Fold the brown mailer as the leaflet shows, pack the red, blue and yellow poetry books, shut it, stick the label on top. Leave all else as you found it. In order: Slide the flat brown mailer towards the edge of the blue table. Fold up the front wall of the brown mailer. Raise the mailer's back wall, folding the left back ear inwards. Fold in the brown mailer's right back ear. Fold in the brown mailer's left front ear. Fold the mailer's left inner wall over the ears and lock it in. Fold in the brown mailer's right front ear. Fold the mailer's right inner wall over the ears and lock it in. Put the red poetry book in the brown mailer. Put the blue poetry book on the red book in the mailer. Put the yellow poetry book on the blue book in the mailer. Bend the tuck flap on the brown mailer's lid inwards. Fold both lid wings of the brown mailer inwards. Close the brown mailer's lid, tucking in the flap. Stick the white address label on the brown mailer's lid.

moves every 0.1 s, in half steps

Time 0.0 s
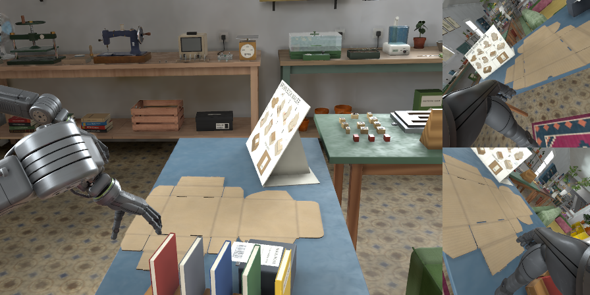C520 R448635480500600500594500534081t513490603i518589604m503590605r489590602l476588586e440561404 L399625565500600499406500466081t513510603i518411604m503411605r489410602l476412586e303567561

R500502497 L500500497
R500496497 L500496497
R498482499e500480500 L500482497e500482500
R498462499e498462499 L497462497e500464500
R497446497e498446499 L497446497e500448500
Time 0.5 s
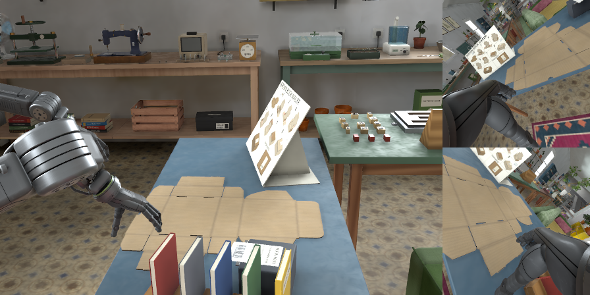C520 R448632480500600500594500534081t513490603i518589604m503590605r489590602l476588586e440558404 L399622565500600499406500466081t513510603i518411604m503411605r489410602l476412586e303565561

R498440496e498440499 L497440497e500444500
R498444496e500442500 L498444499e502444501
R500458497e502450501 L500456497e503450503
L500474497
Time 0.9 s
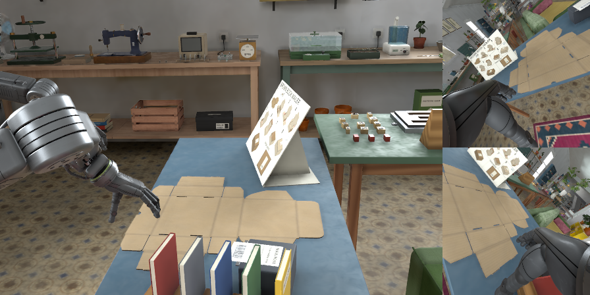C520 R448623480500600500594500534081t513490603i518589604m503590605r489590602l476588586e440549404 L399613565500600499406500466081t513510603i518411604m503411605r489410602l476412586e303556561

hold
hold
R498498499
hold
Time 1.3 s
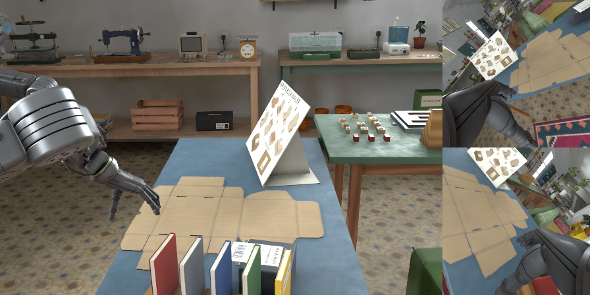C520 R448622480500600500594500534081t513490603i518589604m503590605r489590602l476588586e440548404 L399612565500600499406500466081t513510603i518411604m503411605r489410602l476412586e303554561

hold
hold
B500501500
B501505497
B502512493
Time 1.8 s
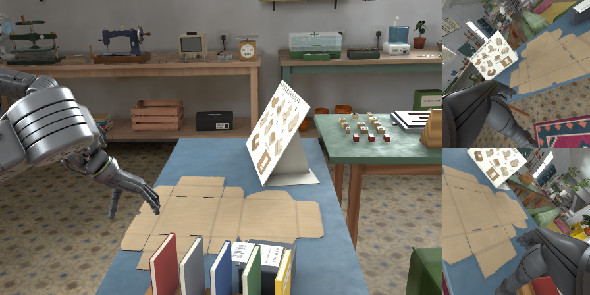C520 R448622480500600500594500534081t513490603i518589604m503590605r489590602l476588586e440548405 L399612565500600500406500466081t513510603i518411604m503411605r489410602l476412586e303554561

B503520489
B504528485
B505535481
B506541477
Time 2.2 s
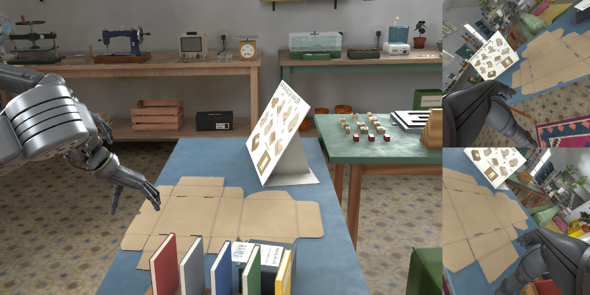C520 R448622487500600500596500530081t513490603i518589604m503590605r489590602l476588586e436548411 L402612573500600500405500470081t513510603i518411604m503411605r489410602l476412586e306554574

B507547474
B508552471
B508556469
B509560467
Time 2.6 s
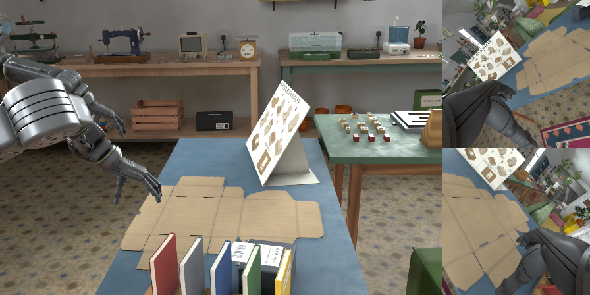C520 R447622499500600500598500521081t513490603i518589604m503590605r489590602l476588586e429548424 L409612589500600499402500478081t513510603i518411604m503411605r489410602l476412586e313554598

B510562465
B511564464
R500502497 B510564464
B510564465
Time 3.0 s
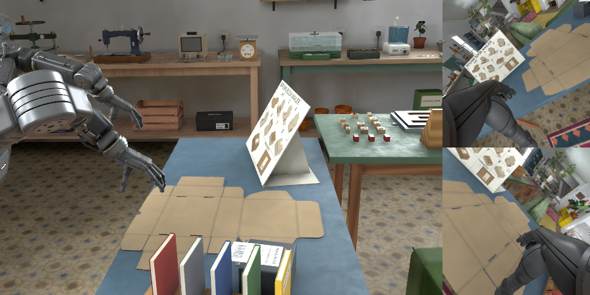C520 R448622514500600500599500511081t513490603i518589604m503590605r489590602l476588586e422548442 L420612608500600499401500489081t513510603i518411604m503411605r489410602l476412586e326554626

B510562466
B509560467
B509557468
B508553471
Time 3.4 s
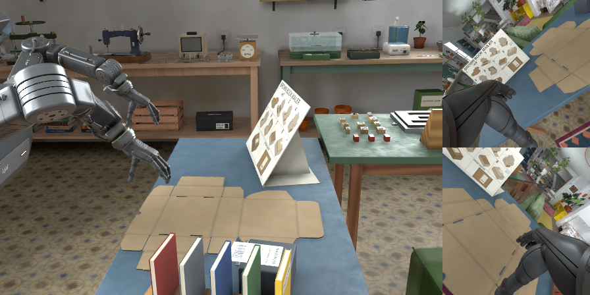C520 R450622528500600500600500501081t513490603i518589604m503590605r489590602l476588586e418548459 L431612625500600499400500499081t513510603i518411604m503411605r489410602l476412586e340554652

B507547474
B506541477
B506535480
B504529484
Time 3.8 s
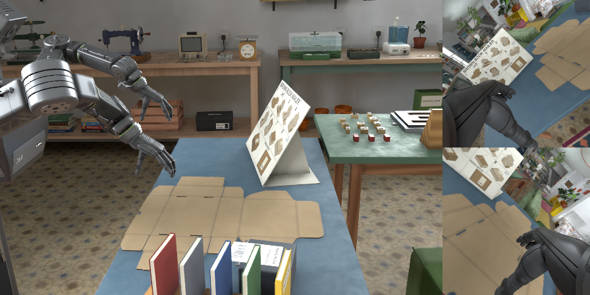C520 R453622538500600500600500494081t513490603i518589604m503590605r489590602l476588586e415548471 L441612636500600499400500506081t513510603i518411604m503411605r489410602l476412586e351554670

B503522488
B502514492
hold
hold
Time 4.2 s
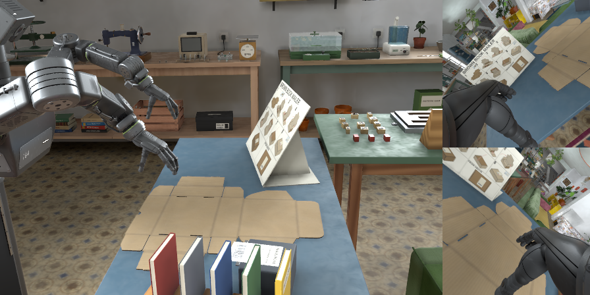C520 R454622542500600500600500491081t513490603i518589604m503590605r489590602l476588586e415547476 L445612640500600499400500508081t513510603i518411604m503411605r489410602l476412586e356554676

hold
hold
hold
hold
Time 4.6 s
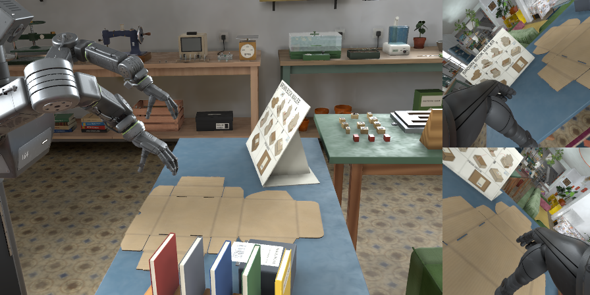C520 R454622542500600500600500491081t513490603i518589604m503590605r489590602l476588586e415548476 L444612639500600499400500508081t513510603i518411604m503411605r489410602l476412586e356554676

R496502499503502503500
R487508503511506509500
R477514510526514519500e499508486
R462518521542524531500e498512477
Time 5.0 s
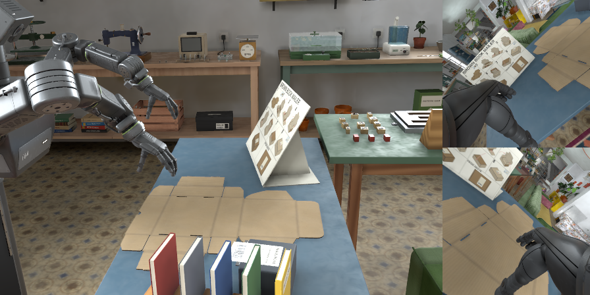C520 R452623543496600505599505489081t513490603i518589604m503590605r489590602l476588586e415548475 L444612639500600499400500508081t513510603i518411604m503411605r489410602l476412586e356554676

R449518534560536546500e495518465
R438508548577550560500e492526455
R434492560592564574500e490534446
R439466569604578587500e487540440
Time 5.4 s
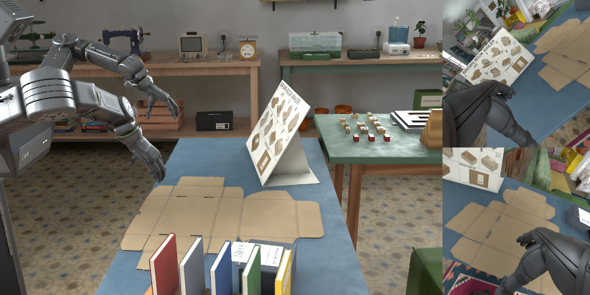C520 R443624551474586544588540474081t513490603i518589604m503590605r489590602l476588586e414552469 L444612639500600499400500508081t513510603i518411604m503411605r489410602l476412586e356554676

R455434572614594600500e482544434
R480400566623608612500e475544429
R509372549625618625500e470542426
R544350522628624635500e465542428
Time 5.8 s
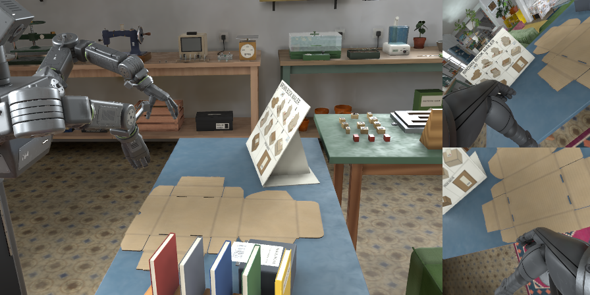C520 R438609564482523596534593484081t513490603i518589604m503590605r489590602l476588586e411558459 L444612639500600499400500508081t513510603i518411604m503411605r489410602l476412586e356554676

R576344489629628643500e461538430
R600350453628628650500e458534435
R615372415629624656500e455530438
R619400382627620657500e453524444
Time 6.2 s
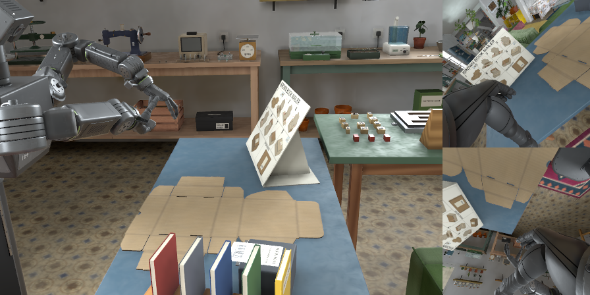C520 R454584560555472579469580551081t513490603i518589604m503590605r489590602l476588586e405563448 L444612639500600499400500508081t513510603i518411604m503411605r489410602l476412586e356554676

R612438359627618657500e452520445
R593480344624614655500
R568518336619612648500
R537548340613608640500
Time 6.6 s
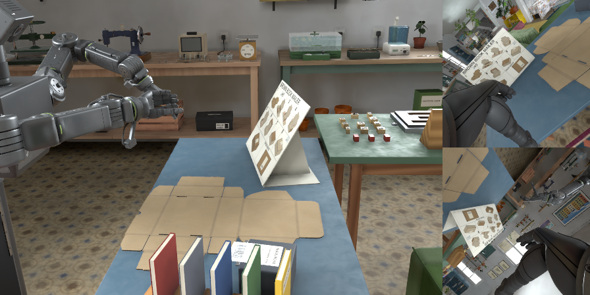C520 R472578535598510516484499599081t513490603i518589604m503590605r489590602l476588586e397566440 L444612639500600499400500508081t513510603i518411604m503411605r489410602l476412586e356554676

R506570350603604633500
R479582367594600625500
R455584387582592615500
R439580407571584604500
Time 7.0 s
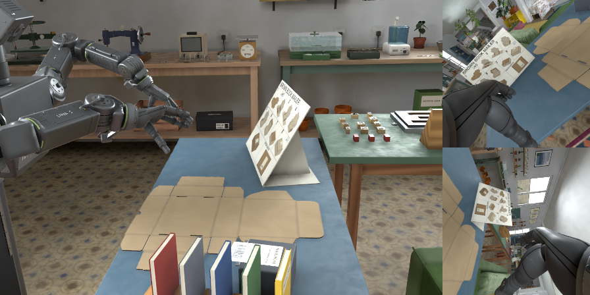C520 R471591512569572490552461576081t513490603i518589604m503590605r489590602l476588586e390568435 L444612639500600499400500508081t513510603i518411604m503411605r489410602l476412586e356554676

R428572426558574591500
R424560444547564579500
R430548459537554566500
R441536471527542553500
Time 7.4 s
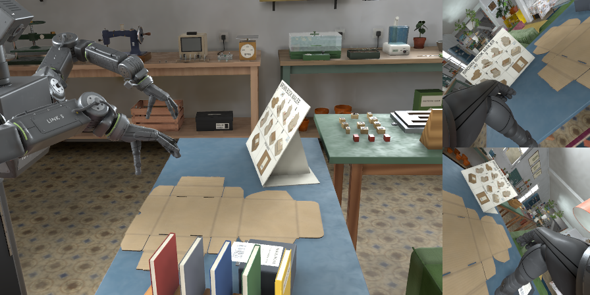C520 R459602502527596497589476539081t513490603i518589604m503590605r489590602l476588586e384569431 L444612639500600499400500508081t513510603i518411604m503411605r489410602l476412586e356554676

R457524480517528537500
R473514489510516523500
hold
R493502497
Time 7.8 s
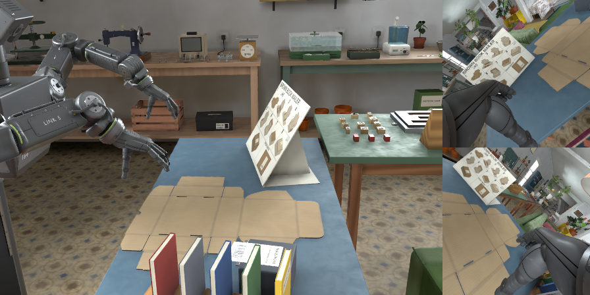C520 R453605500511599503596489526081t513490603i518589604m503590605r489590602l476588586e383569430 L444612639500600500400500508081t513510603i518411604m503411605r489410602l476412586e356554676

hold
hold
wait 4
R496502499
hold
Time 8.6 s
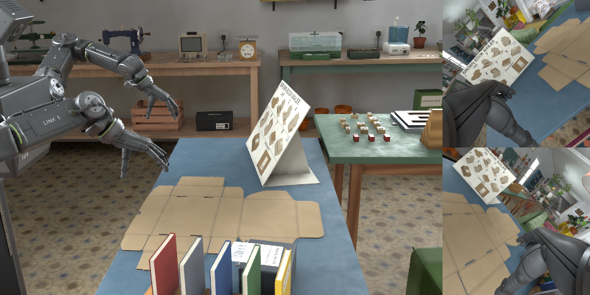C520 R453605500510599503596490526081t513490603i518589604m503590605r489590602l476588586e382569430 L444612639500600500400500508081t513510603i518411604m503411605r489410602l476412586e356554676

hold
R498502499
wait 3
L498504496497500500500e499508504
L501508493493498499500e502528510
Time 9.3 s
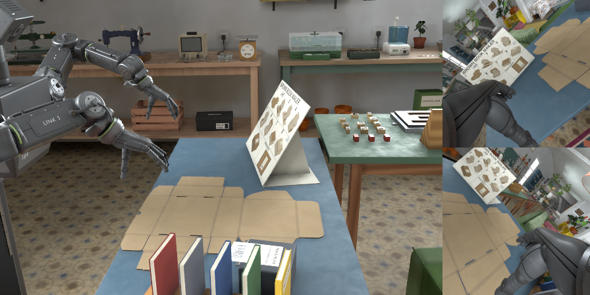C520 R453605500510599503596490526081t513490603i518589604m503590605r489590602l476588586e382569430 L444612639500600499400500508081t513510603i518411604m503411605r489410602l476412586e356554676

L504512488487498497500e504546514
L510516478483498496500e510564519
L516520461477500497500e523578519
L524520442474502497500e539594519
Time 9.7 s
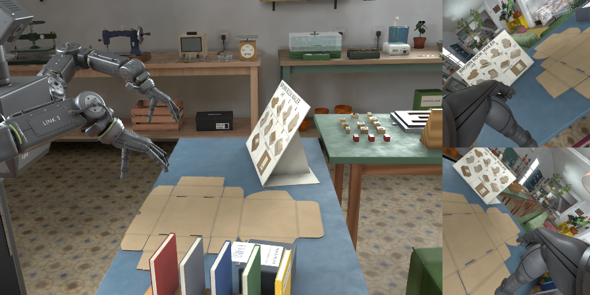C520 R452605500510599503596490526081t513490603i518589604m503590605r489590602l476588586e382569430 L446614635501599489400502507081t513510603i518411604m503411605r489410602l476412586e357562678

L531518420474508497500e558596514
L536512398477514497500e583592506
L540502378483520496500e600582494
Re499496502 L540492365489526494500e618562482
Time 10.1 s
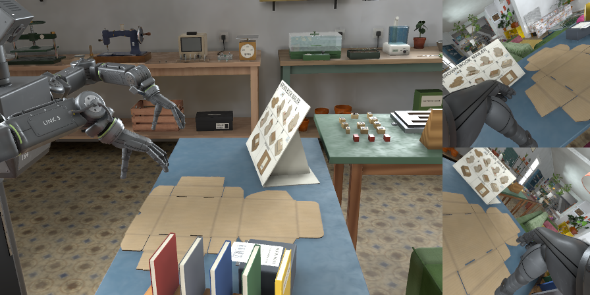C520 R453605500510599503596490526081t513490603i518589604m503590605r489590602l476588586e382569430 L453616618501597477401505515081t513510603i518411604m503411605r489410602l476412586e368577680

Re500498500 L537480360498528493500e626536471
Re500500500 L532470362508530491500e630504461
Re502500501 L525462371514530489500e623476453
L518460389521526486500e607454450
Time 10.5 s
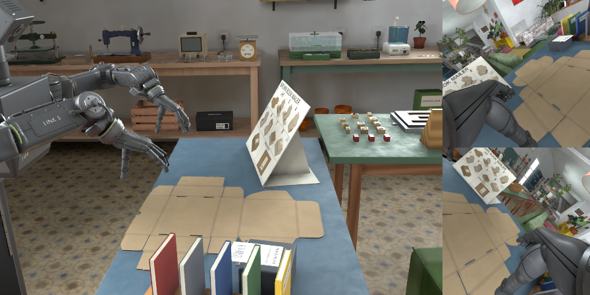C520 R453605500510599503596490526081t513490603i518589604m503590605r489590602l476588586e382569430 L458611597502598480405508531081t513510603i518411604m503411605r489410602l476412586e388581675

L513462408524522486500e590446452
L508466429524518486500e571440454
L506472448523512488500e554448462
R497502500 L502480466516508490500e535456469
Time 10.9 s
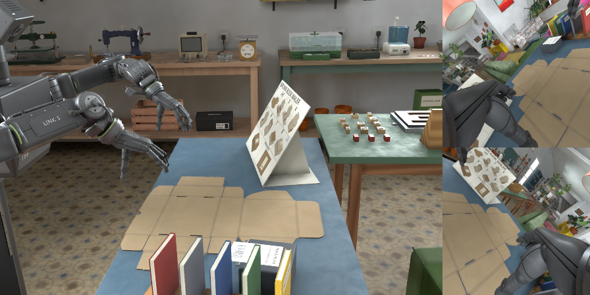C520 R453605499510599503596490526081t513490603i518589604m503590605r489590602l476588586e382569430 L460606586507599492409510540081t513510603i518411604m503411605r489410602l476412586e400573667

L501488480511504493500
hold
hold
hold
hold
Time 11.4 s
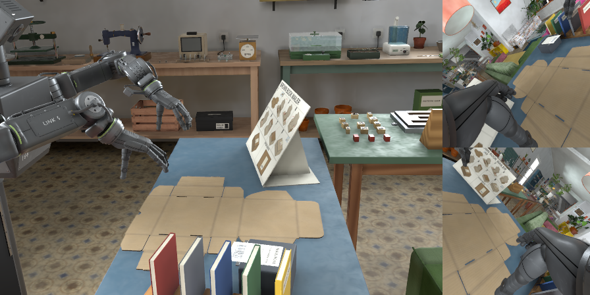C520 R452605499510599503596490526081t513490603i518589604m503590605r489590602l476588586e382569430 L460605584509599496410510542081t513510603i518411604m503411605r489410602l476412586e403569665

hold
hold
L496502499
hold
hold
L497502500
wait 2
R534518502501502493500 L533520494497500495500
R570536503503502487500 L570536487496498489500
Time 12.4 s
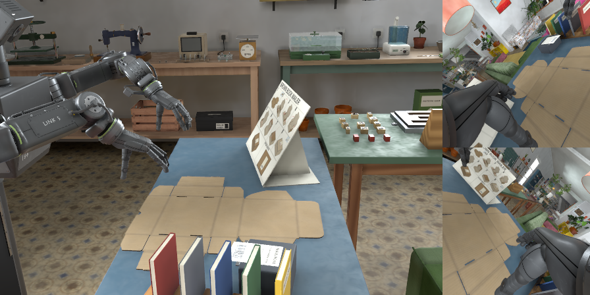C520 R453605500511599503596489525081t513490603i518589604m503590605r489590602l476588586e383569430 L461606584510599495410511542081t513510603i518411604m503411605r489410602l476412586e403570665

R600552504504504483500 L603552481494496485500
R611558503504504480500 L616558478494496482500
R614558502504504480500 L619558478492496481500e552526455
R614558502504504480500e558530537 L616558478492496478500
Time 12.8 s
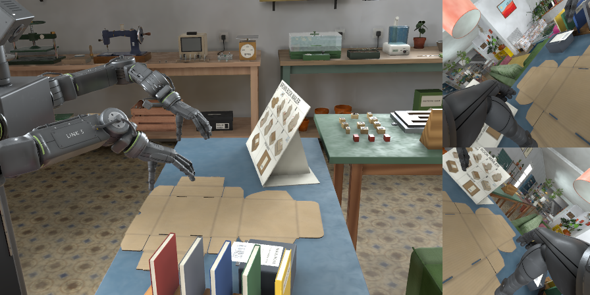C520 R471614500519598505595480523081t513490603i518589604m503590605r489590602l476588586e391574434 L478614581518598492410519540081t513510603i518411604m503410605r489410602l476412586e411574659

R614558502505504478500e558536539 L614558479492494478500
R616560504505506478500e560538543 L617558479492494478500
R616560504505506478500e559542551 L619558478491496480500e534528458
R616560504505506478500 L619560478491496480500
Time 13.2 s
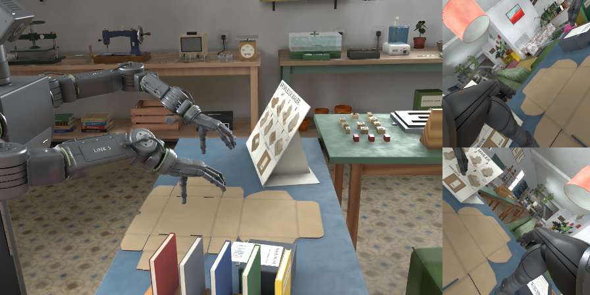C520 R489622500530595506593470520081t513490603i518589604m503590605r489590602l476588586e400579441 L497623577528595488412530536081t513510603i518411604m503410605r489410602l476412586e419579651

R616558504503504477500 L617558476494496479500e548558425
R616558504503504477500 L617558476494494479500e548564415
R616560504503504477500 L617558476494494479500
R608558503504504480500 L612556480492494481500
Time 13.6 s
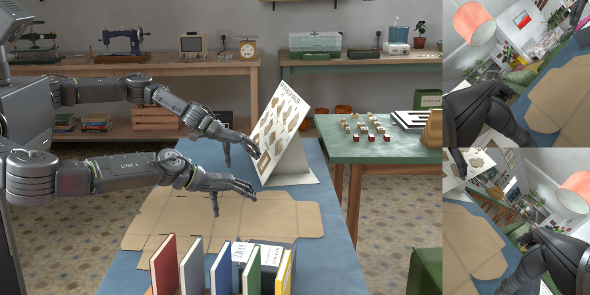C520 R509631501540591508589459517081t513490603i518589604m503590605r489590602l476588586e409588451 L517632573538592486415540533081t513510603i518411604m503410605r489410602l476412586e426587638

R577542503503504484500 L579542485494496485500
hold
L515508497
R502502501
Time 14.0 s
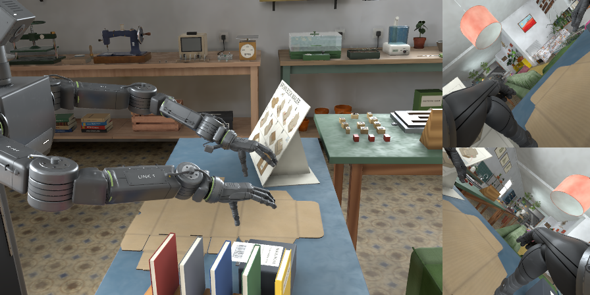C520 R519636501546588508587453515081t513490603i518589604m503590605r489590602l476588586e413594458 L527637571543589484417546531081t513510603i518411604m503410605r489410602l476412586e429593630

L499500502
R500502500500500500500
hold
hold
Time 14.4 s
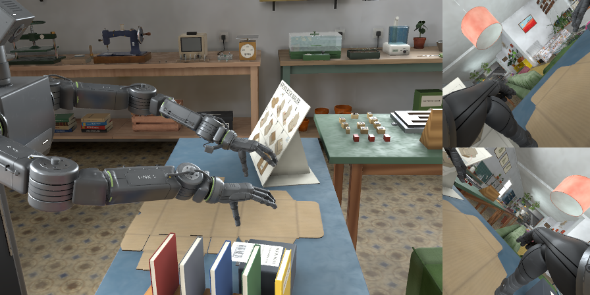C520 R519636501546588508587453515081t513490603i518589604m503590605r489590602l476588586e413594459 L527637571544588484417547531081t513510603i518411604m503410605r489410602l476412586e429593629

hold
hold
hold
R502528501 L503528500
R506554502 L507552501
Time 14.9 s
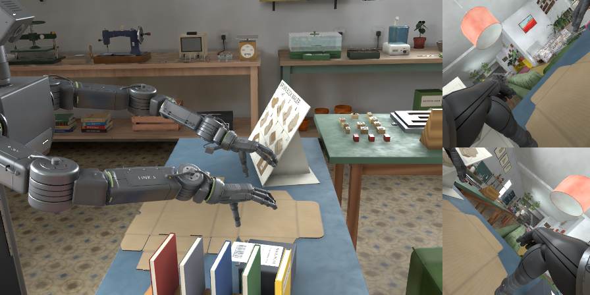C520 R519638501546588508587453515081t513490603i518589604m503590605r489590602l476588586e414594459 L528638571544588484417547531081t513510603i518411604m503410605r489410602l476412586e429593629

R507570503 L509570502
R507568503 L509568502
R505556504 L503558503
R500544503 L500544500
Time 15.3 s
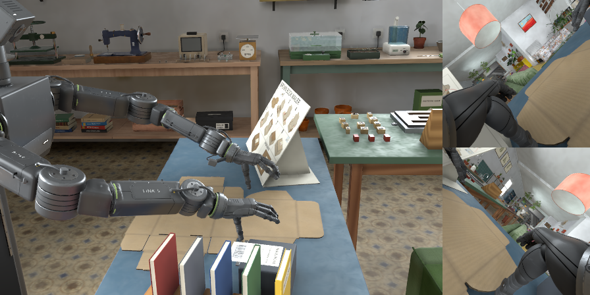C520 R521648502546588508587453515081t513490603i518589604m503590605r489590602l476588586e414601463 L529648572544589484417547531081t513510603i518411604m503410605r489410602l476412586e429600625

R497536500 L497536500
R497532500 L496532499
R494522511 L492522491
R491514518e502504510 L484512485
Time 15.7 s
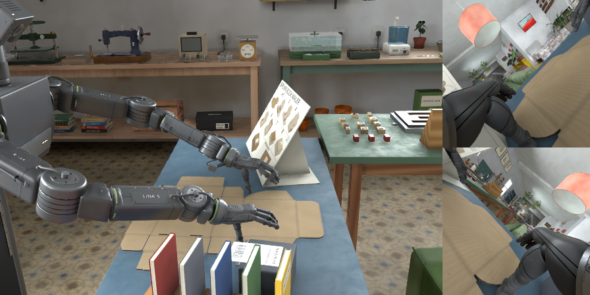C520 R520651502546588508587453515081t510491604i518589604m503590605r489590602l476588586e414604465 L529652571544588484417547531081t510508604i518411604m503410605r489410602l476412586e429603623

R483512525 L477512481
R476512527t505497500 L470512480t505504499
R460512524t508495499 L455510489t507505499
R445510520t510493499 L440510498t509508499
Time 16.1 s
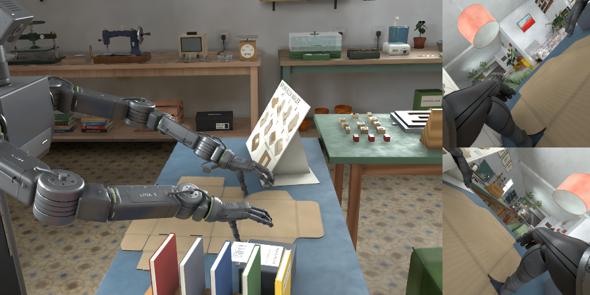C520 R516652506546589507587453516081t507496605i518589604m503590605r489590602l476588586e413604464 L524652569543589484417546531080t508503605i518411604m503410605r489410602l476412586e428605625

R442510515t511491498 L439508505t509510498e473520553
R448510510t511488497 L448508507t509512497e476514545
R467510506t510487496 L465508505t508514496e486508527
Rt508486496 Lt506513496
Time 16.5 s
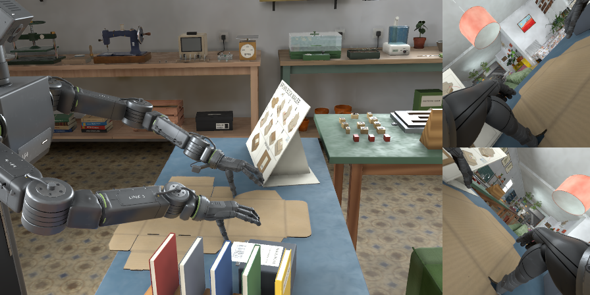C520 R509652507546588508587453516081t514495605i518589604m503590605r489590602l476588586e409607458 L516652569544589484417546531081t515507605i518411604m503410605r489410602l476412586e424607633

R490510502t506485495 Lt504513495
Rt505486495
Rt504486495 Lt502512495
R497512500501500498500t503486495
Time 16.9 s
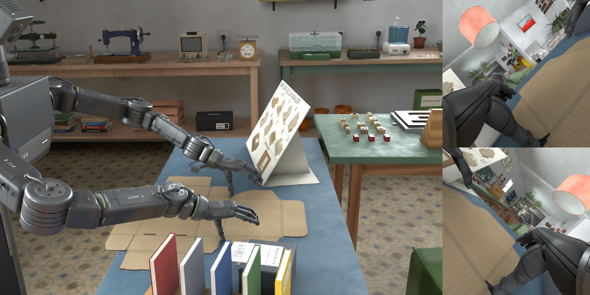C520 R509651507546588508587453515081t516490604i518589604m503590605r489590602l476588586e409607458 L516652569543589484417546531081t516512603i518411604m503410605r489410602l476412586e424607634

Rt502487495 Lt500509496
Rt501489495 Lt499507497
Rt500490496 Lt500506498
Rt499492496 Lt499505498 B498500500
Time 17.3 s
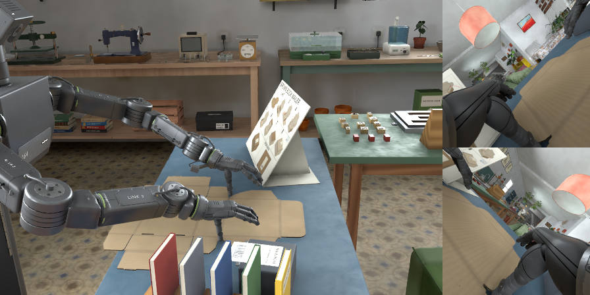C520 R509651508546589508587453515081t516486602i518589604m503590605r489590602l476588586e409607458 L516652569543589484417546531081t516514602i518411604m503410605r489410602l476412586e424607634

Rt499493497 Lt498504498 B489500500
Rt498494497 Lt497503498 B474500500
Rt499494497 Lt497505498 B459500500
Lt499511496 B453500500
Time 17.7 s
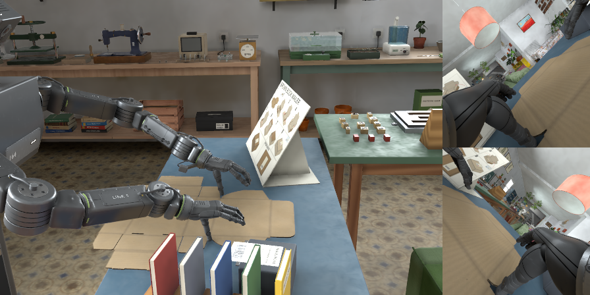C520 R496652509545589508587454515081t512491604i518589604m503590605r489590602l476588586e399606458 L503652571543589484417546531081t512507604i518411604m503410605r489410602l476412586e414606635

Rt501487495 Lt500512496 B457500500
L500510500t501510496 B469500499
B486500499
Rt501496498 Lt501504498
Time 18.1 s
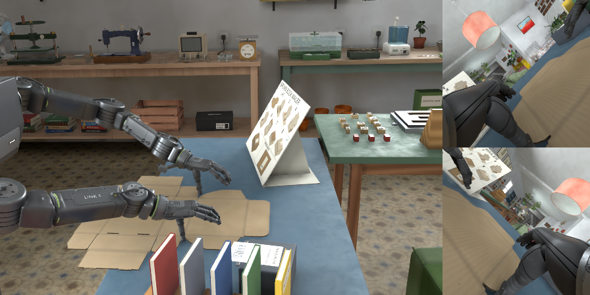C520 R484651509547588508587453515081t513484601i518589604m503590605r489590602l476588586e385607460 L491652571544588484417547531081t512516601i518411604m503410605r489410602l476412586e400607635

Rt501497499
Rt501500500 Lt502499500
Rt500504502 Lt501495502
Rt500506503 Lt501494503
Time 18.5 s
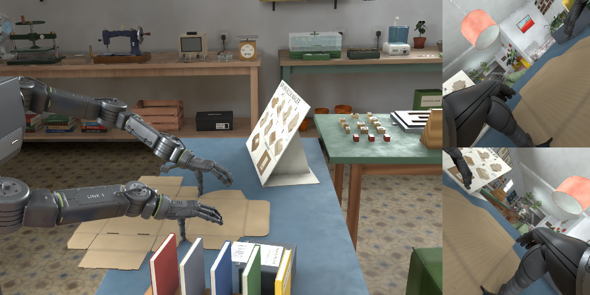C520 R485651509545589508588454515081t513482600i518589604m503590605r489590602l476588586e386606460 L492652571543589484417546531081t512518600i518411604m503410605r489410602l476412586e401607635

Rt500507503 Lt501493503
Rt500508503 Lt501492503
Rt500509503 Lt502492503
Rt500510504 Lt502492503
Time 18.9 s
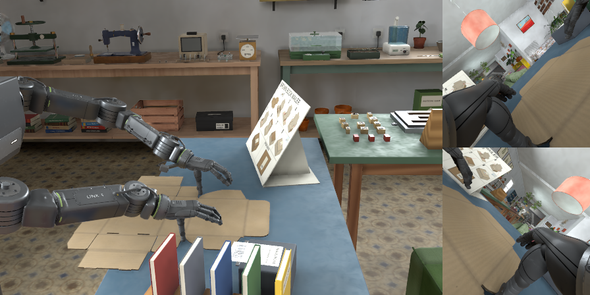C520 R485651509545589508588454515081t513483601i518589604m503590605r489590602l476588586e386606460 L492652571543589484417546531081t513515601i518411604m503410605r489410602l476412586e401606636

Rt500511504
Rt500512504 Lt502494502
Rt500512504 Lt501495501
Rt500511503
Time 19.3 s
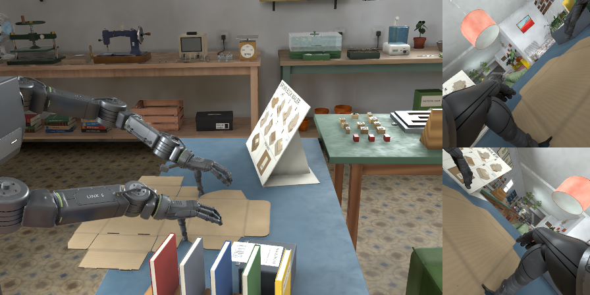C520 R485651509545589508588454515081t513488603i518589604m503590605r489590602l476588586e386606460 L492652571543589484417546531081t514511603i518411604m503410605r489410602l476412586e401606636

R500504500500500500500t501510503 L500504500500500500500t500495501
Rt501509502 Lt500495501
R504504498t501507502 L502502501t500495502
R504502495t501506501 L503502503t500495502
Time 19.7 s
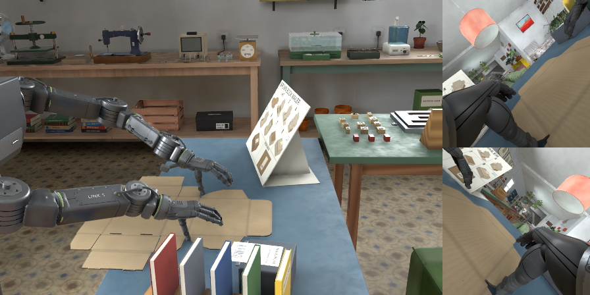C520 R485652509544589508588455515081t513495605i518589604m503590605r489590602l476588586e386606459 L492652571542589484416545531081t514507604i518411604m503410605r489410602l476412586e401606636

R505494491t500507500i500494501m500494500r500494500l500496502 L507496508
R507480488501500496500t500510500i500489501m500488500r500488500l500491504 L511486512498498496500
R492460491499498494500t499509499i500488500m500488500r500488500 L500462510501500498500t500499500
R467440499501496493500t499509499i500489500m500488500r500488500l500495502 L479436504503504505500t499503499
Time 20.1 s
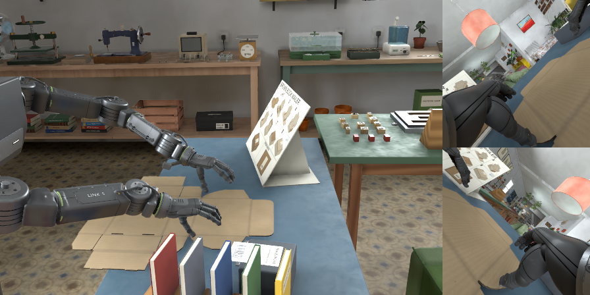C520 R486648508546589508587453516059t513506605i518577605m503578605r490578602l476580589e385605458 L494649573543589484416545531081t514504605i518411604m503410605r489410602l476412586e401605636

R430446510502494491500t500510500i500488500m500488500r500488500l501493502 L442432489510514519500t499506499
R394468520503490490500t500508500i500487500m500488500r500488500l501489502e445502437 L408448474519524534500
R369492525504488488500t500507500i500489500m500489500r500489500l500490502 L382472464523534545500t500503499e509402520
R355504529504486488500i500495500m500495500r500495500l500493501 L372490458528540548500e511412506
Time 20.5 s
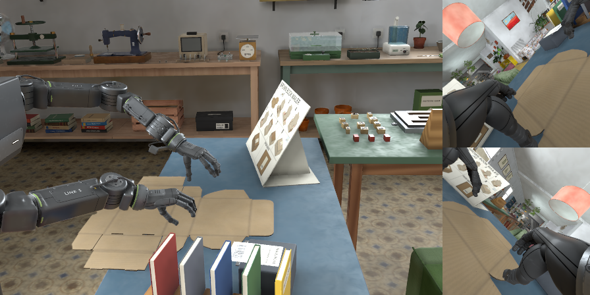C520 R470642511550586512583448519035t513515605i518562605m503564605r490564602l477569592e378605449 L480641569526596489415528545081t513510603i518411604m503410605r489410602l476412586e402593642

R351510531506486487500t500499500i500499500m500499500r500496500l500494500 L377500455526548544500e511428496
R349512534506486487500t501509498i500495499m500498499l500495500 L388506451524554537500
R349512534506484487500t500501500i500499500m500498500r500499500l500499500 L404512448519562528500
R348512532506484487500t500506499i500496500m500497500l500499500 L420516443513570519500
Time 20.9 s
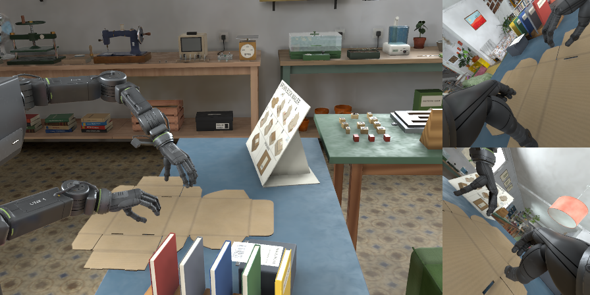C520 R447644516556581518578442524029t513520604i518560605m503562605r490562602l477564592e365610441 L462642562505600497429506570081t513510603i518411604m503410605r489410602l476412586e403584641

R348512532506484487500t500497501i500502501m500499501e421518467 L434522441507574511500
R347514533506486487500 L443526441503578505500
R350514536506484487500i500502500 L448526440500578503500
R352516540506484487500t500499500 L451526443499578502500
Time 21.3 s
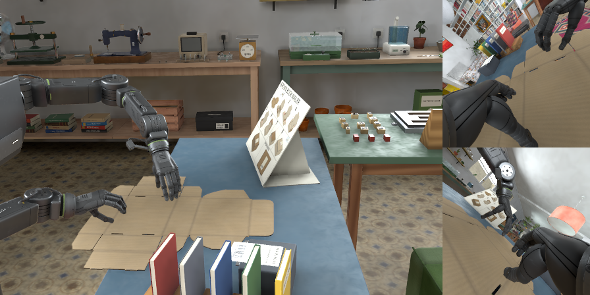C520 R424645521560576525571435528031t513518605i518561606m503561606r490562602l477564592e352614436 L453645552501600499463501593081t513510603i518411604m503410605r489410602l476412586e405586636

R359522548506480487500 L462522454497562500500
R368532561506476487500e451534504 L474514471497540500500
R386538567506474487500e464538512
R406538568507476488500e478540518
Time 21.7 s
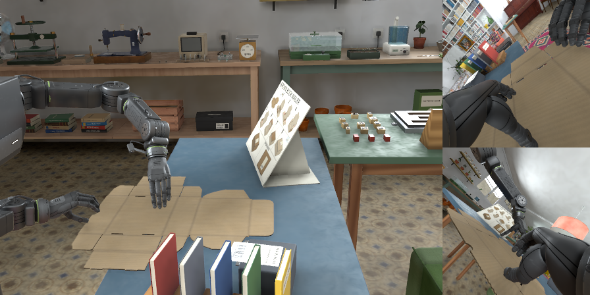C520 R404649530562571534562429534031t513518604i518561605m503561606r490562602l477564592e343619436 L449647548500600498485502599081t513510603i518411604m503410605r489410602l476412586e406591632

R433530554506480492500
R461520533
R480510515501494498500
hold
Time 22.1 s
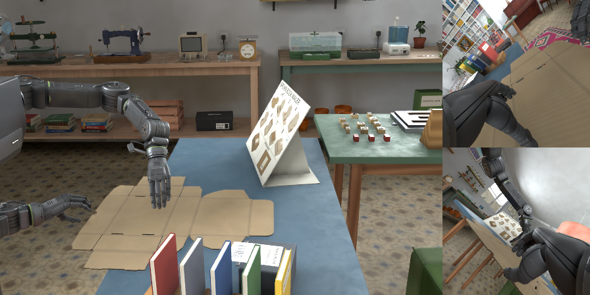C520 R398652536562568539558427537031t513518604i518561605m503561606r490562602l477564592e341623438 L449647547500600498485502599081t513510603i518411604m503410605r489410602l476412586e407591632

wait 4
L499502502
R500502503 L500502503
hold
hold
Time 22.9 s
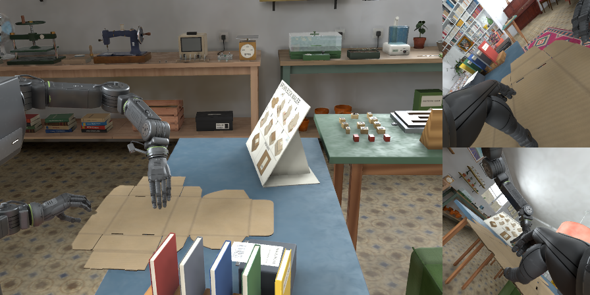C520 R398652536561568540558427537031t513518604i518561605m503561606r490562602l477564592e341623438 L450648548500600498485502599081t513510603i518411604m503410605r489410602l476412586e406591632

hold
R499506502 L499504502
R500520503 L499524502501500498500
R505536507 L499544502
R517540511 L500556500501498498500e499520492
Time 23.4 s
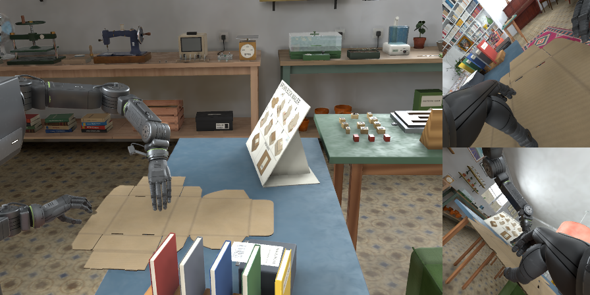C520 R398654537561568540558427536031t513518604i518561605m503561606r490562602l477564592e341624439 L450650548500600498485502599081t513510603i518411604m503410605r489410602l476412586e406593631

R527532517498498499500 L502556501e499518492
R536518522 L499548502e499518492
R542506521 L499540502
R537488517 L499530502
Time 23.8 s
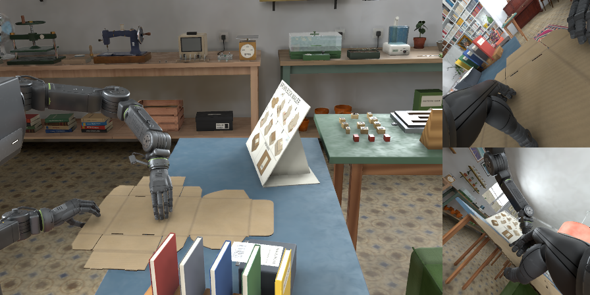C520 R403658539562568540557427537031t513518604i518561605m503561606r490562602l477564592e344628443 L450657548501600497484503599081t513511603i518411604m504410604r489410602l476412586e406596630

R531474510 L499530502
R526460500 Lt500499500
R525450495 Lm500500502
R529446496499500502500t498504500 Lt500498501
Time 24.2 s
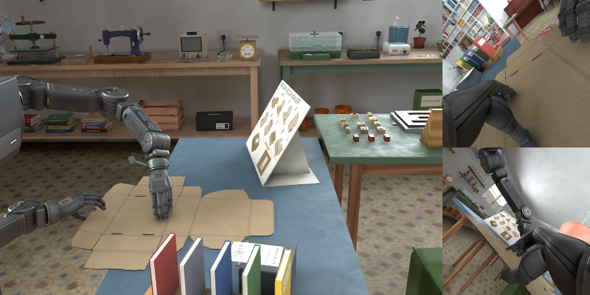C520 R407653540561568540557427537036t516512605i518561605m503561606r490562602l477564592e347626443 L450657548502600497484504599081t513512602i518411604m503411604r489410602l476412586e406596630

R537448496t496507500
R545452495497498503500t495509499e540464492 Lt500498501
R553460494496496505500t495511499 Lt501497500
R561470495495494506500t494511499 Lt501498500m501499502
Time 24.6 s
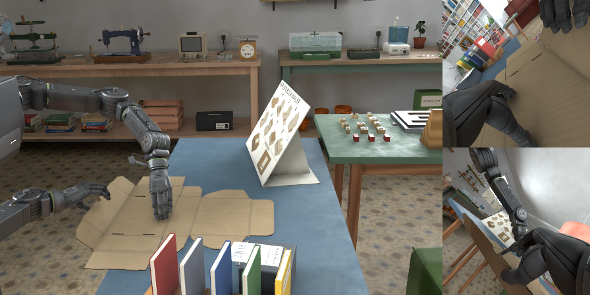C520 R412645540560570540558428538036t515512605i518561605m503561606r490562602l477564592e353622441 L450657548502600497484504599081t512512602i518411604m503410604r489410602l476412586e406596630

R565478493494494508500t494512499 Lt500499500m501499503
R568488493494496508500t494512498 Lt500501500
R569500494494496508500 Lt500502499
R569510494495496506500 Lt500503498
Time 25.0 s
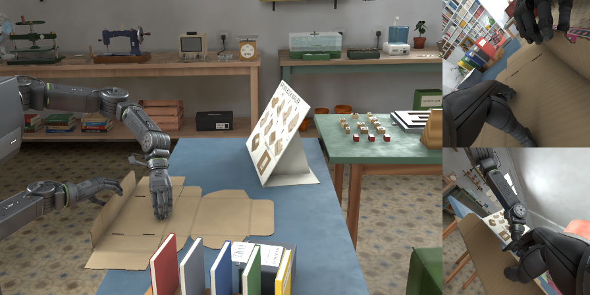C520 R421642539555574539560432543030t513518604i518561605m503561606r490562602l477564592e359617441 L450657548502600495484505599081t513511602i518411604m503410605r489410602l476412586e406597630

R565518493495496506500
R559526494496498505500
R549530493
R534524496t496503499
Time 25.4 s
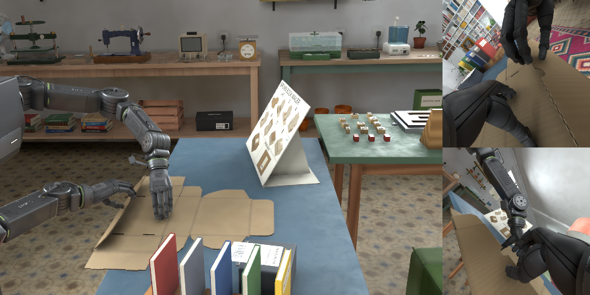C520 R430645538552576538562435545026t512523604i518561605m503561606r490562602l477564592e363616443 L450657548502600495484505599081t513511601i518411604m503411606r489410602l476412586e406597631

R521516496t496501500 Lm500499501
R517514498t495500500 L499530502
Rt494499501
Rt493498501 Lm502499501
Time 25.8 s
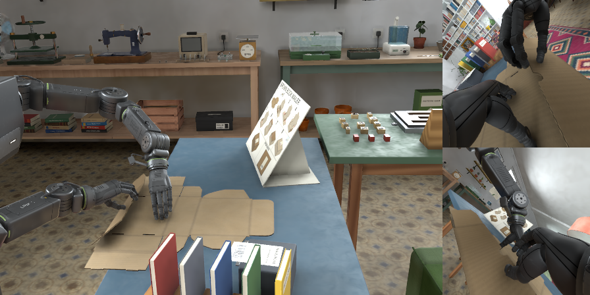C520 R430645538552576538562436545026t514522603i518561605m503561606r490562602l477564592e363616443 L450657548503600495484505599081t512511601i518411604m502410605r489410602l476412586e406597630

Rt493497501
hold
R513512500499500502500t492496500 Lt501503499
R506502502490496512500t492495500 Lm503499501
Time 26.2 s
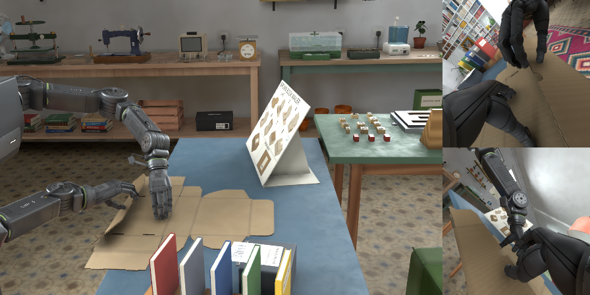C520 R430645538551577538562436545027t514522604i518561605m503561606r490562602l477564592e364615443 L450657548503600495484505599081t512511601i518411604m502410605r489410602l476412586e406597630

R495488506481492523500t492494500e548426495 Lt502503499
R475482508475490531500t492494501e555406496 Lm503499502
R455480508474492533500t493494500e548408498 L499526502t500497502i500502501m501503502r500503500l500502501
R435490507475496531500t496496500e536430501 L496518502t499490503i500508501m499509501r500508500l500506503
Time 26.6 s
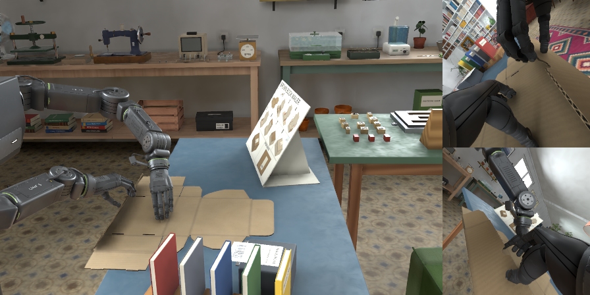C520 R426642540537588530569452555033t508516604i518561605m503561606r490562602l477563592e371604443 L451657548502600496484505599081t513512603i518412605m504411605r490412602l476414587e406597630

R430496507477498528500t498495500i500502500m500502499r500502500l500502500 L498504506506502502500t499485502i500512501m499513500r500512500l500508504
R448478501476498530500t500491500i500507500m500508500r500507500l500507500 L507480523495504496500t499486502i500512500r500512500
R471454497473498530500t502484499i500513500m500513500r500512500l500510500 L518458548482506488500t500483502i500505500m500514501r500505500l501506503
R498446499475500528500t504483499i500516500m500516500r500515500l500512499 L534450579464510478500t499491501i500505500m500505501r500505500l501505502
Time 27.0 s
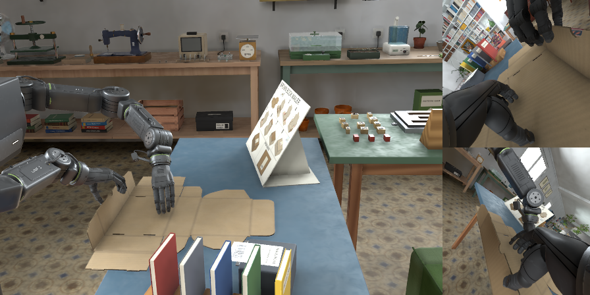C520 R419638539523596519575471560054t508504604i518571606m503571606r489571602l477572592e376595444 L453654551505600492486508599061t513498604i518424605m504424605r490424602l477422591e405596633

R515452507480504525500t505485500i500518500m500517500r500517500l500512497 L547456610453512469500t500495500m500504500
R529472515484506520500t504488499i500515499m500516500r500516500l501511496 L556468631445512463500t500487500i500509500m500504500l500502501e431562585
R538488523487508516500i500509498l500508496 L563476641442512461500t500499500i500501500m500502500
R543498527490508512500r500506499l500507496 L568480645440512459500t500501500
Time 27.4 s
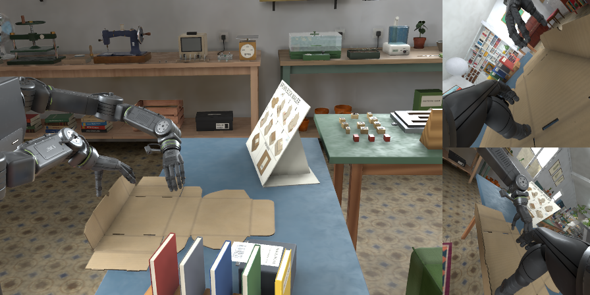C520 R423633541512599509579485559081t513489603i518587605m503588606r489589603l477583588e383585449 L462647570520591463497538593050t513491605i518429605m504427605r490427602l477425592e395604647

R544504528491508511500 L567482642440512459500
R541504528492508509500l499504498e539480550 L561484632443510459500e480546489
R541506528492510509500 L550488613449510464500e508542455
R538510526492508509500 L534492576465506474500e515528456
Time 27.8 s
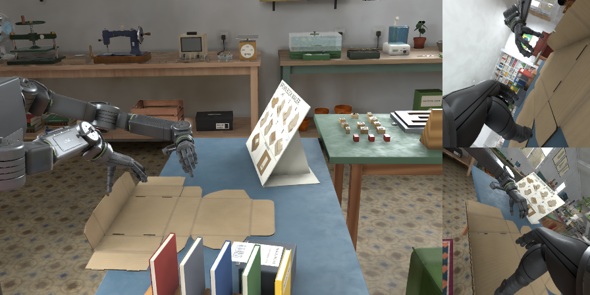C520 R430634546507600504582492556081t513489603i518585605m503589606r489590602l476587586e389582457 L472644589534571438513562577055t513494605i518427605m504427605r490427602l477425592e391613647

R535512521495508509500
R527520517497506507500
R521524512496504505500 L497500503
R514532509497504503500
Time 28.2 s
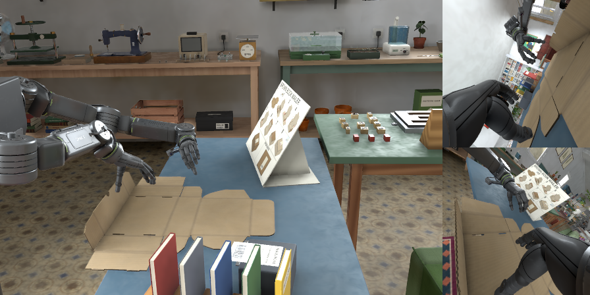C520 R435637549502600501584497554081t513489603i518585605m503589606r489590602l476588586e393582463 L474644592536565434516566574055t513494605i518427605m504427605r490427602l477425592e392616643

R506538505
R503542503
R500544500
R498542499
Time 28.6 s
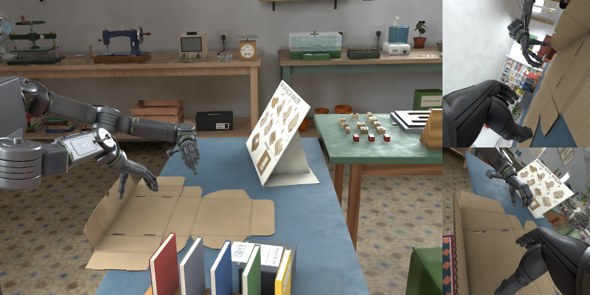C520 R436643549502600501585498553081t513489603i518585605m503589606r489590602l476588586e394585465 L474644592536566434516566574055t513494605i518427605m504427605r490427602l477425592e392616643

R498536499
R497526497
hold
hold
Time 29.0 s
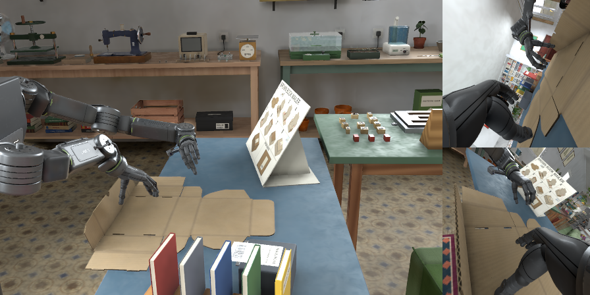C520 R436647549502600501585498553081t513489603i518585605m503589606r489590602l476588586e394588465 L474644592536566434516566574055t513494605i518427605m504427605r490427602l477425592e392616643

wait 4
L497500497
L497500495
hold
hold
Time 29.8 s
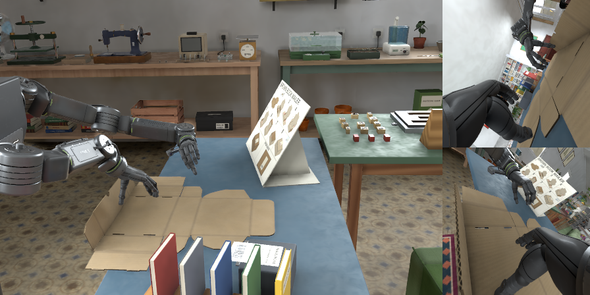C520 R436647549502600501585498553081t513489603i518585605m503589606r489590602l476588586e394588465 L473644592536566434516566574055t513494605i518427605m504427605r490427602l477425592e392616643

hold
hold
R493522492498498490500 L495518493
R490542490498498480500 L493534487500498500500
R489554488497498472500 L493542484
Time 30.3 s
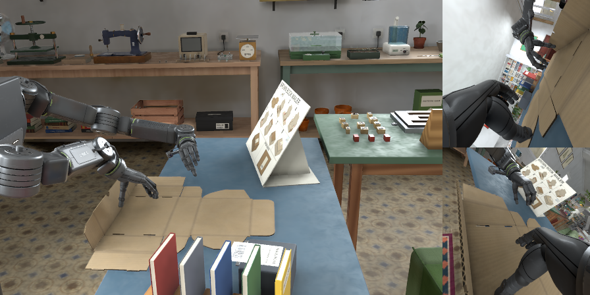C520 R435649548506600500584495553081t513489603i518585605m503589606r489590602l476588586e393590464 L473646591536565433516566573055t513494605i518427605m504427605r490427602l477425592e392617643

R489550491498498470500 L494536485
R491540495499498473500e490536497 L495524491
R493528497499500479500 L496514492
R496516499499500486500 L498506490
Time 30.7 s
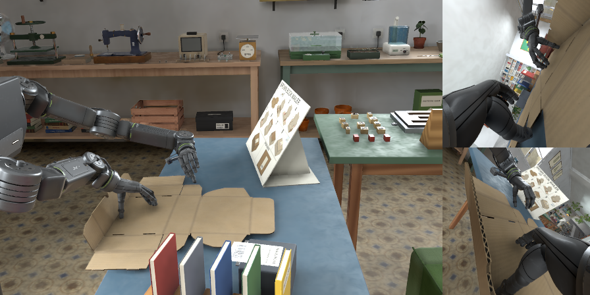C520 R435656547520598499582483554081t513489603i518585605m503589606r489590602l476588586e391597463 L473650589536565434515566574055t513494605i518427605m504427605r490427602l477425592e392619641

L497502485
Rt500501501 L496500476
L495500468
R500504497502500501500 L495500462
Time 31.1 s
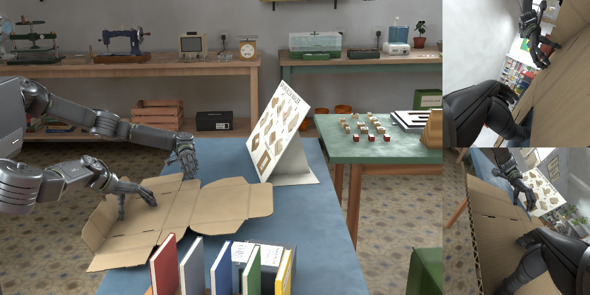C520 R435657547523597499582481554081t513489603i518585605m503589606r489590602l476588586e391598463 L472650586536566434515566574055t513494605i518427605m504427605r490427602l477425592e392619640

R500504497502500504500 L495500462
R503504497501500511500m500501499 L497498469
R504506498501500521500 L501498480
R507506498502500530500t500501501 L504496488
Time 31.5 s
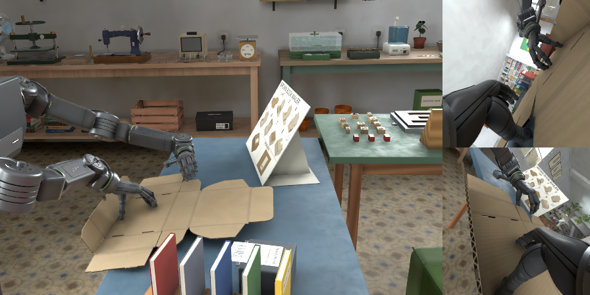C520 R435657547518598499583485554081t512489603i517585605m503590605r489590602l476588586e391597464 L472650582536566434515566574057t512496604i518427605m504427605r490427602l477425592e392620639

R507506498504500534500i500504499 L508496491
R507508498505500532500t501503501i500505498 L508494491502500501500t501497500
R506508499504500529500 L508492491504500501500t501499500i500503500m500503500r500503500l500502500
R504512498504500524500 L507490488507500503500i500505500m500505500r500505500l500505500
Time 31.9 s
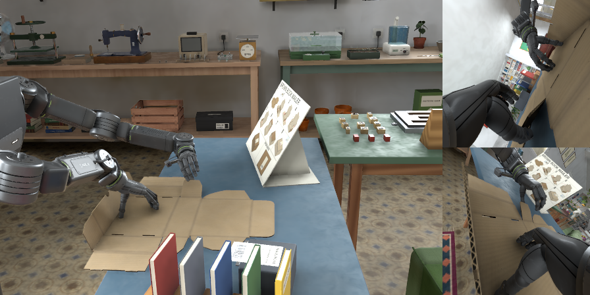C520 R435657547501600501584498554081t513488603i517589604m503591604r489590602l476588586e393593465 L473649580536566434515565574056t513496604i518428605m504427605r490427602l477425592e393619638

R501516498503500518500i500501500m501499501 L507488482512498504500t499498500i500501500m499500500r500506500l500505500
R498520499500500513500t500501500i500499500m501499502 L506486479518498507500t499492500i500501500m500500499l500504500
R498524499t500499500i500499501m501499503 L507484475523498506500t500485500i500504500m500501500
L506484474528500507500t501479498i500508499m500504499e518460509
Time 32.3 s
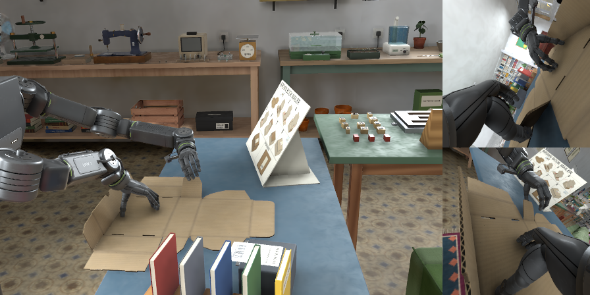C520 R436656547497600503584501554081t513491603i517589604m503590603r489590602l476588586e393592465 L474647578535573440513559580048t513491604i518431605m503430605r490433602l477431592e394617638

Rm501499504 L504486473532500508500t501481498i500508500
Rm501499504 L503486471536500509500t501481496i500511498m500509499r500502500l500502500
L503490471539500509500t500489498m500509500r500507500l500507500
R497526497 L501492473541500507500t500491498i500508499m500508500r500509500l500509500
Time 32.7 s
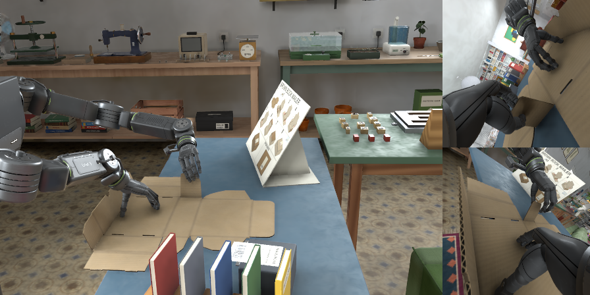C520 R436656547498600503584500554081t513490603i517589604m503590605r489590602l476588586e393592465 L474645574531584455511544589018t514471602i518444604m503438604r490435602l477434592e398610639

Rm501499503 L500492474542498506500t500493498
L500494474542500503500t501490497i500507499m500506499r500505500l500505500
L502496478542500503500t500494498i500505499r500506500l500506500
Rm501500503 L501498483537500502500t500494498i500504499m500505499r500506500l500506500
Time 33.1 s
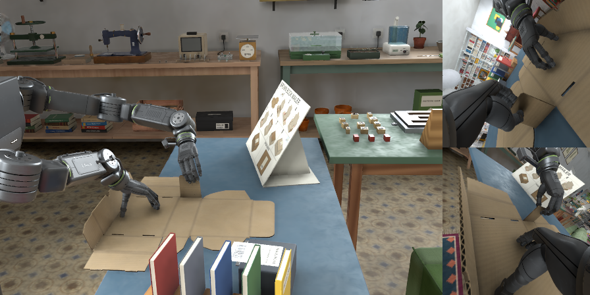C520 R436656547498600503584499554081t513490603i517589604m503589605r489590602l476588586e393593465 L474644570529593476510522597004t514464600i518451603m503445604r490444602l477443592e402603637

L502500488531500500500i500503500
L502502494524500499500t501493498i500504500m500504500r500503500l500503500
L504504498518500499500i500505499m500504500r500503500l500503500
L504504501516500500500t501492497i499506498m500504500r500504500l500503500
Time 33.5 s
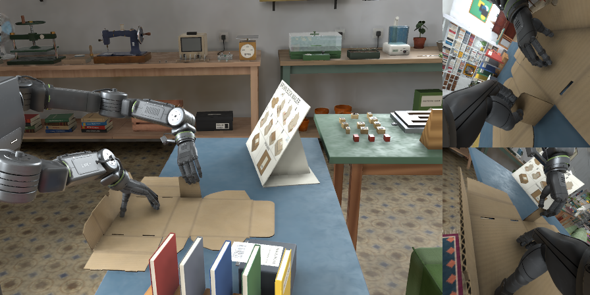C520 R436656547499600504584499554081t513490603i517589604m504590605r489590602l476588586e393593465 L474644569529595490510508599000t514463601i518452604m503449604r490449602l477448592e404598634

L505506504514500499500t500492497i499507498m500504500r500504500l500504500
L505506504511500499500t500491497i499508498
L505506504508500499500r500502500
Lt500490496i500508497m500503499r500502500l500502500
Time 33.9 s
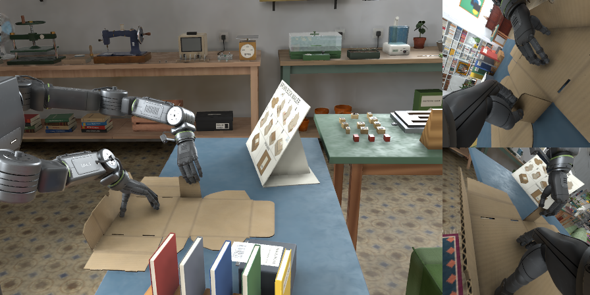C520 R436656547499600504584499554081t513490603i517589604m504590605r489590602l476588586e393593465 L474644570530595496510501600000t514463601i517452604m503451604r490453602l477452592e405597633

Lt500489495i500509497m500504499r500502500l500502500
Lr500502500l500502500
Lt500488495
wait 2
R497530500m501499502 L499504502498500499500i499510497m501504499r500501500l500501500e497492510
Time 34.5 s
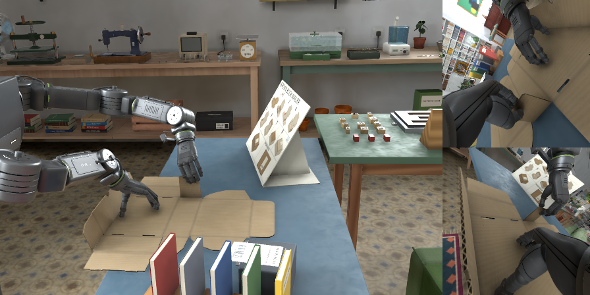C520 R436656547499600504584499554081t513490603i517589604m504590606r489590602l476588586e393593465 L474644570530595497510500600000t514463602i518453604m503452605r490455602l477454592e405596633

R497534500 L493500502499500494500
L483492502499502492500
R497534500m500499502 L472486503499502486500t501486494i500510496m500505498r500502500l500501500
L465484505498502483500
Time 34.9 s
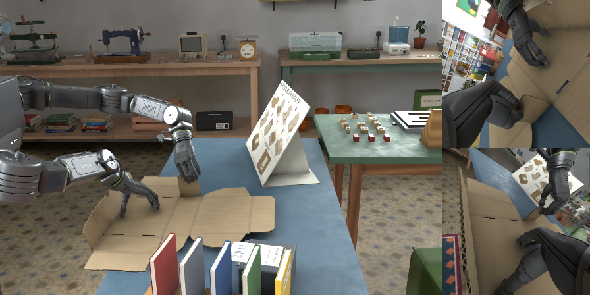C520 R436656547499600504584498554081t513490603i517589604m504589605r489590602l476588586e393593464 L473642570534594497510499599000t514464602i517453605m504452605r489456603l477455592e404595637

L461486507498502483500
L458488507498502483500t501484493i499511495l500501500
L457492506498500483500r500503499
Rm501501503 L454496506497500485500
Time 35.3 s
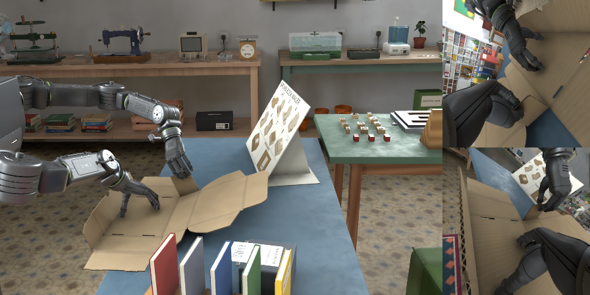C520 R436656547499600504584498554081t513489603i517589604m503589605r489590602l476588586e393593464 L467640571544590496511499599000t514464603i518454605m503453605r489457603l476456592e399594646

L454498506497500485500
L454502506497500487500t501482492r501502499l500501500
L455508505
L457512506498500496500t502481491m500503499e479492529
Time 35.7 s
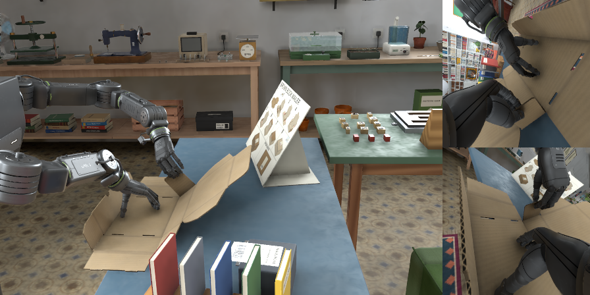C520 R436656547499600504584498554081t513489603i517589604m503589605r489590602l476588586e393593464 L460640572551586495510500599000t513465604i517454605m503454604r489457602l476457592e395594652

Rm500501503 L457516506r501501500
L459520506t502480490i499510496m500502500
Rm500501503 L459524506500500503500
L463526504
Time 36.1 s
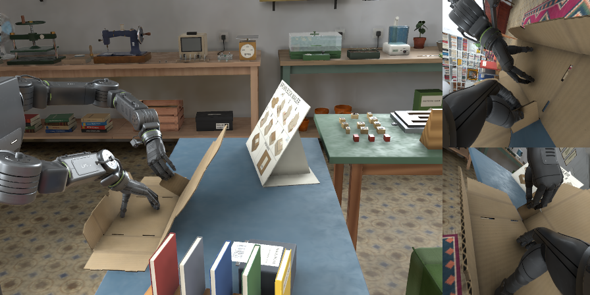C520 R436656547499600504584498554081t513489603i517589604m503589605r489590602l476588586e393593464 L454642572552585494511500599000t512465603i516455605m503454605r489455603l476457592e392593656

Rm501502503 L466528504t504480490r500504498
L470530502500498503500
L474530500501494506500t505480490
L482526493501482508500r501502499
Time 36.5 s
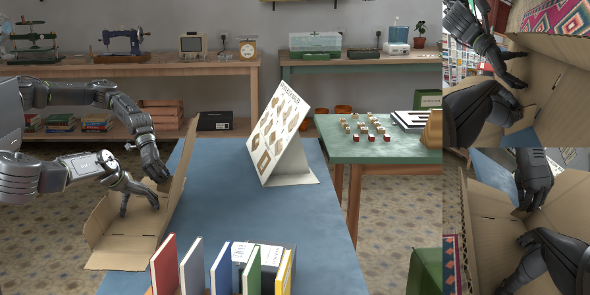C520 R436656547500600504584498554081t513489603i517589604m503590605r489590602l476588586e393593464 L449645573552585495510500599000t511465603i516454605m503454605r489455603l476457592e390595658

L489520486500470510500
L496514476498460512500
L501510473499454514500r500501500
L505510471497450516500
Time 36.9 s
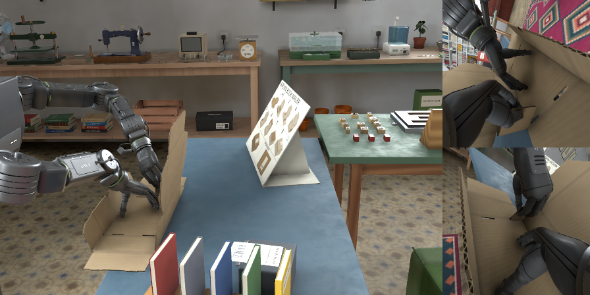C520 R436656547500600504584498554081t513489603i517589604m503590605r489590602l476588586e393593464 L448647570548587504492500600000t512465603i516454605m503454605r489454603l476457592e391597655

L508508471497448516500
L510510472496448515500
L513510474495446516500t506480490r501502499l502502499
Rm501501502 L515510476493446515500
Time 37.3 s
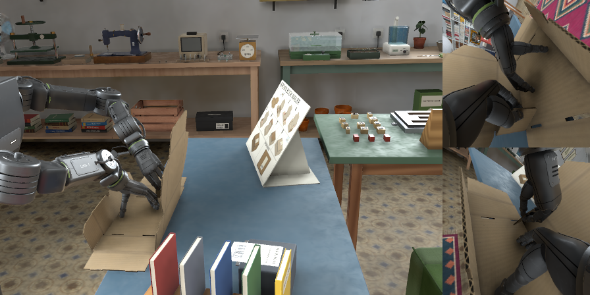C520 R436656547500600504584498554081t513490603i517589604m503590605r489590602l476588586e393593464 L449646565540590515466500594000t511465603i516455605m503453605r489453603l475456592e395601649

R498530499 L516512477491448514500
R498520496 L515514481493452512500t507479489r500502500l502502499
R496504492e504478501 L513516484494458511500
R494466482e500452487 L509518492494468511500
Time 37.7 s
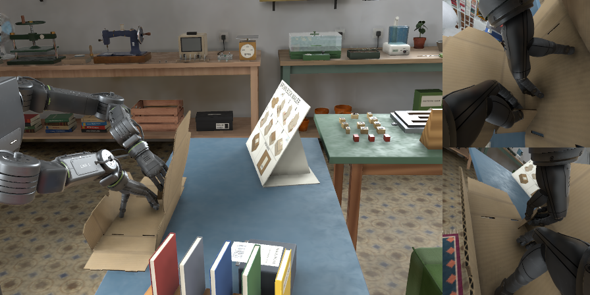C520 R435656546498600504584499554081t513490603i517589604m505592606r489590602l476588586e393593464 L451646562532592521444501583000t511466603i516455605m503453605r489452603l475454592e398604642

R491426470m499498502 L505522497495478509500t508478489r500503499l503502499
R488396454499504507500m499497500 L502524501
R484390438503508505500m499498498 L497520503
R483416409509516505500 Li501513495m500503499r500501500l500501500
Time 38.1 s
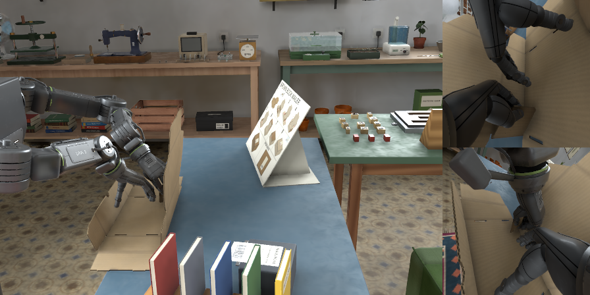C520 R434643540494600503585503553081t513490603i517589604m504590606r489590602l476588586e390583458 L451648561528593522437501578000t514463603i516453605m503454605r489454603l477455591e399605640

R487448386513524506500 Ll499500500
R487478366519530505500e402492395
R488492353522534505500e387500398 Lt504480490l500501500
R484500348523536506500e379500405
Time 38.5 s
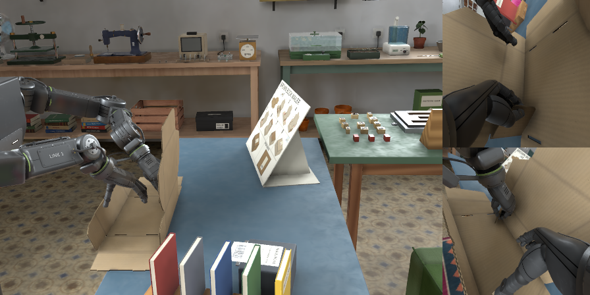C520 R432637521493599513592501540081t513490603i517589604m503589605r489590602l476588586e376581442 L451648561527594522436501577000t515464603i520453605m503454605r489455603l476455592e399605640

R484504348523538506500
R485504354522536505500 L500512503
R487504366520534504500 Lt503482491m500502499r501504498
R490504404514524501500
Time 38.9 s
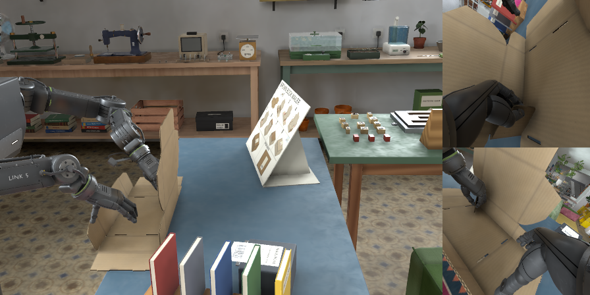C520 R430637498494596527598500521081t513490603i517589604m503589605r489590602l476588586e356582430 L451648561527594522436501577000t515464603i520453606m503454605r489455603l477456592e399606640

hold
R498504480 L500510503t503481491i497514494r500501500
hold
hold
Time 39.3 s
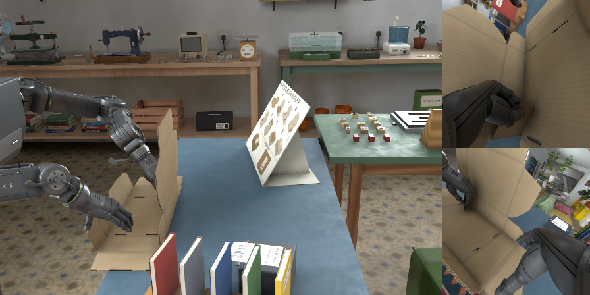C520 R429637491496595531599499515081t513490603i517589604m503589605r489590602l476588586e350582428 L451649561527594522436501577000t515464603i520454605m503454605r489456603l477456592e399606640

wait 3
R499502504
R501502506
Lt503480490i496515493
hold
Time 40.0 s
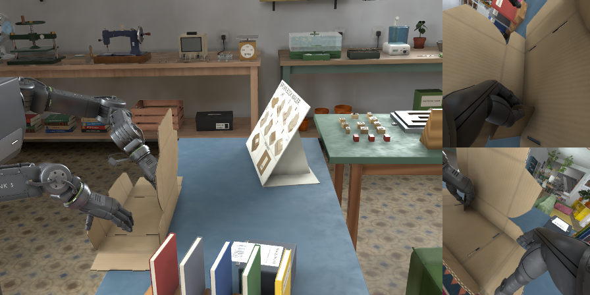C520 R429637492496595530599499515081t513490603i517589604m503589605r489590602l476588586e351582428 L451649561527594522436501577000t515463603i516453605m503454605r489456603l477456592e399606640

hold
R499502502 Lt503481490i502514494r500501500
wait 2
Rt500497499i500503499m500502500
Rt500490495i500511494m500507496r500504498l500502499
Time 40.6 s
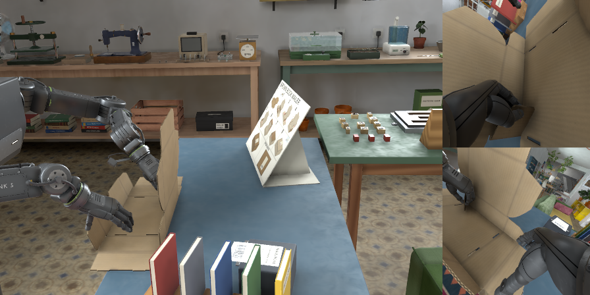C520 R429637492496595530599499515081t513489603i517590604m503590605r489590602l476588586e351582428 L451649561527594522436501577000t514463603i517453605m503454605r489455603l477456592e399606640

Rt499484491i500517490m500514492r500511494l500506496
Rt499484488i500516488m500514490r500514491l499513490
Rt498489490i500512490m500514490r500513491l498514487
Rt499494494i500508493m500509493l499510490
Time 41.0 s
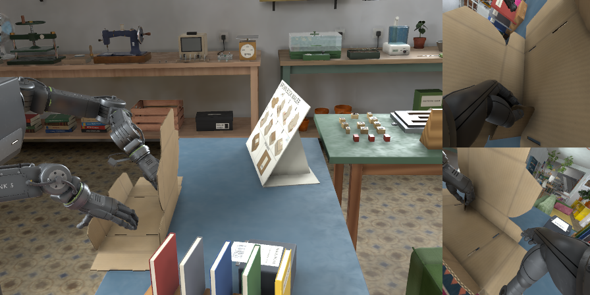C520 R429637492496595530599499515081t512472592i517607593m503605595r489604594l475598578e351582428 L451649561527594522436501577000t514463603i517453605m503454605r489455603l477456592e399606640

Rt501497497i500503496r500507494
Rm500502498l499503496 Li500516493m501503499r500501500
R506504502500500503500l499503496 Lt504477487i500518491m501504498l500501500
R544516500505502509500 L501514506t505470480i498522488m501507497r500502500
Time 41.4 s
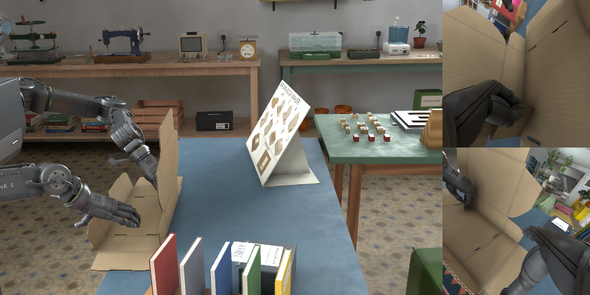C520 R430637492496595531599500515081t513469589i517610590m503611591r489611588l475603572e351582428 L451649561527594522436501577000t514463603i519453605m503454605r489455603l477456592e399606640

R585528500509504518500 L500520503t505468478i497523487r500503499e501498498
R607536507512506523500 L502524504l500501500
R602536521514508524500 L502524504
R567530539515510523500 L501524506
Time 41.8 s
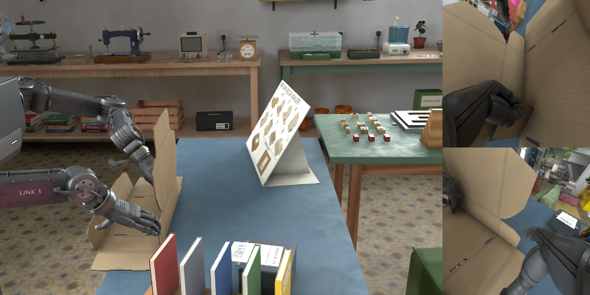C520 R443641492486592536599510513081t513469589i517610589m503611591r489611588l474605571e364584434 L451649560528594522436501577000t515463602i518453605m504455605r489457603l477457592e399605640

R531524548515510520500e550506533 Lt503472483i498520491m500509496r502507497l500501499
R490516544511510514500
R462510531508508509500
R443504523503508505500
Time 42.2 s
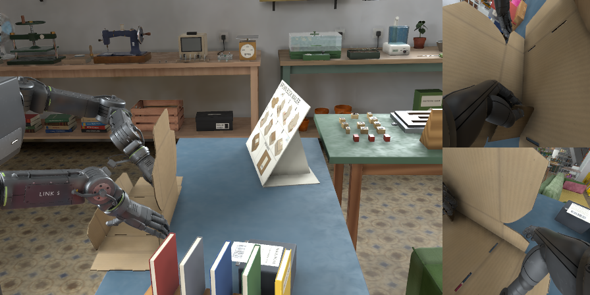C520 R444644499480588544598518509081t513469589i517610589m503611591r489611588l474605570e370585437 L451649560528594521437501577000t514463603i518453606m502455604r489458603l477458591e399605640

R436500522503506503500
R438500529500506500500
R441498537501508498500
R451498545501508496500
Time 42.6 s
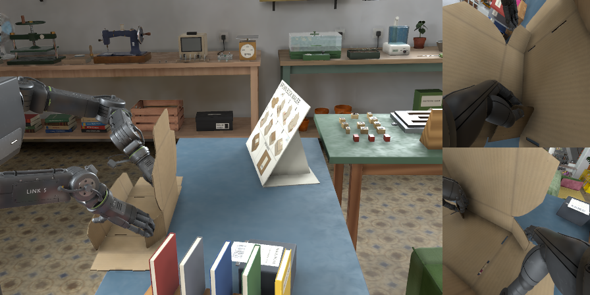C520 R435644503481587545598519505081t513469589i517611588m503611591r489611588l474605570e365584434 L451649560528594521437501577000t514463603i518454606m502456604r490458603l477458591e399605640

R458496548501510493500i502499502
R467496550501508493500i504497503 L502520507
R474498551501508493500i504496504 L502518507
R481498546501508493500i505496504e512502507 L502512507
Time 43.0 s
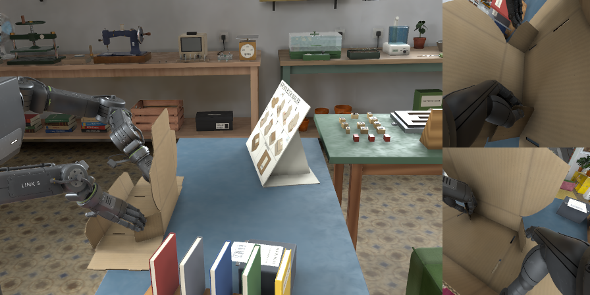C520 R429644510487588546599516499081t513469589i513612588m503611591r489611588l474605570e364585434 L451649560528594522437501577000t514464603i518454605m502456604r490458603l477458591e399605640

R486498543499508492500i506496503 L502508504
R490500541498508493500i506496503 L501508506
R493500538498508493500i507497502 L501508506
R496500527i507499501
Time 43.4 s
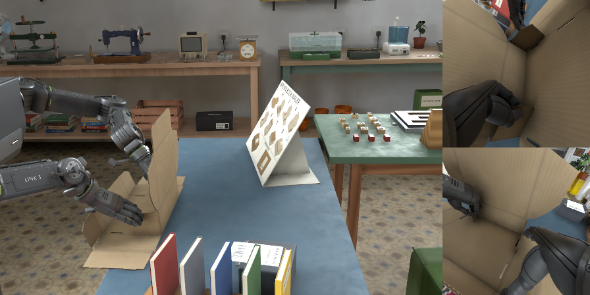C520 R427643516492588546599512493081t513469589i516608591m503611591r489611588l474605570e366586435 L451649561527594522436501577000t514464603i518454606m502456605r489458603l478458591e399605640

R497500516i506500500
hold
Ri503501499
Ri501501499
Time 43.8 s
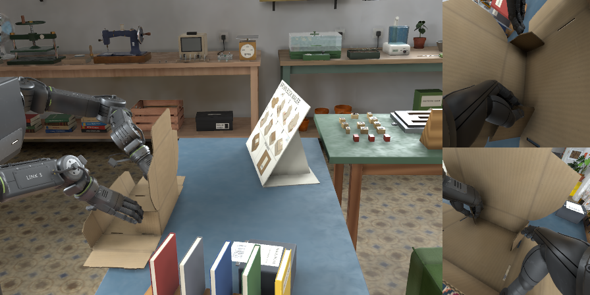C520 R427643517494589546599511492081t513469589i521608591m503611591r489611588l474605570e367587436 L451649561527594522437501577000t514464603i518454606m502456605r489458603l477458591e399605640

Ri501502499
R496502505i500502499
R487504513500504497500i499502499 L500508503
R478504521499510494500
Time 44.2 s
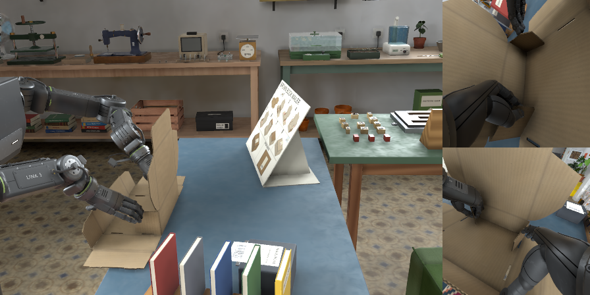C520 R427643518494589546599511492081t513469589i521610590m503611591r489611588l474605570e367587436 L451649561527594522437501577000t514464603i518454606m502456605r489458603l477458591e399605640

R477508522499510492500i498500500
R481508520499506486500
R489512514498502483500i498499500
R496512512497498482500
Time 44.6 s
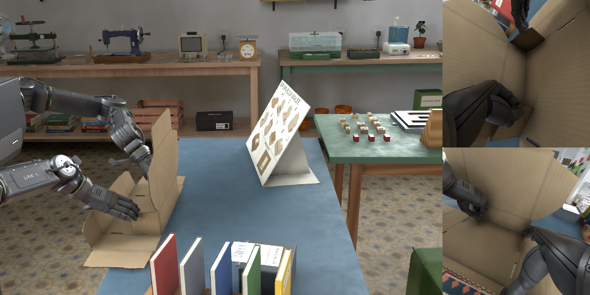C520 R424644521502589545599504487081t513469589i519610590m503611591r489611588l474605570e368590437 L451649561527594522436501577000t514464603i518454606m502456605r489458603l477458591e399605640

R504508511499496486500i499500500
R511504509
R515502507499496494500
R518502507500496497500m501500500
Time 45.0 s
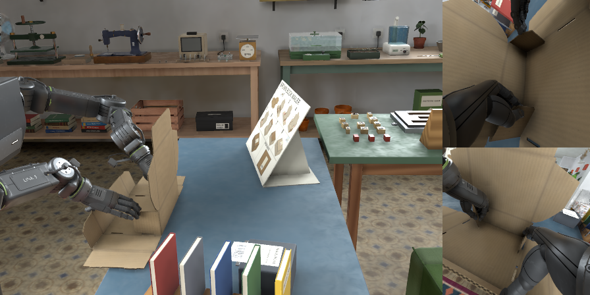C520 R425645522507589545599498489081t513468589i518610589m503611591r489611588l474605570e368592437 L451649561527594522436501577000t514464603i518454606m502456605r489458603l477458591e399605640

R521502506500494497500
R522502508m502500500
R522502508500496497500
R519504508500496500500e514492509
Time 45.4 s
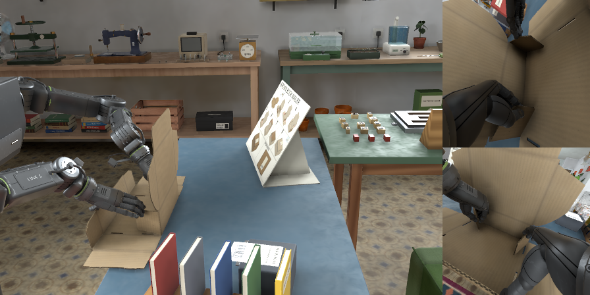C520 R428644523506589545600498492081t513468589i518610590m503610591r489611588l474605570e370591438 L451649561527594522436501577000t514464603i518454606m502456605r489458603l477458591e399605640

R516508505e514488509
R509512505501498506500m501501499e511492506
R505516504499500507500m501502499
R503518505501500508500
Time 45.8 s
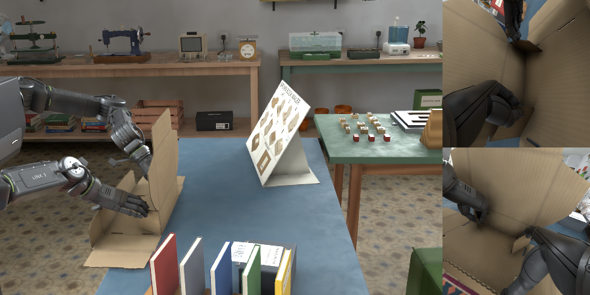C520 R430644523502589546600501494081t513468589i518611589m504610591r489611588l474605570e371589439 L451649561527594522436501577000t514464603i518454606m502456605r489458603l477458591e399605640

R502518504t500501501
R502516504500502503500m500501500
Ri498498502
Ri497497502
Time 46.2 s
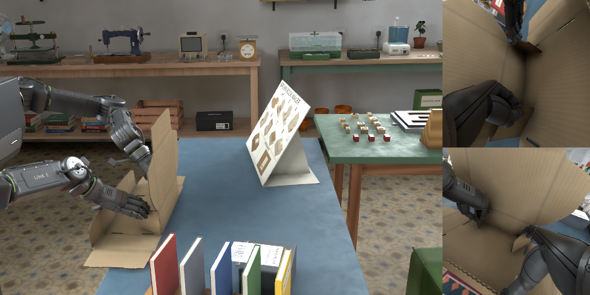C520 R430645523500589546600503494081t513469589i520612588m503611591r489611588l474605570e372589439 L451649561527594522436501577000t514464603i518454606m502456605r489458603l477458591e399605640

hold
Ri496496502
Lt502477488i499515493m501507496r501505498
Ri495496503 L500506503t500492497i500505498m501502499r500502499
Ri495496503 L500504503t500501500i499499500m500499500r500499500
L497502503m500498500r500498500l499498500
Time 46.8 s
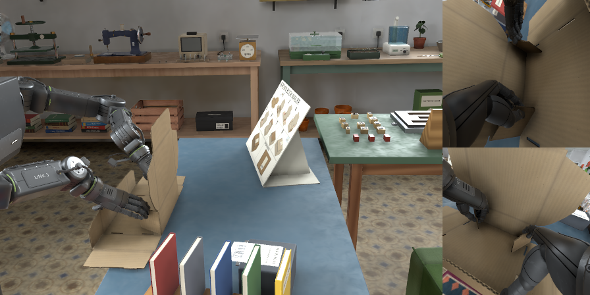C520 R430645523500589546600503494081t513469589i520611589m503611591r489611588l474605570e372589439 L451649561527594522436501577000t515466604i519454605m503455605r489457603l477458591e399605640

Ri495495503m502501500 L498500506502504501500t500501499i498497500m499498500r500498500l500497500
Ri494495503 L489496514500516500500t500501499i499497500m500497500r500497500l500496500
L481494523500530500500t500505500i499494500m500494500r500493500l500493500
Ri494495503 L479492529500542500500t499510501i500493500m500491500r501492499l499490501
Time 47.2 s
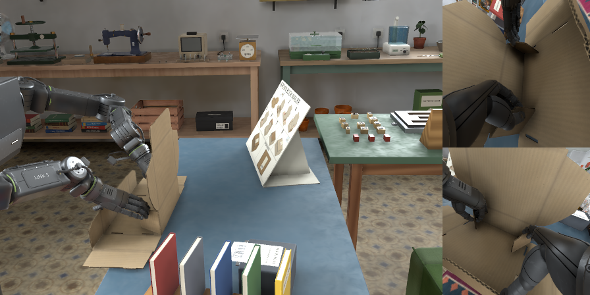C520 R430645523500589546600503494081t513469589i519611589m502610591r489611588l474605570e372589439 L450648562528594520442500581005t514469603i518450606m502451605r489453603l477454591e398604643

Ri493495503 L481492533500548500500m501493500l499492501
Ri493494503m503502499 L485492534499550502500t499506501r500494499l500492501
Rm504502499 L488492531499552502500t499502501
Rt499501500 L489492532499552502500
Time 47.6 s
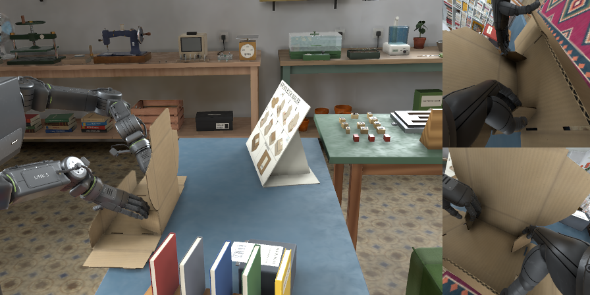C520 R430645523501589546600502494081t513469589i519611589m502610591r489611588l474605570e372589439 L447647567533594512466500594020t513477604i518444606m503445605r490445602l477443592e394600651

Ri493494504 L490490531500550500500t499502500i500498500m500497501r500496500l500497500
L492482529500544500500t500508500i500492500m500492501r500492500l500492500
Rt499501501i492494504m505503499 L490474525500538500500t500513499i500485499m500487500r500489500l500489500
L491460521500528500500t500517500i500479499m500485500r500487501l500484499
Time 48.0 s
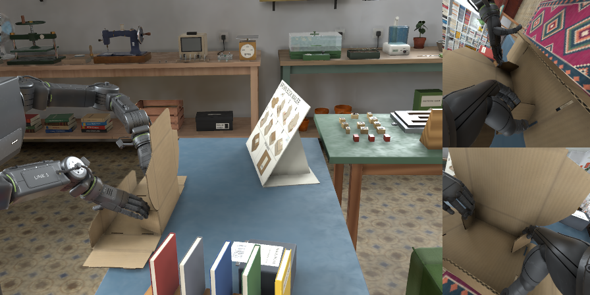C520 R430645523501589546600502494081t513469588i519611589m502610591r489611588l474605570e372589439 L446644571535594504490500600035t513484605i518436606m503437606r490437602l477435592e391596656

L487450516t500518500i500479498m500483500r500485501l500484497
Ri492493504m506503499 L487446513497506503500t500518500i500484500m500482500r500484500l500484495
Rt499501501 L484450513495498503500t500516499m500483500r500485499l500488495e489472517
Rt499501502 L484460513489490507500i500496500r500490499
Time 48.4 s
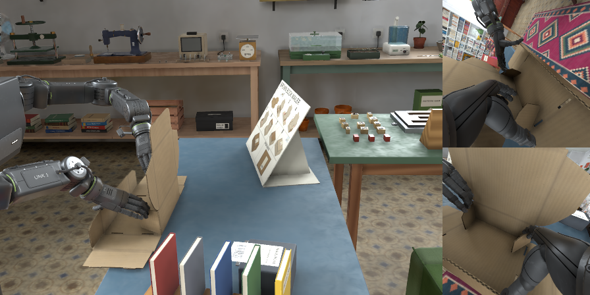C520 R430645523501589546600502494081t513469588i519611589m502610591r489611588l474605570e372589439 L444636573534594500497501600080t513506604i518412605m503415606r490418603l477415588e390592658

Rm507503499 L483472515487484510500r500493500l500497498
Ri491492504 L482484516483480512500i500498499r500495500
L480490515481476513500r500497500
Rm508504499 L480494515479474514500l499498499
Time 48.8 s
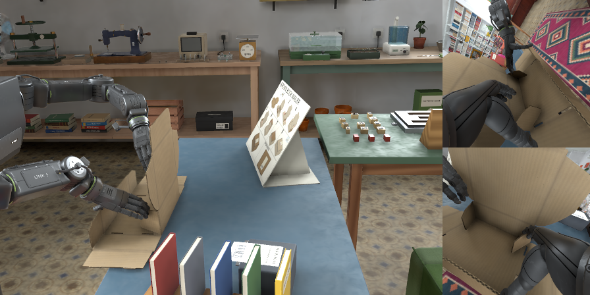C520 R430645523501589546600502494081t513469590i519610589m502610591r489611588l474605570e372589439 L441632576529596496487509599081t513510603i518411604m503410606r489410602l477415587e386591662

L480496515477474515500
Rt500500499 L481496518477474515500
L481496518477474515500
Ri490492504m509504498 L481496518477474515500
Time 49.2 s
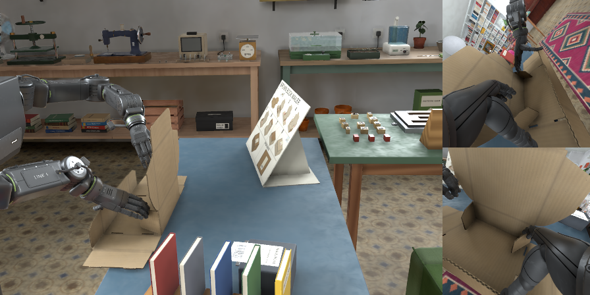C520 R430645523501589546600502493081t513469589i519610590m502610592r489611588l474605570e372589439 L437631578522597488471519594081t513511603i518411604m503410606r489410602l476412586e381591666

L480496515479474514500
Rm509504497 L477496515479474514500
Rm510504497 L473498514479474514500
Rm510505497 L450502514478478508500
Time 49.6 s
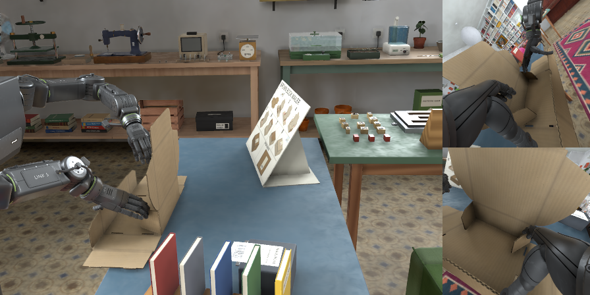C520 R430645523501589546600502493081t513469588i519610590m502610591r489611588l474605570e372589439 L434630580518596479456527586081t512511603i518411604m503410606r489410602l476412586e375591670

Rt499501501 L429512512480482502500
L430532507484488497500
Ri489491504m511505497 L448554504485492496500
L476566501488496496500
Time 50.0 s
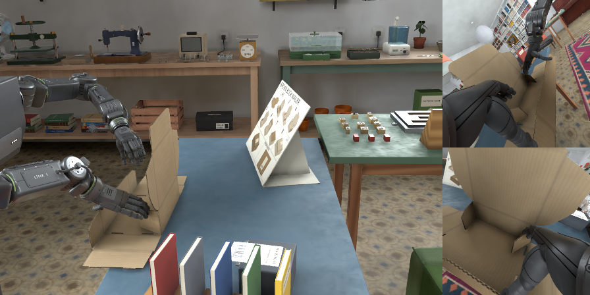C520 R430645523501589546600502493081t513469589i519611589m502610591r489611588l474605570e372589440 L424633581520594471449535579081t512511603i518411604m503410606r489410602l476412586e366591675

L496568502491498495500
L517554501495496496500
Rm512505497 L534538502497494497500
L547520502498492499500
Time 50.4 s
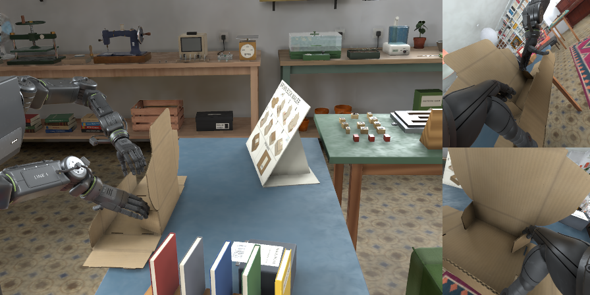C520 R430645523501589545600503493081t513469589i519610589m502610591r489611588l474605570e372589440 L425642581522592468448539576081t512511603i518411604m503410606r489410602l476412586e366595675

Ri488491504 L556510501500490500500
L559504497500486500500
Rm513506496 L559502491500480500500
Ri488490504 L556502481500476500500
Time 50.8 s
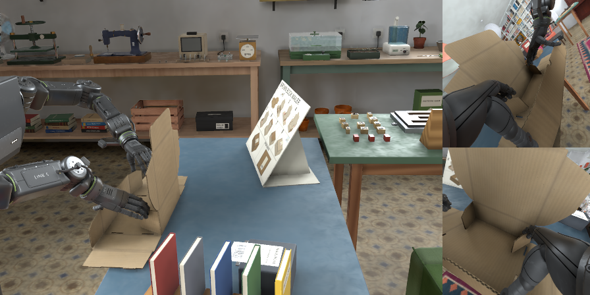C520 R430645523501589545600503493081t513469589i519611589m502610591r489611588l474605570e372589440 L434643581524592469443539573081t513512603i518411604m503410606r489410602l476412586e370598672

L553502473500470500500e535542466
Rt498501500 L547502464500466500500t499498501e538548459
Rm514506496 L541502456500464497500t499497501
Rt498501501i487490505 L529502449500462497500
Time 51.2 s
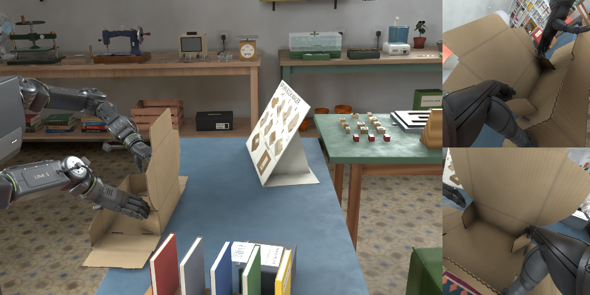C520 R430645523501589545600503493081t513469588i519611589m502610591r489611588l474605570e372589440 L442643576528592474432538562081t513512603i518411604m503410606r489410602l476412586e376605666

Rt499501501 L518502443501460498500t500496501
Ri487489505 L507504444502460504500
Rt498501501m515506496 L497506446506460512500
L489508453509464518500
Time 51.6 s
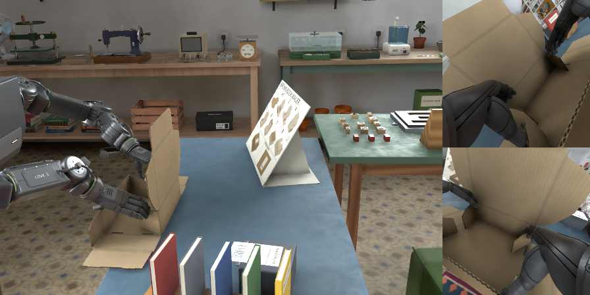C520 R430645523501589545600503493081t514469588i519611589m502610591r489611588l474605570e372589440 L445643568531593482419536547081t512510603i518411604m503410606r489410602l476412586e382615656

L483510461512470523500
L476512470512478523500
Ri486488506m516506496 L469512475511484522500t502500500
L466510478509488520500e527502463
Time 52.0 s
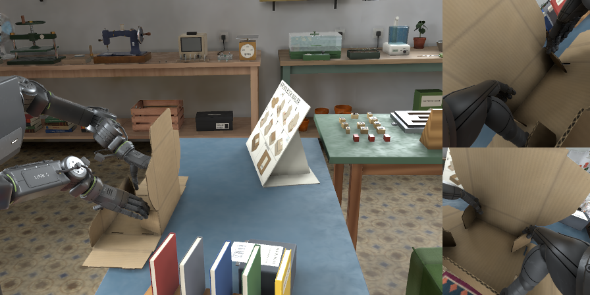C520 R430645523501589545600503493081t514469589i519611589m502610591r489611588l474605570e372589440 L441645562522597491410524536081t512508604i518411604m503410606r489410602l476412586e387619647

L467510481508490519500e527494470
L476508488e522488479
Ri486487505 Le515488491
Rm517506495 L500500503498502499500e505482509
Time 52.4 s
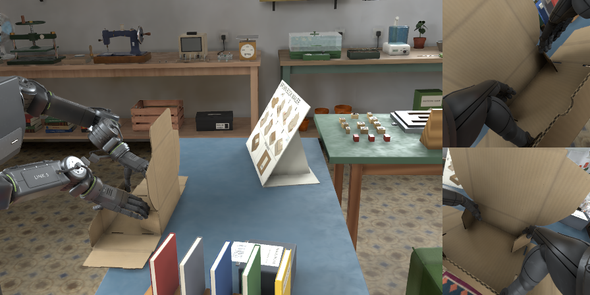C520 R430645523501589545600502493081t514469589i519611590m502610591r489611588l474605570e372589440 L437646560514599495407515533081t513508604i518411604m503410606r489410602l476412586e391618643

Rt498501501i485487505 L511496512495510491500t502501499e494480526
L522492523491518480500t502499499
Ri485487505 L529490531487526471500t501499500
L530488540486532470500t501498500e450486568
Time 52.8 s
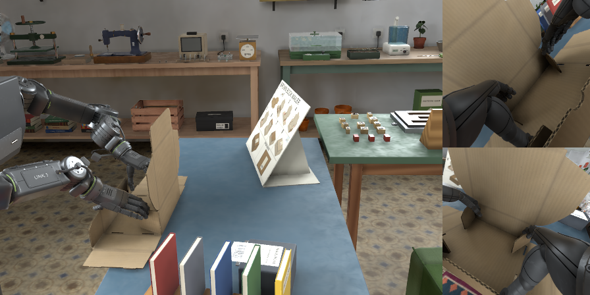C520 R430645523501589546600503493081t514469589i519610590m502610591r489611588l474605570e372589440 L440644562522597490411524539081t515507603i518411604m503410606r489410602l476412586e388615649

Rt498501500 L525486546486536473500t500499501
Rm518507494 L514480555489542478500
L502478564493544487500t498496502i500507502m500503500r500503500l500502501
Rt499501501 L491476575498546496500t498497501m500505500r500505500l500504502
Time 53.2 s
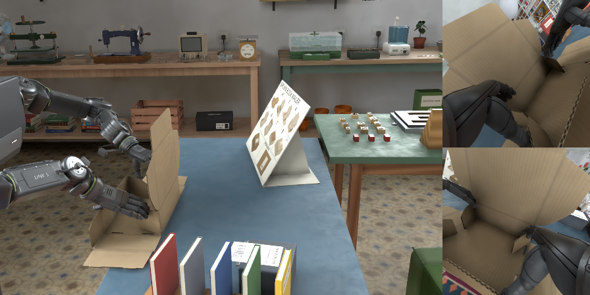C520 R430645523501589545600503493081t514468588i519610590m502610591r489611588l474605570e372589440 L443641569530593479425537555081t514505604i518412604m503411606r490411602l476413586e380610660

Rt500501501i484487505 L482478586503546503500i500506501l500503502
L475480604511544509500m500504500r500504500
Rm519507494 L471484621516542513500t500501500i500500499m500499500r500503500
L467488633521538515500t500493501i500503501m500501500l500502501
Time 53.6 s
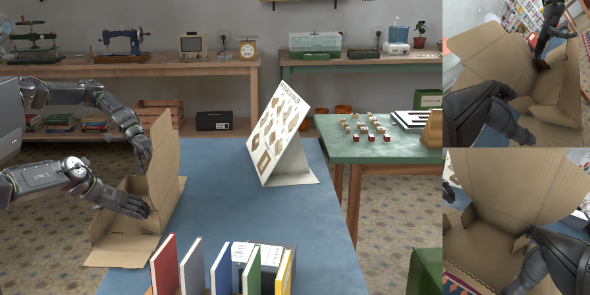C520 R430645523501589545600503493081t514468588i519610590m502610591r489611588l474605570e372589440 L439639585522595477440532574074t513503605i518418605m503415606r490416602l476416588e372595671

L464490630523536516500t500500499i499500500m500502500
Rt500501501 L472494595516528513500t500497501i500503501m500501500r500501500
L480498553508518509500t500489501i500507501m500503500
Ri483486505m520507493 L491500521t500501500i500499500m500499500
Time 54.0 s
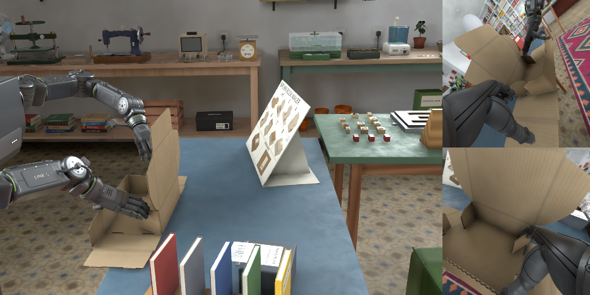C520 R430645523501589545600503493081t515468588i519610589m503610591r489611588l474605570e372589440 L435637602513598483451521585067t513498606i518422606m503417606r490418602l476417589e364588677

Lt500494500i500502500m500502500
Lt500488499i500505500m500504500
Rm520508493 Lt501483499i500508500m500505500
L497502507502502501500t500510499i500495499m500500499
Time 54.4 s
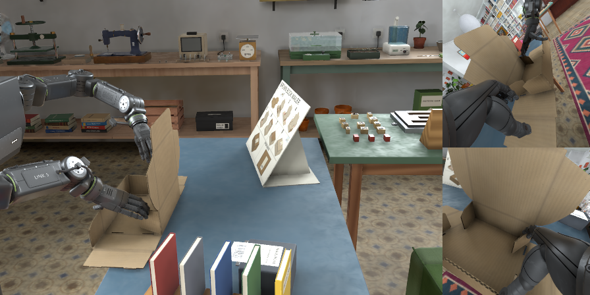C520 R430645523501589545600503493081t515468588i518610589m502610591r489611588l474605570e372589440 L434637602512598484452520585049t513486606i518427606m503420606r490418602l476417589e363588677

Rm521508493 L489504545509512508500m500498500
L479502583517522511500i500492499
L474502595518524512500t500507499m500499500
Ri483486505 L476500581516522513500
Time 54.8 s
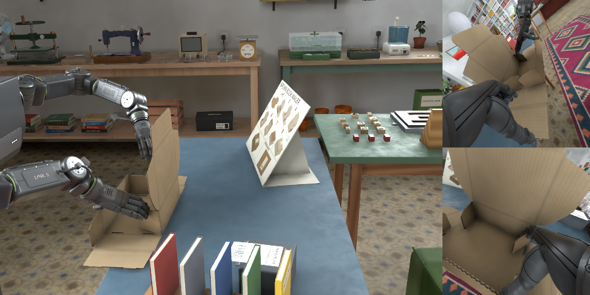C520 R430645523501589545600503493081t515468588i518610589m502610591r489611588l474605570e372589440 L432637612506599489459512590070t513502605i518419605m503418605r490418602l476417589e360586678

Rm522508493 L483500553
L491500526506508505500
Rt499502502i483485505
hold
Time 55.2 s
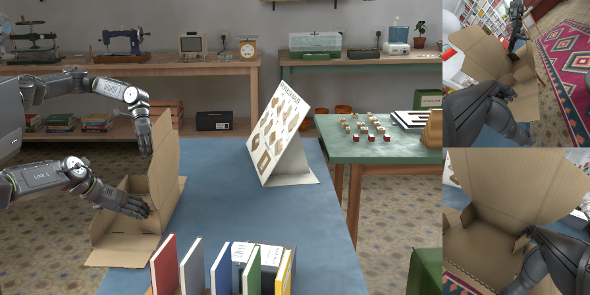C520 R430645523501589545600503493081t515468588i518610589m502611591r489611588l474605570e372589440 L429637619502600493464507593072t513503605i518419605m503418605r490418602l476417589e358585679

Ri482485505
Rt498502501
Rm523507493
Rt497502501
Rt498502501 L502504501
Rt498502502
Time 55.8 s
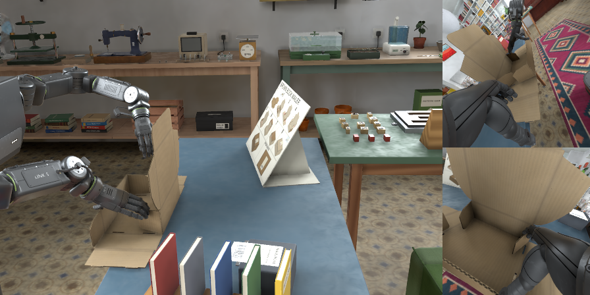C520 R430645523501589545600503493081t515468588i518610590m503611591r489611588l474605570e372589440 L430637619502600494464507593072t513503605i518419605m503418605r490418602l476417589e358585679

hold
Rt499502502m523507492
Rt498502501
Rt497502501
hold
Rt498502502
Ri482486505 L509502476500504500500
L524500435500510500500
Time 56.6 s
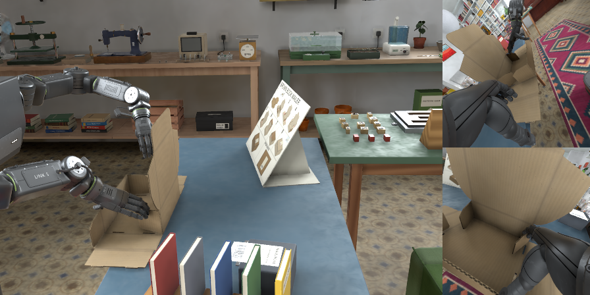C520 R430645523501589545600503493081t515469589i518610589m502611590r489611588l474605570e372589440 L430637617502600494465507593072t513503605i518419605m503418605r490418602l476417589e359585678

Rt498502502m523507493 L542496395500516500500
Ri481485505 L549494370498520499500e608522446
Rt497502501 L549494360498522499500
L543498358500522497500
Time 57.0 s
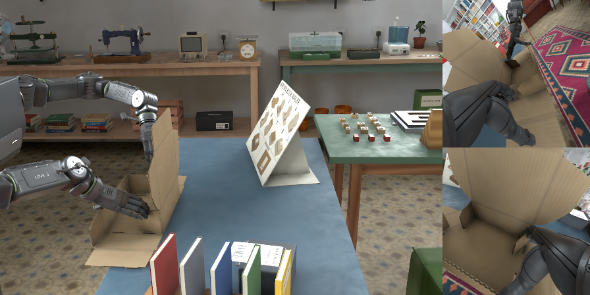C520 R430645523501589545600503493081t515469589i518610590m502611591r489611588l474605570e372589440 L438636598501600493475507597072t513503605i518419605m503418605r490418602l476417589e374589671

L534506363500522497500
L524518372500520497500
L514536400498516499500
L508554439
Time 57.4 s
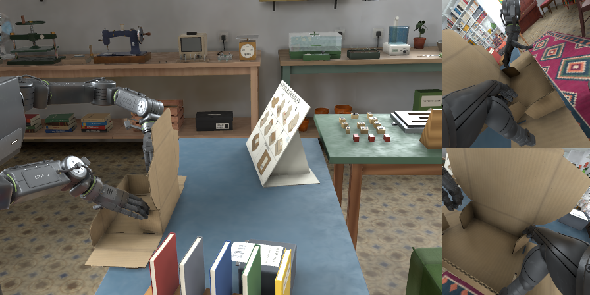C520 R430645523501589545600503493081t515468588i518610590m503611591r489611588l474605570e372590440 L442639579501600493486507599072t513503605i518419605m503418605r490418602l476417589e388593659

L505560475498508499500
Rm523506493 L505552504498508499500
L505538519497512500500
L509522530496514499500e495506503
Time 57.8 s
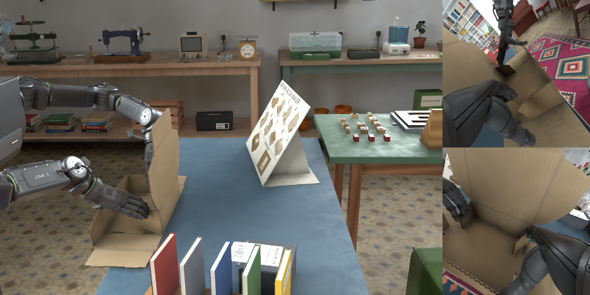C520 R430645523501589545600503493081t515468588i518610590m503611591r489611588l474605570e372590440 L442647578501600492491508599072t513503605i518419605m503417605r490418602l476417589e390597656

L509514536496516499500e496498505
L510508539496516499500e497500503
L508490532m500503501
Rt498502502 L501464518497502500500m500502500
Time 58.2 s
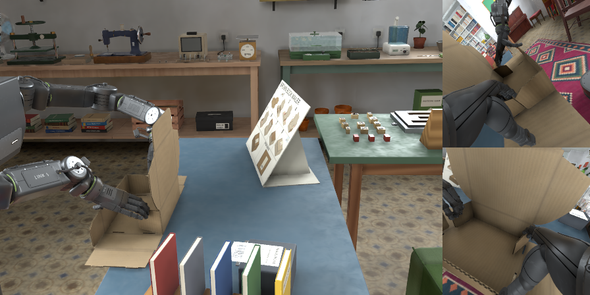C520 R430645523501589545600503493081t515468588i518610590m503611590r489611588l474605570e372589440 L444647584501599490499510599072t513503605i518419605m503419605r490418602l477416588e389598657

Ri481485505 L493444512500492500500l499502501
Rt497502502 L484438520500486500500m500499500
Rm522504495 L475450547502478501500m500499500
L466470580502474501500
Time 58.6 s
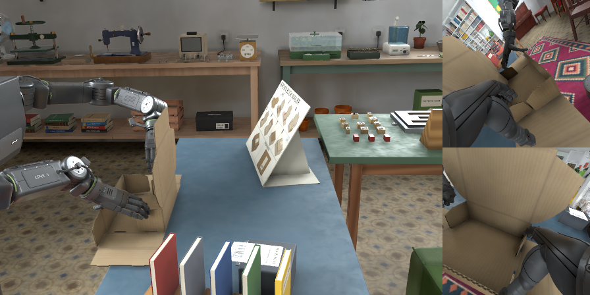C520 R430645523501589546600502493081t515469589i517609590m503613590r489611588l474605570e372589440 L441638588502599490491510599072t513503605i518419605m503418605r490418602l476418589e386594662

Ri483486504m522503495 L457488610503468503500
Rt496502501 L452500629503466503500
Rm522502496 L450504635504466501500
L450506632504468501500
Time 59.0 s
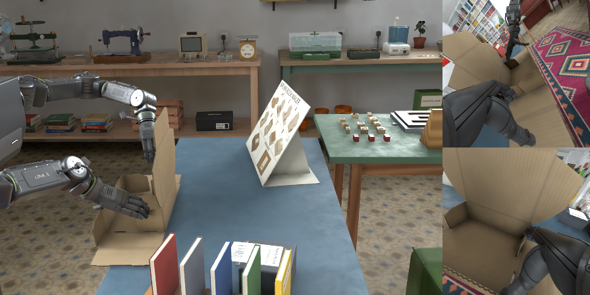C520 R430645523501589545600502493081t514469588i517609590m503613590r489611588l474605570e372590440 L434637608503600492472509596072t513503605i518419605m503418605r490418602l476418589e370590673

Ri483487504m522502496 L460504607504474501500
Rm522501497 L474504567502482501500
hold
Ri484488504
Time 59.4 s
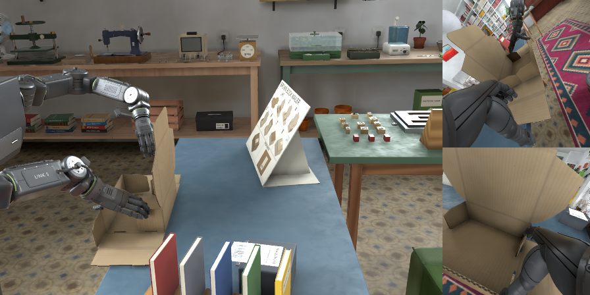C520 R430645523501589545600502493081t514469588i517609590m503613590r489611588l474605570e372590440 L430637619503600493463508593072t513503605i518419605m503418605r490418602l476418589e358586679

Rm521500497
hold
hold
R499514502t498503503i496496502m506498501r500498502l500499502 L485536529490506497500
R500514500t499510507i499494503m502495502 L467572556478510492500
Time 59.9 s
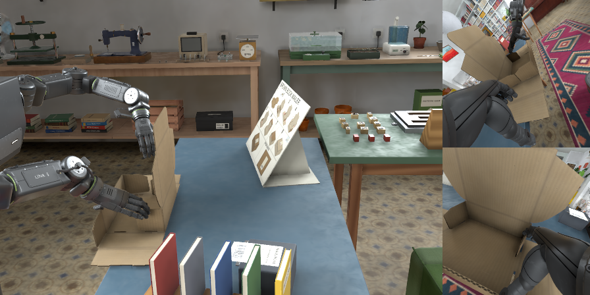C520 R430645523501589545600502493081t514469589i518609590m503612590r489610588l474604571e372590440 L429639621504599491465510593072t513503605i518419605m503418605r490418602l476418589e357586679

R502512501t499516511i500491506m500493504 L456602580468512489500
R502512501t499519512i499490506m500492504r500499501 L455606587466510488500
Rt499517510r500497502l501498502 L469580567475506490500
Rt499511506i498496502r500495504l502496504 L481548539
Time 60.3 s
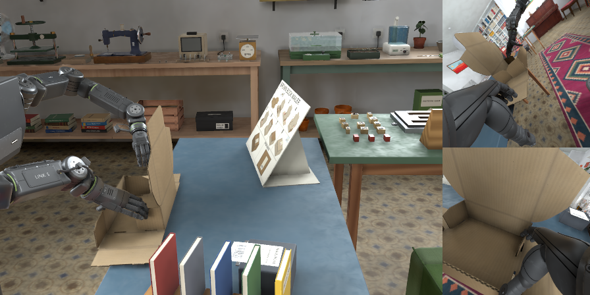C520 R430645523501589545600503493081t515475594i519603594m502606593r489607591l475602573e372589440 L423654632508596474470527591072t513503605i518419605m503418605r490418602l476418589e351586680

Rt498506503i498499500m502499501 L492522517
Rt498501500i498502499m502501500
hold
Rt498501501
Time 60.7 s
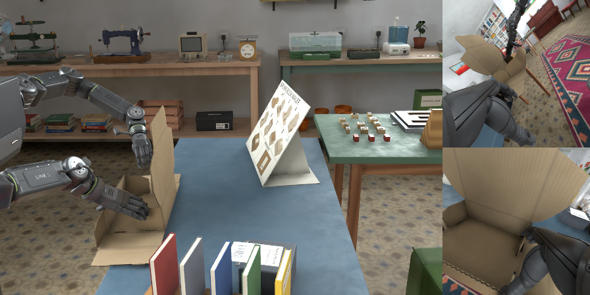C520 R431645523500589545600503493081t515473593i520606593m502607592r489604593l476600576e372589440 L422656634509596473471529591072t513503605i518419605m503418605r490418602l476418589e351586681

R500510500i498500500
Rt498501501i498500500m502501500
Rt498501500i498501500
Rt498500499i498501500
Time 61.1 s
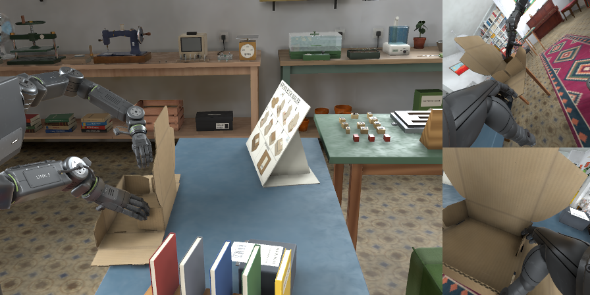C520 R431645523501589545600503493081t515472592i520608592m502608592r489604593l476600576e372590440 L422656634509596473471529591072t513503605i518419605m503418605r490418602l476418589e351586681

Rt498500499i498500500m502501500
Rt498500500 L500500497
Rt498501501
Rt498504503i497498501m502499501
Rt498504503
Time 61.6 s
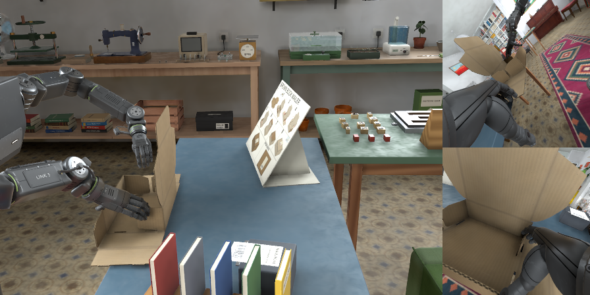C520 R431645523501589545600503493081t515471592i520608591m502609592r489604593l476600576e372590440 L422655633509596473471529591072t513503605i518419605m503418605r490418602l476418589e351586681

hold
Rt498502501
Rt498501500m502500500
Rt498500499i497500500 L498512499496500499500
L497530497490500497500
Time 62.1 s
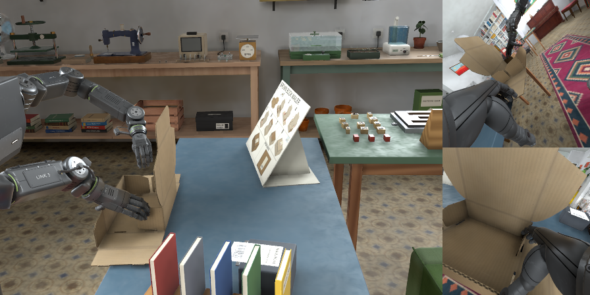C520 R431645523501589545600503493081t514470591i520608591m502609592r489604593l476600576e372590440 L422656633509595472471530591072t513503605i518419605m503418605r490418602l476418589e351586681

R498510499500500503500t498503502i497499501 L494548495485500496500
Rt498505504i497497502m502499501 L494560495484500495500
L495564493482500493500
R498512499502500504500t498505503 L494570485481500492500e510562488
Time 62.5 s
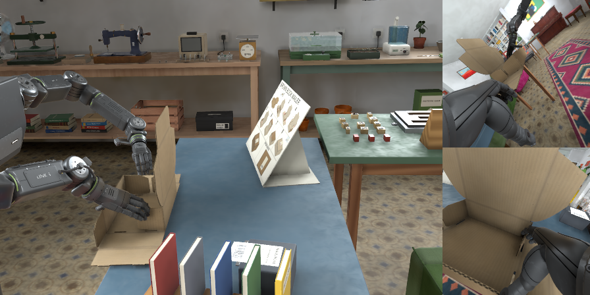C520 R431645523500589545600504493081t515472592i520608592m502608592r489604593l476600576e372589440 L422665632511592463472539588072t513503605i518419605m503418605r490418602l476418589e354590679

L493578474478500492500e502584481
R500512500502500504500t498503502 L493564461479500494500e494582482
R500512500t498502501i497499501 L496536451e490558487
L501494454e487522497
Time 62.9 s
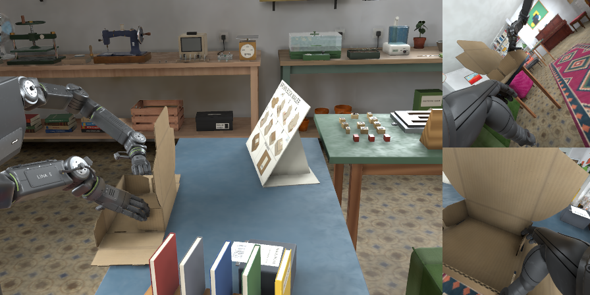C520 R431645523498589546600505493081t515471592i520608592m502608592r489604593l476600576e373589440 L421673626514587454474548584072t513503605i518419605m503418605r490418602l476418589e354602677

Rt498501500i497499500 L505458465e485494506
Ri497499500m502500500 L506434477501502498500e484478510
L508422481503504500500e488470511
Rt500503502i497498501m502499501 L508418481504508501500
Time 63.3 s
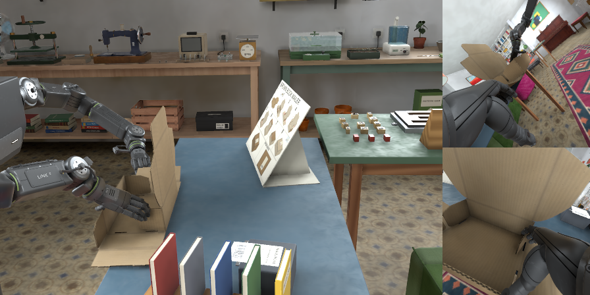C520 R431645523498589546600505493081t513471591i520608591m501609591r489604593l476600576e373589440 L422663623514587453474549583071t513503605i518419605m503420606r490418602l476418589e351601678

Rt500505504i497497502m502498502 L509416479504510501500m501497500
R497510500499500502500 L510416475504512501500
L511418470503514500500m501498499
L512422463502514501500m500498499
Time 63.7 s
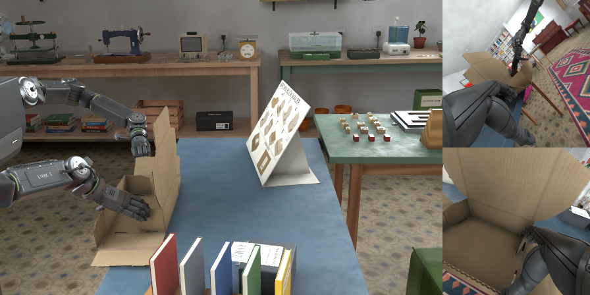C520 R431645523498589545600506493081t514472592i520608591m501609592r489604593l476600576e373589440 L424650619511588454480547586072t513503605i518419605m504419605r490418602l476418589e352596679

L514426457500516500500
Rt499502501i497497502 L513432449502514501500
Ri497498502m503499501 L514436444503514500500
Rt499501500 L512442438504514501500
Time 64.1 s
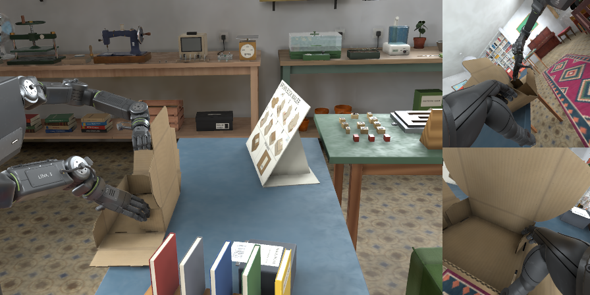C520 R431646523498589545600506493081t514471592i520609591m501609592r489604593l476600576e373589440 L426639611507589454487546588072t513503605i518419605m504418605r490418602l476418589e355597678

Rt499501500i497499501 L514446432506512499500
Rt499500500 L514454426506512499500
L513460423506510499500
Rt498502501 L512468422507510501500m499499500e554520472
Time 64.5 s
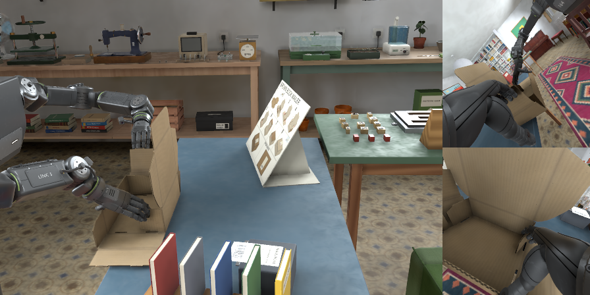C520 R431646523498589545600506493081t515471591i520609591m501609592r489604593l476600576e373589440 L428632600504590457492543590072t513503605i518419605m504418605r490418602l476418589e362601675

L510478421507510501500e556518469
L509488422508508499500
Rt498502502 L508498427508506499500
Rt498503503i497497502 L506506433510504500500
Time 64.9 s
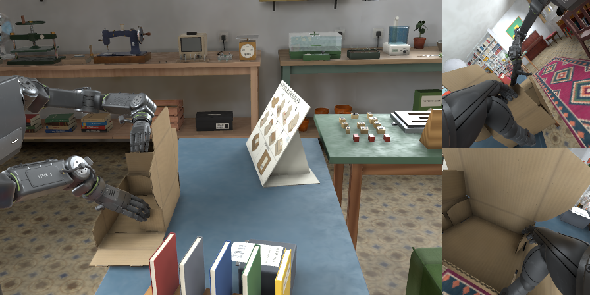C520 R431646523498589545600506493081t514471591i520610591m500610592r489604593l476600576e373589440 L430630588502592461496539592071t513503605i518420606m503417605r490418602l476418589e370604670

Rm503498501 L505514437512502502500i500498500m500501501
Rt498502501 L505524443513502500500m501501500
Rt498501500m503499500 L506532445513500500500i500495499
Ri497498501 L506540451514500499500
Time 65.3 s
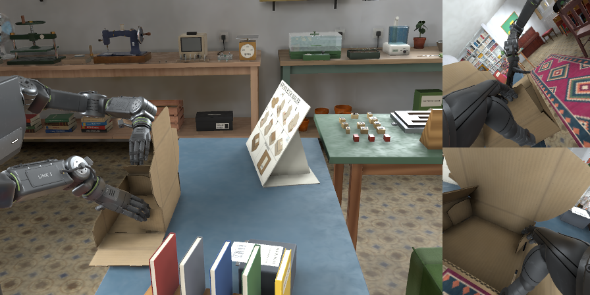C520 R431646523498589545600506493081t515471591i520609591m500609592r489604593l476600576e373589440 L431633579500595468497532595071t513503605i518419606m504418605r490418602l476418589e377607664

Rt498501500 L505546455516500500500i499495499
Rt498502502i497497502m503499501 L505550465518502499500
Rt498505503i497496502m503498501 L506554474521502499500i500501500m499502501r500501500l500499499
Rt498505504i497496503 L505550481524502499500t500496500i500506501m499506501r500505500l500503501
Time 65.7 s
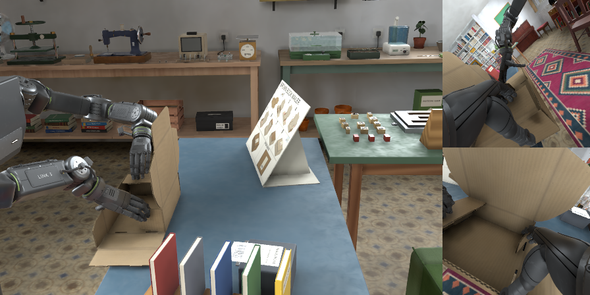C520 R431646523498589545600506493081t515471591i520609591m500609592r489604593l476600576e373589440 L432641574500597477498523597071t513503605i517417605m504420605r490418602l476418589e381609660

Rt498505503i497496503m503498502r500499501 L503542490526502500500i500506500l500506503
L502534494523500500500i500505500m500505500r500505500
Ri497496503m503497502l500500501 L501526498521498499500t500497500i500504500r500504500
Rt498503502i497496502m503498501 L500524500520498501500t500497500i500504500m500500499
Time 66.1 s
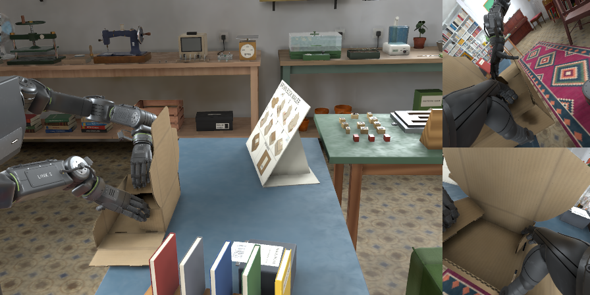C520 R431646523498589545600506493081t515473592i520609591m500609592r489603594l476600576e373589440 L432646574500599489498511599061t513498605i517424605m504426605r490425602l476424591e385610656

Rt498501501i497497502 L500522500518498499500t500496500i500504500m500499500r500503500l500502500
Rm503499501 L502520501517500501500t500491500i500505500r500505500l500506500
Rt498500500i497498501 L500520503516502500500t500497500i500501500r500505500
L501520506513502500500t500497499i500499500r500499500
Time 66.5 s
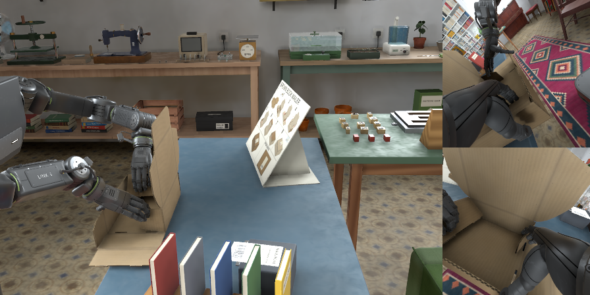C520 R431646523498589545600505493081t515472593i520609591m501609592r489603594l476599577e373589440 L433649574500600498498502600053t513492605i517428605m504424605r490429602l477430591e387609654

Rt498500499i497498501 L501520506510504500500t500497499r500498500l500502500
L499518507510504500500t500496500i500501500r499500500l500503500
Rt498500499 L499516507t500494500i500505500m500502500r500501500l500499500
Rt498502502 L501514508507502501500t500496500l500499500
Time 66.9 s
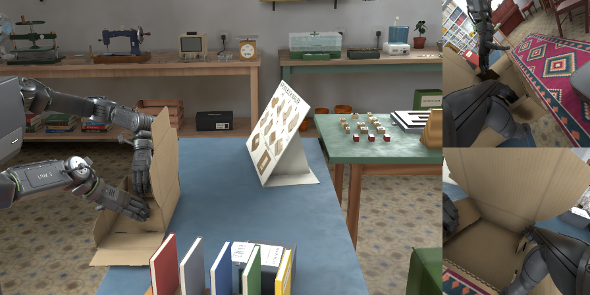C520 R431646523498589545600505493081t515471591i520609591m501609592r489603594l476599577e373589440 L433651575500600503500497600048t513487604i517429605m504425605r489428602l477431592e387609654

Rt498505503i497496502m503498501 L501512508507502501500t500495500i500507500m500504500r500501500l500501500
Rt498505504i497496503 L501510508t500495500i500507500m500505500l500503500
Rt498505503 L501510508503500500500r500501500l500504500
R499510502 L500510510498500499500t500496499i500506500m500504500r500501500l500503500
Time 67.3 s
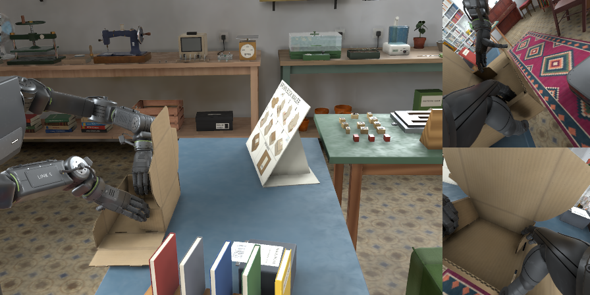C520 R431646523498589545600505493081t515472593i520608591m501609592r489603594l476599577e373589440 L433652576500600505501495600038t513482604i517433605m504430605r489429602l477434591e388609653

Rt498502501i497497502 L500510510496500499500t500496499i500507500m500504500l500504500
Rm503499501 L500508510494500501500m500504499r500501500
Rt498501500i497498501 L501508508493500499500t500497500i500506500m500504500r500501500l500503500
Rt498501500 L501506508492500501500t500497500i500506499m500503500l500503500
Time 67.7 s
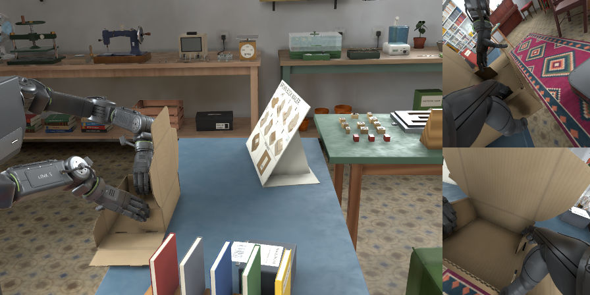C520 R431646523498589545600506493081t515471592i521608591m501608592r489603594l476599577e373589440 L433653577500600502501498600031t513478604i517435606m504433605r489430602l477437591e386610654

Rt498501500 L500504510490500500500t500496499i500507499m500503500r500501500l500501500
Rt498502502 L500504510490500500500t500495499i500508499m500504500r500502500l500501500
Rt497505503i497496502m503498501 L500502510490500500500t500494499i500509499m500504500l500501500e493494512
Rt497505504i497496503 L501500508489500501500t500494499i500510499m500505499
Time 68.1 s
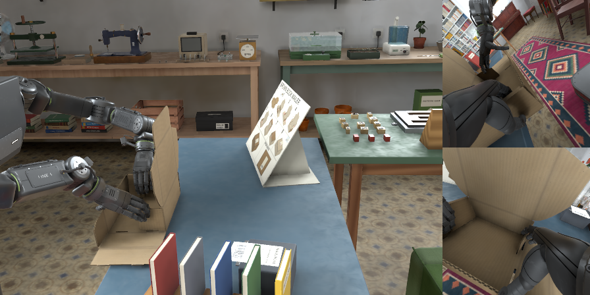C520 R431646523498589545600506493081t516472592i520608591m501609592r489603594l476599577e373589440 L433653578500600496501504600025t513473603i518437606m504435605r489431602l477437591e385610656

L501498508487500500500t500494499i500511499m500505499r500502500
Ri497497502 L501498508487500500500t500493498i500512498m500506499l500502500
Rt496502501i497497502 L501498508484498500500t501492498i500512498m500507499r500502500
Rt496501500i497498501m502499501 L499498507484498500500t501491497i499513497r500502500
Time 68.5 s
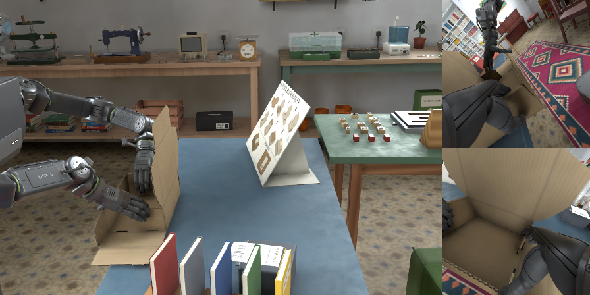C520 R431646523498589545600506493081t517473593i520608592m501608592r489603594l476599577e373589440 L433653579500599489501511599022t513472603i518438606m504437606r489433602l477438591e383610658

Rt496500500 L499496507484500500500t501489496i499514496m500507498r500502500
Rt496500500 L501496506487500500500t501488496i499515496m500508498r500502500l500502500
Rt496500500i497499501 L501498506487500500500t501488496r500502500
L500498503490500500500t501487495i500516496r500503500
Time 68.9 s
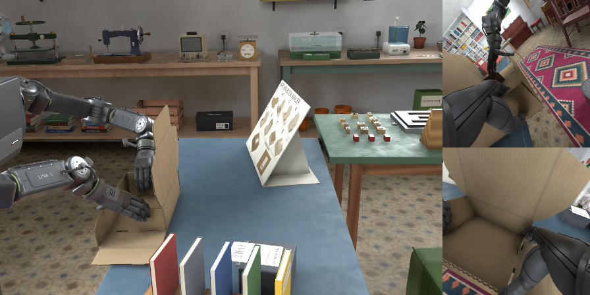C520 R431646523498589545600506493081t517472592i520609591m501609593r489603594l476599577e373589440 L433652579500598482501518598020t513471602i518439606m504437606r490435602l477437592e381611659

Rm502499500 L500498503490498500500t501486495l500503500
Lt501485494i499517495m500508497r500503500
Rt496500499 L500500503493498499500t501484494m500509497
Lt502483493i499518495r500503500
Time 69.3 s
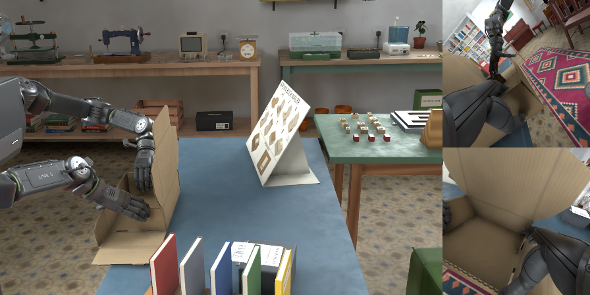C520 R431646523498589545600506493081t517471591i520609591m501609592r489603594l476599577e373589440 L433652579500598479501521598019t513470602i518439606m504438606r489437602l477437592e380612659

hold
Rt496503502i497497502m502499501 Lt502481492i499519495m500509497r500504499
Rt496506504i497496503m502498502
Ri498495503 Lt502479491i499519494m500509497r500504499l500504500
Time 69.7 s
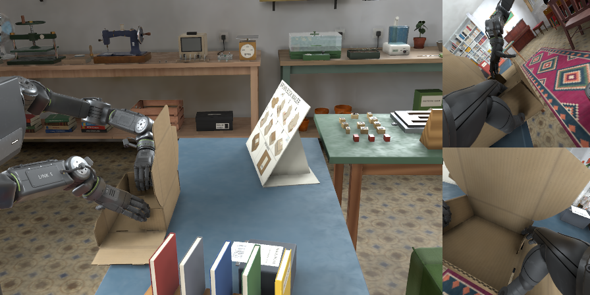C520 R431646523498589545600506493081t517471592i520609591m501609592r489603594l476599577e373589440 L433652579500598478501522598016t513470602i517442606m504440605r489438602l477438592e380612659

Lt503477490i500520494m500510497
Rt496503502i498497502m502498501 Lt503476489i500520493
Rt496502501 Lt503475488l500504500
Rt496501500i497498501m502499500
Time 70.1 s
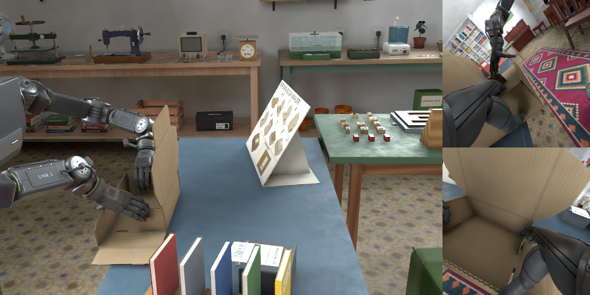C520 R431646523498589545600506493081t517472592i520608591m501609593r489603594l476599577e373589440 L433652579500598478501522598014t513469602i518443606m504442605r489440602l477440592e380612659

Ri497498501 Lt503474487i499520493m500509497r500503500
Rt496501500 L500500500497500500500
Rt496502502m502499501 L500500500494500501500
Rt496505503i497496502m502498501 L500498500490498500500
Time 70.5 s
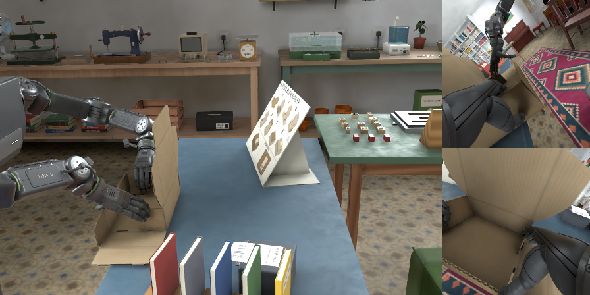C520 R431646523498589545600506493081t517471592i520608591m501609592r489603594l476599577e373589440 L433652579500597477502523597013t514469602i518445606m503443605r489441602l477440592e380612659

Rt496505504i497496503 L499498502487498500500t503474486m500507497r501503499l501504500
L499498502484498500500
L500498503484498500500
Rt496503501i498497502r500499500 L500498503484498500500
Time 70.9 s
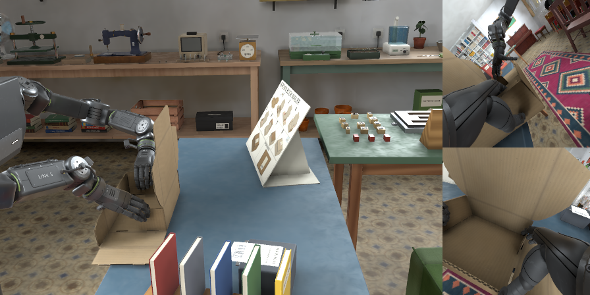C520 R431646523498589545600506493081t517472593i520608592m501608592r489603594l476599577e373589440 L433652579500596472502528596012t514470603i518446605m503444605r490442601l478440592e379613660

Rt496502500
Rt496501500i498498501m502499501 L500498503
L500498503492496501500i498516493m500504498r500501500l500503500
Rt496502502
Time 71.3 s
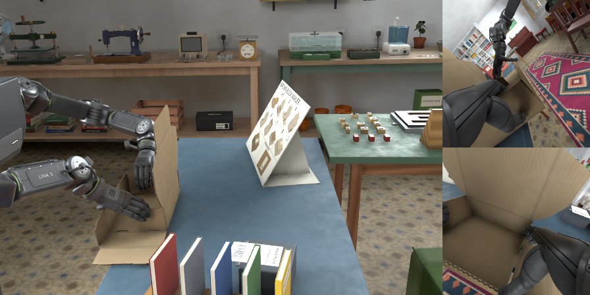C520 R431646523498589545600506493081t517472592i520608591m501609592r490602594l476599577e373589440 L433652579500595470503530595012t514470603i517446605m503444605r490443601l478440592e378613660

Rt496503502i498497502
hold
Rt496501501 L502498501494496501500t501476488i500514494m501503498l499502500
Rt496501500i498498502 L501498498506496502500t501481492i500511496m501502499r499500500
Rt496500500 L501500496517498501500t500485495i501509497m500501500r499499501
L499502494528498500500t500488496i500508498m500500499l500502500
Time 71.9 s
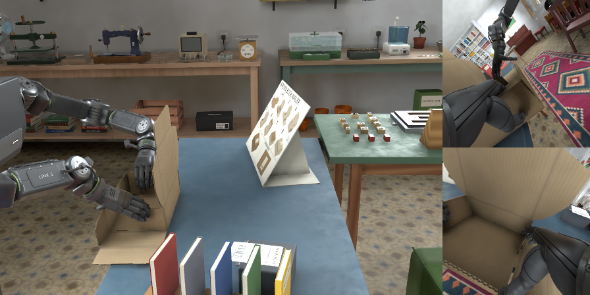C520 R431646523498589545600506493081t517471592i520609591m501609592r490602594l476599577e373589440 L433652580499597474502526597013t514470603i517445605m504443605r489442602l477439591e379613660

Ri497497501 L499504492534498499500t499490497i500507498m500500499l501503500
L498506490538500500500t499492497r501503499
L499506489540500499500t499493498i500507498m500501501l500501500
Rt496500500m502499501 L499506489540502499500t500491497i500508498m500502501
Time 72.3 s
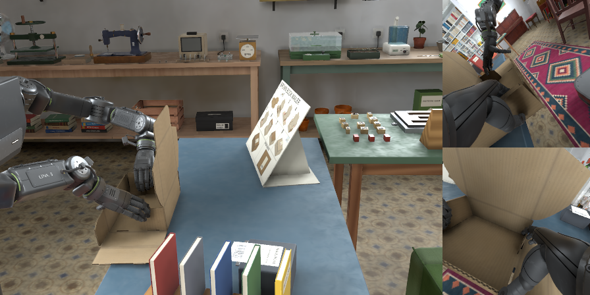C520 R431646524498589545600506493081t517472592i520608591m501609592r490602594l476599577e373589440 L433653579500600494502506600014t513471603i517445605m504443604r490443602l478442592e384610657

L498506490540502499500i500506498m500503500r499500500
L498506493530500498500t500489496m500503499
Lt499490497i500505499r500501500
Lt499491497m500501500r500501500
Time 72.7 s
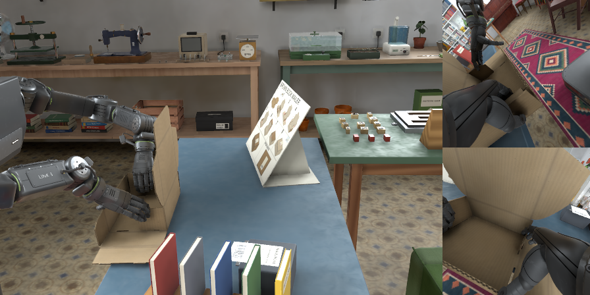C520 R431646524498589545600506493081t518471592i520608591m501609592r490602594l476599577e373589440 L433653579501599511503489599014t513472604i518446605m504445604r489443602l477442592e388608653

Rt495501500 Lt500489497
hold
hold
Rt496504502i497497502m502498501 L500504500499502502500t501480491i500508497m500503499r500502500l500501500
R497508497502498501500t496506504i497496503m502497501 L500504500497502500500t503469484i499515495m500506498r501503499
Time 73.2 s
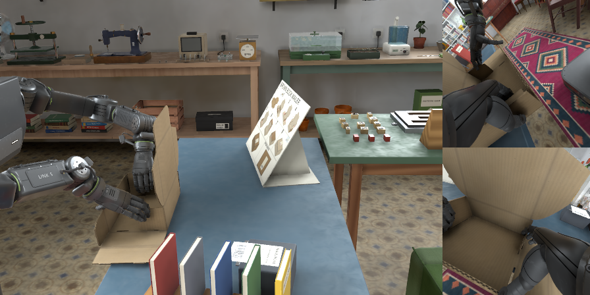C520 R431646524498589545600506493081t517471591i520608591m501609592r490602594l476599577e373589440 L433653579501599511503489599014t513472604i518446605m504445605r489444602l477442592e389608653

L500504500494500501500t503467482i499516494r501504499l500502500
L499502502493500499500i499517494m500507498
L499502502492500501500
Rt496502501m502498501 L499502502490500500500t504468482l500502500
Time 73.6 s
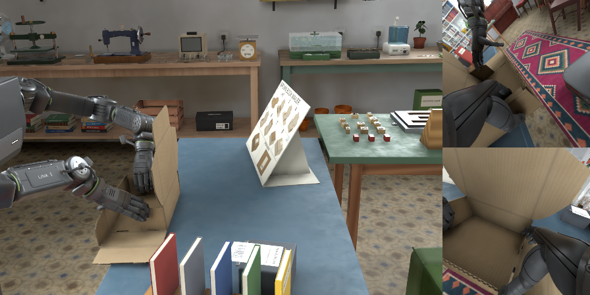C520 R431646524498589545600506493081t517474594i520608591m501608592r490602594l476599577e373589440 L433653579500600508503492600012t513470603i517446605m503445605r490445602l477444592e387609654

Rt496501500i497497502m502499501 L500500500489500501500
Rt496500500i497498502 L500500500487500500500
L502500501487500500500
Rt496500500i497498502 L499500502486500499500
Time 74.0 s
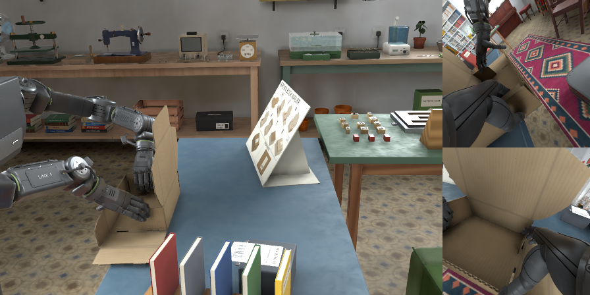C520 R431646523498589545600506493081t516472593i520609591m501609592r490602594l476599577e373589440 L433653579500600501503499600006t513466602i517448605m503447604r490446601l477445592e386609656

L499500502484500500500t503473484i500518493m500508497r500504499l500501500
Ri497497502 L499500502484500500500
Rt498500500 L499500502484500500500
L500500503484498500500
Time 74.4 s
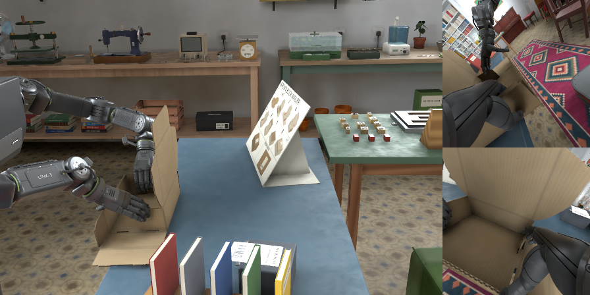C520 R431646523498589545600506493081t515472592i520610591m501609592r490602594l476599577e373589440 L433653579500600493503507600004t513464602i517449605m503448604r490447601l477445592e383610657

L500500503484498500500e490498510
L500498503487500500500
Rt497500500 L500498503490500500500
hold
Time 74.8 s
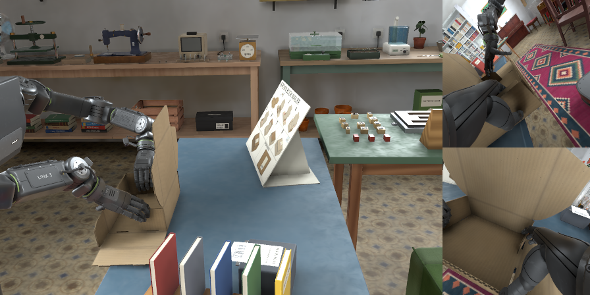C520 R431646523498589546600506493081t516472592i520610591m501609592r490602594l476599577e373589440 L433653579500599486504514599004t513465602i517449605m503448604r490447601l477445592e382610658

hold
hold
hold
L498502499504496501500
L498506496511496499500
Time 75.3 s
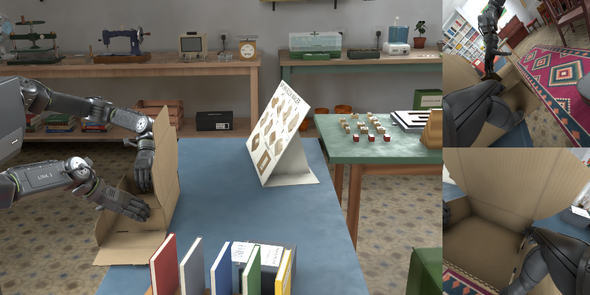C520 R431646523498589546600506493081t516471592i520610591m501609592r490602594l476599577e373589440 L433653580499599486504514599004t513465602i517449605m503448604r490447601l477445592e382610658

L498508493516496500500
L498508493517498498500t502480490i500513495m500505498
L498506493516498500500t501493498i500504499m500502500r500501500l500499500
L498506493513500500500t500501500i500499500m500499500r500499500
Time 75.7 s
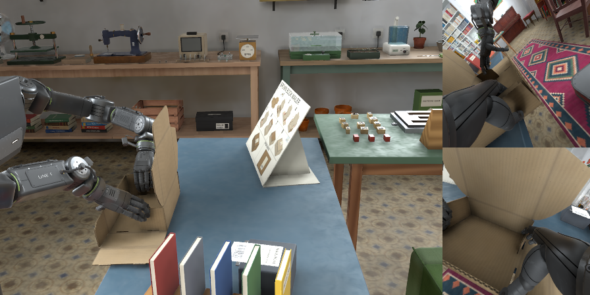C520 R431646523498589545600506493081t515471592i520610591m501609592r490602594l476599577e373589440 L433654579500600495503505600005t513466602i518449605m503448605r490447601l477446592e384609657

L499502494i499498500r500498500l500497500
L501498496506500499500t500501499i500498500m500498500r500497500l500497500
L503484497t500501499i500498500m500497500r500497500l500497500
L505468497t500506500i500494500m500494500r500494500l500494500
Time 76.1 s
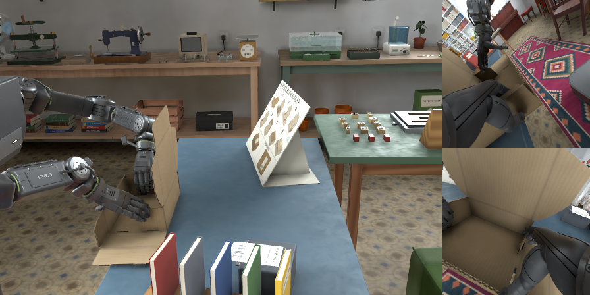C520 R431646523498589545600506493081t516471592i520610591m501609592r490602594l476599577e373589440 L433653579500600499503501600010t513469602i517447605m503446605r490444602l477442592e385609656

L510446498t499510501i500495500l500496500
L514430499t499511502i500496500r500498500
L517422501503500500500t500507502m500499501
L520426504504500501500t500503501e525456495
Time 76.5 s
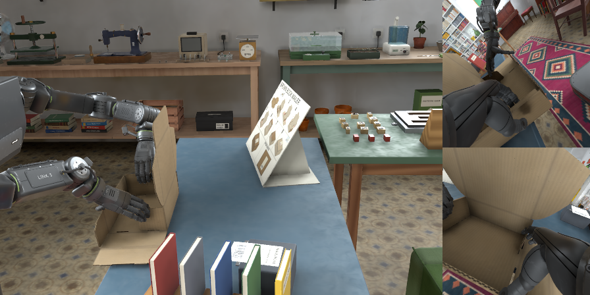C520 R431646523498589546600506493081t516471592i520609591m501609592r490602594l476599577e373589440 L435643579500600500503500600026t512480604i517442605m503441605r490440601l477438592e388605656

L524448512507500501500r500500501e525452495
L526472521513500500500e521452496
L522494520e515464497
L515508517508500499500e510476498
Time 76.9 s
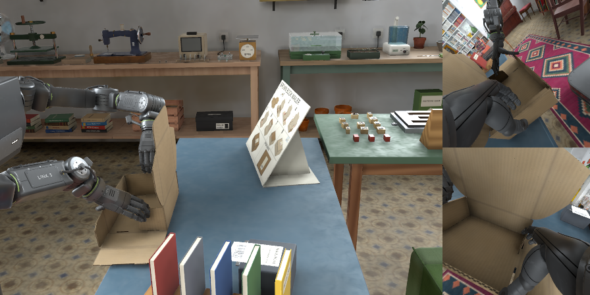C520 R431646523498589546600506493081t516471592i520609591m501609592r490602594l476599577e373589440 L439637581500600505503495600027t513480604i517441605m503441606r490440602l477438592e391598655

L508516509e506486499
L503520505e501500498
L500524503e503502497
L500526503m500501500e500508497
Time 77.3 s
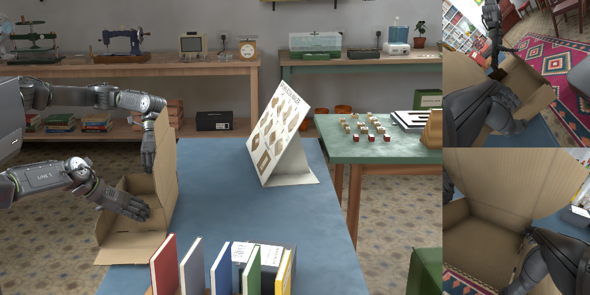C520 R431646523498589546600506493081t516471592i520609591m501609592r490602594l476599577e373589440 L440638582501600506503494600027t513480604i517442605m503441604r490440602l477438592e391597655

hold
L499524504i500498501
Lm500499502
Li501498501m500499503
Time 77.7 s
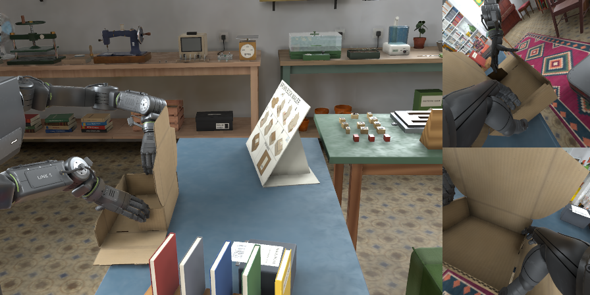C520 R431646523498589546600506493081t516471592i520609591m501609592r490602594l476599577e373589440 L440639581501600505503495600026t513480604i517442605m503442603r490440602l477438592e391597655

Li501498501m500499504
hold
L499516507t500504500i500495500m500494505r500496500l499497500
L499498504t500509500i500488500m500486505r500491500l500492500
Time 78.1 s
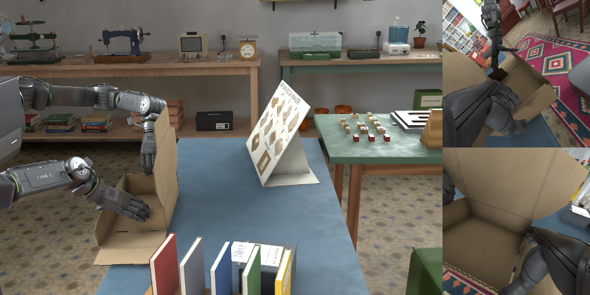C520 R431646523498589546600506493081t516471592i520609591m501609592r490602594l476599577e373589440 L440638581501600505503495600030t512482604i518438606m503442603r490438603l477437592e391598655

L500480497503498503500t500514500i500484499m500478504r500486500l500488500
L503476477500498503500t500517500i500484499m500474503r500483500l500487499
L507476457497496500500t500518500i500485499m500480498r500485499l500487497
L508488442494496501500t500517499i499488500m500487498r500486499l500489496
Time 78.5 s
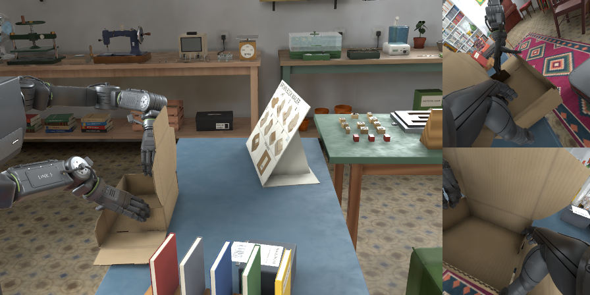C520 R431646523498589545600506494081t515471592i520609591m501608593r490602594l476599577e373589440 L441635578500600505502495600074t512503605i518417605m503414606r490419602l477420590e393597653

L509498435493494499500l500492496
L510504431492494501500i500496500m500498500r500494500l499494497
L510506431493494499500r500496500
L509508435493494499500
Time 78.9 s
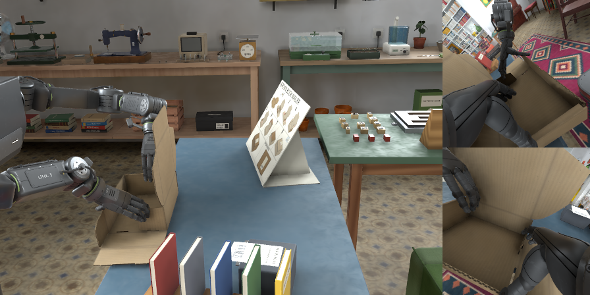C520 R431646523498589545600506493081t515471592i520609591m501608593r490602594l476599577e373589440 L443635567500600501499499600081t512510603i518413605m503410606r490410602l476413586e397598647

L509512441493494499500
L508518449
L506526461496496499500i500498499e513506474
L504534473496498499500
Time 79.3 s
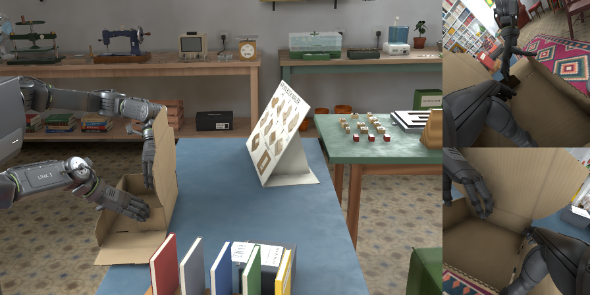C520 R431646523498589546600506493081t515471592i520609591m501608593r490602594l476599577e373589440 L444638559500600499496501600081t512510603i518414605m503410606r490410602l476412586e400600642

L502540481
L500548490
L500550497
L498554499
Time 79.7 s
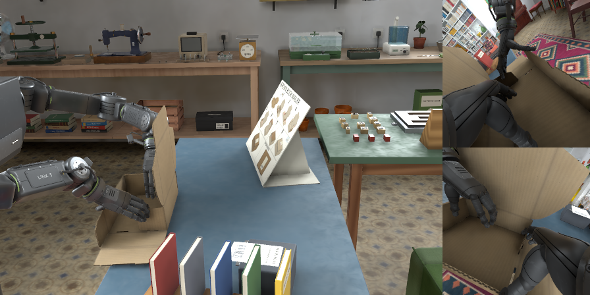C520 R431646523498589546600506493081t515471592i520609591m501608593r490602594l476599577e373589440 L445645558500600497496503600081t512510603i518415605m503410606r490410602l476412586e400603640

L498554499
L498554499
R497506500 L497552500
R497496497 L499548502
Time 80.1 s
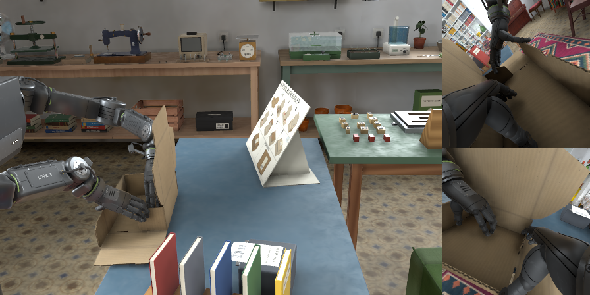C520 R431646523498589546600506493081t515471592i520609591m501608593r490602594l476599577e373589440 L445653557500600497496503600081t512510603i518415605m503410606r490410602l476412586e399607639

R497480495 L499542502
R492462491498494496500 L499528502
R486446489495488491500i498499500r500507495l499504495 L497516500
R475448490490472481500t500499499i500501499m502501500 L494512501500502500500
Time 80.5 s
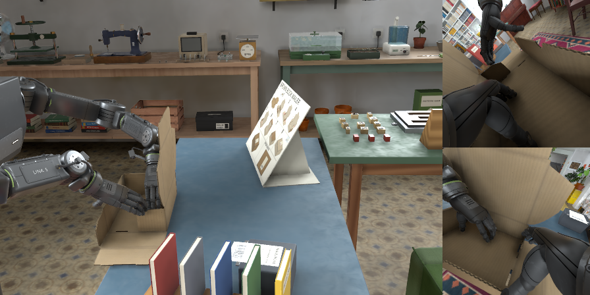C520 R430640522499590544600503497081t513472592i517607593m503608593r489605592l475601574e371587438 L445657557500600497496503600081t512511603i518415605m503410605r490410602l476412586e398609638

R471458492484460472500i500501499r500505496 L497512500502504501500t501500500
R477476494486466476500l500501499 L497510500
Lm501500500
R493498499
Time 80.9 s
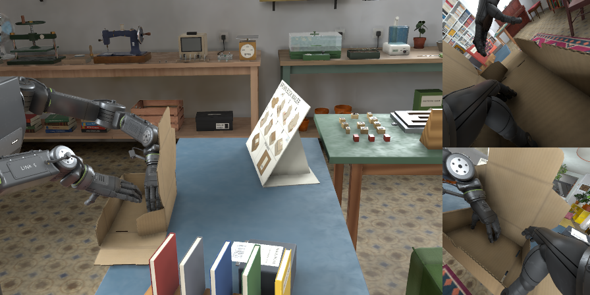C520 R426635521502592538599492514081t513471591i518608592m504609593r489608590l475603572e367584435 L445657557500600497497503600081t512511603i518415605m502410605r490410602l476412586e399609638

R497500500500496497500
Rl500501500 Lt501499501
Lm502500501
R499502502500500500500 Li500495499
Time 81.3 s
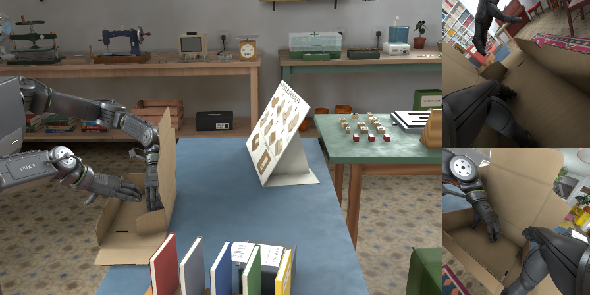C520 R426635520503592538598491515081t513471591i518608592m504609593r489608590l475603573e366584435 L445657557500600497497503600081t513511603i518414605m503410605r490410602l476412586e399609638

Li500496499
hold
L499502502500500500500t501499501
hold
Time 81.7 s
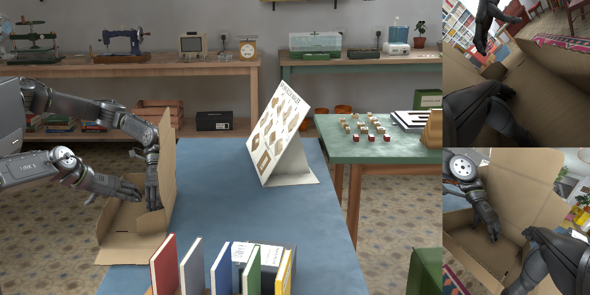C520 R426635521503592538598491515081t513471591i518608592m504609593r489608590l475602573e366584435 L445657557500600497497503600081t513511603i518411604m503410605r490410602l476412586e399609638

hold
L497502500m501501500
hold
Lt500498501
R497500500498498499500
R488494498494486488500 L496508502500502500500
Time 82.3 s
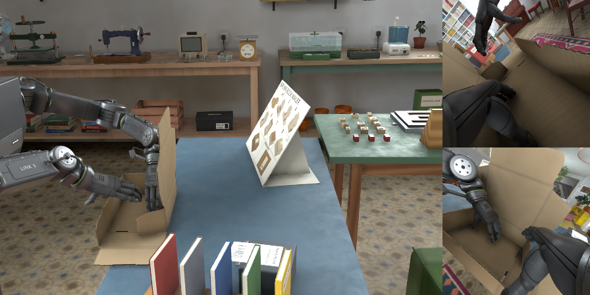C520 R426635520503593538598491515081t513471591i518608592m504609593r489608590l475602573e366584435 L445657557500600497497503600081t513511603i518411604m504411605r490410602l476412586e399609638

R475488495487468474500 L493512502503504500500
R464482494481452464500 L493514502503506500500t500499500m499500500
R459478493477444458500 L492514501
R458478494476440457500 L494518501502506501500
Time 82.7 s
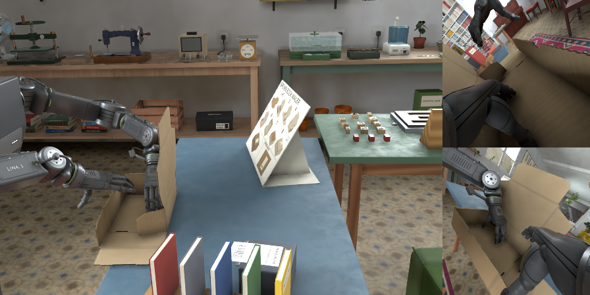C520 R421632519512595530588476540081t513471591i518608592m504609593r489608590l475602573e361583432 L444657557501600497499503600081t512510603i518411604m502410605r490410602l476412586e399609638

R458478494476440457500 L494522501
R465482495481450464500 Lm503501501
R475488495486466473500 L496522502
R487494497491480485500
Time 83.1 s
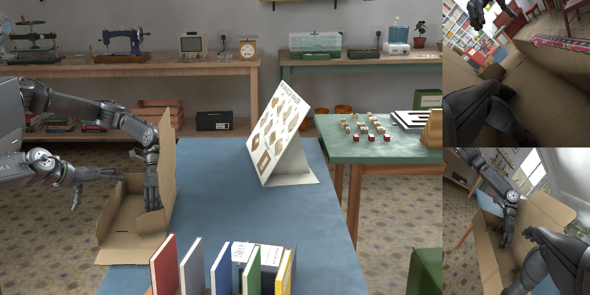C520 R417629518524594524569466564081t513471591i518608592m504609593r489608590l475602573e355581429 L444657557501600497500503600081t512511603i518411604m501410604r490410602l476412586e398609638

R494498501 Lm504501501
Lm504501502
Lm505501502
Lt500500499
Lt500502499
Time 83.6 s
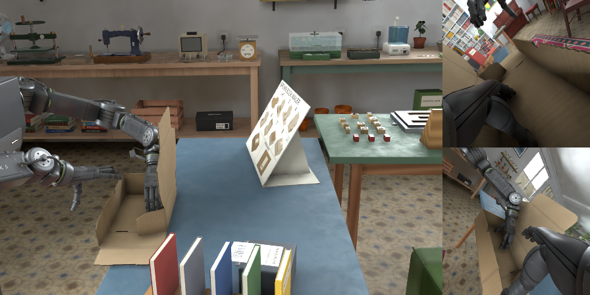C520 R416629518525594524566466566081t513471591i518608592m504609593r489608590l475602573e354580429 L445657557501600496500504600081t513511603i518411604m502410604r490410602l476412586e398609638

Lt499503499m505501502
Rt500501501i500498501m500499500 Lt499505498
Rt500506505i500493506m500495503r500498502l500501499
Rt501512509i500490509m500490508r500494505l500498503 Lt499503498m505500502
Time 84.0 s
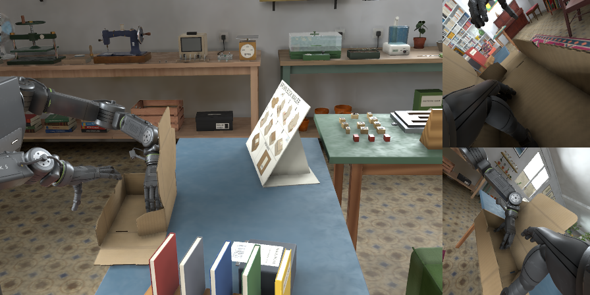C520 R416629518524594524567466566081t513474594i518604595m504606595r489607591l475602573e354580429 L445657557501600496500504600081t513512602i518411604m503411605r490410602l476412586e398610638

Rt500516510i500484510m500488509r500486510l501492508 Lt499502498
Rt501513507i500487507m500487508r500489508l501489510
Rt501508504m500490505r500488507l500492507 Lm505500502
Rt500504502r500493504l500494504 Lt499504499
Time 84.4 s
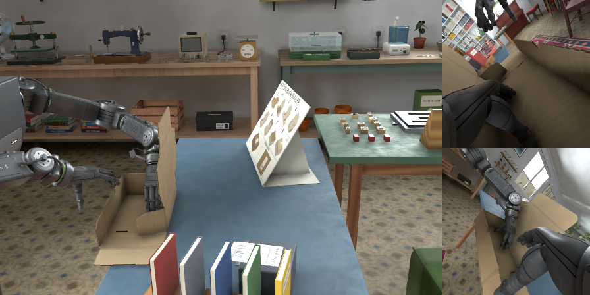C520 R416629518524594524567466566081t514488603i517590604m504591604r490593601l476592583e354580429 L445657557501600495500505600081t513511602i518411604m503411605r490410602l476412586e398610638

Rl501495503 Lm506500502
R500504500l501497502
R508522496501494498500t499500500
R516546493504486498500 Lt499503498m504501501
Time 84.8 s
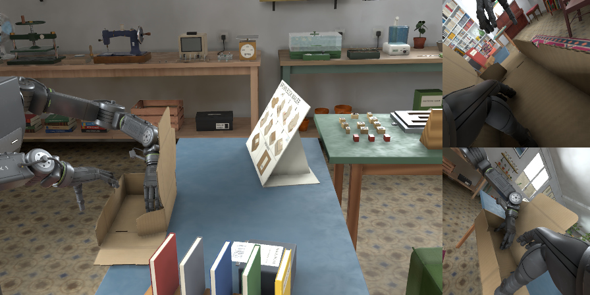C520 R417630518524594525565465567081t513489603i517589604m504590605r490590602l477589585e354580429 L444657557501600495500505600081t513512602i518411604m506409606r490410602l476412586e398610638

R518566491505486497500 Lt499502498
R513576493507490495500
R515568494507498495500 Lt499503499m502503501
R523552493504502495500
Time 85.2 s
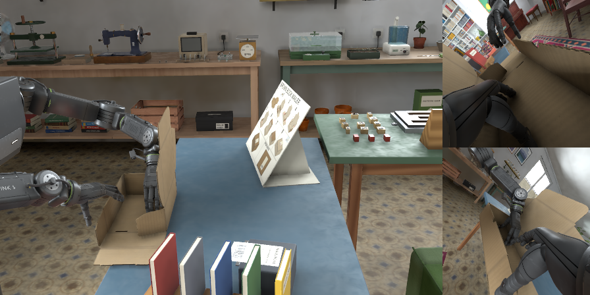C520 R419641517525592529561462569081t513489603i517589604m504590605r490590602l477588586e355585429 L444657557501600495500505600081t512512602i518411604m506408605r490410602l476412586e398610638

R538532495503506497500 Lm501504501
R550516492501510498500
R558506495500512500500 Lm500504502
R560502499500516500500e535504518
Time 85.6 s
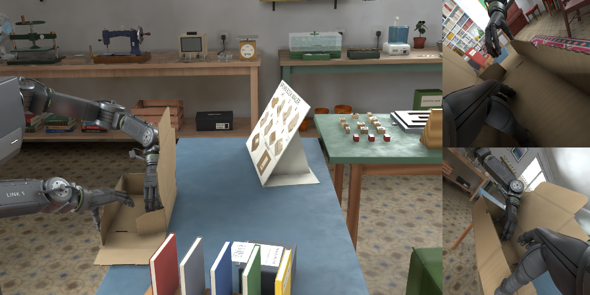C520 R427643515527592529564461566081t513489603i517589604m504590605r490590602l477588586e358588431 L444657557501600496500504600081t512513602i518411604m505409605r490410602l476412586e398610638

R559500507500520500500e535516521 Lt500502499m500504502
R558500514500526500500e534528522 Lm499505502
R555500524500530500500e537538527
R552500532498534499500e542544534 Lm499506502
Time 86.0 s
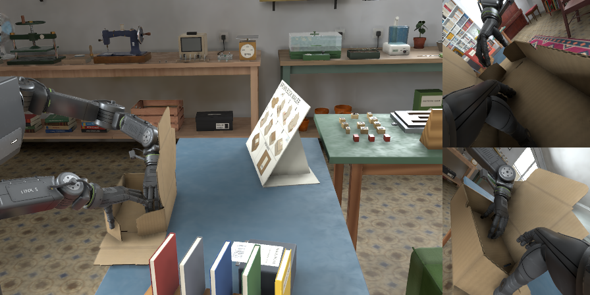C520 R436643517530592524573461556081t514488603i517589604m504590605r490590602l477588586e364592434 L444657557501600496501504600081t512513602i518411604m505409605r490410602l476412586e398610638

R543500542498536499500t497502500e545546539
R535500549498538499500e549546545
R522498549499540502500e549538547 Lt501502499m499506503
R513494544498540506500t499502501
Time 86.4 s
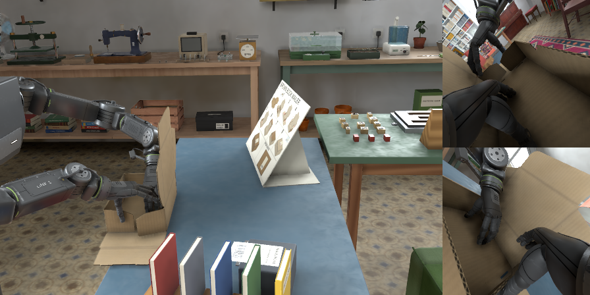C520 R442643524534593517583462541081t511489602i517589604m504590605r490590602l477588586e371599441 L444657557501600496501504600081t512513601i518411604m504409605r490410602l476412586e398610638

R503488525495536516500 Lm498507503
R496480502491530526500t501502501
R492474481488526537500t502502501
R488472470489524542500
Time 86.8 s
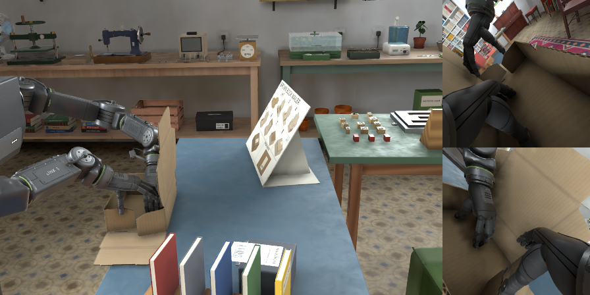C520 R441640524523597508593476526081t511491603i517589604m504590605r490590602l477588586e377598446 L444657557501600495501505600081t512512601i518411604m504409605r490410602l476412586e398610638

R489472460489526542500t503500500 Lt501503499m498508502
R488476452490528541500 Lt502503499
R489486437492532532500
R492498421495536522500t500499499 Lm498508502
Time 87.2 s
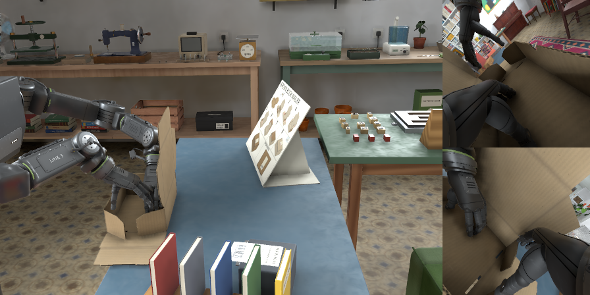C520 R438636516503600501599497512081t513491603i517589604m504590605r490590602l477588586e379591446 L444657557501600495501505600081t512513601i518411604m504409605r490410602l476412586e398610638

R494524428497532510500e475492474 Lt502502499
R496550448499524504500 Lm498509502
R499566479499514502500t500499500
R503568505
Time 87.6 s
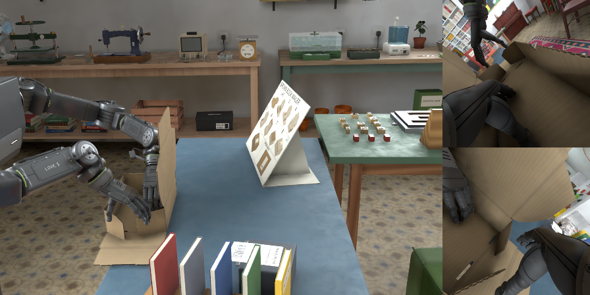C520 R438643508500600501600500499081t513490603i517589604m504590605r490590602l477588586e375592443 L444657557501600495502505600081t512513601i518411604m504410605r490410602l476412586e398610638

R506554531 Lm498509503
R507534552
R508518563
R510508567500502500500e545500547
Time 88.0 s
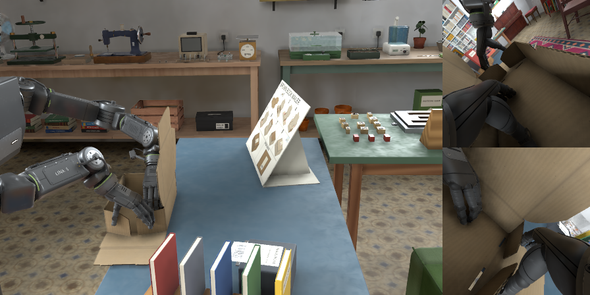C520 R439648515500600500600500498081t512490603i517589604m504590605r490590602l477588586e379596448 L444657557501600495502505600081t512513601i518411604m503409605r490410602l476412586e398610638

R511506563500504500500e546486548
R510504557500506500500e546474548 Lt503502500
R511504553500508500500e543472548 Lm498510503
R513502547500508500500i501500500e540466546 Lt503502499
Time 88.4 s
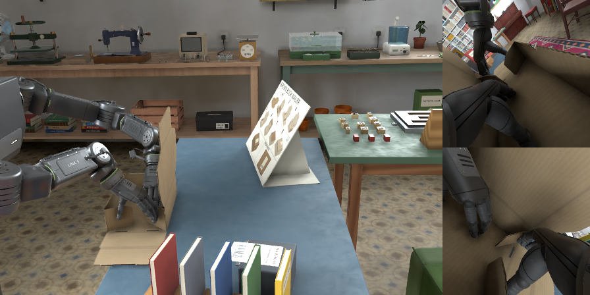C520 R441648524500600501600501494081t511490603i516589604m504590605r490590602l477588586e386594455 L444657557501600495502505600081t512513601i518411604m503410605r490410602l476412586e398610638

R513500544500508500500e538464546 Lt503502499
R512500543500510500500t502500500i502500500e536460547
R508500532e527466537
R502502520t503499499e517472524
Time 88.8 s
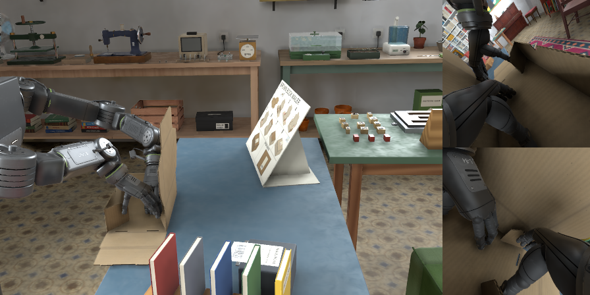C520 R442648529500600500599501490081t512491603i518588604m503589605r490590602l477588586e392588462 L444657557501600495502505600081t512513601i518411604m504409605r490410602l476412586e398610638

R491502508e508476512
R479502504t502500499i500501500e503478503 Lm498511502
R469502503t502501500e501474498
R462502503t501502501e501468498
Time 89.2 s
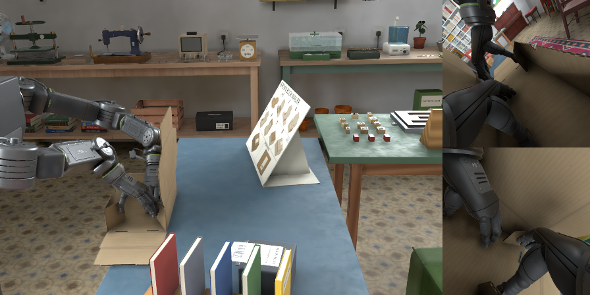C520 R439648530500600501599500490081t515492603i518589604m504590605r490590602l477588586e393585463 L444657557501600495502505600081t512513601i518411604m503410605r490410602l476412586e398610638

R470502502t500503501e502472501
R482502501t499503501e502478501
R492502488500498500500e497478497 Lm498511502
R499500473500496500500t499500500e488478480
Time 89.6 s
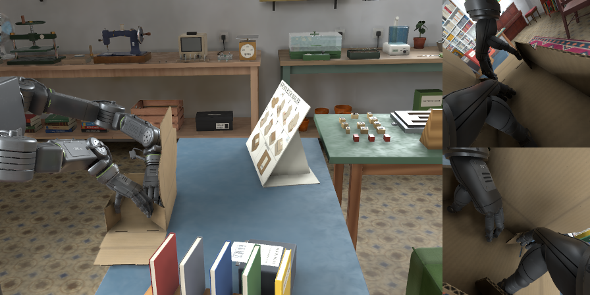C520 R436648530500600501599500490081t514495604i518589604m504590605r490590602l477588586e393581463 L444657557501600495502505600081t512513601i518411604m503410605r490410602l476412586e398610638

R502498447500494500500t499499500e473480457
R504496426500492500500i500501499e458484438
R509496409499486502500i500501500e445492425
R515496402499482502500t499502501i500496501m500498500r500498500l500499501
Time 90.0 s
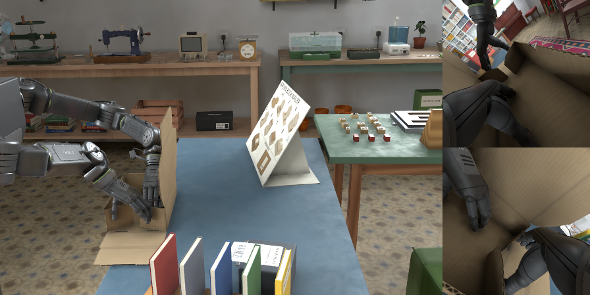C520 R437647518499600501600501495081t514494604i518590604m504590605r490590602l477588586e388578455 L444657557501600495502505600081t512513601i518411604m503410605r490410602l476412586e398610638

R530500396498472506500t499503501i500492501m500494500r500495500l500496502 Lm498512503
R546504393498464509500
R564508390496454515500m500494500r500496500l500498501
R577510390496446517500t500510501i500496501m500497501r500496500l500498501
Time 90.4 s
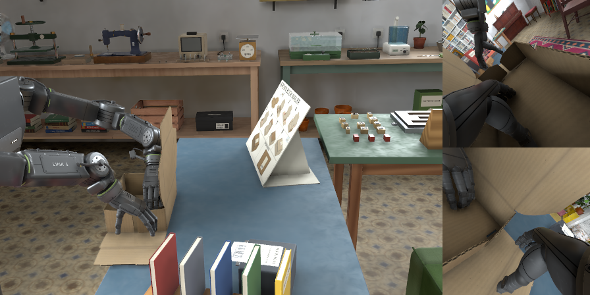C520 R443648501493600498599507515072t513498605i518581605m504583605r490585602l477584587e379577445 L444657557501600495502505600081t512513601i518411604m503410605r490410602l476412586e398610638

R579512402497448513500t500500499i500501500m500498500l500497502
R571516419500454510500t500498499i500501500
R550524445499468504500l500499501
R528530469497480503500
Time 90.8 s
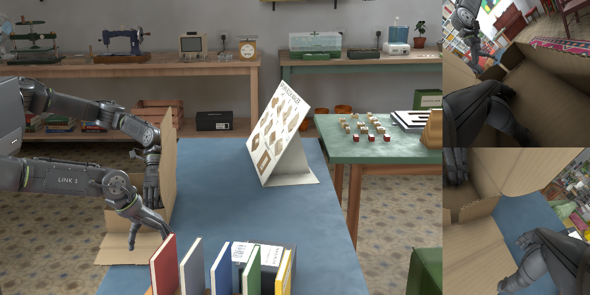C520 R454651488488599496592513538071t513498604i518581605m504582605r490582602l477582589e379577445 L444657557501600495502505600081t512513601i518411604m503410605r490410602l476412586e398610638

R513534487 L501518506
R504536495 L501516506
R494530501 L501514506
R483520502500500500500e495498496 L499512504e503498497
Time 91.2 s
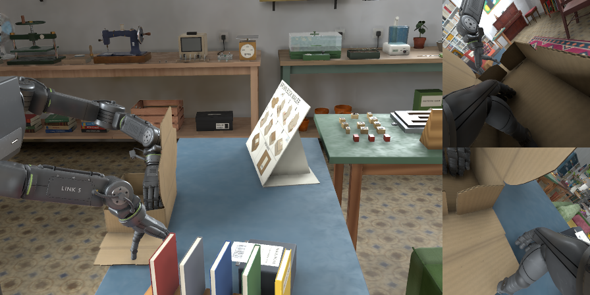C520 R454655487487599494590514540072t513497604i518581605m504582605r490582602l477581589e380580446 L444657557500600495502505600081t513514601i518411604m503410605r490410602l476412586e398610638

R476510504 L498512506507500501500m498512502e504498495
R470506502m500499501 L498512506507502501500e505498494
R468506502 L499512504506504502500e505496494
R468506502 L499512504504506501500t499499502
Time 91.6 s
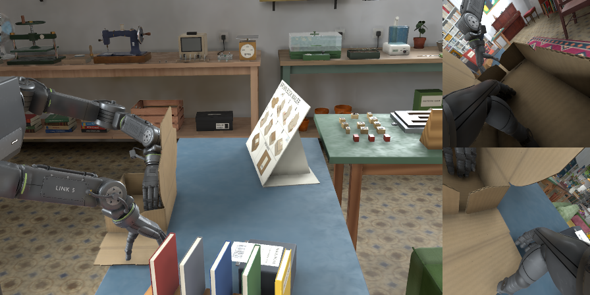C520 R450655487488599495591513540073t513497604i518582605m503585605r490582602l477581589e378579444 L444657557500600496504504600081t515515601i518411604m502410605r490410602l476412586e399610638

R468506502m501496501 L499514504504506501500t498497502
R468506502m501495501 Lt498497502m500513502
R472508503i500496501 L499514504504504501500t498495502m501513502
Lt498494502
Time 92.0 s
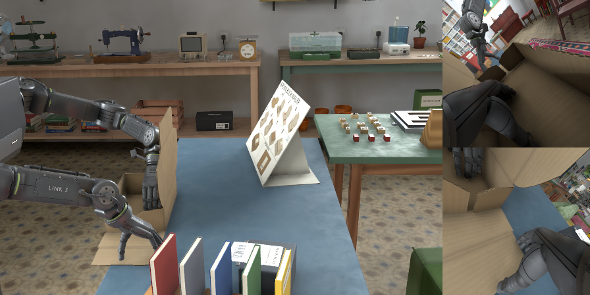C520 R446655487489599495591513540074t513497604i517585604m503583605r490582602l477581589e375579441 L444657557500600496506504600081t514515602i518411604m502410605r490410602l476412586e399609637

Ri501494501 Lt497493502m501512502
Rm500496500
Ri501493502m501496501 Lt497492502
Ri502493502 Lt497492502
Ri502492502m501496501 Lt497491502
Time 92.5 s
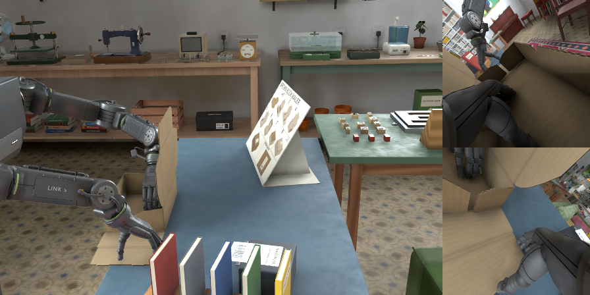C520 R446655488489599495591512540073t513497604i517584605m503582605r490582602l477581589e375579441 L444657557500600496507504600081t514513602i518411604m503410605r490410602l476412586e399609637

R494504501 Lt497491503m501513501
R496484502i502492501 Lt497491503
R494458501500496503500m500497500 L499518502
R478440495501486498500i501493501m500500499 L499520504t497490503
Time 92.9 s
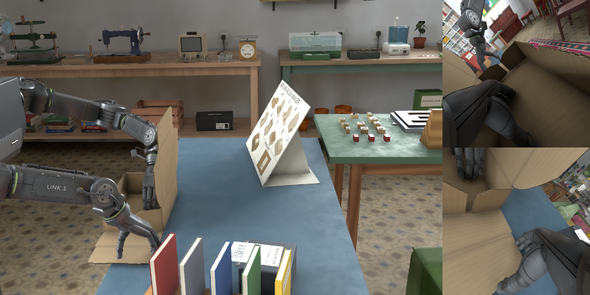C520 R446653487488599495591513540070t513497604i518581605m504579606r490582602l477581589e374578441 L444657557500600496507504600081t513513602i518411604m505411605r490410602l476412586e399609637

R452436489505472494500i500495501m499503499 L499522504m499512502
R414444482510456488500i499503499 Lt497489503
R386452475515442484500i499505499e375504432 Lm499512502
R366458471517432483500i499505499m500501500 L500522503504500501500t498489503
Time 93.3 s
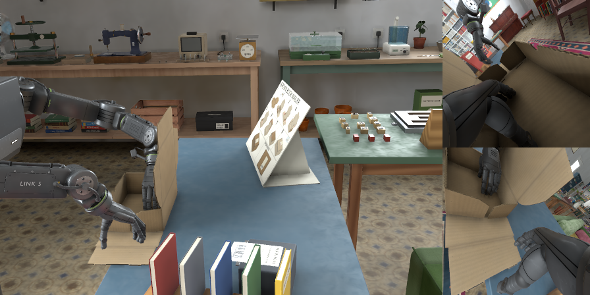C520 R435643485494600497581507558070t513497604i518579605m503581605r490582602l477581589e361576432 L444657557500600496507504600081t512512603i518411604m504411605r490410602l476412586e399609637

R363460472518430481500
R388470479515442484500 Lt498488503
R423480487512460489500
R459490493507476495500 Lm499511503
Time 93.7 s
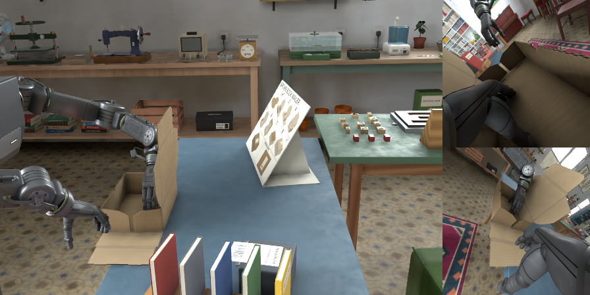C520 R417638481504600505559494581072t513497604i518581605m503582605r490582602l477581589e341579425 L443657557500600496507504600081t512512603i518411604m504411605r490410602l476412586e399609637

R481498498 Lt499487503
hold
Lt499487503
Lm498512502
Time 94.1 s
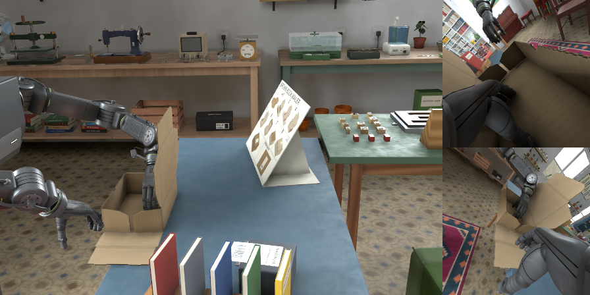C520 R414637481504600506554493584072t513497604i518581605m503582605r490582602l477581589e338580425 L444657557500600496507504600081t512512603i518411604m504410605r490410602l476412586e399609637

Lt499487503
Lt499486503
hold
R503502500 Lt499486504
R504504498
Lt499485504
hold
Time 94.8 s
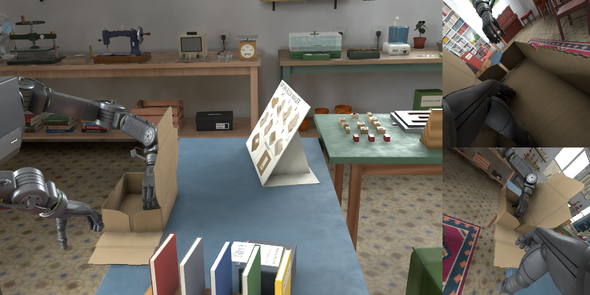C520 R414637481504600506554493584072t513497604i518581605m503582605r490582602l477581589e338580425 L444657557500600496507504600081t512511603i518411604m504410605r490410602l476412586e399609637

Lm498511503
hold
hold
R497540472511490493500
R491578444523482488500
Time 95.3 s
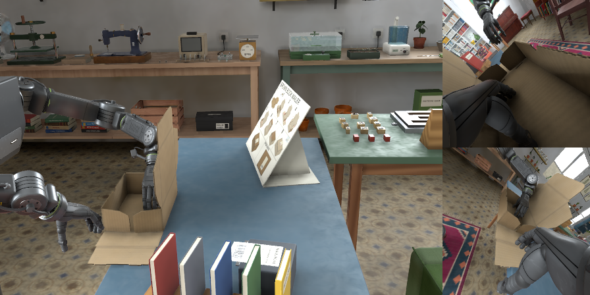C520 R414640479505599509552490585072t513497604i518581605m503582605r490582602l477581589e338580425 L444657557500600496507504600081t512511603i518411604m504410606r490410602l476412586e399609637

R486612425532478482500
R486622425535480482500 Lt500486503
R490614446531486481500 Lm498512502
R494598469527492483500
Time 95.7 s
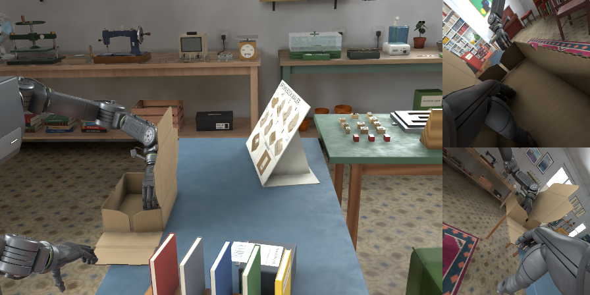C520 R412657469511595528541470586072t513497604i518581605m503582605r490582602l477581589e338586425 L444657557500600496507504600081t512511603i518411604m504410606r490410602l476412586e399609637

R496586489523496485500e514552509 Lt500485503
R497580500521498486500e508572512
R498580519520498488500e497588516
R498574534520500491500e494590521 Lm497512502
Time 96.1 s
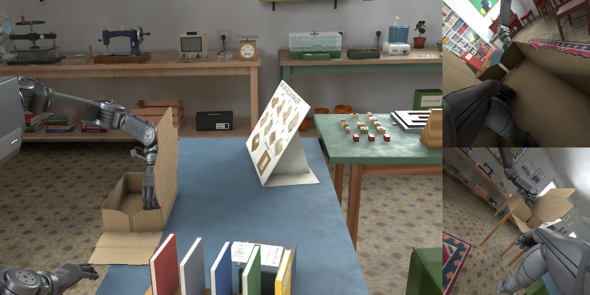C520 R412669470518590540536457583072t513497604i518581605m503582605r490582602l477581589e340596427 L444657557500600496507504600081t513511603i518411604m504410605r490410602l476412586e399609637

R499548546515502494500e492570517
R505514548e490540510
R510474539e483506499
R511444527501500498500e482488493 Lt500484504
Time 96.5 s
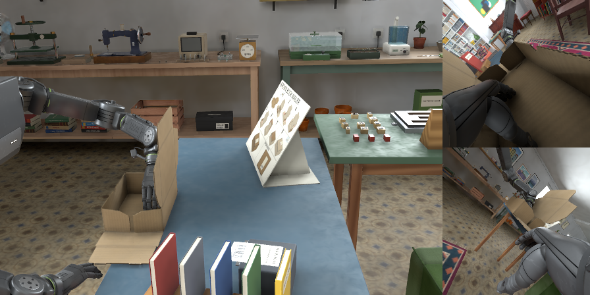C520 R413671476520587544536451580071t513497604i518581605m503579606r490582602l477581589e339604429 L443657557500600496507504600081t512511603i518411604m503411605r490410602l476412586e399609637

R512426520500496500500e482480491 Lm498511501
R513420519497492500500
R515418517496490502500m500502500
R515416517496488502500m500502500 Lt501486503m499509502
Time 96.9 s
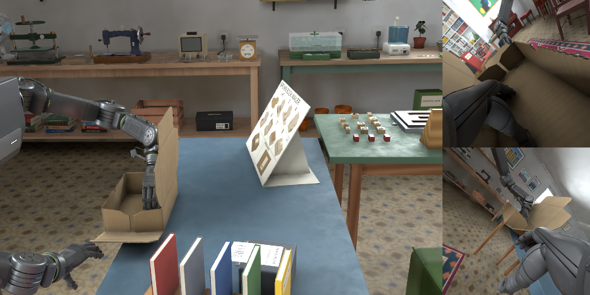C520 R415658479518588544533452581072t513497604i518581605m503581605r490582602l477581589e337601427 L444657557500600497507503600081t512509604i518411604m503411605r490410602l476412586e399609637

R517418524497488500500
R518422532499486502500 Lt502487503
R518428541499486502500 Lt502487503
R521432548499484502500 Lt502488503
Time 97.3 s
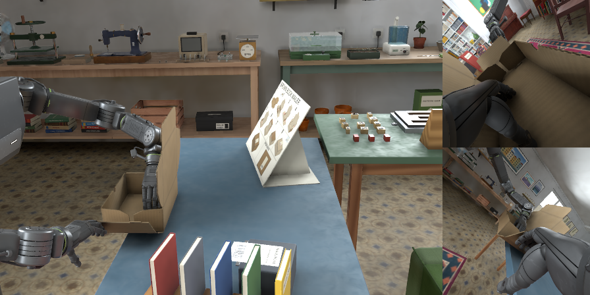C520 R417645484514588544527453584072t513497604i518581605m503581606r490582602l477581589e339598427 L444657557500600497507503600081t512509604i518411604m503411605r490410602l476412586e399609637

R523436554497486500500m500502499 Lm498509503
R523440560497486500500
R524446566496488502500 Lt502489503
R524450569494488501500
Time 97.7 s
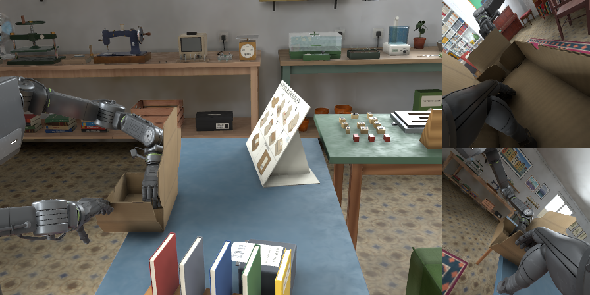C520 R420636493511589544521455587072t513497604i518581605m503582605r490582602l477581589e344599428 L444657557500600496507504600081t512509604i518411604m503411605r490410602l476412586e399609637

R523458573494488501500 Lt502490502m499509502
R524466576493490502500 Lm499508502
R522476577493490502500e561502524 Lt502490502
R519484578492492501500m500501500 Lt502490502
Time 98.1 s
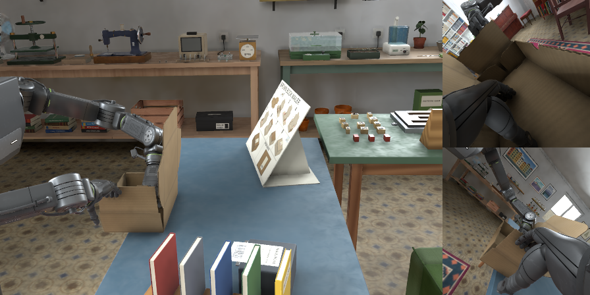C520 R424630505507591541516459590072t513497604i518581605m503582605r490582602l477581589e353600431 L444657557500600497507503600081t513509603i518411604m504411605r490410602l476412586e399609637

R518494574492494501500
R516504569489496501500 Lt502491502
R515514564489496501500 Lt502491503m498507502
R515520558489498501500m500499500
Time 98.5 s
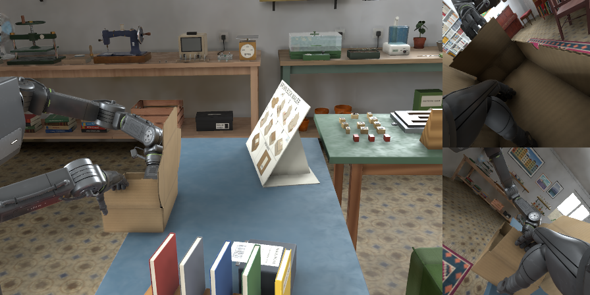C520 R426631515505593535514464592072t513497604i518580605m503583605r490582602l477581589e362601436 L444657557501600496507504600081t513510604i518411604m503411605r490410602l476412586e399609637

R514530553489498501500i500502500
R512538548486500501500
R512546546485500503500i500504499 Lt502492502m498506502
R511550540483500502500
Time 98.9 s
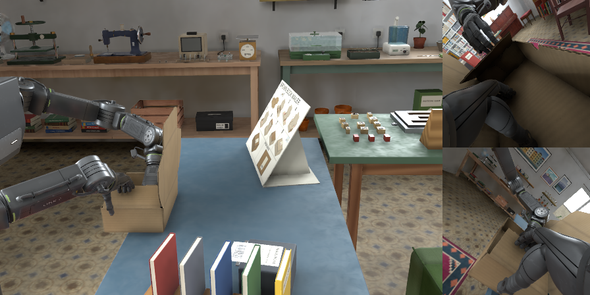C520 R428636522504596529514471595071t513497604i518581605m504581605r490582602l477581589e368602440 L444657557500600496507504600081t513509604i518411604m503411605r490410602l476412586e399609637

R512552530480498502500i499504499
R509554520477498502500t500505500i499496500m500496500r500497500l500497501 Lt502493502m498506502
R508546512475498503500t500506501i500493501m500494501r500495500l500496502
R505538507476500504500t500506500i500493501l500495502
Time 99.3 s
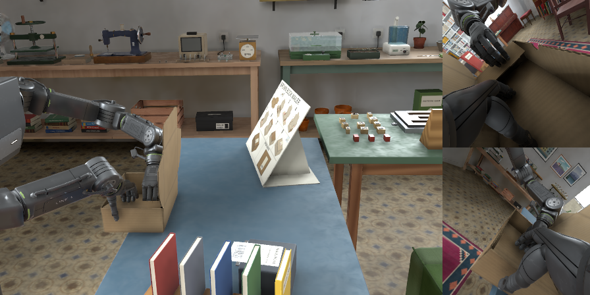C520 R429644525502598517513483598063t513502605i517578605m504577605r490578602l477577591e373604445 L444657557500600496507504600081t513509604i518411604m503411605r490410602l476412586e399609637

R505530504477500502500t500502500i500498500m500499500r500495500l500498501e521482512 Lm498505502
R502526501480502502500t500508500i500497500m500499500r500494500l500497501e518482509 Lt502494502
R503524500480502502500l500498500e517486511
R501522498482500503500
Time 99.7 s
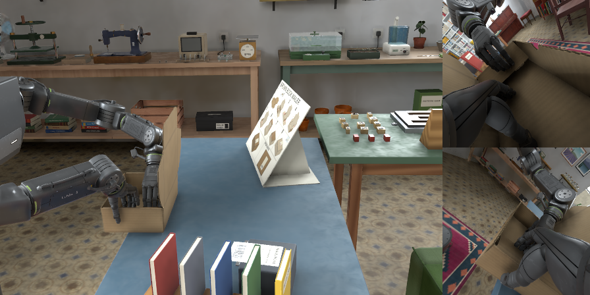C520 R429647525501600506514493599054t513509605i518574605m504576605r490573602l477573592e377602447 L444657557500600496507504600081t513509604i518411604m503411605r490410602l476412586e399609637

R503522497483498502500t500505500i500495500m500495500r500499500l500496500 Lt502495501
R501522496486498501500t500505500i500495500r500499500l500496500
R501522496489496501500t500505499i500495500m499495500r500499500l500496500 Lm498505501
R502520494490496502500t500505499i500495500m500495500l500496500 Lt502495501
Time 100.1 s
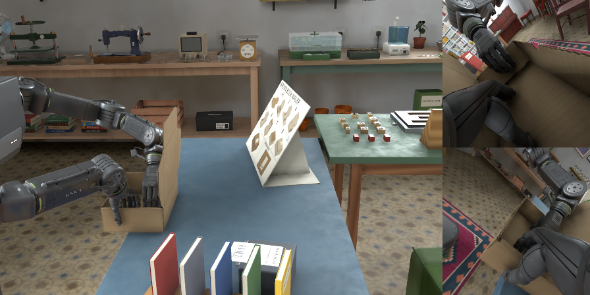C520 R430650524500600499512501599043t513515604i517569605m503570605r490571602l477569592e378601448 L444657557500600497507503600081t513510603i518411604m503411605r490410602l476412586e399609637

R502518494492496501500t500505499i500495500m500495500l500496500 Lm498504501
R501516493492498501500t500504500i500495500m500495500r500499500l500495500 Lt502495502
R501514493492498501500t500504500i500496500m500496500l500496500
R501512493t500504500i500496500m500496500l500496500
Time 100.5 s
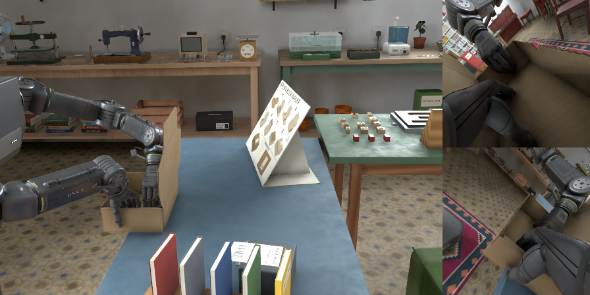C520 R430652523500600495511505599033t513519604i517564605m504565605r490571602l477563592e379601449 L444657557500600497507503600081t513510604i518411604m503411605r490410602l476412586e399609636

R501512493t500504499i500496499m500496500r500499500l500497500
R500512490t500504499i500496499l500497500 Lt502496501
R500512490i500497500m500497501l500497500 Lm498503502
R500512490i500497500m500498500r500499500
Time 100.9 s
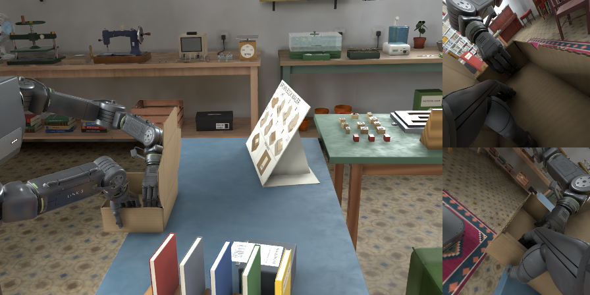C520 R430652522500600494511506599027t513524603i517562605m504563605r490570602l477560592e379601449 L444657557501600497507503600081t513510603i518411604m503411605r490410602l476412586e399609636

R500512490503500500500m500497500
R502512488504500501500 Lt502497501
R500512487506500499500r500499500
R500510487507500501500t500501500 Lt502498500
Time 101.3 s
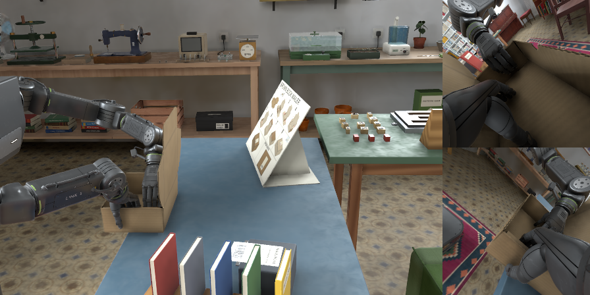C520 R430652522500600497510503599027t513524603i518563605m504564605r490569602l477560592e378602448 L444657557501600497507503600081t512509604i518411604m503410605r490410602l476412586e399609636

R501510486507502501500t500502500i500495500r500499500
R501508486510502500500t500503500i500494500m500495500r500499500l500499500 Lt503498500
R501506486510502500500t500504499i500493499m500494499r500498500l500499500
R501506486511500499500t500504499i500492499l500499500
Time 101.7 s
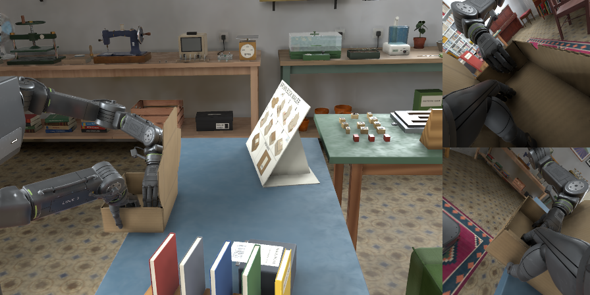C520 R430652521500600503511497599025t513527603i518564605m504565605r490567602l477562592e376603447 L444657557501600497507503600081t513509603i518411604m503410605r490410602l476412586e399609636

R501504486511500499500t500504499i500491499r500498500
R500502487514500499500t500504499i500491499m500493499r500498500
R500502487513502500500t500505499i499490499r500498500
R499500489513502500500t501505498i499489498m500492498r500498500l500499500 Lm499505502
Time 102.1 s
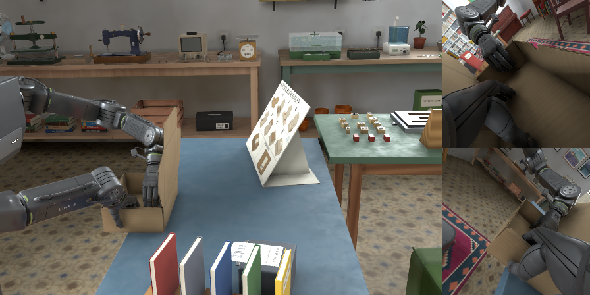C520 R430652521501600510510490599022t513530602i517564606m503565606r490566602l477563592e374604446 L444657557500600497507503600081t513509603i518411604m503410605r490410602l476412586e399609636

R500500490511502499500t501505498r500497500 Lt502498500
R500500490511500499500t501506498i500487497m500491498
R499498492510500498500t501509497i500485497m500489497
R501498493508500499500t501510497r500497499 Lm498506501
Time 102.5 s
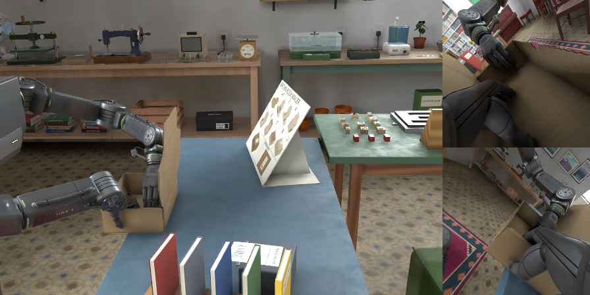C520 R430652520501599515510485598020t513531602i517563606m503564606r490565602l476563592e372606445 L444657557500600497507503600081t514508603i518411604m504409605r490410602l476412586e399609636

Rt502511496i500485497m500489497r500497499 Lm498507501
Rt502512495i500485496r500497499 L497524503
R499498494t502513495i500484496m501489497
Rt502514495i499483496m501488497 Lt501498500m498507502
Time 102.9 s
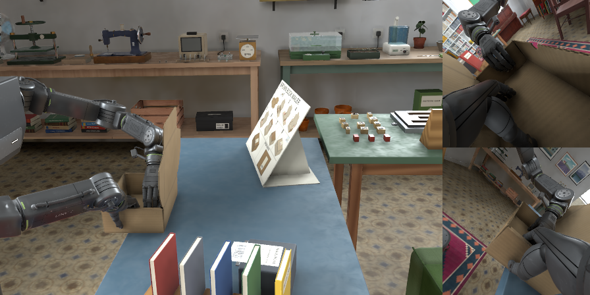C520 R430652520501599516510484598019t513531602i518562606m503563606r490564602l476563592e372606445 L444657557500600498507502600081t513509603i518411604m503409605r490410602l476412586e399609636

R499498494501502498500t502515494r500497500l501497500 Lm498508502
Rt502516493i499482495m500488496
Rt502517492r500496500
Rt503518492i500481495m500487496r500496499 Lm499509502
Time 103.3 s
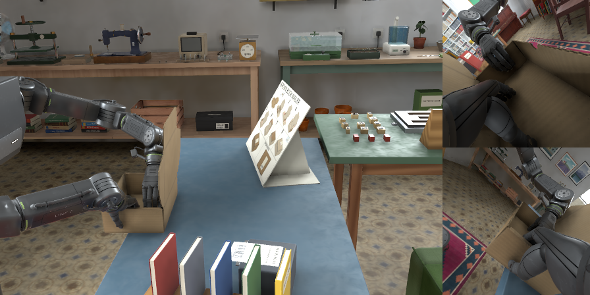C520 R430652520502599516510484598019t513531602i517562606m503563606r490564602l477562592e372606445 L444657557500600497507502600081t513509602i518411604m503409605r490410602l476412586e399609636

Rt503520490i500479494m500485495r500495499
R499498494503502500500t503521490l500498500
R499498494506502499500t504522489i499479493m501485495 Lm499510502
Rt504523488i499479493r500496499l500498500
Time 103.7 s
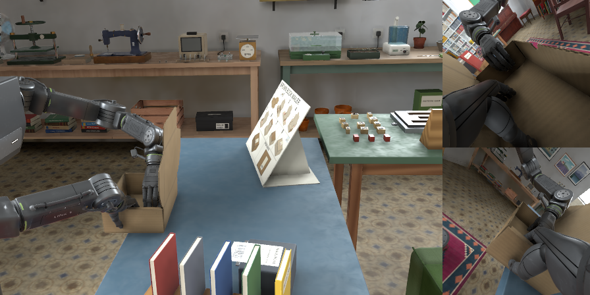C520 R430653520502598517511482598013t513533601i517558605m503559606r489561602l477561592e372606444 L444657557500600497507503600081t513509602i518411604m503409605r490410602l476412586e399609636

Lm499510502
R501496498503500500500t504523488m500487496r500497500l500496499 Lm499510502
Lm499510502
hold
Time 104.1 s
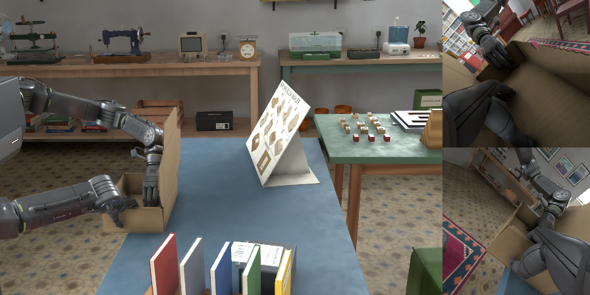C520 R430653520502598518510482598009t513534601i516555605m503556605r489558602l476559591e371606444 L444657557500600497507503600081t513509602i518411604m503409605r490410602l476412586e399609636

Rt504524488i500482494m501489496r500497500l500496500 Lm499511502
Rt504524487r500496499 Lt500497501
hold
Rt504525486m500491496r500496499l500497500
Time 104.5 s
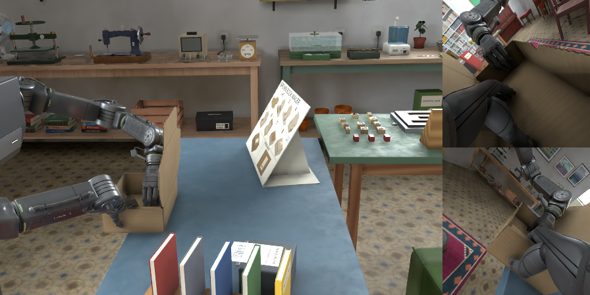C520 R430652520502598518510482598005t513535602i516551604m504553605r489555601l476557592e371606444 L444657557500600497507503600081t513510602i518411604m503410605r490410602l476412586e399609636

R500498500
Lm499510503
hold
Rt504526485m501492497l500497500
hold
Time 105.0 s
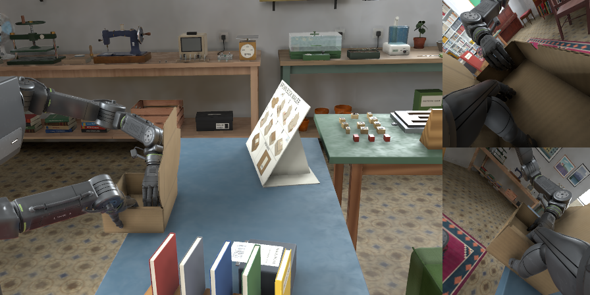C520 R430652520502598518510482598004t513535602i516551604m504552605r489554601l476556592e371606444 L444657557500600497507503600081t513509603i518411604m503410605r490410602l476412586e399609637

Lm499511502
hold
hold
hold
hold
hold
Lm500511502
Lt500497500
hold
hold
hold
hold
hold
Lm499512502
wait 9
Lm500513501
hold
hold
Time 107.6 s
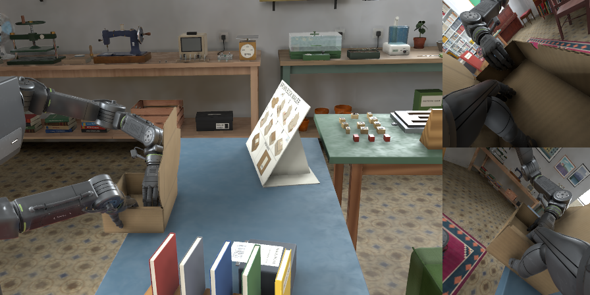C520 R430652520502598518510482598004t513535602i516551604m504552605r489554601l476556592e371606444 L444657557500600497507503600081t513510602i518411604m503410605r490410602l476412586e399609636

Lt499497501
Lm500513502
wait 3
Lt499496500m500512503
Rt503526485i501487495m500493497r500497499l500496500
Lm500513503
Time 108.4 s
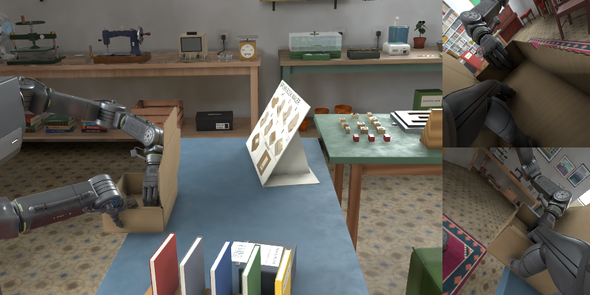C520 R430652520502598518510482598004t513535602i517551604m504552605r489553601l476556592e371606444 L444657557500600497507503600081t513510602i518411604m503410605r490410602l476412586e399609636

hold
Ri500488496
hold
hold
hold
hold
hold
Lm500514502
Lt499496501
hold
Lm499515502
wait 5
Lm500515502
L499506504t499486503i500507501m500510501r500505500l500503502
L499464504t500482503i500512501m500512500r500511500l501507504
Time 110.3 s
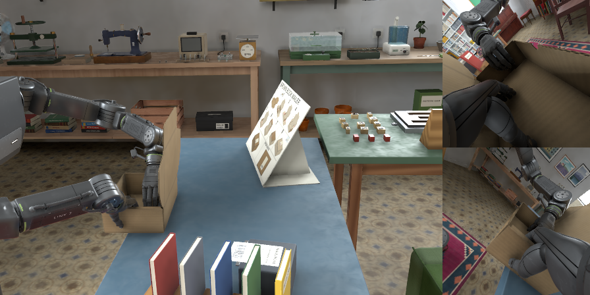C520 R430652520502598518510482598004t513535602i519550605m503552605r489553601l477555592e371606444 L444657557500600497507503600081t513509602i518413605m503410605r490411602l476413586e399609637

L498418506t500481502i500514500m500513500r500512500l501509504
R500500500t504526485l500496499 L496380505500496500500t500486501i500512500m500511500r500512500l500509504
R503500497500500500500t502524485i498485494 L491368508498490499500t500492500i500512500m500512500r500512500l500508503
R516502490497498500500 L486380517498478499500t500493500i500512500m500512500r500512500l500511501
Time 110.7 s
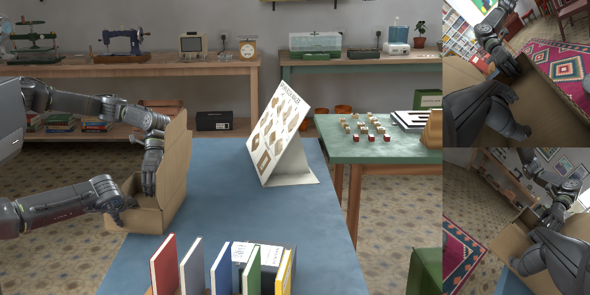C520 R430652519502598519510481598003t515536602i519552605m503552605r489552601l477552591e371606444 L444642558500600498505502600049t512490605i518430605m503427605r490427602l477424591e400603639

R530502486494496501500 L482400529497464497500i500505500m500511500r500511500l500512500e484448554
R540502479493496499500 L476422542497448497500t500499500i500505500m500505500r500505500
R545502477492494501500 L471440551494436498500t500498500m500504500r500504500
R546502475490494500500 L468452559493428497500t500498500i500502500m500501500l500501500
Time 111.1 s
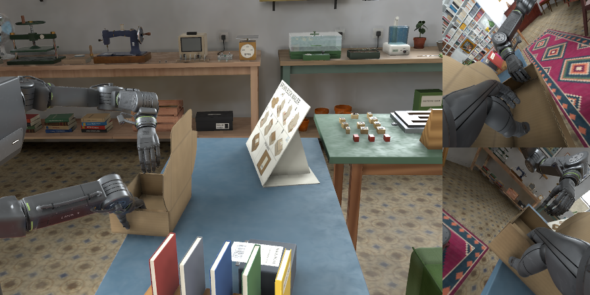C520 R436652516501599516508484598003t515537601i518553605m503552605r489552601l477552591e374606447 L441627563503600497480504598036t513486605i518438605m503437605r490436602l477436591e396595649

R546502475490494500500e534486528 L464458561493424497500t501482496i500509498m500506498
R546502475490494500500 L464460561493422497500t500499500i500501500m500501500
R547504474490494500500t501524486i499484493m500492497r501498500l501500500 L464460561493422497500t500502500i500498500
R547504474490496500500 L464462561493420497500
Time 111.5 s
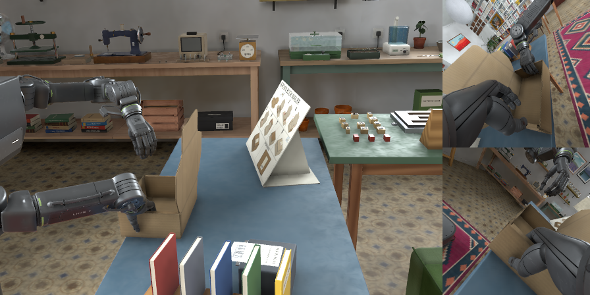C520 R443652512500599511504489599003t515536602i518552605m503552605r489552601l477552591e380604451 L436621573507600495442508581027t513480604i518440605m503440605r490438602l477436591e387591661

R542506477490500500500 L464462561493420497500m500499500
R529510483490510500500 L464462561493420497500
R517516488489518501500t500516492i500491497m500495498 L469466554493428497500e473474524
R508516493490518500500t500503499i500499500m500499500r500499500 L476474542495444496500e483470515
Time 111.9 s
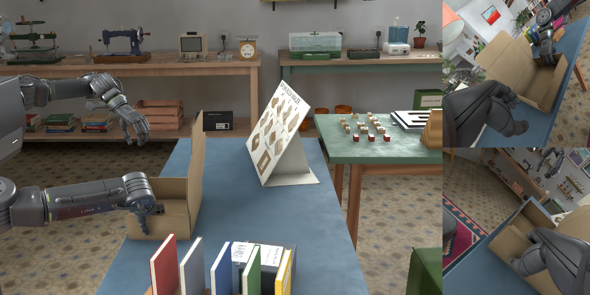C520 R449653509500600506507494600004t514536602i518552605m503552605r490552601l477553591e383603454 L430614583511599495414512549032t513483604i518438605m503439605r490438602l477436591e380588667

R503516497492514501500t500499500i500501500m500501500r500501500l500501500 L486484527497462497500
R503512497492508501500t500499500i500502500m500501500r500501500l500501500 L494494513
R503504497t500499500i500502500m500502500r500502500l500502500
R503484500t500498500i500503500m500502500r500502500l500503500
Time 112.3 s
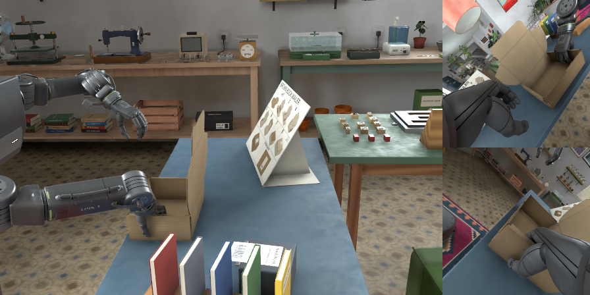C520 R450654509500600501513499599008t514534602i518554605m503554605r490555601l478555591e383603454 L429612586513599495407514535032t513483604i518438605m503439605r490438602l477436591e379585668

R502462501497500500500t499490501i500506500m500507500r500506500l499507500 L496500499
R500438503t499486502r500507500
R504424501497500500500t499489502i500502500m500503500r500505501
R505420497r500501501l500501500
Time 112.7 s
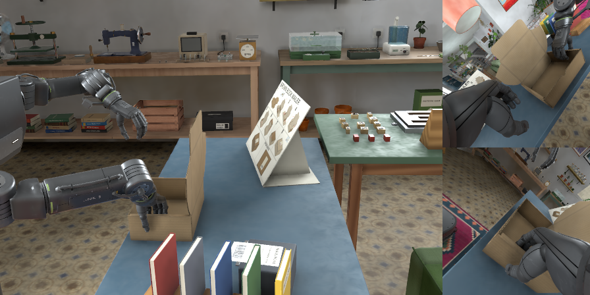C520 R450646509500600500513500599026t513522604i518560605m503561605r490561602l477561591e384599454 L429612586513599495407514534032t513483604i518438605m503439605r490438602l477436591e379585668

R509430489494500501500r500498500e513458500
R509456479490500502500e513462503
R509482474487500503500e512466504
R508502478e511474506
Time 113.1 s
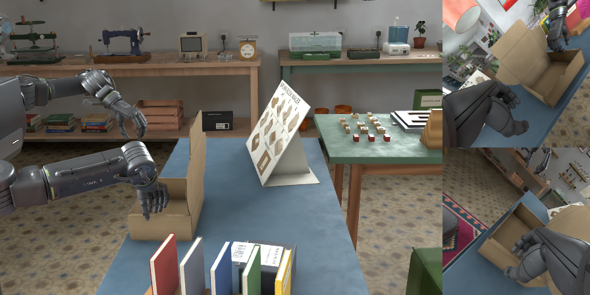C520 R452637506499600496513504599027t513520604i518559605m503560605r490560602l477561591e385593453 L429612586513599495407514534032t513483604i518438605m503439605r490438602l477436591e379586668

R503512487493500499500
R499518494
R498522496i499500500m500500501
R499528494
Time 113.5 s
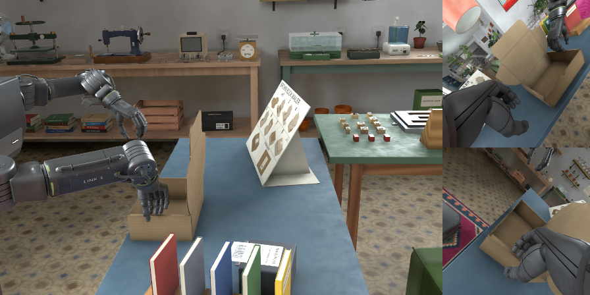C520 R453637505500600493513507599027t513520604i518559605m503559604r490560602l477561591e386591454 L428612587513599495407514534032t513483604i518438605m503439605r490438602l477436591e379586668

R499532494i499500501m501500501
hold
Rm501503502
Ri500504502
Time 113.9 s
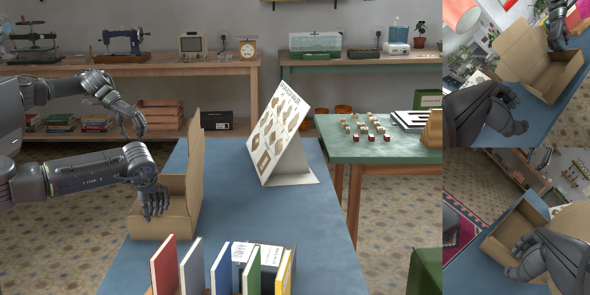C520 R453638505500600494513506599022t513520604i517555604m504555603r490560602l477561591e386592454 L428612587513599495407514534032t513483604i518438605m503439605r490438602l477436591e379586668

Ri500506502m500507503
Ri500507502
Rm500508504
Ri500508502m500509504
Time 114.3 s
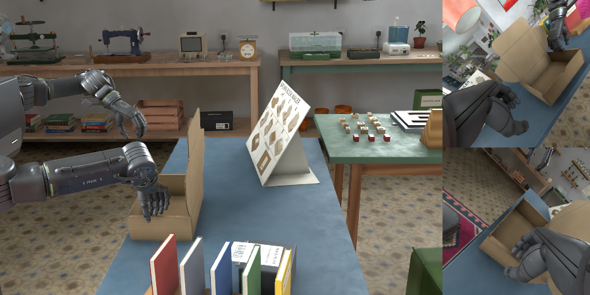C520 R453638505500600494513506599023t513520604i518556604m504556604r490560602l477561591e386592454 L428612587513599495407514534032t513483604i518438605m503439605r490438602l477436591e379586668

Ri500508502m500509504
Ri500508502m499510504 L503502497
Ri500508502 L504502495
Rm499508504
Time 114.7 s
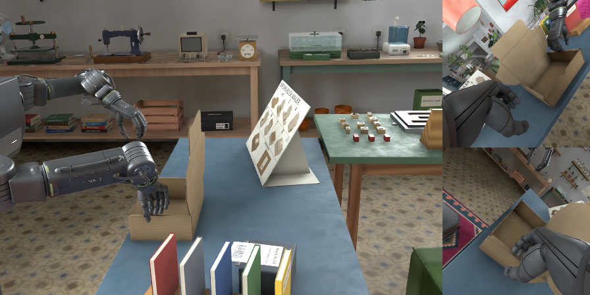C520 R453638505500600494513505599027t513520604i517559605m504559604r490560602l477561591e386592454 L428612587513599495407514534032t513483604i518438605m503439605r490438602l477436591e379586668

hold
hold
hold
R497490495496506502500t500497500i500508501m499510504r500503500l500503500
R489454494499514502500i500509500
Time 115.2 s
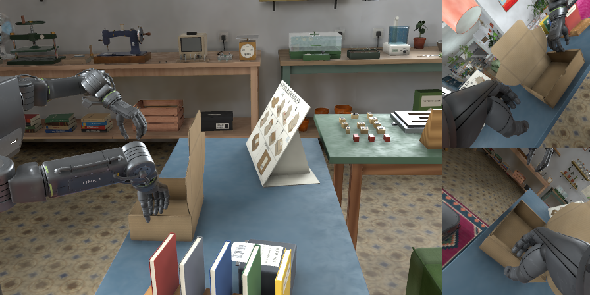C520 R453637505500600494513506599029t513520604i517561606m503560605r490560602l477562591e386592453 L428612586513599495407514534032t513483604i518438605m503439605r490438602l477436591e380586668

R472436493501532498500m499510503l500502500
R451432494505552494500i500498499m500501500e439462430
R433442494508566491500i500495499m501494497e425460421
R427452495510574490500i500494499m501493497e415468424 Le501492498
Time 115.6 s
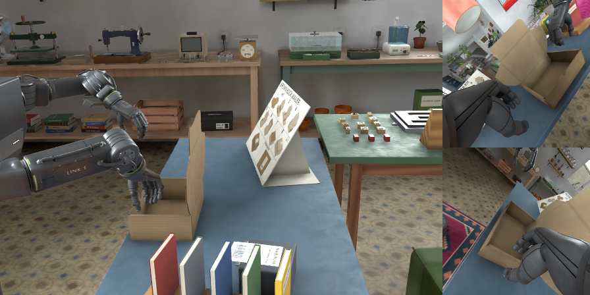C520 R447628504501600495536504593036t513517604i517565606m503567607r490562602l477564591e378587444 L429612586513599495407514534032t513483604i518438605m503439605r490438602l477436591e379586668

R430460495512576492500i500497500e419470435
R431460496512578492500e422474447 L500504500
R430462495512578492500m500499500
R428460496513578490500
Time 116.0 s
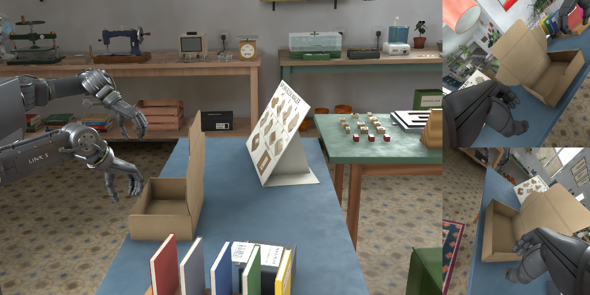C520 R437621503505600499571497570033t513517604i517562605m504562605r490562602l477564591e365582434 L429612586513599495407514534032t513483604i518438605m503439605r490438602l477436591e379585668

R428460496513578490500
R431462496513578490500
R437464495512572492500
R447470496509562492500
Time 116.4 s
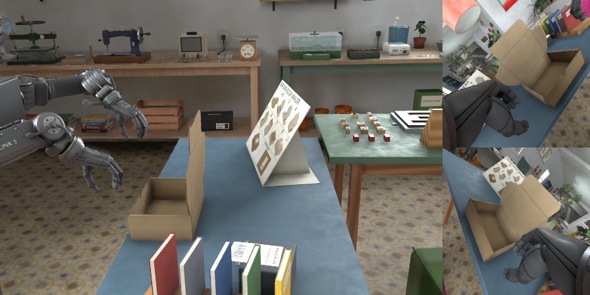C520 R426615502511599502593489535032t513517604i517562605m504562605r490562602l477564591e357581430 L429612586513599495407514534032t513483604i518438605m503439605r490438602l477436591e379585668

R464480497507542495500
R480490499
hold
hold
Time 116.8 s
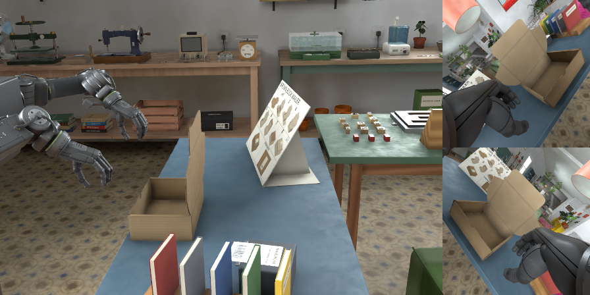C520 R422612502514599502598486517032t513517604i517562605m504562605r490562602l477564591e356580430 L429612586513599495407514534032t513483604i518438605m503439605r490438602l477436591e379585668

hold
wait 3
R497502500
R494502501
hold
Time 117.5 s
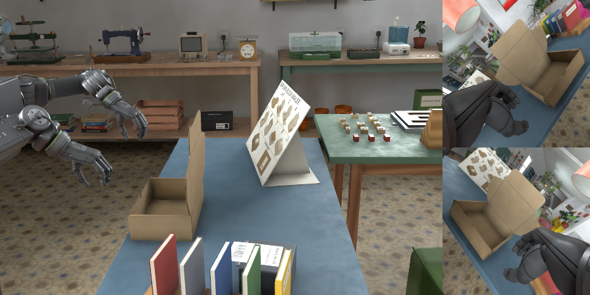C520 R421612502514599502598486517032t513517604i517562605m504562605r490562602l477564591e357580430 L429612586513599495407514534032t513483604i518438605m503439605r490438602l477436591e379585668

hold
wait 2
R497496500 L497496500
R497482500e502478501 L497482500e501482498
R498464499e502458501 L497464500e501462498
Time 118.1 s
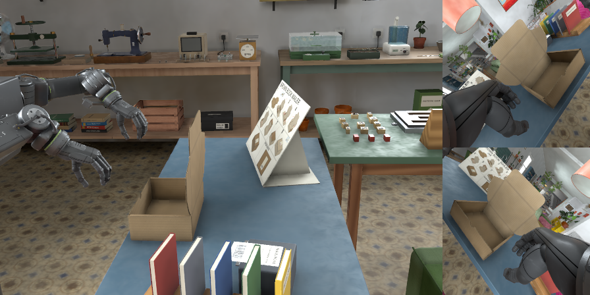C520 R421612502513599502598486517032t513517604i517562605m504562605r490562602l477564591e356579430 L429611586513599495407514534032t513483604i518438605m503439605r490438602l477436591e379585668

R498452499e502444501 L497452500e501448498
R497450500e502442501 L497450500e501444498
R497458500e502454501 L497460500e501456498
L500476500
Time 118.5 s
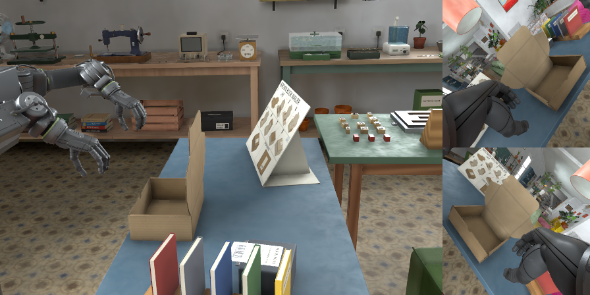C520 R421604502514599502598486517032t513517604i517562605m504562605r490562602l477564591e356571430 L429604586513599495407514534032t513483604i518438605m503439605r490438602l477436591e379577668

hold
hold
hold
hold
L497500500
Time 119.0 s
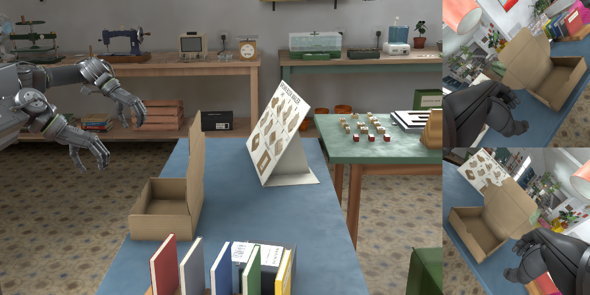C520 R421602502514599502598486517032t513517604i517562605m504562605r490562602l477564591e356570430 L429602586513599495407514534032t513483604i518438605m503439605r490438602l477436591e379575668

B505499500
B517498500
B530496500
B539495500
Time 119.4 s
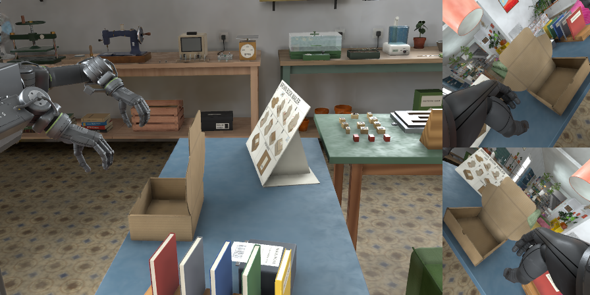C520 R426602501514599502598486517032t513517604i517562605m504562605r490562602l477564591e363570429 L434602585514599495407515534032t513483604i518438605m503439605r490438602l477436591e386575667

B540494501
B534495501
B520497500
hold
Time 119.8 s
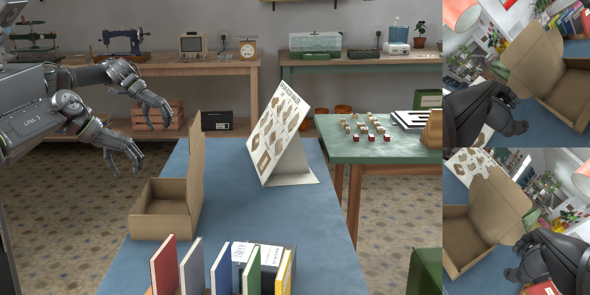C520 R443603497513599503598487517032t513517604i517562605m504562605r490562602l477564591e377570425 L451603581512599496407513534032t513483604i518438605m503439605r490438602l477436591e399575664

hold
R493498502
hold
hold
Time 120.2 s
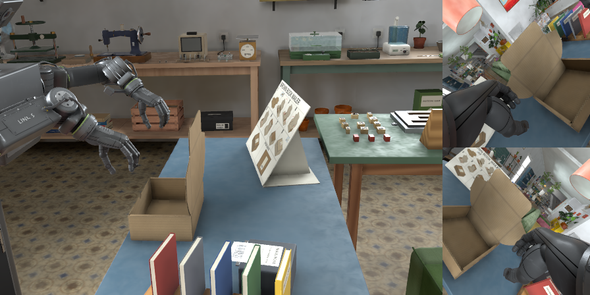C520 R440602497514599502598486517032t513517604i517562605m504562605r490562602l477564591e376570425 L448602582513599495407514534032t513483604i518438605m503439605r490438602l477436591e399575664

hold
hold
hold
R509500464478494505500 L491506524498516496500
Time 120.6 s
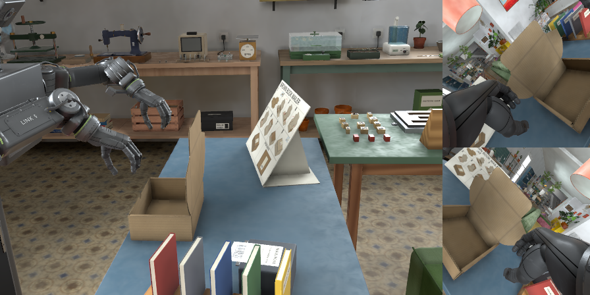C520 R441602497514599502598486517032t513517604i517562605m504562605r490562602l477564591e376570425 L449602582513599495407514534032t513483604i518438605m503439605r490438602l477436591e399575664

R524502426454490512500e503476503 L489512548497532495500
R535502397438486516500e503462503 L486516568493544492500
R536500385432488517500e507448508 L482514576492548491500
R541502379439496515500e504444508 L481512577492550491500
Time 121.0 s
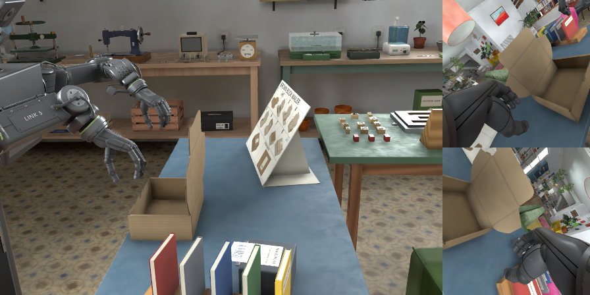C520 R446602483507597476597499525032t513517604i517562605m504562605r490562602l477564591e376565426 L447604590515598490416518552032t513483604i518438605m503439605r490438602l477436591e384574672

R550504375449508512500e507444511 L481514577492550491500
R558508372464524507500e507450511 L484514577492550491500
R566510371477538500500e511462512 L486512574492548488500
R572514370489552491500e517478511 L489508561493540489500
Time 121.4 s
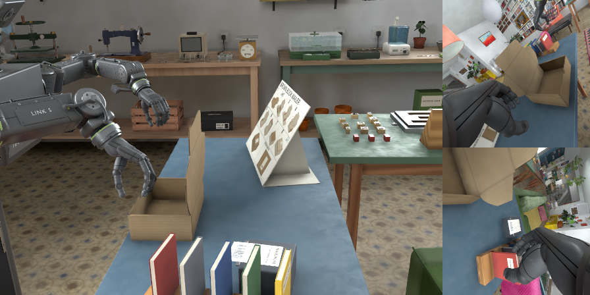C520 R454603463499589455598509516032t513517604i517562605m504562605r490562602l477564591e377558427 L444606602515597482434524572032t513483604i518438605m503439605r490438602l477436591e368570677

R576516371497560487500 L492506545495528491500
R574522377503560484500 L494504526497518495500
R565530391504556485500
R546546421504542488500
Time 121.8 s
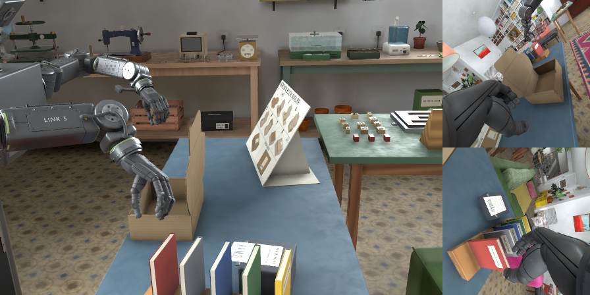C520 R466606444490590457599503484032t513517604i517562605m504562605r490562602l477564591e381557429 L444607607516596477445528579032t513483604i518438605m503439605r490438602l477436591e364568677

R528556453502526491500
R512548479
hold
hold
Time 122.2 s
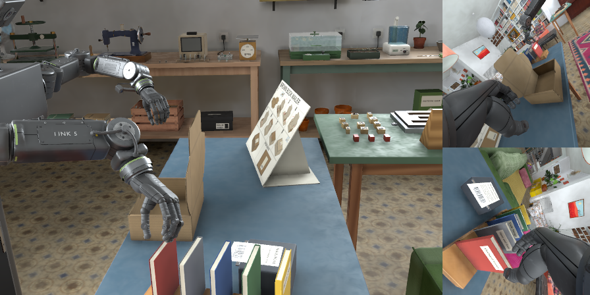C520 R469613438488590459596500473032t513517604i517562605m504562605r490562602l477564591e384560430 L444607607516596477445528579032t513483604i518438605m503439605r490438602l477436591e363568677

R498506499
hold
hold
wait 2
L496500499
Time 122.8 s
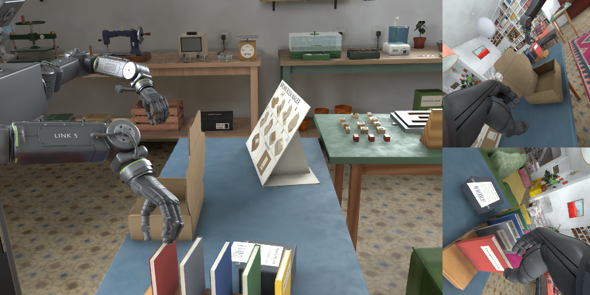C520 R469614438489590459596500473032t513517604i517562605m504562605r490562602l477564591e384561430 L444607607516596477445528579032t513483604i518438605m503439605r490438602l477436591e363568677

L494500501
hold
hold
hold
R498518499
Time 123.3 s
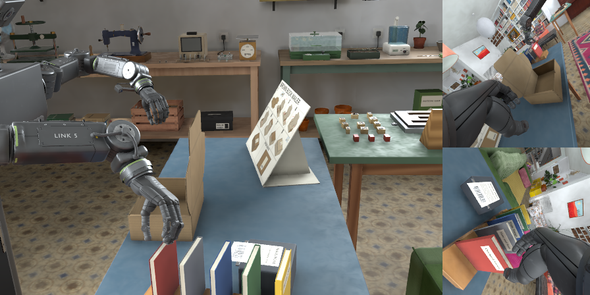C520 R469614438489590459596500473032t513517604i517562605m504562605r490562602l477564591e384561430 L443607608516596477445528579032t513483604i518438605m503439605r490438602l477436591e363568677

R498534499500502500500
R498546496e509508505
R498550496500504500500t500503500i500497500m500497500r500498500l500496500
R498552496t500505500i500494500m500495500r500496500l500494500
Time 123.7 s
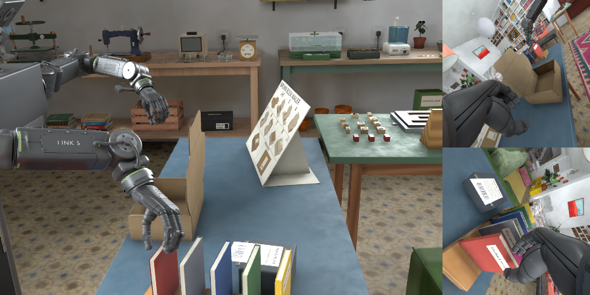C520 R470619437488590459596500472031t513517604i517561606m504561605r490562602l477563591e385562430 L443607608516596477445528579032t513483604i518438605m503439605r490438602l477436591e363569677

R498550496501504498500m500495500
R500538497t500504500i500494500m500495500r500496500l500495500
R498522499t500504500i500494500m500495500r500496500l500495500
Rt500504500i500494500m500495500r500496500l500495500
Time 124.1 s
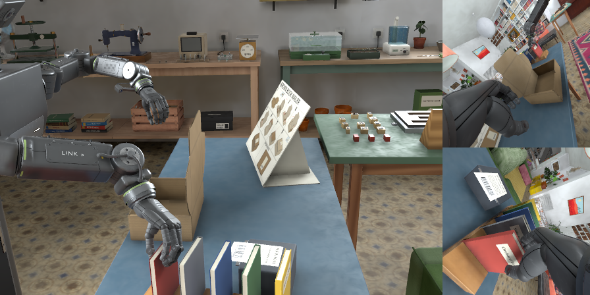C520 R470626437488591460596500470019t513523605i517554606m504555605r490557602l477556591e386564431 L443607608516596477445528579032t513483604i518438605m503439605r490438602l477436591e363569677

Rt500504500i500494500m500495500r500496500l500495500
Rt500504500i500494500m500495500r500496500l500496500
Rt500504500i500494500m500495500r500496500l500496500
Ri500497500m500495500r500496500l500496500 L497502500
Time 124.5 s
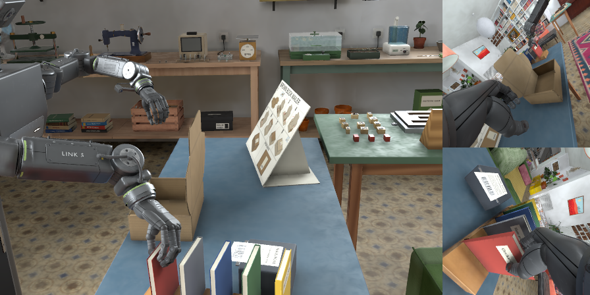C520 R470626437488591460596500470010t513526605i517548606m504549606r490552602l477550591e386564431 L443607608516596477445528579032t513483604i518438605m503439605r490438602l477436591e363569677

Rt499500500i500499499m500494500r500496500l500496500
Rt500507498i500494498m500499499r500493500l500493500
Rt501516495i500490497m500498498r500490500
Rt503525490i499487495m500496497
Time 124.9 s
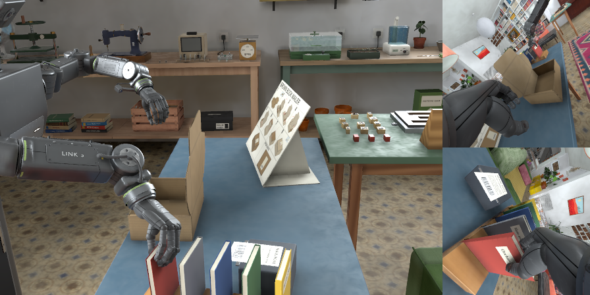C520 R470626437488591460596500470008t513526605i518546606m504547605r490545602l477544592e386564431 L443607608516596477445528579032t513483604i518438605m503439605r490438602l477436591e363569677

Rt503527489i499486494m500495497r500497499l501499500
Rr501495498l501499500
R498498499
R498486499t502526489r501496498l500498499
R498470499r500495498
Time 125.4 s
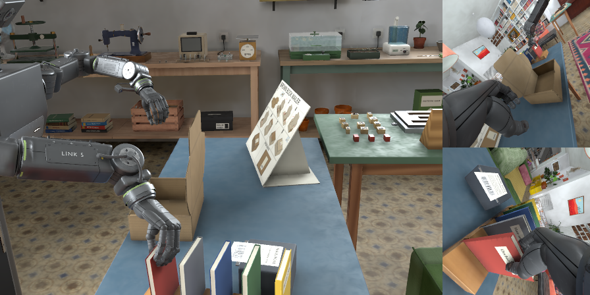C520 R470626437488591460596500471006t513526605i520545606m503545604r490544603l477544592e386564431 L443607608516596477445528579032t513483604i518438605m503439605r490438602l477436591e363569677

R497450500
R497434500500500500500
R495412503500498500500e488464498
R492398509499496502500m500497499l501499500
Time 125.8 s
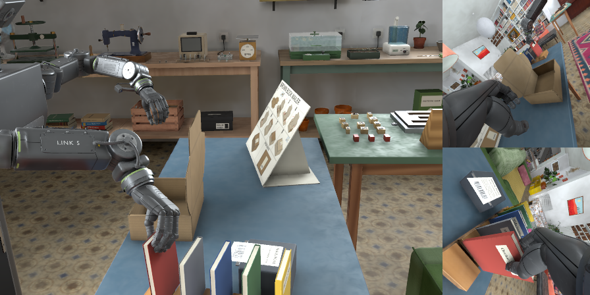C520 R469616437488591460596500471006t514527605i520545606m503545604r489544603l477543591e385561430 L443607608516596477445528579032t513483604i518438605m503439605r490438602l477436591e363569677

R483406527499486504500
R471426546497474507500i497486494r501495498
R460450563495462509500e475470493
R451468573494456511500e477472494
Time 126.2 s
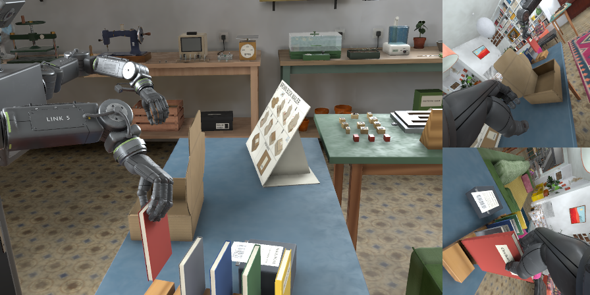C520 R466603443490590457598502482006t515527605i522545606m503545605r489544603l478543592e381556429 L443607608516596477445528579032t513483604i518438605m503439605r490438602l477436591e363569677

R446480580494452513500i495485493r501494497e477474494
R445484584494450513500
R445486584494450513500
R446486585494450513500t500524490i501484494l499499500
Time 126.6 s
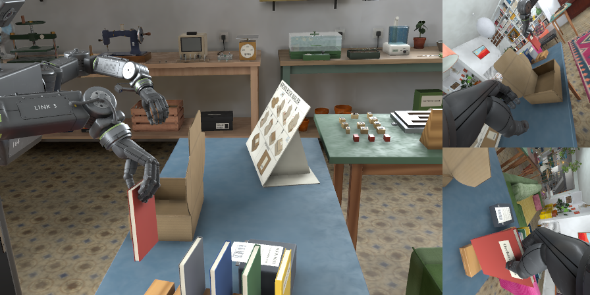C520 R458600455497588452599508508005t515528604i514547606m503545605r489540601l478543592e377553428 L443607608516596477445528579032t513483604i518438605m503439605r490438602l477436591e363568677

R451488589494450513500
R457490594494450513500t498523490i503482493r501498499
R465494600494450513500e522476518
R474498605494448513500e532474524
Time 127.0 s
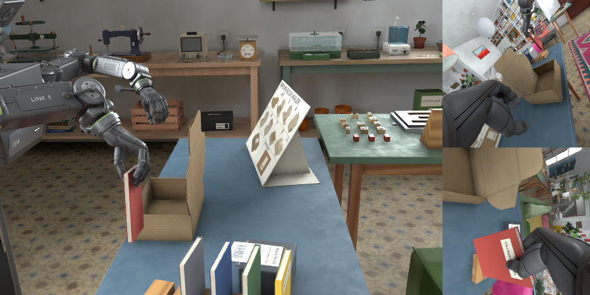C520 R452597470504586449593516534005t515529604i513548606m503545605r490540601l477542592e378551429 L443607608516596477445528579032t513483604i518438605m503439605r490438602l477436591e363568677

R483500610494448513500e545470534
R491502613494450513500t497522491i503481492r500499499l500499500e554470541
R494504616494450513500e561470549
R497506618494450513500t496522490e564472554
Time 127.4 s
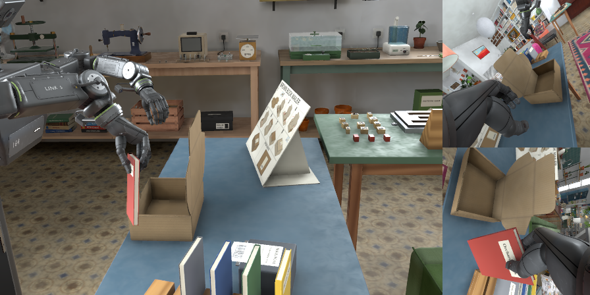C520 R450597487512584448578524557006t515528605i519547606m503546605r489543602l477541592e386546435 L443607608516596477445528579032t513483604i518438605m503439605r490438602l477436591e363569677

R497506618494450513500e565474560
R498506620494450513500i497485493r501496498l501500500e567476567
R497506618494450513500
R498504617496448512500
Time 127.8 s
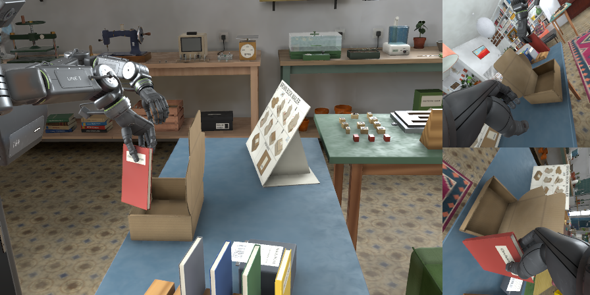C520 R451598506520584449558532575006t513526605i521544606m503545605r489543602l477542592e396542445 L443607608516596477445528579032t513483604i518438605m503439605r490438602l477436591e363568677

R498504614496450512500m501499499l501499499
R498504607497454510500
R498502576498468509500
R496502543
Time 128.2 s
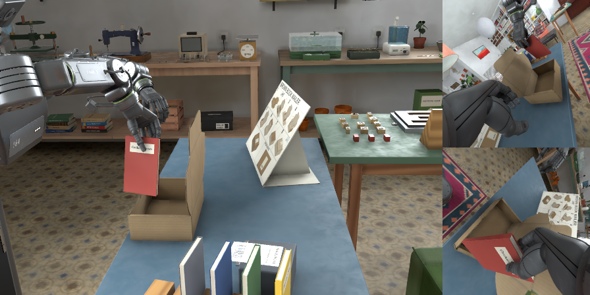C520 R451598523527584453535537586007t513526605i521544605m504545604r489543602l477542592e405542455 L443607608516596477445528579032t513483604i518438605m503439605r490438602l477436591e363568677

R497500516500492503500
hold
hold
R497502497t498526489m500499500
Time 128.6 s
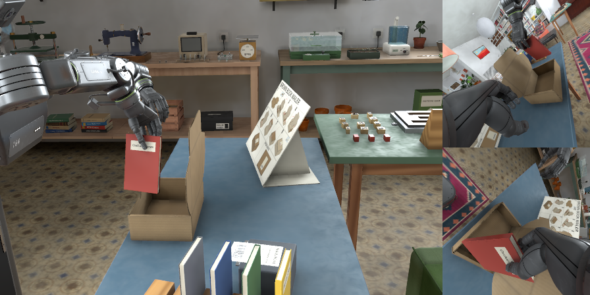C520 R451598525528584454532537587007t513526605i521544605m504545604r489543602l477542592e406542457 L443607608516596477445528579032t513483604i518438605m503439605r490438602l477436591e363568677

R500506503498498499500
R520524529487490503500e526498547
R543546558477480507500t499526489i495486493r501495497e551506593
R553570574467474509500
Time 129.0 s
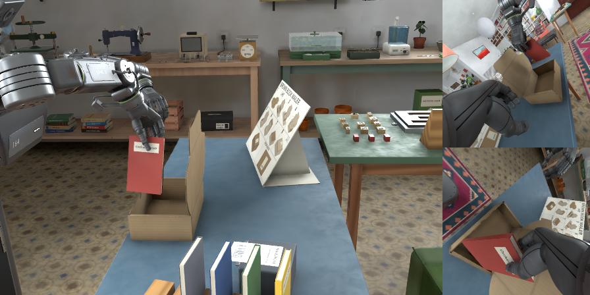C520 R454601528529582451528542586007t513526605i521544605m504545605r489543602l477542592e409542463 L443607608516596477445528579032t513483604i518438605m503439605r490438602l477436591e363569677

R553586574460472508500
R539602560458476507500
R526612544455478508500
R516616531455482505500e534556617
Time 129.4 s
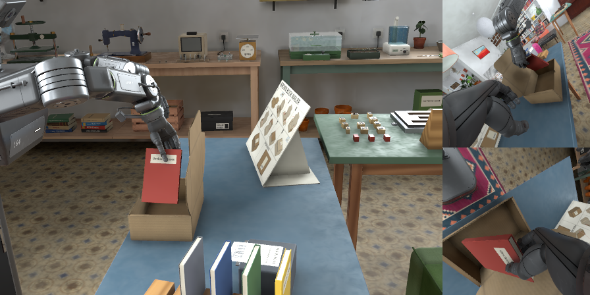C520 R462616539532571437514562577007t513525605i522543605m504545605r489543601l477542592e419549483 L443607608516596477445528579032t513483604i518438605m503439605r490438602l477436591e363569677

R511614524455484505500i495486493m500500501r501496498l502499499
R508604519459486503500e517568594
R506590518465490502500e513580583
R503576515470494502500t501526489i500488495m500498499l498501500e507580565
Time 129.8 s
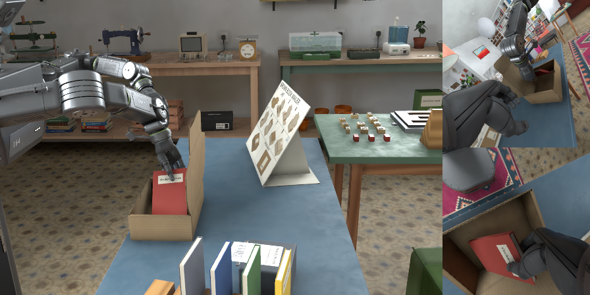C520 R464632542535556425506578562007t512527604i515546605m504546606r490543601l479541591e422559498 L443607608516596477445528579032t513483604i518438605m503439605r490438602l477436591e363568677

R501564514473496501500e502578555
R500558513476498501500e496564559
R500552510479498501500t500518493i502488496r501498499l500501500
R499538507t500506498i501496499m500499499r500498499l501499500
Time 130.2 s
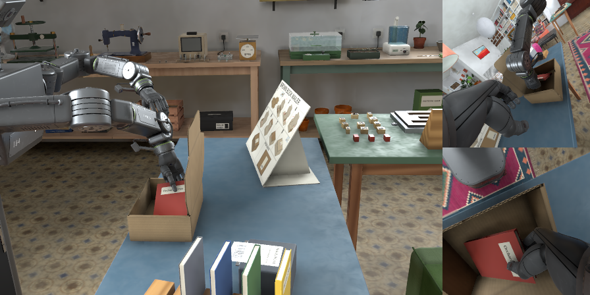C520 R465641544536546419504586550006t512529604i515548606m504547606r490545602l477544591e422570508 L443607608516596477445528579032t513483604i518438605m503439605r490438602l477436591e363569677

R499524504496500499500t500499500i499500500m500500499r500499499l501499500
R499514502503500500500t500499500i499501500m500501500r500499499l501499499e500518503
R499508502507500498500t501499500i499502500m500502500r500500499l500501500e500516487
R499506502508500499500t501499500i499503500m500503501r500501499l500502500e501516486
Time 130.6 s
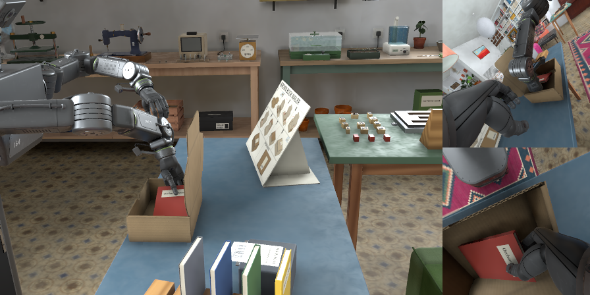C520 R465644545536545418504587549011t512525604i515548606m504548606r490546602l477545592e422574509 L443607608516596477445528579032t513483604i518438605m503439605r490438602l477436591e363569677

R497506503510500498500t501496500i499508500m500507500r500507500l500505500
R497508503511500499500t501491499i501510499m500508499r500513500l500515500e503514484
R497508503514500499500t501486499i500515499m500511499r500517500l501520499e501518473
R497508500520500498500t500484500i501515500m500513500r500522499l503523499e503522461
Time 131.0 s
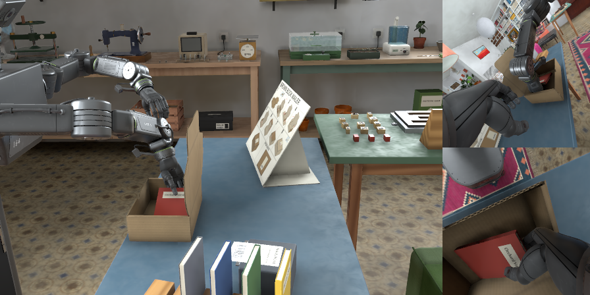C520 R465645546536549421504584554029t513516604i515558605m504557605r489558602l477560592e422576506 L443607608516596477445528579032t513483604i518438605m503439605r490438602l477436591e363569677

R500506497525500497500t500485501i501517500m500515501r501522499l503527494e502524447
R499508494531500497500t500492500i502512500m500511500r500514500l503521493
R499510494535500498500m500510499r500504501l500510496
R497510495538500497500i502503500l500497502
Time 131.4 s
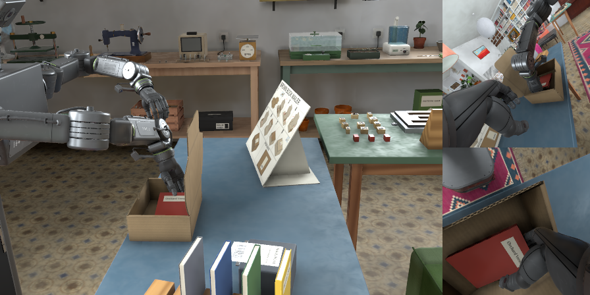C520 R465647546537560429506575566058t513503604i516575605m504572605r490578601l479586586e422579497 L443607608516596477445528579032t513483604i518438605m503439605r490438602l477436591e363568677

R498510496539500496500i502502500m500503500l498493504
R498512496542500496500l500492504
R500512497544500497500l499495502
R497512497544500497500i500499500l499498501
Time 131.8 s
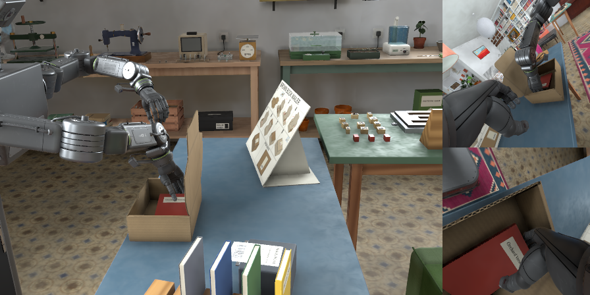C520 R465649546538574444507558581061t513503604i518578605m504576605r490576602l478578591e421582487 L443607608516596477445528579032t513483604i518438605m503439605r490438602l477436591e363568677

R498512499545500495500
R497512500545500495500i500498500
R499512502545500495500
R497512503544500497500i499499500
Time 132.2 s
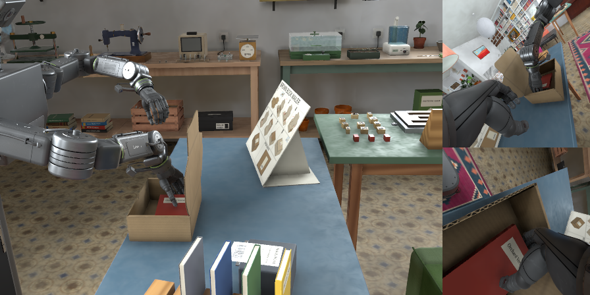C520 R465651547540584463508537593060t513503604i518576605m504576605r490576602l477577591e418587476 L443607608516596477445528579032t513483604i518438605m503439605r490438602l477436591e363568677

R497510503544500497500t500498501i499502500m500502500r500501500l500502499
R497512503541500497500t500495501i499505500m500505500r500505500l500504498
R497508503539500496500
R499504502534500496500t500497500m500503500
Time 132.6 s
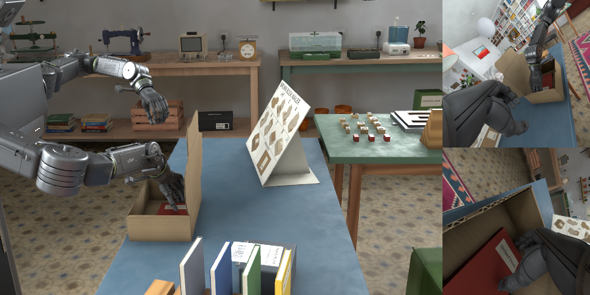C520 R465653549541590483509514599068t513499605i517580605m504580605r490580602l477578591e414592469 L443607608516596477445528579032t513483604i518438605m503439605r490438602l477436591e363568677

R497496500528498497500e486510473
R495476493
R491452482511500499500
R482420468
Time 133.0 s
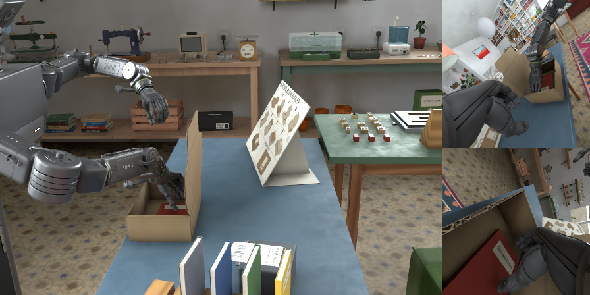C520 R465650548542590495508502600070t513498605i517581605m504581605r490581602l477578590e412592464 L443607608516596477445528579032t513483604i518438605m503439605r490438602l477436591e363569677

R475396454500502500500t500502500i500498500m500498500r500497500l500496501
R465386441496508502500t500507500i500492500m500492500r500492500l500491501
R455388428493514502500t500511500i500488500m500488500r500488500l499488501
R446400415493524502500t500510500i500489500m500488500r500488500l499490500e460434426
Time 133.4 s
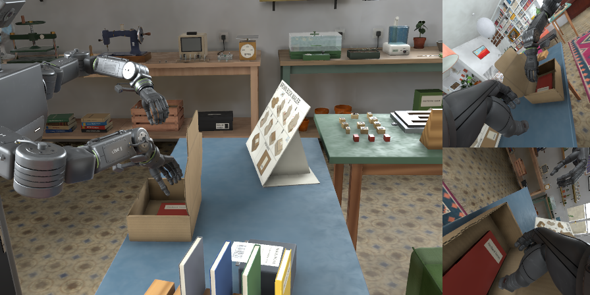C520 R460633540542591493511503599057t513504605i517573605m504574605r490574602l477569592e409584454 L443607608516596477445528579032t513483604i518438605m503439605r490438602l477436591e363569677

R439410404490530502500t500510500i500489500m500488500r500488500l500497499
R435422396490538502500t500509500i500495500m500495500r500495500l500498500
R437428390490542502500t500503500i500495500m500495500r500496500
R447436385492548504500t500503500l500499500
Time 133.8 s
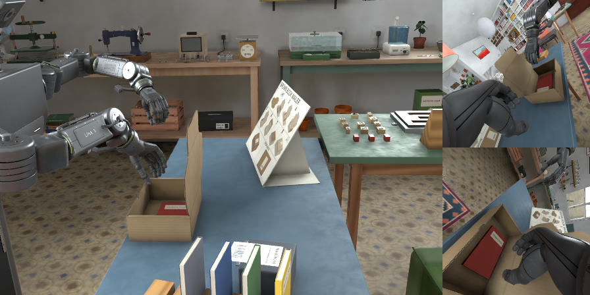C520 R451620525539590481529507595037t513515605i517564605m504563606r490564602l477564592e400575442 L443607608516596477445528579032t513483604i518438605m503439605r490438602l477436591e363569677

R457442378492554504500t500502499i500497499
R475448372492560501500t501511498i500494499m500497499
R487456366492566501500t500502500i500499500m500500499
R503462363492572501500i501501501m500501500e442470463
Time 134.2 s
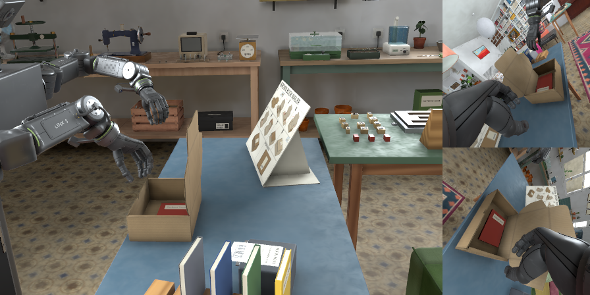C520 R446611505530590468556511582026t513521604i517559605m504560605r490563602l477564592e389571432 L443607608516596477445528579032t513483604i518438605m503439605r490438602l477436591e363569677

R512466358490576500500e449458471
R523470357490576500500e455450476
R532472359491574498500t500499500i500501500e464444487
R544478363494570498500e475446493
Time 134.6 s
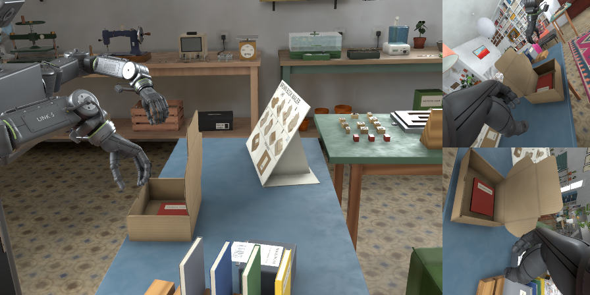C520 R448606482514588455584514553031t513518605i518561606m504562605r490562602l477564592e381564428 L443607608516596477445528579032t513483604i518438605m503439605r490438602l477436591e363569677

R557484369497566495500e489448501
R572490376498560493500e504448511
R587496383499556492500e522462518
R601500389500550490500e537476525
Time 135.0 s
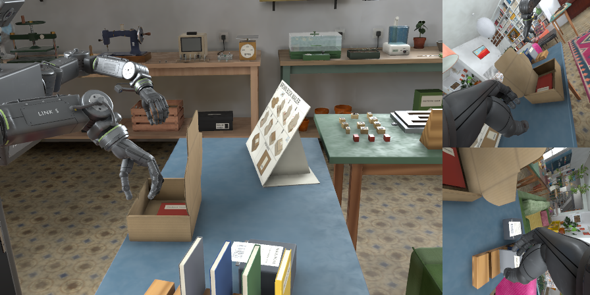C520 R458604463500588452597512522032t513517605i518562606m504562605r490562602l477564592e380557428 L443607608516596477445528579032t513483604i518438605m503439605r490438602l477436591e363568677

R610504393503546490500
R613506396503544490500
R614508397504544488500
R615510400503542487500
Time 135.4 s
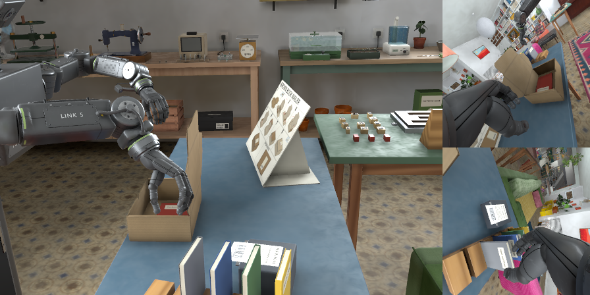C520 R476604446492589455600507498032t513517605i518562606m504562605r490563602l477564592e388556433 L443607608516596477445528579032t513483604i518438605m503439605r490438602l477436591e363569677

R613512401503542487500
R606516408502538488500
R593524421502534488500
R564540444502524491500
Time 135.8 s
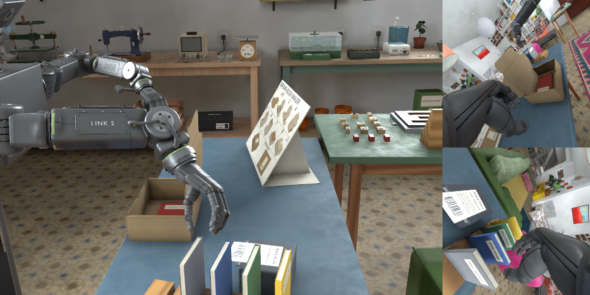C520 R493607432488590459597503477032t513517605i518562606m504562605r490563602l477564592e401560443 L443607608516596477445528579032t513483604i518438605m503439605r490438602l477436591e363568677

R535552466499514494500
R513544484
R503528493
R500512497
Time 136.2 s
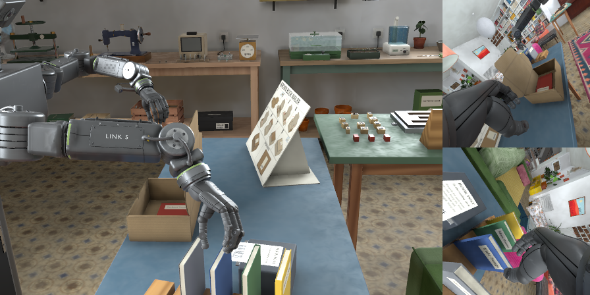C520 R498613428487591460596501471032t513517605i518562606m504562605r490562602l477564592e406564448 L443607608516596477445528579032t513483604i518438605m503439605r490438602l477436591e363568677

hold
hold
hold
R497518500
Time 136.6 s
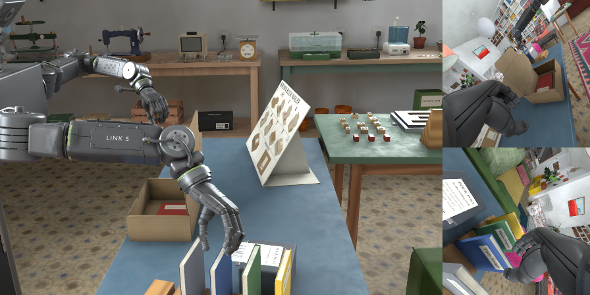C520 R498614428487591460596500471032t513517605i518562606m504562605r490562602l477564592e406565448 L443607608516596477445528579032t513483604i518438605m503439605r490438602l477436591e363568677

R499534502
R499546502
R499550502t500503500i500496500m500497500r500497500l500497500
R497552500t500506500i500494500m500495500r500495500l500495500
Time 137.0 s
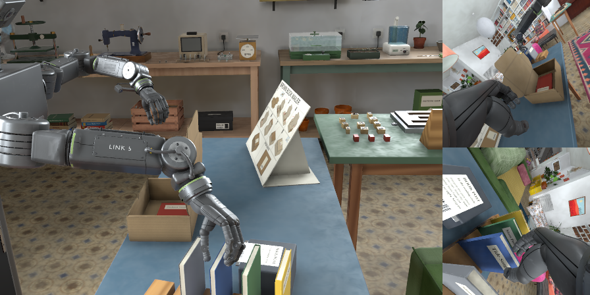C520 R498620428487591460596500471029t513518605i518560606m504560605r490561602l477562592e407568449 L443607608516596477445528579032t513483604i518438605m503439605r490438602l477436591e363568677

R497550500500500497500i500494500m500495500r500495500l500495500
R497538500t500505500i500494500m500495500r500495500l500495500
Rt500504500i500494500m500495500r500495500l500495500
Rt500504500i500494500m500495500r500495500l500495500
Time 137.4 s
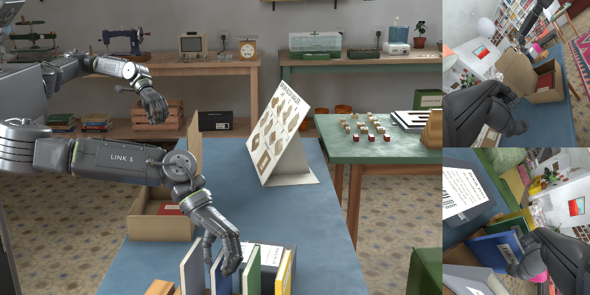C520 R498626428488591460596499471016t513525605i518552606m504554605r490555602l477556592e407571449 L443607608516596477445528579032t513483604i518438605m503439605r490438602l477436591e363568677

Rt500505500i500493500m500495500r500495500l500495500
Rt500505500i500493500m500495500r500495500l500495500
Rt500505500i500493500m500495500r500495500l500495500
Rt500500499i500498499m500495500r500495500l500495500
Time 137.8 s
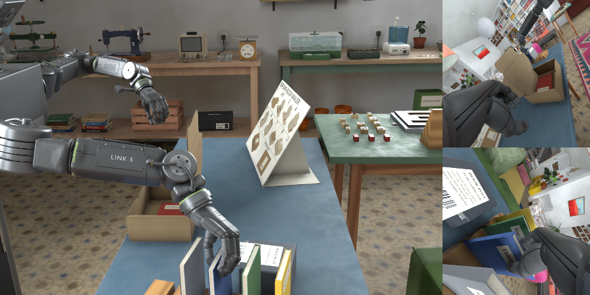C520 R498626428488591460596499471009t513527605i518548607m504548606r490548602l476550592e407571449 L443607608516596477445528579032t513483604i518438605m503439605r490438602l477436591e363568677

Rt500500499m500494499r500495500l500495500
Rt500510497i499493498m500499499r500492500l500493500
Rt502520494i499489497m500499499
Rt503529489i499485495m500497498r500496498l501496500
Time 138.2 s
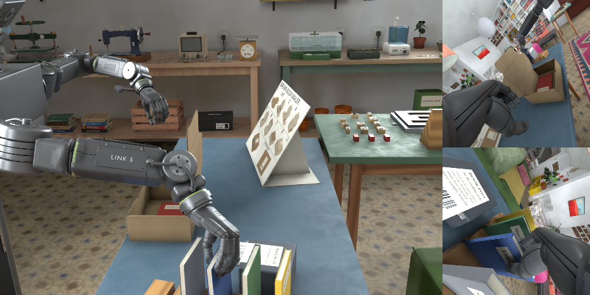C520 R498626428488591460596499471007t513526605i518545606m504546605r489544604l476544592e407571449 L443607608516596477445528579032t513483604i518438605m503439605r490438602l477436591e363568677

Rt503529488i499486494m500495497r501494497
hold
R497500500r501495498l501497499
R497486500m500497498
R497470500t502528488
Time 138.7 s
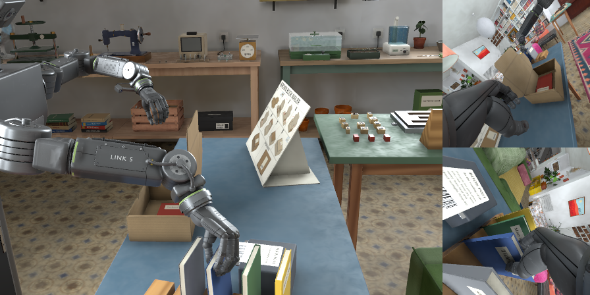C520 R498626428488591460596499471006t513526605i521544606m503545604r489544603l476543592e407571449 L443607608516596477445528579032t513483604i518438605m503439605r490438602l477436591e363568677

R498448499e502466501
R497428500e500458500
R497404500
R497384500
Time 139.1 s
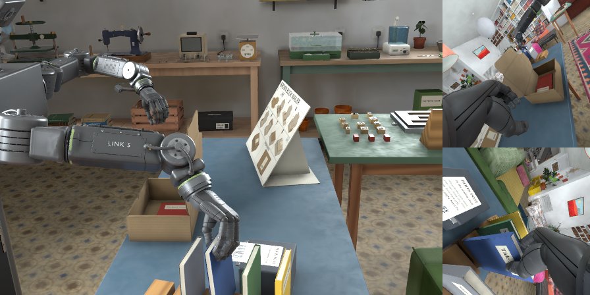C520 R498616428488591460596499471006t514526605i521545606m503545604r489543603l477542592e406565448 L443607608516596477445528579032t513483604i518438605m503439605r490438602l477436591e363568677

R497368500i495485493m500498499r501495498
R494360501
R488362506499498502500
R477374515499494502500
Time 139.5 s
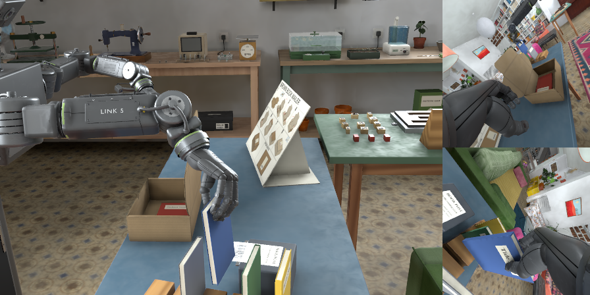C520 R498594428488591460596499471006t514526605i522545606m503545604r489543603l477542592e405557448 L443607608516596477445528579032t513483604i518438605m503439605r490438602l477436591e363568677

R454406535498484506500e465450477
R429440556497474507500e441458452
R405474575495464509500t500528489i494484493r501495497e420460437
R390494588494458511500e414462438
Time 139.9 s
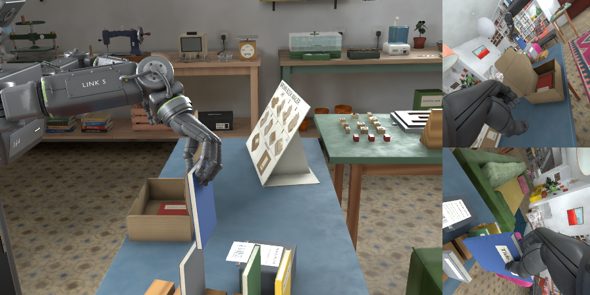C520 R489582436491590456598501482006t514526605i522545606m503545604r489543603l477542592e397549442 L443607608516596477445528579032t513483604i518438605m503439605r490438602l477436591e363568677

R382508595494456513500e415466446
R378514599496454515500e421476454
R378516599496454515500e427476464
R380518601496452515500e436484468
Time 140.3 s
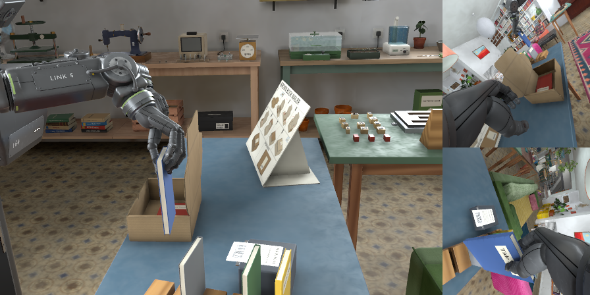C520 R471583450497587451600507507006t514526605i521545606m503545604r489543602l477541592e383545434 L443607608516596477445528579032t513483604i518438605m503439605r490438602l477436591e363569677

R387518601496452515500e449488477
R397518602496452515500i495483492m501498500
R416520604496452515500
R433524608495452516500
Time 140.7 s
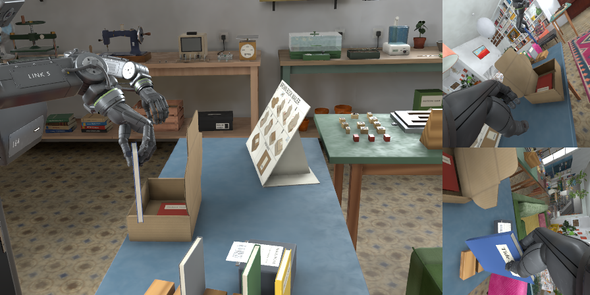C520 R455585466504586449594514532006t514527605i518546606m504545605r489543602l477541592e377544431 L443607608516596477445528579032t513483604i518438605m503439605r490438602l477436591e363568677

R453526612495452516500t500527488i499484493
R471530615496450515500e540478533
R482532617496450515500e551476542
R491534619494450513500e561476549
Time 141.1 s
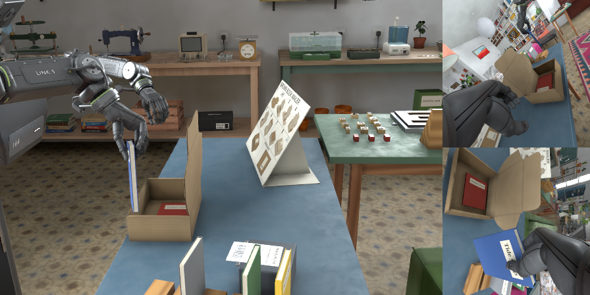C520 R450589484512584448581523555005t514529605i513548607m504546605r490541601l477541592e382541434 L443607608516596477445528579032t513483604i518438605m503439605r490438602l477436591e363569677

R494534619494450513500t498525489m500497498r501498499e566480556
R495534620494448513500e569484561
R495534620496448515500e569490564
R498532620496448515500i503481493r500499499e570492569
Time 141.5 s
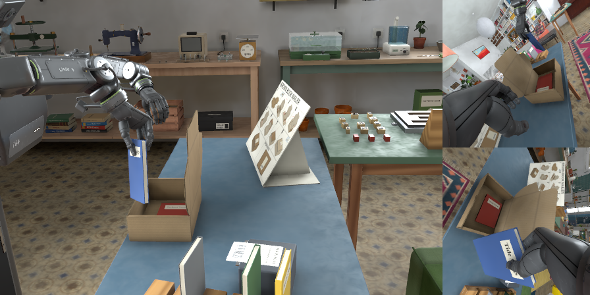C520 R450593502520583448561531573005t514529605i513548607m504546605r490541601l477541592e392538444 L443607608516596477445528579032t513483604i518438605m503439605r490438602l477436591e363569677

R498534620497448513500e571506571
R498532614496450512500t497524489i502480492e567512570
R497528590497462510500
R496518562498474506500
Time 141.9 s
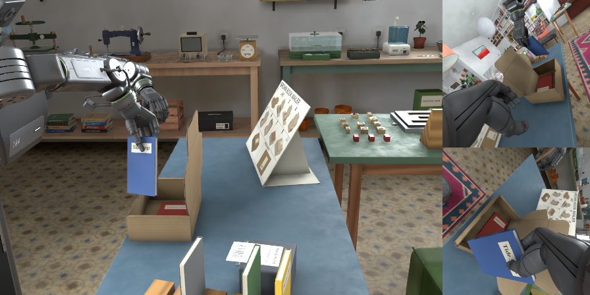C520 R451598520527583452538537585006t514529605i519548607m504547605r490544602l477541592e402539454 L443607608516596477445528579032t513483604i518438605m503439605r490438602l477436591e363568677

R496512533500486503500
hold
hold
hold
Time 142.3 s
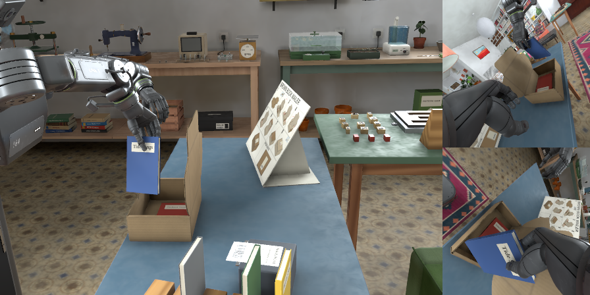C520 R451599525529584454532537587006t513528605i520547607m504546605r490544602l477542592e405539457 L443607608516596477445528579032t513483604i518438605m503439605r490438602l477436591e363568677

hold
Rt497526489m500497499l501498499
hold
R497500497
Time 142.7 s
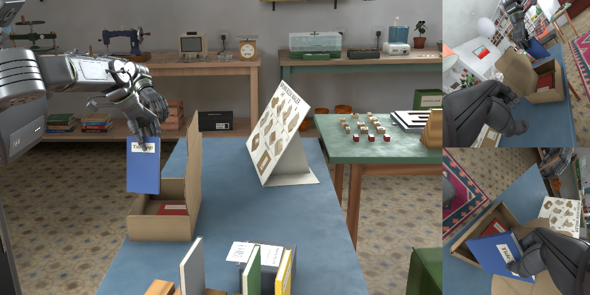C520 R451599525529584454532537587006t513527605i520546607m504546605r490544602l477541592e405539457 L443607608516596477445528579032t513483604i518438605m503439605r490438602l477436591e363568677

R497500495
hold
hold
hold
hold
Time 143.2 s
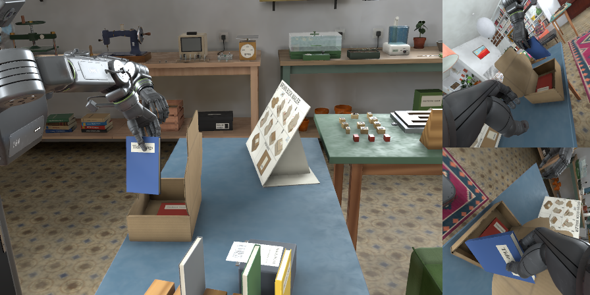C520 R451599524529584454532537587006t513527605i520546606m504546605r490544602l477541592e404539457 L443607608516596477445528579032t513483604i518438605m503439605r490438602l477436591e363568677

R515520535489490504500
R533540568477480507500t498527489l502498499
R542562588466472511500
R540578587461472510500
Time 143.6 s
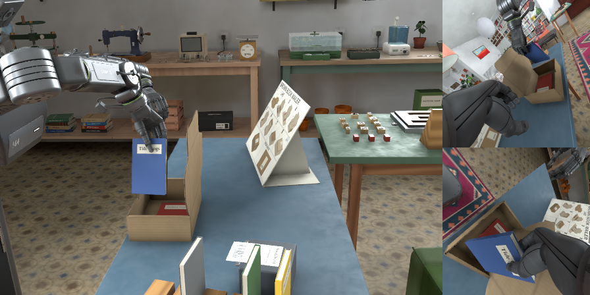C520 R455604532530580448524547585006t513527605i520546606m504546605r490544602l478541592e411541468 L443607608516596477445528579032t513483604i518438605m503439605r490438602l477436591e363568677

R529590570457474509500e553534635
R519600549455478508500e542540629
R514604534455480505500
R510604526457484506500
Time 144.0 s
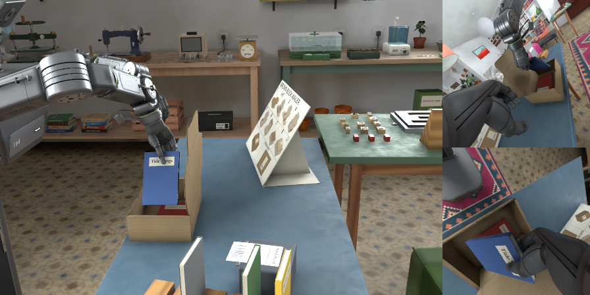C520 R459618541533567434510567574006t513527605i520546606m504546605r490544602l478541592e419547488 L443607608516596477445528579032t513483604i518438605m503439605r490438602l477436591e363568677

R508596522461486504500e520568593
R506586518463490504500e515578579
R503572515468492502500e510578564
R500564513473496501500e506576556
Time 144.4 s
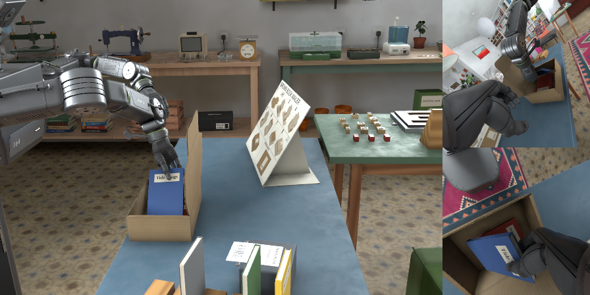C520 R461632544536554424504581559006t513527605i520546606m504546605r490544602l478541592e422559501 L443607608516596477445528579032t513483604i518438605m503439605r490438602l477436591e363568677

R498556512476498501500e502568555
R498552512479498501500t499521493i497487495m500499500r501498499l501499499e496550553
R501538508t499507498i499496499r500499500l500499500e495536537
R502524507496500499500t501500500i500501500m500501500r500501500l501500500e498526519
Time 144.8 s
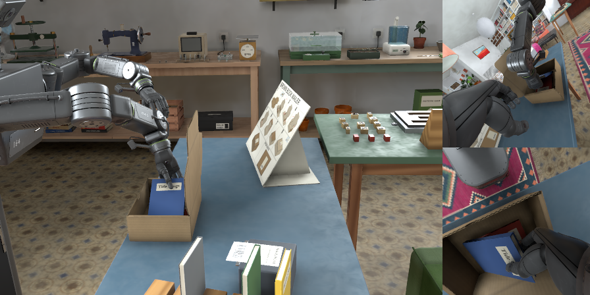C520 R462640546536544418503588548007t512526605i519545606m504546605r490544602l477543592e422568509 L443607608516596477445528579032t513483604i518438605m503439605r490438602l477436591e363568677

R503512503504500498500t500499500i501502500l501500500e501518498
R504508501508500499500t500499500i501504500m500502500r500502499l500501499e502512491
R504504501508500499500t500499499m500503500r500502500l500501500e503510487
R504504501508500499500t500497499i500507500m500506500r500507500l499507500
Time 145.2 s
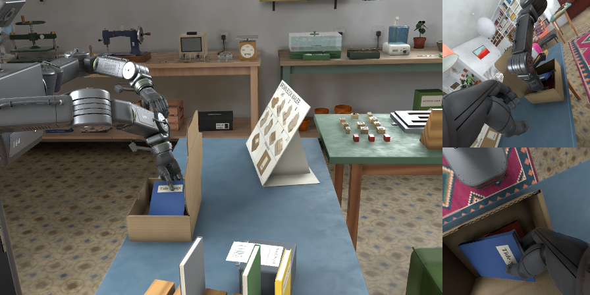C520 R463641546536546419503586550012t513523606i520549606m504548605r490546602l477545592e422570509 L443607608516596477445528579032t513483604i518438605m503439605r490438602l477436591e363569677

R504504501511500499500t500492498i499512499m500512500r500510500l500515500e502514481
R502504501514500499500t500488499i499515499m500513500r500514500l502525497
R501506498520500498500t500486500i498517499m500514501r500517500l503526497e503518458
R500506497525500497500t500485501i499517500m500516501r500520500l501518498e503526446
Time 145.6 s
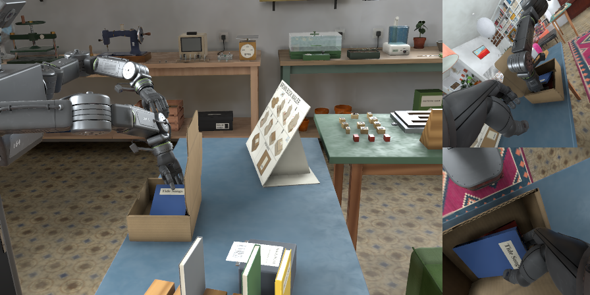C520 R463642547537551422504583556038t513512604i519564606m504562605r490562602l478569591e422572505 L443607608516596477445528579032t513483604i518438605m503439605r490438602l477436591e363569677

R499508494531500497500t500490500m500514500r500517499l500508500
R499510494535500498500t500495500i499506500r500514499l499502501
R499510494538500497500r500503500l499498501
R498510496541500497500r500498500l499500500
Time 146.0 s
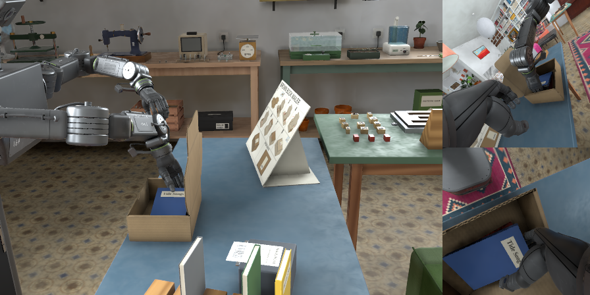C520 R464644547537564433505571570060t512503605i518576606m504576605r490580602l478577591e423576495 L443607608516596477445528579032t513483604i518438605m503439605r490438602l477436591e363568677

R498512496542500496500
R497514497544500497500r500498500l500501500
R497512497544500497500i500500499
R498512499545500498500
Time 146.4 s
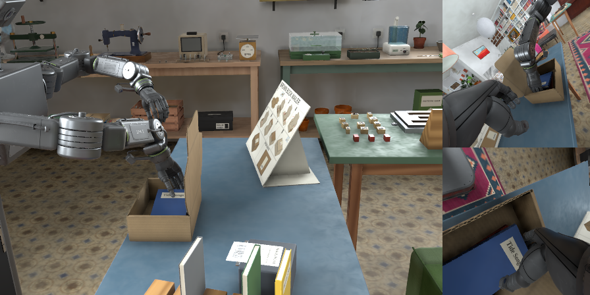C520 R464646547539577449506553585061t512503605i517576605m504576605r490577602l477577591e421579484 L443607608516596477445528579032t513483604i518438605m503439605r490438602l477436591e363568677

R497512500544500497500
R499512502544500497500
R497512503544500497500i500500501
R497512503544500497500t500497500i500503501m500503500r500502500l500503499e479526450
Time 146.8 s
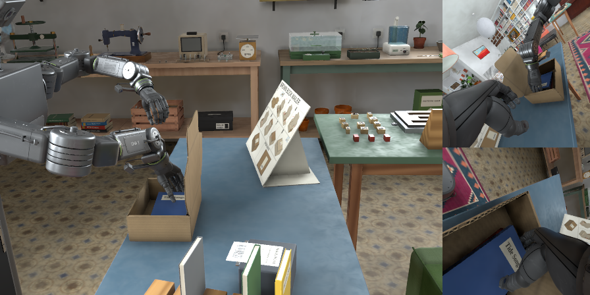C520 R464648548540586469507531595061t512503605i517576605m504576605r490577602l477577591e418584474 L443607608516596477445528579032t513483604i518438605m503439605r490438602l477436591e363568677

R497510503542500496500t500495500i500504501m499505500r500504500l500505498e478528454
R497508503539500496500m499505500r500504500
R499504502534500496500i500502500m500503500
R498498499527500499500m500501500
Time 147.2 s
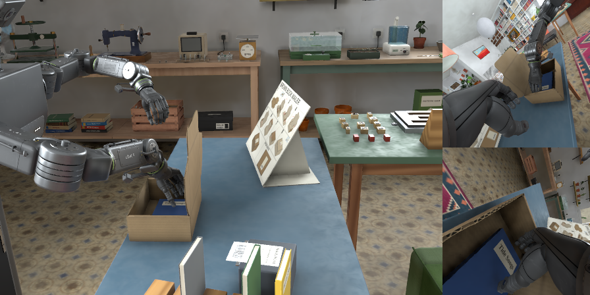C520 R464649550542590488507510599070t512498605i518580606m503581605r490581602l477582589e415589467 L443607608516596477445528579032t513483604i518438605m503439605r490438602l477436591e363568677

R494478488518500499500m500499500
R488454477
R480424458
R473404442500504500500t500502500i500499500m500497500r500497500l500498501
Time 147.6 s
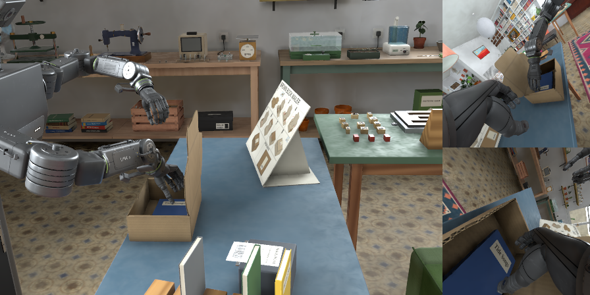C520 R462643547542591495507502600070t512498605i518581606m503580605r490581602l477582589e412587461 L443607608516596477445528579032t513483604i518438605m503439605r490438602l477436591e363568677

R462394426494510501500t500507500i500493500m500492500r500491500l500493503
R451398414493518502500t500511500i500489500m500488500r500487500l500489503
R442408404490526502500t500510500i500490500m500488500r500487500l500489502
R437418397492534504500t500510500i500490500m500489500r500490500l500489500e441442421
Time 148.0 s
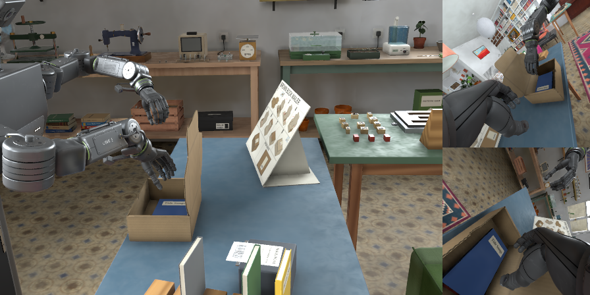C520 R456627535541591490515504599050t512507605i517571606m503569605r490568602l477571592e406578449 L443607608516596477445528579032t513483604i518438605m503439605r490438602l477436591e363568677

R436426392490540502500t500510500i500491500m500495500r500495500l500497499
R441432388490546502500t500503500i500495500m500496500r500497500l500497500
R454438383490552502500t500503500i500496500l500498500
R469444380492558501500t500502499i500497499
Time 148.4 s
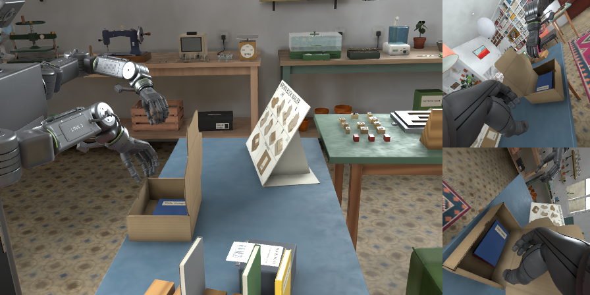C520 R447616517536590477537509593036t513514605i517563606m503563605r490563602l477565592e395571437 L443607608516596477445528579032t513483604i518438605m503439605r490438602l477436591e363569677

R487452373492566501500t501510498i500493498m500497499
R499458371492570501500t500502500i500499500m500499500
R513462366490576500500i500502500e453468472
R520466364490578500500e460454480
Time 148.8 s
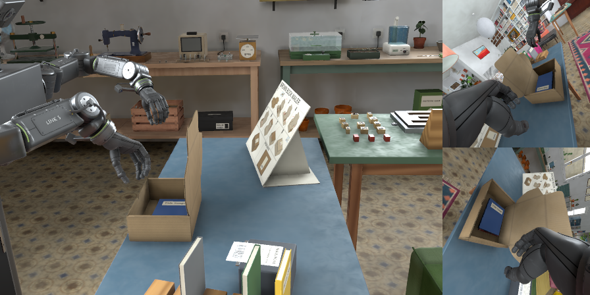C520 R446608497525589462567512573029t513519604i517560605m503561605r490562602l477564592e385568430 L443607608516596477445528579032t513483604i518438605m503439605r490438602l477436591e363569677

R524468362490580500500i500502500m500501500e468442489
R526470366490578500500e474438494
R520474393491564498500e481448498
R513482423494546498500e489462501
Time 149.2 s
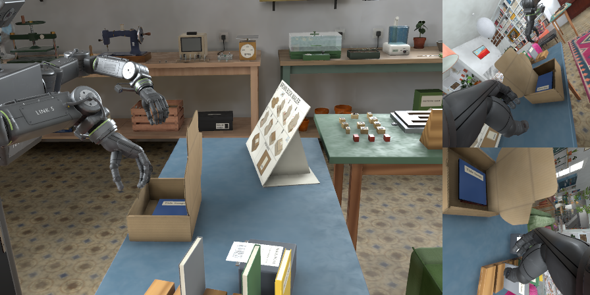C520 R449604476507587452590515540032t513518605i517562605m503562605r490562602l477564592e380559428 L443607608516596477445528579032t513483604i518438605m503439605r490438602l477436591e363569677

R507490457496526499500e496478502
Re502488504
hold
hold
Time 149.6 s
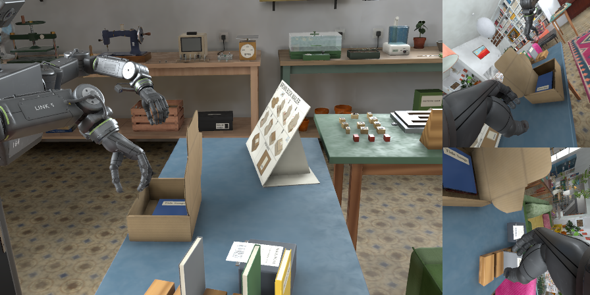C520 R450602471502586450594515529032t513518605i517562605m503562605r490562602l477564592e379556428 L443607608516596477445528579032t513483604i518438605m503439605r490438602l477436591e363569677

hold
B501500501
B508498506
B521496515
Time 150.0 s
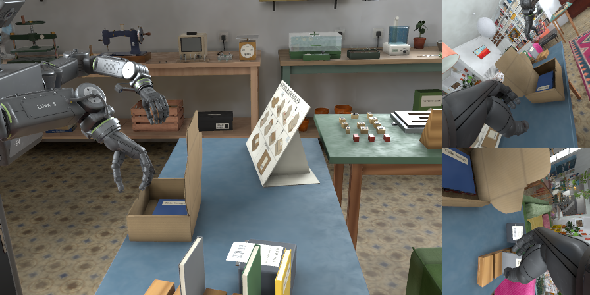C520 R452601472503586449594515530032t513518605i517562605m503562605r490562602l477564592e381556428 L444606609517596477444528578032t513483604i518438605m503439605r490438602l477436591e363569677

B535494525
B543492531
B544492531
B538493527
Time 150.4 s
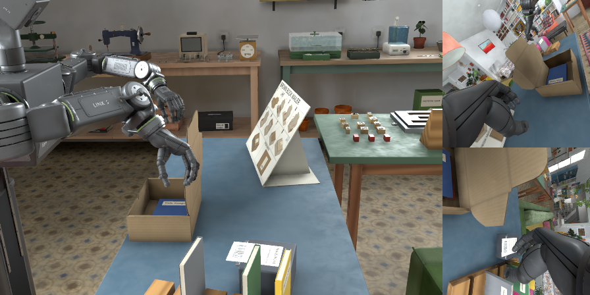C520 R478603478506586450591516538032t513518605i517562605m503562605r490562602l477564592e408556428 L458607613518596479438528573032t513483604i518438605m503439605r490438602l477436591e369569675

B526495519
B511498509
hold
hold
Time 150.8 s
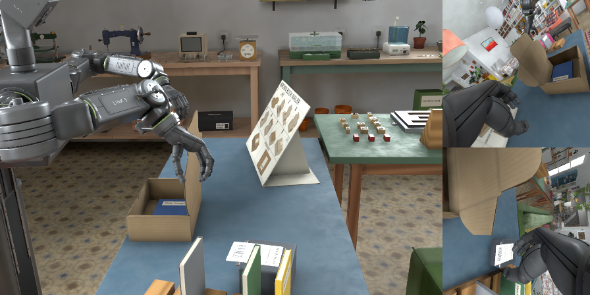C520 R482602480508586450590515540032t513518605i517562605m503562605r490562602l477564592e418556429 L459607615519596479436528572032t513483604i518438605m503439605r490438602l477436591e370568675

hold
hold
hold
hold
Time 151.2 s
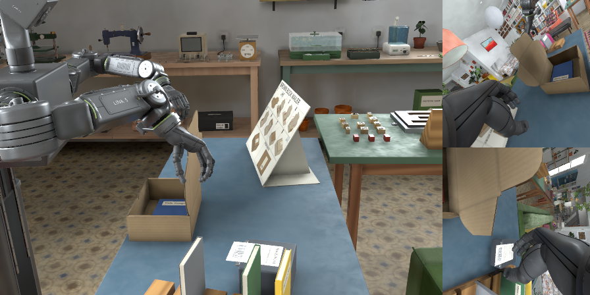C520 R483602480507586450590516540032t513518605i517562605m503562605r490562602l477564592e418556429 L460607615519596479436528572032t513483604i518438605m503439605r490438602l477436591e371569675

hold
hold
hold
hold
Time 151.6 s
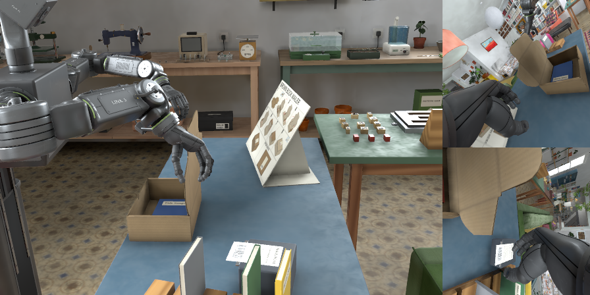C520 R483602480508586450590515540032t513518605i517562605m503562605r490562602l477564592e418556429 L459607615519596479436528572032t513483604i518438605m503439605r490438602l477436591e371569675

R526504462503512497500e491486498
R552506423502526494500e488478498
R574508390503536493500e488486496
R581508378505540491500e496494499
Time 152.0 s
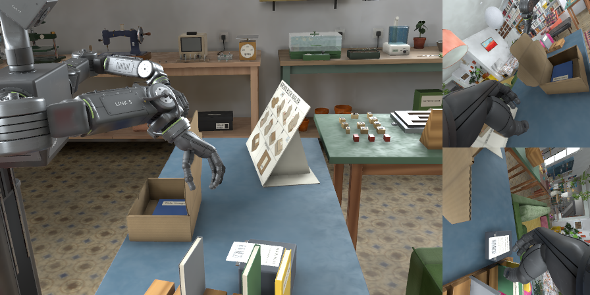C520 R491603469503587451595513529032t513518605i517562605m503562605r490562602l477564592e417554429 L459607615519596479436528572032t513483604i518438605m503439605r490438602l477436591e371569675

R585508373505542491500
R586508372503542490500
R586510372503542490500
R585510373503542490500
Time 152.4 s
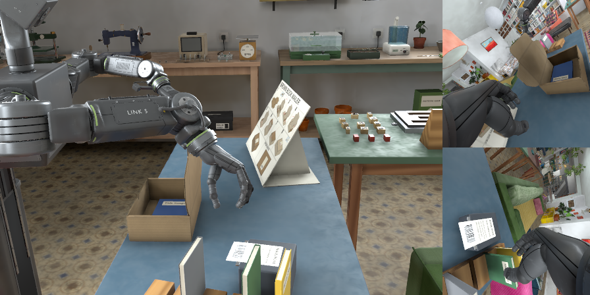C520 R505604450496588453599508506032t513518605i517562605m503562605r490562602l477564592e418555429 L459607615519596479436528572032t513483604i518438605m503439605r490438602l477436591e371569675

R585510373504542488500
R586508374504542488500
R585510373503542490500
R583514379503540490500
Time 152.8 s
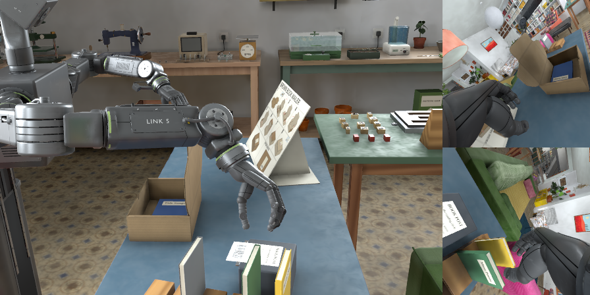C520 R518605430490590458599504484032t513518605i517562605m503562605r490562602l477564592e425558434 L459607615519596479436528572032t513483604i518438605m503439605r490438602l477436591e371569675

R565538404502532491500
R544558433501524493500
R523554462
hold
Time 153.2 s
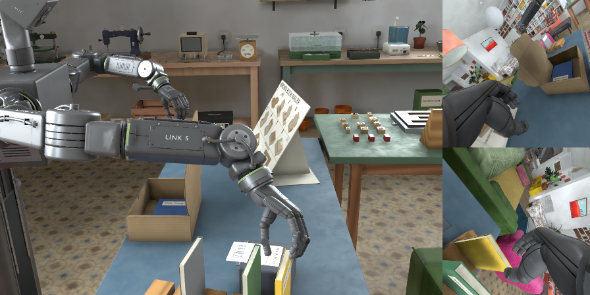C520 R526613419487591460596501471032t513518605i517562605m503562605r490562602l477564592e434563441 L460607615519596479436528572032t513483604i518438605m503439605r490438602l477436591e371569675

hold
hold
hold
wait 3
R499502502
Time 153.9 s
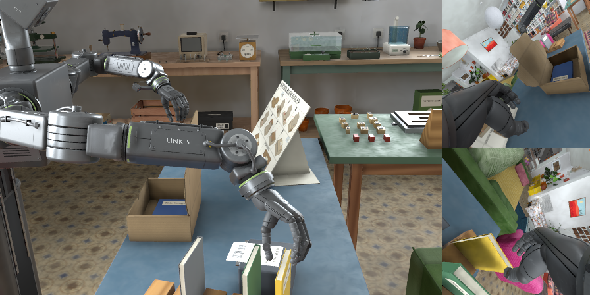C520 R526614419487591460596500471032t513518605i517562605m503562605r490562602l477564592e434564442 L459607615519596479436528572032t513483604i518438605m503439605r490438602l477436591e371569675

hold
hold
hold
R496516502
R496532502
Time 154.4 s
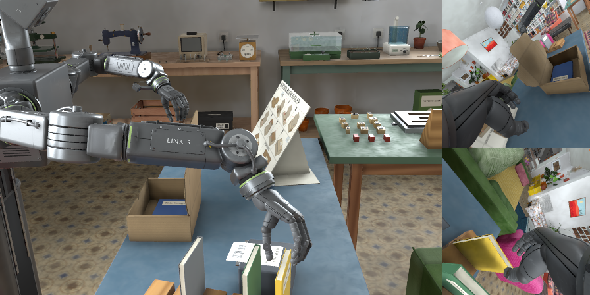C520 R526614419487591460596500471032t513518605i517562605m503562605r490562602l477564592e435564442 L459607615519596479436528572032t513483604i518438605m503439605r490438602l477436591e371569675

R497546503
R499552502t500503500i500498500m500498500r500498500l500498500
R499552502t500505500i500496500m500495500r500495500l500495500e508518509
R497550503t500505500i500496500e507518508
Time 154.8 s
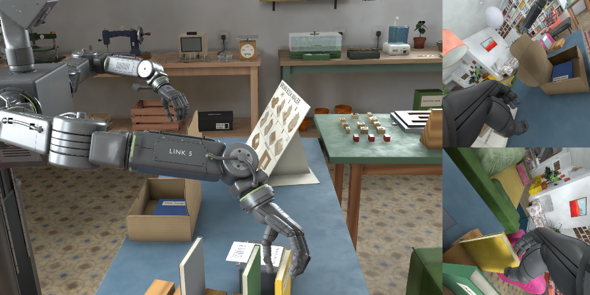C520 R526622419487591460596500471028t513520605i517560605m503560605r490560602l477562592e435567443 L459607615519596479436528572032t513483604i518438605m503439605r490438602l477436591e371569675

R497536503501500498500t500505500i500496500m500495500r500495500l500495500e505510507
Rt500504500i500496500m500495500r500495500l500495500
Rt500504500i500496500m500495500r500495500l500495500
Rt500505500i500496500m500495500r500495500l500495500
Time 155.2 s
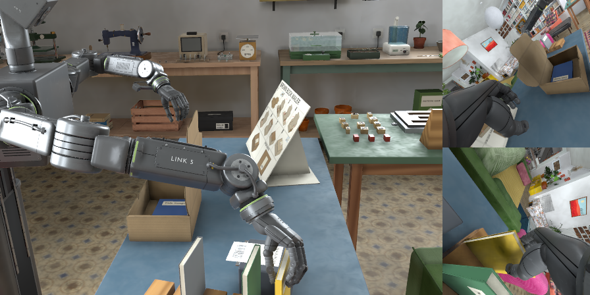C520 R526626420488591460596500471017t513525605i517555605m503554605r490554602l477555592e436569443 L459607615519596479436528572032t513483604i518438605m503439605r490438602l477436591e371568675

Rt500505500i500496500m500495500r500495500l500495500
Rt500505500i500496500m500495500r500495500l500495500
Rt500505500i500496500m500495500r500495500l500495500
Rt500500499i500496500m500500499r500499500l500495500
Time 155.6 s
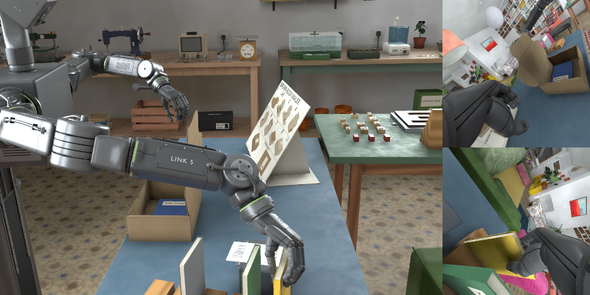C520 R526626420488591460596500471009t513528605i517550605m503549606r490549602l477549592e436569443 L459607615519596479436528572032t513483604i518438605m503439605r490438602l477436591e371568675

Rt500500499i500495500m500501499r500501500l500495500
Rt500503499i500498500m500499500r500499500l500497500
Rt501514496i500497498m500496499r500498499l501499500
Rt502524492i500493497m500494498r500497499
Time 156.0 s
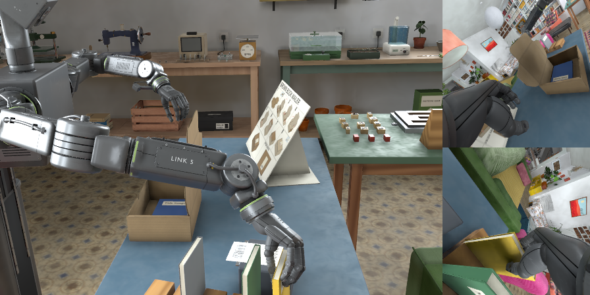C520 R526626420488591460596500471008t513527605i518548605m503548605r490548602l476546592e436569443 L459607615519596479436528572032t513483604i518438605m503439605r490438602l477436591e371568675

Rt503529488i499489495m501493497r500497499l501498499
R498498499t503527489
R498486499
R498468499m500493497r501496498
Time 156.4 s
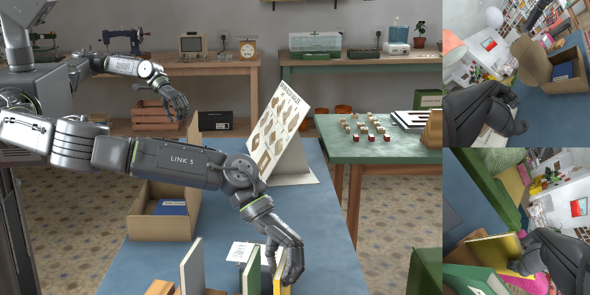C520 R526626420487591460596500471006t513530605i517548605m504548605r489548602l476547592e436568443 L459607615519596479436528572032t513483604i518438605m503439605r490438602l477436591e371568675

R497446500
R497428500
R497406500
R497386500t502525489r500498499
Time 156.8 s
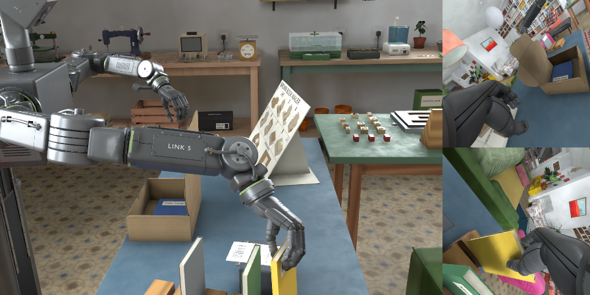C520 R526616420488591460596500471006t515531605i517550605m503548605r490546601l477545592e435564442 L459607615519596479436528572032t513483604i518438605m503439605r490438602l477436591e371568675

R497368500t500523489i500485494e495446506
R494358501e498440512
R492354504e499438517
R488362511497496500500e497442516
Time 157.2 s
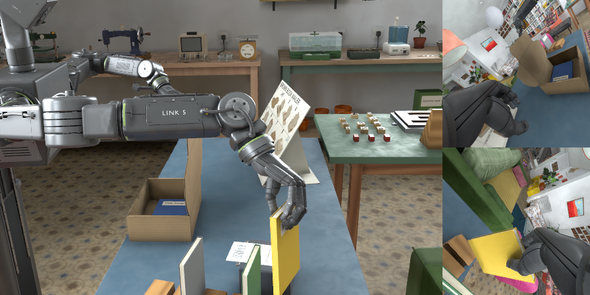C520 R526594420488591460596500471005t515531604i516550605m503548605r490547601l477544591e434556443 L459607615519596479436528572032t513483604i518438605m503439605r490438602l477436591e371568675

R472388531497488503500t499523490m500492496e480450496
R456420554496478505500e462460474
R435456581495470506500e443474453
R418482601494462508500e430478446
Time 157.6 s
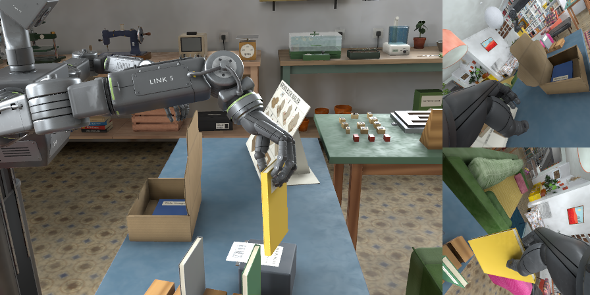C520 R521579427490590458598501480005t514531605i516550605m502548605r490546601l477544591e428549440 L460607615519596479436528572032t513483604i518438605m503439605r490438602l477436591e371569675

R408500613495458509500e432482450
R405506621497454510500t498523490e439484458
R402510624496454512500e446482469
R402512624496454512500e455482476
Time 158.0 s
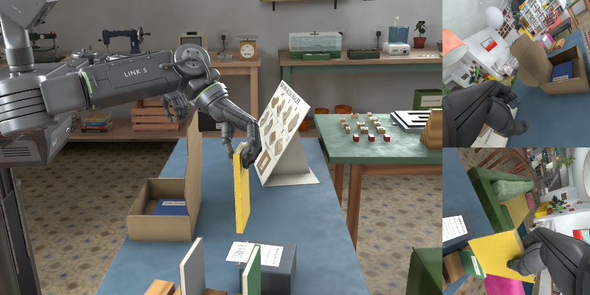C520 R507579445497588453600505504006t514531605i516550605m502548605r490547601l477544591e418546432 L459607615519596479436528572032t513483604i518438605m503439605r490438602l477436591e371569675

R402512624496454512500e464486484
R401512623496454512500e470482489
R402512621496454512500t498523490r500500501e477476497
R404510618496454512500e483474502
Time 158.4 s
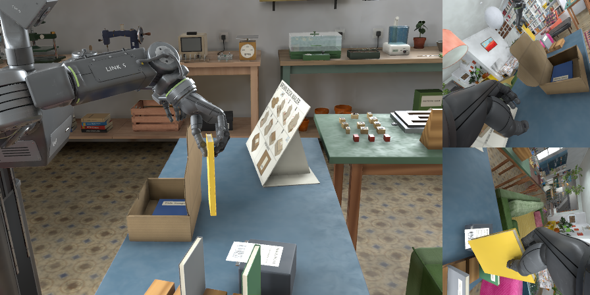C520 R493580464505586450595511528006t514531605i516550605m502548605r490547602l477544591e412543430 L459607615519596479436528572032t513483604i518438605m503439605r490438602l477436591e371568675

R418510601497460510500
R436508579498470509500t498523490r500498499
R460506550499482507500
hold
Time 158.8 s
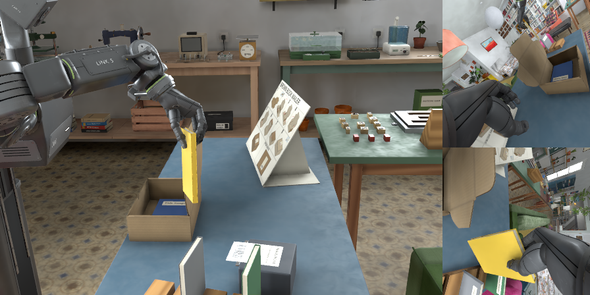C520 R482580478511585449588516545006t513531605i516550605m502548605r490546602l477544591e411541430 L459607615519596479436528572032t513483604i518438605m503439605r490438602l477436591e371569675

hold
hold
hold
B499500499
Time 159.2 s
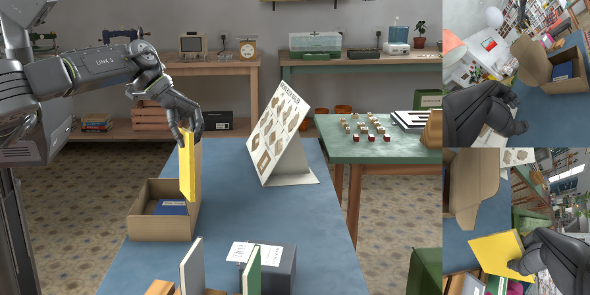C520 R481581479510586450587517546006t513531605i516550605m502548605r489546602l477544591e411541430 L459607615519596479436528572032t513483604i518438605m503439605r490438602l477436591e371569675

Rt497523490r500499500 B491501494
B476503486
B461505477
B452506471
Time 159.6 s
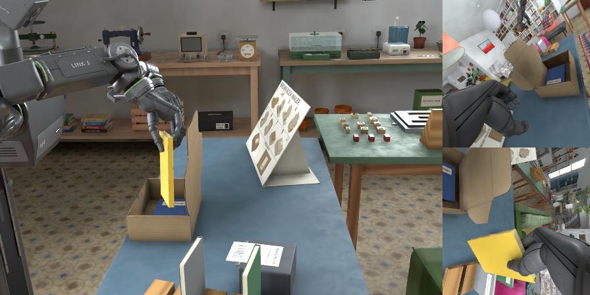C520 R467581474507586449589517542006t513531605i516550605m502548605r489547602l477544591e397541429 L452607611518596478440528575032t513483604i518438605m503439605r490438602l477436591e366568675

R487496500 B451506470
B458505475
B472503483
B488501493
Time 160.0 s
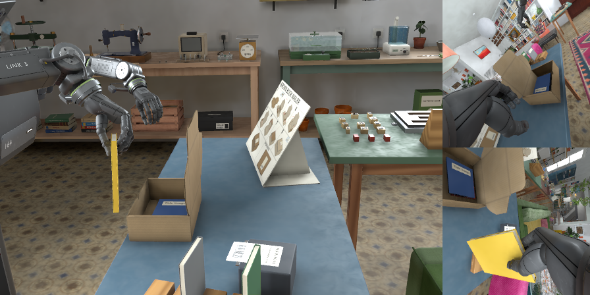C520 R444580468505586449592516536006t513531605i516550605m502548605r489547602l477544591e371541428 L438606606517596477445528578032t513483604i518438605m503439605r490438602l477436591e359569675

hold
hold
hold
hold
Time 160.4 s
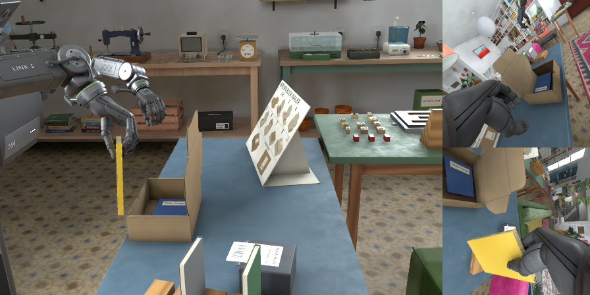C520 R447581468504586449592517536006t513531605i516550605m502548605r489547602l477544591e371541428 L440607606516596477444528578032t513483604i518438605m503439605r490438602l477436591e359569675

hold
hold
hold
R501504506500498500500
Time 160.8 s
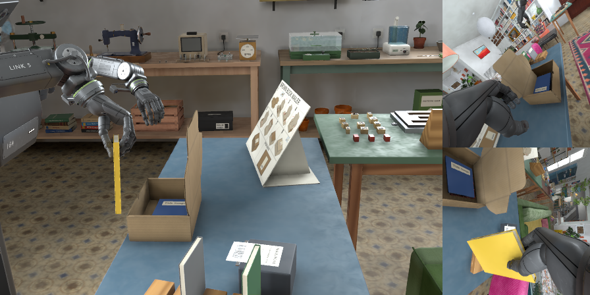C520 R446581468504586449592517536006t513531605i516550605m502548605r489547602l477544591e371541428 L440607606516596477445528578032t513483604i518438605m503439605r490438602l477436591e359569675

R499512536497484503500t496523490m502492496r500498499l499500500
R496522572497470507500
R499532600494458511500
R501538614494452513500e558476542
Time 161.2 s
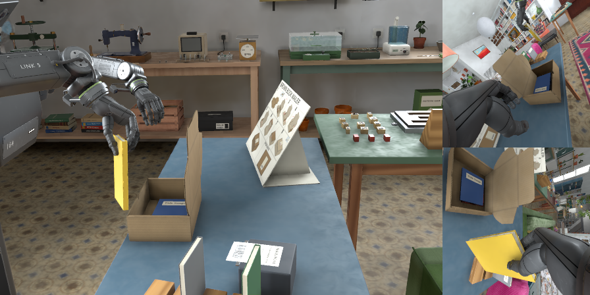C520 R446584479509585448585521549006t512530605i516549605m504548605r489547602l476545592e375539431 L440607606516596477445528578032t513483604i518438605m503439605r490438602l477436591e359569675

R501540617494450513500e562476550
R500540618496450512500e564478554
R498538617496450512500e566484559
R498538617496450512500e568488563
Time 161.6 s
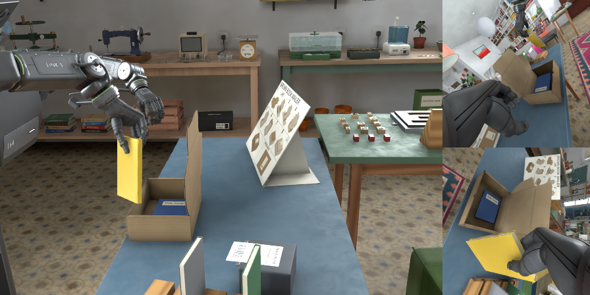C520 R447590498517584448567529569006t512530605i516549605m504548605r489547602l476545592e385535439 L440607606516596477445528578032t513483604i518438605m503439605r490438602l477436591e359569675

R501538617494448513500e568492568
R502540618494448513500m500493497l501499500
R505542617494450513500
R511544617493452512500
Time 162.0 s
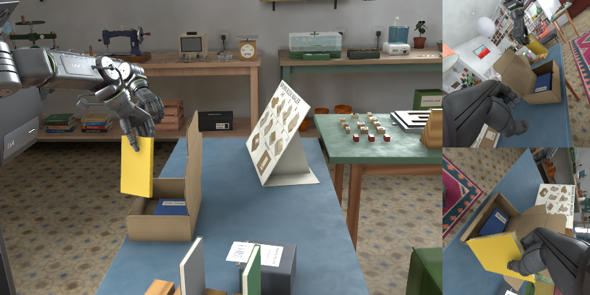C520 R448596516525583451543536583006t512530605i516549605m504548605r489547602l477545592e397535451 L440607606516596477445528578032t513483604i518438605m503439605r490438602l477436591e359569675

R525548615486456511500
R539554614478460511500e576518626
R548564606471466510500e572524640
R550572594466470511500
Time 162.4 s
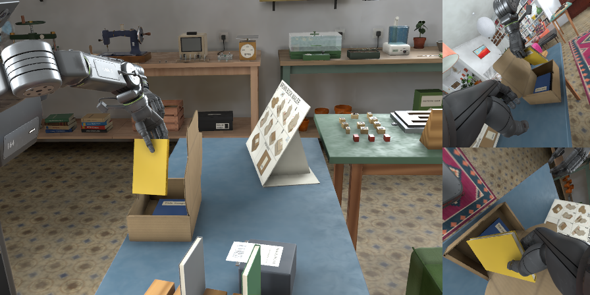C520 R455605534530579446522549584006t512530605i516549605m504548605r489547602l477545592e409538469 L440607606516596477445528578032t513483604i518438605m503439605r490438602l477436591e359569675

R540582574460474508500
R528588554457478506500
R518592535457480506500
R513590526458482504500
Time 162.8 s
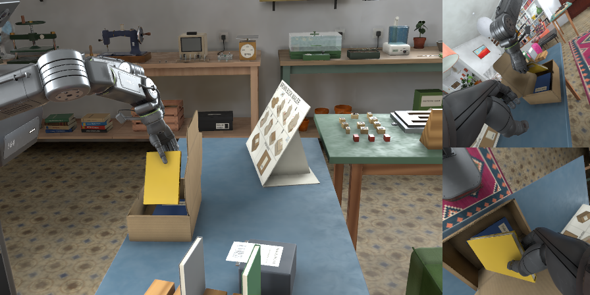C520 R460618542534567433510568573006t512530605i516549605m504548605r489547602l477545592e416545490 L440607607516596477445528578032t513483604i518438605m503439605r490438602l477436591e359569675

R509582520461486504500e519572585
R507572516465490502500e515576571
R504562514470494502500t498523490r501499500e510578554
R502554510476496501500e507570549
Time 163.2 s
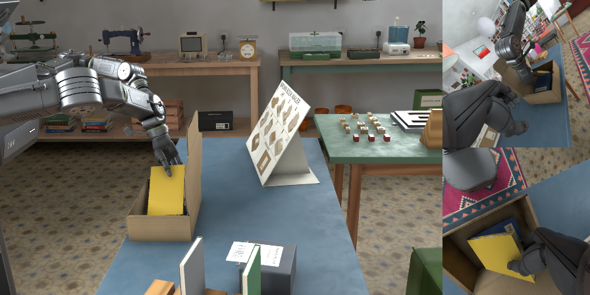C520 R462629545536554424505581559006t512530605i516549605m504548605r489547602l477545592e419557502 L440607607516596477445528578032t513483604i518438605m503439605r490438602l477436591e359568675

R501546508479498501500e500556544
R499542507482498501500
R498540509482498501500
R499538507484500500500t498518493i500490496m500495498
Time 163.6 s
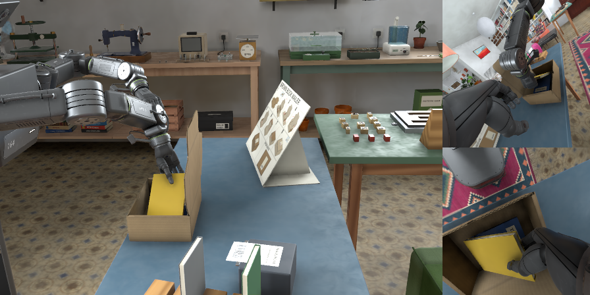C520 R462635546536546419504587550006t512530605i516548605m504548605r490548603l476546592e419565508 L440607607516596477445528578032t513483604i518438605m503439605r490438602l477436591e359569675

R501528506t499506498i500497499m500498499r500499500
R502518504500500500500t501500500i500501500m500501500r500500499l501499500
R502510504506500499500t501500500i500502500r500501500l501500500
R502506501508500499500t501500500i500503500m500502500r500502500l500501499e503512490
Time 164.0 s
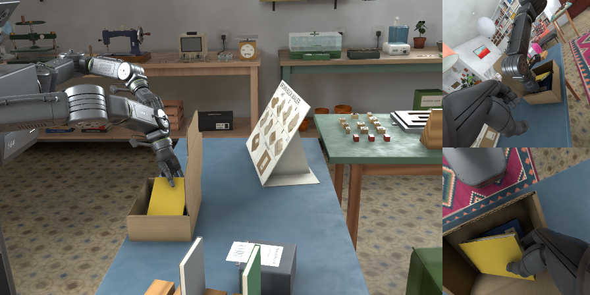C520 R463638547536544418503587549010t512527605i516550605m504549605r490549603l476547593e418569512 L440607607516596477445528578032t513483604i518438605m503439605r490438602l477436591e359569675

R502504501508500499500t500499499i500504500m500503500r500503500l500500499 L497500497
R502504501510500498500t500495499i500506500m500506500r500507500l500505499
R503504503511500499500t501489499i500511501m500511500r500508499l501516499e504510483
R502504501515500497500t501485499i501515501m500513500r500511500l501520499
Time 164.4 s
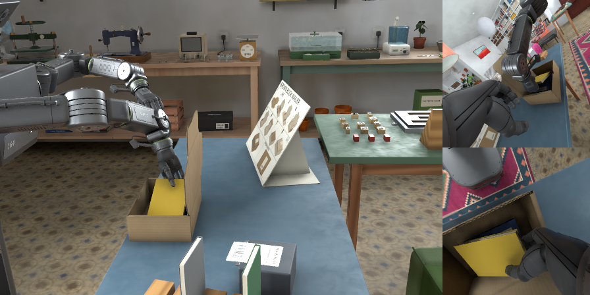C520 R463639548536549420504585553026t512520605i516559605m504558605r490556602l476558592e419570510 L440607607516596477445528578032t513483604i518438605m503439605r490438602l477436591e359569675

R501506498520500498500t501484500i501518500m500517500r500514500l501524498e506520461 Le503502500
R500508497525498497500t500485500i501516500m500516500r500519500l501516499e507526447
R499508494530500498500t500491500i501509500r500517499l501507500e506528438
R499508494534500496500r500513498l500499501e504516434
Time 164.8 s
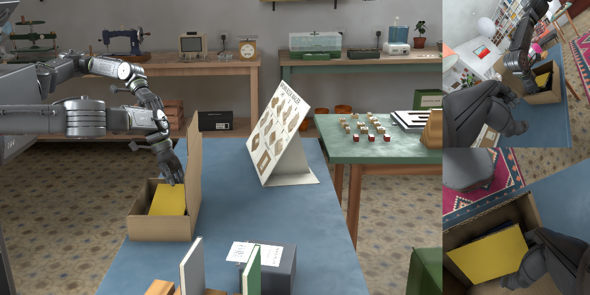C520 R463640548537559428505576564059t513504604i518576606m503575605r490577602l478577591e420574502 L440607606516596477445528578032t513483604i518438605m503439605r490438602l477436591e359569675

R499510494537500496500r500502499l499500500e503510436
R498512496541500497500r500497500
R498512496544500497500
R497512497544500497500i500499499
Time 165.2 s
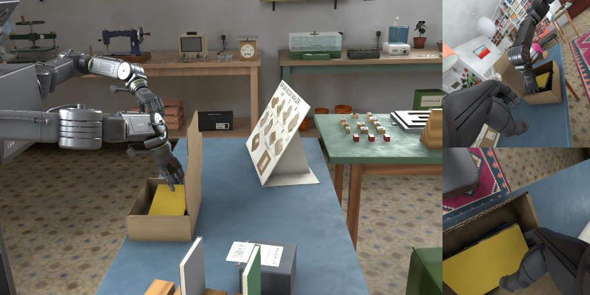C520 R464643548538572442506560579060t513503604i518576606m503576605r490577602l477576591e420576491 L440607607516596477445528578032t513483604i518438605m503439605r490438602l477436591e359568675

R497512497544500497500
R498512499544500497500
R497512500547500497500
R497512500544500497500
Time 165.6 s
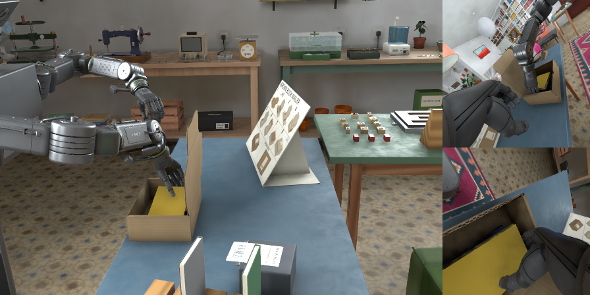C520 R464645549539583461507540592060t513503604i518575605m503576605r490577602l477576591e419580480 L440607607516596477445528578032t513483604i518438605m503439605r490438602l477436591e359568675

R499512502544500497500i500500501
R497512503544500497500t500498500i500502501m500502500r500501500l500503499
R499510504542500496500t500495500i500505500m500505500r500505500l500505498e482528455
R499508504539500496500m500506500e482528459
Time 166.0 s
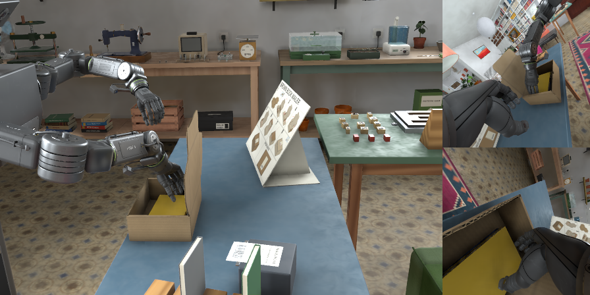C520 R464647550541589481508517598066t513500604i518579605m504578606r490579602l477580590e416585471 L440607606516596477445528578032t513483604i518438605m503439605r490438602l477436591e359568675

R497504503534500496500m500506499
R497496500527500499500m499505499
R493478489518500499500
R487456474511500499500
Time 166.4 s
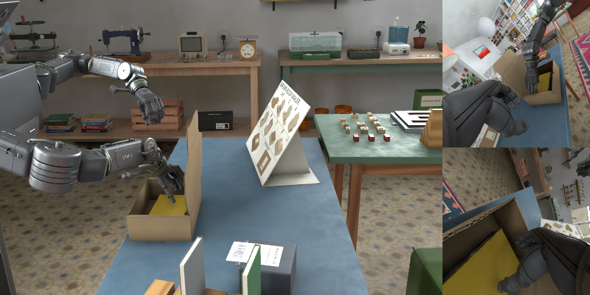C520 R463645551542591494508503600071t513498604i518580605m503583605r490581602l477581589e413588466 L440607607516596477445528578032t513483604i518438605m503439605r490438602l477436591e359569675

R478430451503502500500m500499500
R467410432497504500500t500504500i500495500m501496500r500496500l500498501
R456404415494512501500t500509500i500490500m501491500r500491500l500493502
R446406405493520502500t500513500i500486500m500487500r500487500l500489502e457438416 L498500496
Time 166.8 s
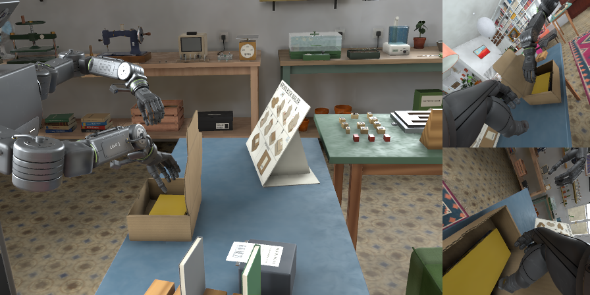C520 R459632540542590492511503599059t513504604i518573605m504577605r490575602l477576591e409582456 L440607606516596477445528578032t513483604i518438605m503439605r490438602l477436591e359569675

R438414398493530502500t500512500i500486500m500487500r500487500l500490501e447444413 L500500487502492501500
R434422395492536504500t500511500i500494500m500488500r500489500e443444421 L503498474503482503500
R434430397495542503500t500504500i500495500m500495500r500495500l500495500 L508492445507464508500
R438436401499546504500t500503500m500496500r500497500l500495500 L516486417508448512500
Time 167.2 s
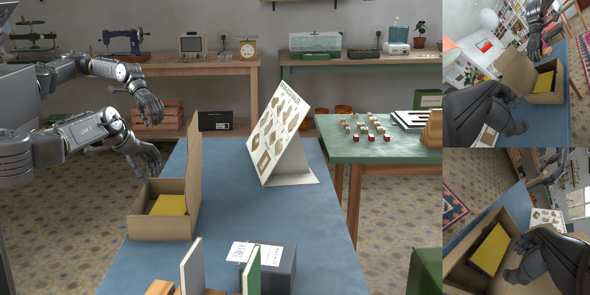C520 R449619524539590482530506595037t513515604i518563605m503565605r490563602l477567591e400574442 L440606602515597481435524572032t513483604i518438605m503439605r490438602l477436591e361569675

R448442409505552507500t500499500i499500500m500500501 L522482397510432513500
R459450418512556507500t500506499i500497500m500498500 L527478391510426510500
R470458426521560509500t500501500i500499500 L527476401508428506500
R478464436528564507500t500505500i500497500 L523478418505438504500e643514428
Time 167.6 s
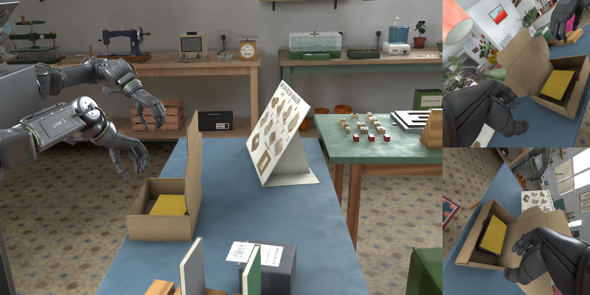C520 R442611511529593479557501582032t513517604i518561605m503563605r490562602l477564591e390570433 L444604586513599493412515545032t513483604i518438605m503439605r490438602l477436591e382575669

R485468442532566508500t501513497i500494499m500496499 L514484444503458503500e599500444
R489472447535568508500t500499500i500501500m500499500 L504492470
R491474451538570507500
R491476454536566506500
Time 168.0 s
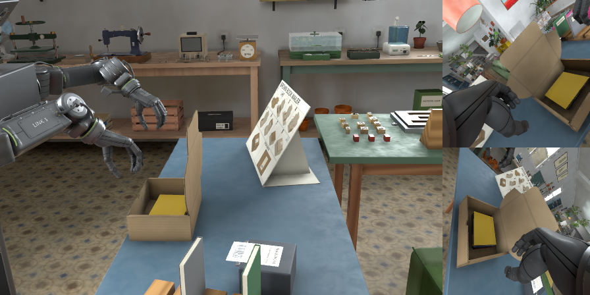C520 R440606503519598489583490555030t513519604i518561605m503561605r490562602l477564591e382570427 L445602581513599496406513533032t513483604i518438605m503439605r490438602l477436591e394575662

R494482467526548503500
R496492479514528501500
hold
R498500499502504501500
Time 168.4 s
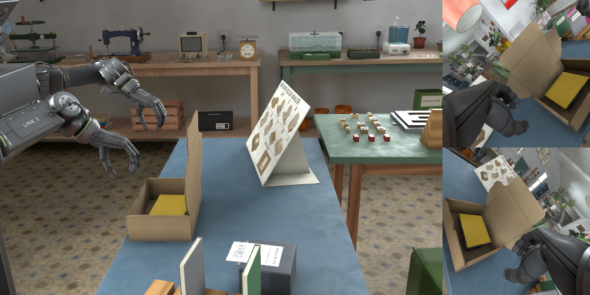C520 R440604500516599495591487539032t513517604i518561605m503562605r490562602l477564591e378570425 L445602581513599496406513533032t513483604i518438605m503439605r490438602l477436591e395575662

hold
hold
R494492485512522502500
R491486472520540504500 L496500502500500497500
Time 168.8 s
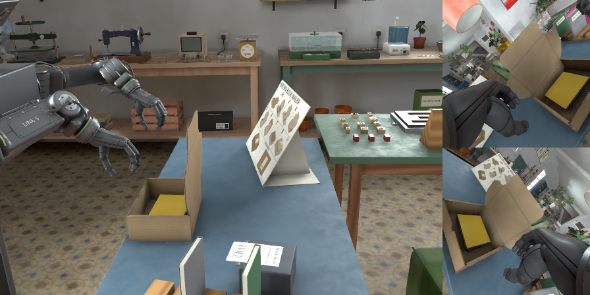C520 R439604499515599497593487534032t513517604i518561605m503562605r490562602l477564591e378570425 L446602581513599496407513533032t513483604i518438605m503439605r490438602l477436591e395575662

R491486472520540504500
R494490479513528503500
hold
hold
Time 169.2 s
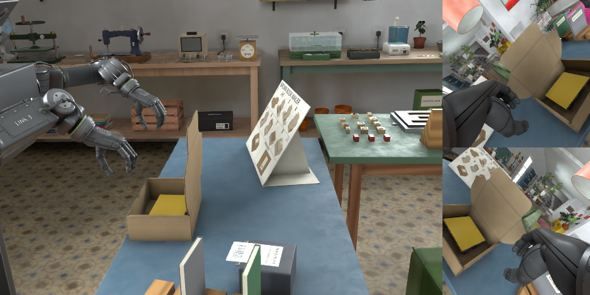C520 R439602496513599502597486518032t513517604i518561605m503562605r490562602l477564591e375570424 L445602581514599495407515533032t513483604i518438605m503439605r490438602l477436591e394575662

hold
hold
hold
R526474521515504494500t500502500r500498500l500498500 Lt500501500m500499500r500499500l500499500
R557448544529508490500t501511498i500495499m500498499
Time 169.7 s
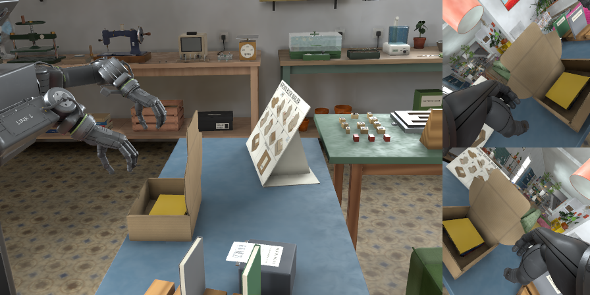C520 R441600497515599505597485517031t513518604i518561605m503562605r490561602l477563591e376570424 L445602581514599495407515533033t513483604i518438605m503438605r490438602l477436591e394575662

R582426561540512486500t500503500i500499500m500500501e560486533
R590418567543514486500t501512497i500494499m500497499 Le500492503
R590414570544516484500t499496501i500501501m500499501
R590416573544516484500
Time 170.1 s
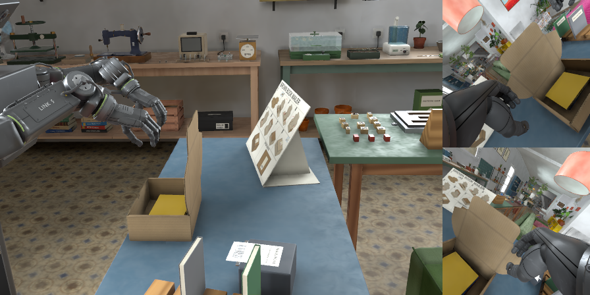C520 R455587509523594526597475505022t513524603i518558605m503560605r490560602l477562591e386568429 L445602581514599495407515533033t513484604i518438605m503438605r490437602l477435591e394574663

R592430577539514483500
R594450581533510485500
R594478587523508488500
R589502587513504490500e575508579
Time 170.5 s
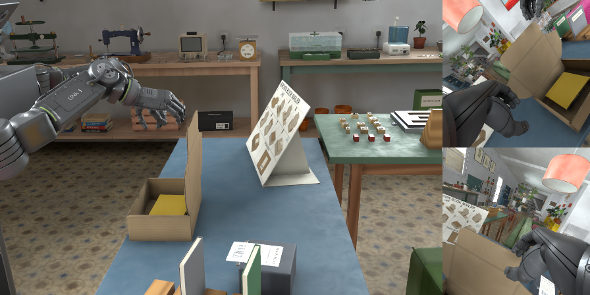C520 R471579522531587539595469495028t512519604i518560605m503560606r490560602l477562591e398568439 L445602581514599496407515533033t513484604i518438605m503438605r490437602l477435591e394574663

R572522579505502491500
R552532563t500502500i500497500m500497500r500498500l499497500
R530540542t500505500i500494500m500494500r500496500l499495500
R513542526r500496500l500495500
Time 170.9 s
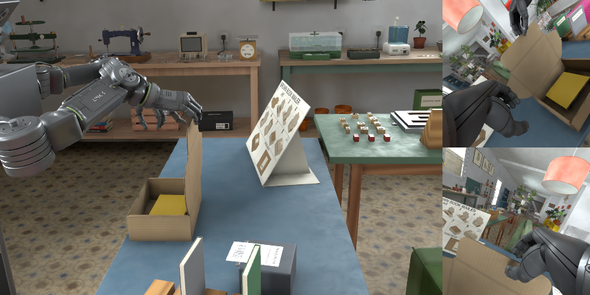C520 R479584532533585540594466494021t512522604i518556606m503556606r490558602l477559591e406570449 L445602581514599495407514533033t513484604i518438605m503438605r490437602l477435591e394573663

R503544518t500504500i500494500m500494500r500496500l500495500
R498542512501500498500t500504500i500494500m500494500r500496500l500495500
R495530509501500496500i500494500m500494500r500496500l500495500
R493518505t500504500i500494500m500494500r500496500l500495500 L498502499
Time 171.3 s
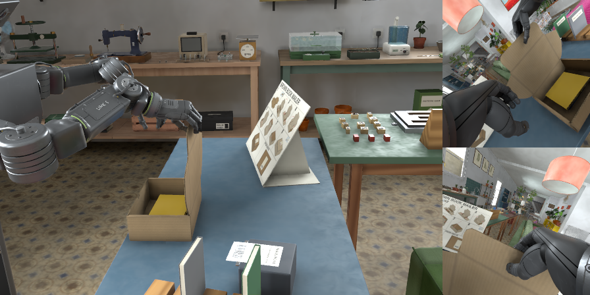C520 R480589534534585540593465494010t512527604i518549606m503549606r490553602l477553592e407574451 L445602581514599495407514533033t513484604i518438605m503438605r490437602l477435591e394573663

R493508502501500493500t500504500i500494499m500494499r500496500l500495500
R493504499501500493500t500504500i500493499m500494499r500496500l500495500
R493502499499500492500t500504500i500495500r500495500l500495500
R493502499499500492500t500502500i500499500m500499500r500495500l500495500
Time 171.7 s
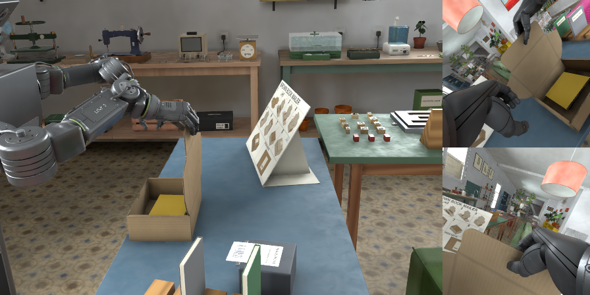C520 R479590534538583540592461494002t512529605i518544606m503543605r490548602l477546592e407576451 L445602581514599495407515533033t513484604i518438605m503438605r490437602l477435591e394573663

R490504500499500486500t501511496i499495497m500499499r500491500l500494500
R486506499499500479500t503522490i499489494m500496497l500495500e492514491
R480508499498500468500t504528485i499485492m500494496e489524488
R477510500497500459500t503526487l501498499
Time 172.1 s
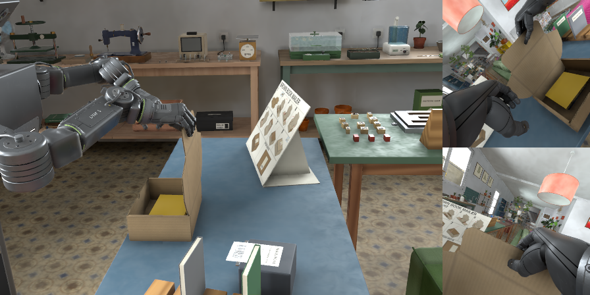C520 R477590534548579539587450494000t513533603i516544605m503542604r489541603l476542592e406578449 L445602581514599495407515533033t513484604i518438605m503438605r490437602l477435591e394573663

R473514501498500452500i499484493m501493497r501496498l502498499
R473520501499502450500i501484493r501495498
R476526501498502449500r501496498
R477532502498502449500i500484492l501499500e478568498
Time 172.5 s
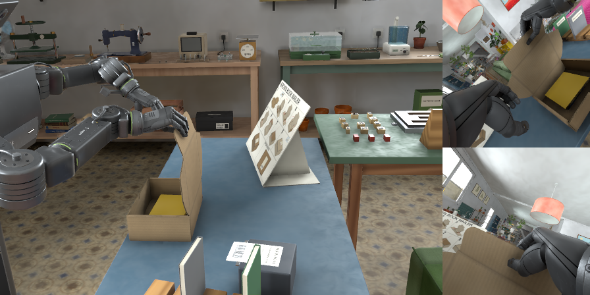C520 R474591534567564538570429496000t514533603i517544605m504542604r490540602l477542592e403586448 L445602581514599495407515533033t513484604i518438605m503438605r490437602l477435591e394574663

R480540502498502449500e477570502
R483546502499500450500e475570505
R489552501499500453500e475570508
R493554502500500456500e477566512
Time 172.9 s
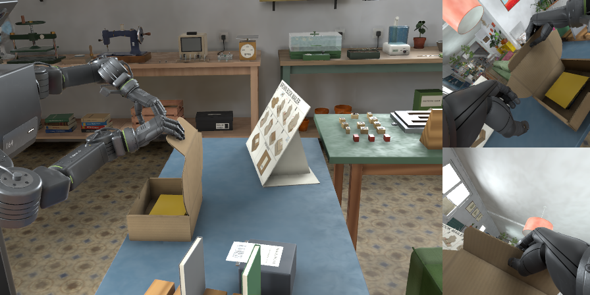C520 R471595534582544537548412497000t514534603i519544605m503544605r489543603l477543592e399596447 L445602581514599495407515533033t513484604i518438605m503438605r490437602l477435591e394574663

R497556500499500460500i498484493m500493496
R499552502499500463500
R499546502499500466500t504526486i499487493m501493496 L503500500497500500500
R497540500500500472500t503521491i501490496m501494498r501495498 L509500502493498502500
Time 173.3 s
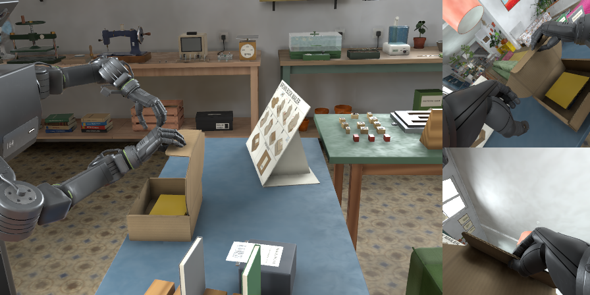C520 R471600535590526536528404498000t512532604i515542604m503544605r489545604l476544592e396605450 L445602581514599495407515533033t513484604i518438605m503438605r490437602l477435591e394574663

Rt502508497i501497498m501497499r500498499l500499500 L531502507483494505500
R500520500t501500500i500501500m500499500r500499500l501500500 L553504514471488507500
R497508500502500507500t501499500i499501500m500500499r500500499l500501500 L570506518462484508500
R492496501503500515500t501499499i500502500m499501499r501500499l500502500 L582506520460484508500
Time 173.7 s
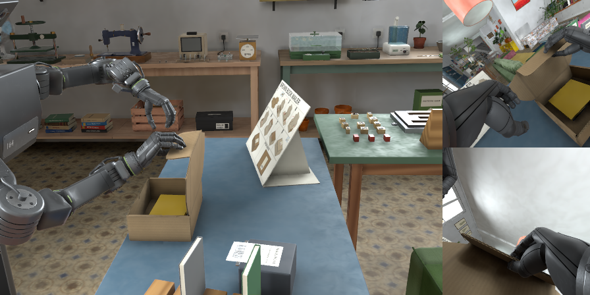C520 R471602534591522536524403498003t512530604i516545605m503547606r489548604l477546593e395607451 L454602583510598481404515525033t513484604i518438605m503438605r490437602l477435591e392575664

R484486500502500523500t501499499i500502500m499501499r501501499l500502500 L587510519462484508500
R480478499504500527500t501495500i500507500m500506500r501504499l501506499 L593516516465484508500
R478474495503500531500t500489501i500514500m500512500r500510499l501516498e504468480 L595522513469486506500
R476468485502500532500t500486501i501519499m501514499r500515498l501519498e501458473 L599526508472488506500
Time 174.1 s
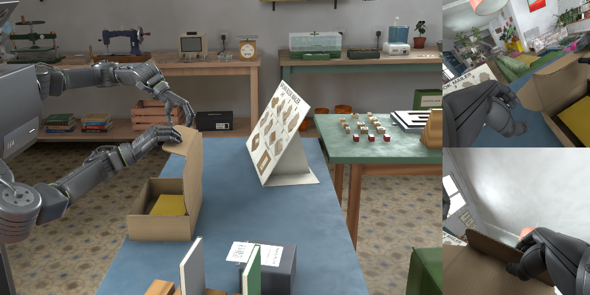C520 R468599534587534536538407497020t513523604i517555605m502556605r489555603l477557592e395605449 L468605585508593463402514514033t513484604i518438605m503438605r490437602l477435591e394577663

R469460472504498537500t500490500i501517498m501515499r501513498l501511499e496444458 L600528507475488505500
R461454456503498541500t500495500i501506500m501506500r500507499l500505500 L594528504478490505500
R456456436503498547500i500499501m500501501r500501500 L568522501485492503500
R455464419504498549500i500496501m500497501l499500500
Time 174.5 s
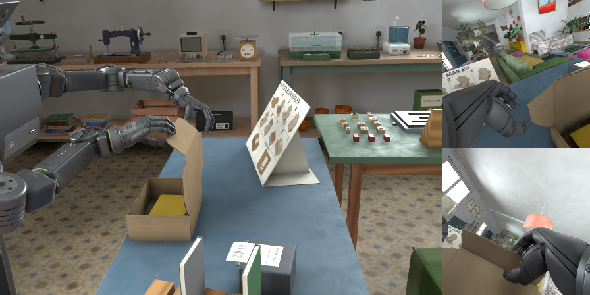C520 R463593527577552537558419495036t513516604i517565605m503564605r490564602l478565592e394595441 L482608585506588453401512508033t513484604i518438605m503438605r490437602l477435591e399581658

R457486404504498549500 L514506499496498499500
R463508390505498551500e410424417
R469530380507498552500e397428424
R478546374506498553500
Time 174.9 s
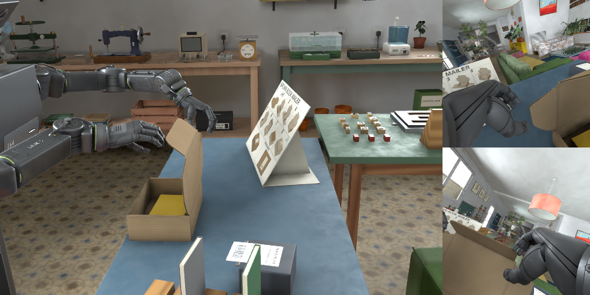C520 R457594510559570540578438494034t513516604i517563605m503563606r490564602l477565591e381584428 L484609585507587452401512508033t513484604i518438605m503438605r490437602l477435591e400581657

R495552380506498553500
R514552390507500552500
R546548411508500550500
R578544432508500550500
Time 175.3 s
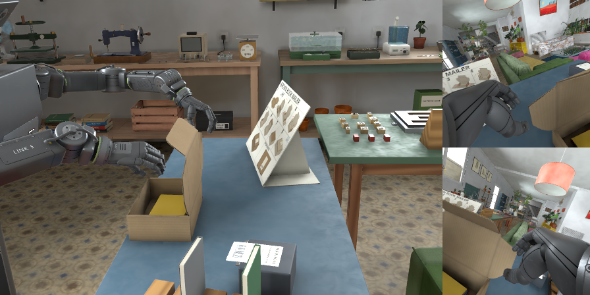C520 R459603493537583543592463493034t513516604i517563605m503562605r490564602l477565591e369577421 L483609585507588452401512507033t513484604i518438605m503438605r490437602l477435591e400582657

R606540452508500550500
R616534468508498548500
R589522482505498535500
L496500502
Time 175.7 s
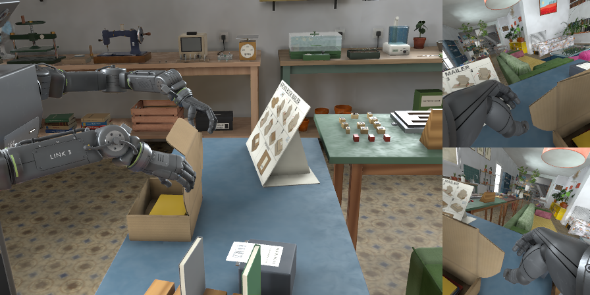C520 R475608488516587547599486493034t513516604i517563605m503562605r490564602l477565591e381575427 L484609585507588452401512507033t513484604i518438605m503438605r490437602l477435591e400581657

hold
R502502501
hold
hold
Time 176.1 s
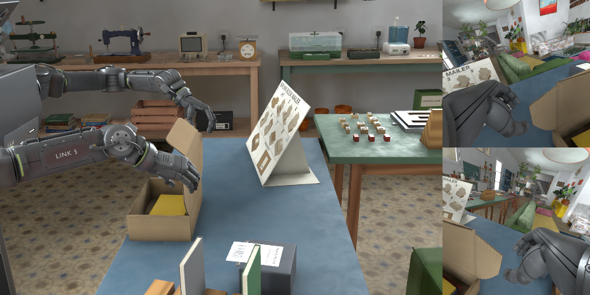C520 R476608488514587546599488493034t513516604i517563605m503562605r490564602l477565591e383574428 L483608585507588452401512507033t513484604i518438605m503438605r490437602l477435591e400581658

hold
hold
R495512522496508499500 L496510479504494498500
R493520543490516497500t500502500i500498500m500497500r500498500l500496500e527498517 L496518458508490496500t500497500i500502500m500503500r500503500l500504500
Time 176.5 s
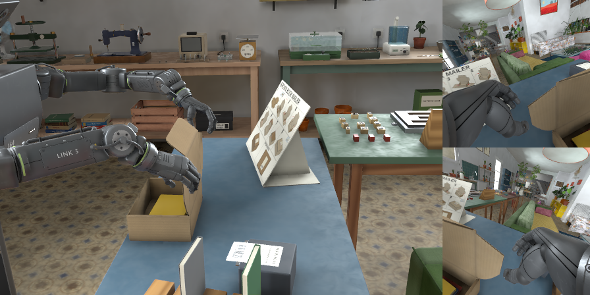C520 R476609489515588545599488492034t513516604i517563605m503562605r490564602l477565591e384575428 L483609584508588453401512506033t513484604i518438605m503438605r490437602l477435591e400582657

R495526557490518497500t500505500i500496500m500495500r500496500l500494500 L495524442509488495500t500495500i500504500m500505500r500505500l500506500e534510468
R499524558493514497500i500496500m500494500r500496500 L495524439r500505500e532512467
R499522556495508496500t500504500i500496500m500494500r500496500l500495500 L496522445505494497500t500496500i500504500m500505500r500505500l500505500
R499520548t500504500i500496500m500494500r500496500l500495500 L493520451t500496500i500504500m500505500r500505500l500505500
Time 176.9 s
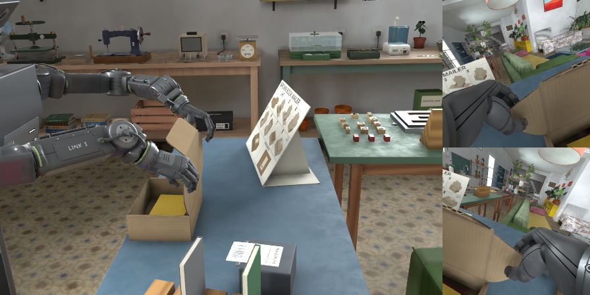C520 R477613498520590540598485485024t513521604i517558605m503555606r490559602l477558591e389575432 L483613575512590457401514502023t513478604i518443605m503444605r490443602l477442591e405584653

R499514536498504499500t500504500i500496500m500494500r500496500l500495500 L493514464501496498500m500505500r500505500l500505500
R499508520500506500500t500504500i500496500m500494500r500496500l500496500 L495508481500494500500t500496500i500504500m500505500r500505500l500505500
R498504509500508500500t500504500i500496500m500494500r500496500l500496500 L495504493498492499500t500496500i500504500m500505500r500505500l500505500
R496502505501510498500t500504500i500496500m500494500r500496500l500496500 L496502499498490499500t500496500i500504500m500505500r500505500l500504500
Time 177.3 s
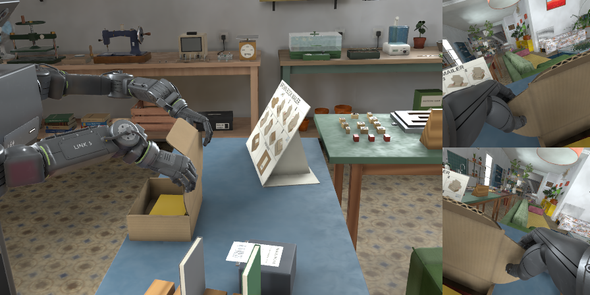C520 R477614501521590539597485482013t513525605i517553605m503548606r490554602l477552591e391576434 L483614571513590458401514499013t513474604i518448605m503450605r490450602l477448591e407585650

R496502502500510500500t500505500i500496500m500494499r500496500l500496500 L496502499500490500500t500496500i500504500m500505500r500505500l500504500
R496502502500512500500t500505500i500496500m500495499r500496500l500496500 L496502499500490500500t500496500i500504500m500505500r500505500l500504500
R494502501500514500500t500505500i500496500m500499499r500496500l500496500 L496502499500486500500t500496500i500504500m500505500r500505500l500504500
R494502501500518500500t500505500i500496500r500496500l500496500 L494500501500482500500t500496500i500504500m500505500r500505500l500505500
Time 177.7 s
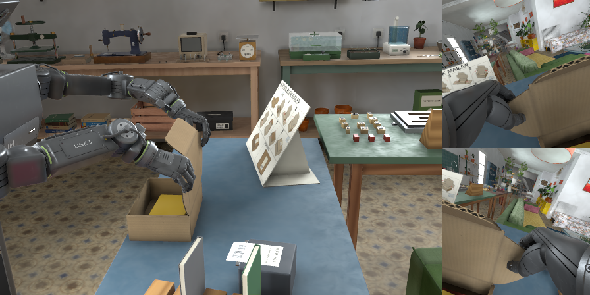C520 R477614501524590538596485475004t513530605i517548605m503545605r490549602l477547592e392577434 L483614571516590459401514492004t513471605i518452605m503456606r489455603l477453592e407586650

R492500501501524498500t500500499i500495500r500496500l500496500 L493500499500476500500t500501500i500504500r500501500
R492500501501532498500t500499500i500495500r500496500l500501500 L491502498500468500500i500504500m500501499
R492502504501538498500i500495500r500495500l500501500 L490502497498462499500t500498499i500504500m500502499r500501499
R491502505500544500500t501515495i500495497m500497498r500498499l501499500 L490502497498456499500t502483494i500505497m501504498r500503499
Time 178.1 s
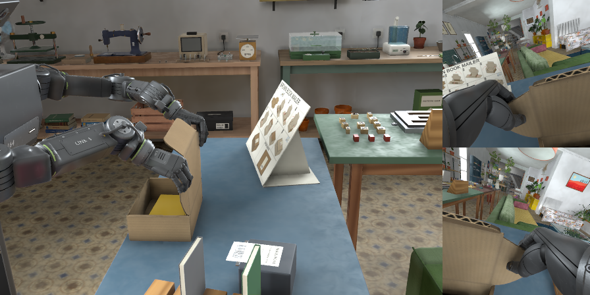C520 R476614501530589534590485459003t512529605i517543606m503545605r489546603l476548592e394578436 L482614572523589462404514476003t512472605i518457605m503457605r489455603l476455592e408587648

R488502506503546500500t503529488i499489494m501494497r501496498l501498500 L485500496498454499500t504470487i499511494m501508497r501504498e524500470
R484502507503546500500t505537479i499486490m501491495r501494497e533496532 L484500495498454499500t506463479i499514491m501511494r501506497l502502499e530480470
R481502510503544500500t505534480i499485491l501497499e536472532 L479500491497456500500t505465481r501507497e534440474
R477502515501540498500t505533481i500484491m500490495e539426537 L477500487496460499500t505467481m500512493e538398472
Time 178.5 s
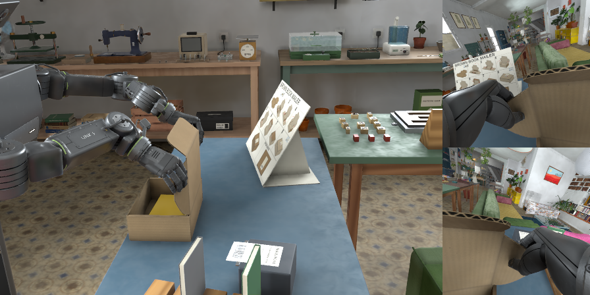C520 R474614502537589526577486438000t512534604i517543604m504545605r489546602l476546592e398578440 L480614571532589467413514453000t513467604i517457604m505457606r489455602l476456591e412585644

R476502520503532497500t505532482l502497499e538396541 L474500484496466499500e539374465
R476500520503526497500t505531482i499482491m501489495e535388546 L474500484497474497500t505469482i500516492m499513493e531372461
R478500521503518497500i500480490l501499500e528406545 L474500484498482499500i500518490e524396460
R478500524503512497500e521430540 L477500481498488499500e517422463
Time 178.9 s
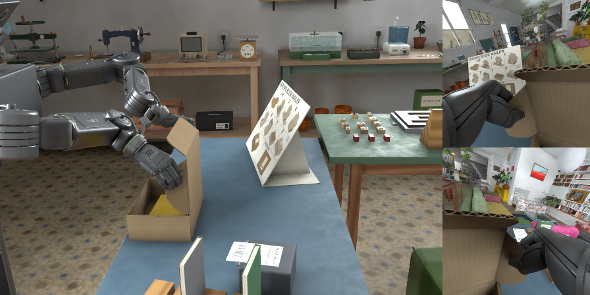C520 R471614505543588522568485428000t514536604i516546605m503543604r490542601l477544591e404563446 L476615569537588471420514441000t514466604i516455605m503459605r490461600l478457591e417567639

R482500529i500478488r500499500e518452535 L478500477497494497500i500520489m501511493r500500501l499499500e514448467
R485500531503500500500t502523488i500482491m501493496e516468531 L479500472t502477488i500515493m501507496r500501500e511466470
R486500533503496500500t500508497i500493498m500499499e513474526 L480498471497504497500t499492497i500506498m500501499r500499500l500500501e509476476
R486500533504492498500t498499500i500499500m500502501r500501500l500501500e509478520 L481498469497508500500t498501500i500501500m500498501l501500500e507480482
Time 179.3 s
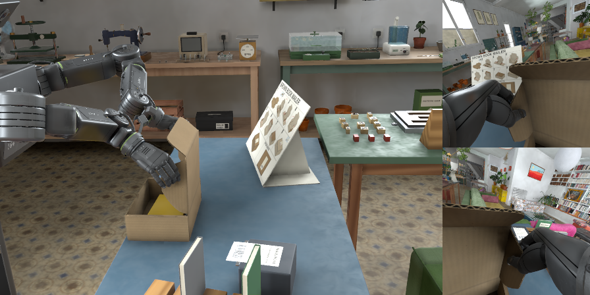C520 R469614509544587522566485427000t517536604i516550606m503541603r490541601l477544591e406557451 L474614565539587471422515439000t517465604i516451606m503460604r490461600l477457592e419561635

R483500530504488498500i500499499m499504501r500502500l500502500e504478514 L479498472497512500500t497502500i499501499m500496501r500498500l501499500e502484491
R479500526503484500500t497497500i501498499m500504501r500503500l500503500e499478507 L473498476497516500500t497503500i500502499m500496501r500497500l500498499e497490500
R480500525501482498500t497497500i501496498m500503500r500504500l500503500e497484503 L475500477498518499500t497504500i501504498m500497500r500497500l500497500e496494505
R481500526501482498500t497493500i501496498m500506500r500507500l500507500 L476500478497518497500t497507500i501504498m500494500r500492500l500493500
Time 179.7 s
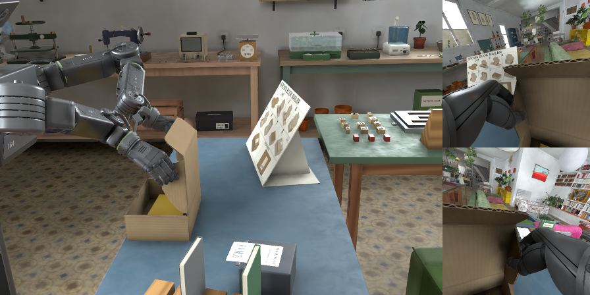C520 R466614512543586525570485431009t516533604i513560607m503548605r490545601l477547591e406553452 L470614563538587468418515444010t516469604i513441607m503453606r490458600l478454591e419559634

R484500526501482498500t496486500i502500497m500510499r500510501l500511500 L479500478497518497500t496513500i502500498m500489499r500489501l500490501
R484500523503484500500t495479500i504503497m500516499r500513501l500513501 L481500479497516500500t495520500i503496497m501484498r499481502l499484501
R486500514502486501500t496473498i505506497m500516500r500516501l499517501 L484500487499514502500t495525499i504492497m500485499r500479502l499481501
R489498501500488500500t497474497i505506498m501512501r500517501l499516500 L489498501500512500500t496525498i507492498m500485500l499484500
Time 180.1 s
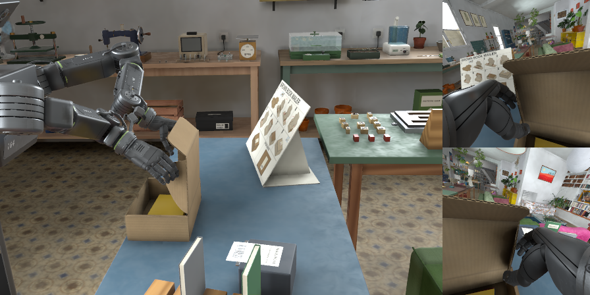C520 R464614515542586529575485436047t512508604i515571604m503565605r490561602l476565593e405553452 L468614560535586464415514450047t511492604i515429604m503437605r490436603l477435592e418559635

R494498479499488502500t500490500i506505499m501509501r500514500l500511499 L496496520500512500500t500508500i507493499m500490501r500489500l501490500
R498496465499488502500t501502501i505502500r500508500l501506499 L504494537502512501500t501498501
R498494452499488502500i505500501 L508494548502512501500t502493501i504499500l500497500
R497494446499486502500t501505501i503499501 L507494552502514501500i502500501e462494554
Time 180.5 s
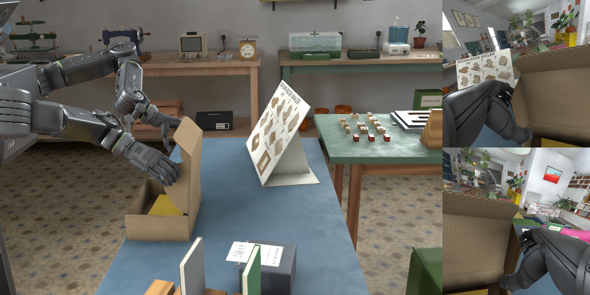C520 R464613510539587531579486441056t512505604i521575604m504572605r490572602l477574592e401553446 L468613566532587462411514456056t512494604i521423604m503429606r489429602l477427592e415559641

R488494444499480504500i501498501 L499496556502520504500i501501501r500499500e451490563
R480496445501472506500i498498501 L491496559501528506500i497503501
R473498447504462508500i496498501 L482498557498538509500i496505501
R471500450504456511500 L480500553498544512500
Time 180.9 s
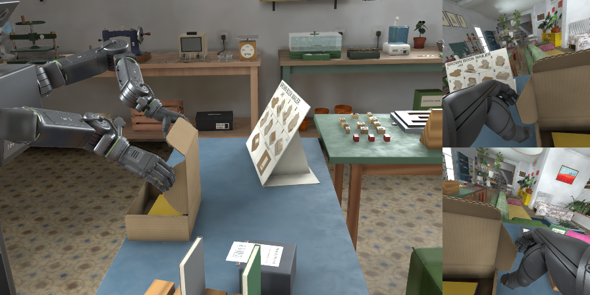C520 R461613501530588537588489454053t513507605i519573605m504572605r490572602l477574592e391553436 L467613574523588458405510470053t513493604i518427605m503429606r489428602l477426592e406558651

R481502454504452514500e426510445 L488500547497548513500
R493502458504450514500i499499500e442512461 L503500541499550514500
R510500462503450513500e460516473 L518500535499550514500
R521500465503450513500e479512485 L527500530500550513500
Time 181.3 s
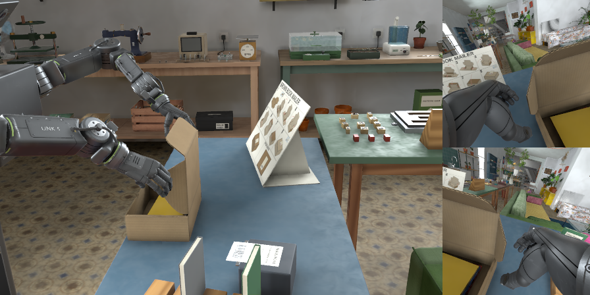C520 R459613495512589544598497479052t513507605i517572605m504572605r490572602l477574592e381556428 L467613581503589454400502497052t513493604i518429605m503429606r489428602l477426592e398557659

R530498470501452511500e500506497 L534498525501548511500e505494494
R533498475501452511500 L536498519500548510500e516508490
R535496485500454510500 L536498509501546511500e528518481
R536498493500454510500 L537498502502546510500
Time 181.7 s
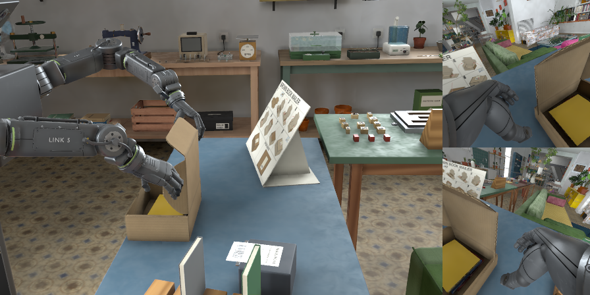C520 R464613491494589545600504505052t513507605i517572605m504572605r490572602l477574592e382556429 L472613584486589456403495522052t513493604i518429605m503429606r489428602l477426592e400558657

R540498502500456510500 L539498490502544510500
R541500510497456510500 L538498482504544511500
R543500517497458510500 L539500475505542509500
R544500522497460510500 L538500472505542509500
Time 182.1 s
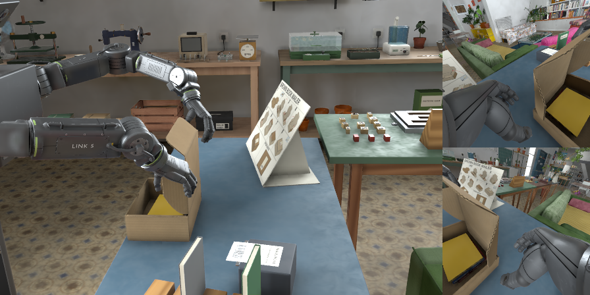C520 R471612492478589540596511528052t513507605i517572605m504572605r490572602l477574592e390560434 L479612581471589464411489544052t513493604i518429605m503429606r489428602l477426592e408561650

R545500524497460510500 L538500469505540509500
R541500523495462509500 L537500471505538509500
R529500518497472507500 L525500476503528505500
hold
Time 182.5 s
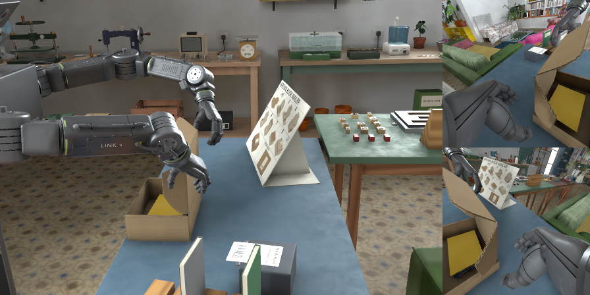C520 R477613495466588534588517545052t513507605i517572605m504572605r490572602l477574592e401563443 L484612577460588473422483560052t513493604i518429605m503429606r489428602l477426592e417564639

hold
L497500500
hold
hold
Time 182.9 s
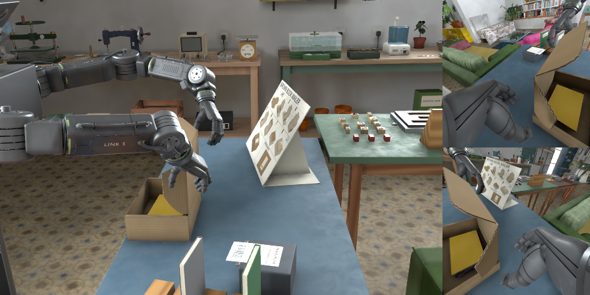C520 R477612496466588533587517546052t513507605i517572605m504572605r490572602l477574592e402563445 L484612577460588474423483561052t513493604i518429605m503429606r489428602l477426592e418565637

R496502512 L493502487
R490502525e507490508 L487502474502500501500
R485500534 L482500465
R484500539500500500500 L480500461
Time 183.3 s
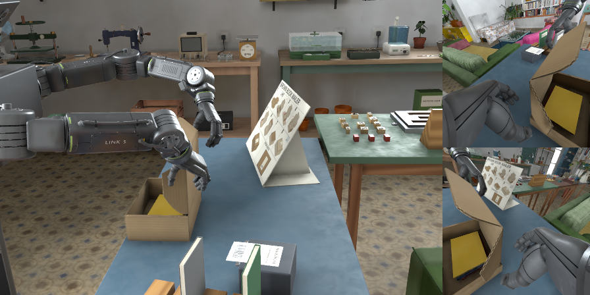C520 R476612499466588533587517546052t513507605i517572605m504572605r490572602l477574592e403562445 L483612573460588474423482561052t513493604i518429605m503429606r489428602l477426592e418564637

R483502540 L477500461e507488488
R483502540 L476502460e502484491
R480502543501500498500 L472502462e502488494
R478502544499500494500 L469502459499498494500e496486502
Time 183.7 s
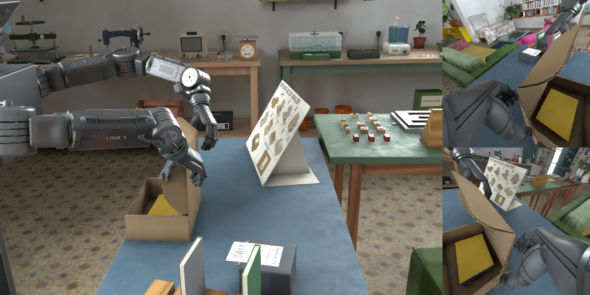C520 R474613506466588533587517546053t512507605i517572605m504572605r490572602l477574592e403561446 L479612567460588474423482561052t512493604i518429605m503429606r489428602l477426592e418562636

R473502545499500489500 L464502458499498489500
R469504547498500483500 L462506459498500480500
R463508542497500475500 L456510465497500475500t501499501
R460514537498500468500i500499500m500499500r500499500l500498500e478472482 L454516471497500469500
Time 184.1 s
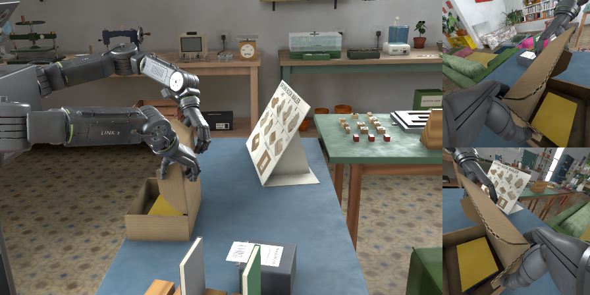C520 R470613512475592531589509546054t512505605i517572605m504572605r490572602l477574592e401559444 L474613561469591474421491561054t512495604i518429605m503429606r489428602l477426592e417560638

R453520526497500462500t501507500i500496500m500498500r500494500l500494500e472468477 L450520482497500462500
R449526518497500456500t502515499i500493500m500496499e467468474 L448526491496500458500t502497500
R446530510497498456500t502519498i500492499m500495499e466482469 L444528499495500455500t502499500i500501500m500501500r500502500l500501500e467486540
R441534509498496455500t501511499i501494500m500498500e465518461 L443532500494502454500t501494500i500504500m500502499r500506500l500506500e468514546
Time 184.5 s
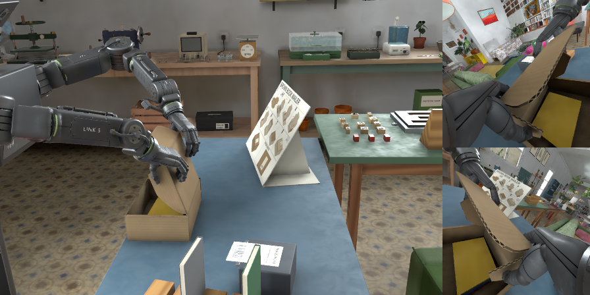C520 R463617515497596529589489545041t513514604i517569605m504567605r490566602l477568592e396554440 L467617560491596472421510560053t512495605i518429605m503429606r489429602l477427592e412556644

R442536507498496455500t500505499i501493500m500497500r500496500l500496500e464560455 L445534502494502454500t501489500i500507500m500504499r500506500
R445538507498496455500t499500500i501495500 L449536502494502454500i500506500
R452540505498498455500t499499500i501495500m500499500 L455538505494502454500t501492500r500503500l500503499
R458542502497500456500t500498500i501496500 L460538508495500455500t500496500i500504500
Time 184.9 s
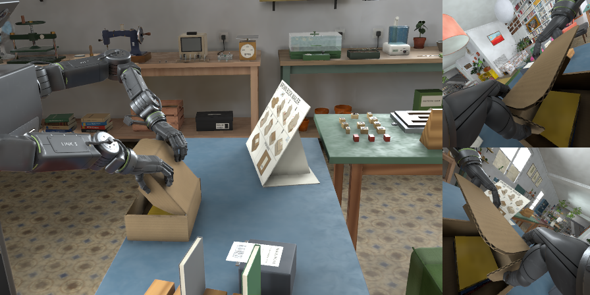C520 R456622515520594528582468547043t511512604i517569605m504566605r490563602l477564592e390565432 L460623560515594469427532561047t512491605i517430605m503433605r489435602l477434592e406567653

R464542497497502459500t501499500i501497500m500501500 L467538512497498459500t500499500i500503500m500500501r500502500
R469542493498502465500t502499500i501498500 L473540514498498465500t501500500i500502500m500499501
R476544491497502475500 L480540515499498473500t501500500
R482542491497500482500t503500500 L484540513499500482500t501500500i500502500m500499500
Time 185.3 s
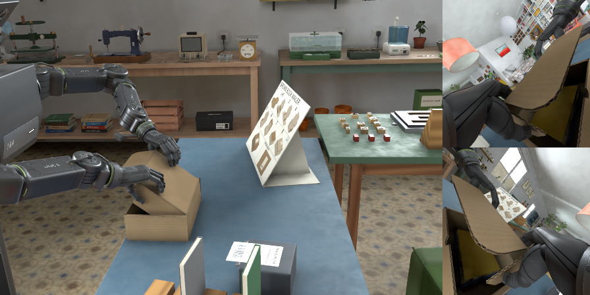C520 R452628515537589527575454547046t510510604i518570605m504566605r490563602l477564592e383579429 L456628562532589467434546560050t512493605i518429605m503432606r489436602l477435591e400581658

R488536490497502487500m500501500 L488532511499500489500
R493528492 L492522507t502500500i500502500
L496514505
R499512494i499497500
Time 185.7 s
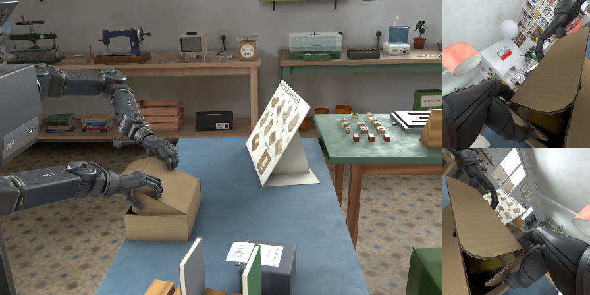C520 R450631514541587527573451548047t511509604i519571605m504567605r490563602l477564592e381584428 L455632563535588467436548560052t512494605i518429605m503431605r489436602l477435591e397585659

Rt502500500
hold
L498502499
hold
R502502494i499497500
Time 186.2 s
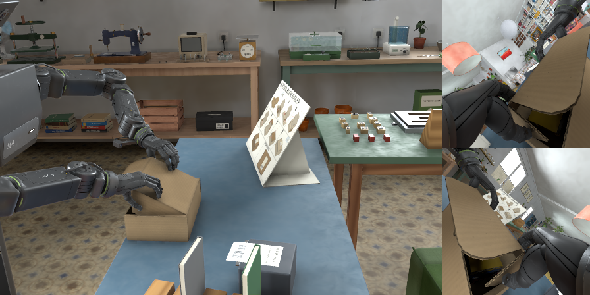C520 R450631514541587527573451548048t511509604i518571605m504567605r490563602l477564592e381585428 L455632563535588467436548560052t512494605i518429605m503431605r489436602l477435591e397585659

R503484490493506497500t501500500i500499500
R503462484487510494500t500499500i500501500r500501500l500501500e505466497
R499446486485514493500t500499500i500502500m500502500r500502500l500502500
R495442491487518500500t500499500m500503500r500504500l500504500
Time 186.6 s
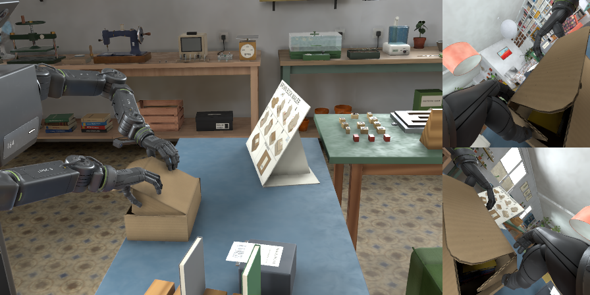C520 R451627512544587521574451547049t511508604i518572605m504568605r490563602l477565592e381581427 L455632563535588467436548560052t512494605i518429605m503431605r489436602l477435591e397585659

R489448501497524510500t501499500i500501500m500504500r500509500l500509500
R481458510504526521500l500507500
R476464520509530530500i500499500r500505500
R474468523514530534500t501500500l500501500 Lt501499500i500502500
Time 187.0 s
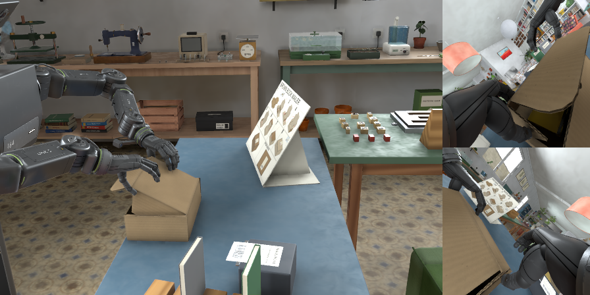C520 R449619513539591515583458537052t512507604i518572605m504571605r490572602l477573592e384576429 L455632563535588467436548560052t512494605i518429605m503431605r489436602l477435591e397585659

R473470527515530535500l500501500 L499498502503498500500i500501500
R470474530515530535500 L499492502t500501500i500499500r500499500
R471482539513526531500t504501501e545476534 L501476506507494503500t500501500i500498500m500498500r500498500l500498500e513464497
R473492545511520524500t501500500e550484540 L507458511514492509500t500503500i500497500m500497500r500497500l500497500
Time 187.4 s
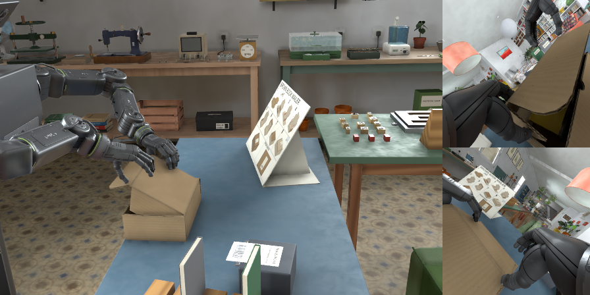C520 R444615518524595518594473519052t512507604i518572605m504572605r490572602l477574592e390573433 L455630564535588469435547560053t510495604i518428605m503431605r489435602l477434591e398584659

R473504555507512516500e553494546 L522446510519492518500t501503500i500497500m500496500r500497500l500496500
R473514558e552502547 L542444508521496528500t501499500i500501500m500499500r500501500l500501500
R478516552e544508544 L567452500520500539500t501496500r500496500l500497500
R484516541 L587458494516504547500r500495500l501496500e566380425
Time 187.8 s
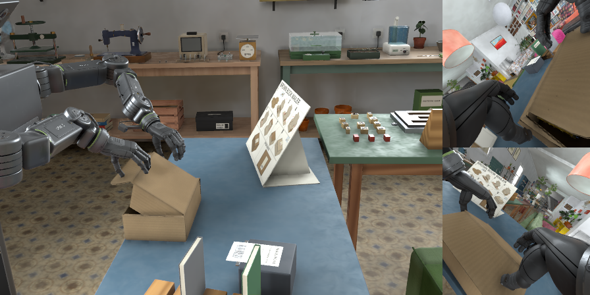C520 R440616527518596520597479513052t512507604i518572605m504572605r490572602l477574592e398572440 L461623565524595479428532562055t511495604i518427605m503428605r489433602l476432591e404570655

R489512527 L602468479512508548500t501498500e573410407
R493508515 L605480459508510545500e577458395
Rt500500501 L592500431502516535500l500499500e578506388
L572526404495520525500e573542384
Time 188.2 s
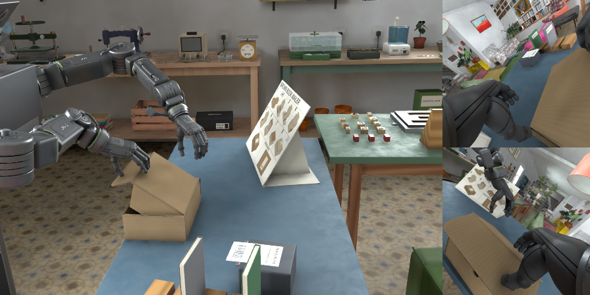C520 R439617530518596520597479513052t512507604i518572605m504572605r490572602l477574592e401574443 L477620561499599485426509567052t512493604i518428605m503429605r489429602l477428591e415560640

L555548385491524514500l500499500
L547562376489524507500
Rt501500500 L540568378489522504500
L535574387489520504500
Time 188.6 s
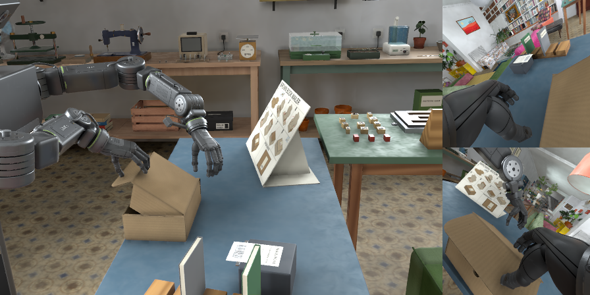C520 R439617530518596520597479513052t512507605i518572605m504572605r490572602l477574592e401574443 L486627543490598482435507576052t512493604i518428605m503429605r489428602l477426591e425571621

R497504500 L521576411490516502500
R499506502 L507578444
R500510500 L491568472
R502514501501502498500t499500499 L483552492e497526487
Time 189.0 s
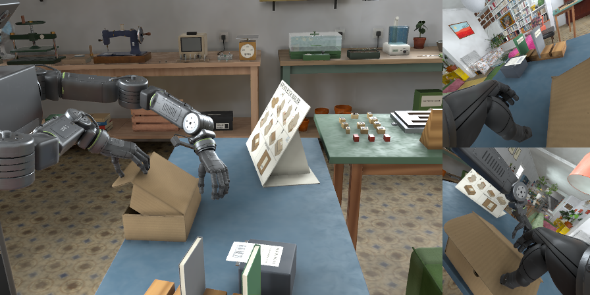C520 R439618530518596520597479513052t513507605i518572605m504572605r490572602l477574592e401574443 L489638531488597479441509580052t512493604i518428605m503429605r489428602l477426591e427583608

R503518500501502493500 L480534499
R506520499501500486500 L480522502
R508526499503500477500 L483514502
R514528499505500468500
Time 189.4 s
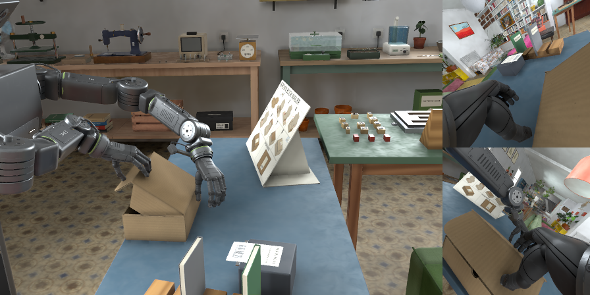C520 R440620530524595520596473513053t513506604i518572605m504572605r490572602l477574592e400577443 L486642531488597479441510580052t512493604i518428605m503429605r489428602l477426591e427584609

R518530497505500465500
R521532496503500471500
R525530497503500484500t499503501
R530530498501500498500e502506504
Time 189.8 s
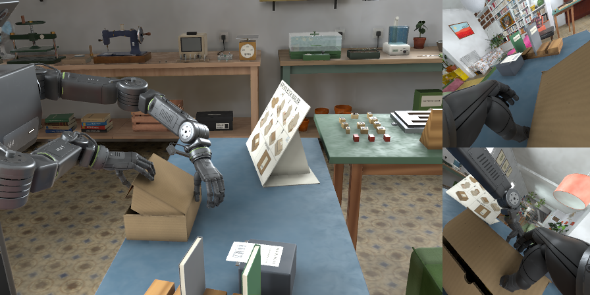C520 R444624529538590522590459512055t513504604i518572605m504572605r490572602l477574592e399584442 L486643531488597479441510580052t512493604i518428605m503429605r489428602l477426591e426584609

R531528500499500507500 L497502500
R526526500498500512500t500506500
R518526499 Lt502501500
R510526500t500508500 Lt503501500
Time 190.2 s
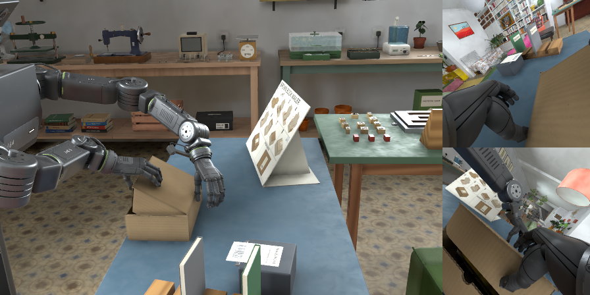C520 R448628529533592522592464512055t512504604i518572605m504572605r490572602l477574592e400583443 L486643531488597479441510580052t510492604i518428605m503429605r489428602l477426591e426584609

R502526501 Lt504501500
R496526502501500496500t500508500
R493524502500500490500
R490524502500500487500t500508501 Lt505501500
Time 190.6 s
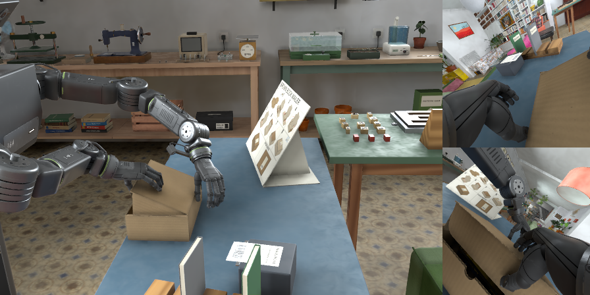C520 R448632529534591522592463512055t512505604i518572605m504572605r490572602l477574592e399586443 L486643531488597479441510580051t511492604i518428605m503429605r489428602l477426591e426584609

R489520501500500487500t501509501m500499501 Lt505502500
R490518502502500488500i499500501
Rt501505500i499498501m500499501r500498500l500498500
R496510502t501507500i500493500m500497500r500494500l500494500 Lt505502501
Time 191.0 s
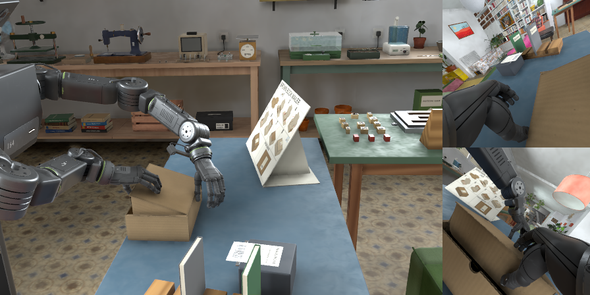C520 R447634529540589522589457512054t512507605i517573606m503574605r490572602l477573592e398590443 L486643531488597479441510580052t512492604i518428605m503429605r489428602l477426591e426584609

R497506500501500498500
Ri500495500r500499500
Lt505501500
Lt505501500
hold
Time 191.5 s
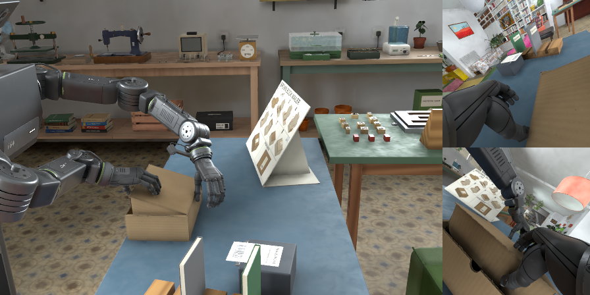C520 R447634529541588523589456512054t512506605i518571606m504573605r490571602l477568592e398590443 L486643531488597479441510580052t512493605i518428605m503429605r489428602l477426591e426584609

R494504501499500502500t500504500i500498500m500499500
R486504499495500506500t500499500i500499500m500499500
R478504498491500508500i500501500m500501500r500501500l500501500e509484502 Lt505501499
R473504496488500511500t500499500i500501500m500501500r500501500l500502500
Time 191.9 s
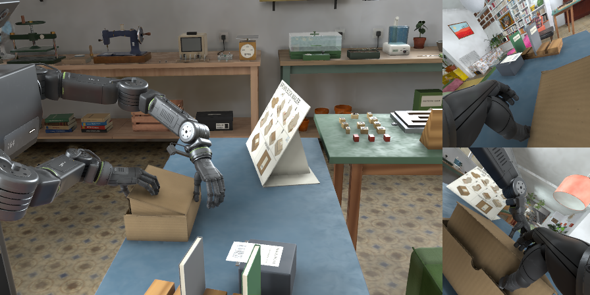C520 R445634529539590520590458513059t513503605i518574605m503576605r489573602l476568592e398589443 L486643531487597479441510580053t515493604i518428605m503429605r489428602l477426591e426584609

R471504497487500513500t499499500i500501500m500502500r500502500l500503500
R471504497489500514500t499498500i500501500m500501500r500502500l500503500 Lt499500500
R474504497491500518500t498492500i500506500m500505500r500510500l500511498 Lt497500500
R480506499491500524500i500507500m500505500r500511500l500512497 Lt496499500
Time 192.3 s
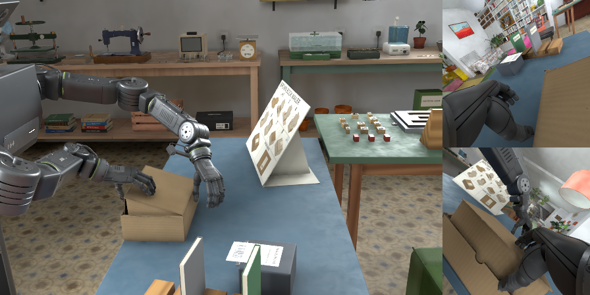C520 R441635528532594515593466515073t512498605i518583605m503583605r489581602l476577591e399587443 L486643531488597479441510580053t515494604i518428605m503429605r489428602l477426591e426584609

R484508500492500529500t500496500m500503500r500509499
R490510500492500532500r500503499
R493512502493500531500r500498500 L499496502
R496514502495500529500i499498501m500496501e514474509 L502490501
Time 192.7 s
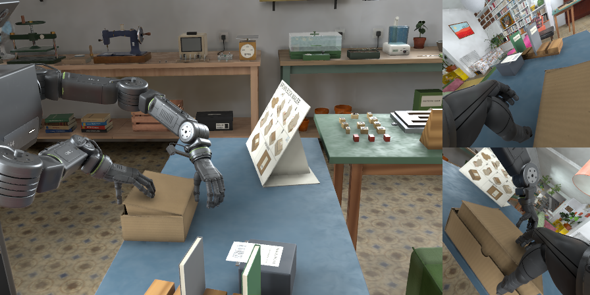C520 R439636528516598511597482516078t512496605i518586605m504588605r489585602l476582589e401584444 L486643531488597479441510580052t513493604i518428605m503429605r489428602l477426591e426584609

R496516502496500527500i499497501m500495501 L503474503
R496518502495500525500m500494501r500499500 L508454506
R496518502496500520500i500498500m500493500 L501440524501496498500
R497516500497500516500m500492501 L488434552503490497500
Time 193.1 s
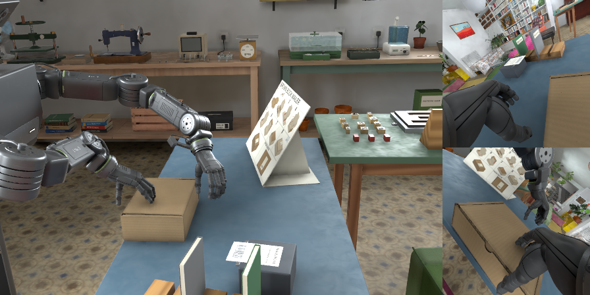C520 R438638528504600509598495516076t512496605i517583606m504586605r489583602l476583589e403581446 L487635533488597479440510579052t513493604i518428605m503429605r489428602l477426591e427581611

R499514502498500512500m500492501 L473434584504484495500e484424595
R499512502498500509500m499492501 L460438607505480494500
R497508500 L450442622505478494500
R497500500 L445444625507476495500
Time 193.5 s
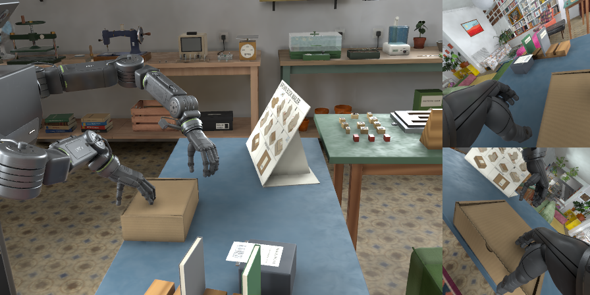C520 R438639528501600508599498517075t512496605i517583605m503585604r489583602l476583589e403581446 L481626549495598481432511573052t513493604i518428605m503429605r489428602l477426591e423568627

R497480497m500492501 L437444622507474495500
R496450492e496464489 L429444613508470493500
R497424475498500499500m500498501e484446472 L415442601508468493500
R497408446498500493500m500504500e462434451 L403440588509464492500
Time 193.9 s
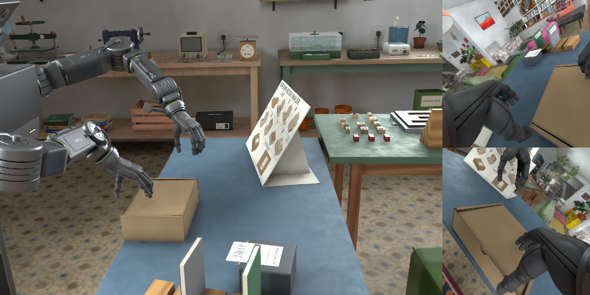C520 R438631526500600508599499517072t512496605i517583605m503578606r489583602l476583589e403577445 L471616567501599484421511561052t513493604i518428605m503429605r489428602l477427591e411557645

R497404421496498489500m500505500e439440432 L391438574510460490500
R498402401494498488500e416444419 L381436561512456489500
R500402392494498485500e402448421 L383438549512456489500
R498402388494500485500 L394446542510460490500
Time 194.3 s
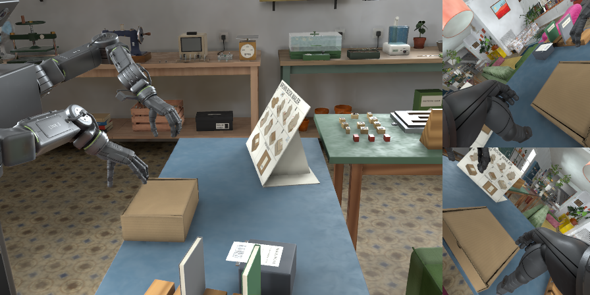C520 R439615511507600506598492518074t512496605i517583605m503582606r489583602l476583589e391568433 L453606577510599491410513542052t513493604i518428605m503429605r489428602l477427591e397553658

R499410396494500485500 L418460531509470492500
R498424413494500488500 L451476519
R499446438495500491500 L477490510504490498500
R499470463
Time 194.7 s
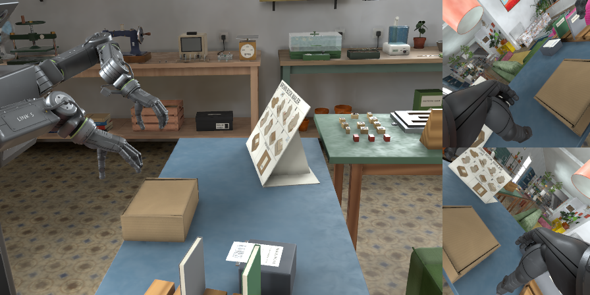C520 R439603497514599503597486518074t512496605i517583605m503582606r489583602l476583589e376564424 L445602581514599495407514533052t513493604i518428605m503429605r489428602l477427591e392553662

hold
hold
hold
hold
R531526481504506483500t500501500i500498500m500498500r500497500l500498501
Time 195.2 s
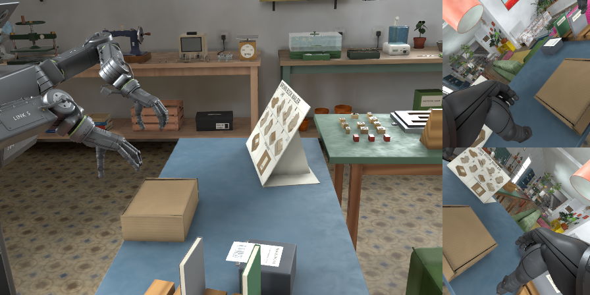C520 R439602496514599502597486518074t512496605i517583605m503582606r489583602l476583589e374564423 L445602581513599495406514532052t513493604i518428605m503429605r489428602l477426591e392553662

R564552459508514465500t500506500i500492500m500492500r500491500l501493503
R588572442511518452500t500510500i500489500m500489500r500488500l501489503
R598580436511520445500i500489500m500489500r500488500l500489502
R600584434513522443500t500508500i500489500m500488500r500488500l500489500e499562502
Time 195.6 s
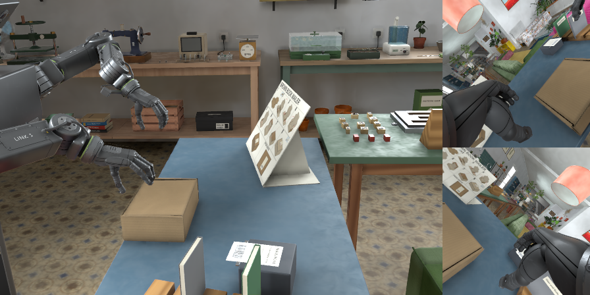C520 R452610489535594505593465509055t512505605i517572606m503572606r489571602l477571592e372571422 L445602581513599496406514532052t513493604i518428605m503429605r489428602l477426591e392553662

R600586434511522442500t500508500i500489500m500488500r500488500l500489500e511566509
R600588437511522442500t500508500i500489500m500489500r500493500l500496500e525570517
R599590438511520442500t500507499i500494499m500494499r500495500l500495500
R597586444511518445500t500509499i500496499m500497499r500497500
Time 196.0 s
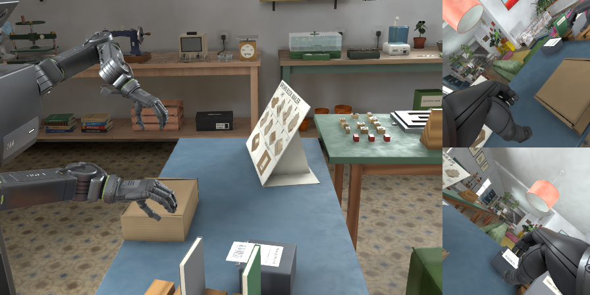C520 R469623478562578504578438495033t512513605i517559605m503559606r490561602l477563592e374582424 L445602581513599496406514532052t513493604i518428605m503429605r489428602l477427591e392552662

R593582449509516448500t500503499i500496499m500498499
R584574457505512455500t501513497i500491498m501495499
R576568466502508460500t500503500i500500501m500500501e550570556
R569562476498504468500t501510498i500498500m500498500e550562559
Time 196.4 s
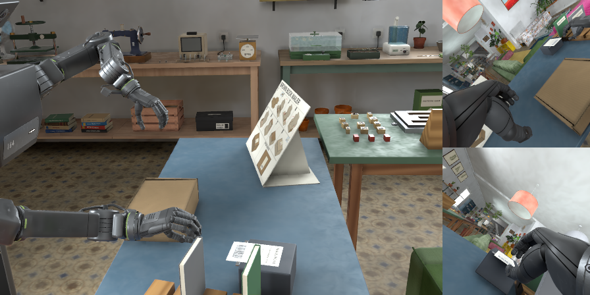C520 R484634470580560502559421487018t513524603i517553604m504556605r490558602l477560592e381595431 L446602581513599496406514532052t513493604i518428605m503429605r489428602l477427591e392552662

R561554482496502473500t500497501i500504501m500502500e549550557
R542538490497502482500m500501500
R522522495
hold
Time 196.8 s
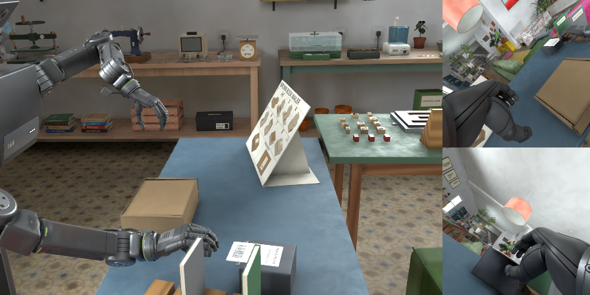C520 R493640468587550500550414488023t513521604i517557605m503557605r490558602l477560592e387601439 L446602581513599496406514532052t513493604i518428605m503429605r489428602l477426591e392552662

R500504500
hold
hold
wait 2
R513500497
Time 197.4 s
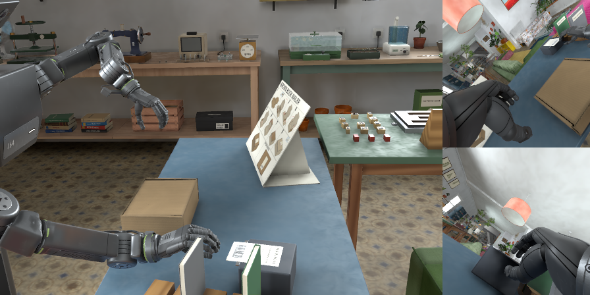C520 R493641468587549500549414488024t513521604i517557605m503557605r490558602l477560592e388602439 L446602581513599496406514532052t513493604i518428605m503429605r489428602l477427591e392552662

R526500493
R538500492
R542500490t500502500i500498500m500497500r500497500l500497500
R542498490t500504500i500496500m500495500r500495500l500495500
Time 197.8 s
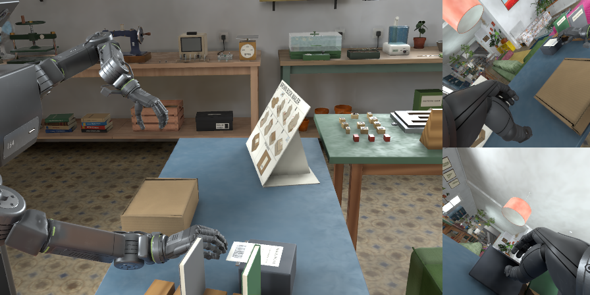C520 R498641467587549500549414488023t513521604i517557605m503557605r490558602l477559592e390602442 L446602581513599496406514532052t513493604i518428605m503429605r489428602l477427591e392552662

R540498492r500495500l500495500
R529498493t500504500i500496500m500495500r500495500l500495500
Ri500496500m500495500r500495500l500495500
Rt500503500i500496500m500495500r500495500l500495500
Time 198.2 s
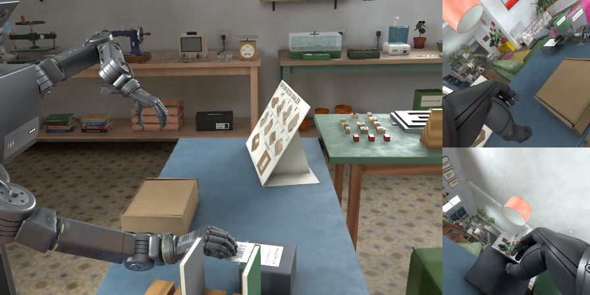C520 R503640465587549500549414488013t513526604i517552605m503550605r490551602l477553592e393603445 L446602581513599496406514532052t513493604i518428605m503429605r489428602l477427591e392552662

R500500500t500503500i500496500m500495500r500495500l500495500
Rt500503500i500496500m500499500r500495500l500495500
Rt500503500i500496500r500495500l500495500
Rt499504500i500495500m500501499r500499500l500496500
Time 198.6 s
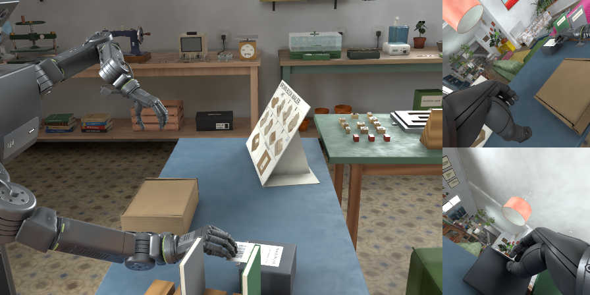C520 R504640465587549500549414488006t513529604i517547605m503548606r489547603l476547592e394603445 L445602581513599495406514532052t513493604i518428605m503429605r489428602l477427591e392552662

Ri500495500
Rt500504500
R500500500t500504500i500500499
R500492500499500494500t500505500i500500499
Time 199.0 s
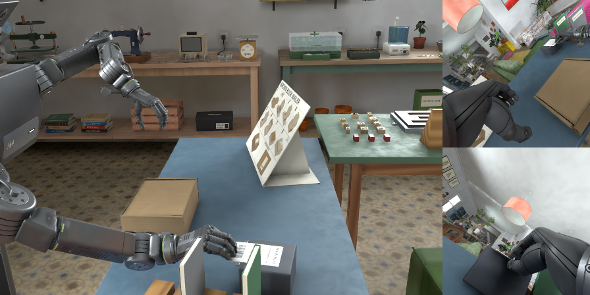C520 R503640465587549500549414488003t512531605i517545606m503549605r489547603l476544592e394603445 L445602581513599496406514532052t513493604i518428605m503429605r489428602l477427591e392552662

R497482500498500490500t500506500
R494466501496500486500t501507498i500494499m500499500r500498499l500498500
R490454502495500483500t501511495i500490497m500497499r500497499
R481434505495500481500t502515492i499486495m500496498l501498500e490478477
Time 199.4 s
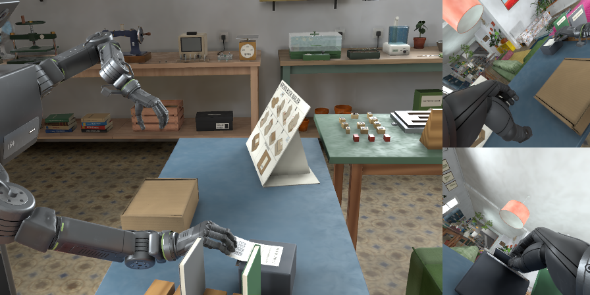C520 R504636466590544499544411489000t513535604i518544606m503548605r489545602l476543592e393602444 L446602581513599496406514532052t513493604i518428605m503429605r489428602l477427591e392552662

R471418507495500478500i499488495r501498499e486472470
R465406508495500475500t502512495i499490496e479468465
R465406508495500475500t502513495e480472468
R471420507495500478500e485476475
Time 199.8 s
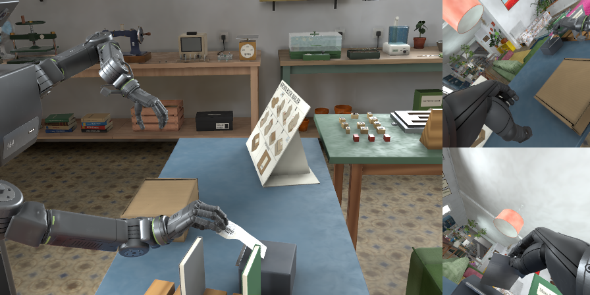C520 R499622467594533497533406492000t513536603i519542605m503548604r490544601l477542592e390598439 L445602581513599495406514532052t513493604i518428605m503429605r489428602l477427591e392552662

R478440505495500483500t502514494i497490495m501496499
R487464503i497489495
R493482502499498494500
hold
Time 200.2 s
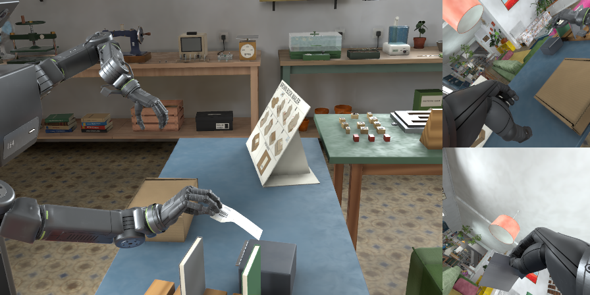C520 R496614467596526497526404494000t512536603i517543605m504547605r490544601l477542592e388596437 L445602581513599496406514532052t513493604i518428605m503429605r489428602l477427591e392552662

hold
hold
R470502537500498500500 L516516474490520490500t500496500i500503500m500503500r500503500l500504500
R442504574500496500500 L533532447482540478500t500494500i500505500m500505500r500505500l500506500
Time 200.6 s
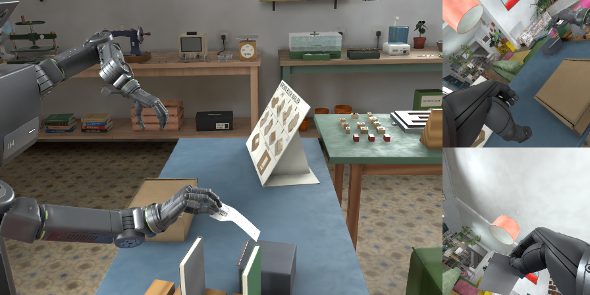C520 R496614468597526498526404494000t512536603i517543605m504547605r490544601l477542592e388596436 L446602580514599494407515534051t513493604i518429605m503429605r489429602l477428591e392553662

R422506606500494500500 L546546427474556469500t500494500i500505500m500505500l500506500
R414504618500492500500e495516503 L553552419469562465500t500495500i500505500m500505500r500505500l500506500
R412506622500492500500e498522509 L554552418468564464500t500496500i500505500m500505500r500505500l500506500
R411506623501492498500e495540516 L553554419469564465500t500496500i500505500m500505500r500505500l500506500
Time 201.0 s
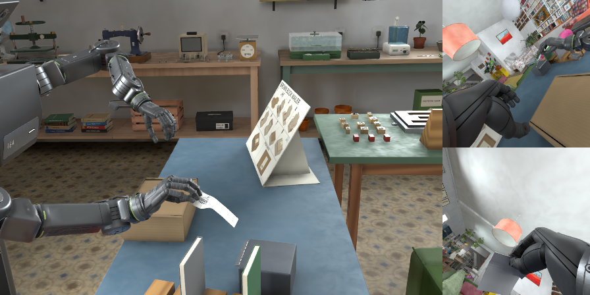C520 R483614486597526501526404495000t512536603i517543605m504547605r490544601l477542592e386598436 L455609567526593474426537556038t513486604i518435605m503436605r489435602l477436591e397561660

R408506623501492498500e485562524 L548550425472558467500t499496500i500505500m500505500r500505500l500505500
R408504623501492498500t504513495m500496498e475582534 L540546435476552470500i500505500m500505500r500506500l500505500
R408504623500492497500e469594544 L532538448479542475500t500497500i500505500m500505500r500506500l500505500
R409504622500492497500e464600553 L524530460484532482500t500497500i500505500m500505500r500506500l500505500
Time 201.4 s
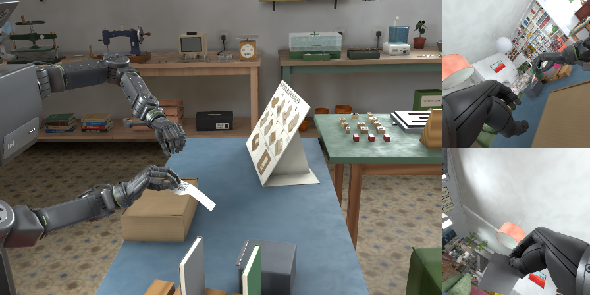C520 R469615505596526505526404496000t512536604i517543605m504547604r490544601l477542592e383610441 L462616555529583453452555568028t512482604i518441605m503442605r489442602l477442591e404572655

R409504619500492497500e461602564 L516522474489520488500t500496500i500505500m500506500r500506500l500505500
R410504617500492500500e459598573 L508512483493512492500i500505500m500506500r500506500l500505500
R416510610500492500500e461586574 Lt500496500i500505500m500506500r500506500l500504500
R425518596e467570569 L499504494t500496500i500505500m500506499r500506500l500504500
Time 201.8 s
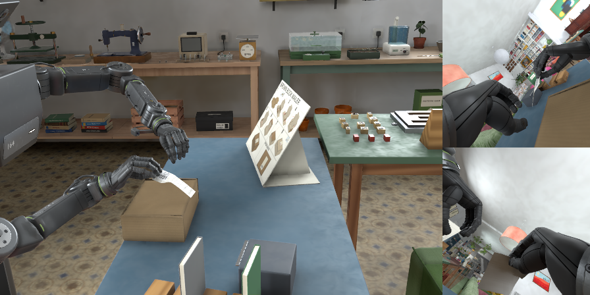C520 R455616525596526509526404497000t512536604i517543605m504547604r490544601l477542592e377625451 L465618552529579447462561570018t513478604i518447605m503449606r489450603l477448592e406578652

R445538568e466554555 L500512484t500496500i500505500m500506499r500506500l500504500
R462554541e463542539 L498526468t500496500i500505500m500505500r500506500l500504500
R474562520502498504500e463530524 L499548438t500496500i500505500m500504500l500505500
R477562507502498507500 L498566413t500496500i500505500m500504500l500504500
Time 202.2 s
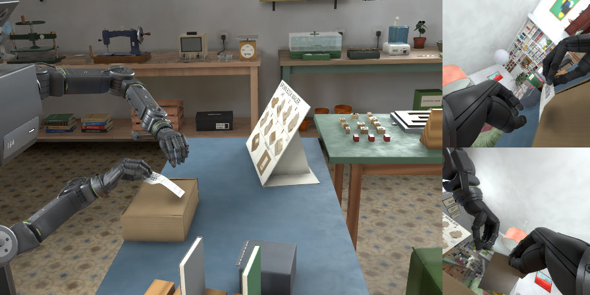C520 R448623534596526510527404497000t512536604i517543605m504547604r490544601l477542592e371633459 L465621548529579446462561570007t513474604i518453606m503455605r489456603l477453592e408582649

R477556502501498514500 L496574407t500496500i500505500
R479550501502498520500 L495572414t500496500
R482542501501500521500 L496560438t500495500
R486534501502500520500 L496548461t500496500
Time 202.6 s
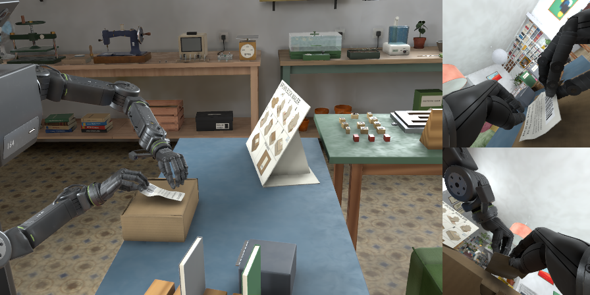C520 R445631534593535511535406497000t512536604i517543605m504547604r490544601l477542592e367635460 L465632534529579446462561570000t513469604i518458606m503458605r489457603l477456592e412595639

R492522501 L496536479t500495500r500501500
R497512500 L496530492
R501504498500500503500 L497528497t501491497i499506498m500503499
R504502498 L497526500t502480490i498513494m501506497
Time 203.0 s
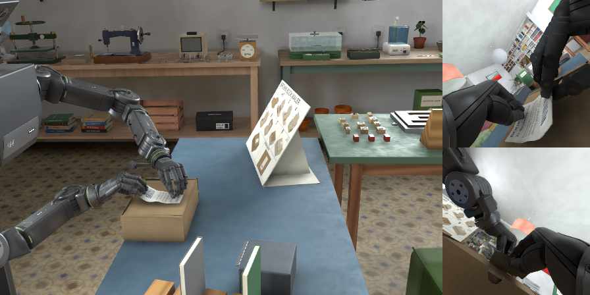C520 R444634534591540511540409496000t513536604i517543606m504546604r490544601l477542592e366636460 L464637532529579446462561570000t513465604i518457606m503458605r489458603l477456592e412600636

R503502500 L500520500t504470482i498519490m501509495
Lt503482491i497513494m501505497
Lt502490495i496508496m500505498r500504500l500504500
Lt501500500i499503499m500503500
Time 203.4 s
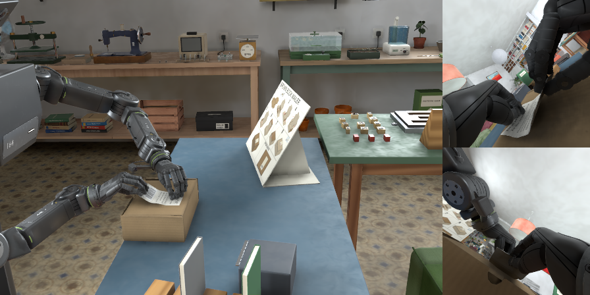C520 R444634534591540511541409496000t513536604i517544606m504545604r490544601l477542592e366635460 L464639532529579446462561569000t511458601i518461604m504459604r489459603l476457592e411601636

Lt500505501i501501500m499502501
Li502501500m500501501
Lt500504500
hold
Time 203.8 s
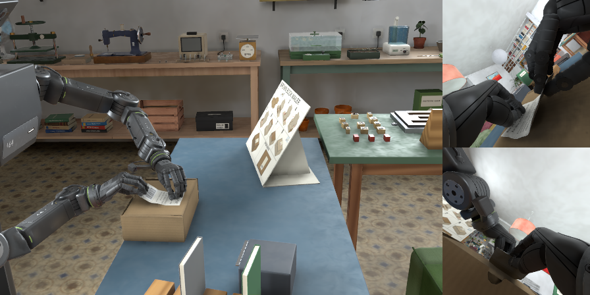C520 R444634534591540511541409496000t513536604i517544606m504545604r490544601l477542592e366635460 L464639532529579446463561569000t511461601i519461605m503459605r489462603l477460592e411601636

R501502498 Lt499503500i501500500
hold
hold
R501500498500500503500t501507498i500493498m500499500 L500508500
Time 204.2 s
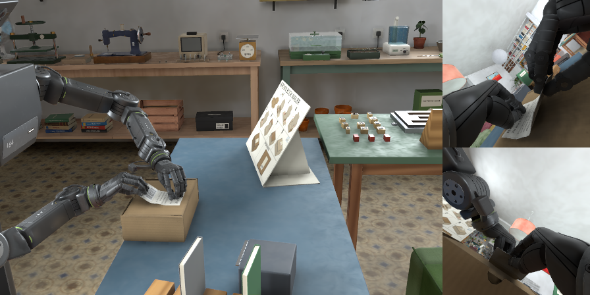C520 R445634534591540511541409496000t513536604i517544606m504545604r490544601l477542592e366635460 L464639532530579446463562569000t511461601i520461604m503459605r489462603l477460592e411601636

R503496500501500506500t499500500i500499500m500501500 Lt499503500
R504494498501500508500t500499500i500501500r500501500l500501500 L500506500
R504492498501500508500t500498500i500502500m500502500r500502500l500502500 Li500499500
R504492498501500508500t500498499i500505500m500503500r500503500l500503500 Lt498503501
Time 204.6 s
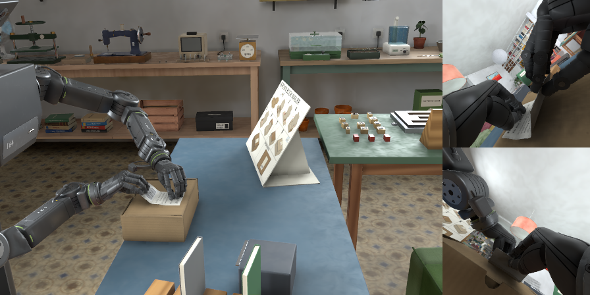C520 R445633534589543511544410495000t513533604i518544606m504546604r490544601l477543592e367635460 L464639532529579446463561569000t511462600i520462604m503460605r489462603l477460592e411601636

R503492500501500508500t500498499i500505500m500503500r500504500l500504500
R503492500501500508500t499491500i500513500m500509501r500508501l499512500 Li501498501
R503492500501500508500t499483500i500516500m500514501r500511501l499516500
R503492500t499476499i500519498m500515501r500515501l500517501
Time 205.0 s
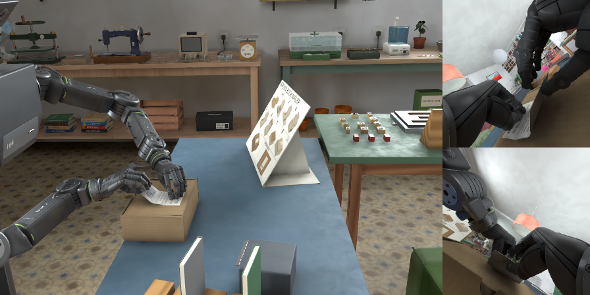C520 R446632534587547512548412495017t513525604i518553607m504555605r490553602l476554592e367635460 L464639532529579446463561569000t511463601i520461604m503460605r489462603l477460592e411601636

R503492500502500507500t499477499i500514499m500514501l500511500 Lt498502500
R503492500501500508500t499482498m500507500r499510500l501510499
R503492500501500508500r499506500
Rt500501500
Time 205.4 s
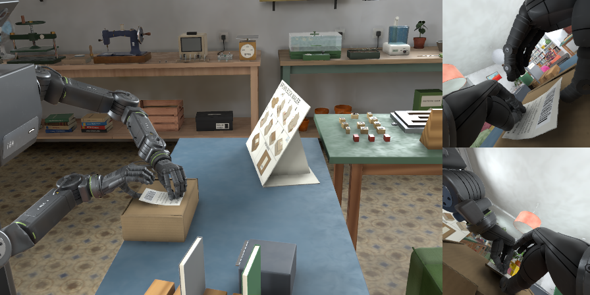C520 R446630534585551512552415495053t512501602i518567606m504567605r490566602l477568592e368635460 L464639532529579446463561569000t511463600i521461605m503460605r489462603l477460592e411601636

Rt500508502r500502500
Rt500509502
Rt500507501
hold
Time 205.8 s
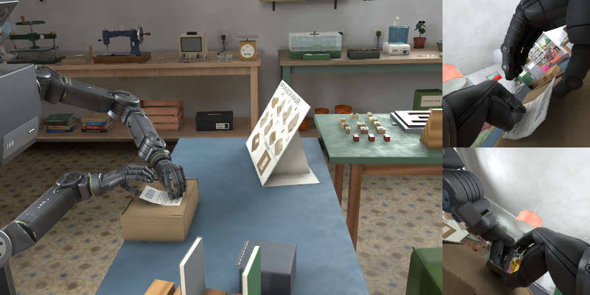C520 R447630534585552512553415494046t512509604i518567606m504567605r489568602l477569591e368635460 L464639532529579446463561569000t511463600i521460605m503460605r489462603l477460592e411601636

hold
hold
R483500499500500503500
R467498499501500506500 Li499501500
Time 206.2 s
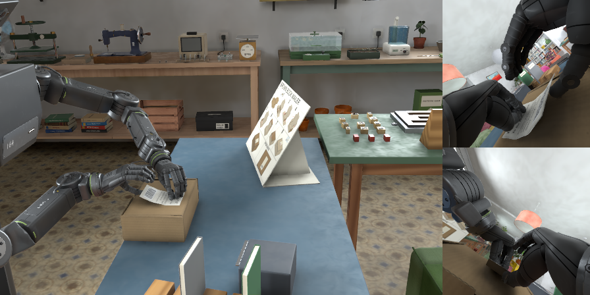C520 R446630534585552512553415494044t512511604i518567606m504567605r489568602l477569591e368635460 L464639532529579446463561569000t511463600i521460605m503460605r489462603l477460592e411601636

R459498490501498508500e465508492 Lt498501501
R464500478501496511500
R478502457501494514500
R492504437500492516500
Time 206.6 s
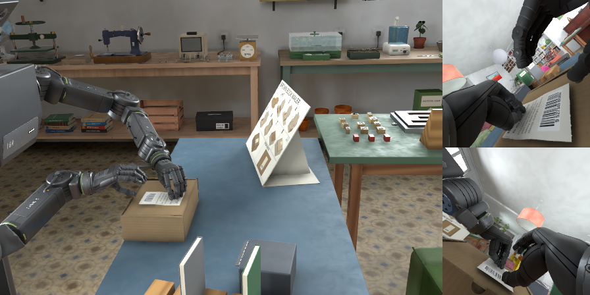C520 R440630531581557514558419495044t512511604i518567606m504567605r489568602l477569591e363635456 L464639532529579446463561569000t511463601i520460605m503459605r489462603l477460592e411601636

R502506424502490517500 Lt499498500i499503499m500502500
R506510423502490517500 Lt500497500
R509514435501492514500 Li498503499m500502499
R511520452500494510500 L500508500t501497500i498503499
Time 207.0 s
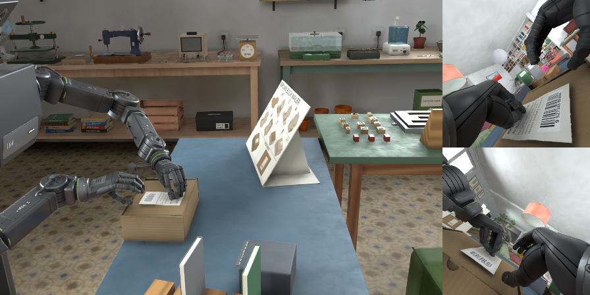C520 R441631520575564518565424498044t512511604i518567606m504567605r489568602l477569591e360627444 L464638532529579446463561569000t511462602i520461605m503460605r489462603l477460592e411601636

R513528472 L494508501
R513530487500498503500 L486508501
R508524496e504496498 L475508503i499504498
L463508504t502498500m501503499
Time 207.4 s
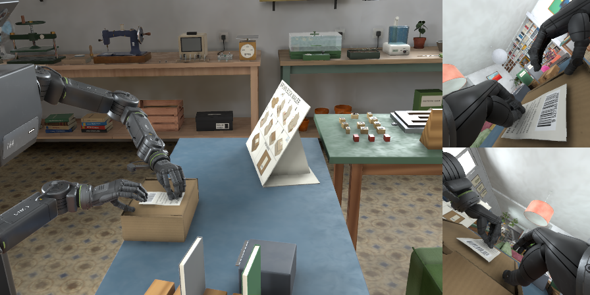C520 R443635516573566520567426499040t513514604i518567606m504567605r489568602l477569591e359625441 L463639532530579446462561569000t511461602i519460605m502458606r489462603l477460592e410602637

R501510498t500496501 L458508504i498504498r500501499
Rt499494501 L457508506
Rt499492501 L455508505i498505498
Rt498491501 L455508505
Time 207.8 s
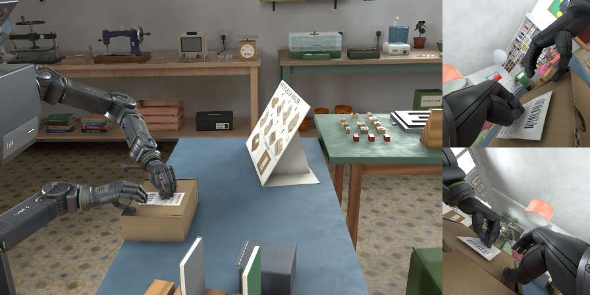C520 R443635516573566520567426499038t514517604i518567606m504567605r489568602l477569591e359624441 L457639533530579446463561569000t510460602i518459605m503457607r489463602l477460592e407604640

Rt498489501 L456508503
Rt498488500 L456508503
Rt498487500 L458506504t503499500
Rt498486500 L457506506
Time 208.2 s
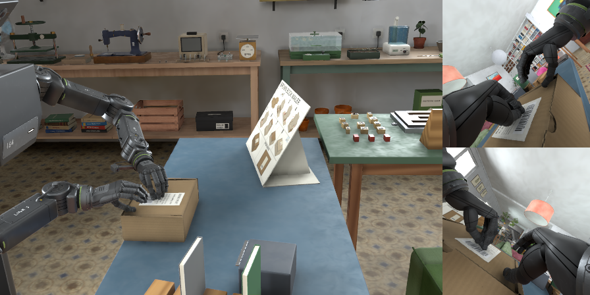C520 R443635516573566520567426499038t514516604i518567606m504567605r489568602l477569591e359624441 L450639533530579446462561569000t510460602i518460605m503457607r489463602l477460592e404606642

Rt497485500 L457506506
R502504501t497483500i500502500m500502501r500501500l500502500 L458502504e486502514
R504488501t497475498i500507499m500507500r500507500l500506500 L471478504e500480516
R506468499t497467496i500512500m500512500r500513500l500509499 L482450509502498501500t503499500i499504498m501504498r500499500e513456519
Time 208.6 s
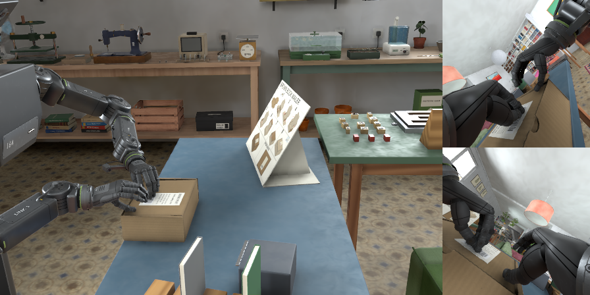C520 R443634516573566520567426499044t513513605i518570605m504570605r489570602l477572592e360624441 L444639534529579446462561569000t510461602i518460605m503458606r489463602l477460592e402607644

R509448492496500505500t498463493i500516500m500516500r500516500l500511497 L496428527505492504500t502510503i501492502m500491501r499489503l496490503e516428531
R511436480496500512500t499463487i500515499m500516500r500513500l500510495 L503420554510484510500t502533505i501470504m498469503r498466505l495471502e508412545
R511432460490498522500t500473487l500508496 L509424584514476514500t500546502i501459502m500459501r500452501l500457495e493394559
R511432445486496533500t501500500r500505499l499506497 L511428607519470518500t501540498i499464498m501464498r499461497l503467493e477388566
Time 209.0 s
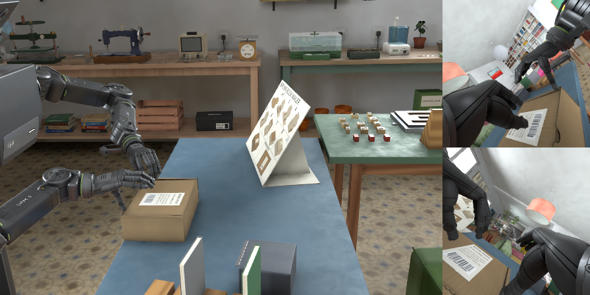C520 R445626513569570518571430500081t512475596i518588605m504588605r489587603l477584588e364619438 L444627541530582452455557569043t512488607i519434609m502431609r487432607l471433594e403595651

R513434433483494540500t501512506 L514432622522464520500i498477495r502479496l504482493
R512438428481492546500t500514507 L516434629524462522500m501491497r502492497l502491495
R510438424479492548500r500501500 L517434632525462523500l501496498
R510440424479494548500t500505502 L516436629524462522500l501497499
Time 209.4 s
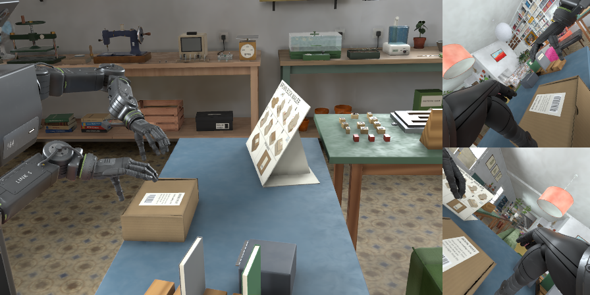C520 R447616502550586512585449509081t512488603i518589604m504590605r489590602l476588586e369602428 L447617561528591468436542564081t512510603i517415605m503411605r490411602l476413586e396578661

R510444428482494545500 L515440618522466520500r500499500
R508450437486496540500 L512450603520470516500
R504466457490496528500 L506466569514480511500
R500480477 L503482538
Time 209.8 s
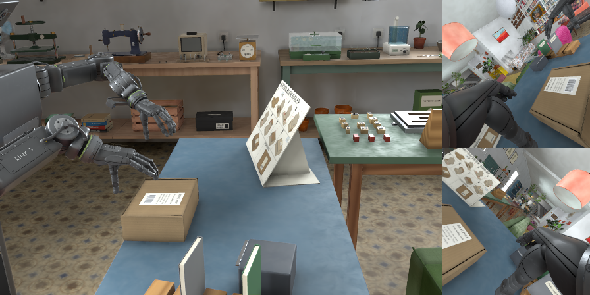C520 R449608491530595505594469515081t512489603i518589604m504590605r489590602l476588586e370590424 L450608579523596482422529556081t512511603i517414605m503411605r490410602l477413586e387571667

hold
hold
hold
hold
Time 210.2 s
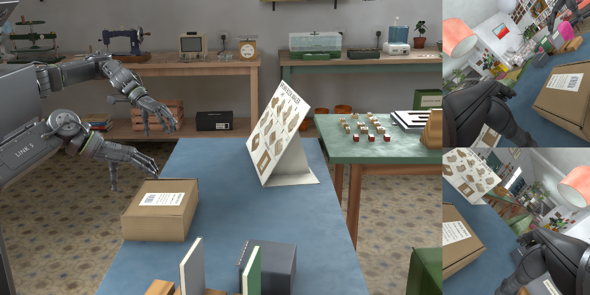C520 R449607490527596504595472516081t513489603i518589604m504590605r489590602l476588586e371589424 L450607580523596484421528555081t512511603i517414605m503411605r490410602l477413586e386570667

hold
hold
R497502500
hold
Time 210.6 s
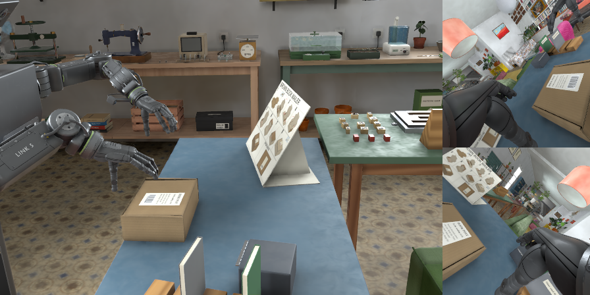C520 R448607490527596504595472516081t513489603i518589604m504590605r489590602l476588586e371589424 L450607581523596484421528555081t512511603i517414605m503411605r490410602l477413586e386570667

hold
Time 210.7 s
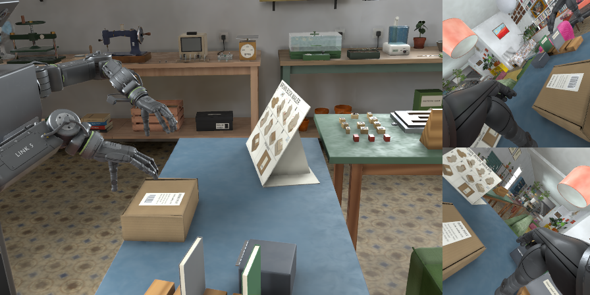C520 R448607490527596504595472516081t513489603i518589604m504590605r489590602l476588586e371589424 L450607581523596484421528555081t512511603i517414605m503411605r490410602l477413586e386570667

hold
hold
R497502500
hold
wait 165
done
